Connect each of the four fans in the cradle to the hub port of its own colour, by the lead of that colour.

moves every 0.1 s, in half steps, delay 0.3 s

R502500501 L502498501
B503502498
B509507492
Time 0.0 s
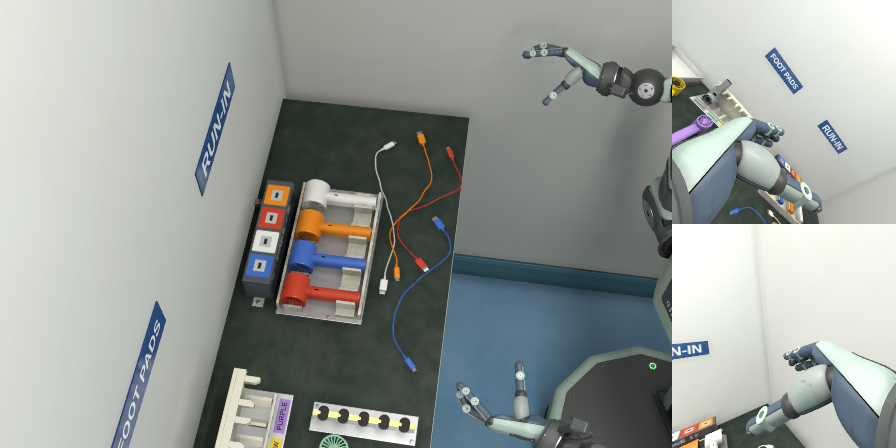C558 R581839539409537483467458584081t513490603i518589604m503590605r489590602e638804476 L546847389470482594595482526081t513510603i518411604m503411605r489410602e646841322

B518513485
B528520477
B536525471
B543530465
B549533461
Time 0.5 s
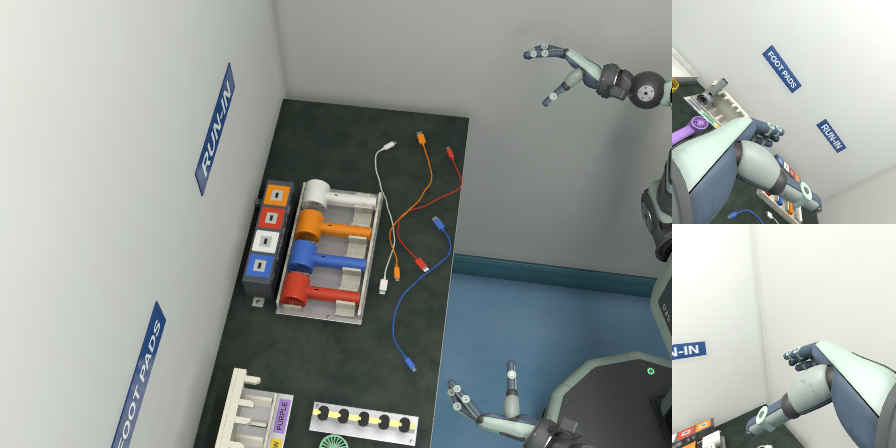C558 R581839538408537485470458585081t513490603i518589604m503590605r489590602e635804473 L541846390473482595596482523081t513510603i518411604m503411605r489410602e640841319

B552535458
B554536456
B554536456
B553536456
B549534460
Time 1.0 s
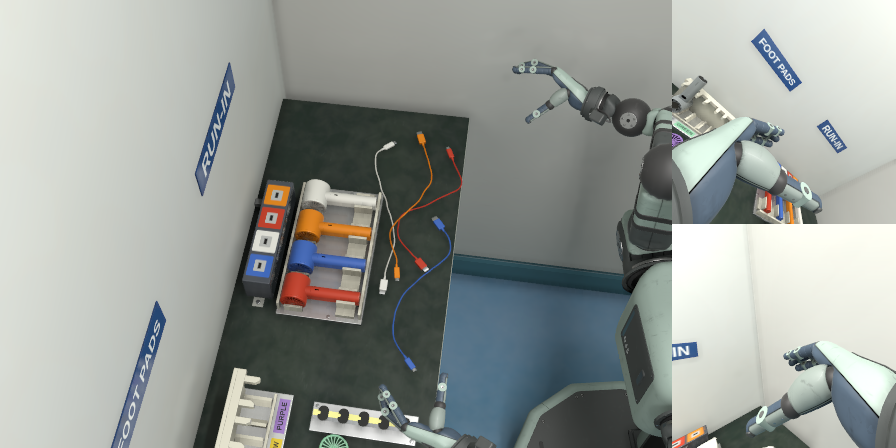C558 R573839529407537497481458588081t513490603i518589604m503590605r489590602e619804458 L515846387486482597598482511081t513510603i518411604m503411605r489410602e603841304

B544530464
L507496504 B539526468
B531521474
B522516482
B513510489
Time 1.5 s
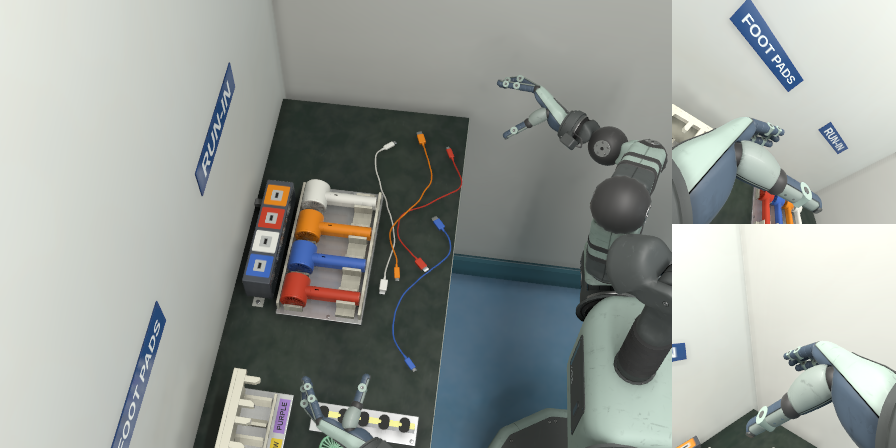C558 R564839520408537512495457590081t513490603i518589604m503590605r489590602e598804443 L484847389501482598598482496081t513510603i518411604m503411605r489410602e559841294

hold
hold
hold
hold
hold
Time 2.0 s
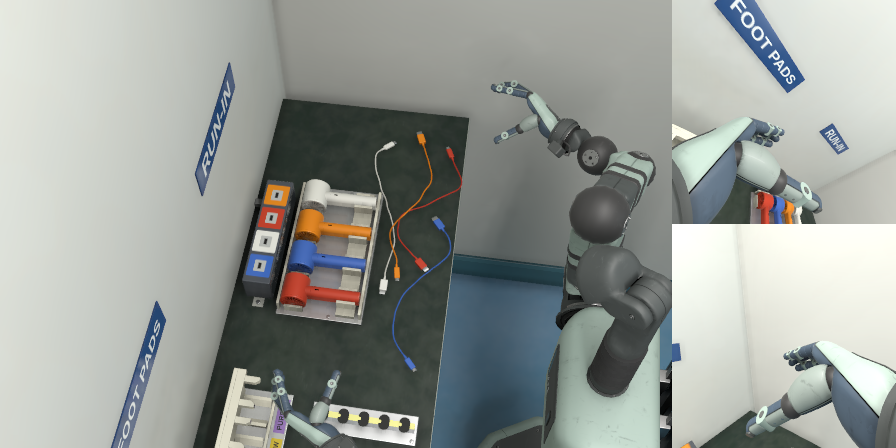C558 R560839518409537518500458591081t513490603i518589604m503590605r489590602e590804439 L472847392507482598598482489081t513510603i518411604m503411605r489410602e541841292

hold
hold
hold
hold
hold
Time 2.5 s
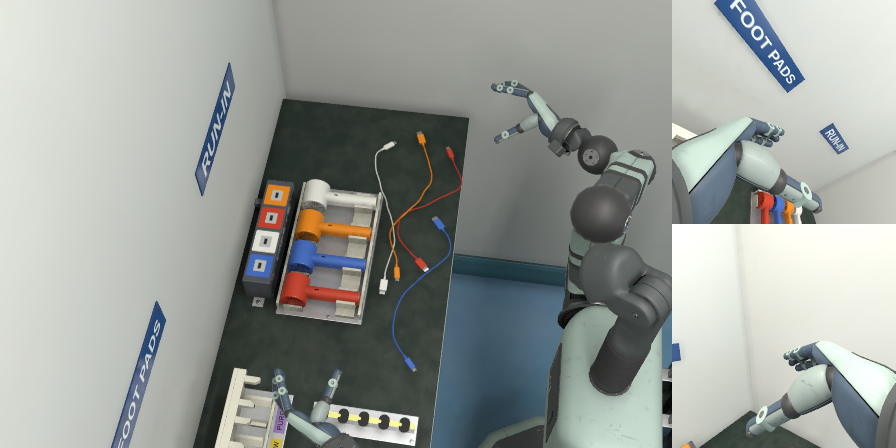C558 R560839518409537518500458591081t513490603i518589604m503590605r489590602e590804439 L472847392507482598598482490081t513510603i518411604m503411605r489410602e541841292

hold
Ri499500500m500492500r500497501
Ri497500500m500471494r500480499
Ri496500500m501453476r501451484
Ri496500500m502458464r502449462
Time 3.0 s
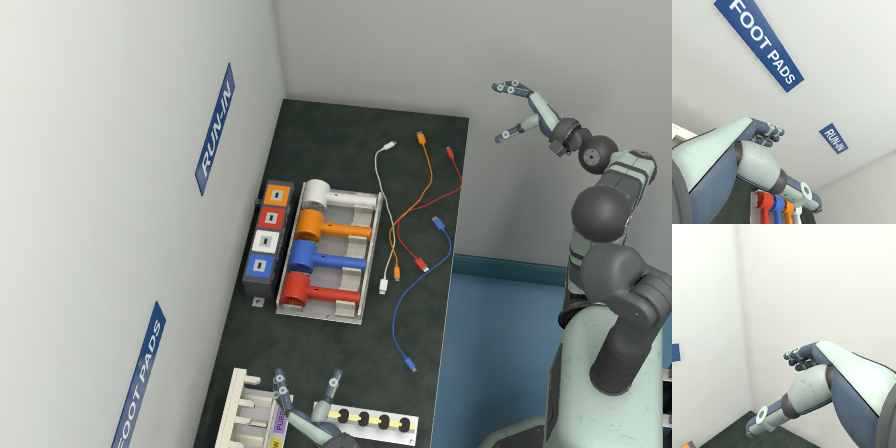C558 R560839518409537518500458591081t513490603i518589604m503589605r489590602e590804439 L472847392507482598598482490081t513510603i518411604m503411605r489410602e541841292

Rm502476467r502467457
hold
Rm500498493r501499487
Rm500500495r500500495
hold
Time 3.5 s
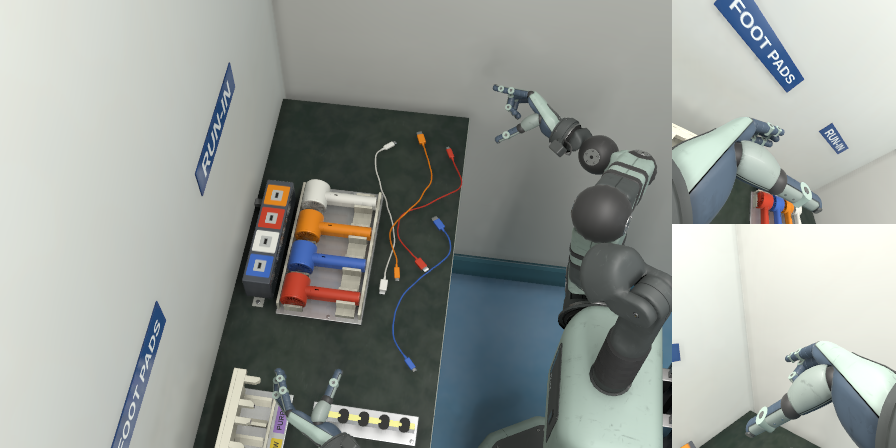C558 R560839518409537518500458591061t513490603i513588604m505537569r491533564e590804439 L473847392507482598598482490081t513510603i518411604m503411605r489410602e541841292

R496506501499498496500
R484520503498492488500
R469540507496486480500
R454560508495480470500e483500534
R443578505495472462500e480502539
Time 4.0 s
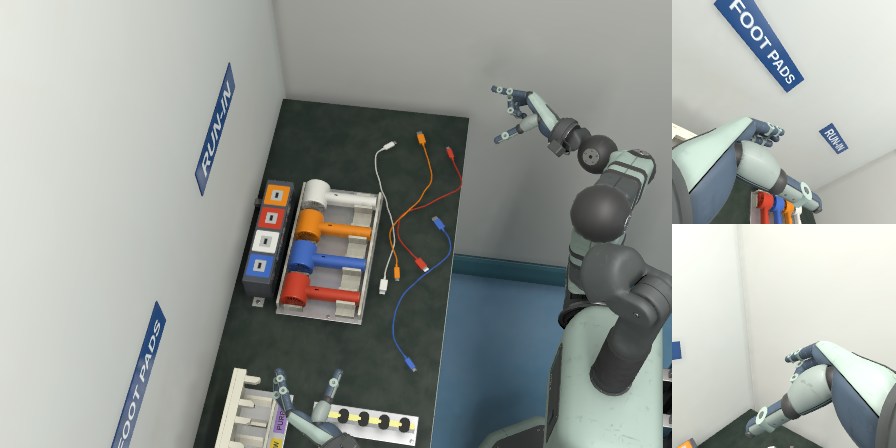C558 R559841518409539516498458591060t513489603i513588604m505537562r491533556e589805439 L473847392507482598598482490081t513510603i518411604m503411605r489410602e541841292

R437590498494464458500e473506550
R433604491492458454500e468512560
R430612481494452454500e465516563
R433616470496446457500e464520567
R436616461495442462500e464526569
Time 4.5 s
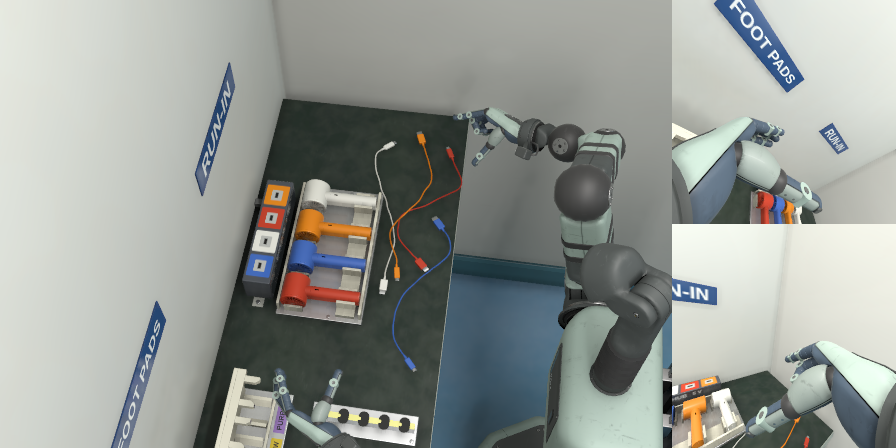C558 R545862518426567492462469587060t513489603i513588604m505537562r491533556e584805449 L473847392507482598598482490081t513510603i518411604m503411605r489410602e541841292

R440608453495440468500e468530566
R442600446497440476500e470534566
R448586445497444482500e472534561
R454574443497446489500e475536556
R459560446496452495500e480536550
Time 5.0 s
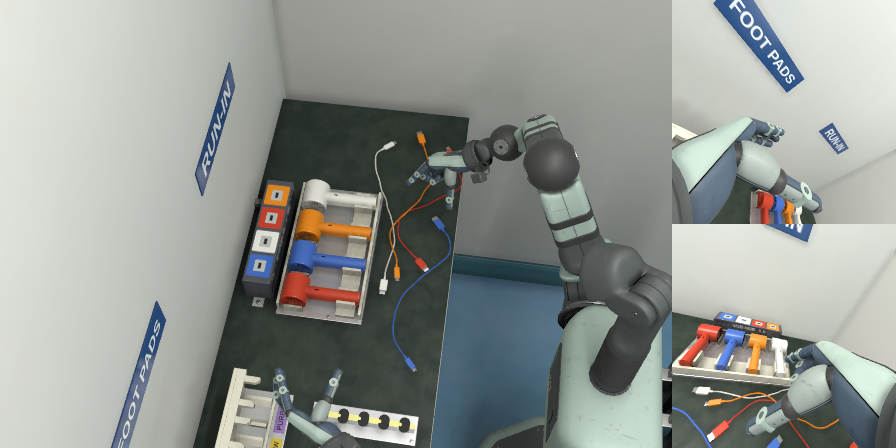C558 R528893507468586459416495554060t513489603i513588604m505537562r491533556e575811468 L472847393507482598598482490081t513510603i518411604m503411605r489410602e541841292

R464546450496458499500e484534543
R469534459497466503500e488530535
R476524468499474502500e492524528
R484514475499482502500e493516519
R492506486499490502500e495510512
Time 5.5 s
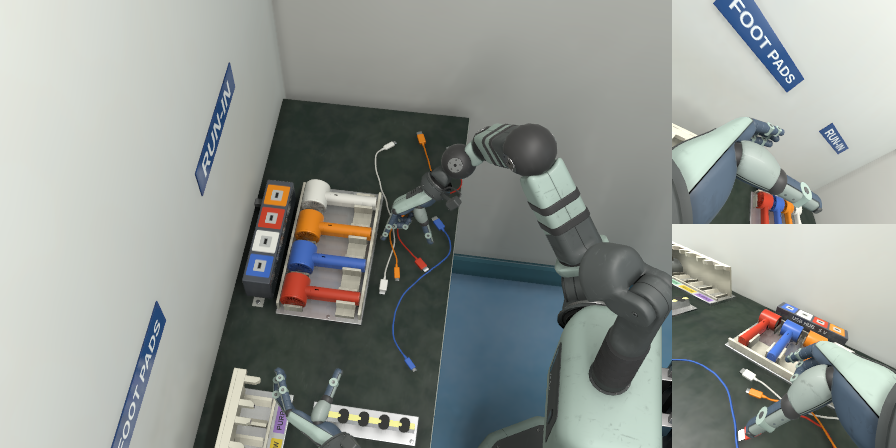C558 R516911492496586448401502511060t513489603i513588604m505537562r491533556e570820482 L472847393507482598598482490081t513510603i518411604m503411605r489410602e541841292

R496502495
hold
hold
hold
hold
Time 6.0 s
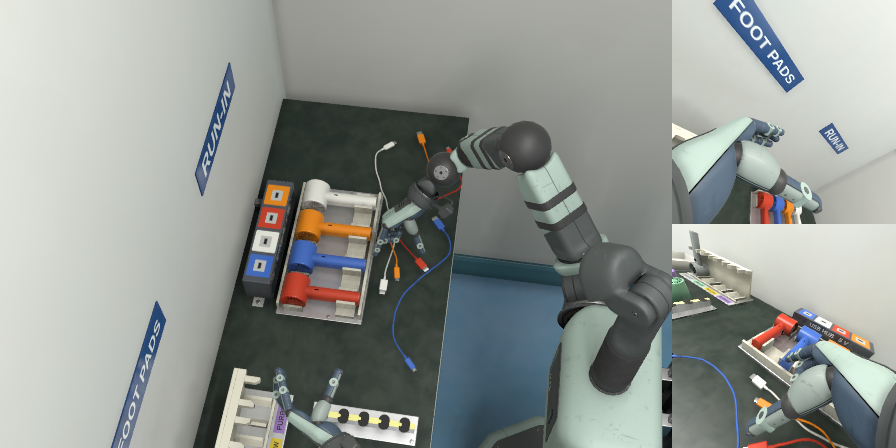C558 R513914488500585447400500500060t513489603i513588604m505537562r491533556e568824487 L473847393507482598598482490081t513510603i518411604m503411605r489410602e541841292

R504498499
R504496499
R504496499
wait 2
R502508499t500501500i500499500 L497506505501502496500
R502518499t500504501i500495501 L494516514501506489500
R500536500t500507501i500493498 L486530529501510477500
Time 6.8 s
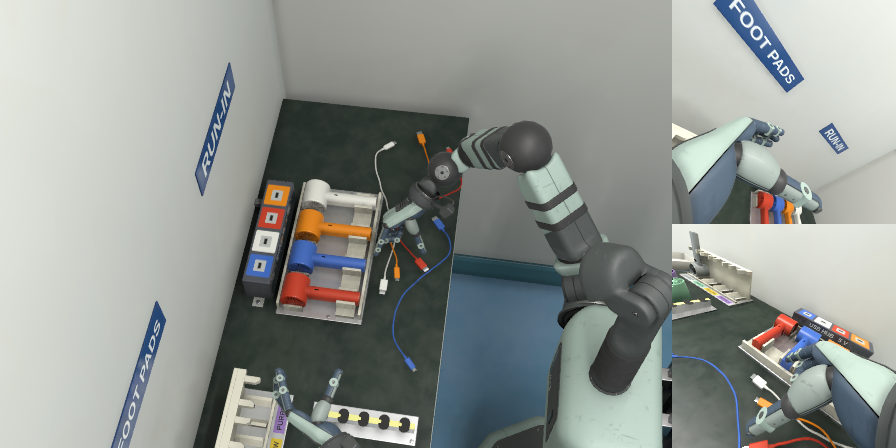C558 R513914488500585447400500500060t513489603i513588604m505537562r491533556e569824486 L473847393507482598598482490081t513510603i518411604m503411605r489410602e541841292

R500550500500498500500t500509498i500492493 L479542540504512465500
R502556499t500511493i500492489 L473550550508514456500
R502552499t500511488i500492487 L472554554508516452500
R502538499501500502500t500510488i500492492 L474552552510516449500
R503524497t500510492i500491496 L477548549511514447500
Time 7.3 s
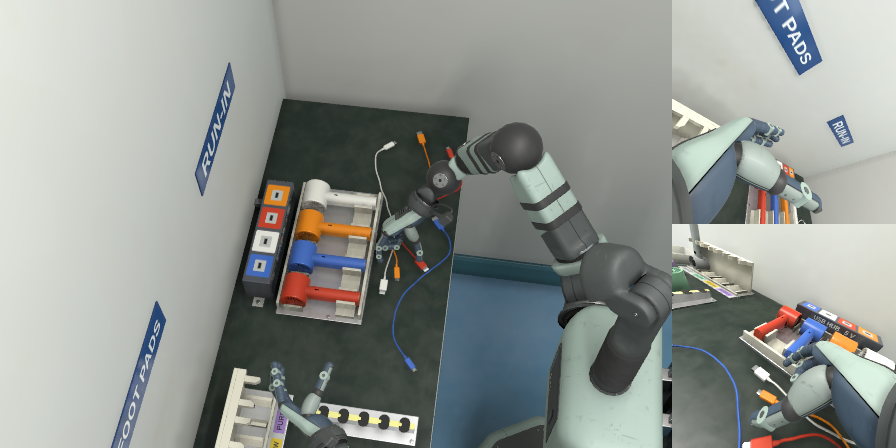C558 R513923488501585447400500499045t513498604i513576602m505537562r491533556e566829489 L468854400511478597591462481081t513510603i518411604m503411605r489410602e535841298

Rt501510496i501490499 L478544544511510447500
R502502499t501510499i501495500 L477542542512510448500
R502498499t501504500i501495500 L479538542514510448500
Rt500501500i500497500 L479536540513508446500
Ri500497500 L480534537511506447500
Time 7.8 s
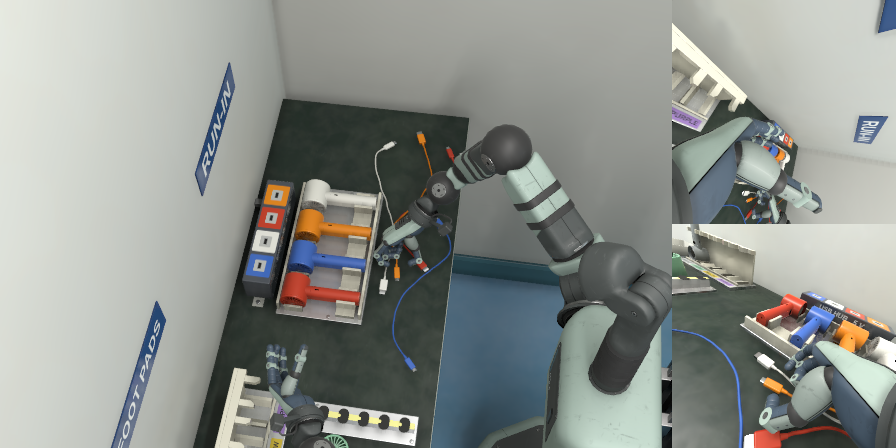C558 R513930488500585447400500499022t514515590i514562592m505537562r491533556e562835493 L461867414509464593559427466081t513510603i518411604m503411605r489410602e522847311

Rt500501500 L482532537512506448500
L483528534514506448500
Rt500503499i501496498m500500499r500501499 L483526532513506446500
Rt500501500i500499500m500499500 L483526532513506446500
Rt500502500i500499500m500499500 L483526532514504448500
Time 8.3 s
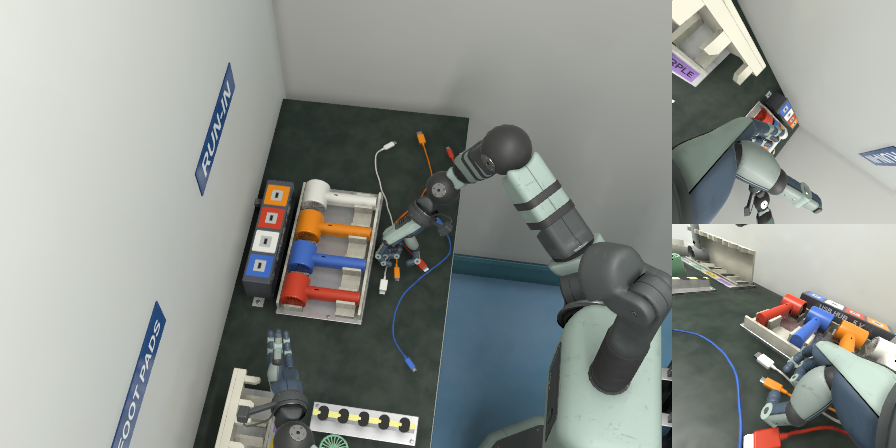C558 R513930488500585447400500499017t514518590i514558592m505537562r491533556e562835493 L455876424496453588519413454081t513510603i518411604m503411605r489410602e513859322

Ri499502501m500500501 L484522530514504448500
Rr500500501 L485518525513504452500
Ri500501500 L489514520510504464500
L493508512506502477500
L499502502503500489500
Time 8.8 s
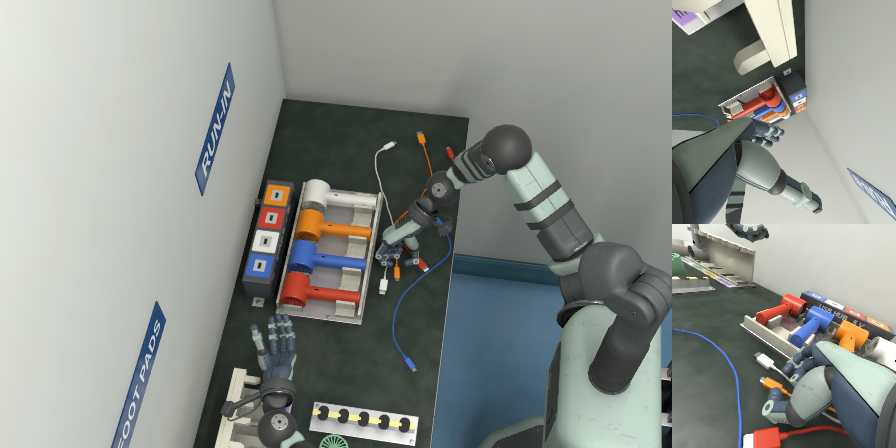C558 R513930488500585447400500499013t514521590i514557592m505536562r491534555e562835493 L448884434474450582469423443081t513510603i518411604m503411605r489410602e509873333

hold
L503498497500500500500
hold
R501500498t500502500i500498500
R499506496i500498499m500500499r500500499 L501496498
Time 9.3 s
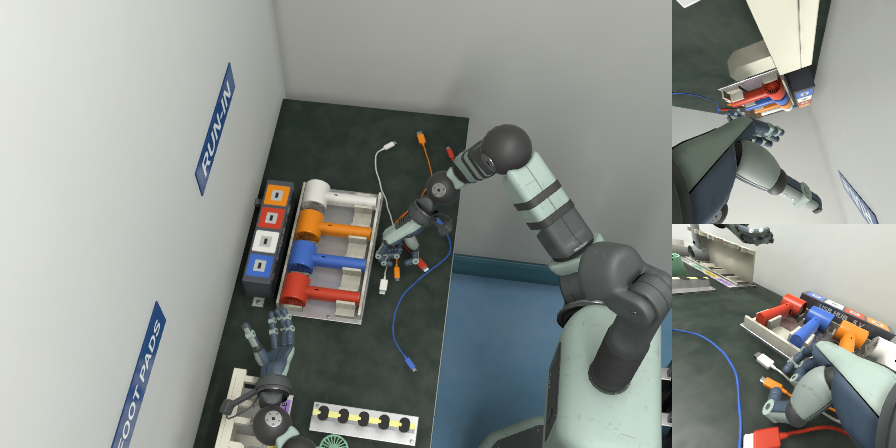C558 R513930488500585447400500499013t514521590i514558591m505536563r491534556e562835493 L447886436467451581457431441081t513510603i518411604m503411605r489410602e509879338

R498514494502500499500t501506498i501494498m500500498r500500498
R498520494504500501500t500500499i500499500m500500499r500499500
R498522492504500501500t500503499i500496499m500500499r500500499
R498518494t500498501i500502501m500500501r500500501
R499512498
hold
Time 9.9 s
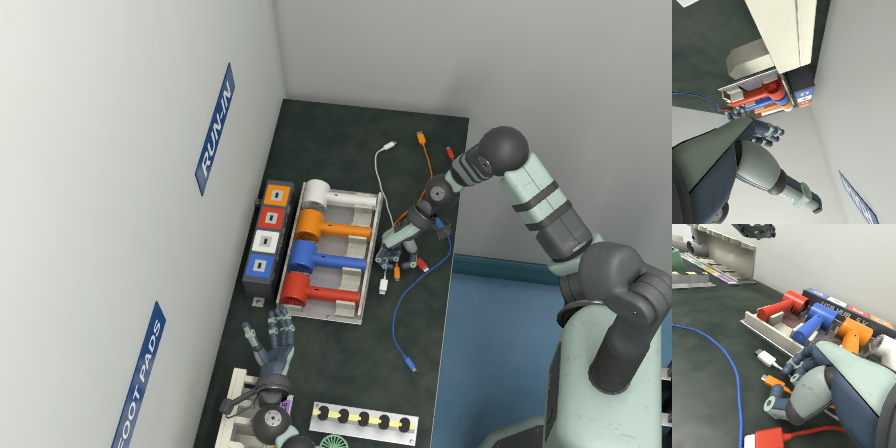C558 R513933487500586449400500499008t515525589i515554590m505536561r491534555e561836493 L447886436467451581457431441081t513510603i518411604m503411605r489410602e509879338

hold
Ri499501501
hold
Rt499499501i499502501
R501504498
R501506498t499499501
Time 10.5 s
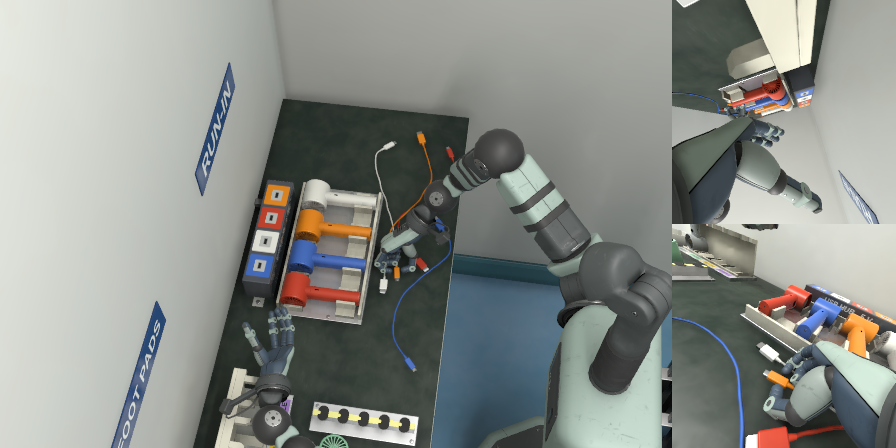C558 R512936487500586449400500499009t515524590i515555591m505536562r491534555e559838494 L447886436467451581457431441081t513510603i518411604m503411605r489410602e508879338

hold
Ri499503502
Rt499498502
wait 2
Re515502514
R503508497i499504502e536500531
Re547504538
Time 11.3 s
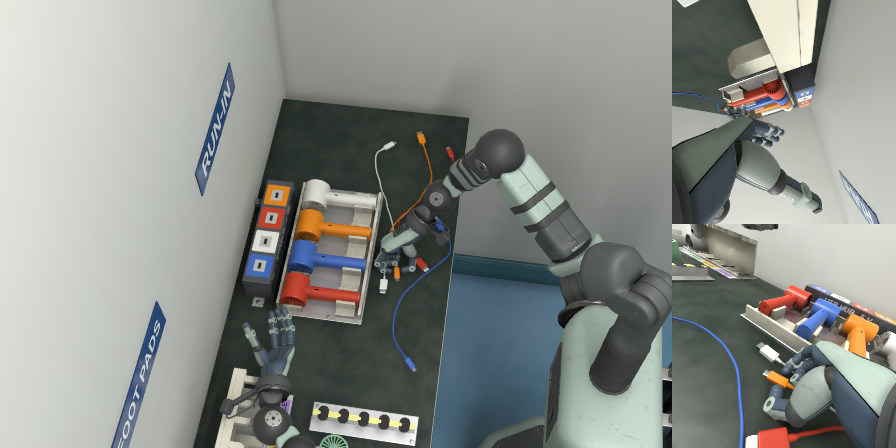C558 R512936487500586449400499499009t515524590i515555591m505536562r491534555e559839494 L447885436467451581457431441081t513510603i518411604m503411605r489410602e508879338

Re549508539
Rt499499502i499502502e547512538
R503506497t499503501i500497501e531510526
R503504497t500504500i501496500e512506511
Ri501495500e501504502
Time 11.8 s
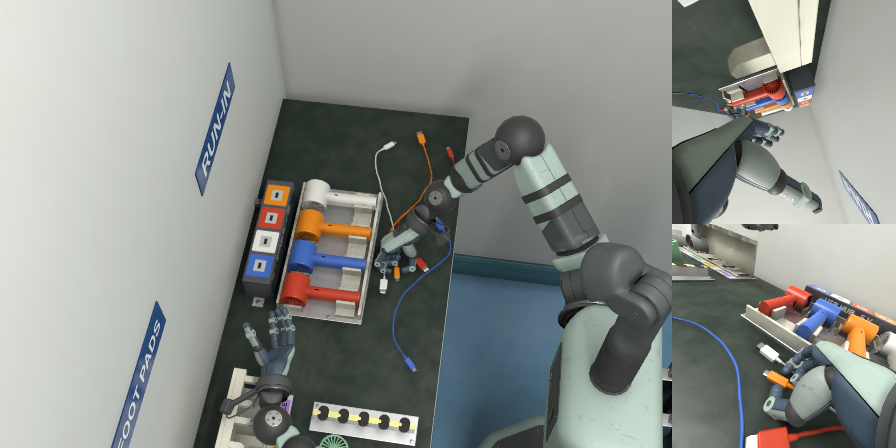C558 R512936487500586450400499499009t515524590i515555591m505536562r491534555e569838501 L447885436467451581457431441081t513510603i518411604m503411605r489410602e508879338

R503504495t500504500i501495500
Ri500495500
Ri500495500
Rt499502500i500495500
Rt499500499i500498499
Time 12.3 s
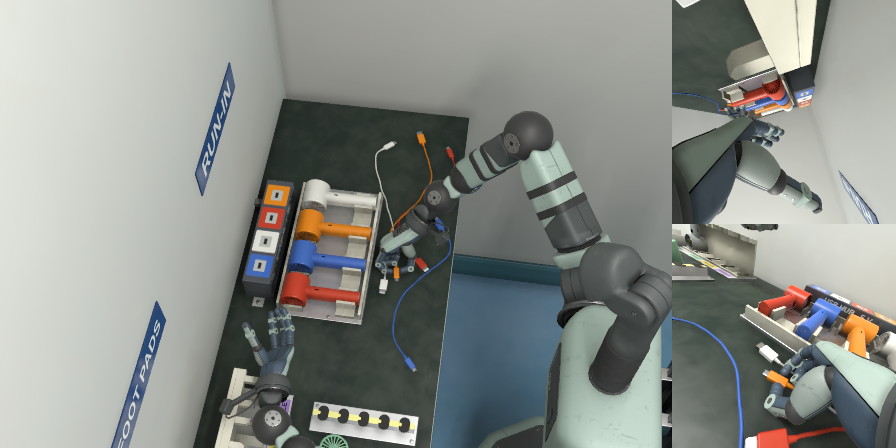C558 R512936487500586450400499499005t515527591i515551592m505536562r491534555e574839504 L447886436467451581457431441081t513510603i518411604m503411605r489410602e508879338

Rt500504497i501494497m500500499r500500499
Rt501508496i502490495m500500497r500500497
R506504498t501509496i502489495
Rm500500497
R504496499m500500497r500500498
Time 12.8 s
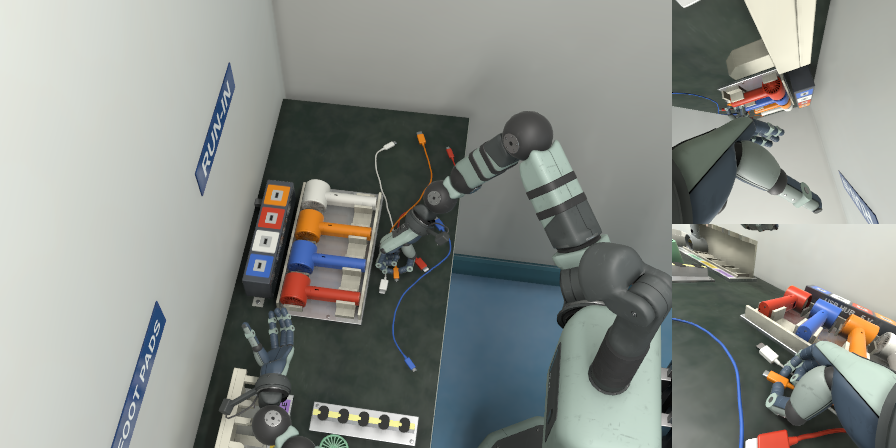C558 R512936487499586450400499499002t515528590i515549591m505536562r491534555e574839504 L446886436467451581457431441081t513510603i518411604m503411605r489410602e508879338

R501484502501500498500t501509496r500500498
R493460504510502499500m500500497r500500498
R487440506523504501500t500506498i501493497r500500498
R483432507540504501500t500504498i501495497m500500497r500500498
R480432510552506499500r500501498
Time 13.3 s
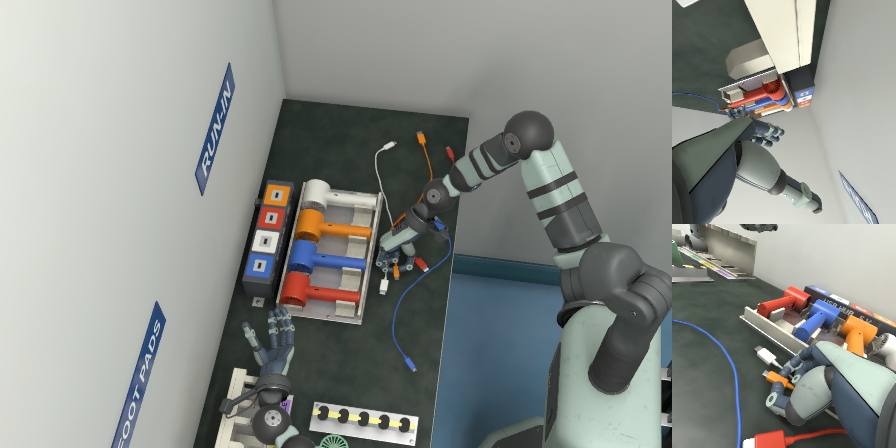C558 R512935487500586450400500499002t515528590i515548592m505536557r491534552e574838503 L447886436467451581457431441081t513510603i518411604m503411605r489410602e508879338

R477434513558508497500m500501498r500501498
R473438514560506499500
R467440516560506499500
R464446519560508497500
R457454523561508494500
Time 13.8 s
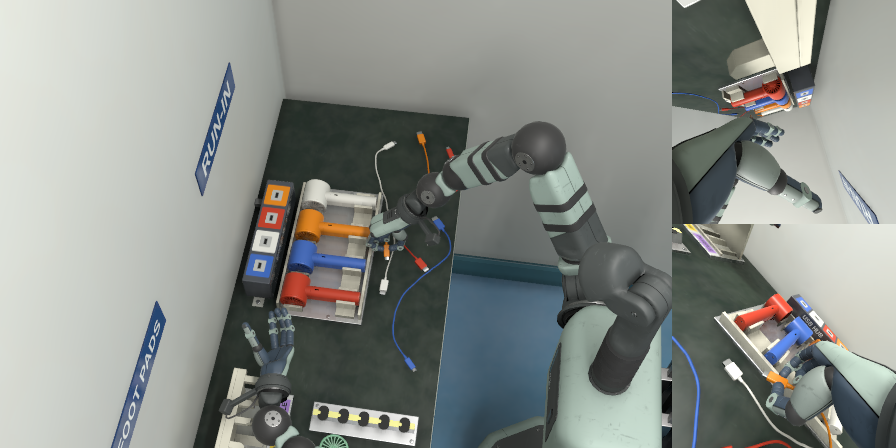C558 R506917492500600491400500505003t515527590i515548592m505537553r491535548e573818481 L447886436467451581457431441081t513510603i518411604m503411605r489410602e509879338

R452466527561506494500
R448482530561506494500t500505498r500501500e435538417
R445494531561506494500t500506498i501494497r500501499e433550449
R445506531558508493500t501507497i502493496e427560474
R445512531557508493500t501508497i502492496e424574490
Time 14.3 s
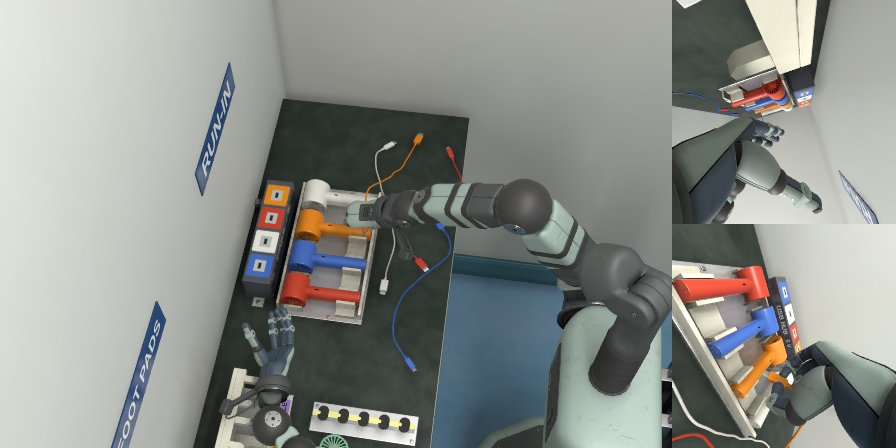C558 R496906499505591541401500511003t515527590i515548592m505537553r491535548e563814449 L447886436467451581457431441081t513510603i518411604m503411605r489410602e508879338

R450524528548506494500t501509496i501491495e429578507
R457534525532504495500t501510495i501490494e440576516
R475532520518502497500t501509496i501491495e457558511
R493528511t501506498i501494497
R501516504t501504498i501495497
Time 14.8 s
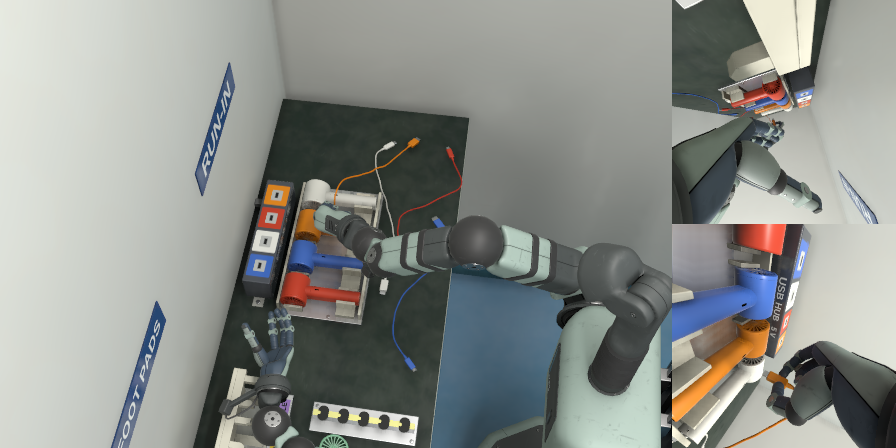C558 R479909509514556582401500517003t515528590i515548592m505537553r491536547e544831443 L446886436467451581457431441081t513510603i518411604m503411605r489410602e508879338

hold
hold
Rt500505498i501495498
hold
hold
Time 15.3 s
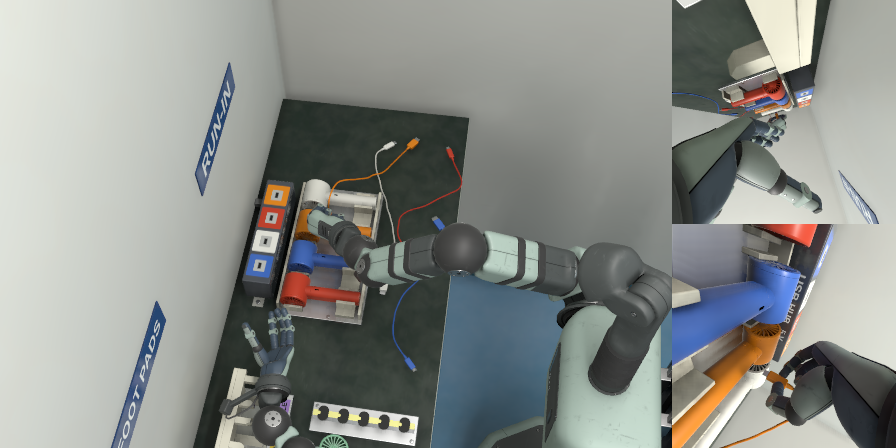C558 R477914512515552584402500518003t515527590i516548592m505537553r491536547e538839444 L447885436467451581457431441081t513510603i518411604m503411605r489410602e509879338

hold
hold
R502502499
R502506499498500501500
R502508499496500499500
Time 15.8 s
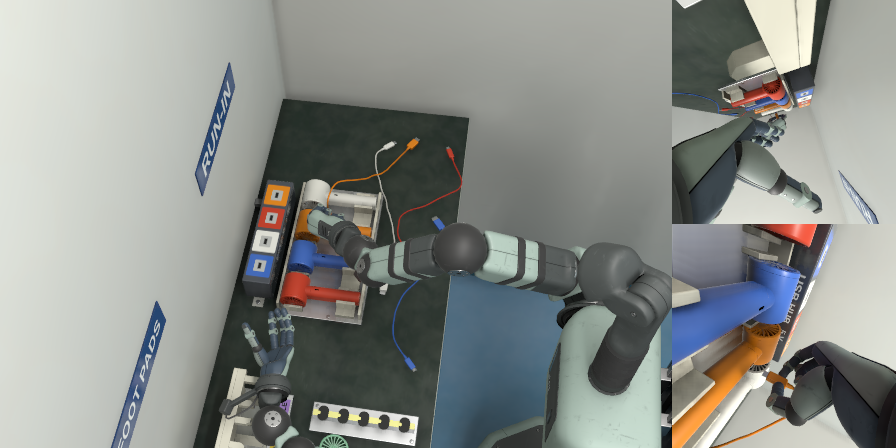C558 R477914512515552584402500518003t515527590i516548592m505537553r491536547e539839444 L446886436467451581457431441081t513510603i518411604m503411605r489410602e508879338

R502510501496498499500
R502510501496498499500
R502510499
R502508499498500499500
R502506499
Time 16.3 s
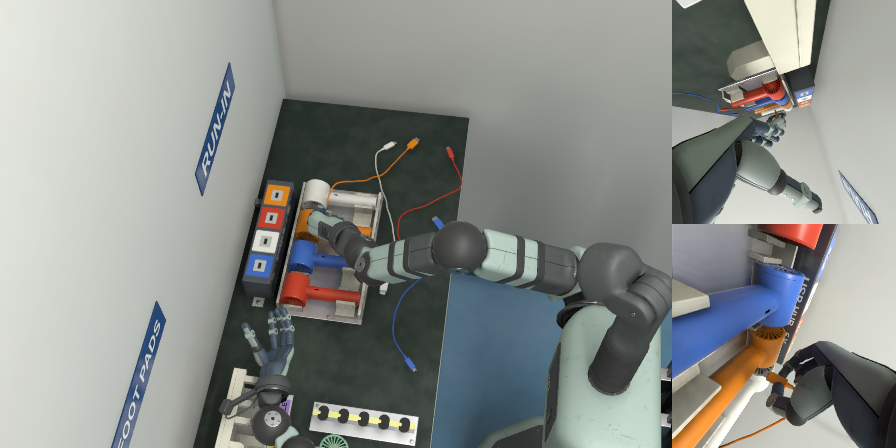C558 R477916512515554583401501517003t515527590i516548592m505537553r491536547e538839446 L446886436467451581457431441081t513510603i518411604m503411605r489410602e509879338

hold
hold
hold
R502498499499500502500
R502500499497500505500
R504502501496500507500
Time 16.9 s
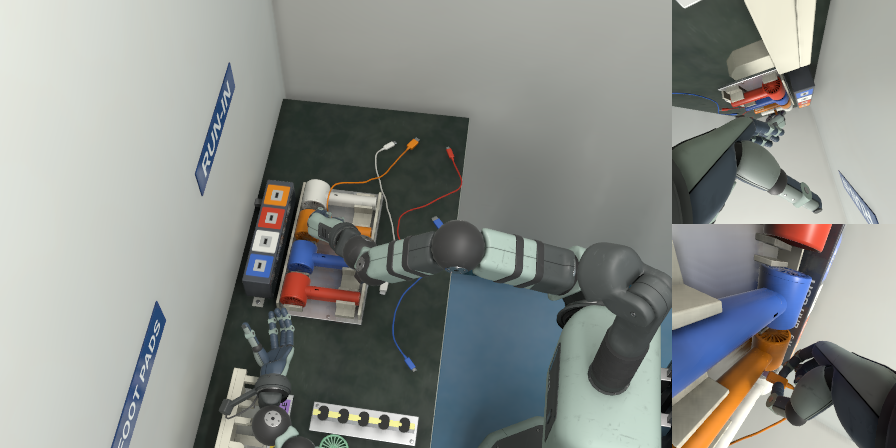C558 R476918512515555582401502517003t515527590i516548592m505537553r491536547e538840446 L446886436467451581457431441081t513510603i518411604m503411605r489410602e509879338

R504504501494500508500
R504506501
R504508501499500502500t502506498i500494497
R502508499t503507497i501493496
R502506499t503508497i501492496
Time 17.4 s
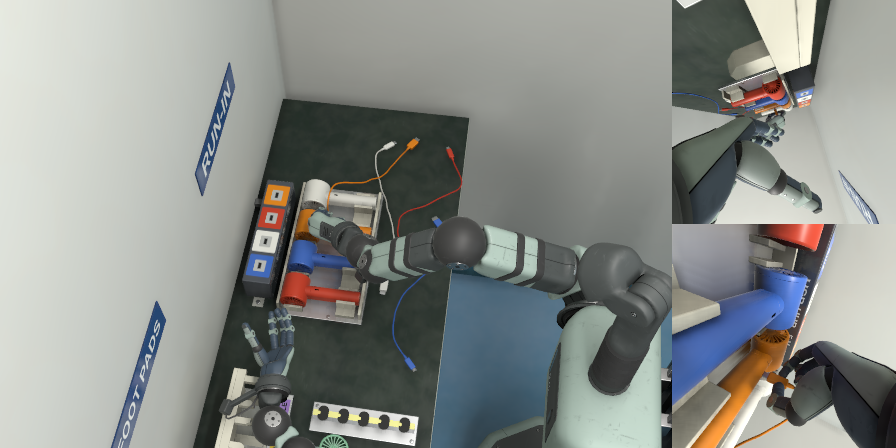C558 R477919512512559580401497517003t514528590i516548592m505537553r491536547e538839448 L447885436467451581457431441081t513510603i518411604m503411605r489410602e508879338

Rt503509496i502492495
Rt503510496i502491495
Rt503512495i502488493
R504510499t504517491i503484489
R506516500500500500500i502483488
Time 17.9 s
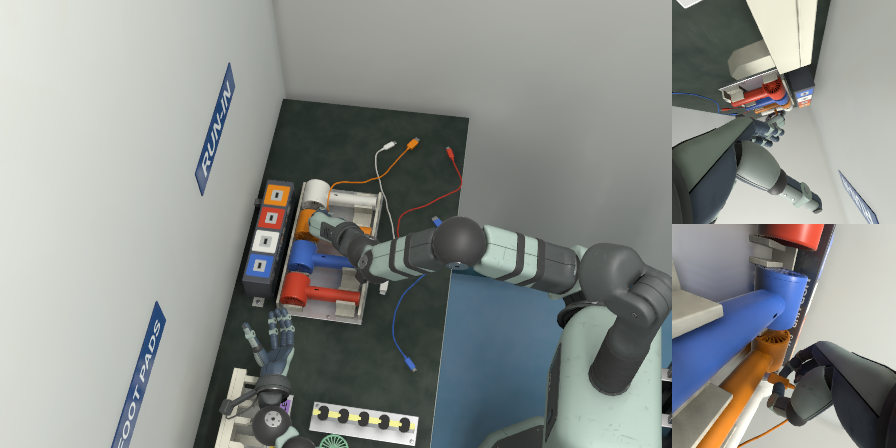C558 R477919512511559580401496517002t514528590i516548592m505537553r491536547e538839448 L447886436467451581457431441081t513510603i518411604m503411605r489410602e508879338

R506526500501500502500t504517491
R506532500
R508534498
R508534498498500499500t504516491
hold
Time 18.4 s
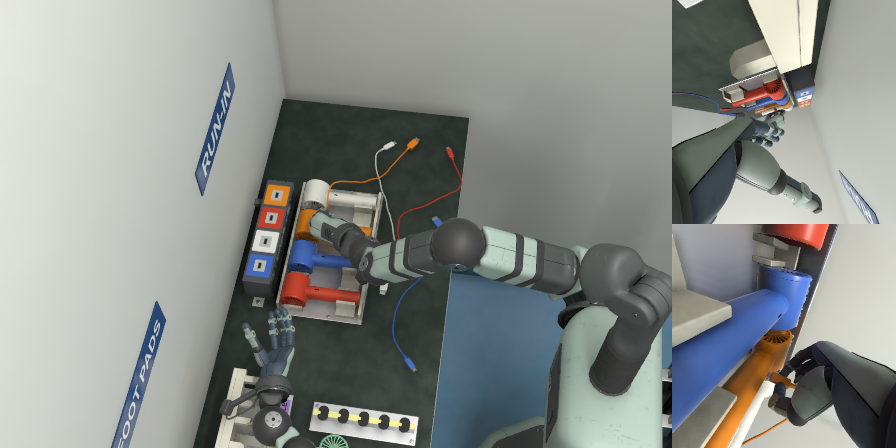C558 R477920512510558581402494517001t513529589i515548592m505537553r491536547e538841448 L447885436467451581457431441081t513510603i518411604m503411605r489410602e508879338

hold
R502516499498498492500
R498506501497498489500
R498504501497500490500
hold
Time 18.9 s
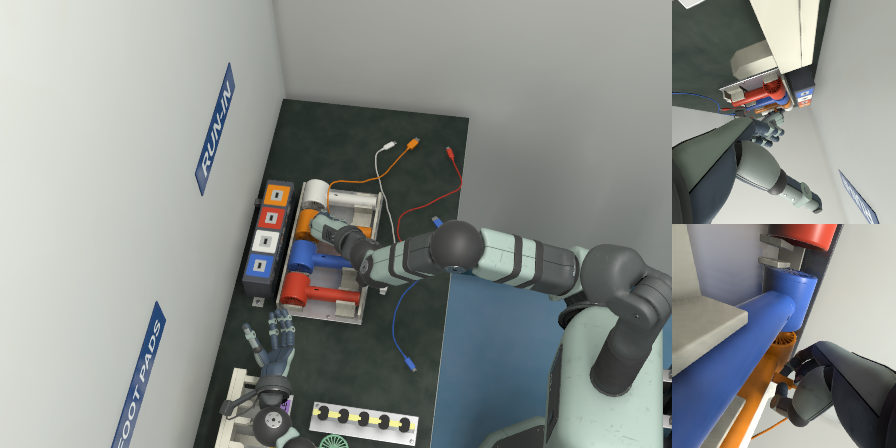C558 R477922512510558581402493517001t511530588i515548592m505537553r491536547e537842448 L447885435467451581457431441081t513510603i518411604m503411605r489410602e508879338

hold
R502502499t503513494i503487492
R502498499t501504498i501495497
Rt500499500i500501500
R504498499
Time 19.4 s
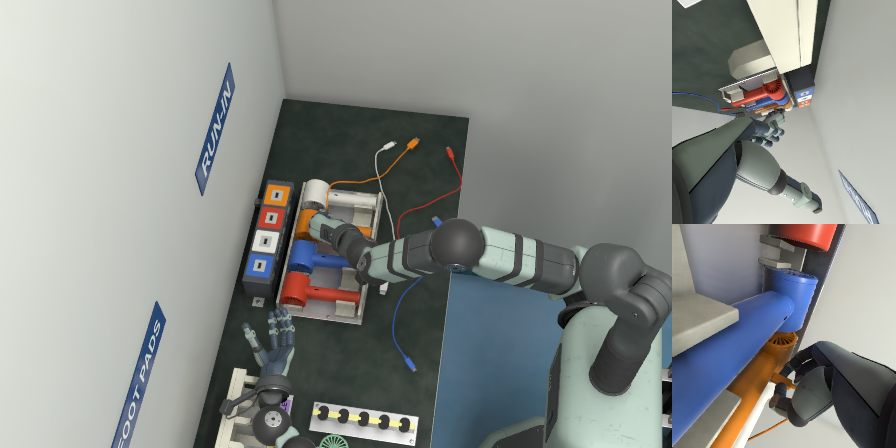C558 R477921512513559580402498517001t512529589i515548592m505537553r491536547e537841448 L447885436467451581457431441081t513510603i518411604m503411605r489410602e508879338

R503494491t500499500
R501484481t500499500i500501500
R499460469500502500500t500497500i500503500
R501436468498504501500t500493501i499509499m500499503r500499502e522464491
R518426499496510501500t501491500i499510499m500500505r500498505e531454520
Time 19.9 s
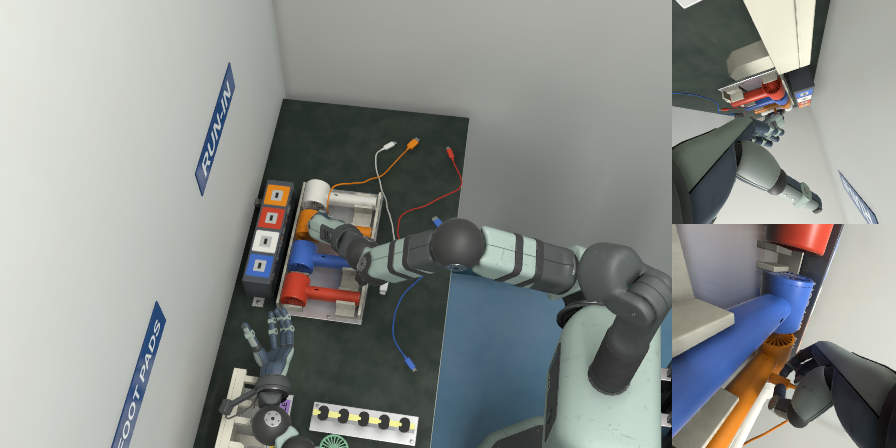C558 R477920511513559580401499517004t512527590i515550592m505537553r491536547e538840448 L446886436467451581457431441081t513510603i518411604m503411605r489410602e509879338

R540434542494518500500t501494500m500500505r500498506
R557468579492524500500t501498500m500500505r500499505
R567504597492526502500t501500501m500500504r500500504
R571526604494526502500m500500503
R570534602494524502500m500500502
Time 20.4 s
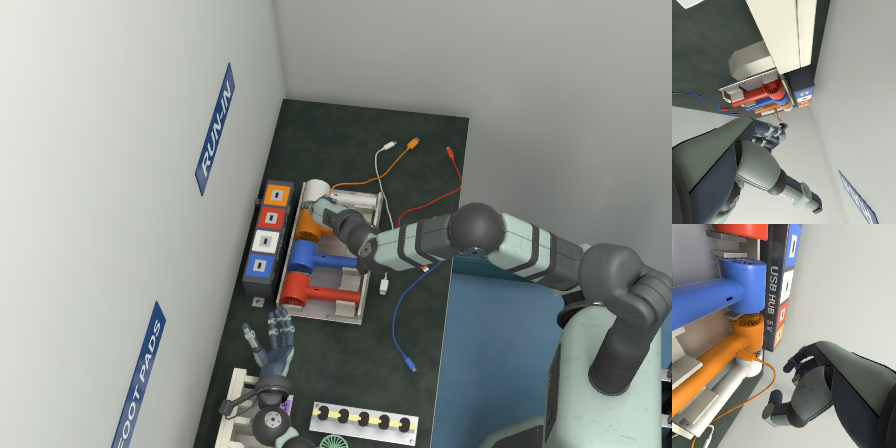C558 R482904513520561576404499527018t513518590i514560591m505537558r491534552e545830449 L447885436467451581457431441081t513510603i518411604m503411605r489410602e508879338

R570536600492524502500
R572536600493524504500
R571536598495526504500
R569540598495526504500
R566540595495522504500
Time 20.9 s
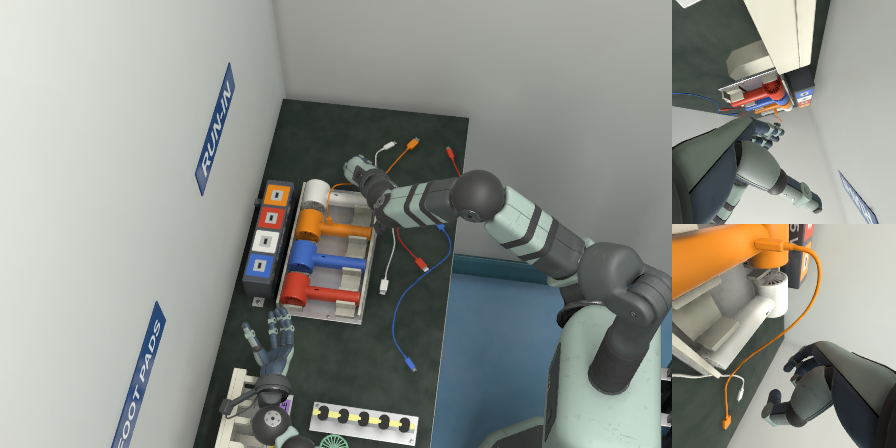C558 R501913540536567565413500549018t514518591i514560591m505537562r491534555e547831466 L446886436467451581457431441081t513510603i518411604m503411605r489410602e508879338

R565540591495520504500
R553538574497514503500
R541534554499508502500
R526528532
R512520513
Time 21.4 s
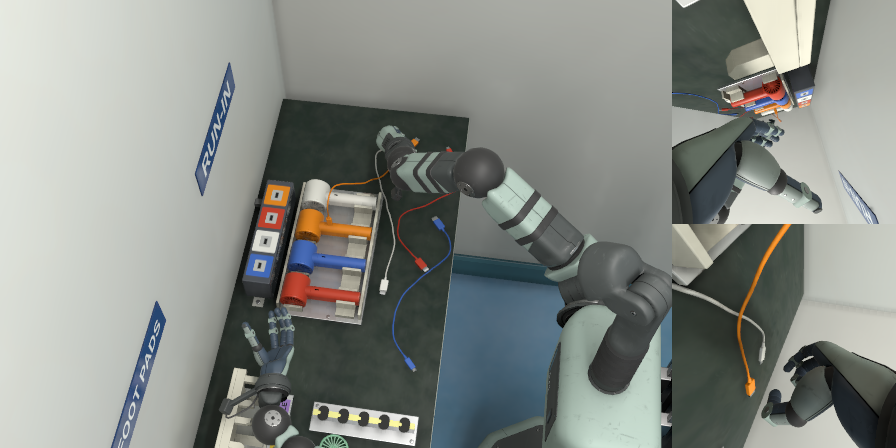C558 R518923564546571553424500566018t514518591i514560591m505537562r491534555e550840484 L446886436467451581457431441081t513510603i518411604m503411605r489410602e509879338

R505510503
hold
hold
hold
hold
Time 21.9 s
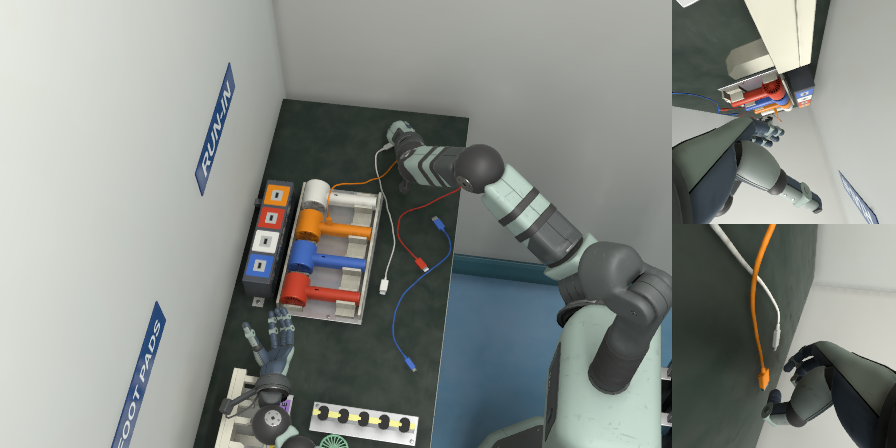C558 R524931573547572551427500568018t514518591i514560591m505537562r491534555e551846491 L447886436467451581457431441081t513510603i518411604m503411605r489410602e508879338

hold
R499496496
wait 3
R504506499t501503500i500497500
R502516499t500505499i500496499
R502524499t500501500i500499500
R502526499t500502499i500498499
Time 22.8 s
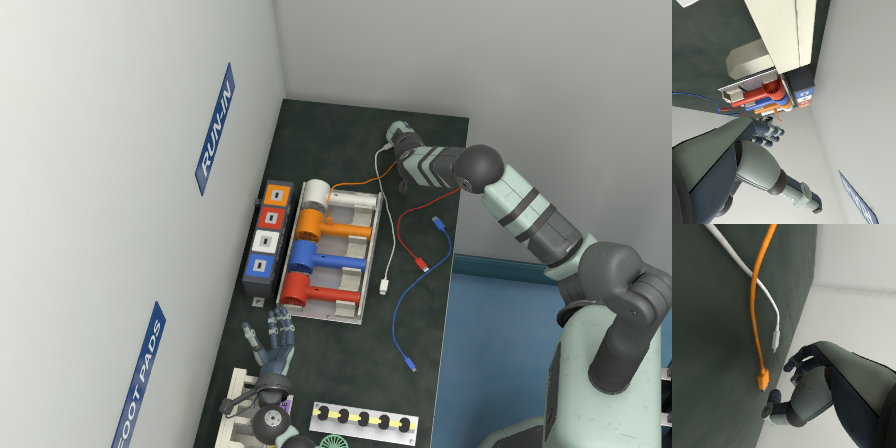C558 R524930572547572551427500568018t514518591i514560591m505537562r491534555e551846491 L447886436467451581457431441081t513510603i518411604m503411605r489410602e509879338

R501522498t501506498i501493498m500500498r500500498
R501514498t500499500i500500501m500500501r500500501
R501508498498498501500t501498501m500500501r500500501
hold
R503508497t501497502i500503502
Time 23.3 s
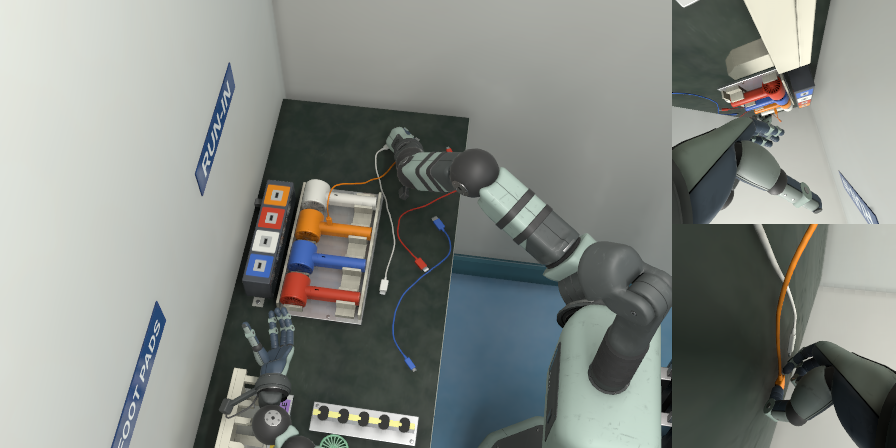C558 R524937573547572551427499568010t514524589i515555590m505537561r491534554e549851492 L447886436467451581457431441081t513510603i518411604m503411605r489410602e508879338

hold
Rt501499501i500500501
R503504497t501503501i500496501
R503502497
R503502497t501504500
Ri501495500
Rt501503500i501494500
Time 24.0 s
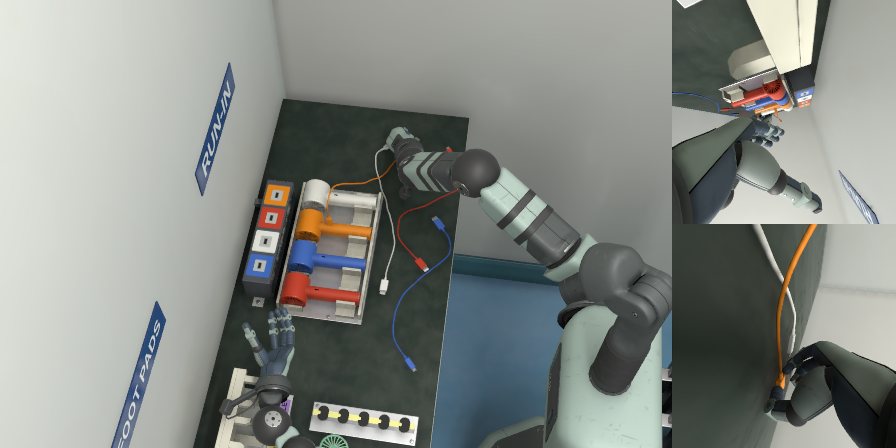C558 R524936573546572551426499568011t514523590i514555591m505537562r491534556e550851492 L447886436467451581457431441081t513510603i518411604m503411605r489410602e508879338

hold
Rt500498500i500498499
Rt500505497i501493496m500500499r500500499
Rt501511494i503487492m500500497r500500497
R505502496t502516491i504483490
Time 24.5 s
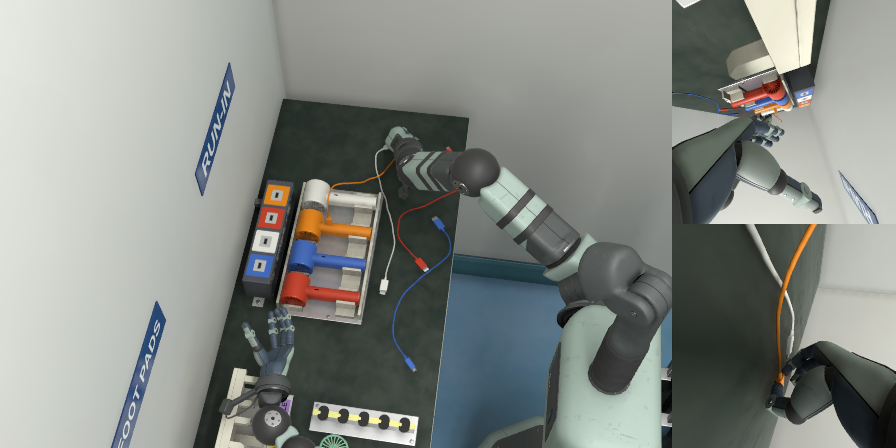C558 R523936573546572551426499567006t515527591i515553593m505537562r491534556e550850492 L446886436467451581457431441081t513510603i518411604m503411605r489410602e508879338

R503492495t502515492i503484491m500500497
R496482493498502501500t502516492m500500497r500500498
R476470482497504505500t502514493i503485492r500500498
R455464470490508509500t501510495i501490495m500500497r500500498
R440464462481518520500t501507496i501492496r500500498
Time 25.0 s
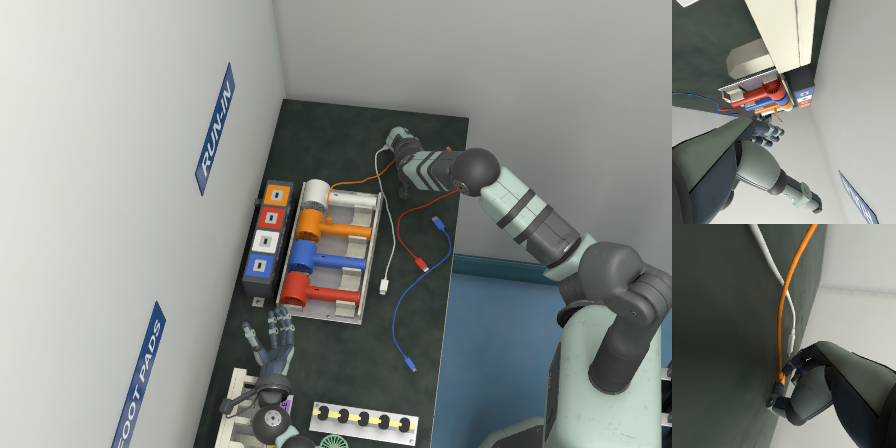C558 R524936573547573551426500568005t515527590i515552591m505537559r491534553e550850492 L447886436467451581457431441081t513510603i518411604m503411605r489410602e508879338

R433466459474526531500m500500497r500500498
R433468459470530538500r500501498
R433468459468532541500i501493496m500500498r500501498
R435468459471532542500
R435470459476532545500
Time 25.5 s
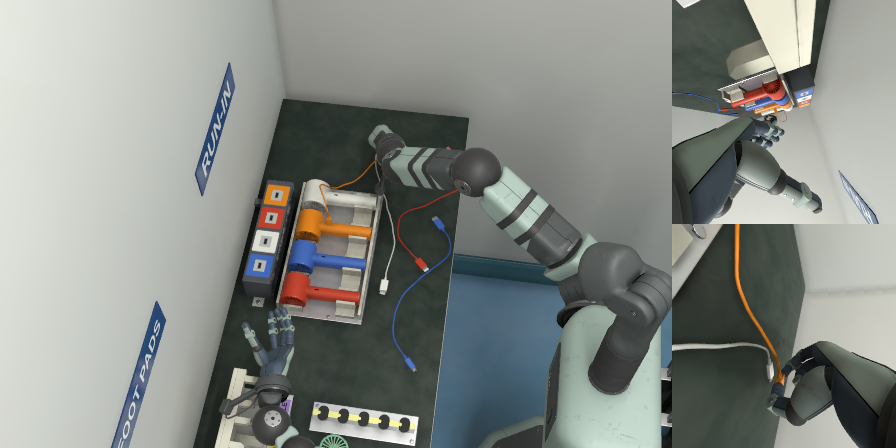C558 R511928565541585535436499577005t515527590i515551592m505537555r491534550e550846489 L446886436467451581457431441081t513510603i518411604m503411605r489410602e508879338

R435470459480532546500t501507497m500501499r500501499
R435470459481530548500
R437470456483530549500
R437470458487532548500
R435470457490532549500
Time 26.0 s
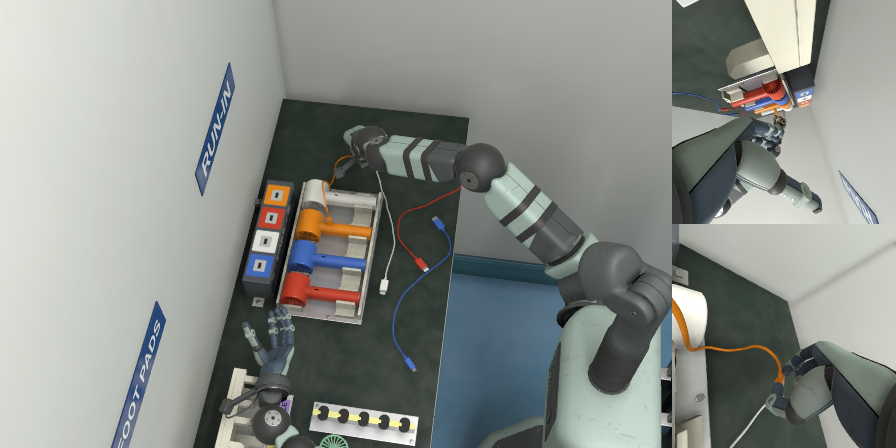C558 R491921553507600503462500592005t515527590i515551592m505537553r491535548e552845491 L447886436467451581457431441081t513510603i518411604m503411605r489410602e509879338

R435472457494530550500
R435474457497530551500i501493497
R435476457499532551500
R432476456502530548500
R432478454504526543500
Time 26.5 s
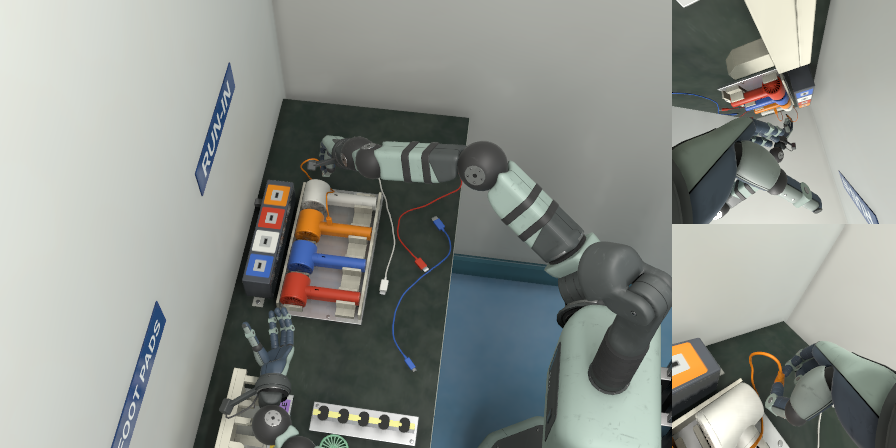C558 R473913543466594496488500599005t515527590i515551592m505538553r491536547e552844491 L447886436467451581457431441081t513510603i518411604m503411605r489410602e508879338

R435486457503518530500
R445496462503510516500
R468510478502504506500
R488518489
R501510498501500502500
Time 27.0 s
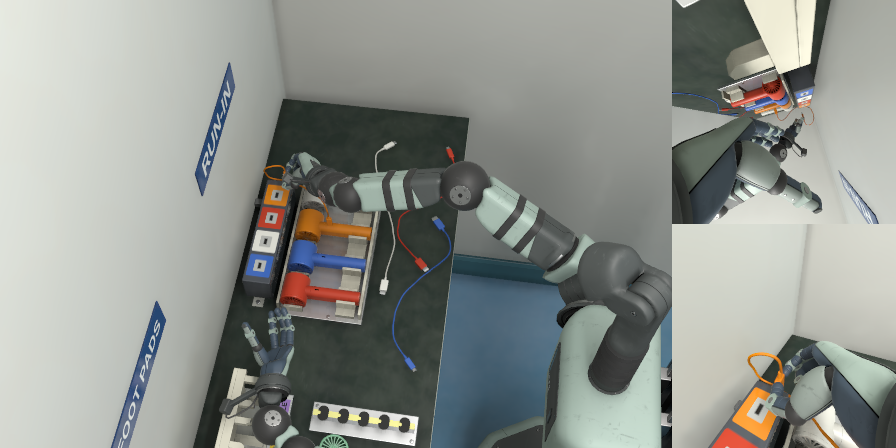C558 R453907532430571510514500599005t515527590i515551592m505538553r491536547e543850483 L446886436467451581457431441081t513510603i518411604m503411605r489410602e509879338

R504502499
hold
hold
hold
hold
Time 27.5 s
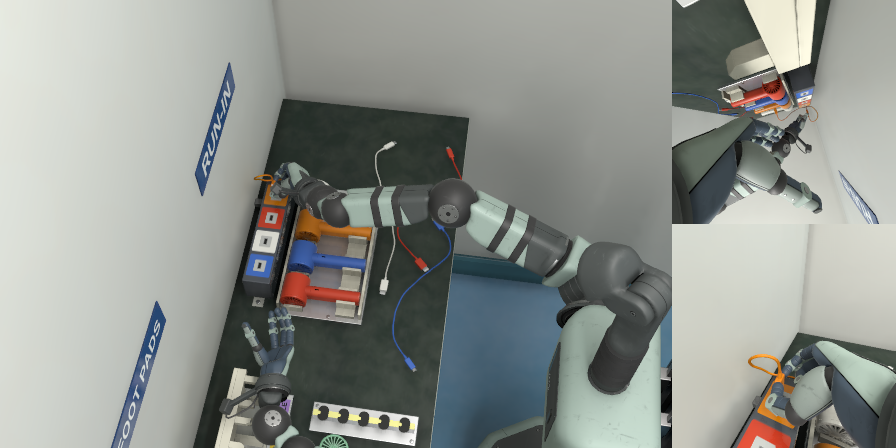C558 R446910529427567513517500598005t515527590i515551592m505538553r491536547e539855479 L447886436467451581457431441081t513510603i518411604m503411605r489410602e509879338

hold
R506498500
hold
R504498499
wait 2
R503502497
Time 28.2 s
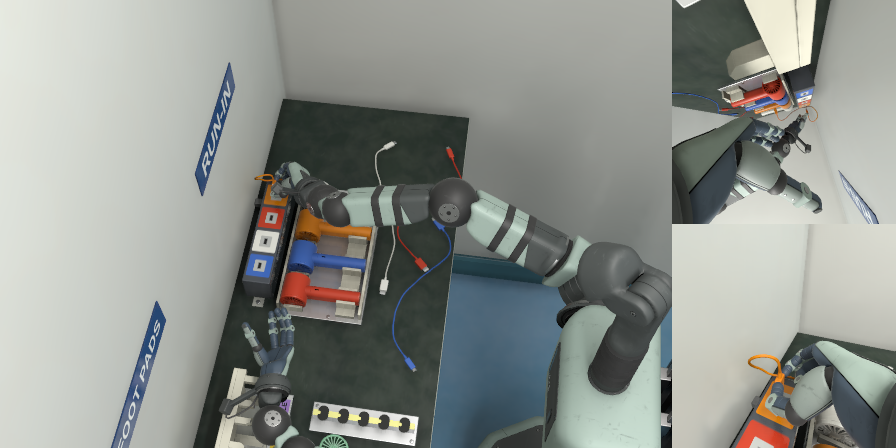C558 R447910529427567513517500598005t515527590i515551592m505538553r491536547e539855479 L447886436467451581457431441081t513510603i518411604m503411605r489410602e509879338

R505506496501500498500
R507508496501498498500
R506508498503496497500
R504506501501498498500
R504504499
hold
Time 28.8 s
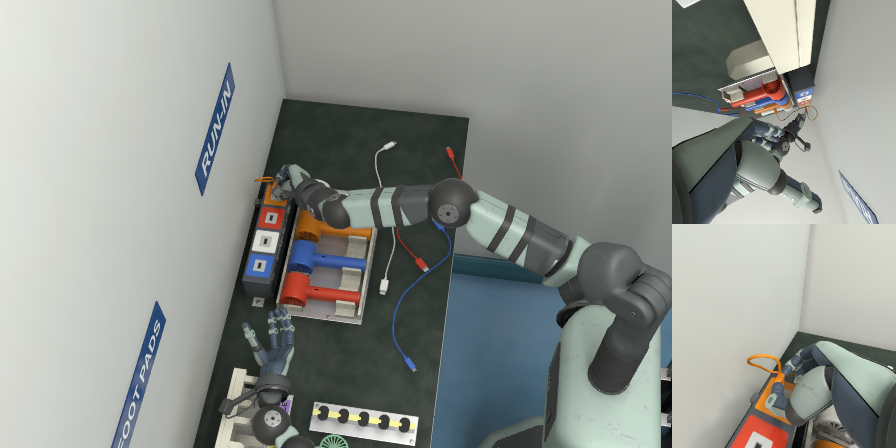C558 R447912528428568512516499599005t515527590i515551592m505538553r491536547e539856479 L446886436467451581457431441081t513510603i518411604m503411605r489410602e508879338

hold
hold
R503500497502500501500
R503504497506498500500
R503512497506498498500
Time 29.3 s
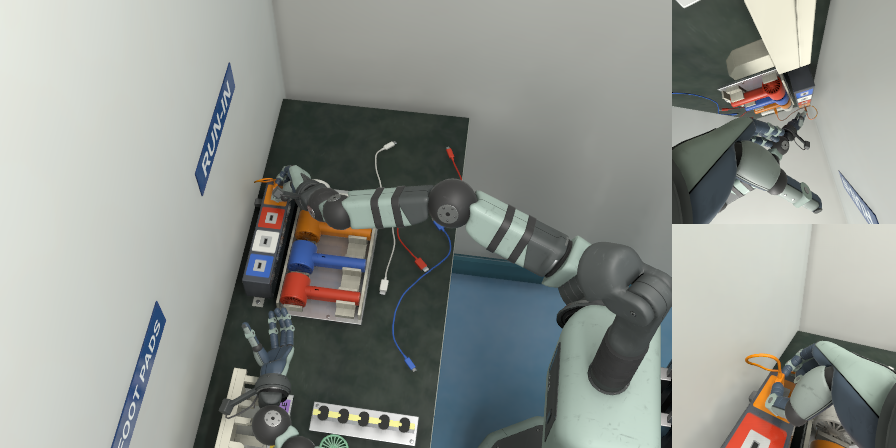C558 R447913528429569512516499599005t515527590i515551592m505538553r491536547e539856479 L447886436467451581457431441081t513510603i518411604m503411605r489410602e508879338

R505518496506500498500
R505524496506500498500t500510495i502491496
R503532497506500498500t500512494i502489495
R503536497t499513494i502488494
R502540499t499515493i502486493
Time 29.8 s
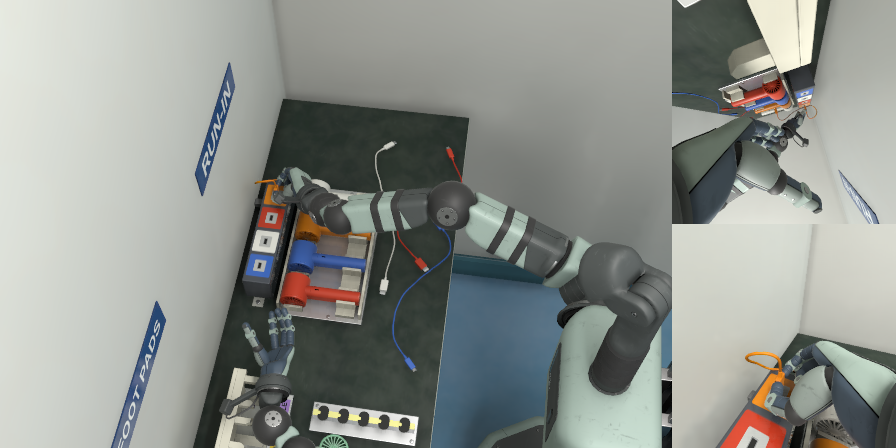C558 R447914528429568515515494599005t516527590i515551591m505538553r491536547e538857479 L447885436467451581457431441081t513510603i518411604m503411605r489410602e508879338

R504540499t500516492i503484491
R503540497i503483490
R503538497
R503536497
R501520498
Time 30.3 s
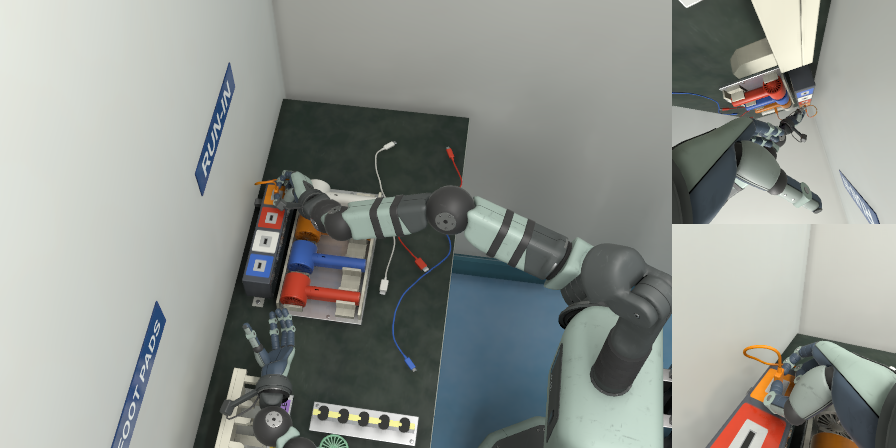C558 R448917528428567518516491598005t517527589i517552591m505538553r491536547e537860478 L447885436467451581457431441081t513510603i518411604m503411605r489410602e508879338

R500506500494498495500
R500504500
hold
hold
hold
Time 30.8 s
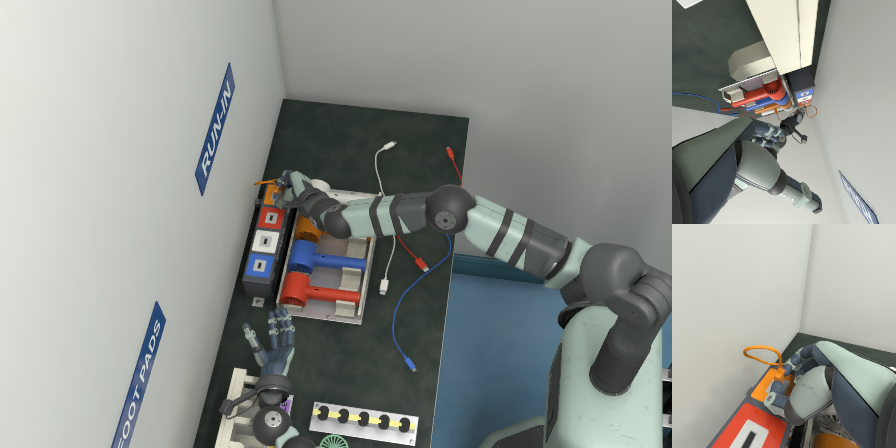C558 R447917528429568516515493599005t516527590i516551591m505538553r491536547e537859478 L447886436467451581457431441081t513510603i518411604m503411605r489410602e508879339

Rt501517491
R503506497
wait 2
R503502497t501513493i502487493
R503498497t500505498i500495498
Rt500499500i499500500
R505498496i500501500
R513494496t500498500
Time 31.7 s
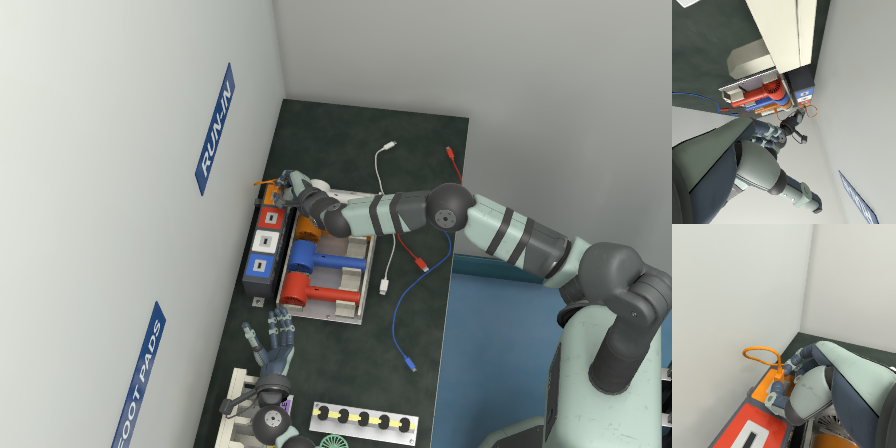C558 R447916528429568516515493599005t516527590i516552591m505538553r491536547e538858478 L447886436467451581457431441081t513510603i518411604m503411605r489410602e508879338

R524484495i500501500
R538460493499496496500t500497500i500503500
R546434494500490492500t499495501i499505500m500499503r500499503
R546418501498478480500t499496500m500499506r500499504
R542412508497466470500m500498506r500499504
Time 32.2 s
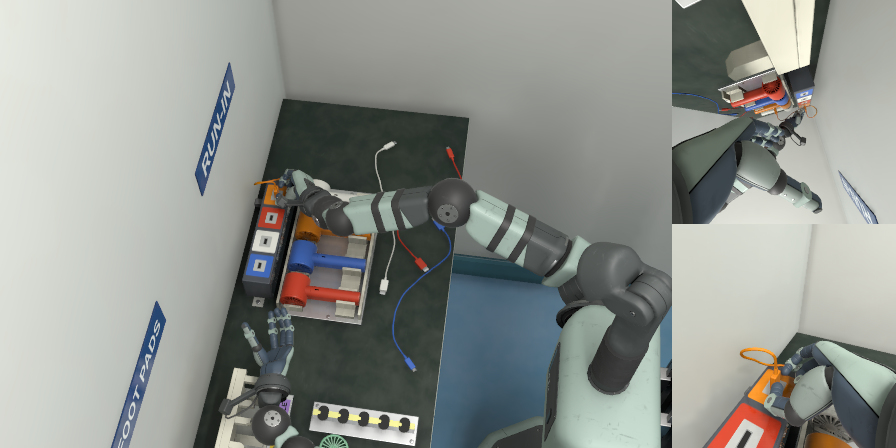C558 R449916528429569515515493599007t516526590i516553592m505538553r491536547e539855480 L446886436467451581457431441081t513510603i518411604m503411605r489410602e509879338

R549432519498458465500t499499500m500500505r500499504
R562460525501456462500m500500504r500499504
R569486529505454461500
R574502530510454464500m500500502r500500502e550488533
R574514530512454465500r500500501
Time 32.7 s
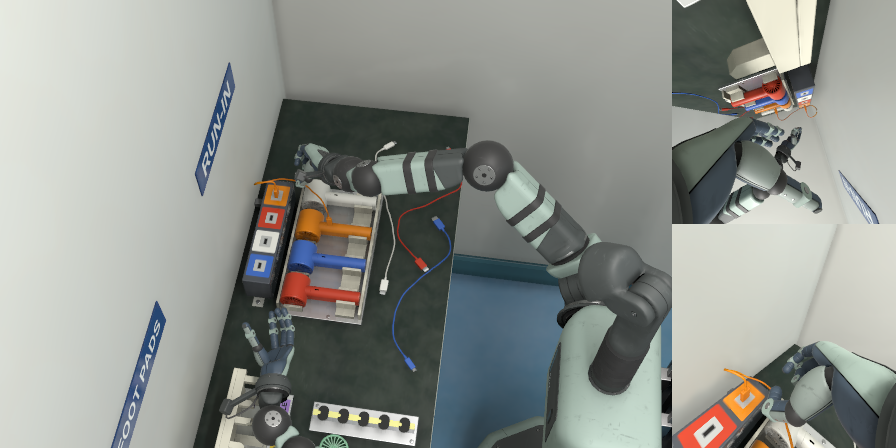C558 R462896528443582499489494599013t515521590i515558591m505536559r491535552e556836487 L447885436467451581457431441081t513510603i518411604m503411605r489410602e509879338

R572520531514454464500
R571522529519454467500
R571524527522454468500
R571526527524456470500
R571528527527456473500
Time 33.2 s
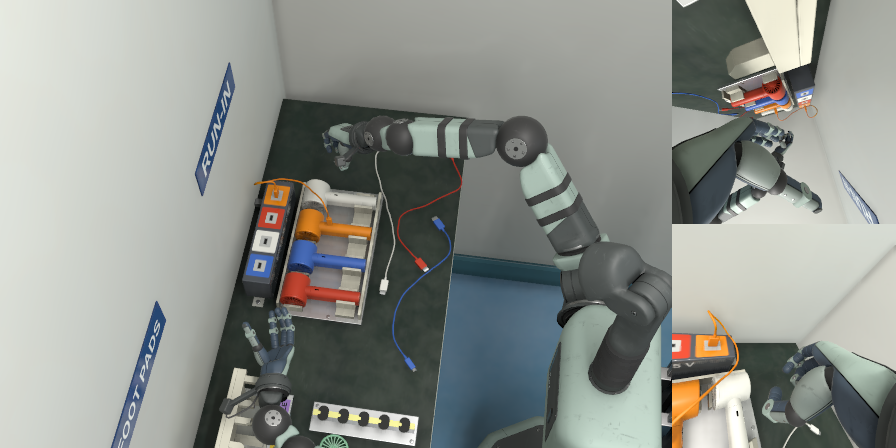C558 R482897537477597490447496585014t514521590i515558591m505536562r491534555e570831495 L447886436467451581457431441081t513510603i518411604m503411605r489410602e508879338

R571530527530454476500
R571530527533454478500
R571530527534456479500
R573530526535456483500
R572530524536454487500
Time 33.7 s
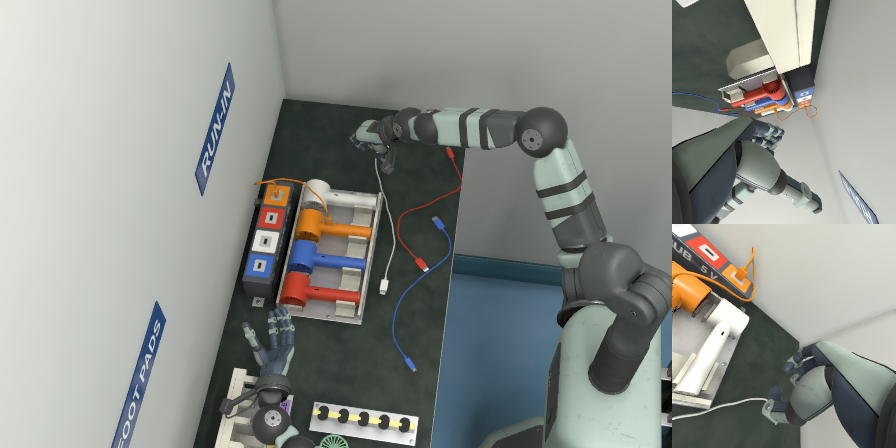C558 R502906546504599511416497554014t514521590i515558591m505536562r491534555e579828497 L447886436467451581457431441081t513510603i518411604m503411605r489410602e508879338

R571532527537454491500e529498506
R571534527538454495500e508496500
R570532525539456497500e494502502
R573534526538456501500e492520515
R576540529535460504500e491540532
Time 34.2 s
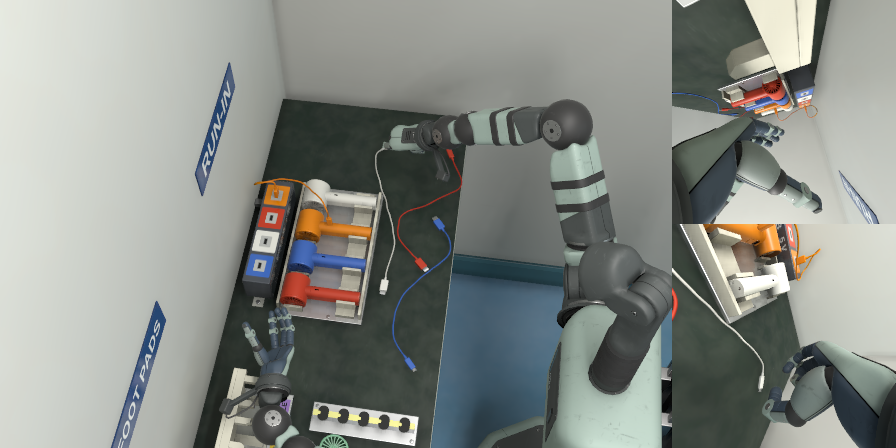C558 R521914554506588546401499514014t514521590i515558591m505536562r491534555e589826499 L447886436467451581457431441081t513510603i518411604m503411605r489410602e508879338

R575542528525470505500e491550540
R561538523516482504500e490550536
R539532513507490502500e485542527
R518524505e489530518
R506512500
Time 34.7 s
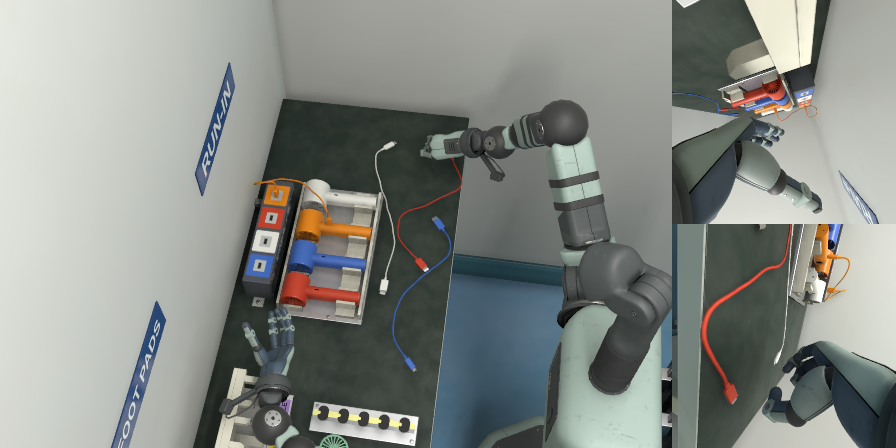C558 R540924563484569570402500478014t514521590i515558591m505536562r491534555e588833504 L447885436467451581457431441081t513510603i518411604m503411605r489410602e508879338

hold
L503498497
hold
R501498498
hold
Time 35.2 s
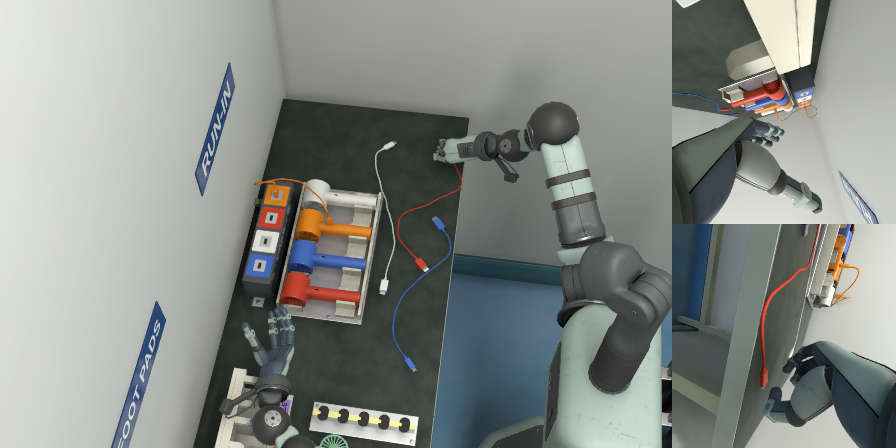C558 R546930565480567572403500474014t514521590i515558591m505536562r491534555e586839508 L446886436467451581457431441081t513510603i518411604m503411605r489410602e508879338

hold
hold
hold
R499498498
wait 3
R503504497
R505514496502500499500t500504499i500496499m500500499
R505520496t500501500i500499500m500500501
R503524497t500503499i500497499m500501500
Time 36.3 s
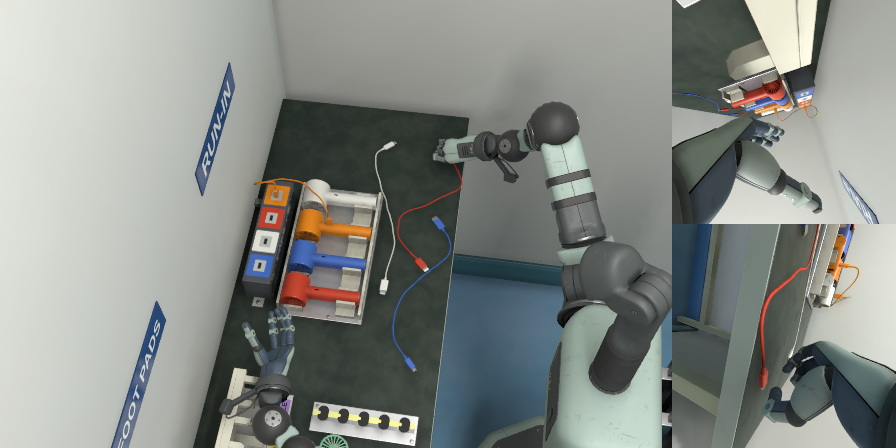C558 R545930565480567571403499474014t514521590i515558591m505536562r491534555e586839508 L447886436467451581457431441081t513510603i518411604m503411605r489410602e508879338

R503520497t501507498i501494498m500500498r500500498
R504512499t500499500i500499500m499500500r500500501
Rt500502500i500497500m500500499r500500499
Rt500502500i500496500m500500497r500500498
R504506499t500502500i500497500m500500497
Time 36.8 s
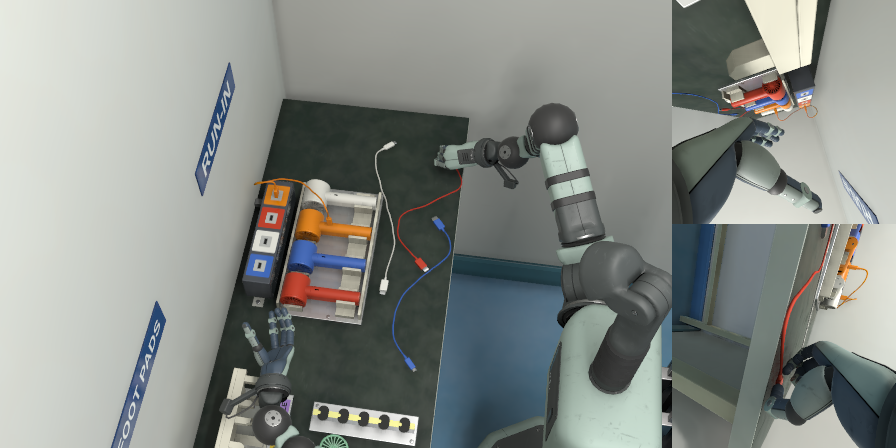C558 R546935565480566572403500474007t514526589i515554590m505537561r491534554e587843511 L447886436467451581457431441081t513510603i518411604m503411605r489410602e508879338

Ri500499500m500500497r500500498
Rt500499500m500500497r500500498
Rt501500500i500498500m500500498
R506502498t501503499i501495499r500501498
R506498498t501507498i501492498m500501499
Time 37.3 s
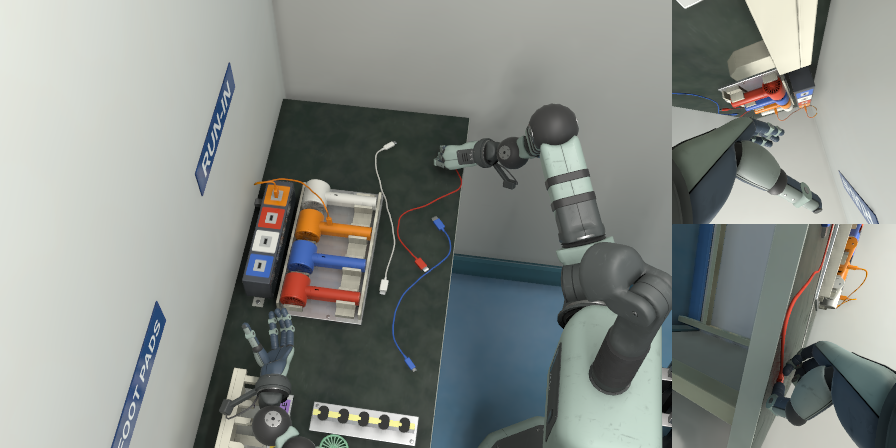C558 R546935565480566572403499474005t514527589i515553590m505537558r491534552e587843511 L447886436467451581457431441081t513510603i518411604m503411605r489410602e508879338

Rt501507498i502491497m500501498r500501498
Rt501507498r500501498
Ri502492497m500500498
Rm500500498r500501498
Rt501507497i501491496
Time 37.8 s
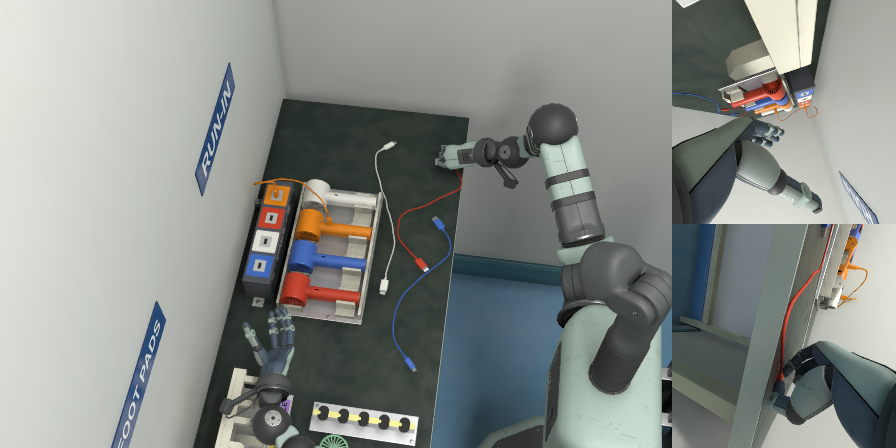C558 R546935565480567572403500474002t515529589i516550590m505537555r491535550e587843511 L447886436467451581457431441081t513510603i518411604m503411605r489410602e508879338

Rt500508497
hold
R504502499
hold
hold
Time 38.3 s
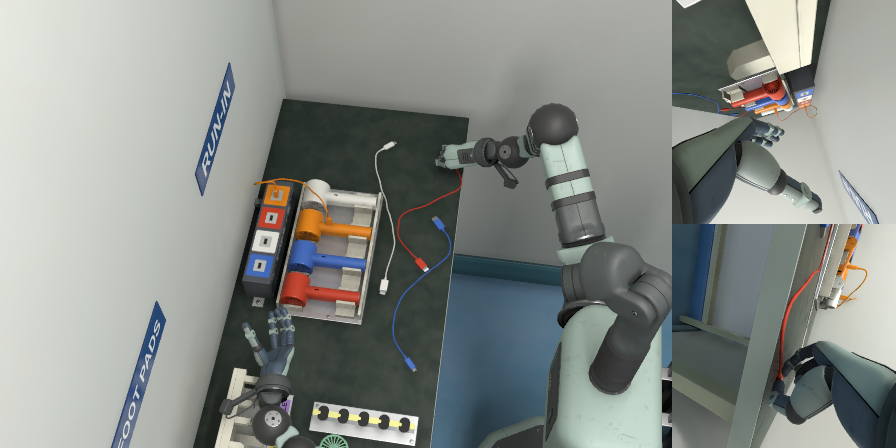C558 R546935565480566572403500474002t515530590i516550591m505538553r491536547e587843511 L447886436467451581457431441081t513510603i518411604m503411605r489410602e509879338

R501492496
R498480492
R492456488500502500500t501507497i501492496
R488436481496502499500t501504498i500495497
R478418469486504496500t501503499i500496498
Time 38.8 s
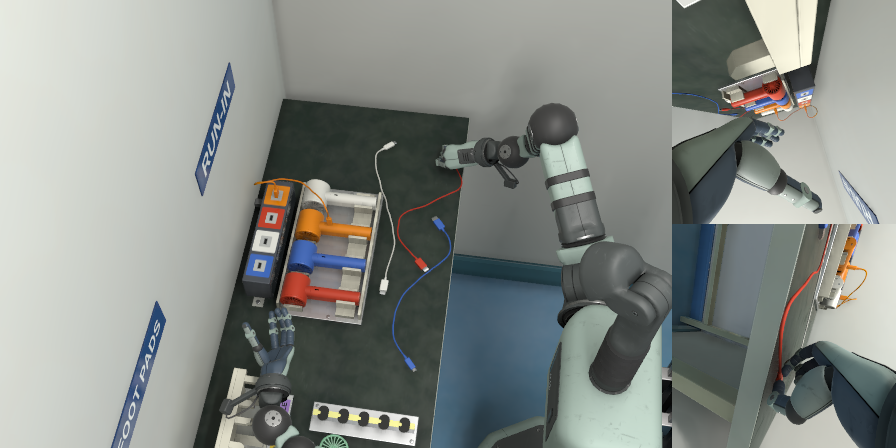C558 R546934565481567572403500474002t515530590i516550591m505538553r491536547e586842510 L447886436467451581457431441081t513510603i518411604m503411605r489410602e509879338

R468408455477508494500
R456410438469510493500
R448422424460512491500e455444407
R439440414453514491500e456462415
R434458407454514493500t500504498i500495498e469474432
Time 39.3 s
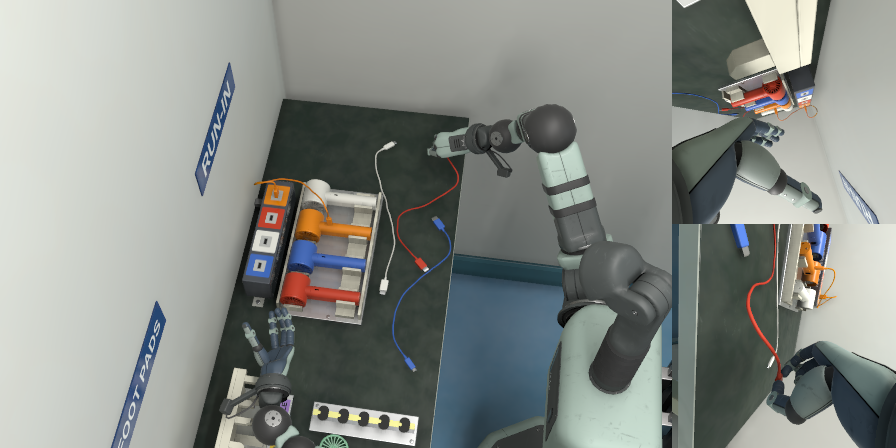C558 R540915556486576563402500478002t515529590i516550591m505538553r491536547e581827497 L447886436467451581457431441081t513510603i518411604m503411605r489410602e509879338

R433472403455514495500
R432484399453514495500t500505497i501494497
R430492400453514497500t500507497i501493497
R430498400453512497500i501492496
R432500399454512499500t501509496i502492496
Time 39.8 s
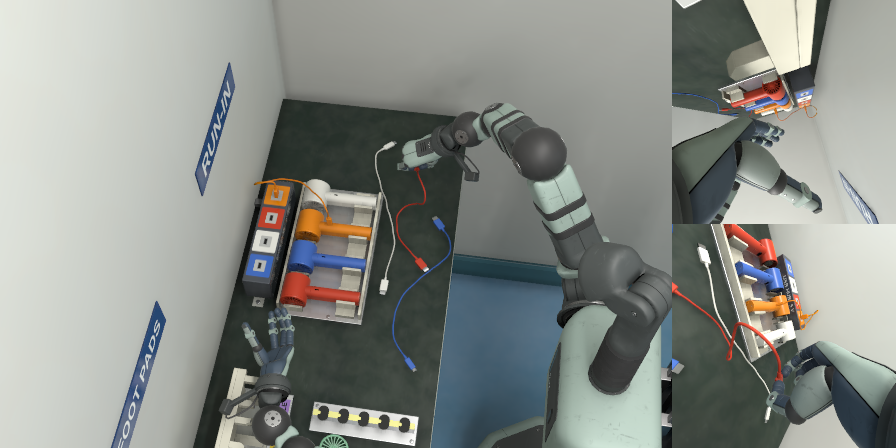C558 R522904531498596528401500490002t515529590i515550591m505538553r491536547e572816476 L447886436467451581457431441081t513510603i518411604m503411605r489410602e508879338

R434502399454514501500t501510495i502491495
R432500399454514501500
R433500401454512501500
R433502401455512503500
R433504401456514505500
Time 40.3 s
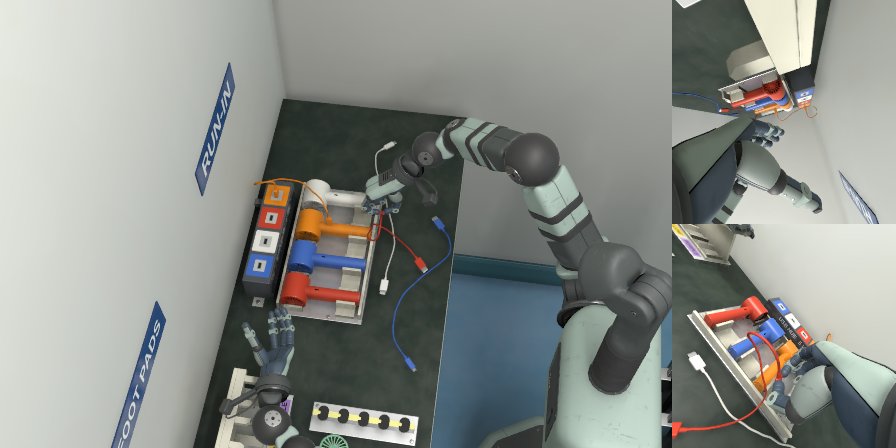C558 R503904502500599484400500502002t515529590i516550592m505538553r491536547e569816474 L447886436467451581457431441081t513510603i518411604m503411605r489410602e508879338

R431504402456514507500
R429506409458512506500
R425514431464510507500
R429524459473508506500
R451534496484504503500
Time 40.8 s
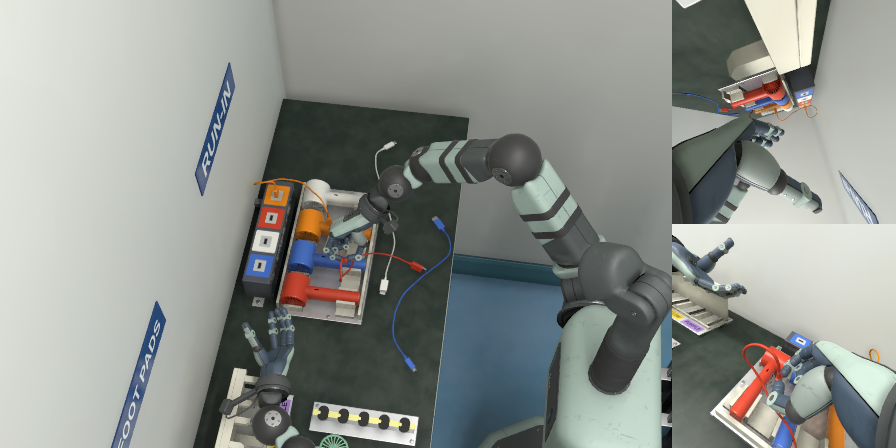C558 R485904477494586449401500512002t515529590i516550592m505538553r491536547e563822478 L447886436467451581457431441081t513510603i518411604m503411605r489410602e508879338

R476540526492502502500
R493534525t501508496i501492495
R502526512t500505498i500495497
R502512499t500504498i500496498
hold
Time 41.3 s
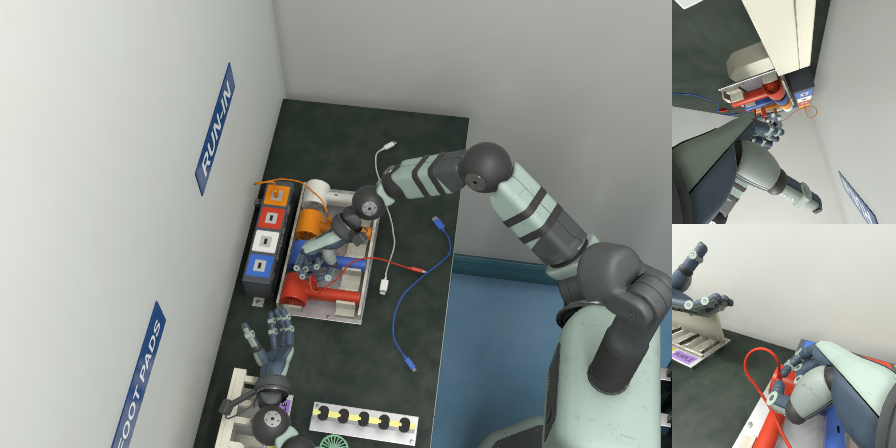C558 R469913470488572432402500518002t515529590i516550592m505538553r491536547e553836485 L446886436467451581457431441081t513510603i518411604m503411605r489410602e508879338

hold
R504500499
hold
hold
hold
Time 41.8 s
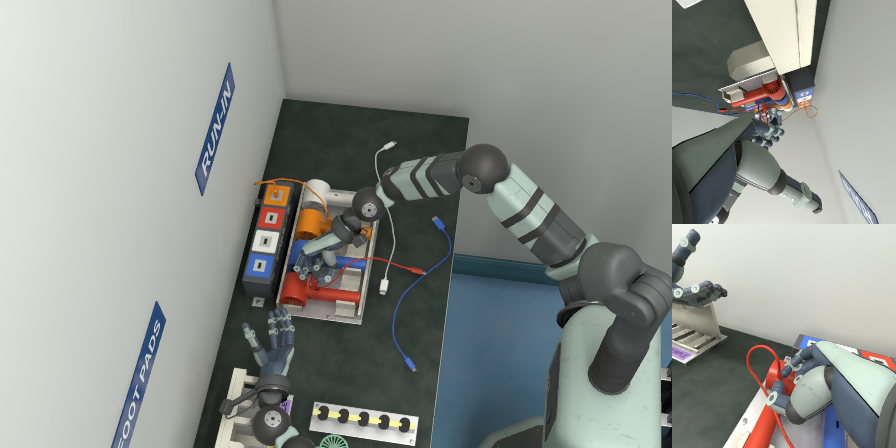C558 R469915471487572432402500518002t515529590i515550592m505538553r491536547e552839486 L447886436467451581457431441081t513510603i518411604m503411605r489410602e509879338

hold
hold
hold
hold
hold
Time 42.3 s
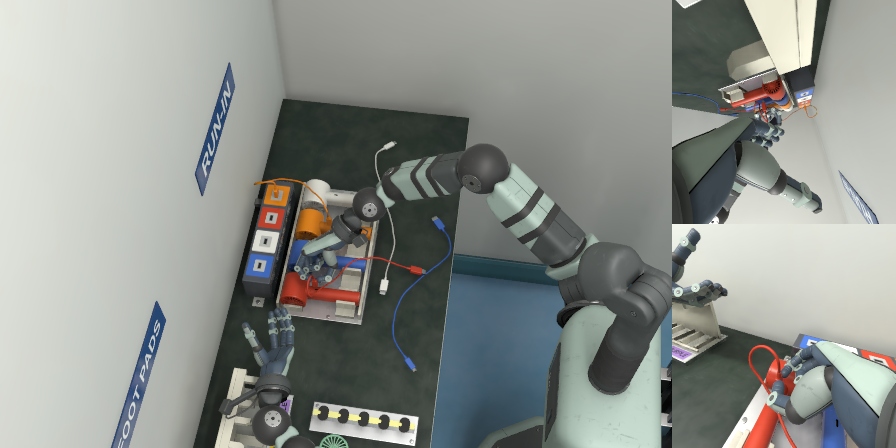C558 R469915471487572432402500518002t515529590i515550592m505538553r491536547e552839486 L447886436467451581457431441081t513510603i518411604m503411605r489410602e508879338

hold
hold
hold
hold
R503500497498500501500
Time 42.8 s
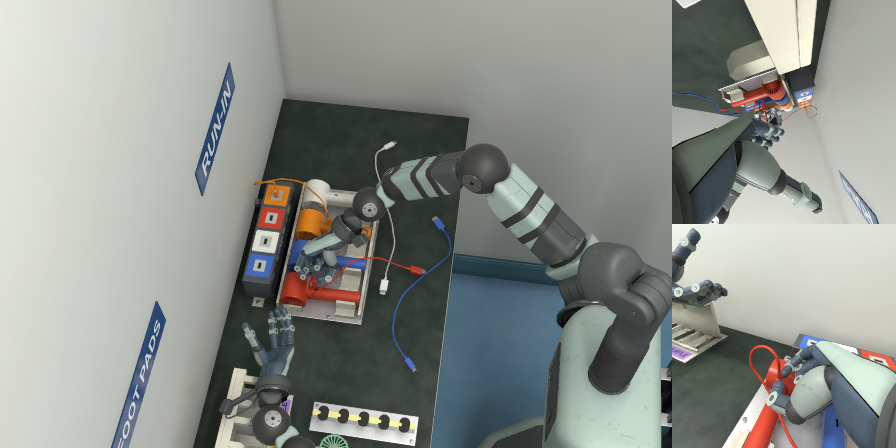C558 R469915471487572432402500518002t515529590i515550592m505538553r491536547e552839486 L447886436467451581457431441081t513510603i518411604m503411605r489410602e508879338

R503500497496498501500
R503504497494496502500
R506504498494496502500
R504504499
R503504497
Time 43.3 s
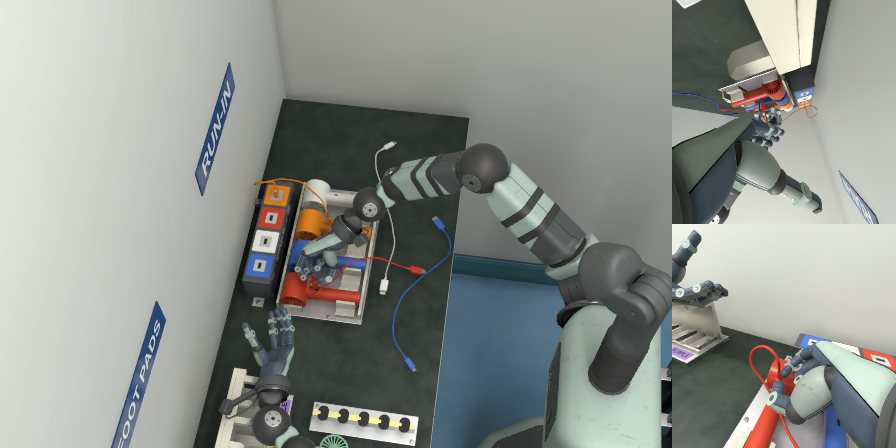C558 R470916471488571430401500517002t515529590i515550592m505538553r491536547e552840487 L447886436467451581457431441081t513510603i518411604m503411605r489410602e508879338

hold
hold
hold
hold
R502500499498500501500
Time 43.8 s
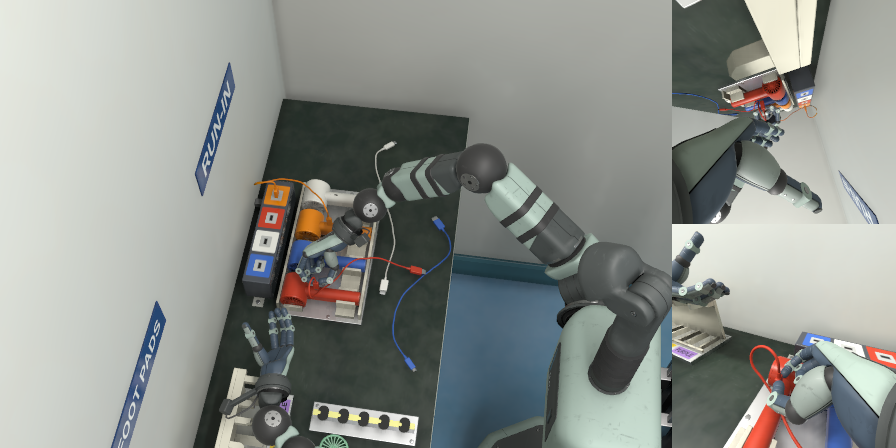C558 R470917470488569429401499516002t515529590i515550592m505538553r491536547e552842488 L447886436467451581457431441081t513510603i518411604m503411605r489410602e508879338

R502502499
R502506499500498500500
R503508497500498500500i501495498
Rt500506498i501494497
Rt500507497
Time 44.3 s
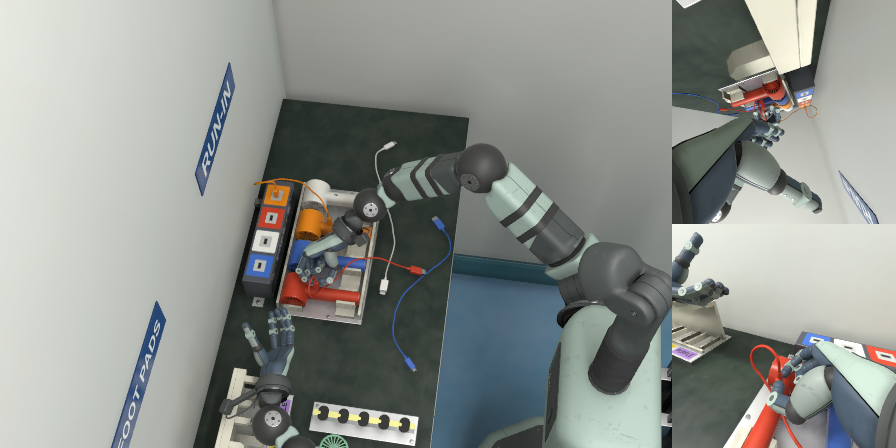C558 R470917471488568428401499516002t515529590i515550592m505538553r491536547e552843489 L447886436467451581457431441081t513510603i518411604m503411605r489410602e508879338

Ri501492496
Rt501509496
R502502499i502491495
Rt500510495i502490495
R504506499t501515491i503486491
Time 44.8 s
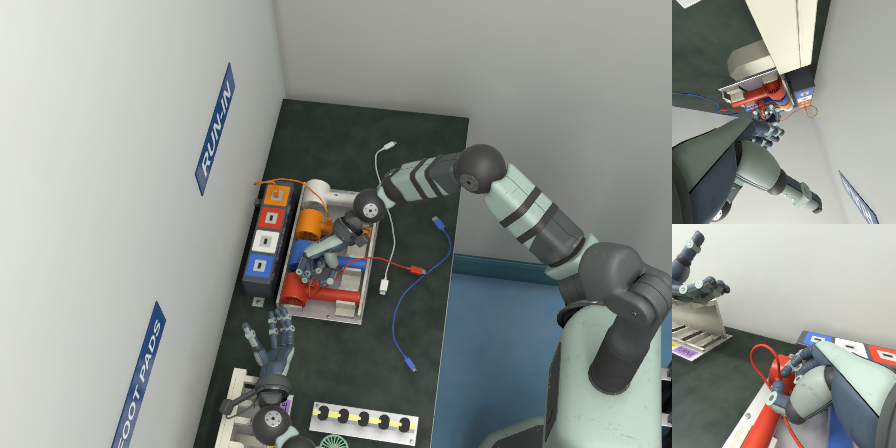C558 R470918470489568428401499515002t515529590i515550591m505538553r491536547e551844489 L447886436467451581457431441081t513510603i518411604m503411605r489410602e509879338

R503510497t501517490i503484490
R505518496
R505526496
R508530498
R508528498
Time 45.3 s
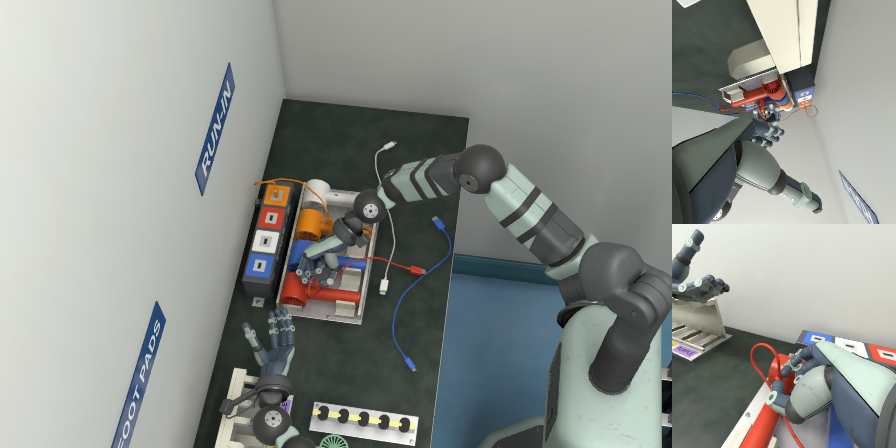C558 R470918471488568428401499515002t516529590i516550591m505538553r491536547e551844489 L447886436467451581457431441081t513510603i518411604m503411605r489410602e509879338

hold
R506528498
R504520499
R502508499
R501502498
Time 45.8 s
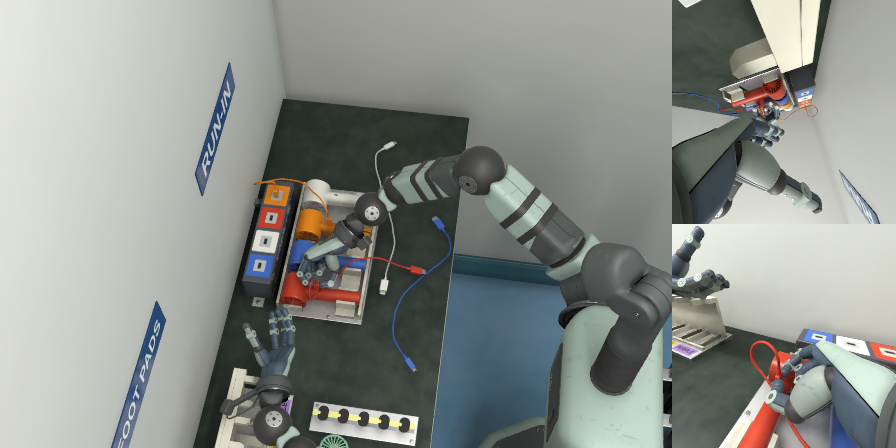C558 R470920470487568428401497515002t517529589i516550591m505538553r491536547e551846490 L447885436467451581457431441081t513510603i518411604m503411605r489410602e508879338

hold
hold
hold
hold
R501502498t500511494i501489494
R502500499t500503499i500497499
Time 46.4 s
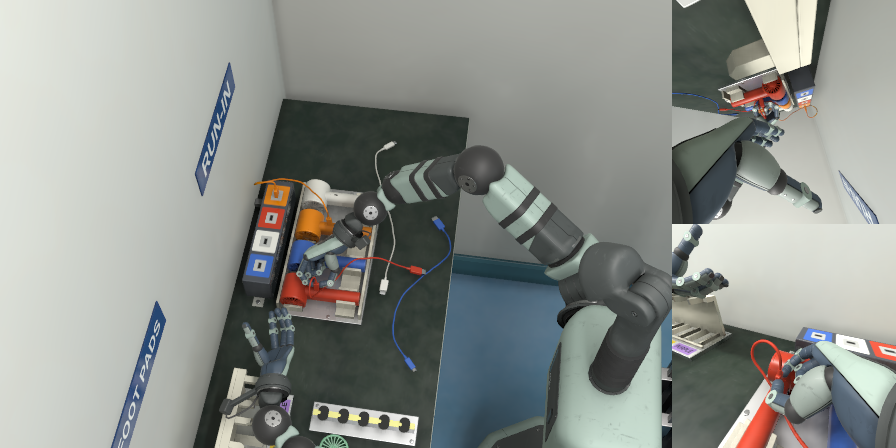C558 R470920471488568428401499515002t517529590i516550591m505538553r491536547e551845490 L447886436467451581457431441081t513510603i518411604m503411605r489410602e508879338

R502500499t501500500i501500500
R502498501t500499500i500501500
R503494510t500499500i500502500
R506484519500498500500t500498500
R517468530502488501500t500496500i500504500
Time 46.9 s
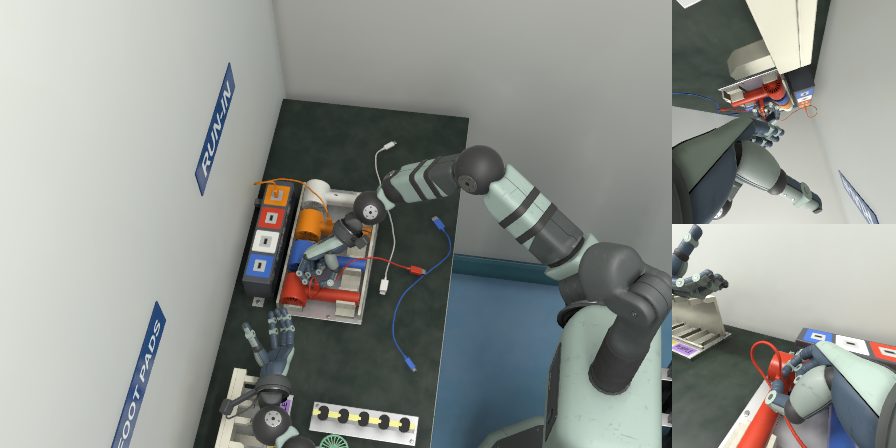C558 R470920471489568428401499515003t517529590i516550591m505538553r491536547e551845490 L447886436467451581457431441081t513510603i518411604m503411605r489410602e509879338

R531458534506476500500t499492501i500507500m500499503r500499503
R546470528510460499500t498493501i499507500m500499506r500499504
R557486516513448500500i499504500m500499506r500499504
R562498511513442500500m500500505r500499504
R565502508513440502500m500500504r500499504
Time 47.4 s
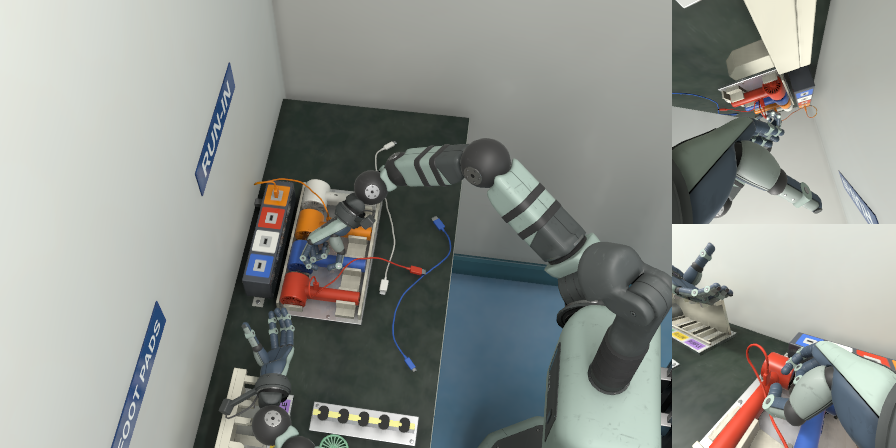C558 R475913478498571429400499502011t516523590i515556591m505537554r491536549e554844493 L447886436467451581457431441081t513510603i518411604m503411605r489410602e508879338

R567504507514440504500t499500500
R566504505512440507500r500499502
R566506503511442507500e505526517
R566508503511442507500e508514514
R565508501509440510500e508504506
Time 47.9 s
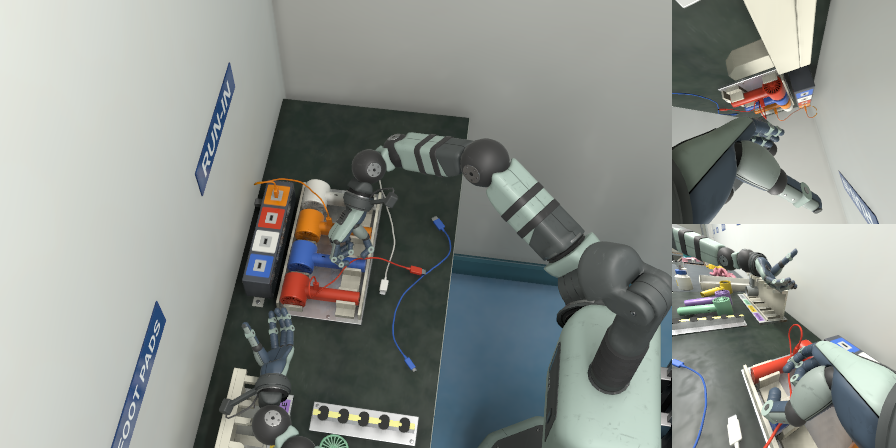C558 R493914482530580447414499450015t514520591i514559591m505536562r491534554e555851498 L447886436467451581457431441081t513510603i518411604m503411605r489410602e508879338

R565512501509440510500m500500501e500498500
R565516501507440510500e497488490
R561522502505444511500e492482481
R557532502503452511500e484480474
R549542502503462510500e478484469
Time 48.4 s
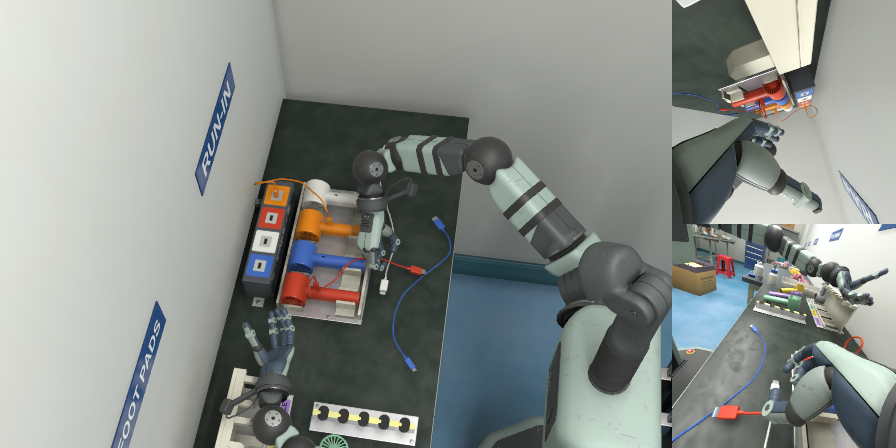C558 R510917485544587477453500412015t514520591i514559591m505536562r491534555e557853500 L447886436467451581457431441081t513510603i518411604m503411605r489410602e508879338

R532538501502478506500e481496479
R516530499e487508491
R508518500
hold
hold
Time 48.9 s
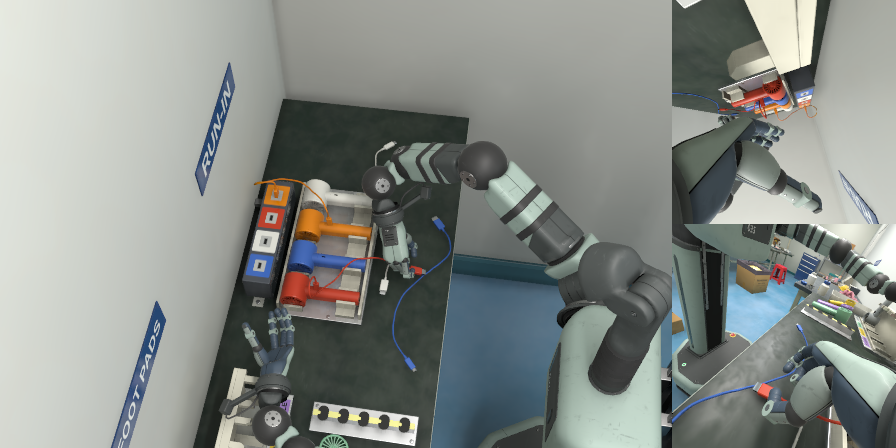C558 R522927486541591494485500401015t514520591i514559591m505536563r491534555e553847494 L447886436467451581457431441081t513510603i518411604m503411605r489410602e508879338

hold
R501506498501500502500
R500514500501500504500
R500520500502502508500
R502522499502502508500
R504520499502500506500
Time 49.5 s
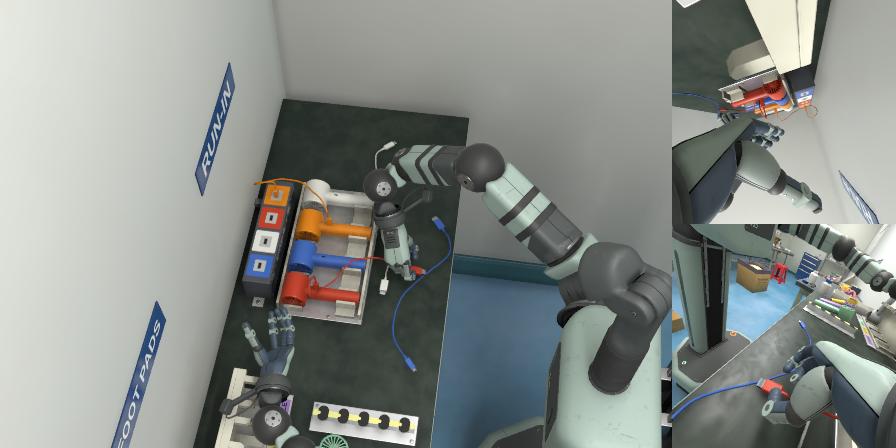C558 R522929486541591494485500401015t514520591i514559591m505536563r491534555e552848493 L447886436467451581457431441081t513510603i518411604m503411605r489410602e508879338

R501514498
R501506498
hold
hold
hold
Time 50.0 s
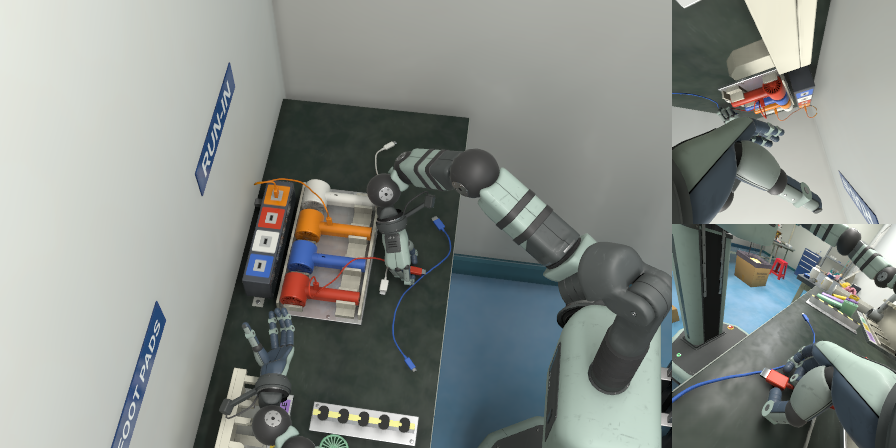C558 R522935487537593495485500401015t514520591i514559591m505536563r491534555e549850491 L447886436467451581457431441081t513510603i518411604m503411605r489410602e508879338

hold
Rt500502500i500498500
Rt500505499i500495500
hold
Rt500504500i500495500
Ri501495500
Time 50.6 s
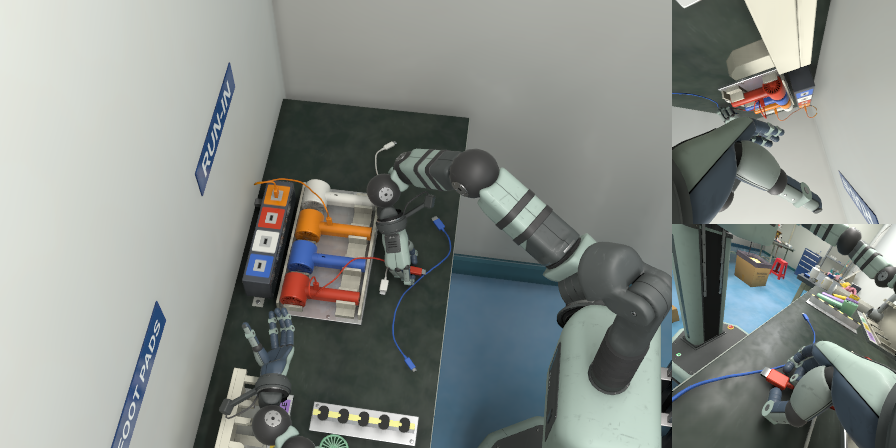C558 R522935487537593495485501401015t514520591i514558591m505536563r491534555e549850491 L447886436467451581457431441081t513510603i518411604m503411605r489410602e508879338

Ri500495500
Ri500497500
Rt501504497i501494497m500500499r500500499
Rt501511494i502489493m500500497r500500498
Rt502516492i503485490r500500497
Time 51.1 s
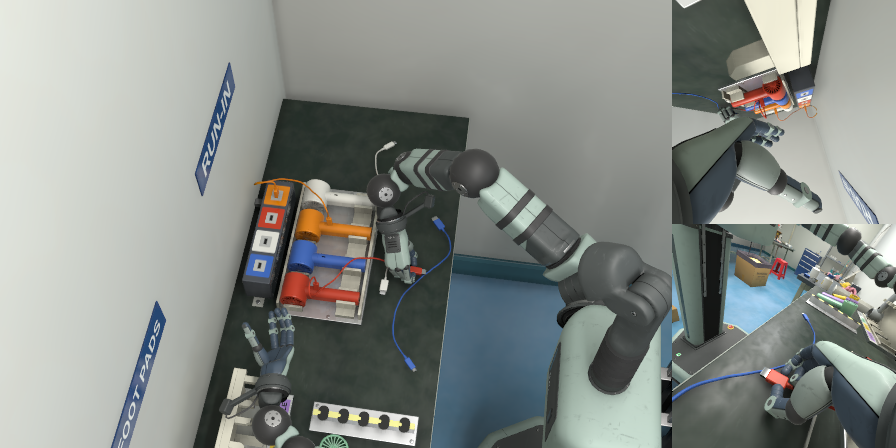C558 R522935487537593495485501401007t514525591i515552592m505536563r491534555e549850491 L447886436467451581457431441081t513510603i518411604m503411605r489410602e508879338

Rm500500497
Rt502517492i504483490m500500497r500500498
Rr500500498
Ri503483489m500500497r500500498
Rt502517491r500500498
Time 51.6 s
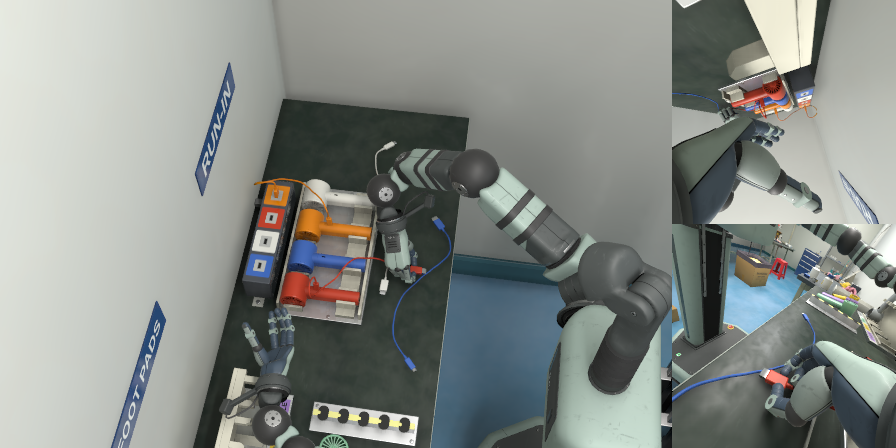C558 R522935487537593495485501401005t515526590i516550592m505536560r491534553e549850491 L447886436467451581457431441081t513510603i518411604m503411605r489410602e508879338

hold
R503500497m500500498r500501498
hold
R501498498
R499488498m500501498r500501499
R496474499
R490456501499500504500
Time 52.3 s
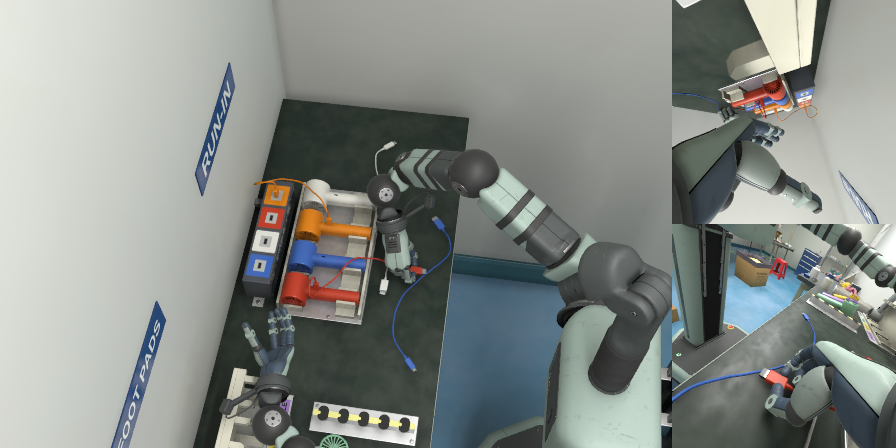C558 R522935487537593495485501401005t515526590i515550592m505536555r491534549e549850491 L447886436467451581457431441081t513510603i518411604m503411605r489410602e508879338

R483440505501500510500
R475418507504500522500r500501499
R467404508505500536500
R455400511508500548500
R443404519508502554500
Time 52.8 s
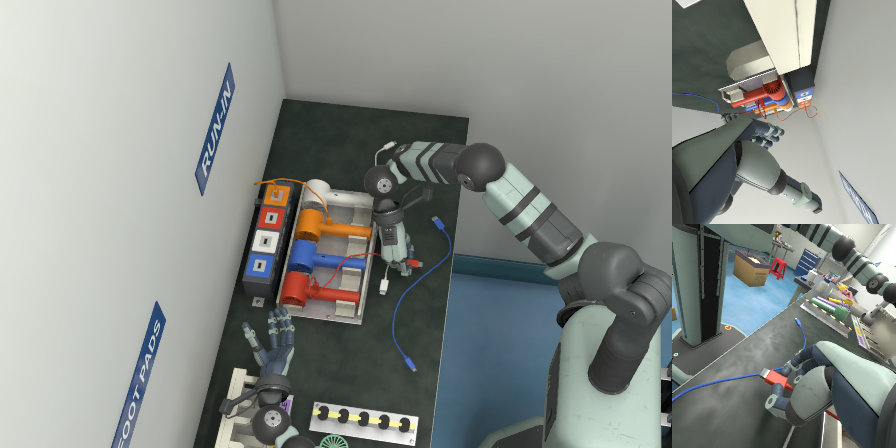C558 R519927488533594495484500401005t515526591i515550592m505537553r491535548e553846492 L447886436467451581457431441081t513510603i518411604m503411605r489410602e508879338

R426416524508502556500
R414434528508500556500
R403456531510500555500
R396478536510500555500
R392500537509500558500
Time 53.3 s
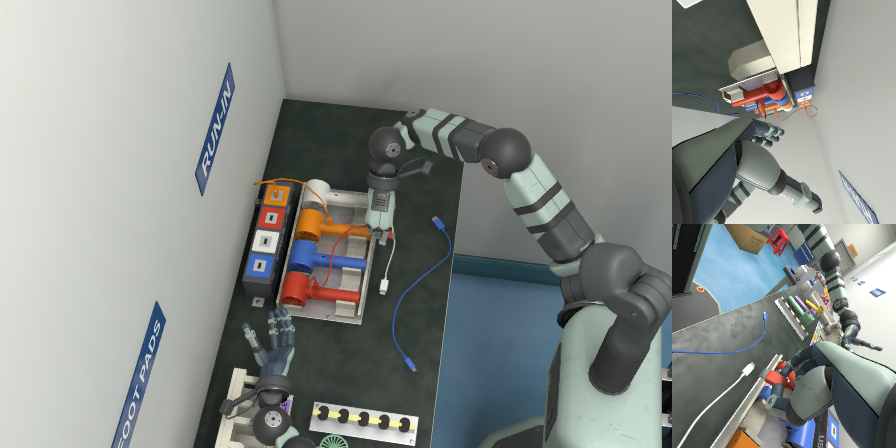C558 R503901493490599502483500401005t515526591i515550592m505537553r491536547e562832489 L447886436467451581457431441081t513510603i518411604m503411605r489410602e508879338

R394516536509502558500
R393526534511502557500
R400530530510500553500
R421528524508500539500
R443524517504500526500
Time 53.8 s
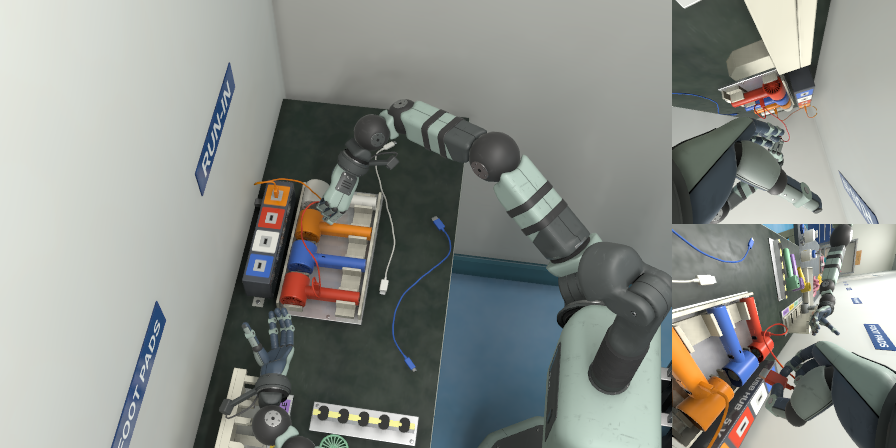C558 R473896503441580510483500401005t515526591i515550592m505537553r491536547e557841493 L447886436467451581457431441081t513510603i518411604m503411605r489410602e509879338

R451520511504500522500
R458522513503502518500
R466526510501502510500t502518490i504482488
R474526510
R485522500
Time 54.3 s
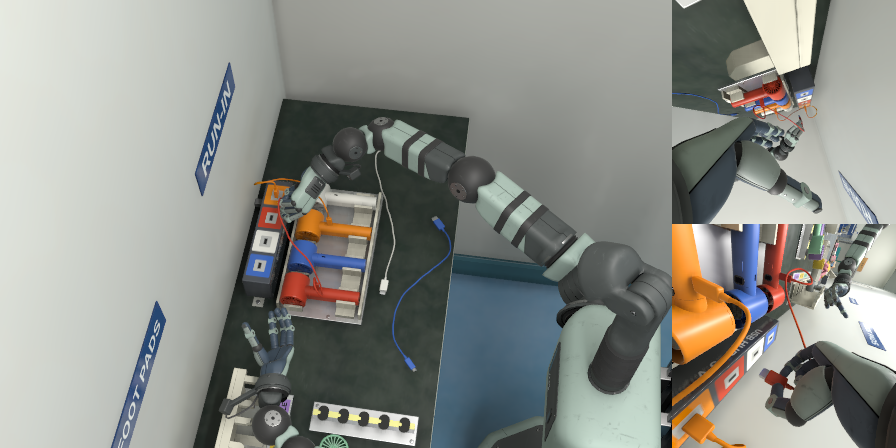C558 R452902510419557514483500401005t515526591i515550592m505537553r491536547e549868498 L446886436467451581457431441081t513510603i518411604m503411605r489410602e508879338

R496518495
R502510493501500502500
hold
hold
hold
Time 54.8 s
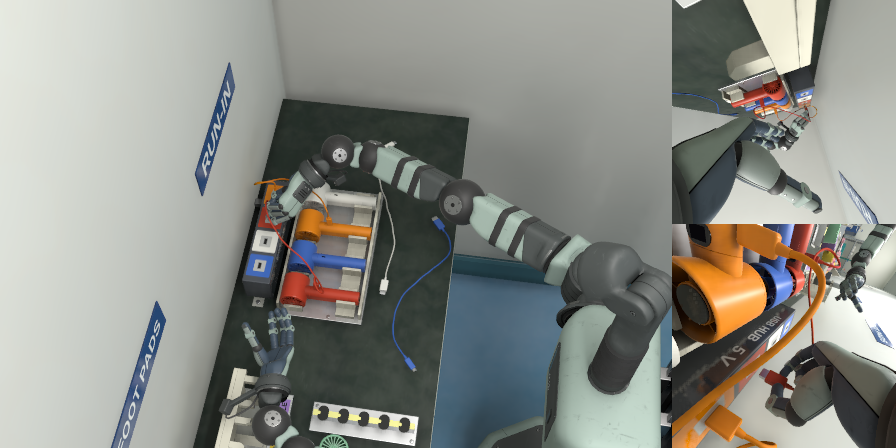C558 R444909514416552516482500402005t514526591i515550592m505537553r491536547e546881495 L446886436467451581457431441081t513510603i518411604m503411605r489410602e509879338

hold
hold
R506496492
hold
R507496494
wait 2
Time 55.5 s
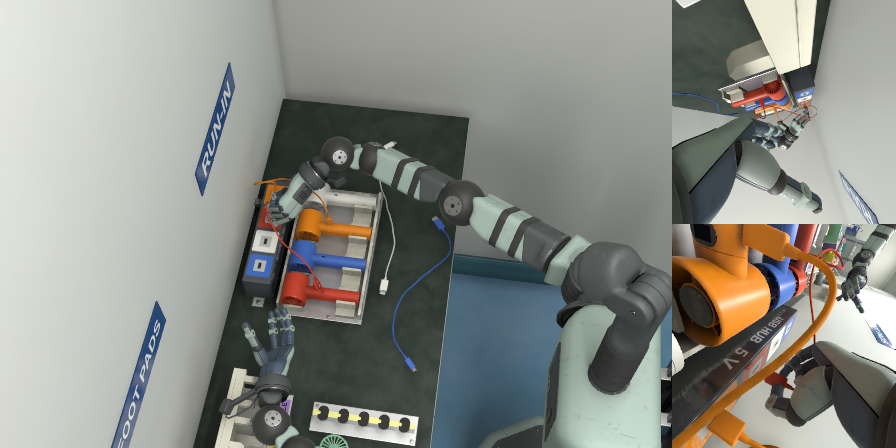C558 R444910513416551516482500402005t515526591i515550592m505537553r491536547e546881496 L447886436467451581457431441081t513510603i518411604m503411605r489410602e509879338

R503498497499500498500
R503500497497498497500
R503502497494498493500
R503502497493498492500
R505504494496498493500
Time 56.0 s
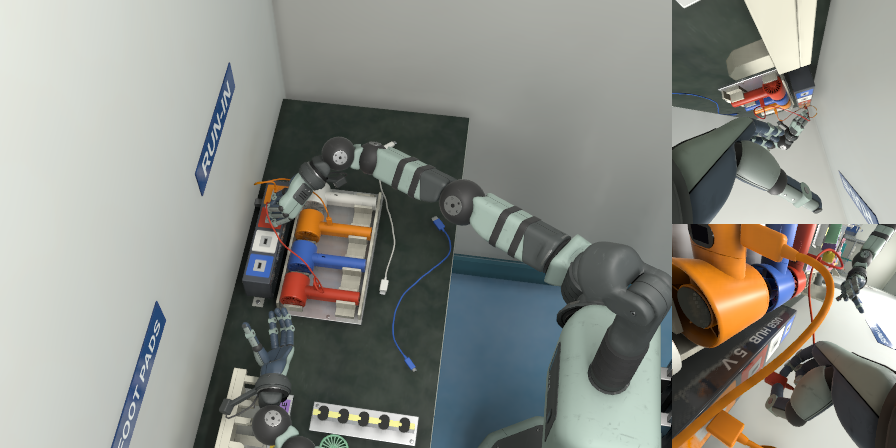C558 R444910513416552516482500402005t515526591i515550592m505537553r491536547e546881495 L447886436467451581457431441081t513510603i518411604m503411605r489410602e509879338

R507504494
hold
hold
hold
hold
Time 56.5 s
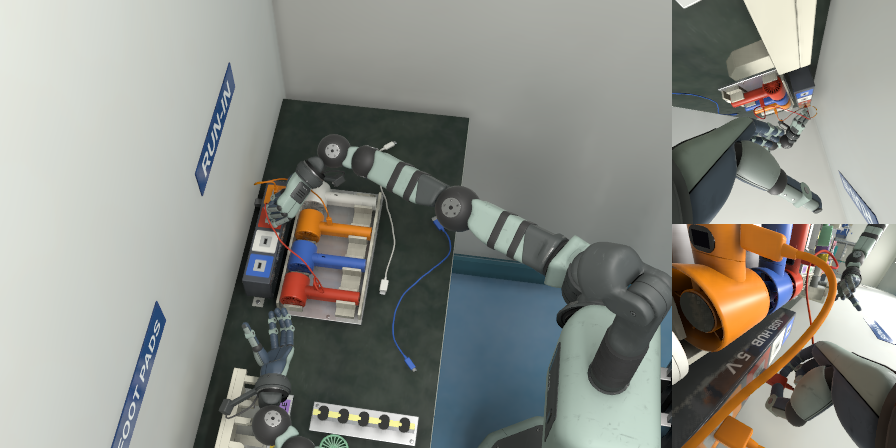C558 R444912513419557512484497401005t515526591i515550592m505537553r491536547e544882493 L446886436467451581457431441081t513510603i518411604m503411605r489410602e509879338

hold
hold
R507498496e502496506
Re504496505
hold
R507498494
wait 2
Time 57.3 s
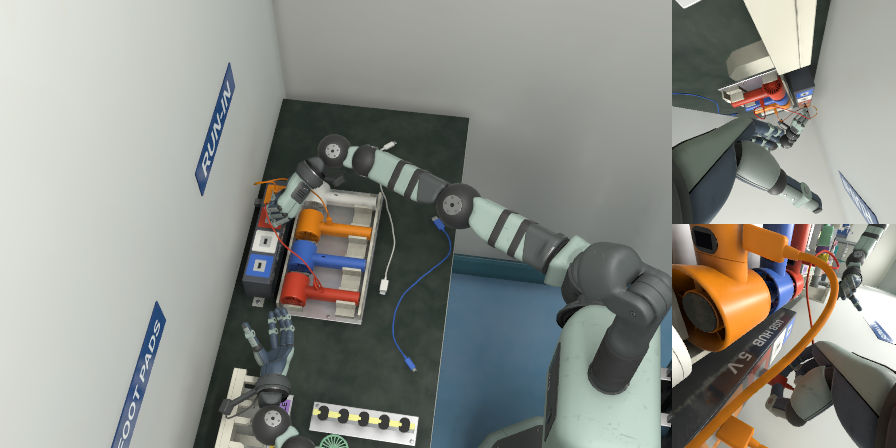C558 R444912514419557512483497401005t515526591i515550592m505537553r491536547e545881494 L447886436467451581457431441081t513510603i518411604m503411605r489410602e509879338

R505498496496500501500
R506502498494500502500t502519489
R507510496494502502500
R507514494494502502500
R508520493494500500500
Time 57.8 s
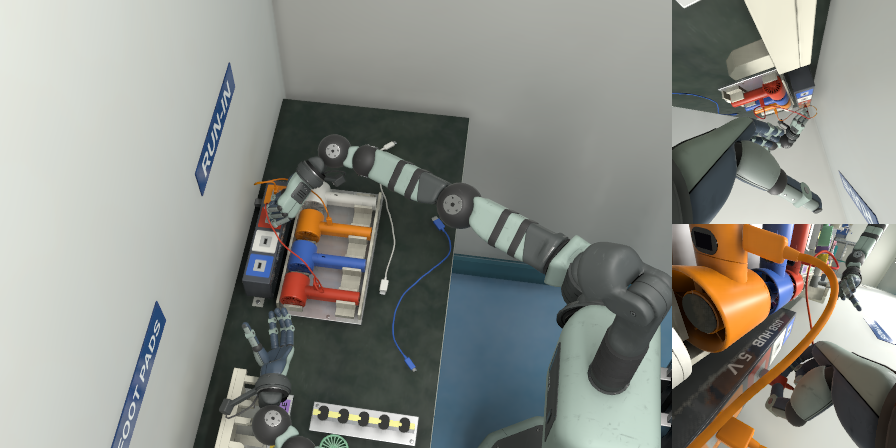C558 R444912514418557511483496401005t515526591i515550592m505537553r491536547e545882493 L447886436467451581457431441081t513510603i518411604m503411605r489410602e509879338

R508526493494500500500
R507530494
R507534496498500499500
R507536494
R507538494e499510498
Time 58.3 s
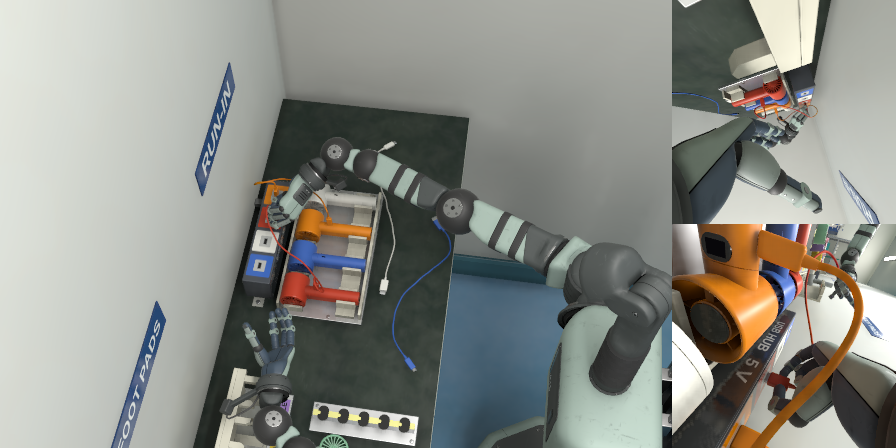C558 R444915513417556509483490402005t512527590i515550593m505537553r491536547e544885493 L447885436467451581457431441081t513510603i518411604m503411605r489410602e508879338

Re500506500
R504528493501498496500
R502512493507498494500
R502500493508500493500
R502498493507500496500
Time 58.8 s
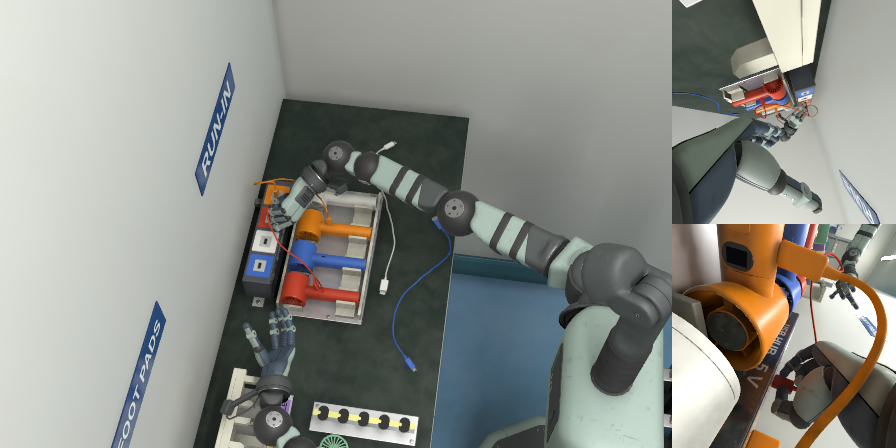C558 R445917514417555509482489402005t508527589i515551593m505537553r491536547e544885492 L447885436467451581457431441081t513510603i518411604m503411605r489410602e508879338

hold
hold
hold
hold
R505500494t504514493i503485491
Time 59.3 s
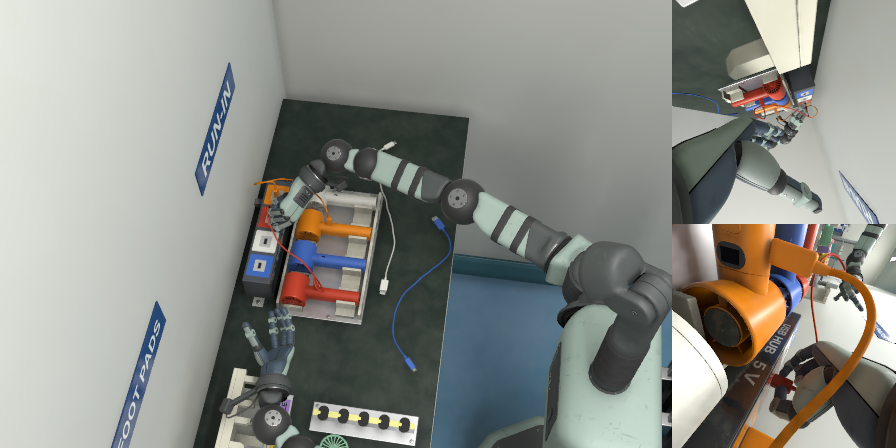C558 R445916514419557511483494402005t510527590i515550593m505537553r491536547e547881496 L447886436467451581457431441081t513510603i518411604m503411605r489410602e508879338

R507498494t502505498i501494497
Rt500499500i501500500
R507498494i501501500
R513490494t500499500i500501500
R523482493t500498500i499501500
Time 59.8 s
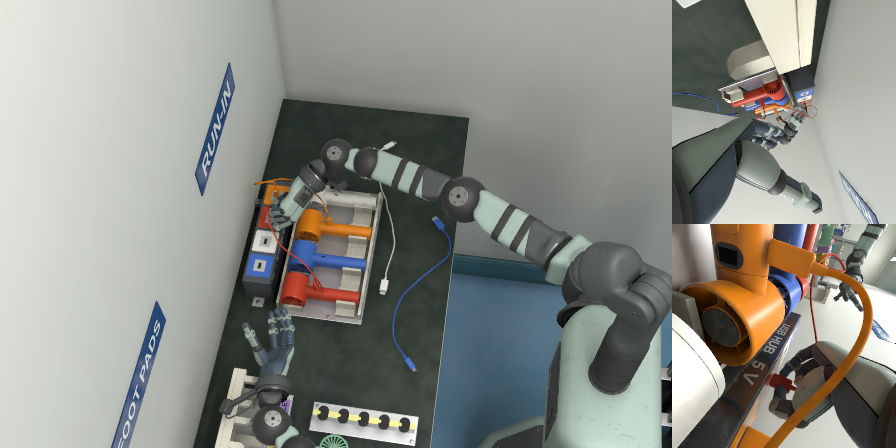C558 R445916514418557511483494402005t511526590i515550593m505537553r491536547e547880497 L446886436467451581457431441081t513510603i518411604m503411605r489410602e509879338

R538460493500504500500t500497500i499503500
R547440496500512500500t501494501i499507499m500499504r500499503
R543428506499530498500t502496501m500500505r500499504
R538430514500546494500t503499500m500500505r500499504
R540450528500552492500m500500505r500499505
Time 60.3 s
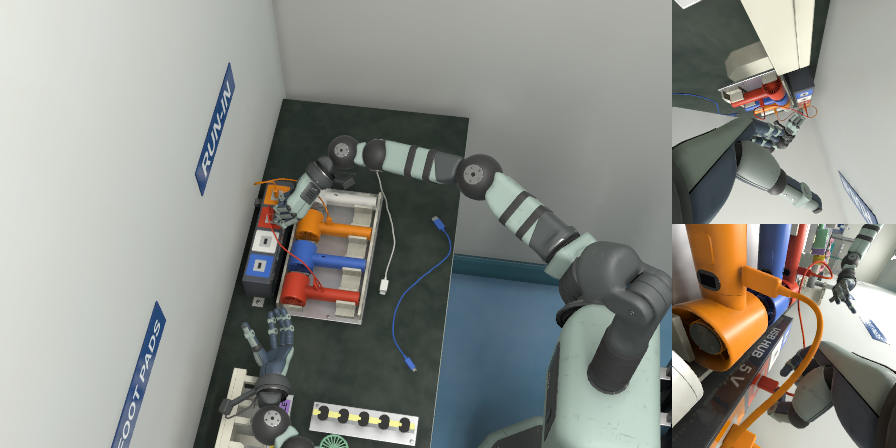C558 R450910513419557513480494402010t510523590i515553593m505537553r491536547e555871504 L446886436467451581457431441081t513510603i518411604m503411605r489410602e509879338

R546474542498554492500t502501500m500500505r500499504
R548492550498556492500r500499504
R548498550498556492500m500500502
R548500550496558493500
R548500548496558493500i500499500
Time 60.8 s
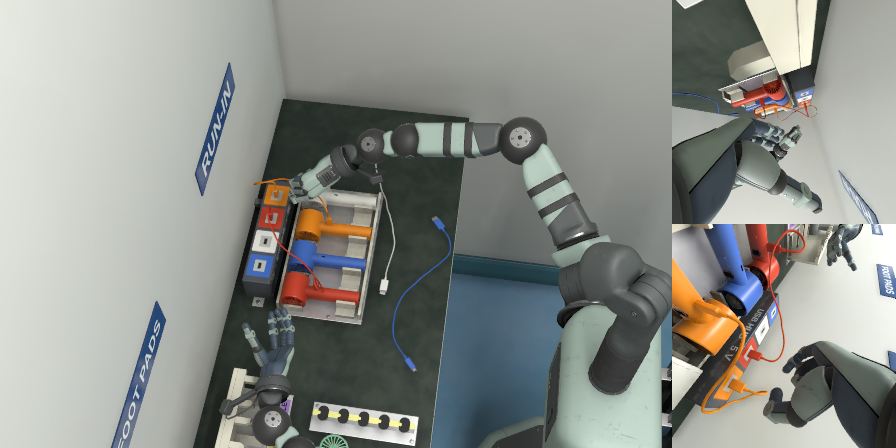C558 R462898522435562545440495420014t513521590i514558592m505537561r492534554e574852511 L447886436467451581457431441081t513510603i518411604m503411605r489410602e509879338

R548502550496556495500
R548506550494556495500
R548508550494558495500
R548506550495558497500
R548508550493556498500
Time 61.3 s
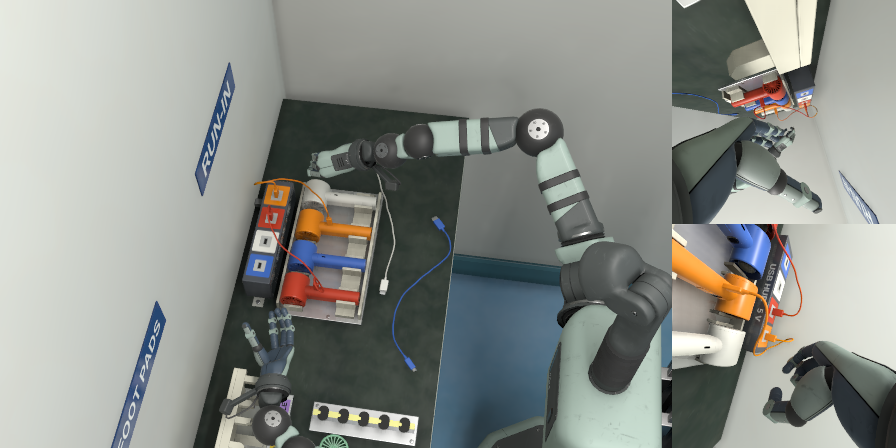C558 R475899536466567566409496458014t514521591i514558592m505537562r492534555e581847511 L447886436467451581457431441081t513510603i518411604m503411605r489410602e509879338

R548512548493556498500e467502487
R548516548494558500500
R545518547492558500500
R545522547492558502500
R545526545494556502500
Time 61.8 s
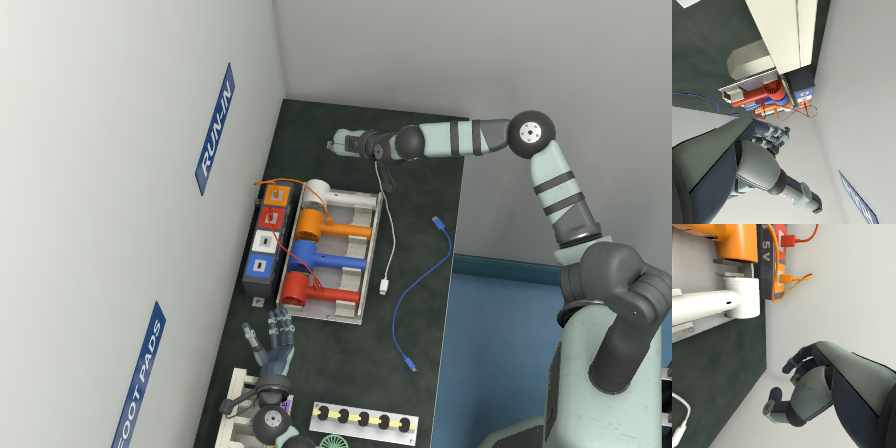C558 R490903552509573568401498516014t514521591i514558592m505537562r492534555e577845509 L447886436467451581457431441081t513510603i518411604m503411605r489410602e509879338

R544532543494556502500
R539538540495556504500
R537548539495554504500
R533556534495548506500
R528562525497536505500
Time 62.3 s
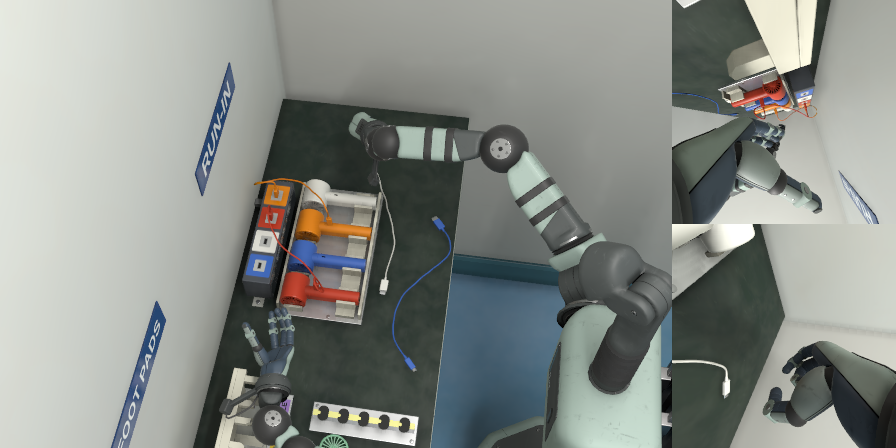C558 R503911564540578549423499564014t514521591i514557592m505537562r492534555e564849504 L447886436467451581457431441081t513510603i518411604m503411605r489410602e509879338

R522560516499522502500
R513544509
R509528503500502500500
R508514500
hold
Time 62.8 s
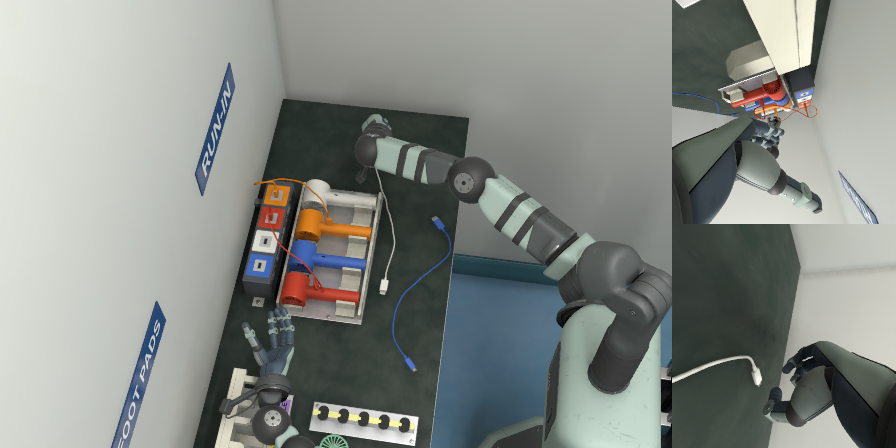C558 R510928571551581530449500586014t514521591i514558592m505537562r492534555e550866499 L446886436467451581457431441081t513510603i518411604m503411605r489410602e509879338

hold
R503496497
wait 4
R503498497
R501498498
hold
hold
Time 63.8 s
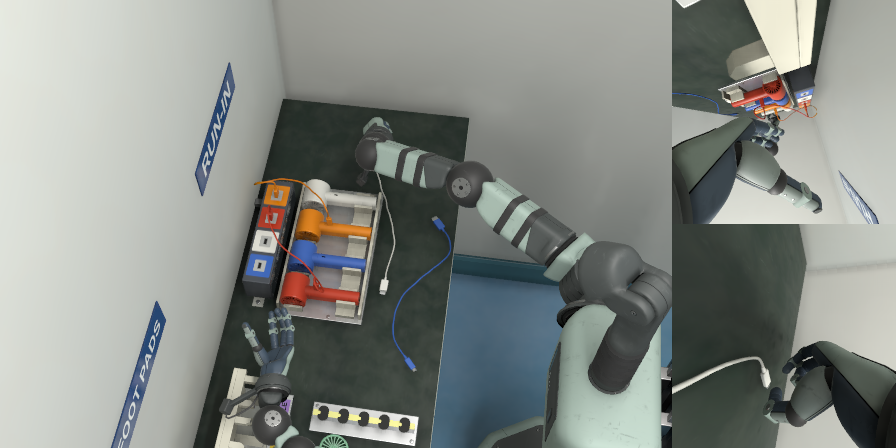C558 R511930572551581530449501586014t514521591i514558592m505537562r492534555e549869498 L447886436467451581457431441081t513510603i518411604m503411605r489410602e509879338

hold
R507496496 L505498496 B501500500
R513498496 L511498497 B504500500
R519498494 L517498495 B507500500
R519498494 L517500495 B509500500
R515498495 L515500495 B508500500
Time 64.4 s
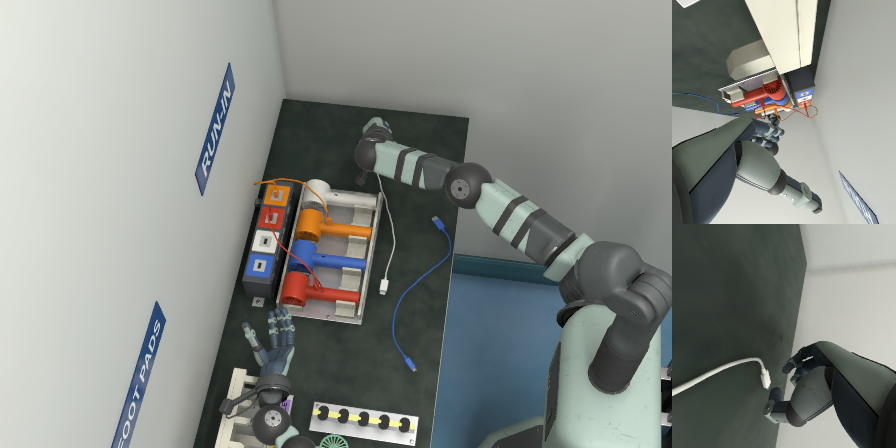C558 R511931572551581530449501586014t514521591i514558592m505537562r492534555e549869498 L447886436467451581457431441081t513510603i518411604m503411605r489410602e508879338

R511498497 B505500500
hold
hold
L505496496
hold
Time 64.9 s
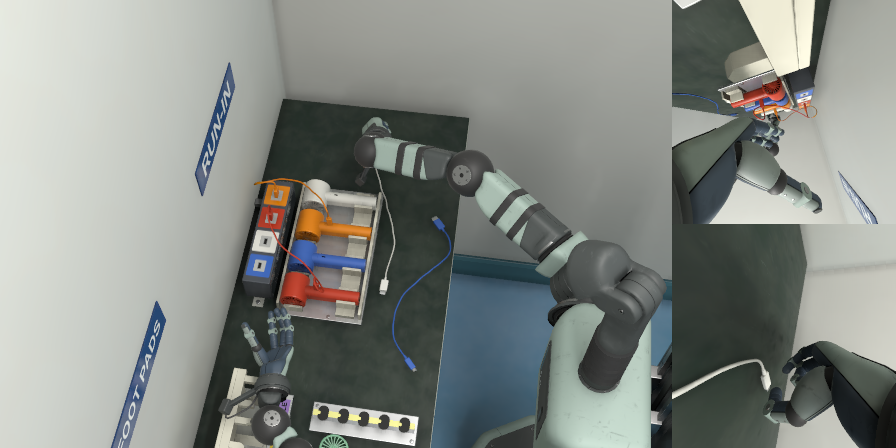C558 R510931572551581530449500586014t514521591i514558592m505537562r492534555e550866503 L446886436467451581457431441081t513510603i518411604m503411605r489410602e505878335

hold
hold
hold
R503498497
R503504497
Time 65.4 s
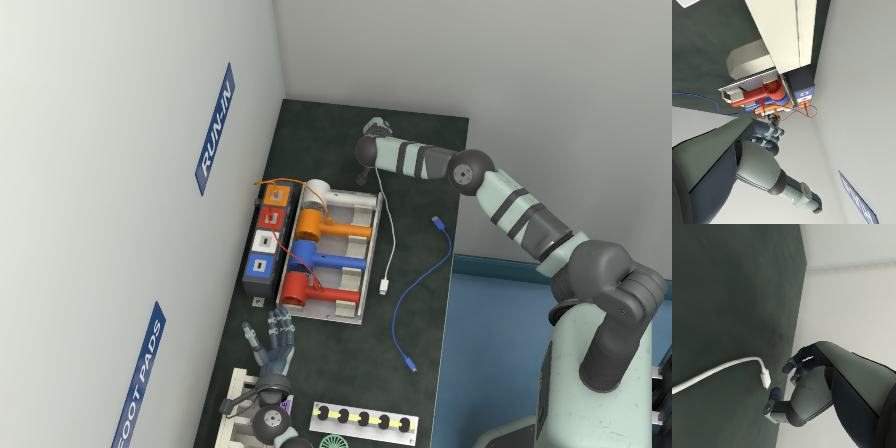C558 R511931572551581530449500586014t514521591i514558592m505537562r492534555e550865503 L447886436467451581457431441081t513510603i518411604m503411605r489410602e505877335

R502514499501498502500
R502522499501496502500
R504524499
R502518499500498500500
R501512498
Ri500501500
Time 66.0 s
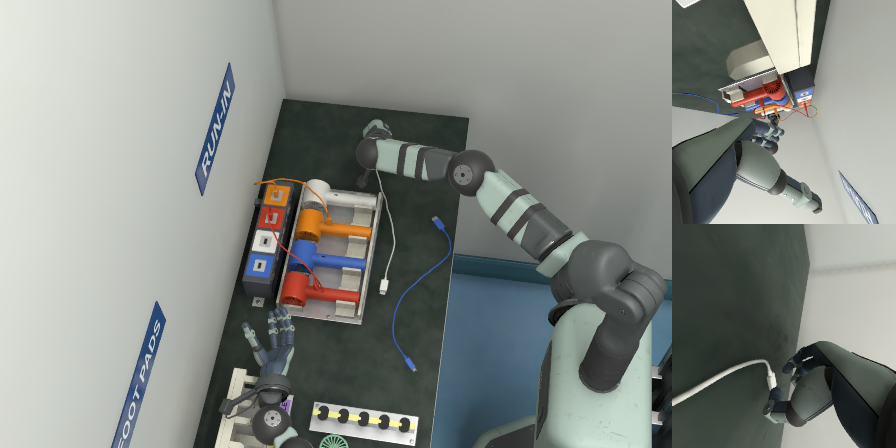C558 R510934573550581531448500585014t514521591i514558592m505537562r492534555e551867503 L446886436467451581457431441081t513510603i518411604m503411605r489410602e505877335

hold
Rt501499500
Ri500501501
Rt501501501i500499501
R501502498t501504501i500496501
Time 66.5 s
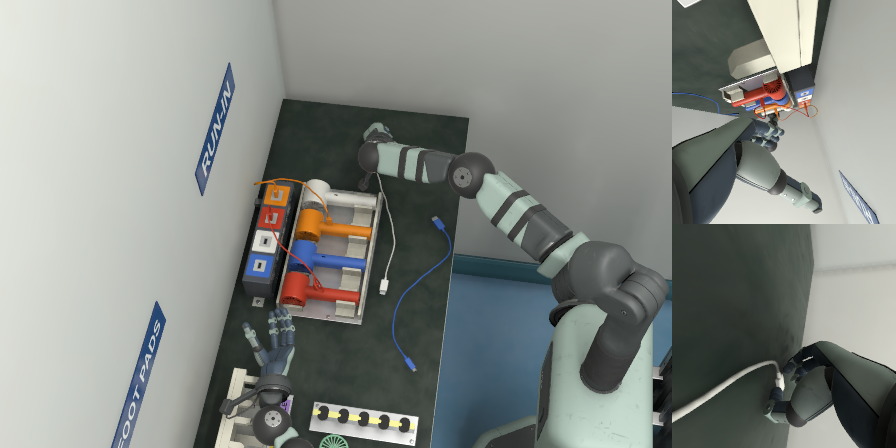C558 R511936573550581531448499585013t514521590i514557591m505537562r492534555e550868503 L447886436467451581457431441081t513510603i518411604m503411605r489410602e505877335

R501500498
R501500498t501504500i501495500
Rt501503500i501495500
Ri501494500
Rt500502500
Rt500502500i501494500
Ri501494499
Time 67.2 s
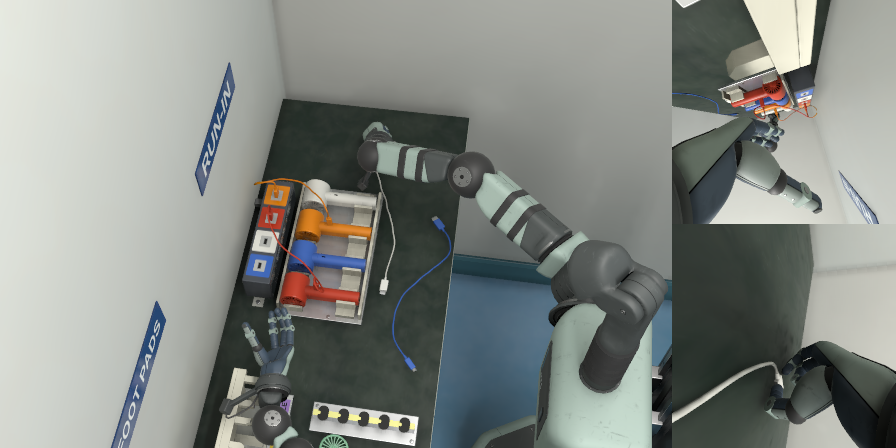C558 R510936573550581531447500585008t514525591i514555592m505537562r492534555e550868503 L447886436467451581457431441081t513510603i518411604m503411605r489410602e505878335

Rt500502499i501494499
Rt500502499i501494499
Rt500499499i500498499
R505504494t500502498i501495497m500500499r500500499
Rt501506497i502492495m500500497r500500497
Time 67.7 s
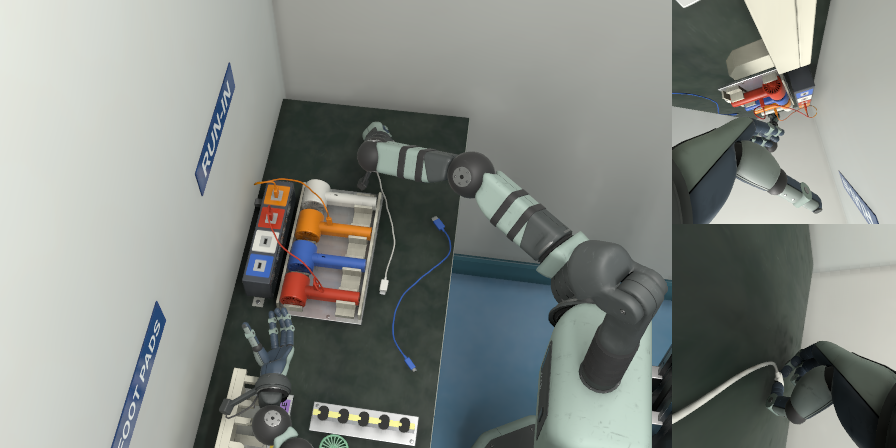C558 R510936573550581531447500585004t515528591i515551592m505537562r492534555e550868503 L447886436467451581457431441081t513510603i518411604m503411605r489410602e505877335

R503502495t501509496i502490495
R502492493m500500497
R499480490498498501500m500500497r500500498
R496460487496496507500t501507497i501492496r500500498
R495446483492492515500t500504499i500495498m500500497r500500498
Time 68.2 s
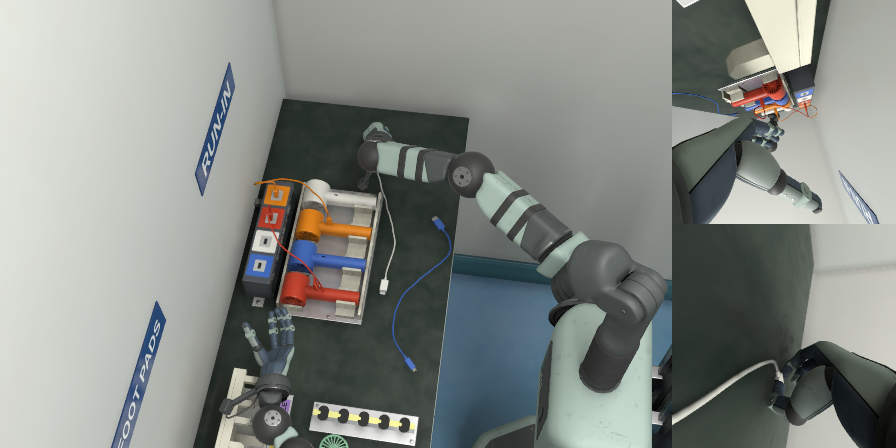C558 R510936573550581531448500585002t515528589i516549591m505537560r492534553e550868503 L447886436467451581457431441081t513510603i518411604m503411605r489410602e505877335

R496440480482484524500t500503499i501496498r500500498
R494440479474478533500m500500498r500500498
R489442476469476536500t500504498m500500498r500501498
R484446475465474538500m500501498
R483452472465474536500r500501499
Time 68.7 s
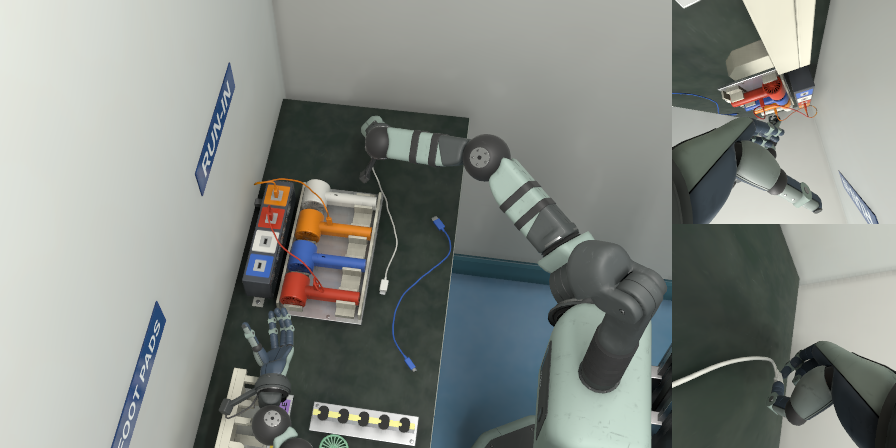C558 R508926570539588528442500581002t515528590i515549592m505537556r492534550e560858508 L446886436467451581457431441081t513510603i518411604m503411605r489410602e505877335

R480454468464474534500t500503499r500501499
R476458463461476530500
R475464459459476531500
R472472456459474529500
R472480454457474525500t500505498i500495498
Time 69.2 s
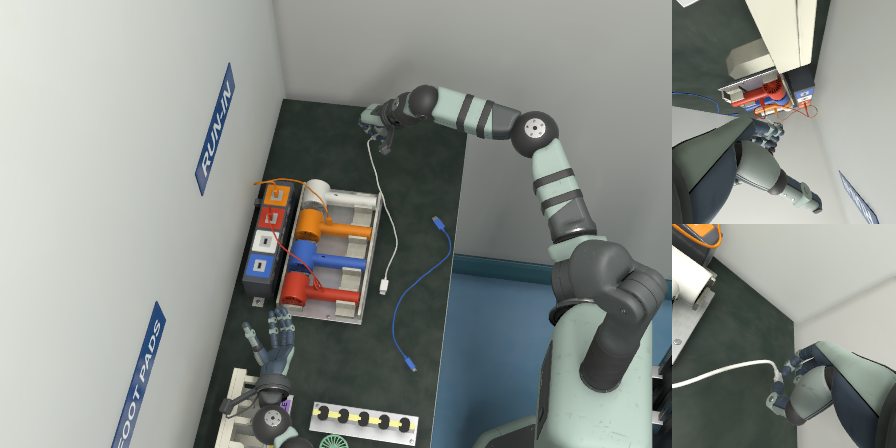C558 R502912562502600503424500565003t515528590i516549592m505538553r492535548e581855516 L447886436467451581457431441081t513510603i518411604m503411605r489410602e505878335

R469490453457476523500t500504498
R468498449454476522500
R466504450454474520500t500505498
R466506450453474518500
R465510448452474514500t500506498i501494497
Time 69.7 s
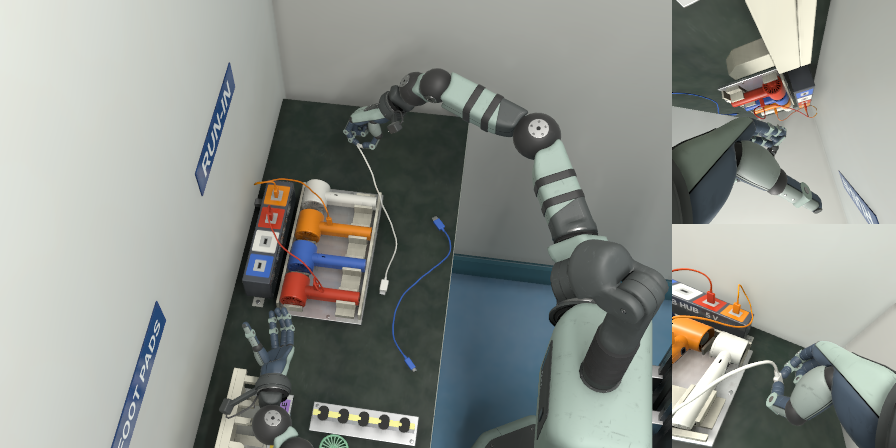C558 R494906551483593467412500547003t515528590i515549592m505538553r491536548e581859517 L447886436467451581457431441081t513510603i518411604m503411605r489410602e505878335

R467516447455476511500t501505498i501495497r500501499e419566472
R472526450469484507500t501506498i501494497m500500499e434560474
R479532458482492503500t501505498i501495497e463544482
R490528474490496503500t500504498
R500522487
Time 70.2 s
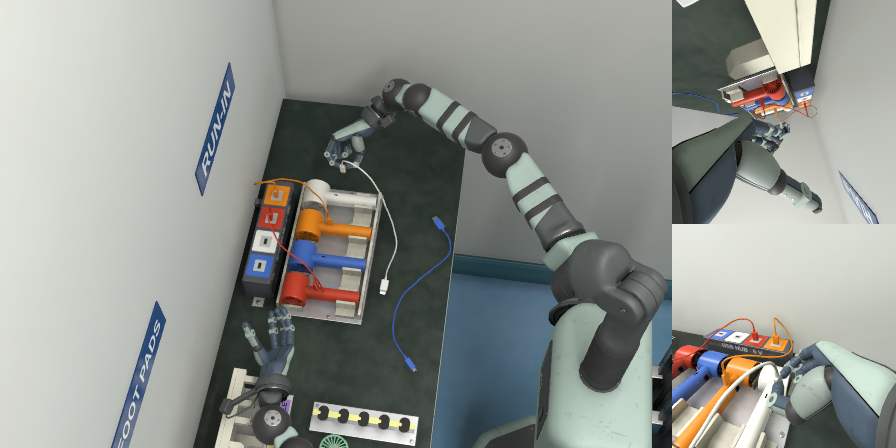C558 R483908536483563424402500522003t515528590i515548592m505538553r491536547e565871514 L446886436467451581457431441081t513510603i518411604m503411605r489410602e505877335

R505512494i501495498m500500501
Rr500499501
hold
hold
hold
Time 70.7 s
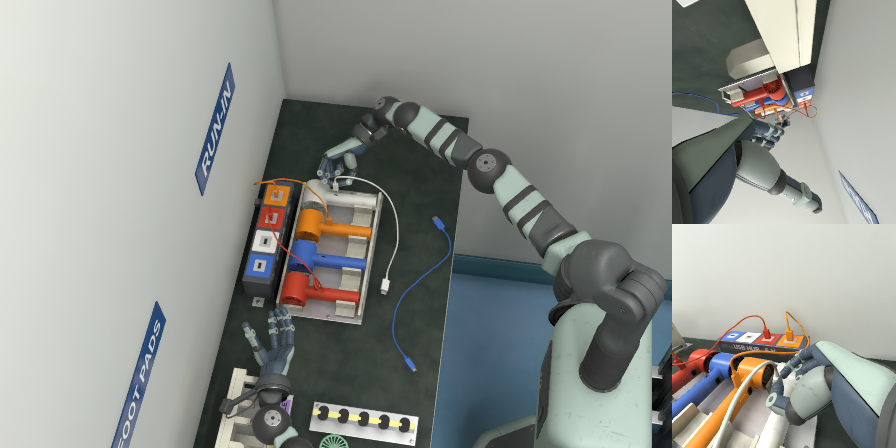C558 R480915530485556418402500518003t515528590i515548592m505538553r491537547e561878512 L447886436467451581457431441081t513510603i518411604m503411605r489410602e505877335

hold
hold
hold
hold
hold
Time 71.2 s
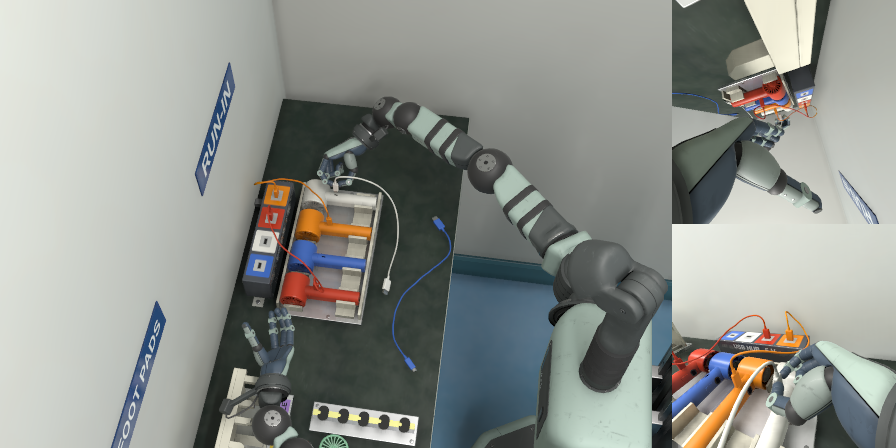C558 R480915530485556418402500518003t515528590i515548592m505538553r491536548e561878512 L447886436467451581457431441081t513510603i518411604m503411605r489410602e505877335

hold
hold
hold
hold
hold
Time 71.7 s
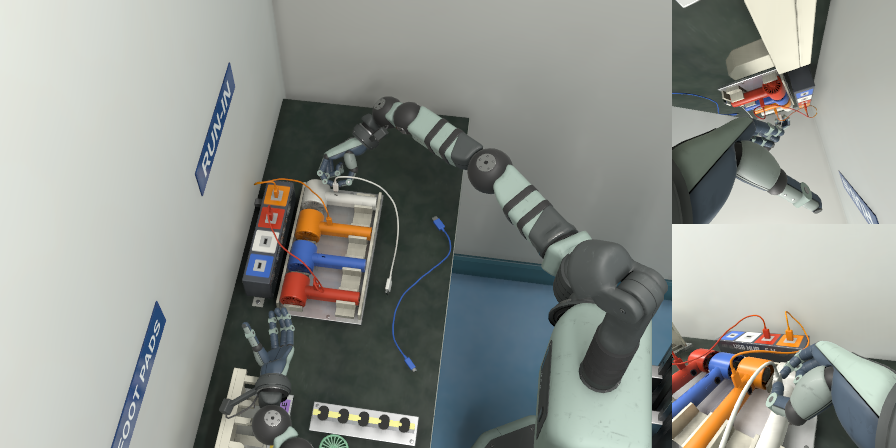C558 R480915530485556418402500518003t515528590i515548592m505538553r491536548e561878512 L447886436467451581457431441081t513510603i518411604m503411605r489410602e505877335

R503502495502500499500
R501506496
R501508498502498499500
R503508497
R503506495502498501500
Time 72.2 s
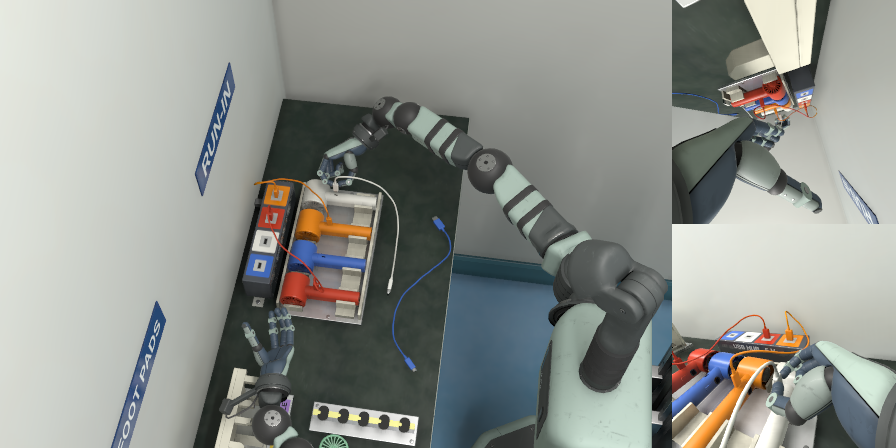C558 R480915530485556419402500518003t515528590i515548592m505538553r491536548e561878512 L447886436467451581457431441081t513510603i518411604m503411605r489410602e505877335

R505504494
R505500494500500500500
hold
R503498495
hold
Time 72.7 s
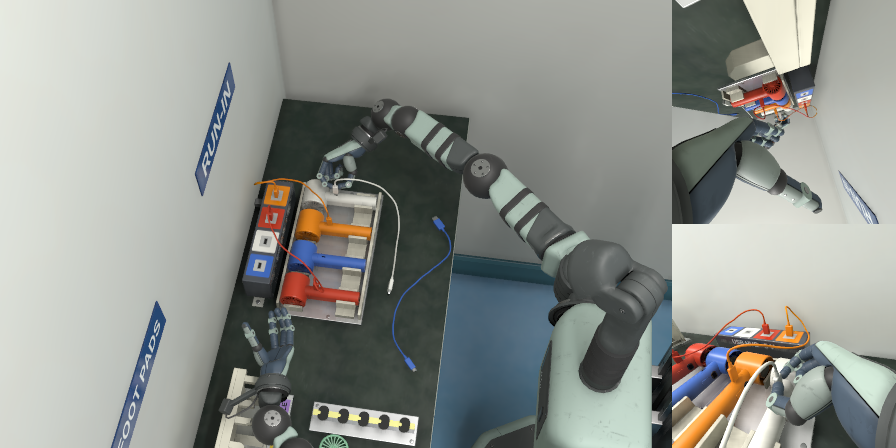C558 R480918531486557419401500516003t515528590i515548592m505538553r491536548e559880510 L447886436467451581457431441081t513510603i518411604m503411605r489410602e505877335

hold
hold
hold
hold
hold
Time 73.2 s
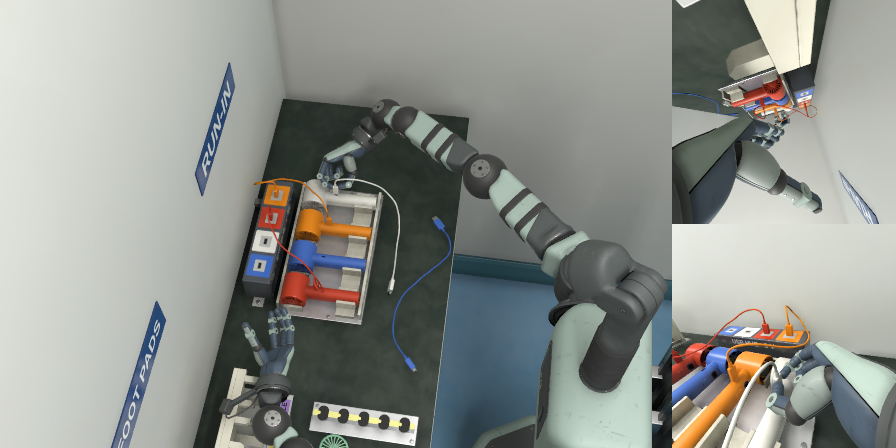C558 R480918531486557419401500517003t515528590i515548592m505538553r491536548e559880510 L447886436467451581457431441081t513510603i518411604m503411605r489410602e505877335

hold
hold
hold
hold
hold
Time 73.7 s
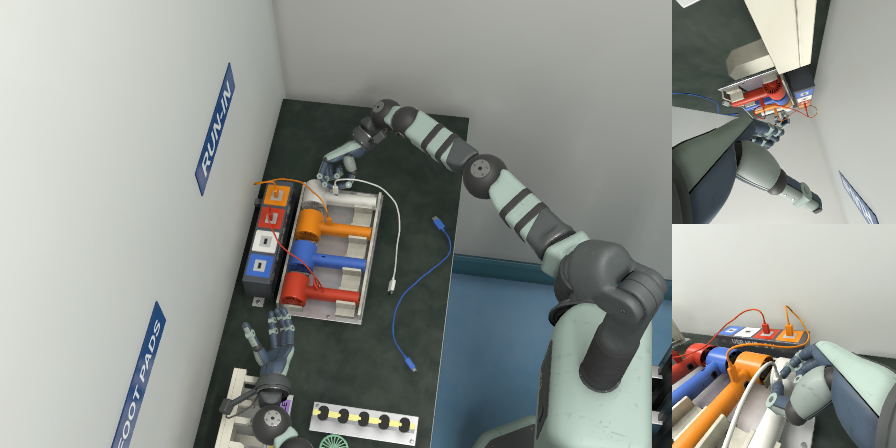C558 R480918531486557419401500517003t515528590i515548592m505538553r491536548e559880510 L447886436467451581457431441081t513510603i518411604m503411605r489410602e505877335

hold
hold
hold
hold
hold
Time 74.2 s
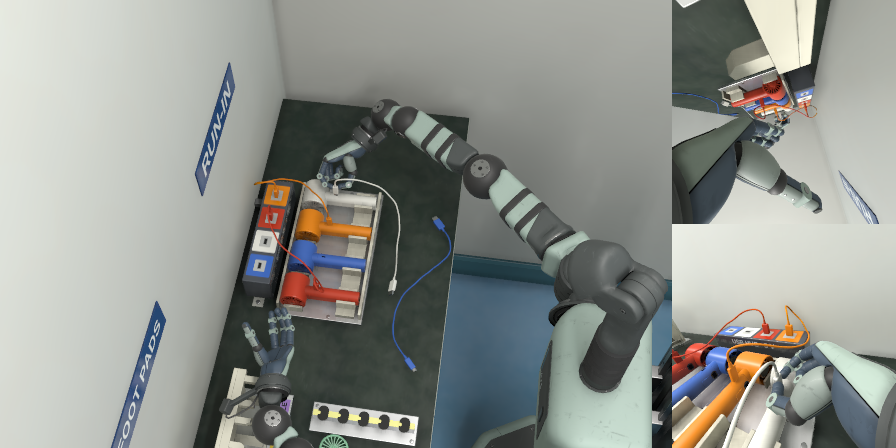C558 R480918531486557419401500517003t515528590i515548592m505538553r491536548e559880510 L447886436467451581457431441081t513510603i518411604m503411605r489410602e505877335

hold
hold
hold
R505500494
R505504494502498499500
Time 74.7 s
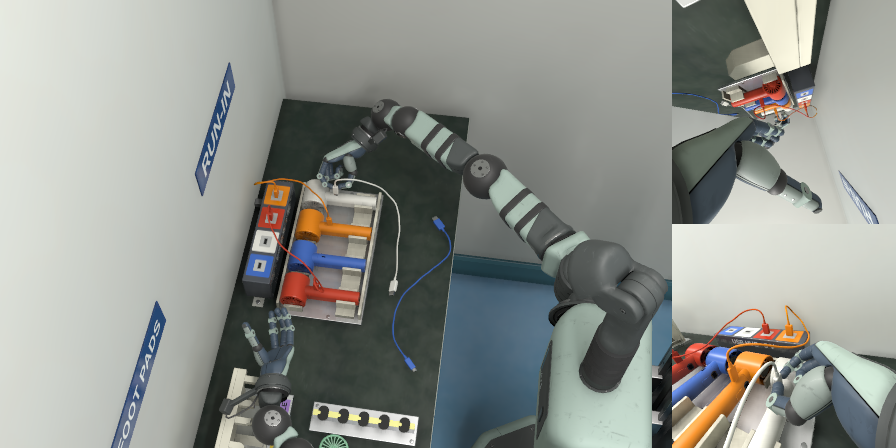C558 R480918531486557419401500517003t515528590i515548592m505538553r491536548e559880510 L447886436467451581457431441081t513510603i518411604m503411605r489410602e505877335

R505506494
R502508493t501505498i501494496
Rt501506498r500501499
Rt500508497i501493496m500500499
Rt500509497i502492496
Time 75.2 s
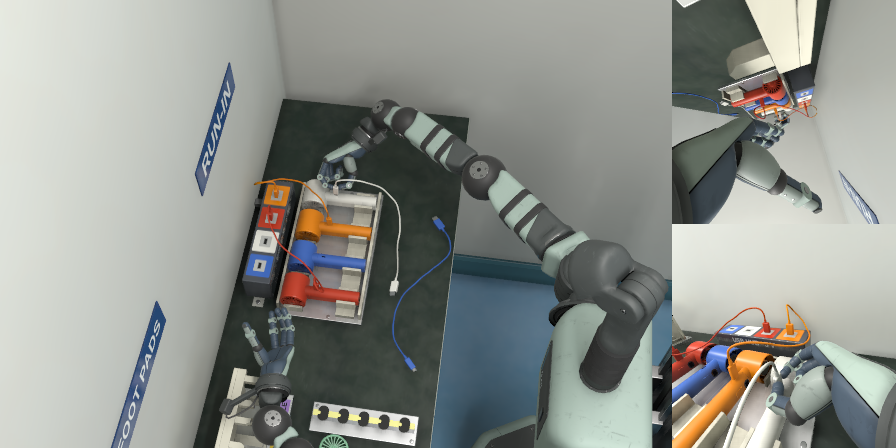C558 R480918530487558419401500516003t515528590i515548592m505538553r491536548e558881510 L447886436467451581457431441081t513510603i518411604m503411605r489410602e505877335

Rt500510496i502491495
hold
Rt500510495i501490494
R505506494t500516492i502486491
R504510493t501517490i503484489
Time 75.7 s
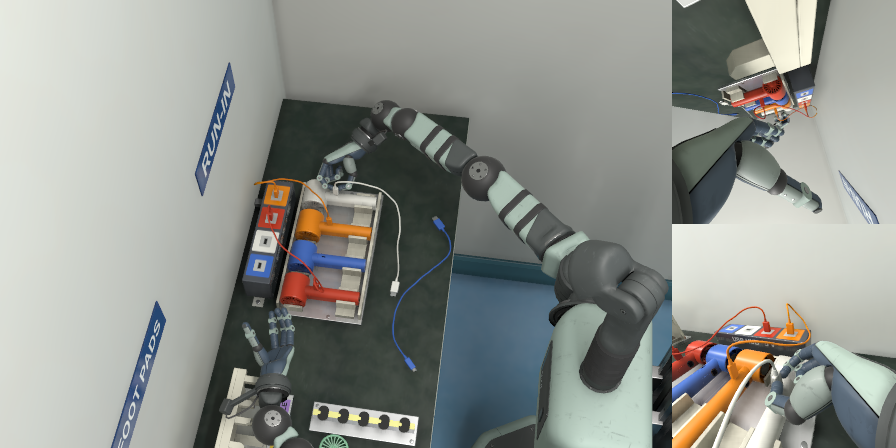C558 R480919530487558419401500516003t516528590i516548592m505538553r491537547e558881510 L447886436467451581457431441081t513510603i518411604m503411605r489410602e505877335

R505518494t501518490i503484489
R507528494
R506532492
R507530494
hold
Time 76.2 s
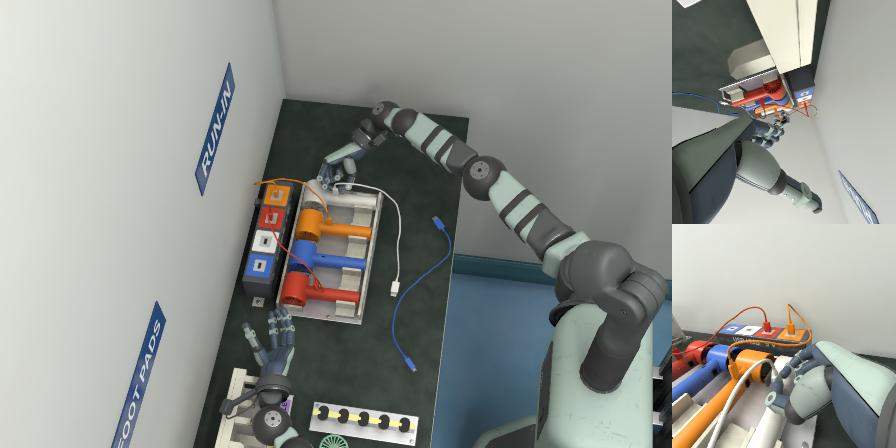C558 R480919530487558419401499516003t517528590i515548591m505538553r491537547e558881510 L447885436467451581457431441081t513510603i518411604m503411605r489410602e505877335

R505522496
R504514499
R504506501
R502502501
hold
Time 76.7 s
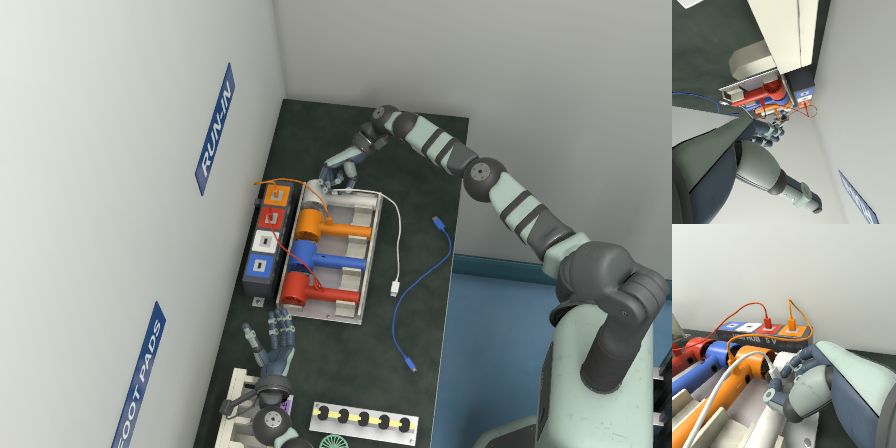C558 R480921529487558419401499516002t520529590i515549591m505538553r491537547e559882510 L447885436467451581457431441081t513510603i518411604m503411605r489410602e505878335

hold
hold
R506504498496500501500
R506504498493500504500
R503506497490502507500t498518489i504483489
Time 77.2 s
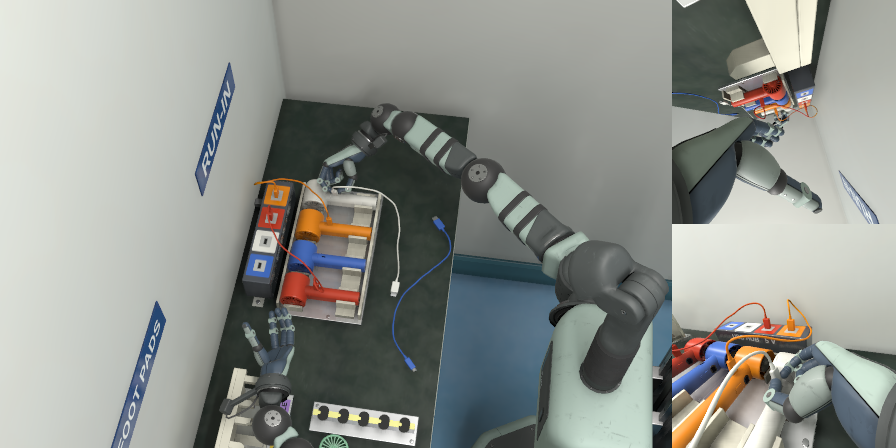C558 R480921530487558419401500515002t519529591i515548591m505538553r491537547e558882509 L447886436467451581457431441081t513510603i518411604m503411605r489410602e505878335

R505508496488502508500e498538494
R507508496491500505500e500530494
Re501514496
hold
hold
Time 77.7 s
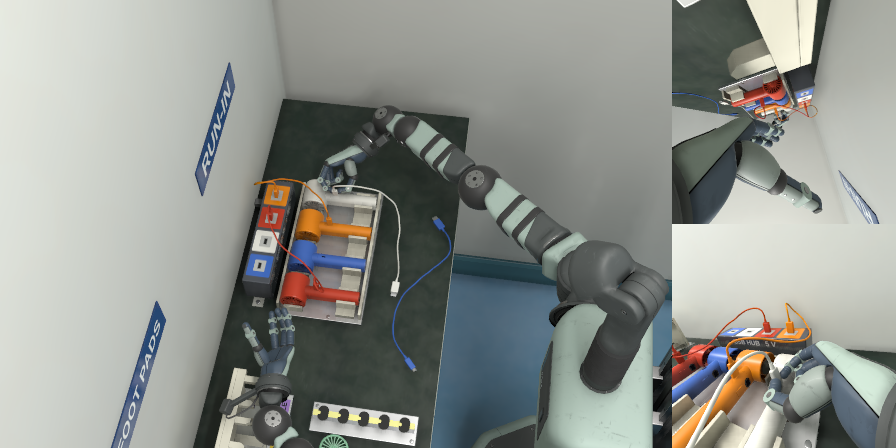C558 R480921530484552416401496516002t519529591i515548591m505538553r491537547e557888508 L447885436467451581457431441081t513510603i518411604m503411605r489410602e505877335

hold
R507508494496500499500
R508508493494500502500e490518488
Re488518489
R506508492
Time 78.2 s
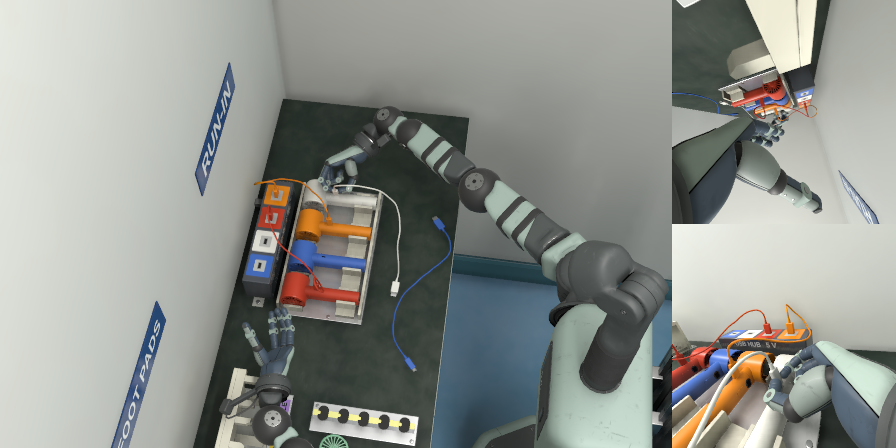C558 R480921530484549415401495516002t519529591i515548592m505538553r491537547e557889508 L447886436467451581457431441081t513510603i518411604m503411605r489410602e505878335

hold
hold
R507508496501500498500t498516490i503484490e514496511
R507506496506500498500t498515491i503485491e528490523
R506504498511500497500t498514491i503486492e537478526
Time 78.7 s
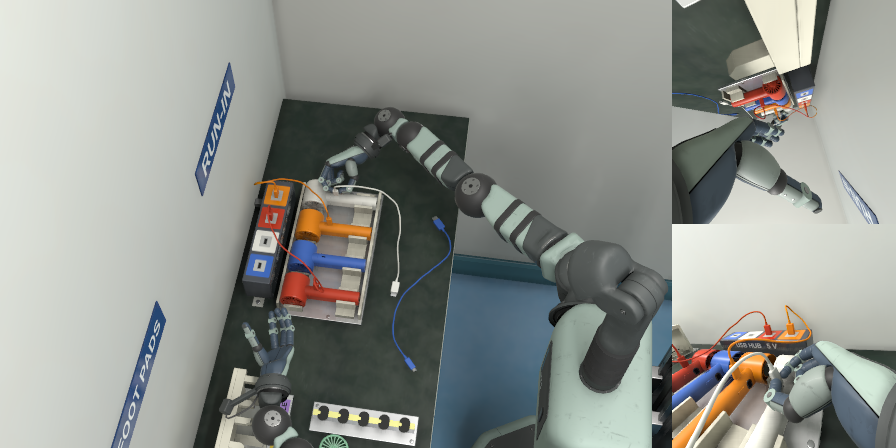C558 R480921530483547414401494516002t519529591i515549592m505538553r491537547e555891506 L447886436467451581457431441081t513510603i518411604m503411605r489410602e505877335

R506504498515502495500t498514492
R508504498522502496500t498513492
R508504500524502495500i503487492
R508504500522502496500i503487493
R508506500518502497500t498512493
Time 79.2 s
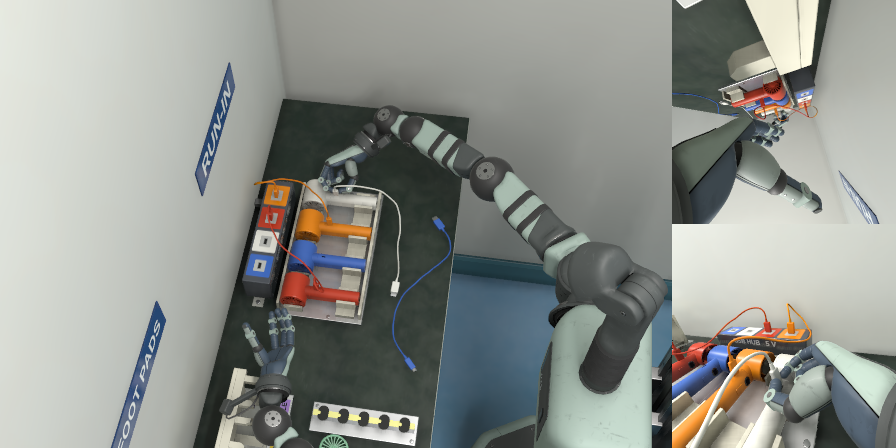C558 R480921530484556419401494516002t519529591i515549592m505538553r491537547e563885512 L447886436467451581457431441081t513510603i518411604m503411605r489410602e505878335

hold
hold
R507508502501500498500
hold
R508508500
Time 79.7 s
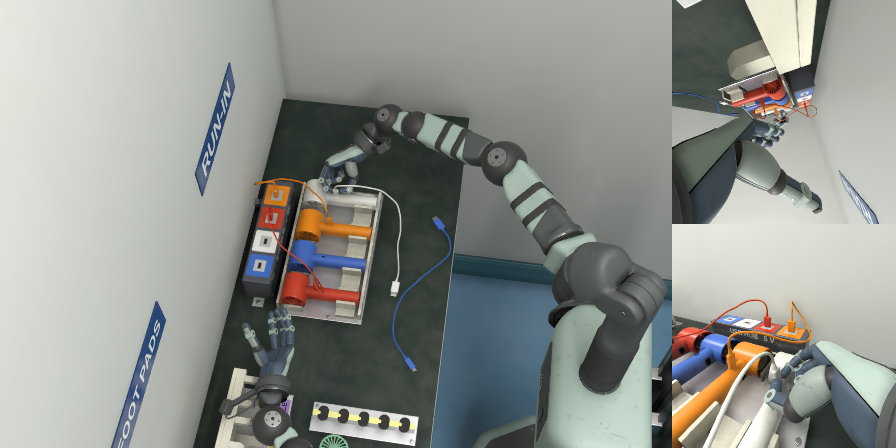C558 R480921530484567428401494516002t519529590i515549592m505538553r491537547e568876515 L447886436467451581457431441081t513510603i518411604m503411605r489410602e505878335

hold
hold
R507506502
R507506504
R507506504
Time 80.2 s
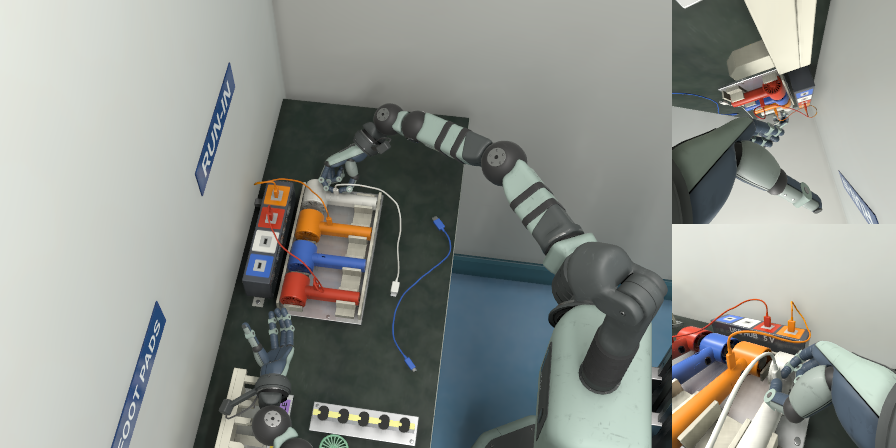C558 R480921530484568428401494515002t519529590i515549592m505538553r491537547e568876515 L446886436467451581457431441081t513510603i518411604m503411605r489410602e505878335

R507506504
hold
hold
hold
R506508500t499516491i504483488
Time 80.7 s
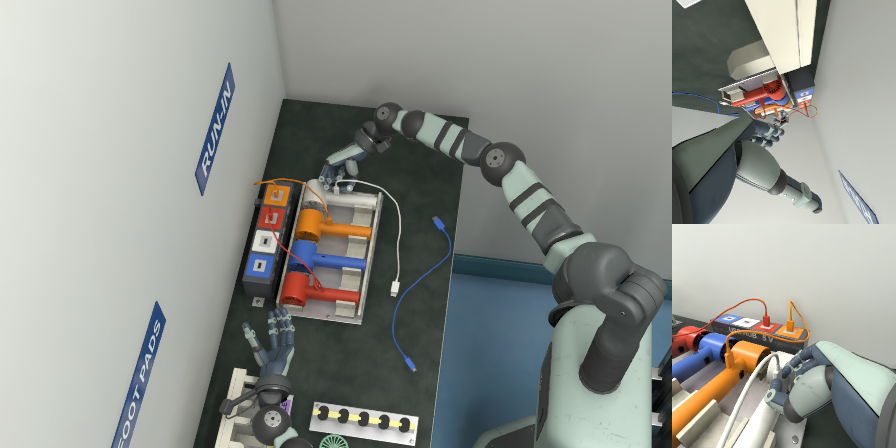C558 R481921531485568428401494515002t519529590i515549592m505538553r491537547e568877515 L447886436467451581457431441081t513510603i518411604m503411605r489410602e505878335

R508510500t499517490i504482487
R508516500
R510522499
R510526499
R510532499
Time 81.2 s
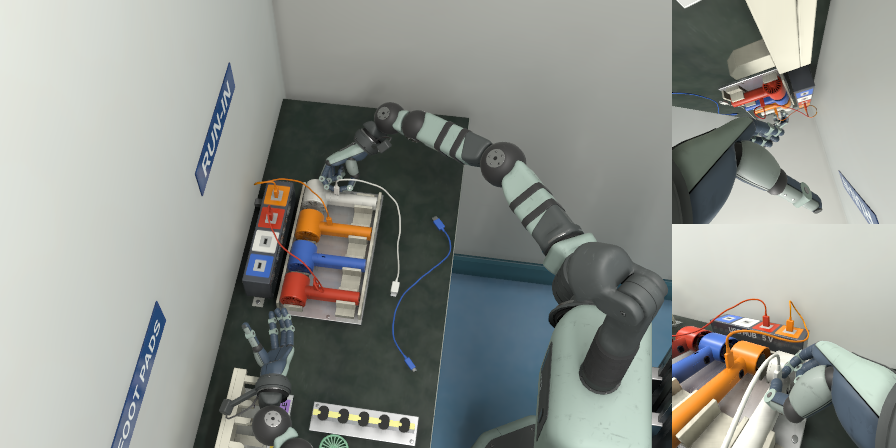C558 R481921531484568428401494516002t519529590i515549592m505538553r491537547e568877515 L447885436467451581457431441081t513510603i518411604m503411605r489410602e505878335

R510530497499500496500
R509528495
R508524493
R508514493
R507504494
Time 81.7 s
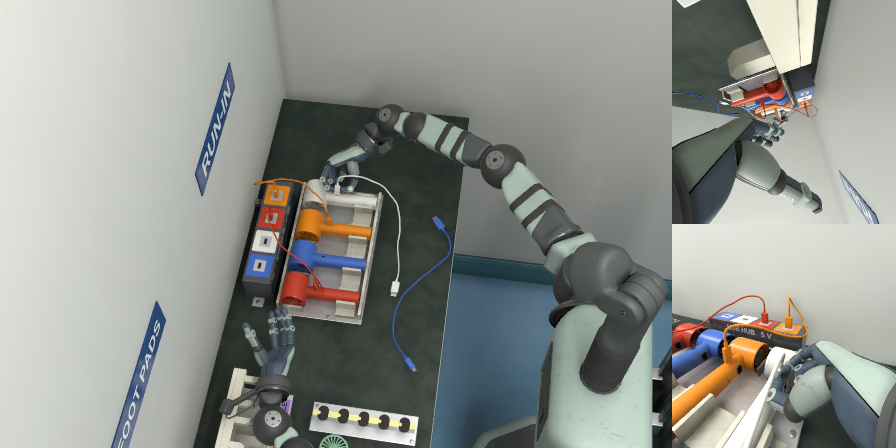C558 R481923532484568428402493516001t518531589i516550592m505538553r491537547e567878515 L447886436467451581457431441081t513510603i518411604m503411605r489410602e505878335

R505496494
R505494494
hold
hold
R505496494
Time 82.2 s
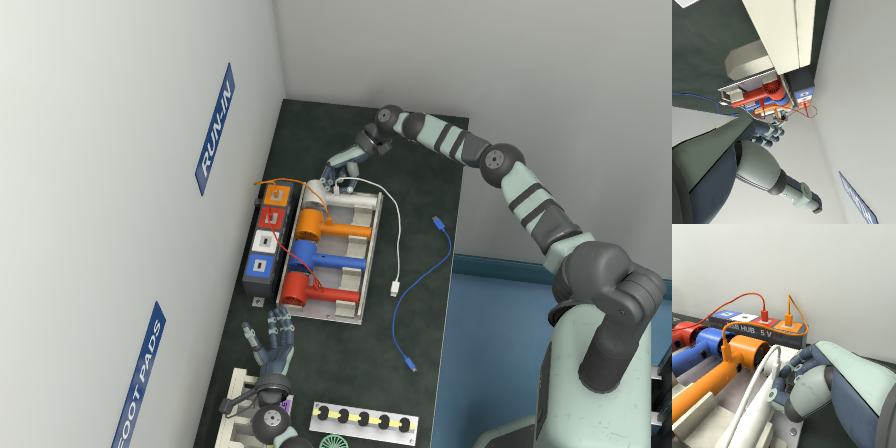C558 R481923532485568428401494516000t517531589i515550593m505538553r491537547e568878515 L446886436467451581457431441081t513510603i518411604m503411605r489410602e505878335

hold
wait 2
Rt500513492i504483489
Rt500506497i502492496
Rt500499500i500501500
hold
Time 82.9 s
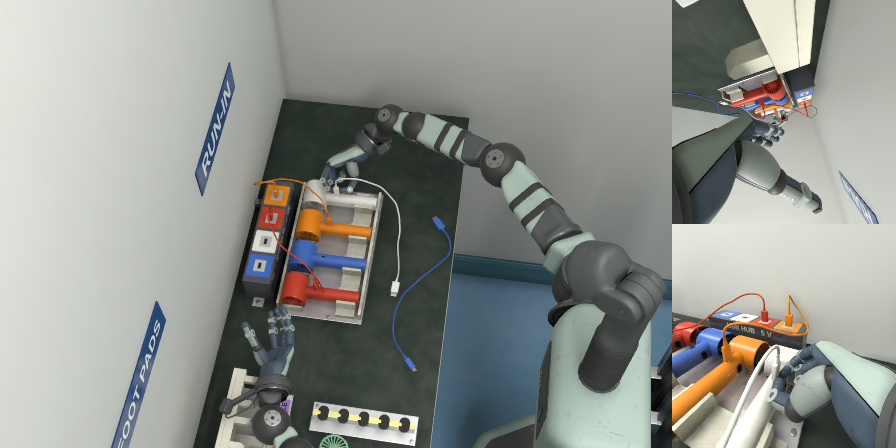C558 R481923532485568428401495516000t517531590i515550593m505538553r491537547e568878515 L446886436467451581457431441081t513510603i518411604m503411605r489410602e505878335

Rt500498500
Ri500501500
Rt500497500i500503500
Rt499494500i499507499m500499502r500499502
Rt499492501i499507499m500500505r500498505
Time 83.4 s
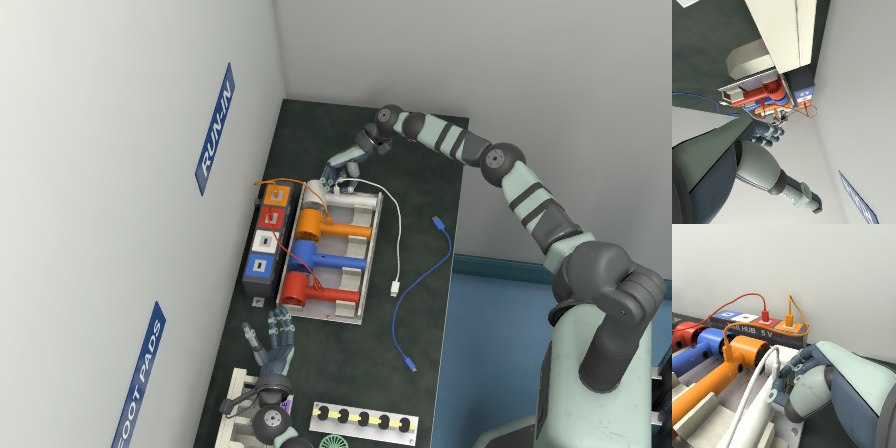C558 R481923532485568428401495516002t517530590i515551593m505538553r491537547e568878515 L447886436467451581457431441081t513510603i518411604m503411605r489410602e505878335

Rt498494501i499505499m500500506r500498505
Rt498496501m500500505r500498505
Rm500500504r500499504
Ri499503500m500499504
Rr500500502
R501498498
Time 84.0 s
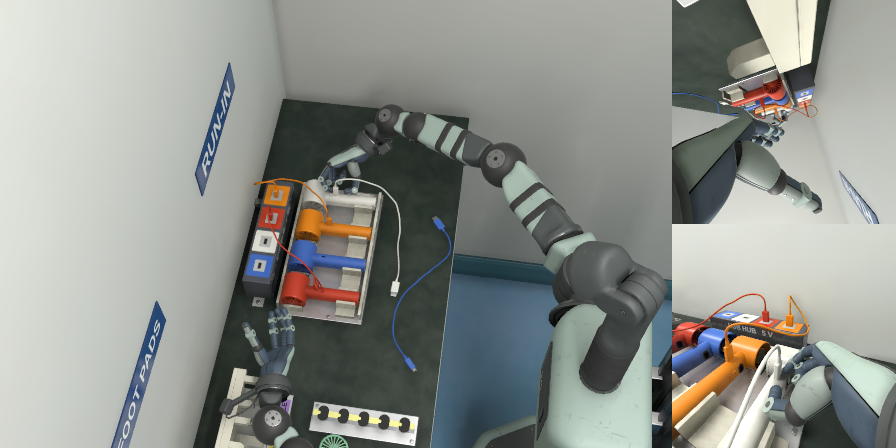C558 R482923531485568428401495516012t515522590i514557591m505537558r492534552e568878515 L447885436467451581457431441081t513510603i518411604m503411605r489410602e505878335

R501492496i499504501
R498486494
R498480494
R498476492i500499500
R500476492i500498500
R500476492
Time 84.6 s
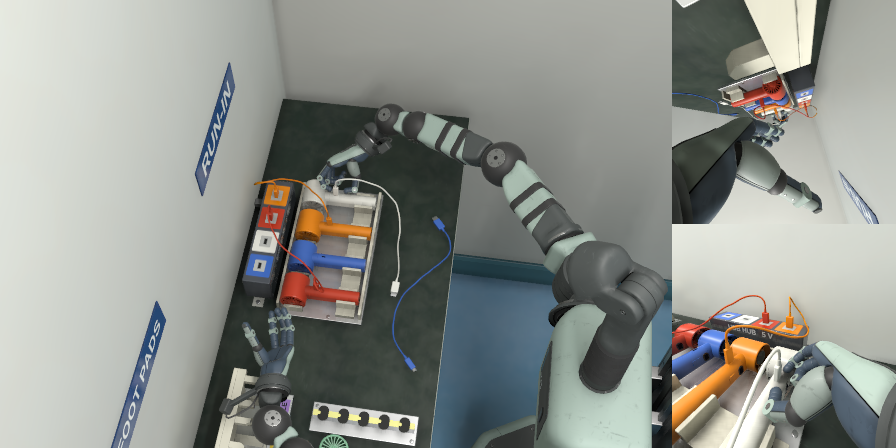C558 R481922531485568428401495516014t514521591i514560592m505536562r492534555e568877515 L446886436467451581457431441081t513510603i518411604m503411605r489410602e505878335

R498478494
R498480494i500499500
R501486496
R503492495
hold
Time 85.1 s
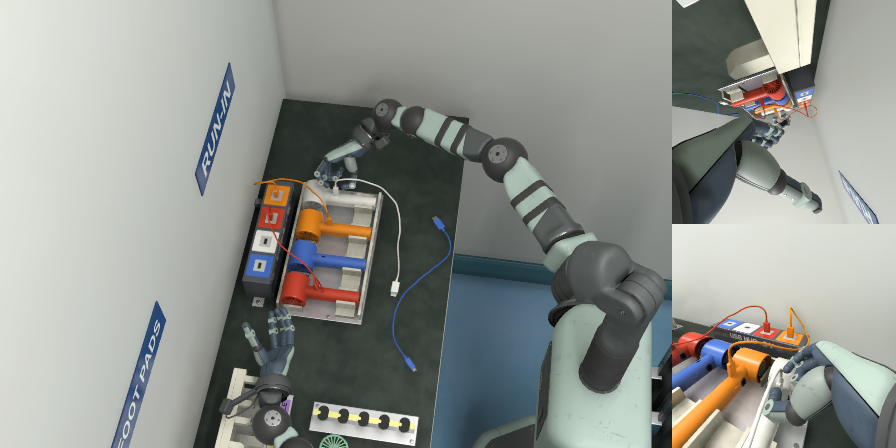C558 R480917530485568428401495516014t514521591i514559592m505536562r492534555e568873515 L447886436467451581457431441081t513510603i518411604m503411605r489410602e505878335

hold
R501498498i500499500
R499500498t501504500i501495500
Ri501495500
Rt500504500i500495500
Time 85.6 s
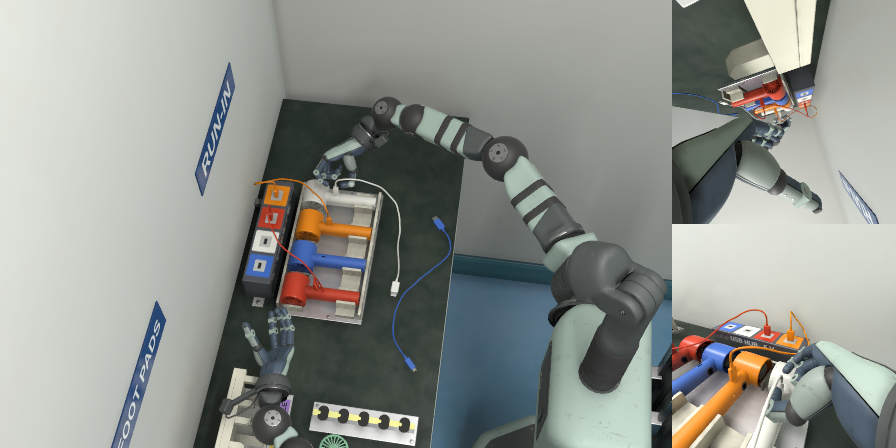C558 R480915530485568428401495516014t514521591i514558592m505536562r492534555e568872515 L447886436467451581457431441081t513510603i518411604m503411605r489410602e505878335

Rt500503500i501495500
Ri501495500
Rt500502500i501495500
Rt500502500i500495500
Rt500503500i500495500
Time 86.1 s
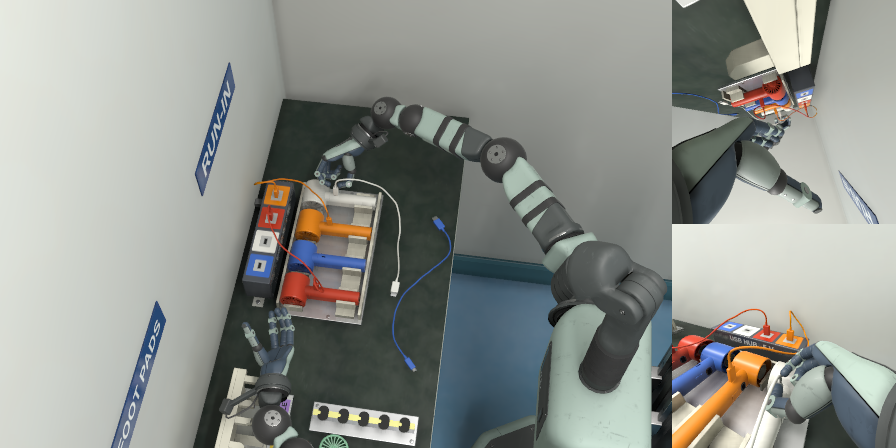C558 R479915530485568428401495516005t515526591i515551592m505536562r492534555e567873515 L447886436467451581457431441081t513510603i518411604m503411605r489410602e505878335

Rt500504499i501495499
Rt500504500i501496499
Rt500500499i501495499
Rt500502499i500498499
Rt500505497i500495497m500500498r500500499
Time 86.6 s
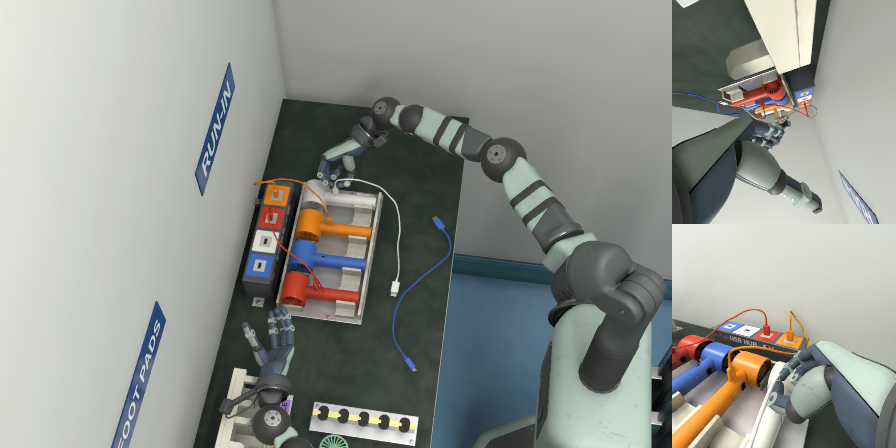C558 R479915530485568428401495516000t515529591i516544592m505536562r492534555e567873515 L447886436467451581457431441081t513510603i518411604m503411605r489410602e505878335

Rt501509496i501493495m500500497r500500497
Rt501509496
R503498495504500499500t500508497i501494496m500500497
R502500493508500498500t500505498i501496497m500500497r500500498
R502504491510500497500r500500498
R503510491511500497500m500500497r500500498
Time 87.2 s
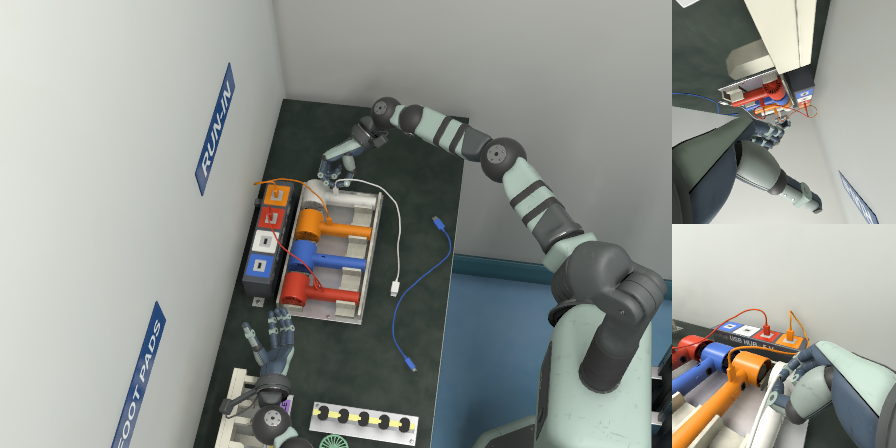C558 R479915530485568428401495516000t515529591i516543592m506536560r492534553e567873515 L447886436467451581457431441081t513510603i518411604m503411605r489410602e505878335

R505516494i500496498r500501498
R508522498503500497500t500505498i500495498m500501498
R508526498t500506498r500501498
R506526498t500506498i501494497m500501498
R506528500t499507498i501493497r500501498
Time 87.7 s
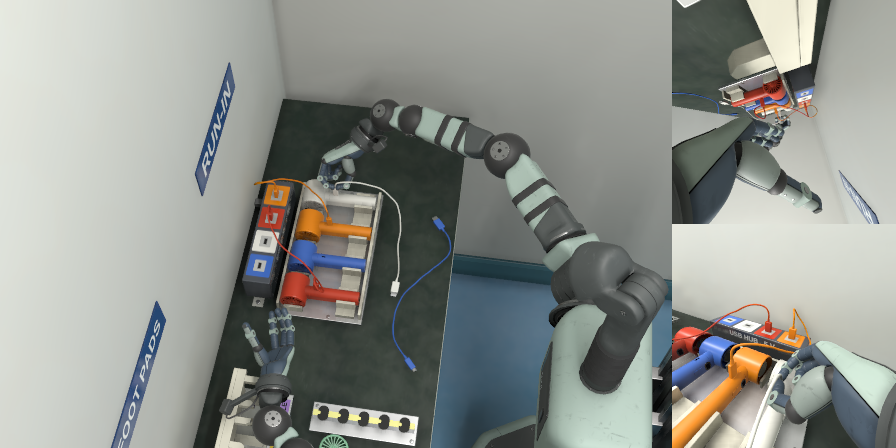C558 R479916529486573433401495515000t515530590i517543591m506536556r492534550e569870515 L447885436467451581457431441081t513510603i518411604m503411605r489410602e505878335

R507524502t499507498
R505512503t499507498r500501499
R501500504
R501498504
hold
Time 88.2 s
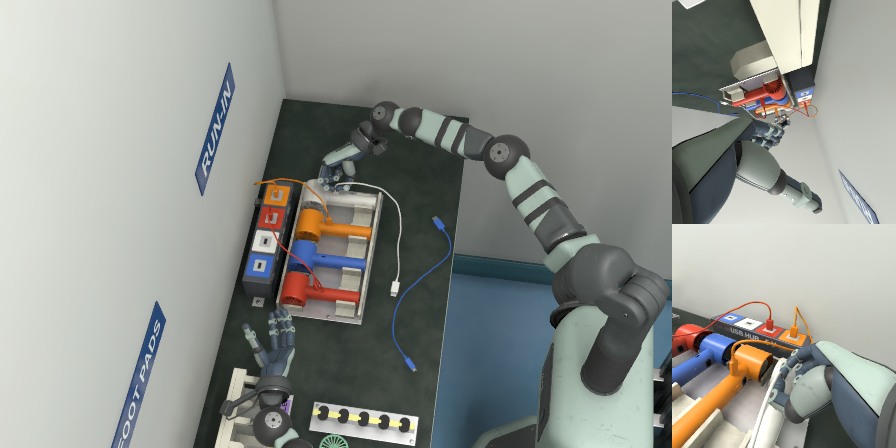C558 R479917529486574434401495515000t517531589i518543591m506538553r492535548e568870515 L447885435467451581457431441081t513510603i518411604m503411605r489410602e505878335

R503500497
hold
hold
hold
R503500497t499506498i499494496
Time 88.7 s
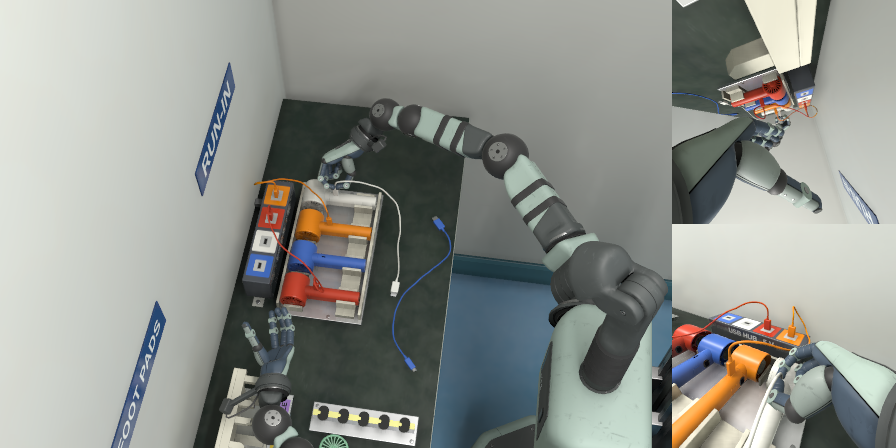C558 R479917530487574434401497515000t516531590i519542591m506538553r492536547e568870515 L447886436467451581457431441081t513510603i518411604m503411605r489410602e505878335

R503498497t498499500i498501498m500499504r500499503
Rt498491501i496513500m500500506r500499504
Rt498489501i497516500m500499508r500497506
Rt499489502i497515501m500500505r500498506
R504498499t499492500m500500504r500499504
R505494509t499497500i499503500
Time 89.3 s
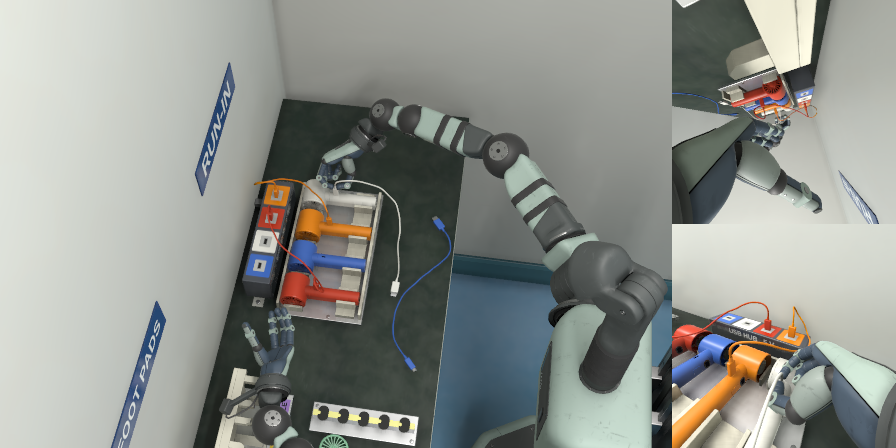C558 R479916530487574434401497515000t515529590i517546591m506537556r492535550e568869515 L447886436467451581457431441081t513510603i518411604m503411605r489410602e505878335

R506488519t500500499
R509468531t500501500
R512446534
R514420512502502499500
R519404486504502499500
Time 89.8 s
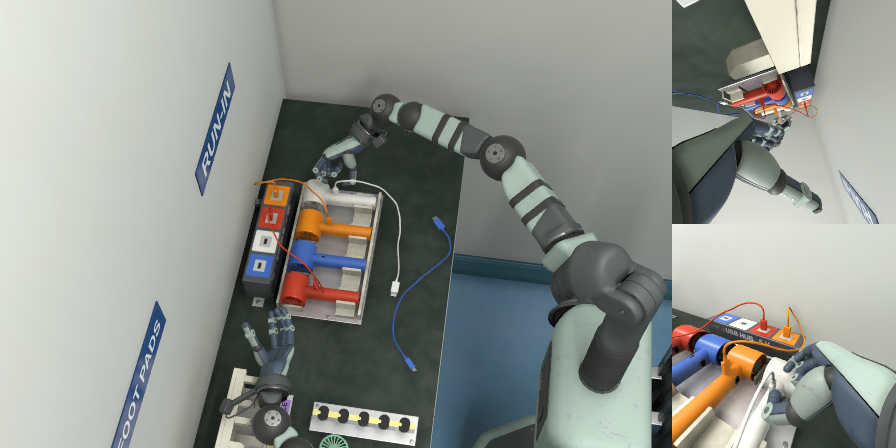C558 R480915533487574434401497515018t514518590i514560592m506537563r492533555e567871514 L447886436467451581457431441081t513510603i518411604m503411605r489410602e505878335

R528422460506502498500
R535458442506502498500
R538480430504502499500
R542498418504502499500e580482516
R549518400505502496500e584510521
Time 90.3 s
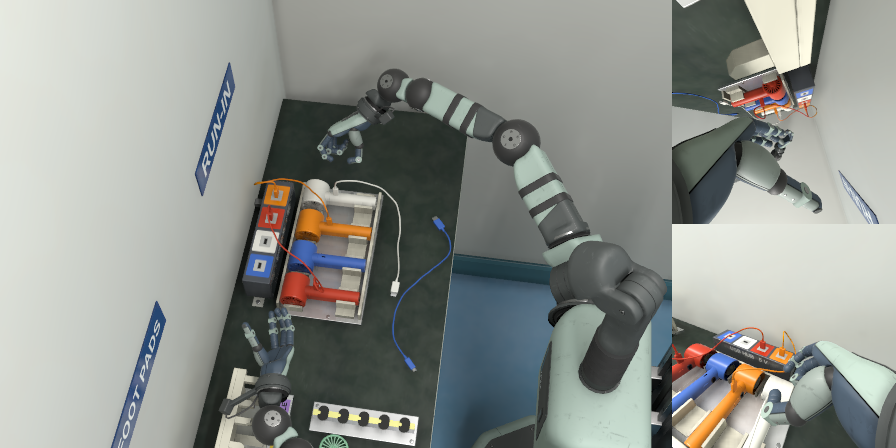C558 R485896532487576436401497517017t514519591i514560592m506537563r492533555e572858514 L447885436467451581457431441081t513510603i518411604m503411605r489410602e505878335

R554532388507502496500e577532521
R556542387507500496500e565566522
R553550390506500498500e548588519
R552558397506502498500e537588512
R549564406507502496500e525566507
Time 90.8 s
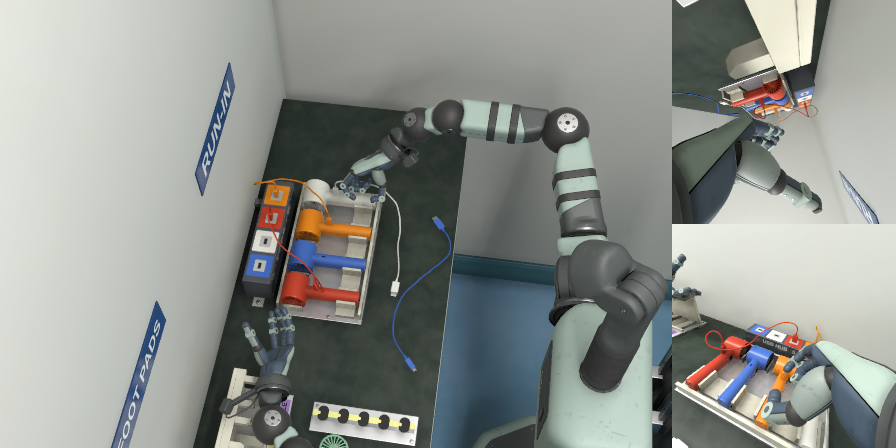C558 R495899510487579440402498520017t514519591i514560592m506537563r492533555e595856519 L447886436467451581457431441081t513510603i518411604m503411605r489410602e505877335

R545574413507502496500e515548502
R534572433e513530500
R523566458502500499500
R514554477
R509540487
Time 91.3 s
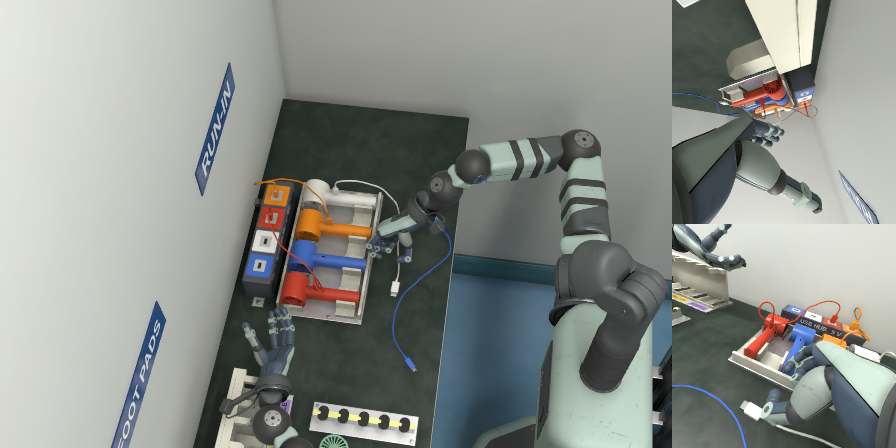C558 R509918482488583445402500522017t514519591i514560592m506537563r492533555e605877521 L447886436467451581457431441081t513510603i518411604m503411605r489410602e505878335

R504520493
hold
hold
hold
hold
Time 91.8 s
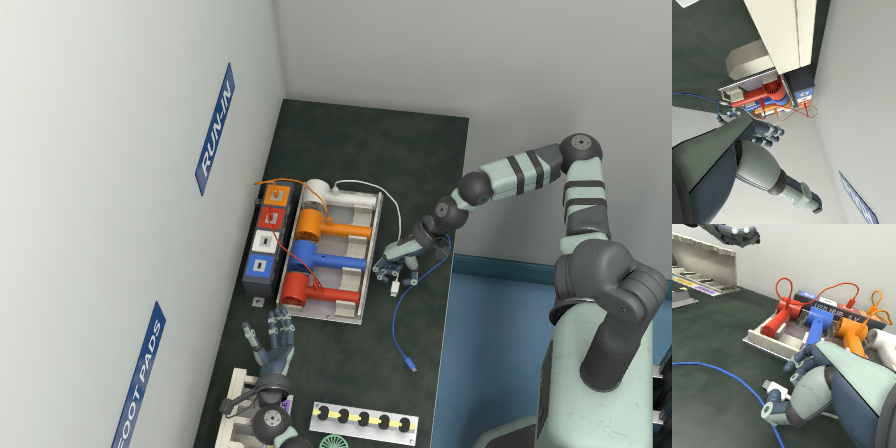C558 R511929478488583445402500522017t514519591i514560592m506537563r492533555e607880521 L447886436467451581457431441081t513510603i518411604m503411605r489410602e505877335

R502498499
R501498502
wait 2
R502500499
R502506501498500501500t500501500i500499500
R503514503t500504499i500496499m500500498r500501499
R504522505496500501500t500501500i500499500m499500500r500501500
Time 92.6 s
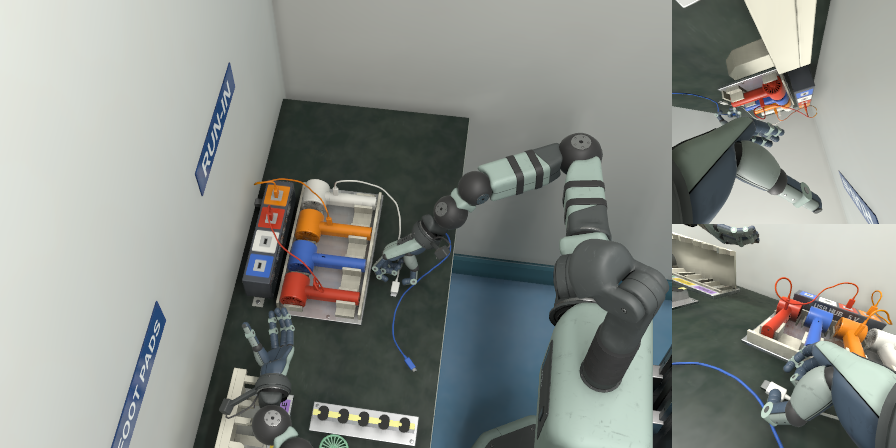C558 R511929478488583445402500522017t514519591i514560592m506537563r492533555e607880521 L447886436467451581457431441081t513510603i518411604m503411605r489410602e505877335

R503524503496498501500t500503499i500497499m500500499
R502522501t500499500i500501500m500500501r500500501
R502514499
hold
R504502499
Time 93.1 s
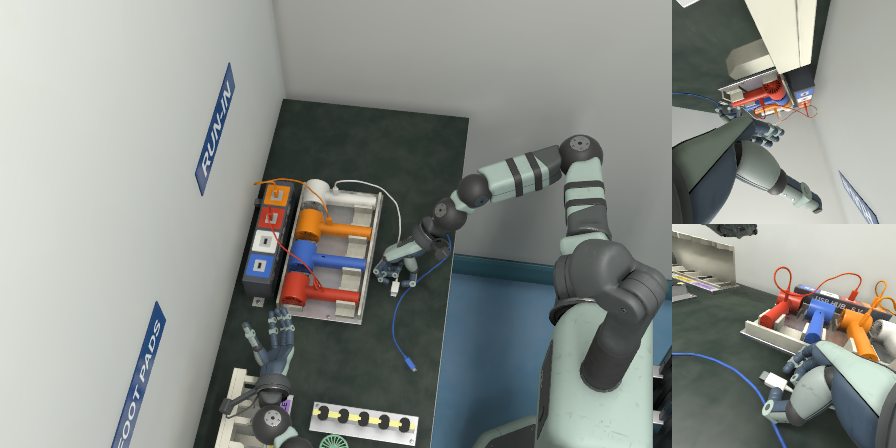C558 R511934479488581443402500521014t514521590i514558591m505537562r492534555e607881521 L447886436467451581457431441081t513510603i518411604m503411605r489410602e505877335

Rt500499501
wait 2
R504504499
R504506499
Rr500500501
hold
Ri500500501
hold
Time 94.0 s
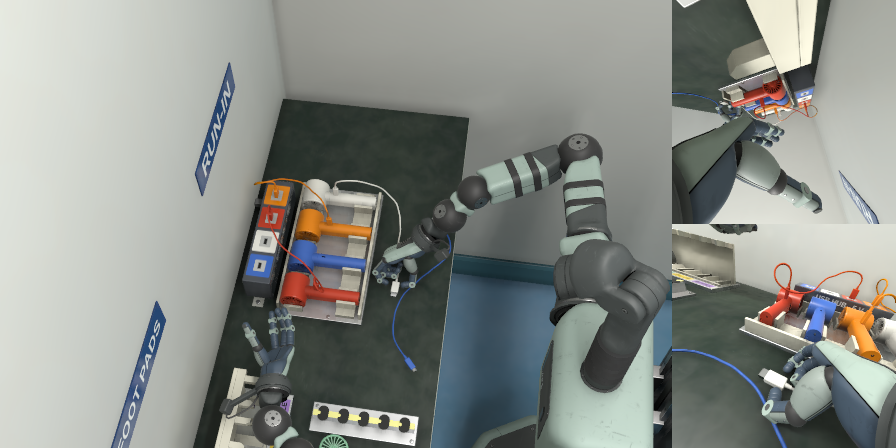C558 R511936479487581443402499521015t514520590i514559591m505537563r491534555e607880521 L447886436467451581457431441081t513510603i518411604m503411605r489410602e505877335

Rt500501500i500499500
R503504497t500505500i500496500
R503502497i500495500
hold
R504500499i501495501
Ri501495501
Rt500502500i501495500
Rt500498500i500498500
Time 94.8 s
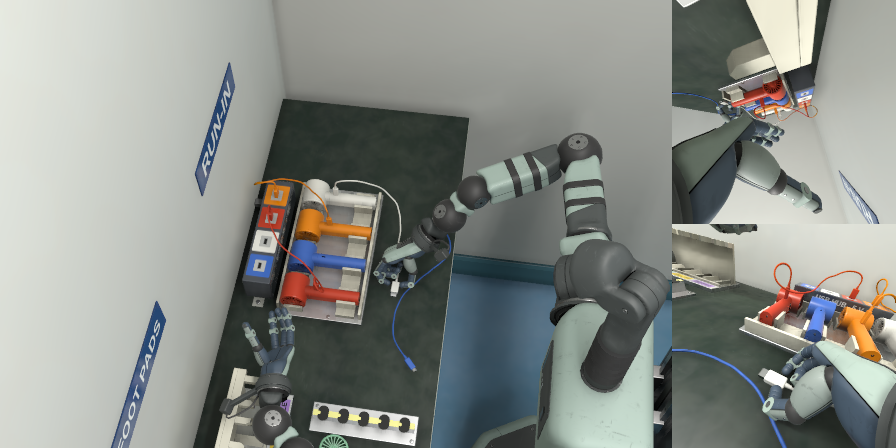C558 R511936479487581443402500521010t515523591i515554591m505537563r491533555e606880521 L447886436467451581457431441081t513510603i518411604m503411605r489410602e505877335

Rt500506497i501493496m500500499r500500499
R503502497t501513494i502487492m500500497r500500497
Rt502518491i503483489
R505502496m500500497
R505500496t502517491m500500497r500500498
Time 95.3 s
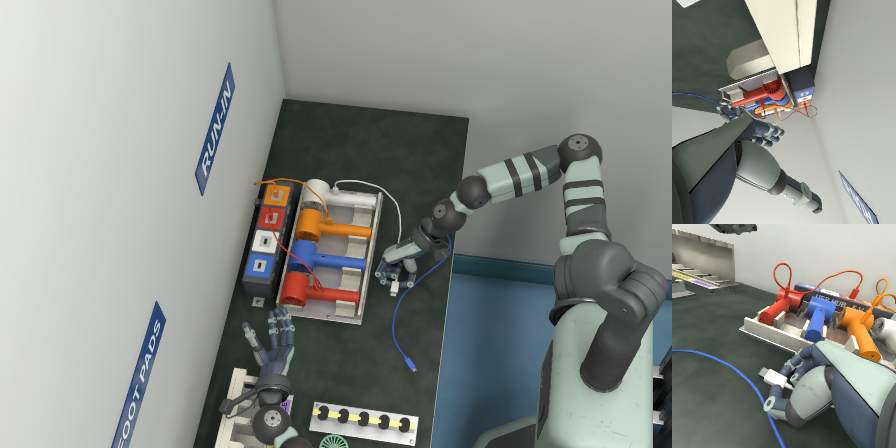C558 R511936480487581443402500521007t515524591i515551592m505537563r491534556e607880521 L447886436467451581457431441081t513510603i518411604m503411605r489410602e505877335

R503490497r500500498
R498476499m500500497r500500498
R488452502502498499500t502515492i502484490r500500498
R482432503508490498500t501510495i501488493m500500497r500500498e472458504
R478416504522478497500t501507496i501491495r500501498e456430499
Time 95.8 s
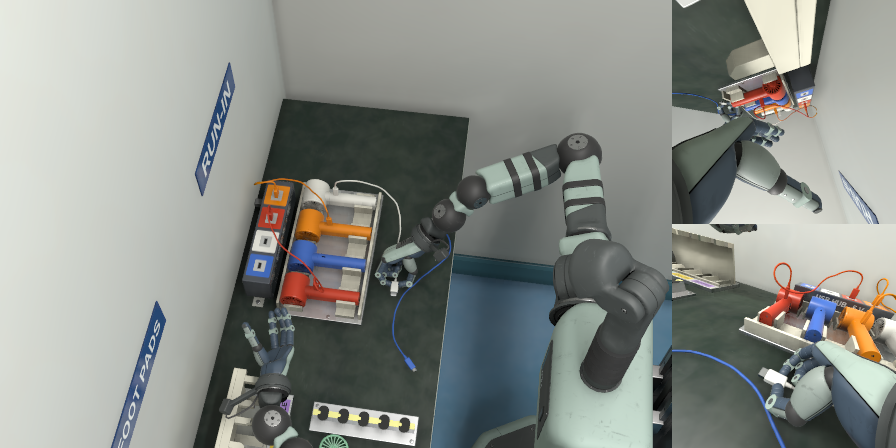C558 R510935479488581443402500521005t514526591i516550592m505537558r491534552e606880521 L447886436467451581457431441081t513510603i518411604m503411605r489410602e505877335

R475404506532468497500m500500498r500501498e443406492
R472402504539460499500t501508496m500501498r500501498e440388481
R472410504542458502500r500501498e443396471
R469410507542458506500
R465414508540458509500
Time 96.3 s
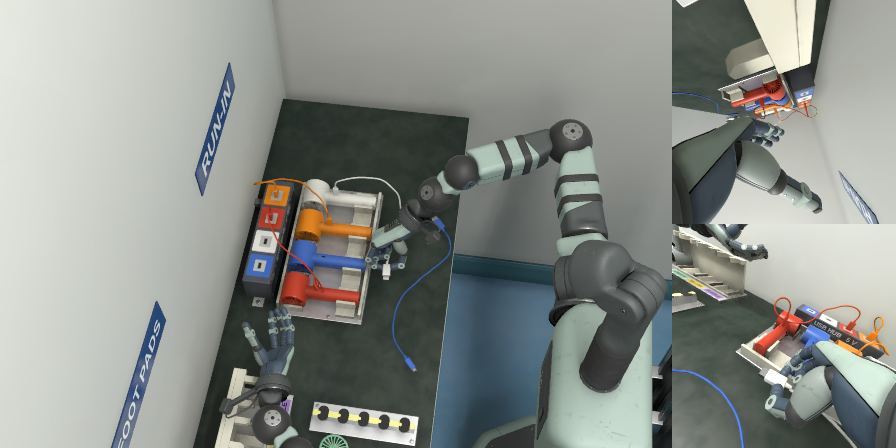C558 R506920481495587452400500509005t514525590i515550592m505537554r491534549e598866521 L447886436467451581457431441081t513510603i518411604m503411605r489410602e505877335

R459420508541458513500
R452424508540456515500
R445432510537458518500t501509496i501491495r500501500
R436442515536458523500t501511495i501489494
R428458517535458525500t501512494i501487492
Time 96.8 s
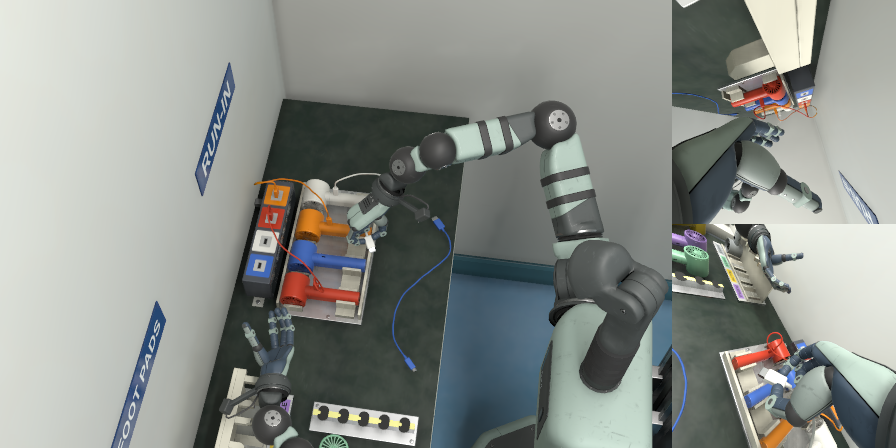C558 R496894485502600493406500466006t514526590i516550592m505538553r491536547e585841511 L447886436467451581457431441081t513510603i518411604m503411605r489410602e505877335

R422472519533456528500t502514493i503486491
R420490520530456531500t502516492i503485490
R416504521529456533500t502517491i501484489
R416514521525458534500
R420520518522458537500
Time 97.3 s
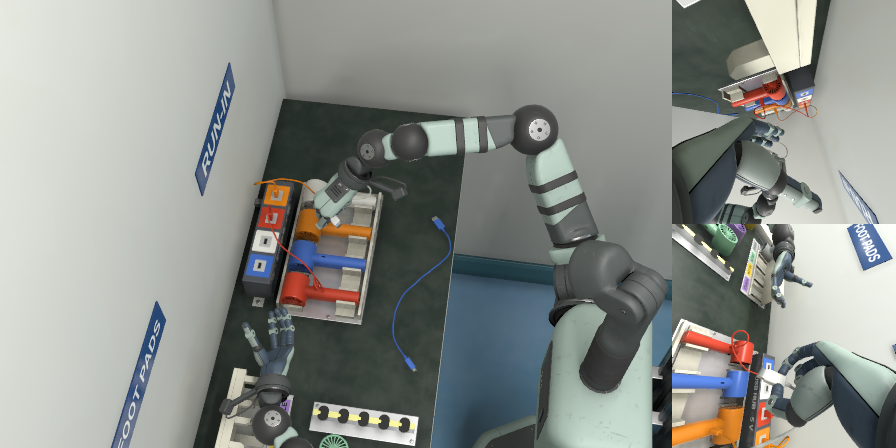C558 R476880490478595523427500432005t514526590i518549592m505538553r491536547e573831500 L447886436467451581457431441081t513510603i518411604m503411605r489410602e505877335

R424534519518458540500
R432546516516458539500
R448568514512460538500
R462584507508464535500
R481584506506476525500
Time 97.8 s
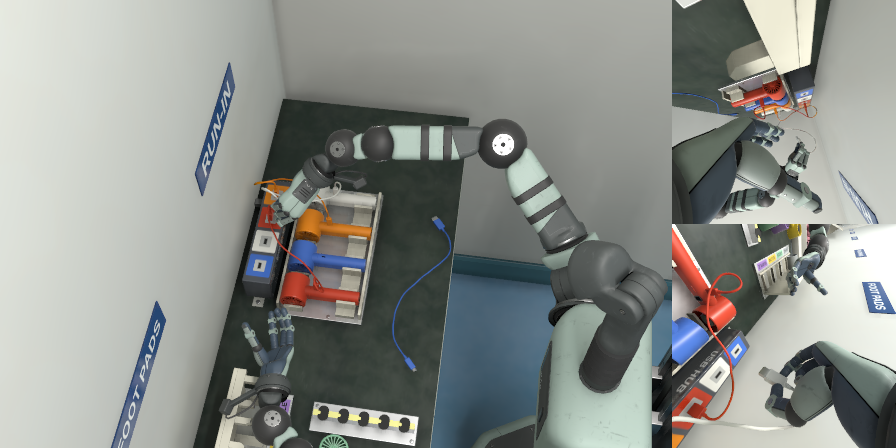C558 R452884496439575526460500408006t515525591i515549592m505538553r491536547e560840500 L446886436467451581457431441081t513510603i518411604m503411605r489410602e505877335

R492570500502486514500t501516492i503485490
R497548497t501514492i503486491
R501532496t501511495i502489494m500500499r500500499
R503514495501500502500t501509496i501490495
hold
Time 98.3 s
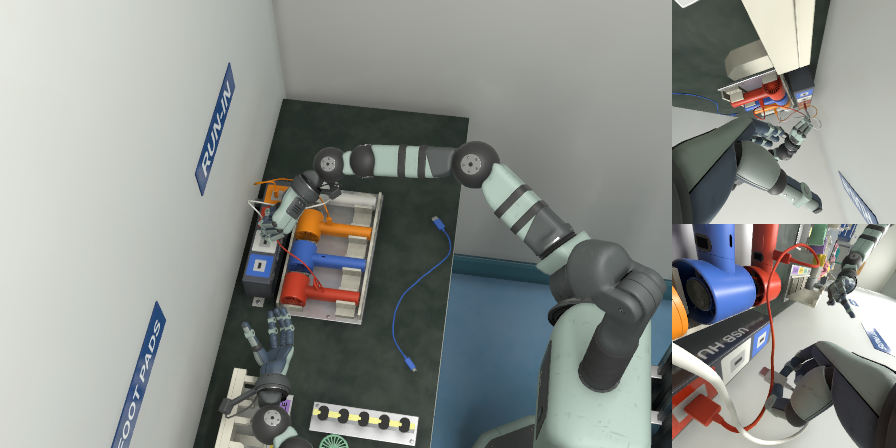C558 R442904499417555512486500401006t515525591i515549592m505538553r491536547e551861503 L446886436467451581457431441081t513510603i518411604m503411605r489410602e505877335

hold
hold
R499500498499500498500
R498504499499498498500
R498506499499494498500
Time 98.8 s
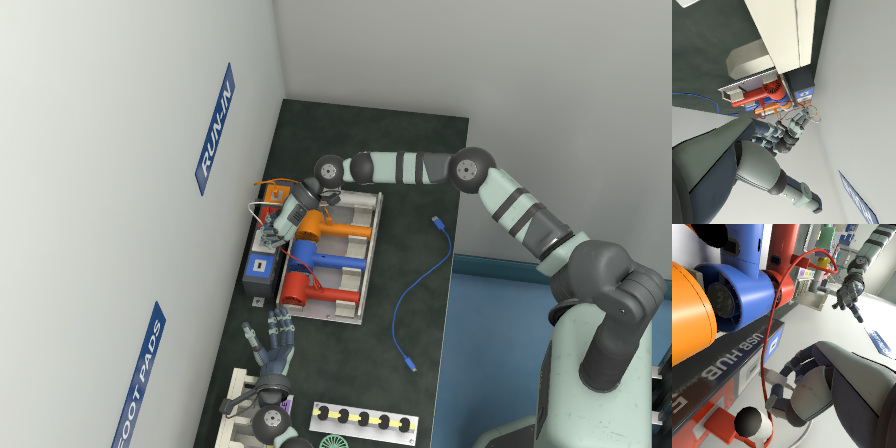C558 R442909498416554511487500401006t514525591i515549592m505538552r491536546e551864503 L447886436467451581457431441081t513510603i518411604m503411605r489410602e505877335

R498506501499494496500
R500506500501496498500
R503504497
hold
R503498497
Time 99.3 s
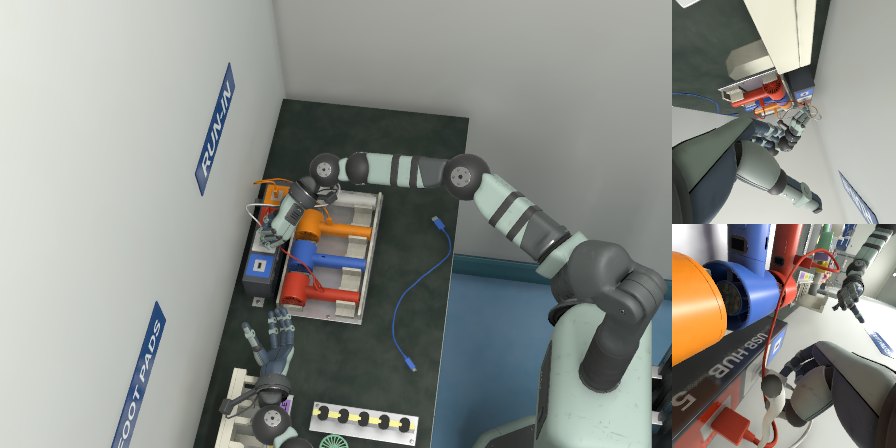C558 R441911499418556508490500401006t514525591i515549592m505538552r491536546e548867501 L446886436467451581457431441081t513510603i518411604m503411605r489410602e505877335

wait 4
R503498497
hold
R503498497
hold
hold
R503500497496500501500
R503504497492498500500
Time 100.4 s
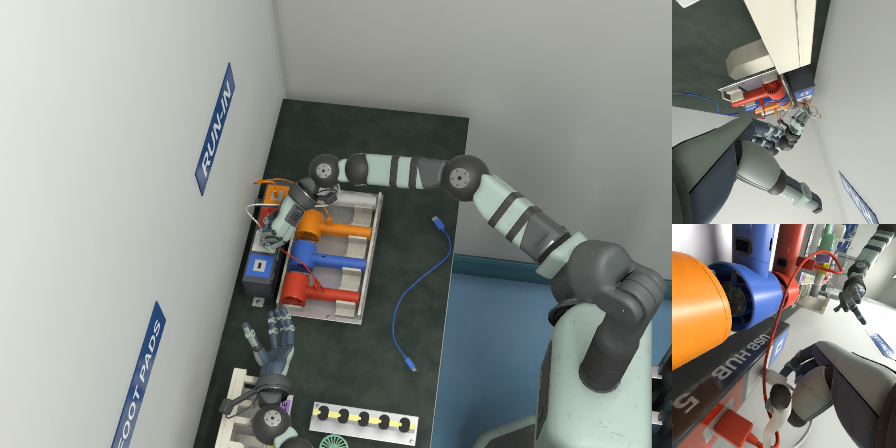C558 R441911499418556508490500400006t514525591i515549592m505538552r491536546e548867501 L447886436467451581457431441081t513510603i518411604m503411605r489410602e505877335

R504510499492498500500t501511495i502489494m500500501
R506518498494498500500t502513494i503487492r500500501
R508524498494500500500t502514493i503486491
R508530498494500500500t503516492i504484490
R506538500t504518491i504482488
R506542500497500497500t505519490i504481487
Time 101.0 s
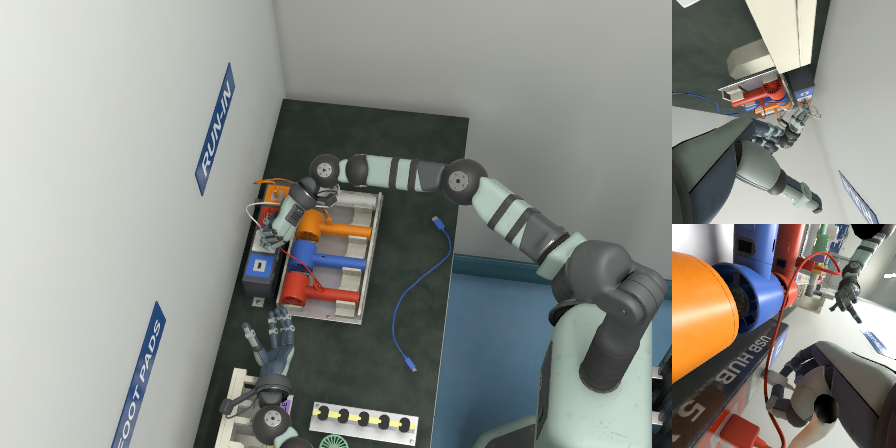C558 R441913499417556504492495400006t513526590i515550592m505538553r491536546e547871501 L447885436467451581457431441081t513510603i518411604m503411605r489410602e505877335

R506544500
R506542500
hold
R504536499
R502522499507500494500
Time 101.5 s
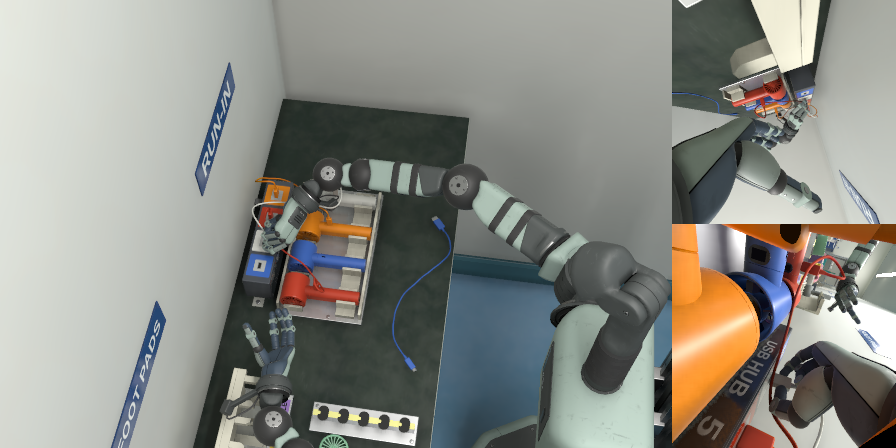C558 R442915498416554502492491401005t510527589i515550593m505538553r491536547e547875501 L447885436467451581457431441081t513510603i518411604m503411605r489410602e505878335

R501506498511500495500
R501504498
R501506498503498497500
hold
hold
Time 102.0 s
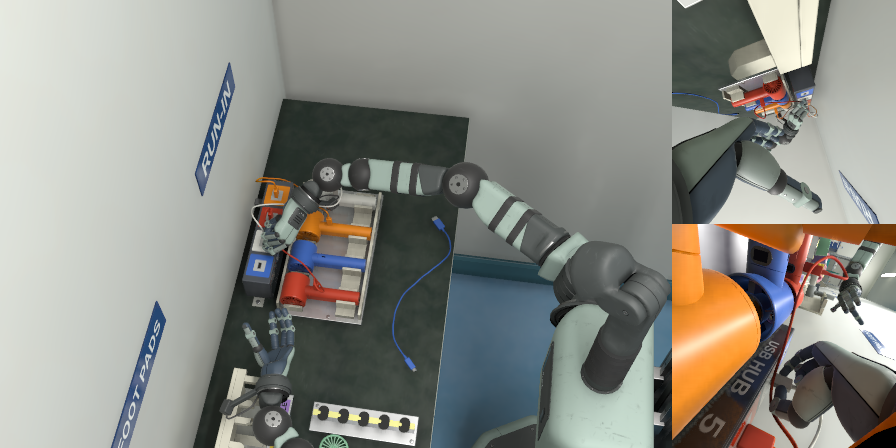C558 R442916499417555504491494401005t510527589i515550593m505538553r491536547e547873501 L447886436467451581457431441081t513510603i518411604m503411605r489410602e505878335

hold
R504510499498500499500
R504512499496500499500
R504518499494500500500
R506524500494500500500
R506532500495498497500
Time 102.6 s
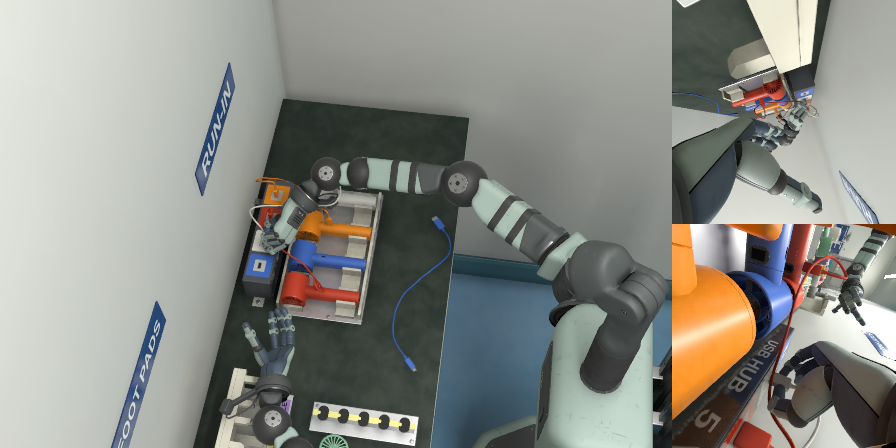C558 R441915499417556504492495400005t512526590i515550593m505538553r491536547e547872501 L447885436467451581457431441081t513510603i518411604m503411605r489410602e505877335

R508538498
R508542498
R508544498
R508544498
R506540498
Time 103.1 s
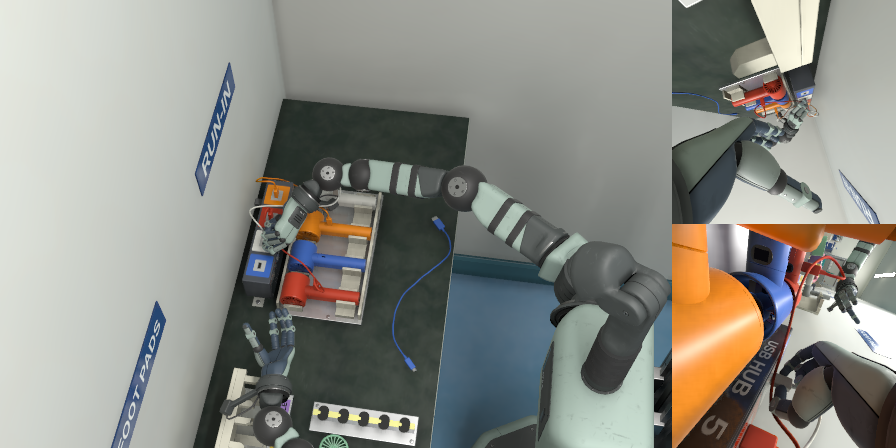C558 R442916499416554502492491401005t510527589i515551593m505538553r491536547e547876501 L447885436467451581457431441081t513510603i518411604m503411605r489410602e505877335

R504524499
R502508499
R501506498
hold
R504508499
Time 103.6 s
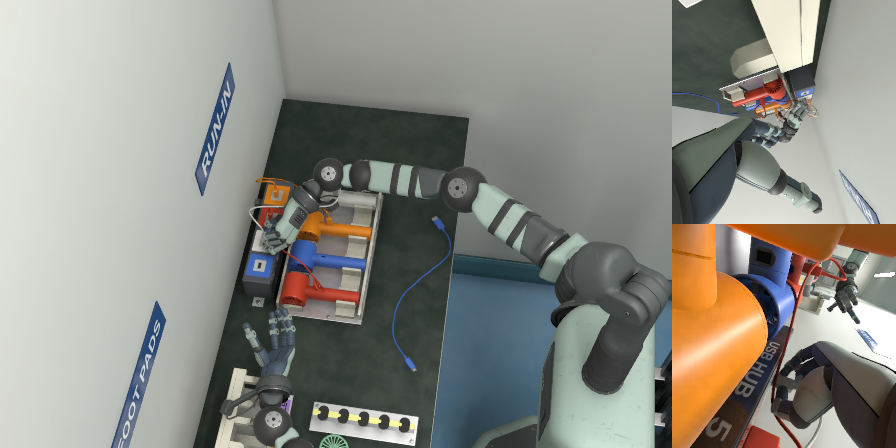C558 R442916499416555501492490401005t509527589i515551593m505538553r491536547e546876500 L447885436467451581457431441081t513510603i518411604m503411605r489410602e505878335

hold
hold
R503504497t505516493i503482488
R503500497t504508498i501491494m500499504r500498503
R503500497t503498501i499503498m500500505r500499505
R503498497t502494502i499508499m500498507r500498506
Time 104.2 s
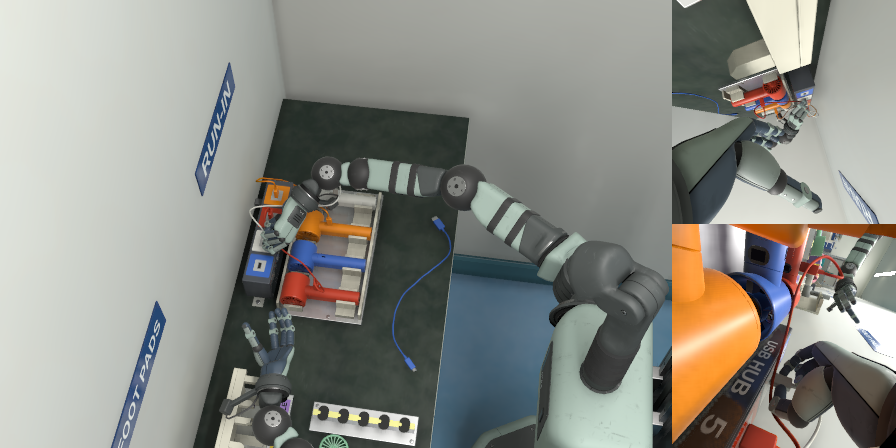C558 R441916499417556501492490401005t511527589i515551593m505538553r491536547e547875501 L447886436467451581457431441081t513510603i518411604m503411605r489410602e505877335

R505488496t502493502i499508499m500499506r500499506
R505472496t502493501i499506500
R509446495501502498500t501497500i500502500
R519428486500506492500t500500499e525440513
R540438467499512482500i500499500
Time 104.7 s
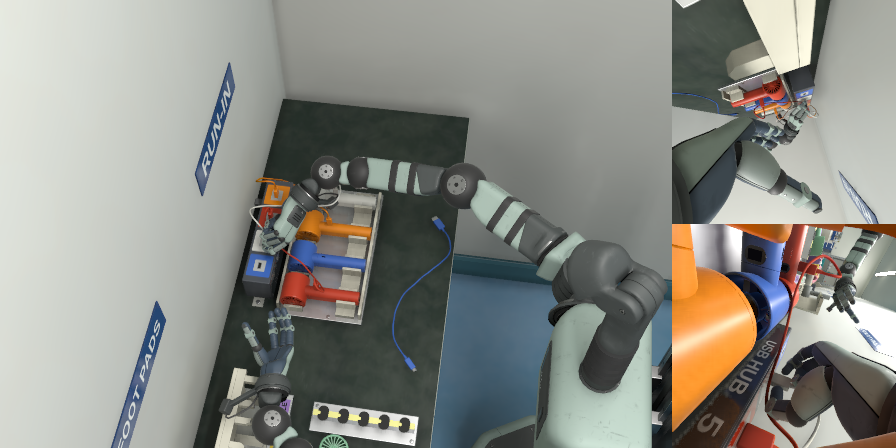C558 R441915499417556501492491401012t514522591i514557592m505536560r491534553e547873501 L446886436467451581457431441081t513510603i518411604m503411605r489410602e505877335

R560460449498516473500
R571472439498522465500
R579480430493526456500
R585484422489528451500
R587486422487530450500
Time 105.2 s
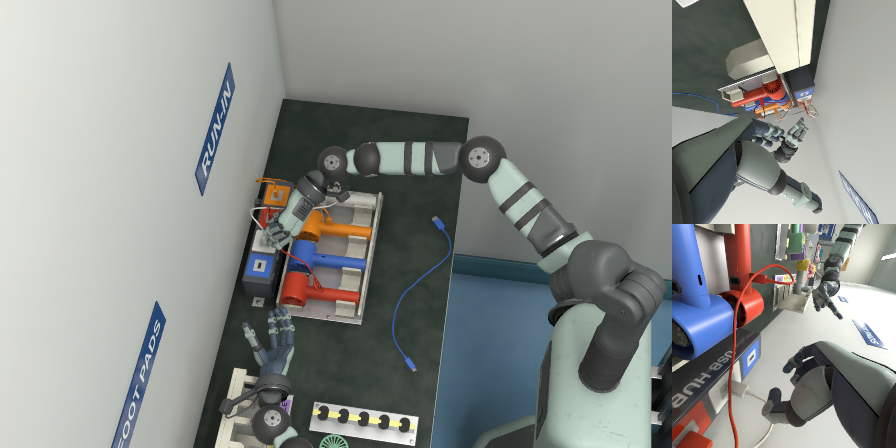C558 R449901493425566507483491402015t514520591i514558592m505536562r491534556e557855505 L447885436467451581457431441081t513510603i518411604m503411605r489410602e505877335

R587488422485530450500
R585490422481530451500e514472490
R587492422477530453500e511484497
R586496424474528456500e511494501
R586504424472528456500e511504507
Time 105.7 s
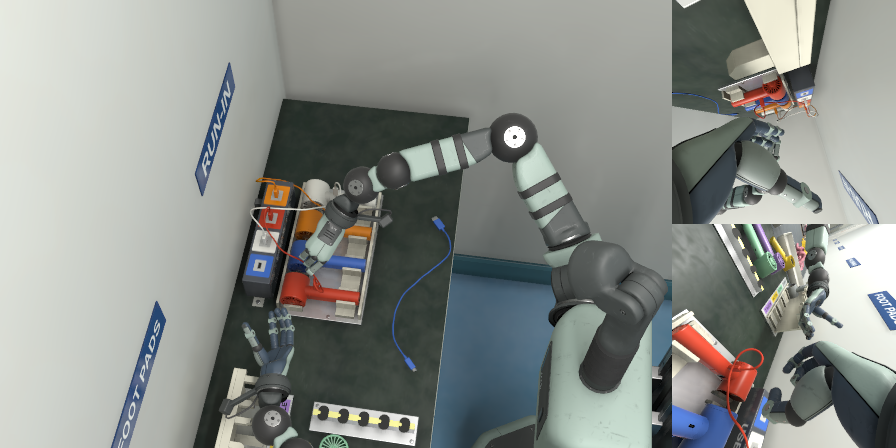C558 R470898475459590513458494410014t514520591i514558592m505536562r491534556e567838503 L447886436467451581457431441081t513510603i518411604m503411605r489410602e505877335

R586516424468528457500
R583532427467530460500
R576552433464530463500
R566568442463528467500
R556584452464524471500
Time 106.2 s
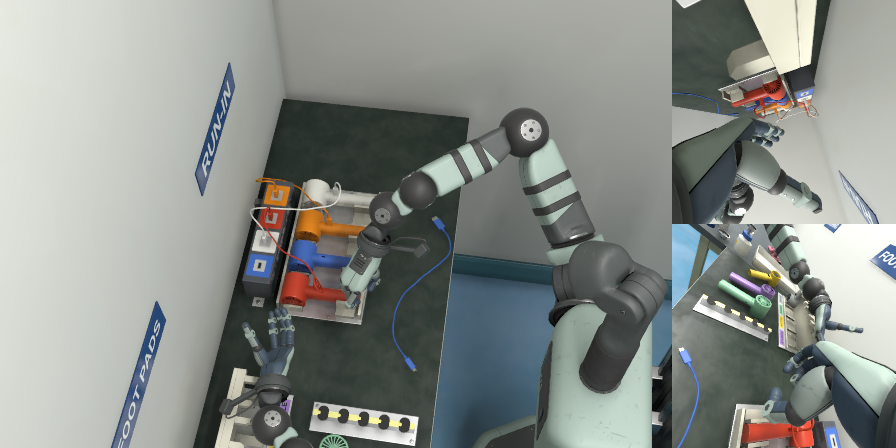C558 R495898453502600496433498425014t514520591i514558592m505536562r491534556e572838505 L447886436467451581457431441081t513510603i518411604m503411605r489410602e505877335

R543588462470520478500m500500501
R528582475481512487500
R518566484490506495500
R514548490
R508526493
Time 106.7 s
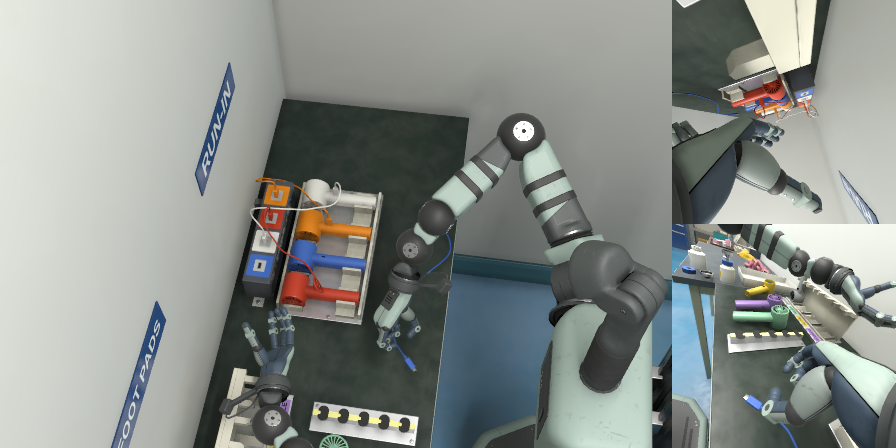C558 R514918436527586458416500446014t514520591i514558592m505536562r491534556e573852513 L447886436467451581457431441081t513510603i518411604m503411605r489410602e505877335

R503510497
hold
hold
hold
hold
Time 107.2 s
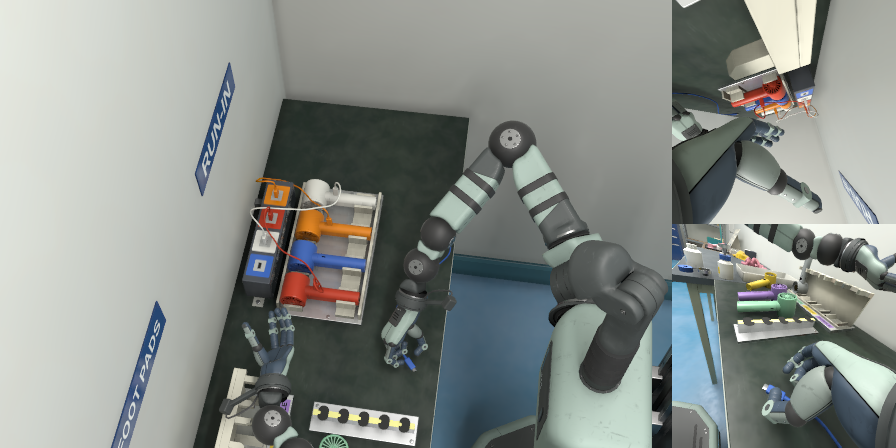C558 R517929433528584453414500449014t514520591i514558592m505536563r491534556e570858513 L447886436467451581457431441081t513510603i518411604m503411605r489410602e505877335

hold
hold
R500500500
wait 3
R502508499t500502500
R502518499t500504499i500496499m500500499r500500499
R502526501t500501500i500499500m500501500r501500500
R502530501t500502499i500497499r500500499
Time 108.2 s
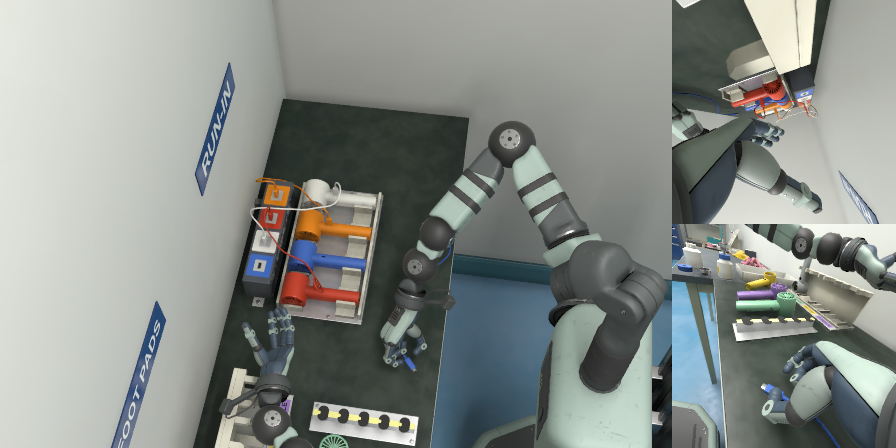C558 R516929433528584453414500449014t514520591i514558592m505536563r491534556e570858513 L447886436467451581457431441081t513510603i518411604m503411605r489410602e505878335

R502524499t501507498i501493498m500500498r500500498
R502516499t500499500i500499500m499500500r500500501
R502508499t500499501i500502501r500500501
Rt499496502m500500501
Ri499504502r500500501
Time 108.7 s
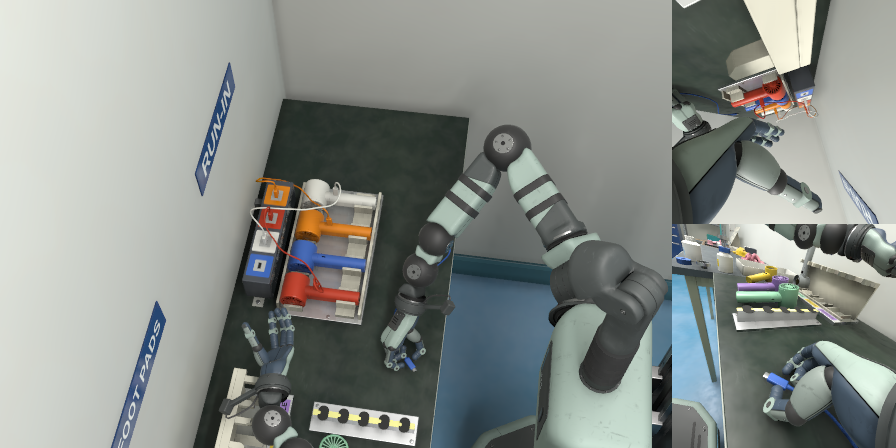C558 R516936434528584453414500448009t514524590i515554591m505537562r492534554e568861513 L446886436467451581457431441081t513510603i518411604m503411605r489410602e505878335

Rt499496502i499504502r500500501
Rt499498502i499501502
R502502499t500502501i500497501
Ri500496501
R504502499t499504500i500495500
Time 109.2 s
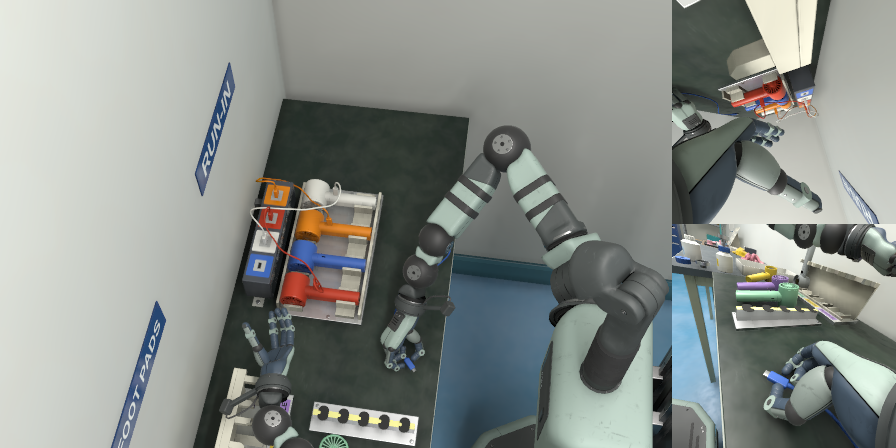C558 R516936434528584453414499449008t515525590i515554591m505537562r492534555e567861513 L447886436467451581457431441081t513510603i518411604m503411605r489410602e505878335

Ri500495500
Ri501495500
Rt500498500i500499500
Rt500502498i501497498m500500499r500500499
Rt501506497i501494496m500500497r500500497
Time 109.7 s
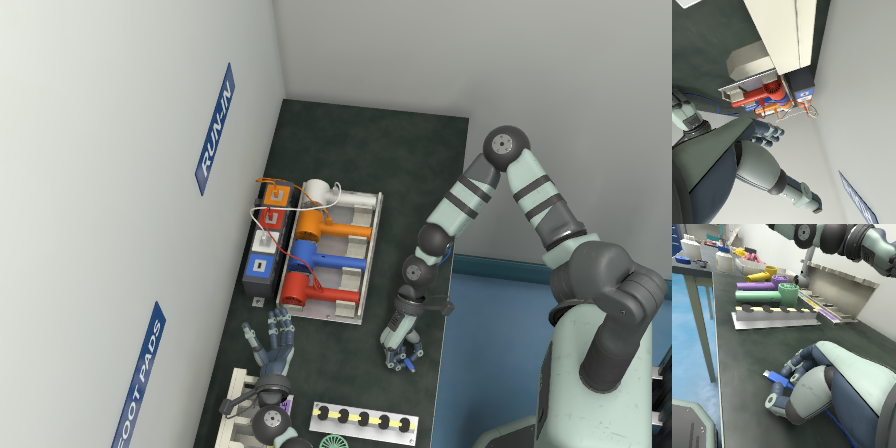C558 R516936434528584453414499449003t515527591i515550592m505537562r492534556e567861513 L447886436467451581457431441081t513510603i518411604m503411605r489410602e505878335

Rt501509496i502492495
Rt501509496i502491495m500500497
R502502499m500500497r500500498
R502500499r500500498
R501492502m500500497r500500498
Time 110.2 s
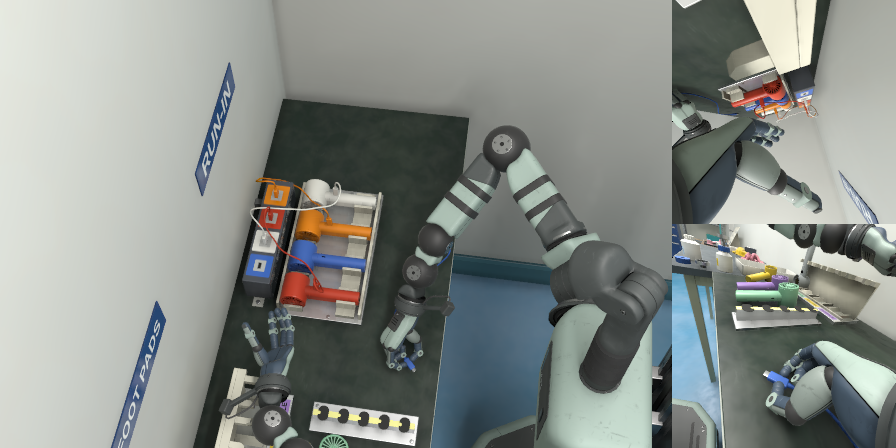C558 R516936434528584453414500449002t515528590i516549591m505537559r492534554e567861513 L446886436467451581457431441081t513510603i518411604m503411605r489410602e505878335

R499480504502500501500r500500498
R494460508506502505500t500505498i499494497m500500498r500500498e516486504
R488444514511506507500t499503499i498496499m500500498r500500498
R480438523523512514500t500503499r500501498
R476438530537518518500m500501499r500501498
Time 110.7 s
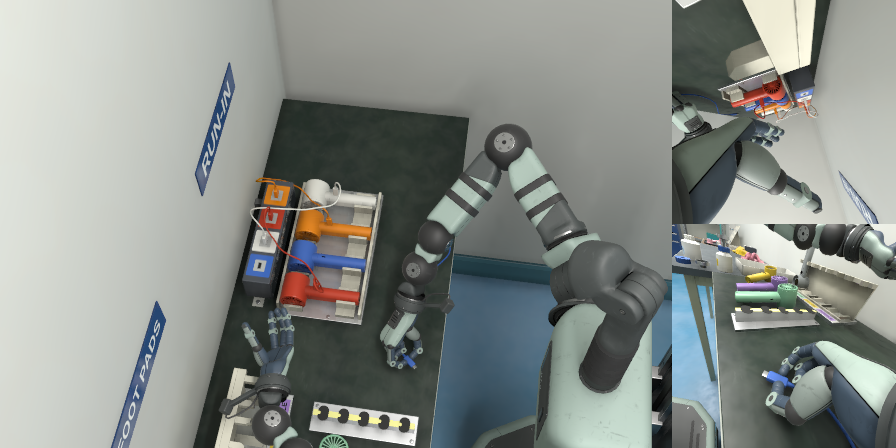C558 R516934435527585454414500449002t515528590i518548591m505537555r492534551e568860513 L446886436467451581457431441081t513510603i518411604m503411605r489410602e505878335

R470444538544522520500i501496498
R465452544548522521500i501495497r500501499
R462462547549522519500t500505498i501494497m500500499r500501499
R459470550551524516500t500506497i501493496
R457474553550524514500t500505498i501494497
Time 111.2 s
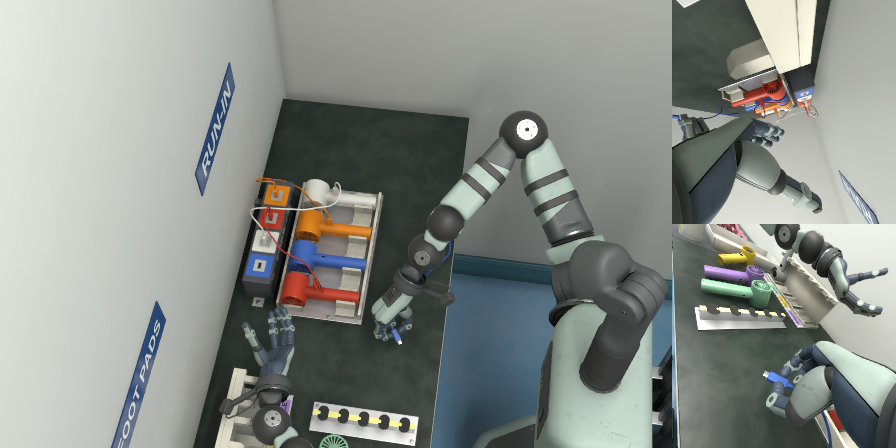C558 R510920443511596474408500460003t515528590i515549592m505537554r492535548e574848511 L447886436467451581457431441081t513510603i518411604m503411605r489410602e505878335

R456480555552522512500t500506497i501493496e453448428
R456484555553522511500t501507497e445458421
R457488553553522509500t501508496i502492495
R458492554552524505500t501509496i502491495
R456494555551524503500
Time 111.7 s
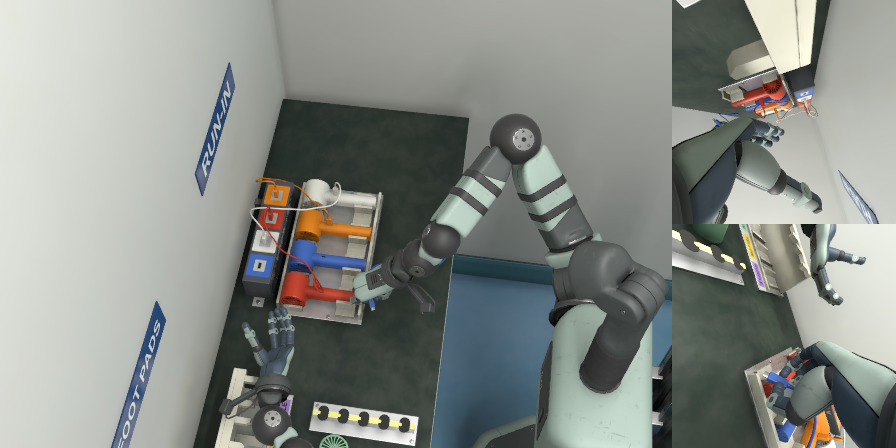C558 R498912459497598520402501481003t515528590i515548592m505537553r492536547e566831496 L447886436467451581457431441081t513510603i518411604m503411605r489410602e505878335

R454496556551522501500t500510496i501490495
R456500555552522499500e430528400
R457502557549522498500e434538390
R456504555544520495500e442548398
R459510550530512497500e454552439
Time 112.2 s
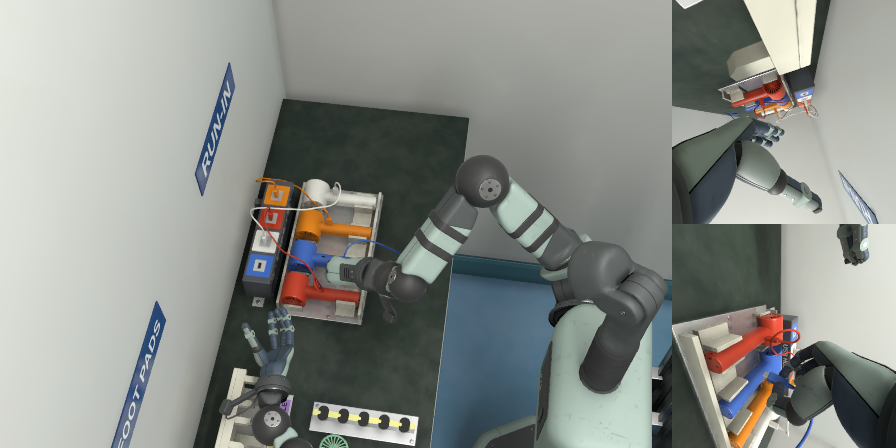C558 R484910477504574567400501505003t514528590i515548592m505537553r492536547e549827471 L446886436467451581457431441081t513510603i518411604m503411605r489410602e505877335

R468518541516506499500
R483522528t501508496i502491494
R495522512t501505498i501493496
R502512501t501504498i501494496
R504504499
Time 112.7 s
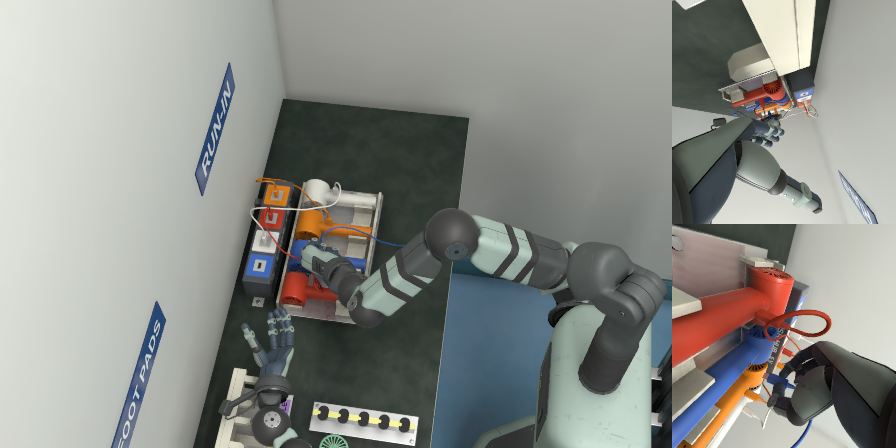C558 R473913491516551584402500518002t514528590i515548592m505537553r492536547e536838451 L446886436467451581457431441081t513510603i518411604m503411605r489410602e505877335

hold
Ri501495497m500500501
hold
hold
R502498499
hold
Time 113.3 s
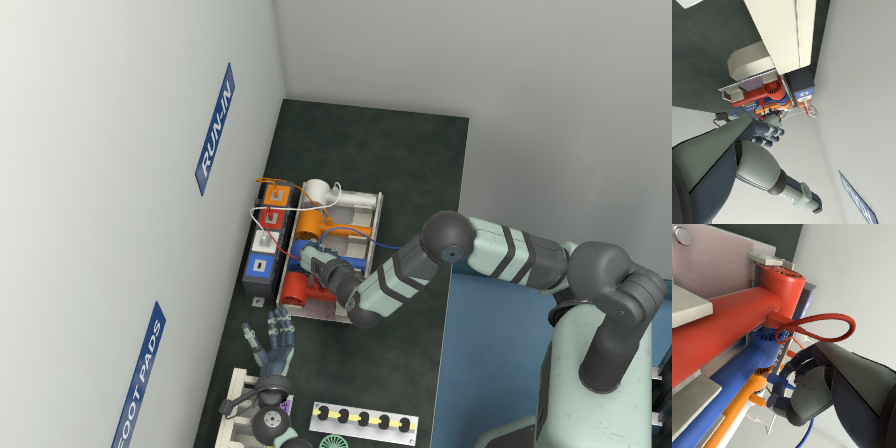C558 R473915491515551584402500518003t514527590i515548592m505537553r492536547e534840452 L446886436467451581457431441081t513510603i518411604m503411605r489410602e505877335

R502502501498498501500
R502504501497498503500
R502506501493498506500
R502508501492498507500
R502508501
R502506501499498502500
hold
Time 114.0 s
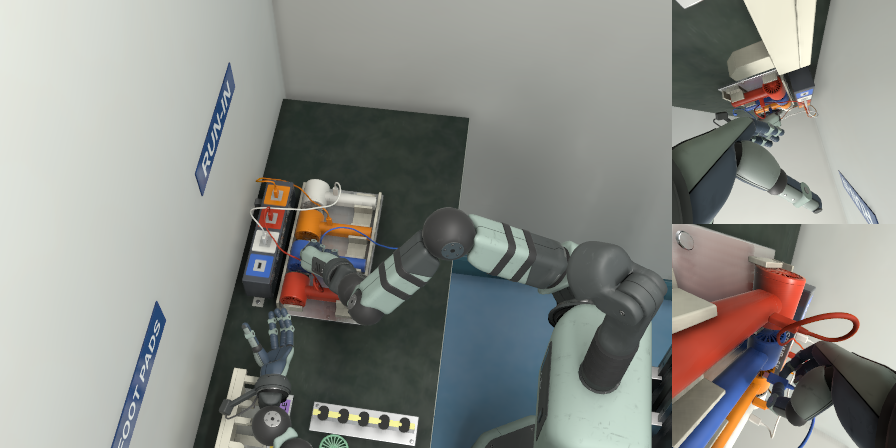C558 R473917491513555583401498517003t514527590i515548592m505537554r492536547e534840453 L446886436467451581457431441081t513510603i518411604m503411605r489410602e505877335

hold
hold
R502500499499500504500
R502504499500500506500
R504508499500500506500
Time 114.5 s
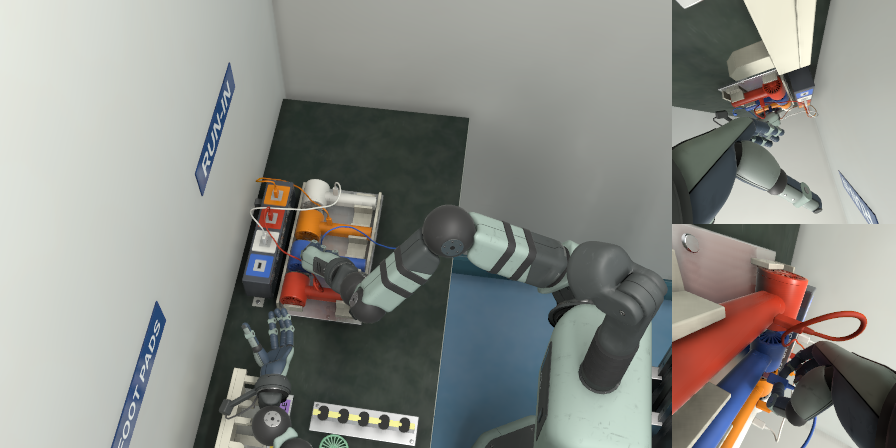C558 R473918492511556582401497516003t514527590i515548592m505537554r492536547e535840454 L446886436467451581457431441081t513510603i518411604m503411605r489410602e505877335

R504508499
R502506501t500505498i501494496
R502506501t500506498i501493496m500500499
R504504501500500500500t501507497i502492495
R504504501t501508497i502491495
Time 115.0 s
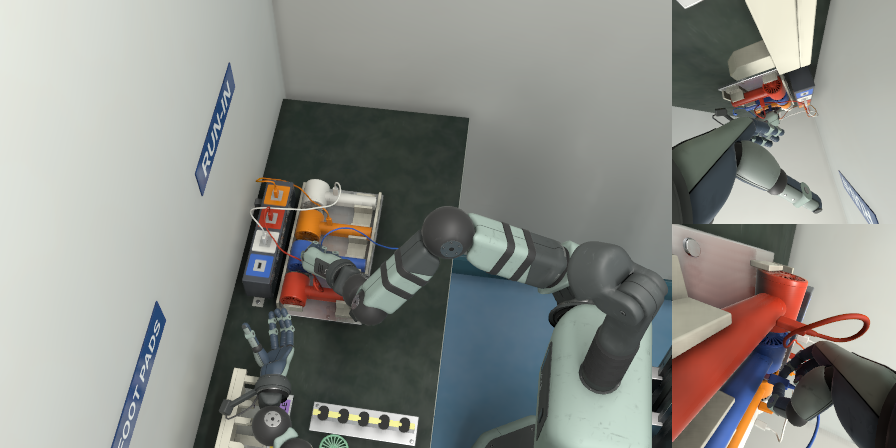C558 R473919491509557582402492516003t513528590i515548592m505537554r492536547e534841454 L447886436467451581457431441081t513510603i518411604m503411605r489410602e505877335

Rt502509496i502490494
hold
R504506501t503515493i503485491
R504510501500500500500t503517492i503483489
R505516503501500502500i504483488
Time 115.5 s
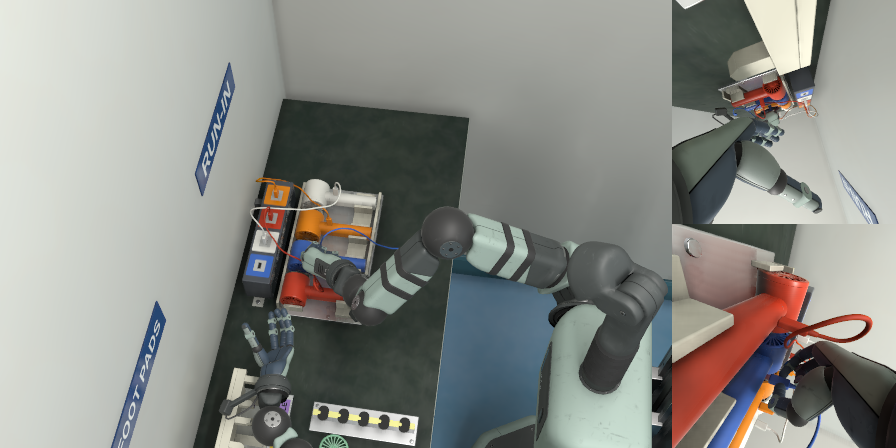C558 R473919491509557582402492516003t513528590i515548591m505537553r492536547e534841454 L446886436467451581457431441081t513510603i518411604m503411605r489410602e505878335

R507524502t504517491
R507528502500500500500
R507526502
R507526502498500499500
hold
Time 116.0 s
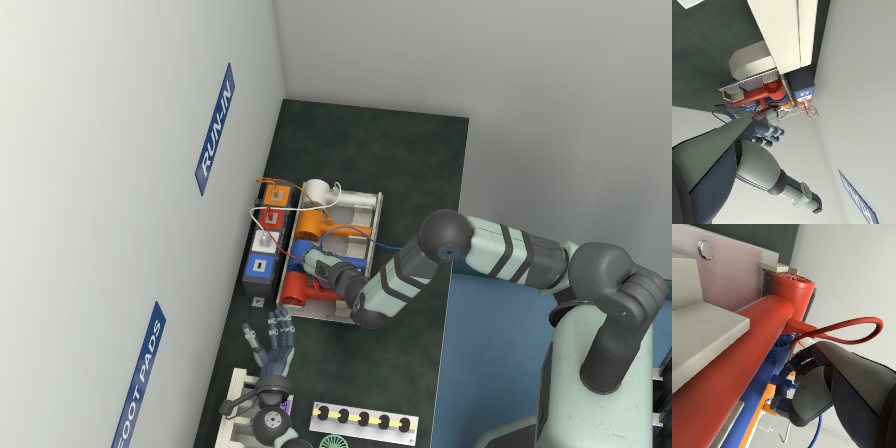C558 R473921492507556583402490516002t510529590i515549592m505537553r492536547e533842454 L447885436467451581457431441081t513510603i518411604m503411605r489410602e505877335

R503516503498500494500
R501504502497500490500
R498500501497500490500
R501502502498500494500
Ri504483489
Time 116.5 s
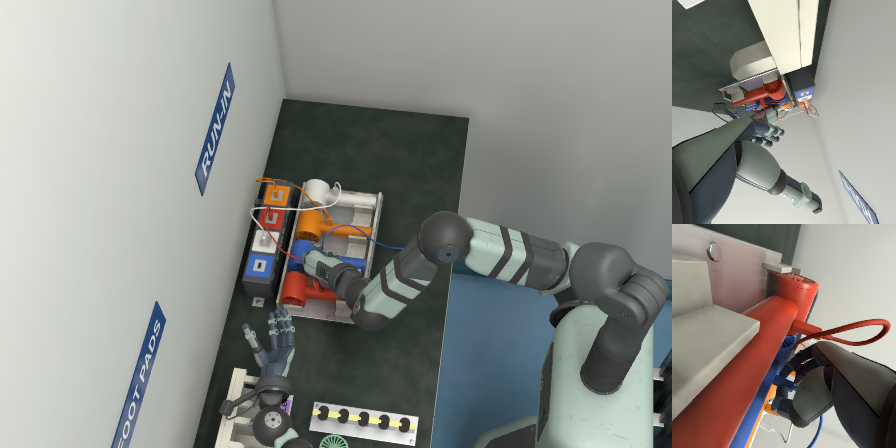C558 R473922492508556582402491516002t509529589i515549592m505537553r492536547e532844454 L447886436467451581457431441081t513510603i518411604m503411605r489410602e505878335

hold
hold
R502500501t505512494i503488492
R502500499t502504498i501496498
Rt500499500i500501500
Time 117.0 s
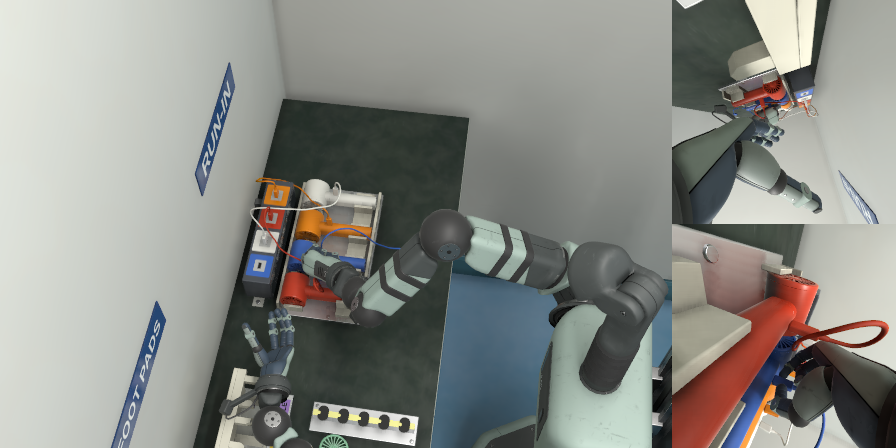C558 R473922491510557582401494516002t510528590i515548592m505537553r492536547e533842454 L447886436467451581457431441081t513510603i518411604m503411605r489410602e505878335

R502498499
R502490491t500499500i500501500
R501478483t500498500i500501500
R501452475500498500500t500496501i500503500
R509428474498494501500t500493501i499508500m500499503r500499503
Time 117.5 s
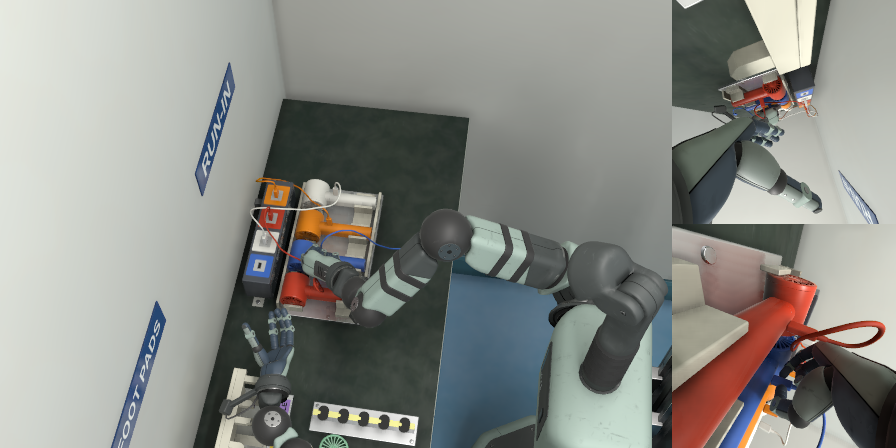C558 R473921491510557582401494516004t510527590i515550592m505537553r492536547e533842454 L446886436467451581457431441081t513510603i518411604m503411605r489410602e505877335

R537420497494484500500t502492501i499509499m500500505r500498505e560424538
R568428525489474497500t503495500m500500506r500498505e589412582
R598462548486470496500t503498500m500500505r500499505e607424612
R618498559486468496500m500500505
R623522561486466494500
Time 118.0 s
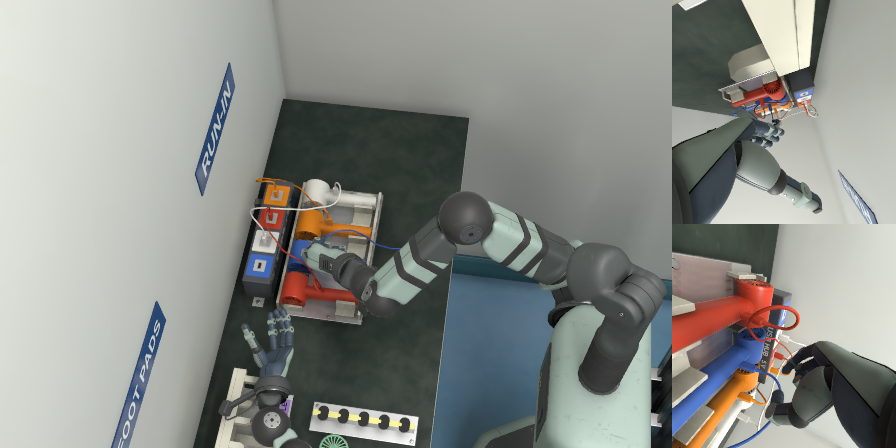C558 R477906487503559581400495507016t511519591i514558592m505537556r492534551e541830455 L446886435467451581457431441081t513510603i518411604m503411605r489410602e505877335

R617528555486468494500r500500501e656510643
R583522533488476495500r500500501e621518589
R546514513495486497500e565508537
R527508506497492497500e528490496
R525512507496492495500e502462451
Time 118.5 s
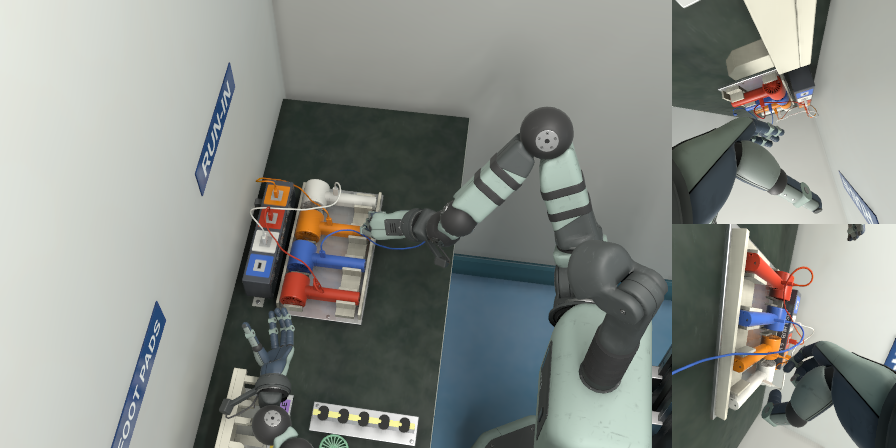C558 R504906501484568572402497481017t513519591i514560591m505537562r492534555e578820490 L447886436467451581457431441081t513510603i518411604m503411605r489410602e505878335

R528510510497492497500e471444404
R529500514498494501500e473460423
R527498513498492501500e500488479
R527506513496492499500e513502509
R536514516493490498500e510506514
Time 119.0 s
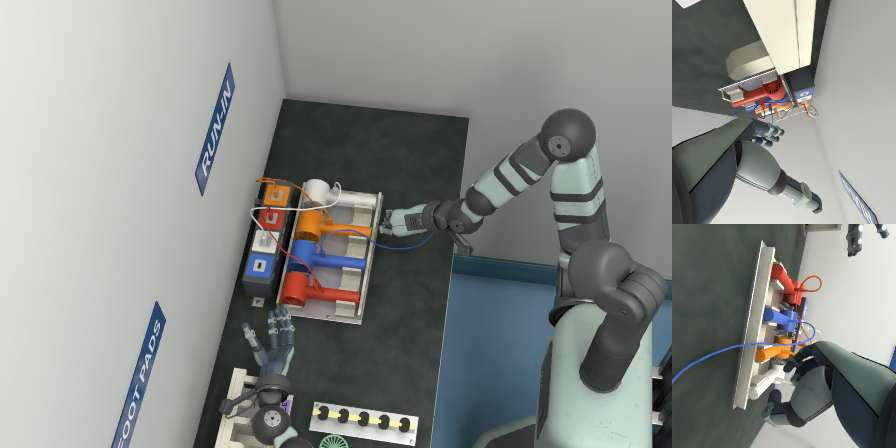C558 R514910505479571567404500470017t513519591i514560591m505537562r492534555e585814484 L447886436467451581457431441081t513510603i518411604m503411605r489410602e505878335

R561526528493482496500e512512528
R582536536493476496500e518524547
R577544533495480497500e508534556
R561550528498488499500e490540555
R536544516498494499500e473538542
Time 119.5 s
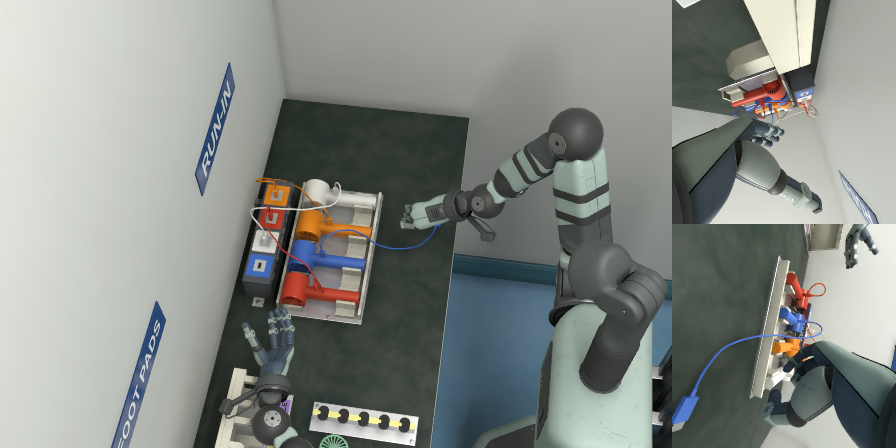C558 R526914511473575560409500459017t513519591i514560591m505537562r492534555e588813484 L446886436467451581457431441081t513510603i518411604m503411605r489410602e505878335

R516532506e466530527
R506516498e475516514
Re489506505
R501500498
hold
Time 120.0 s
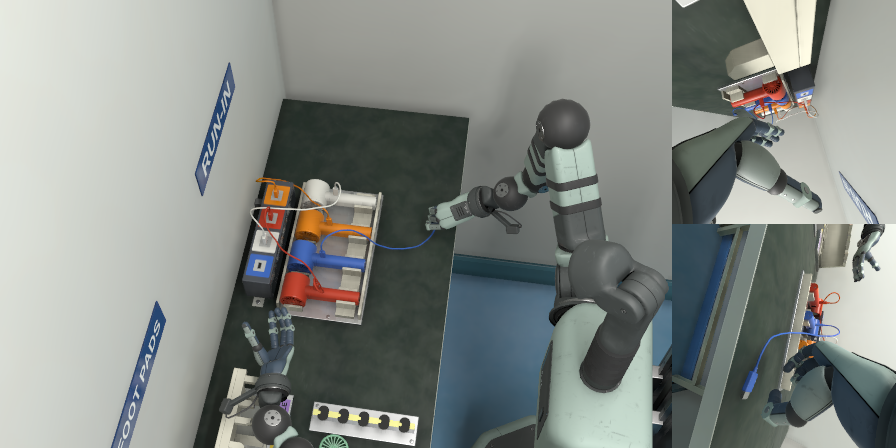C558 R537925516469577556412500452017t513519591i514560591m505537562r492534555e586822496 L447886436467451581457431441081t513510603i518411604m503411605r489410602e505878335

hold
hold
R501498498502508499500
R502500499502514501500e472500490
R502500499504520501500e456504486
R499500498504524501500e446504481
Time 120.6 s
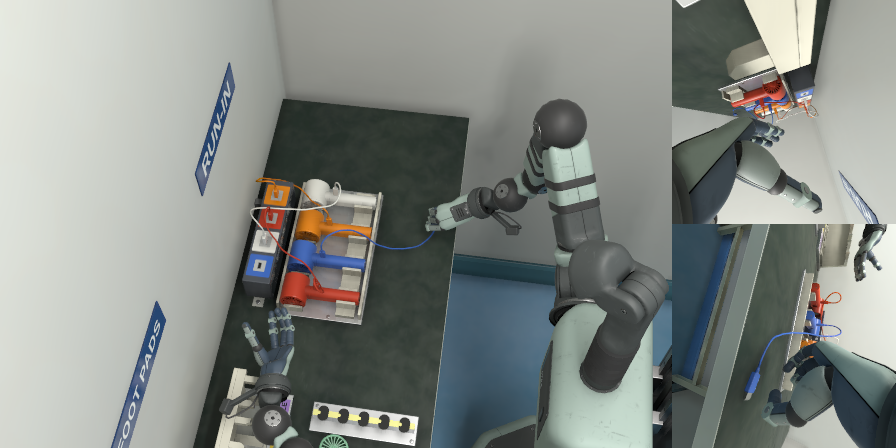C558 R537926516469577556412500452017t513519591i514560591m505537562r492534555e585823497 L447886436467451581457431441081t513510603i518411604m503411605r489410602e505877335

R499500498503524503500e441504478
R500500500502522501500e438508473
R501498502502518501500e415516459
R500498500502510501500
Re468510485
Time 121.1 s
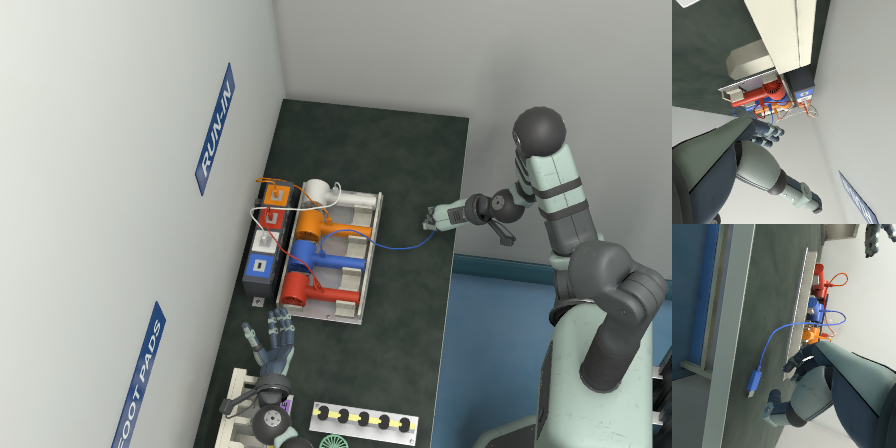C558 R537926516480575563405500469017t513519591i514560591m505537562r492534555e574824493 L446886436467451581457431441081t513510603i518411604m503411605r489410602e505878335

hold
hold
hold
R501500502502504499500e461514480
R501500502502508499500e420536457
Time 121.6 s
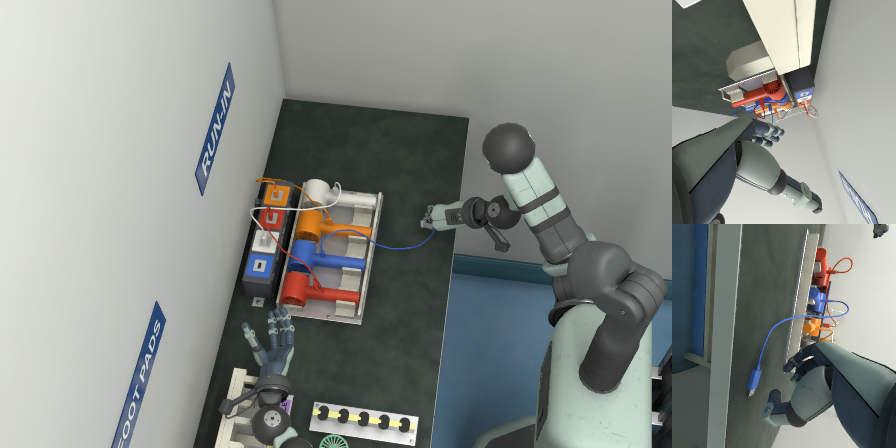C558 R537926517485574565403500478017t513519591i514560591m505537562r492534555e562826487 L446886436467451581457431441081t513510603i518411604m503411605r489410602e505878335

R497500503502512499500e385566430
R496500501502512499500e403566433
R498500501502514501500e419572432
R502500501
Re496496487
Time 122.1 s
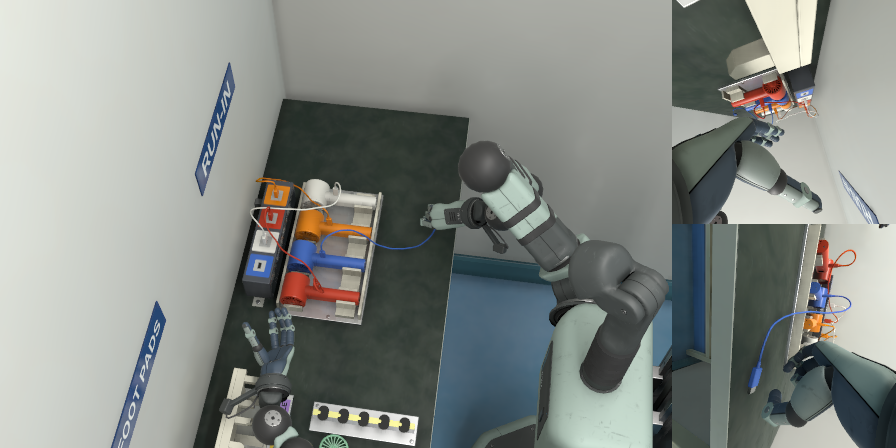C558 R537927518489574566401501483017t513519591i514560591m505537562r492534555e547833479 L447886436467451581457431441081t513510603i518411604m503411605r489410602e505878335

Re536452514
Re557432529
R504498499500502500500e562438527
Re565448528
Re569458534
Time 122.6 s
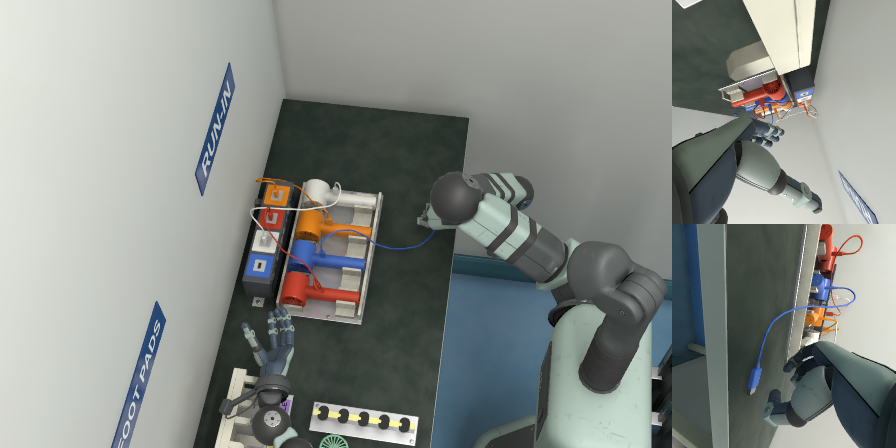C558 R536927518493573568401500489017t513519591i514560591m505537562r492534555e541838473 L446886436467451581457431441081t513510603i518411604m503411605r489410602e505878335

R504500499e572466537
Re575474540
Re577482542
Re577490542
R503500497e577500542
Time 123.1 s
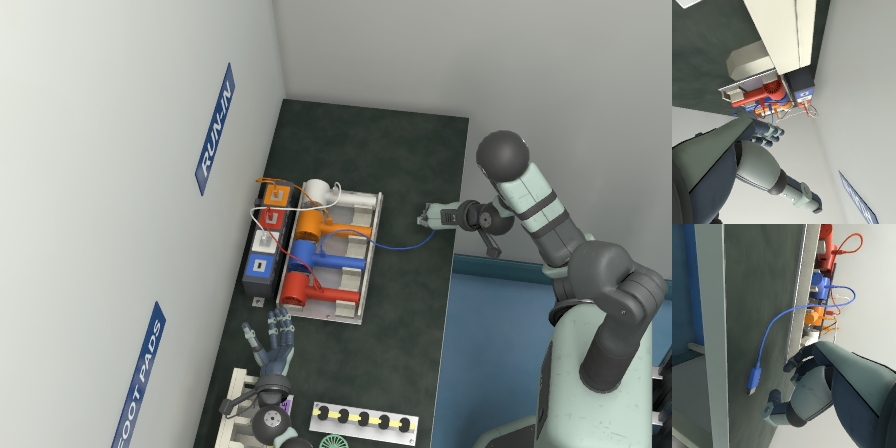C558 R536927518493573568400500490017t513519591i514560591m505537562r492534555e561824483 L446886436467451581457431441081t513510603i518411604m503411605r489410602e505878335

Re578508543
Re578516543
R504500499499502498500e548514527
R503500503502512499500e461490480
R501498504504522499500e378472426
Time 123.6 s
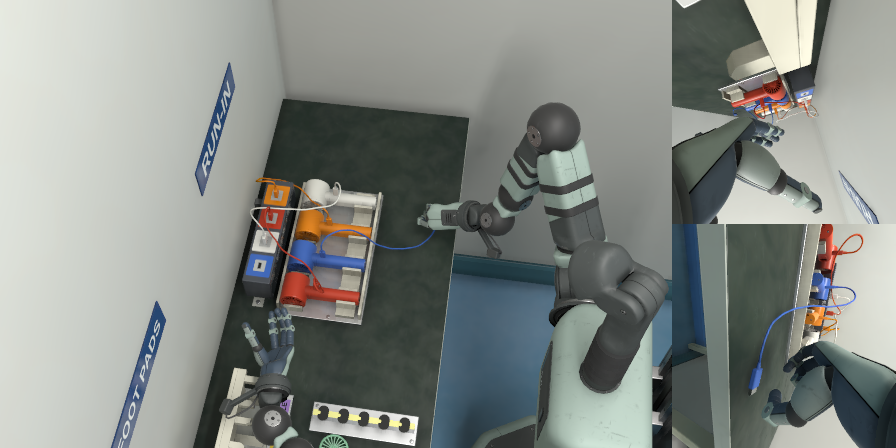C558 R536927518493573568400500490017t513519591i514560591m505537562r492534555e584822495 L447886436467451581457431441081t513510603i518411604m503411605r489410602e505878335

R498500499504526499500
R499500496504526501500
R501498498504526501500
R504498499504526501500
R502498499504526501500
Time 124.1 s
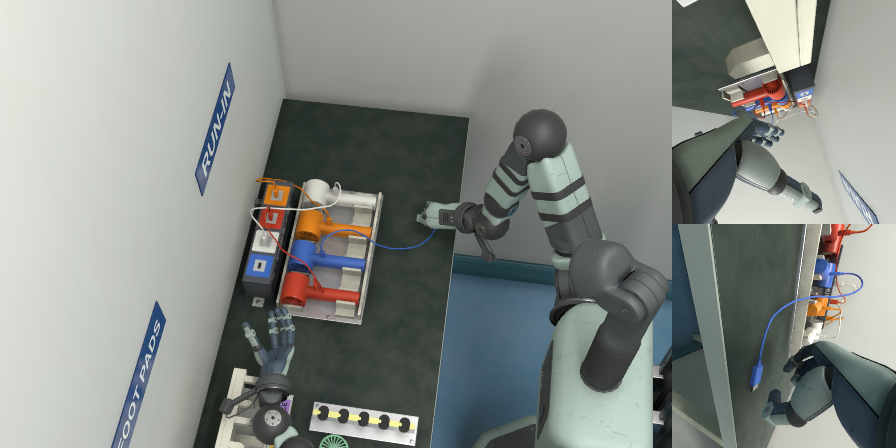C558 R536927519501572569400501501017t513519591i514560591m505537562r492534555e571820486 L447886436467451581457431441081t513510603i518411604m503411605r489410602e505878335

R498498501504524501500
R498498501504526501500
R501502502502524501500
R499510502502514501500
R497516505
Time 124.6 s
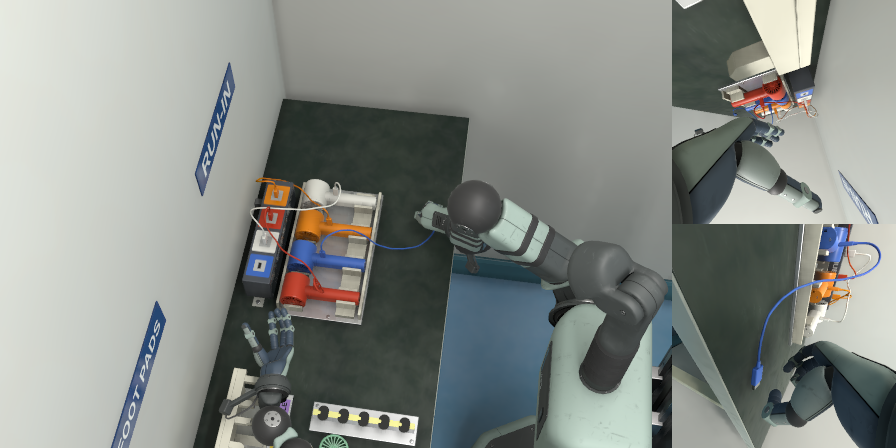C558 R536928518519569569403502525017t513519591i514560591m505537562r492534555e543828456 L446886436467451581457431441081t513510603i518411604m503411605r489410602e505877335

R499510502
hold
hold
R504504499500502500500
R504510499500506500500
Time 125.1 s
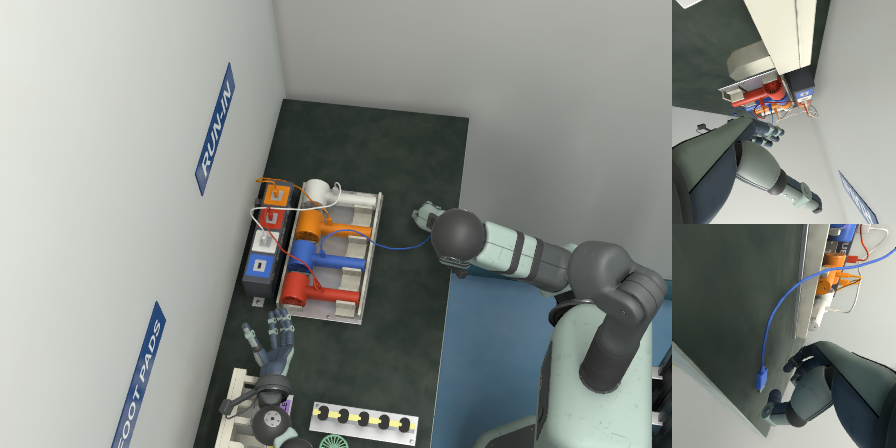C558 R536931519527568568407501536017t513519591i514560591m505537562r492534555e537835449 L446886436467451581457431441081t513510603i518411604m503411605r489410602e505877335

R501518498501512502500e485524498
R503524497501516502500e485528505
R503524497501516502500e484528503
R503520497502512501500e485526498
R504514499e487520500
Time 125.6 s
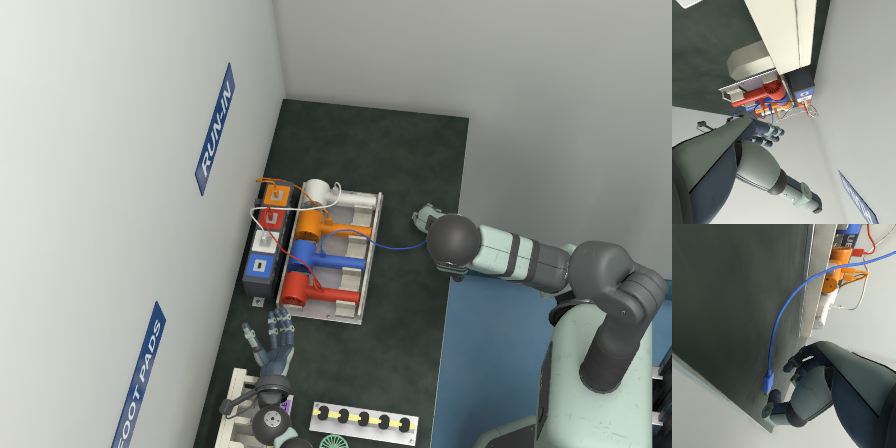C558 R536933519530568567408501540017t513519591i514560591m505537562r492534555e536837448 L446886436467451581457431441081t513510603i518411604m503411605r489410602e505877335

R502512499t501500500e492514500
R502512499498500499500e496510501
hold
Rt502500501i500500501
hold
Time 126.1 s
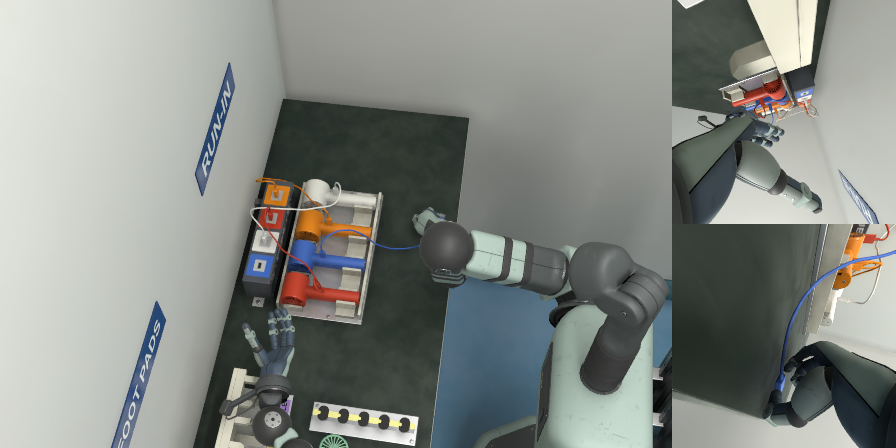C558 R537937518535567565412499548017t513519590i514560591m505537562r492534555e533843448 L447885436467451581457431441081t513510603i518411604m503411605r489410602e505877335

Rt502501501i500499501
R502506499t502504501i500496501 L500496494
R502502499 L499494482
Rt502505500i501495500 L495488464
R504502499i501495500 L493482450
Ri501495500 L493478442
Ri501494500 L493480443
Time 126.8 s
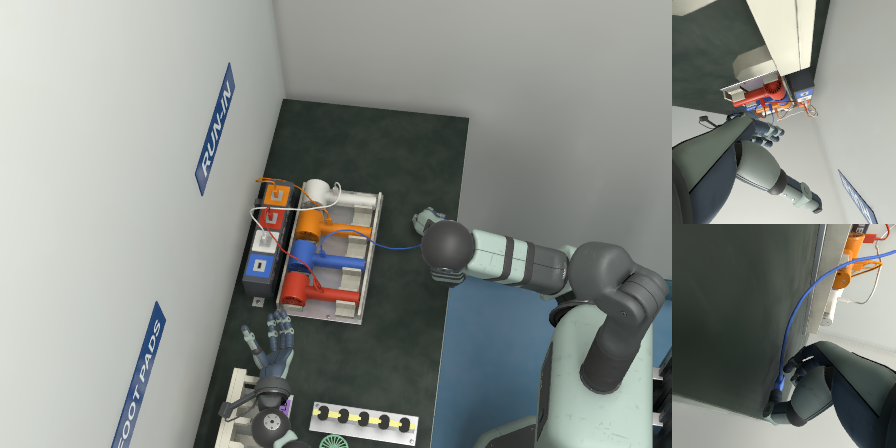C558 R537937518535568564412500548016t513520591i514559592m505537562r492534555e533842448 L446885435467451581457431441081t513510603i518411604m503411605r489410602e505877333

Rt501502500 L496486459
Rt501502500i501494499 L499490475
Rt500503500i501494499 L501494489
Ri501494499
R504506501t501503500i501494500
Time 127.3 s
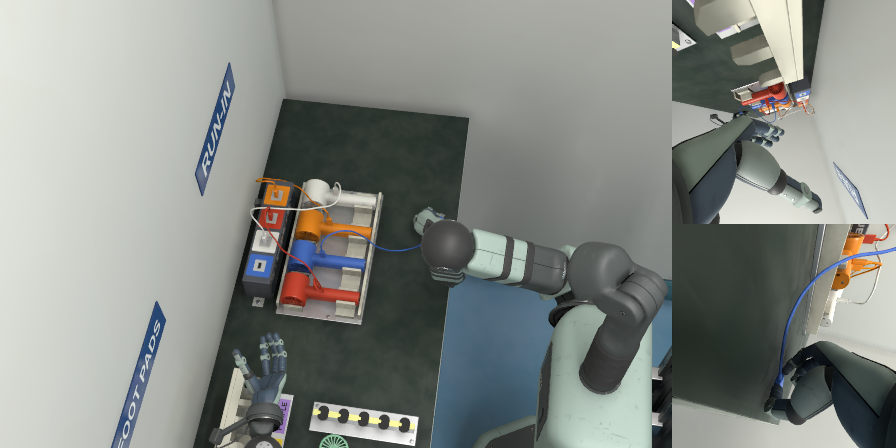C558 R536936518535568564412500548009t514524591i514555592m505537562r492534555e533841448 L444881420467451581457431441081t513510603i518411604m503411605r489410602e507875324

R504504501t501502499i501496498
R504494499t501508495i502490494m500500498r500500498
R499480498498500501500t502514492i503485490m500500497
R490454495497502503500r500500497
R483434493491508505500t501509496i502491495m500500497
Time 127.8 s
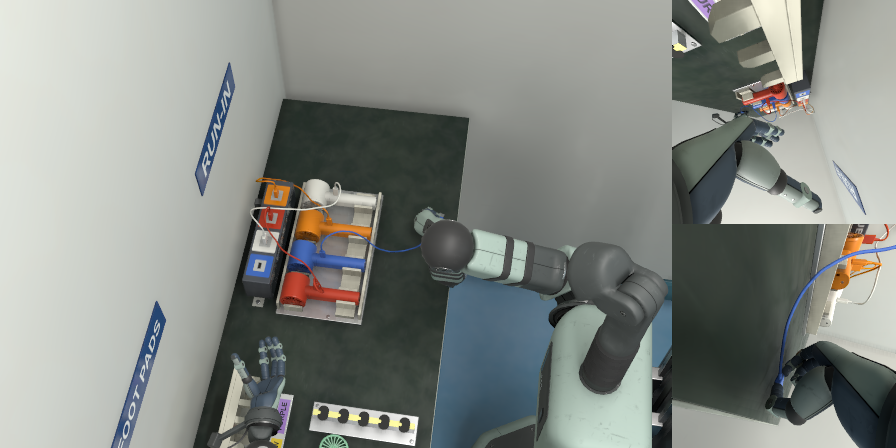C558 R536936518535568565412500548006t514526591i515552593m505537562r492534555e533841448 L443880419467451581457431441081t513510603i518411604m503411605r489410602e507875323

R474416489481518512500t501506497i500493496r500500498
R463404488472526519500m500500497r500500498
R454406485466532525500r500500498
R445414483463536530500i501494497m500500497r500500498
R433424478464538534500
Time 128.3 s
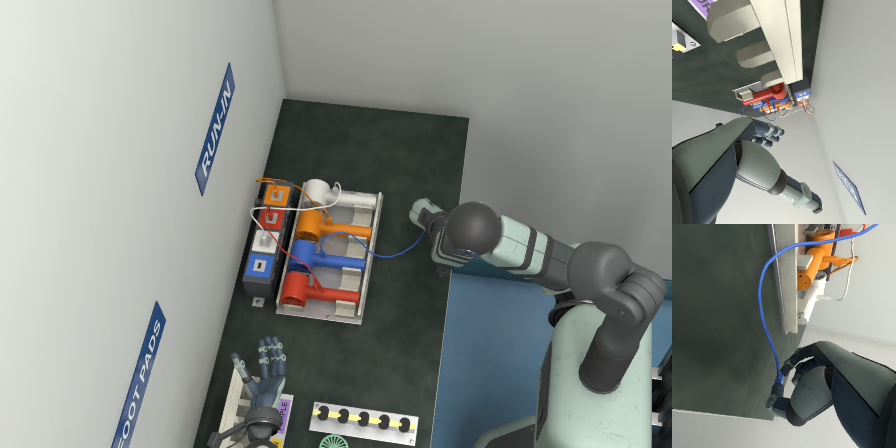C558 R532923516536574557416500554005t515526590i516551592m505537558r492534552e546824448 L443880419467451581457431441081t513510603i518411604m503411605r489410602e507875323

R425436474469538535500m500500498r500501498
R418452470471538536500
R409464469474538539500t500507497i501493497m500501498r500501498
R407480467477536542500t501509496i502491496
R404492466480536544500t501511495i502490494r500501499
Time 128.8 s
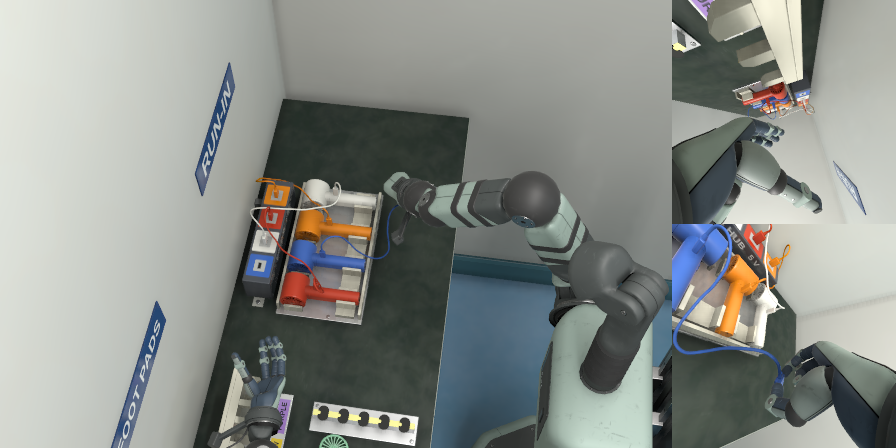C558 R515902510524595519438500578006t515526590i515550591m505537554r492534549e566810451 L443880419467451581457431441081t513510603i518411604m503411605r489410602e507875323

R404502466482538545500t501513494i502488493
R406510466487538546500t502514493i503487492
R406514466491536547500t502516492i503485491
R404514464494536548500
R404516464496536549500t502518491i504483490
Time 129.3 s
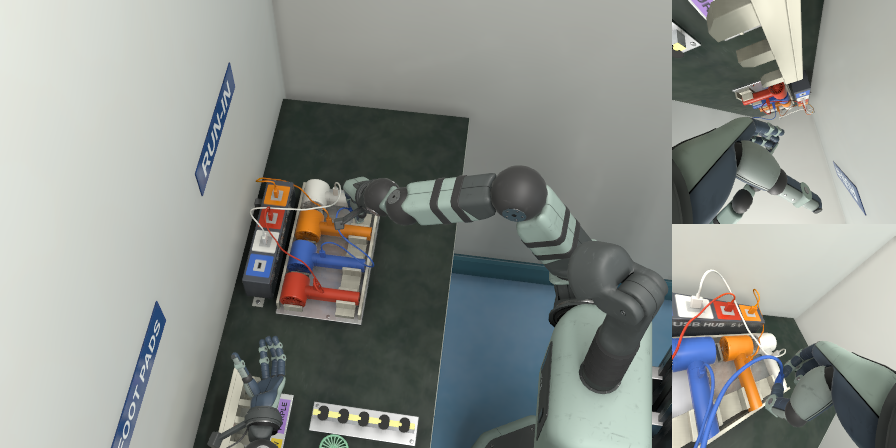C558 R487897500487599496469500595006t515526590i515550592m505538552r492536547e560814455 L443880419467451581457431441081t513510603i518411604m503411605r489410602e507875323

R404518464500536548500
R404520466503534543500
R406524466503528537500
R424528471503516522500
R445530477502508512500
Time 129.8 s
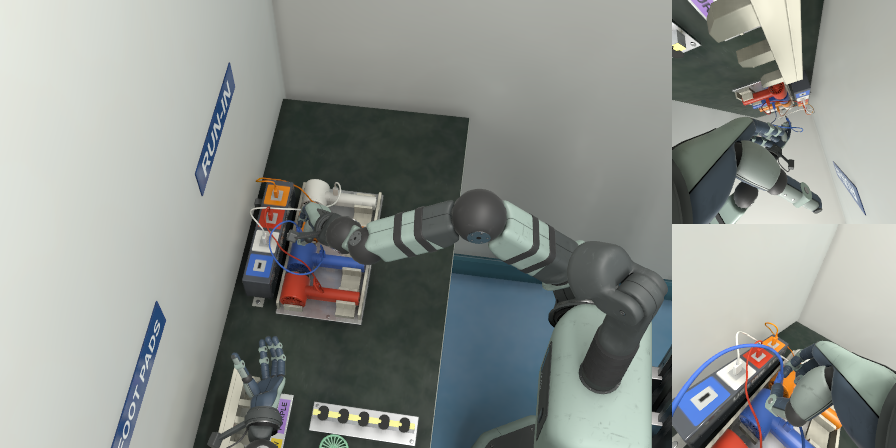C558 R459901491446584502503500600006t515526590i515550592m505538552r492536547e544827451 L443880419467451581457431441081t513510603i518411604m503411605r489410602e507875323

R471526488
R491522497t502516491i503485490
R500512500t501512495i502489494r500501499 L504498501
Rt501509496i502492496
hold
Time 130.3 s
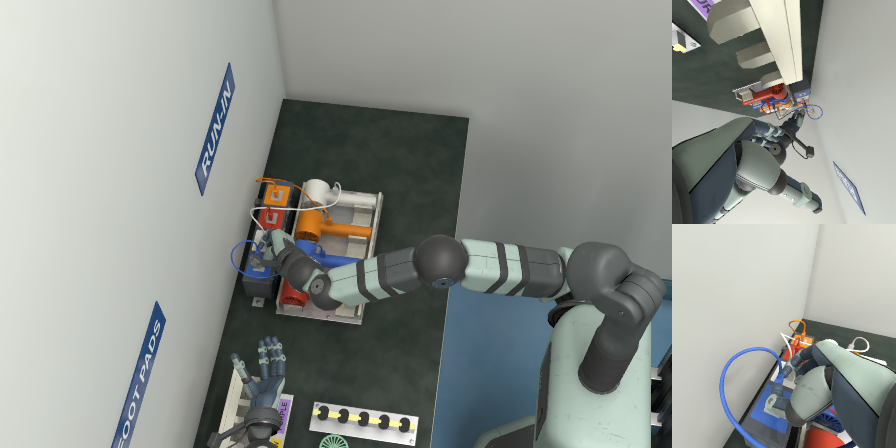C558 R440908485432572512519500598006t515526591i515550592m505538552r492536547e530847443 L443880419467451581457431441081t513510603i518411604m503411605r489410602e507875323

hold
hold
hold
R505498503 L507496502
R506498505
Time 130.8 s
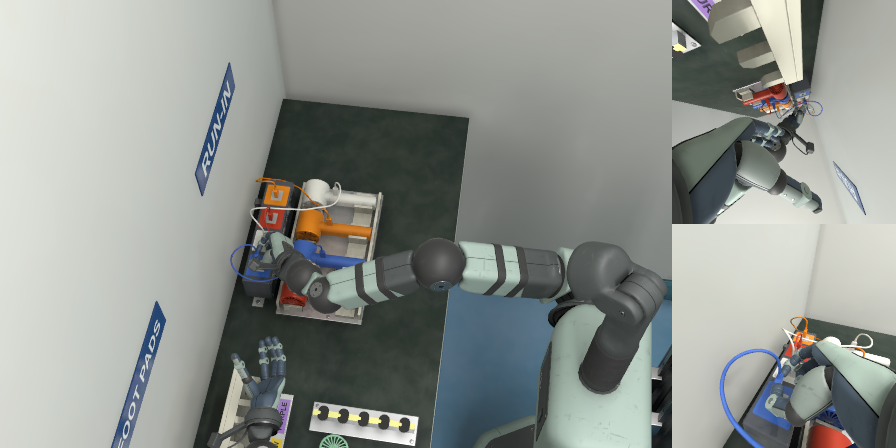C558 R440910485432572512518500598005t515526590i516550592m505538552r492537546e530849443 L443880419467451581457431441081t513510603i518411604m503411605r489410602e507875323

hold
hold
hold
R504504499499502498500
R503508497499506496500
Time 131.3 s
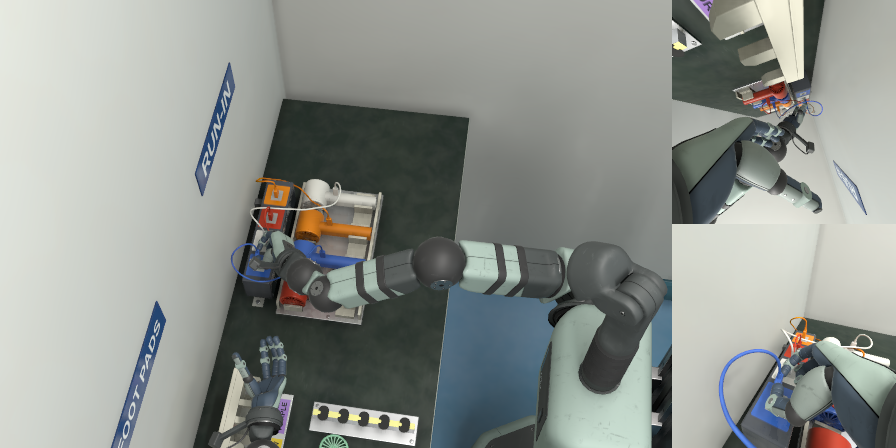C558 R440910485432572512518500598005t515526590i516550592m505538552r492537546e530849444 L444880419467451581457431441081t513510603i518411604m503411605r489410602e507874323

R503510495499508496500
R503508495498510494500
R503508497499508496500
R504506499
hold
hold
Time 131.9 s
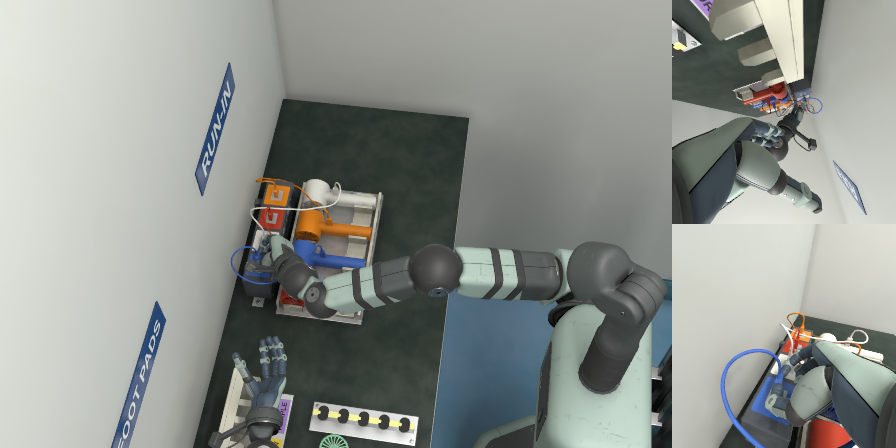C558 R440912484436575515524501597005t515526590i516550592m505538552r492537546e528853442 L444880419467451581457431441081t513510603i518411604m503411605r489410602e507874323

hold
R503502503
R505506503499500498500
R504514501
R504520501502500499500t502510496i500490494
R504526499506500498500t502511495i501489493
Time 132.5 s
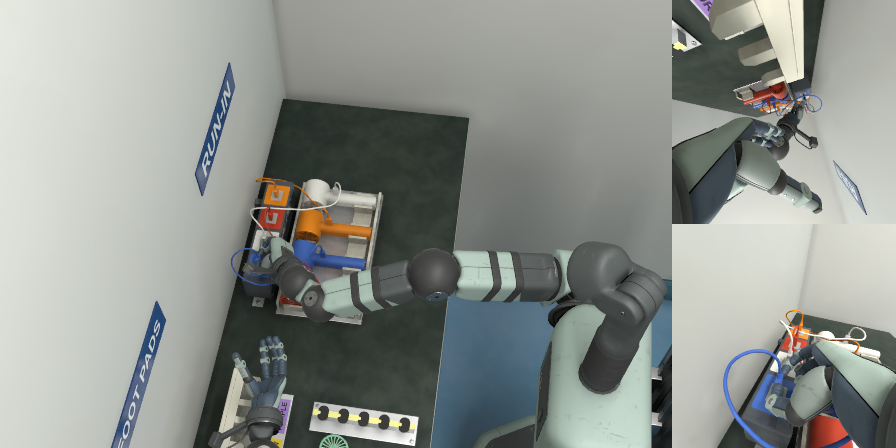C558 R440913484436575516525500597005t515526590i516550592m505538552r492537546e528855441 L444880419467451581457431441081t513510603i518411604m503411605r489410602e507874323

R504532499505500496500t502513494i502487493
R504540499t501516493i503486492
R504544501t500517492i502485491
R504546501499500496500t499519491i503483489
R502544499
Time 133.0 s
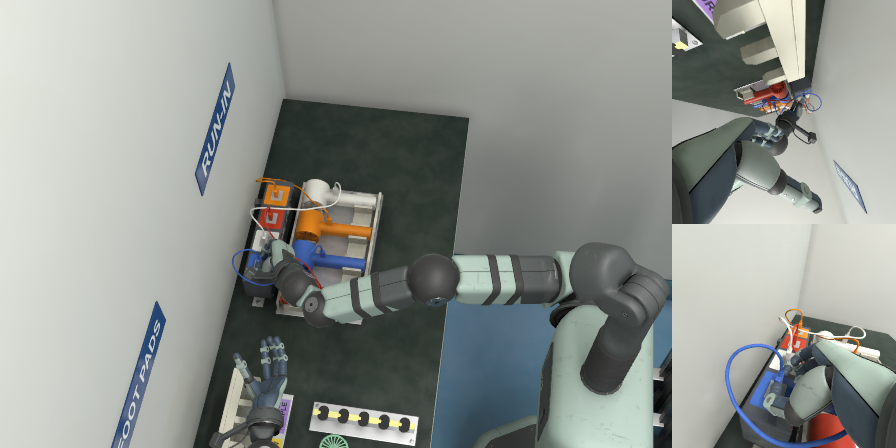C558 R440916484436575519525497597006t517526590i516550591m505538552r492537546e527858440 L444880418467451581457431441081t513510603i518411604m503411605r489410602e507874323

Ri502483490
R500526500
R501510502495498497500
R499496502
R499494502498500499500
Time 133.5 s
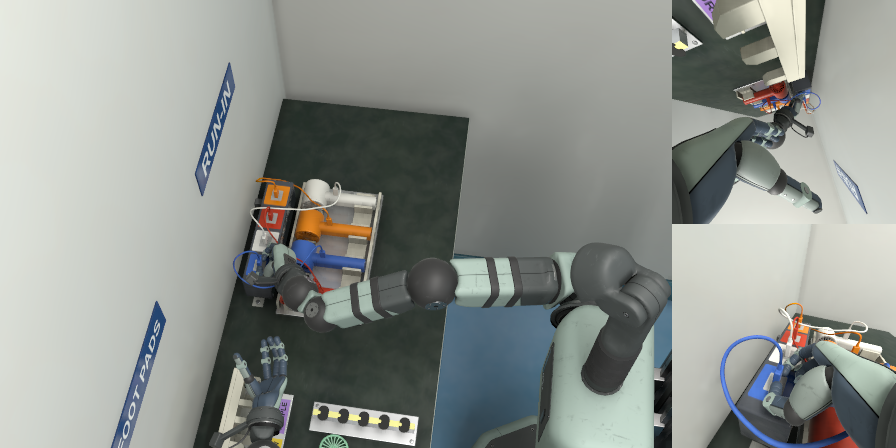C558 R441919484436574520526496597006t517526590i517550591m505538552r492537546e526861440 L444880419467451581457431441081t513510603i518411604m503411605r489410602e507875323

hold
hold
Rt501510495i501491495
Rt500500499i500499500
Rt500499500i500501500
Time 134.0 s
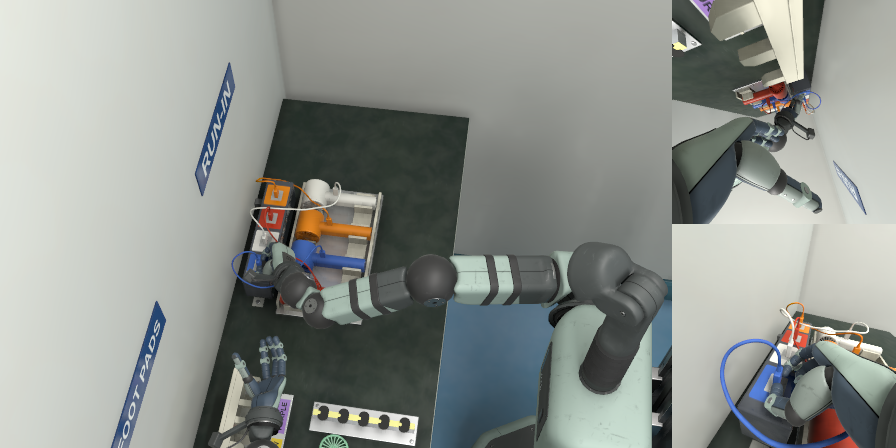C558 R440919484437576518525498597006t515526590i516550591m505538552r492537546e527859441 L444880419467451581457431441081t513510603i518411604m503411605r489410602e507874323

Rt500499500
Rt500498500i500501500 L502500501
Rt500498500i500501500
Rt500494500i500506500
Rt499492501i499511499m500499504r500499504
Rt499495501i499508500m500500505r500498506
Rt499498500i499504500m500500505r500499505
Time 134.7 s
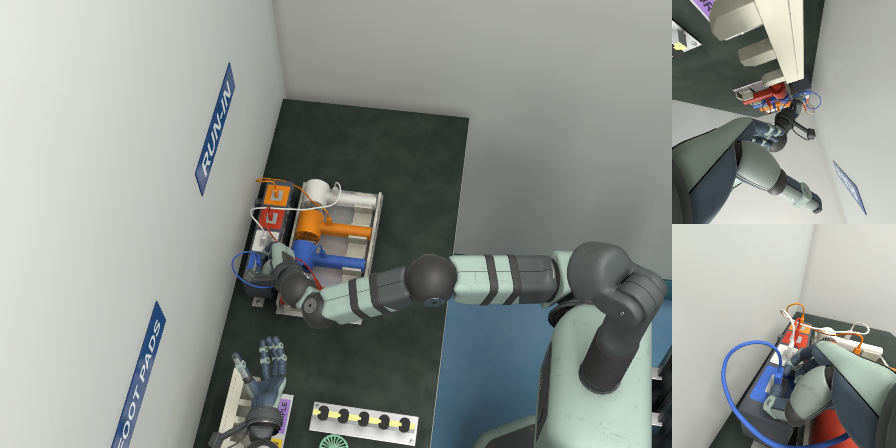C558 R440918484437576518525498597009t515524590i516552592m505538552r492537546e527859441 L444880419467451581457431441081t513510603i518411604m503411605r489410602e507874323

Rm500500505r500499504
Ri499500500m500499504r500499504
Rt499501500m500499504
hold
R508494500
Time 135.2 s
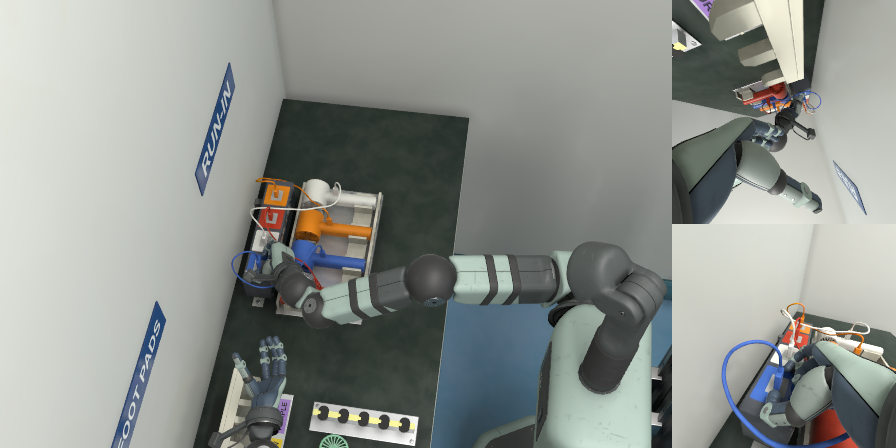C558 R440919484437576518525498597019t514517591i514561591m505537558r492535552e527859441 L444880419467451581457431441081t513510603i518411604m503411605r489410602e507874323

R518488497
R530474495
R539456492
R547438490
R549428489
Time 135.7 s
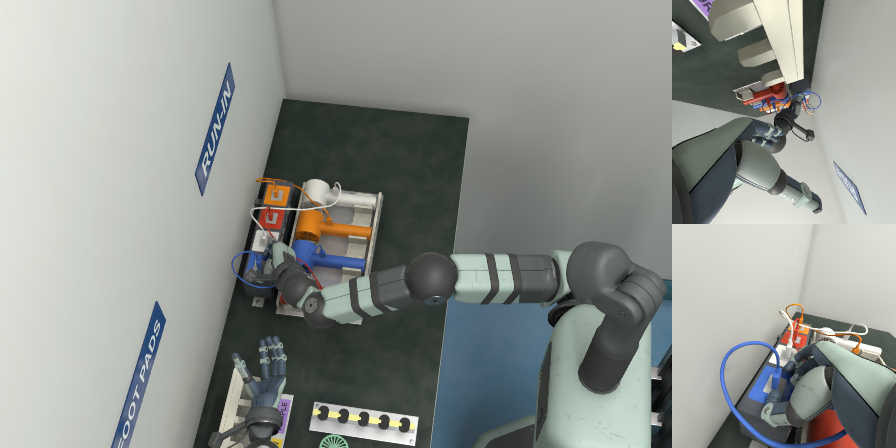C558 R441918484437576518525498597018t514518591i514561591m505536562r492534555e528856441 L444880419467451581457431441081t513510603i518411604m503411605r489410602e507874323

R547424490
R547420490
R545422491
R541430490
R535442492498500501500
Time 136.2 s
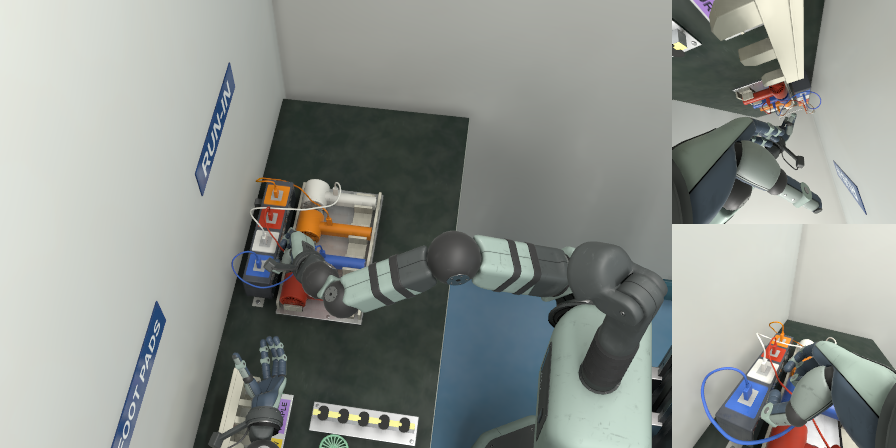C558 R453901481437575518525498597018t514518591i514561591m505536562r492534555e537836440 L444880419467451581457431441081t513510603i518411604m503411605r489410602e507874323

R524462495
R512478498
R506492500
hold
hold
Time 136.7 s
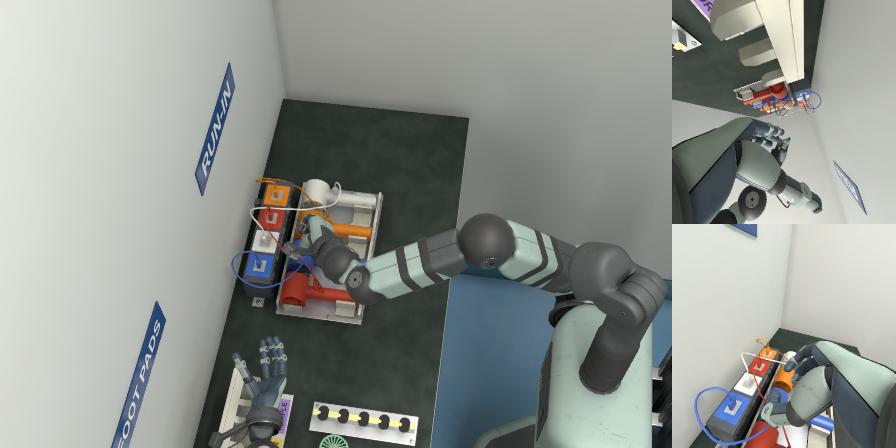C558 R462884478437575517525499597018t514518591i514561591m505536562r492534555e548823439 L444880419467451581457431441081t513510603i518411604m503411605r489410602e507874323

R502498501
hold
hold
hold
hold
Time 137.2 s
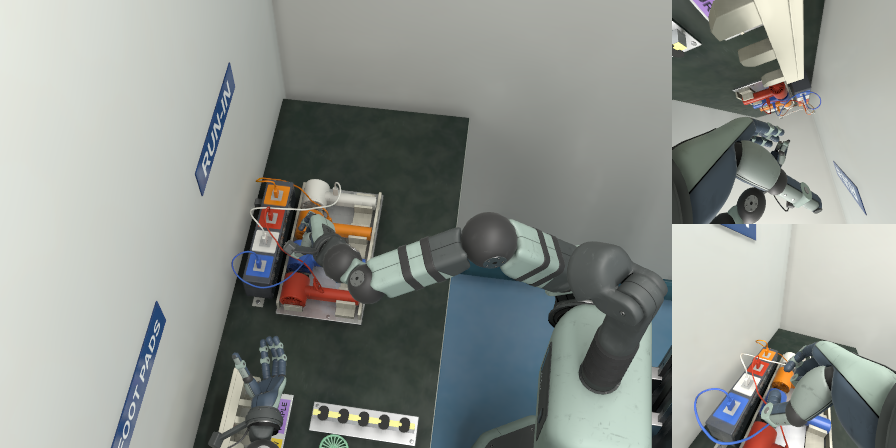C558 R462883478437576517525499597018t514518591i514561591m505536562r492534555e549823439 L444880419467451581457431441081t513510603i518411604m503411605r489410602e507874323

hold
hold
hold
hold
hold
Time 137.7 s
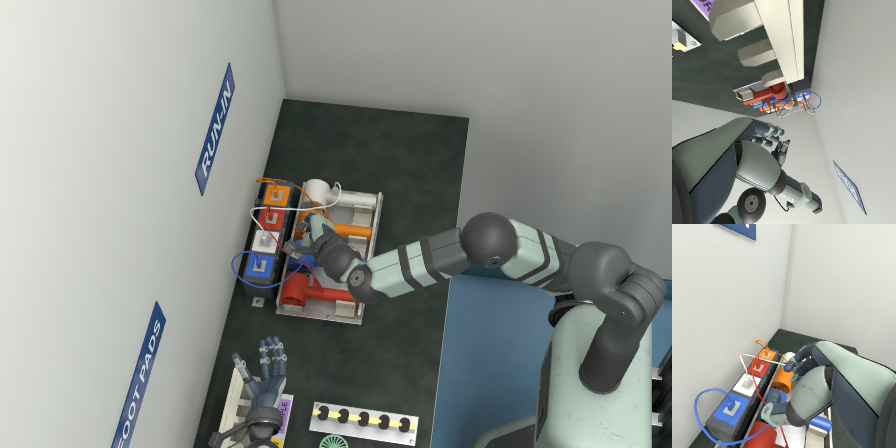C558 R462883478437576517525499597018t514518591i514561591m505536562r492534555e549823439 L444880419467451581457431441081t513510603i518411604m503411605r489410602e507874323

done
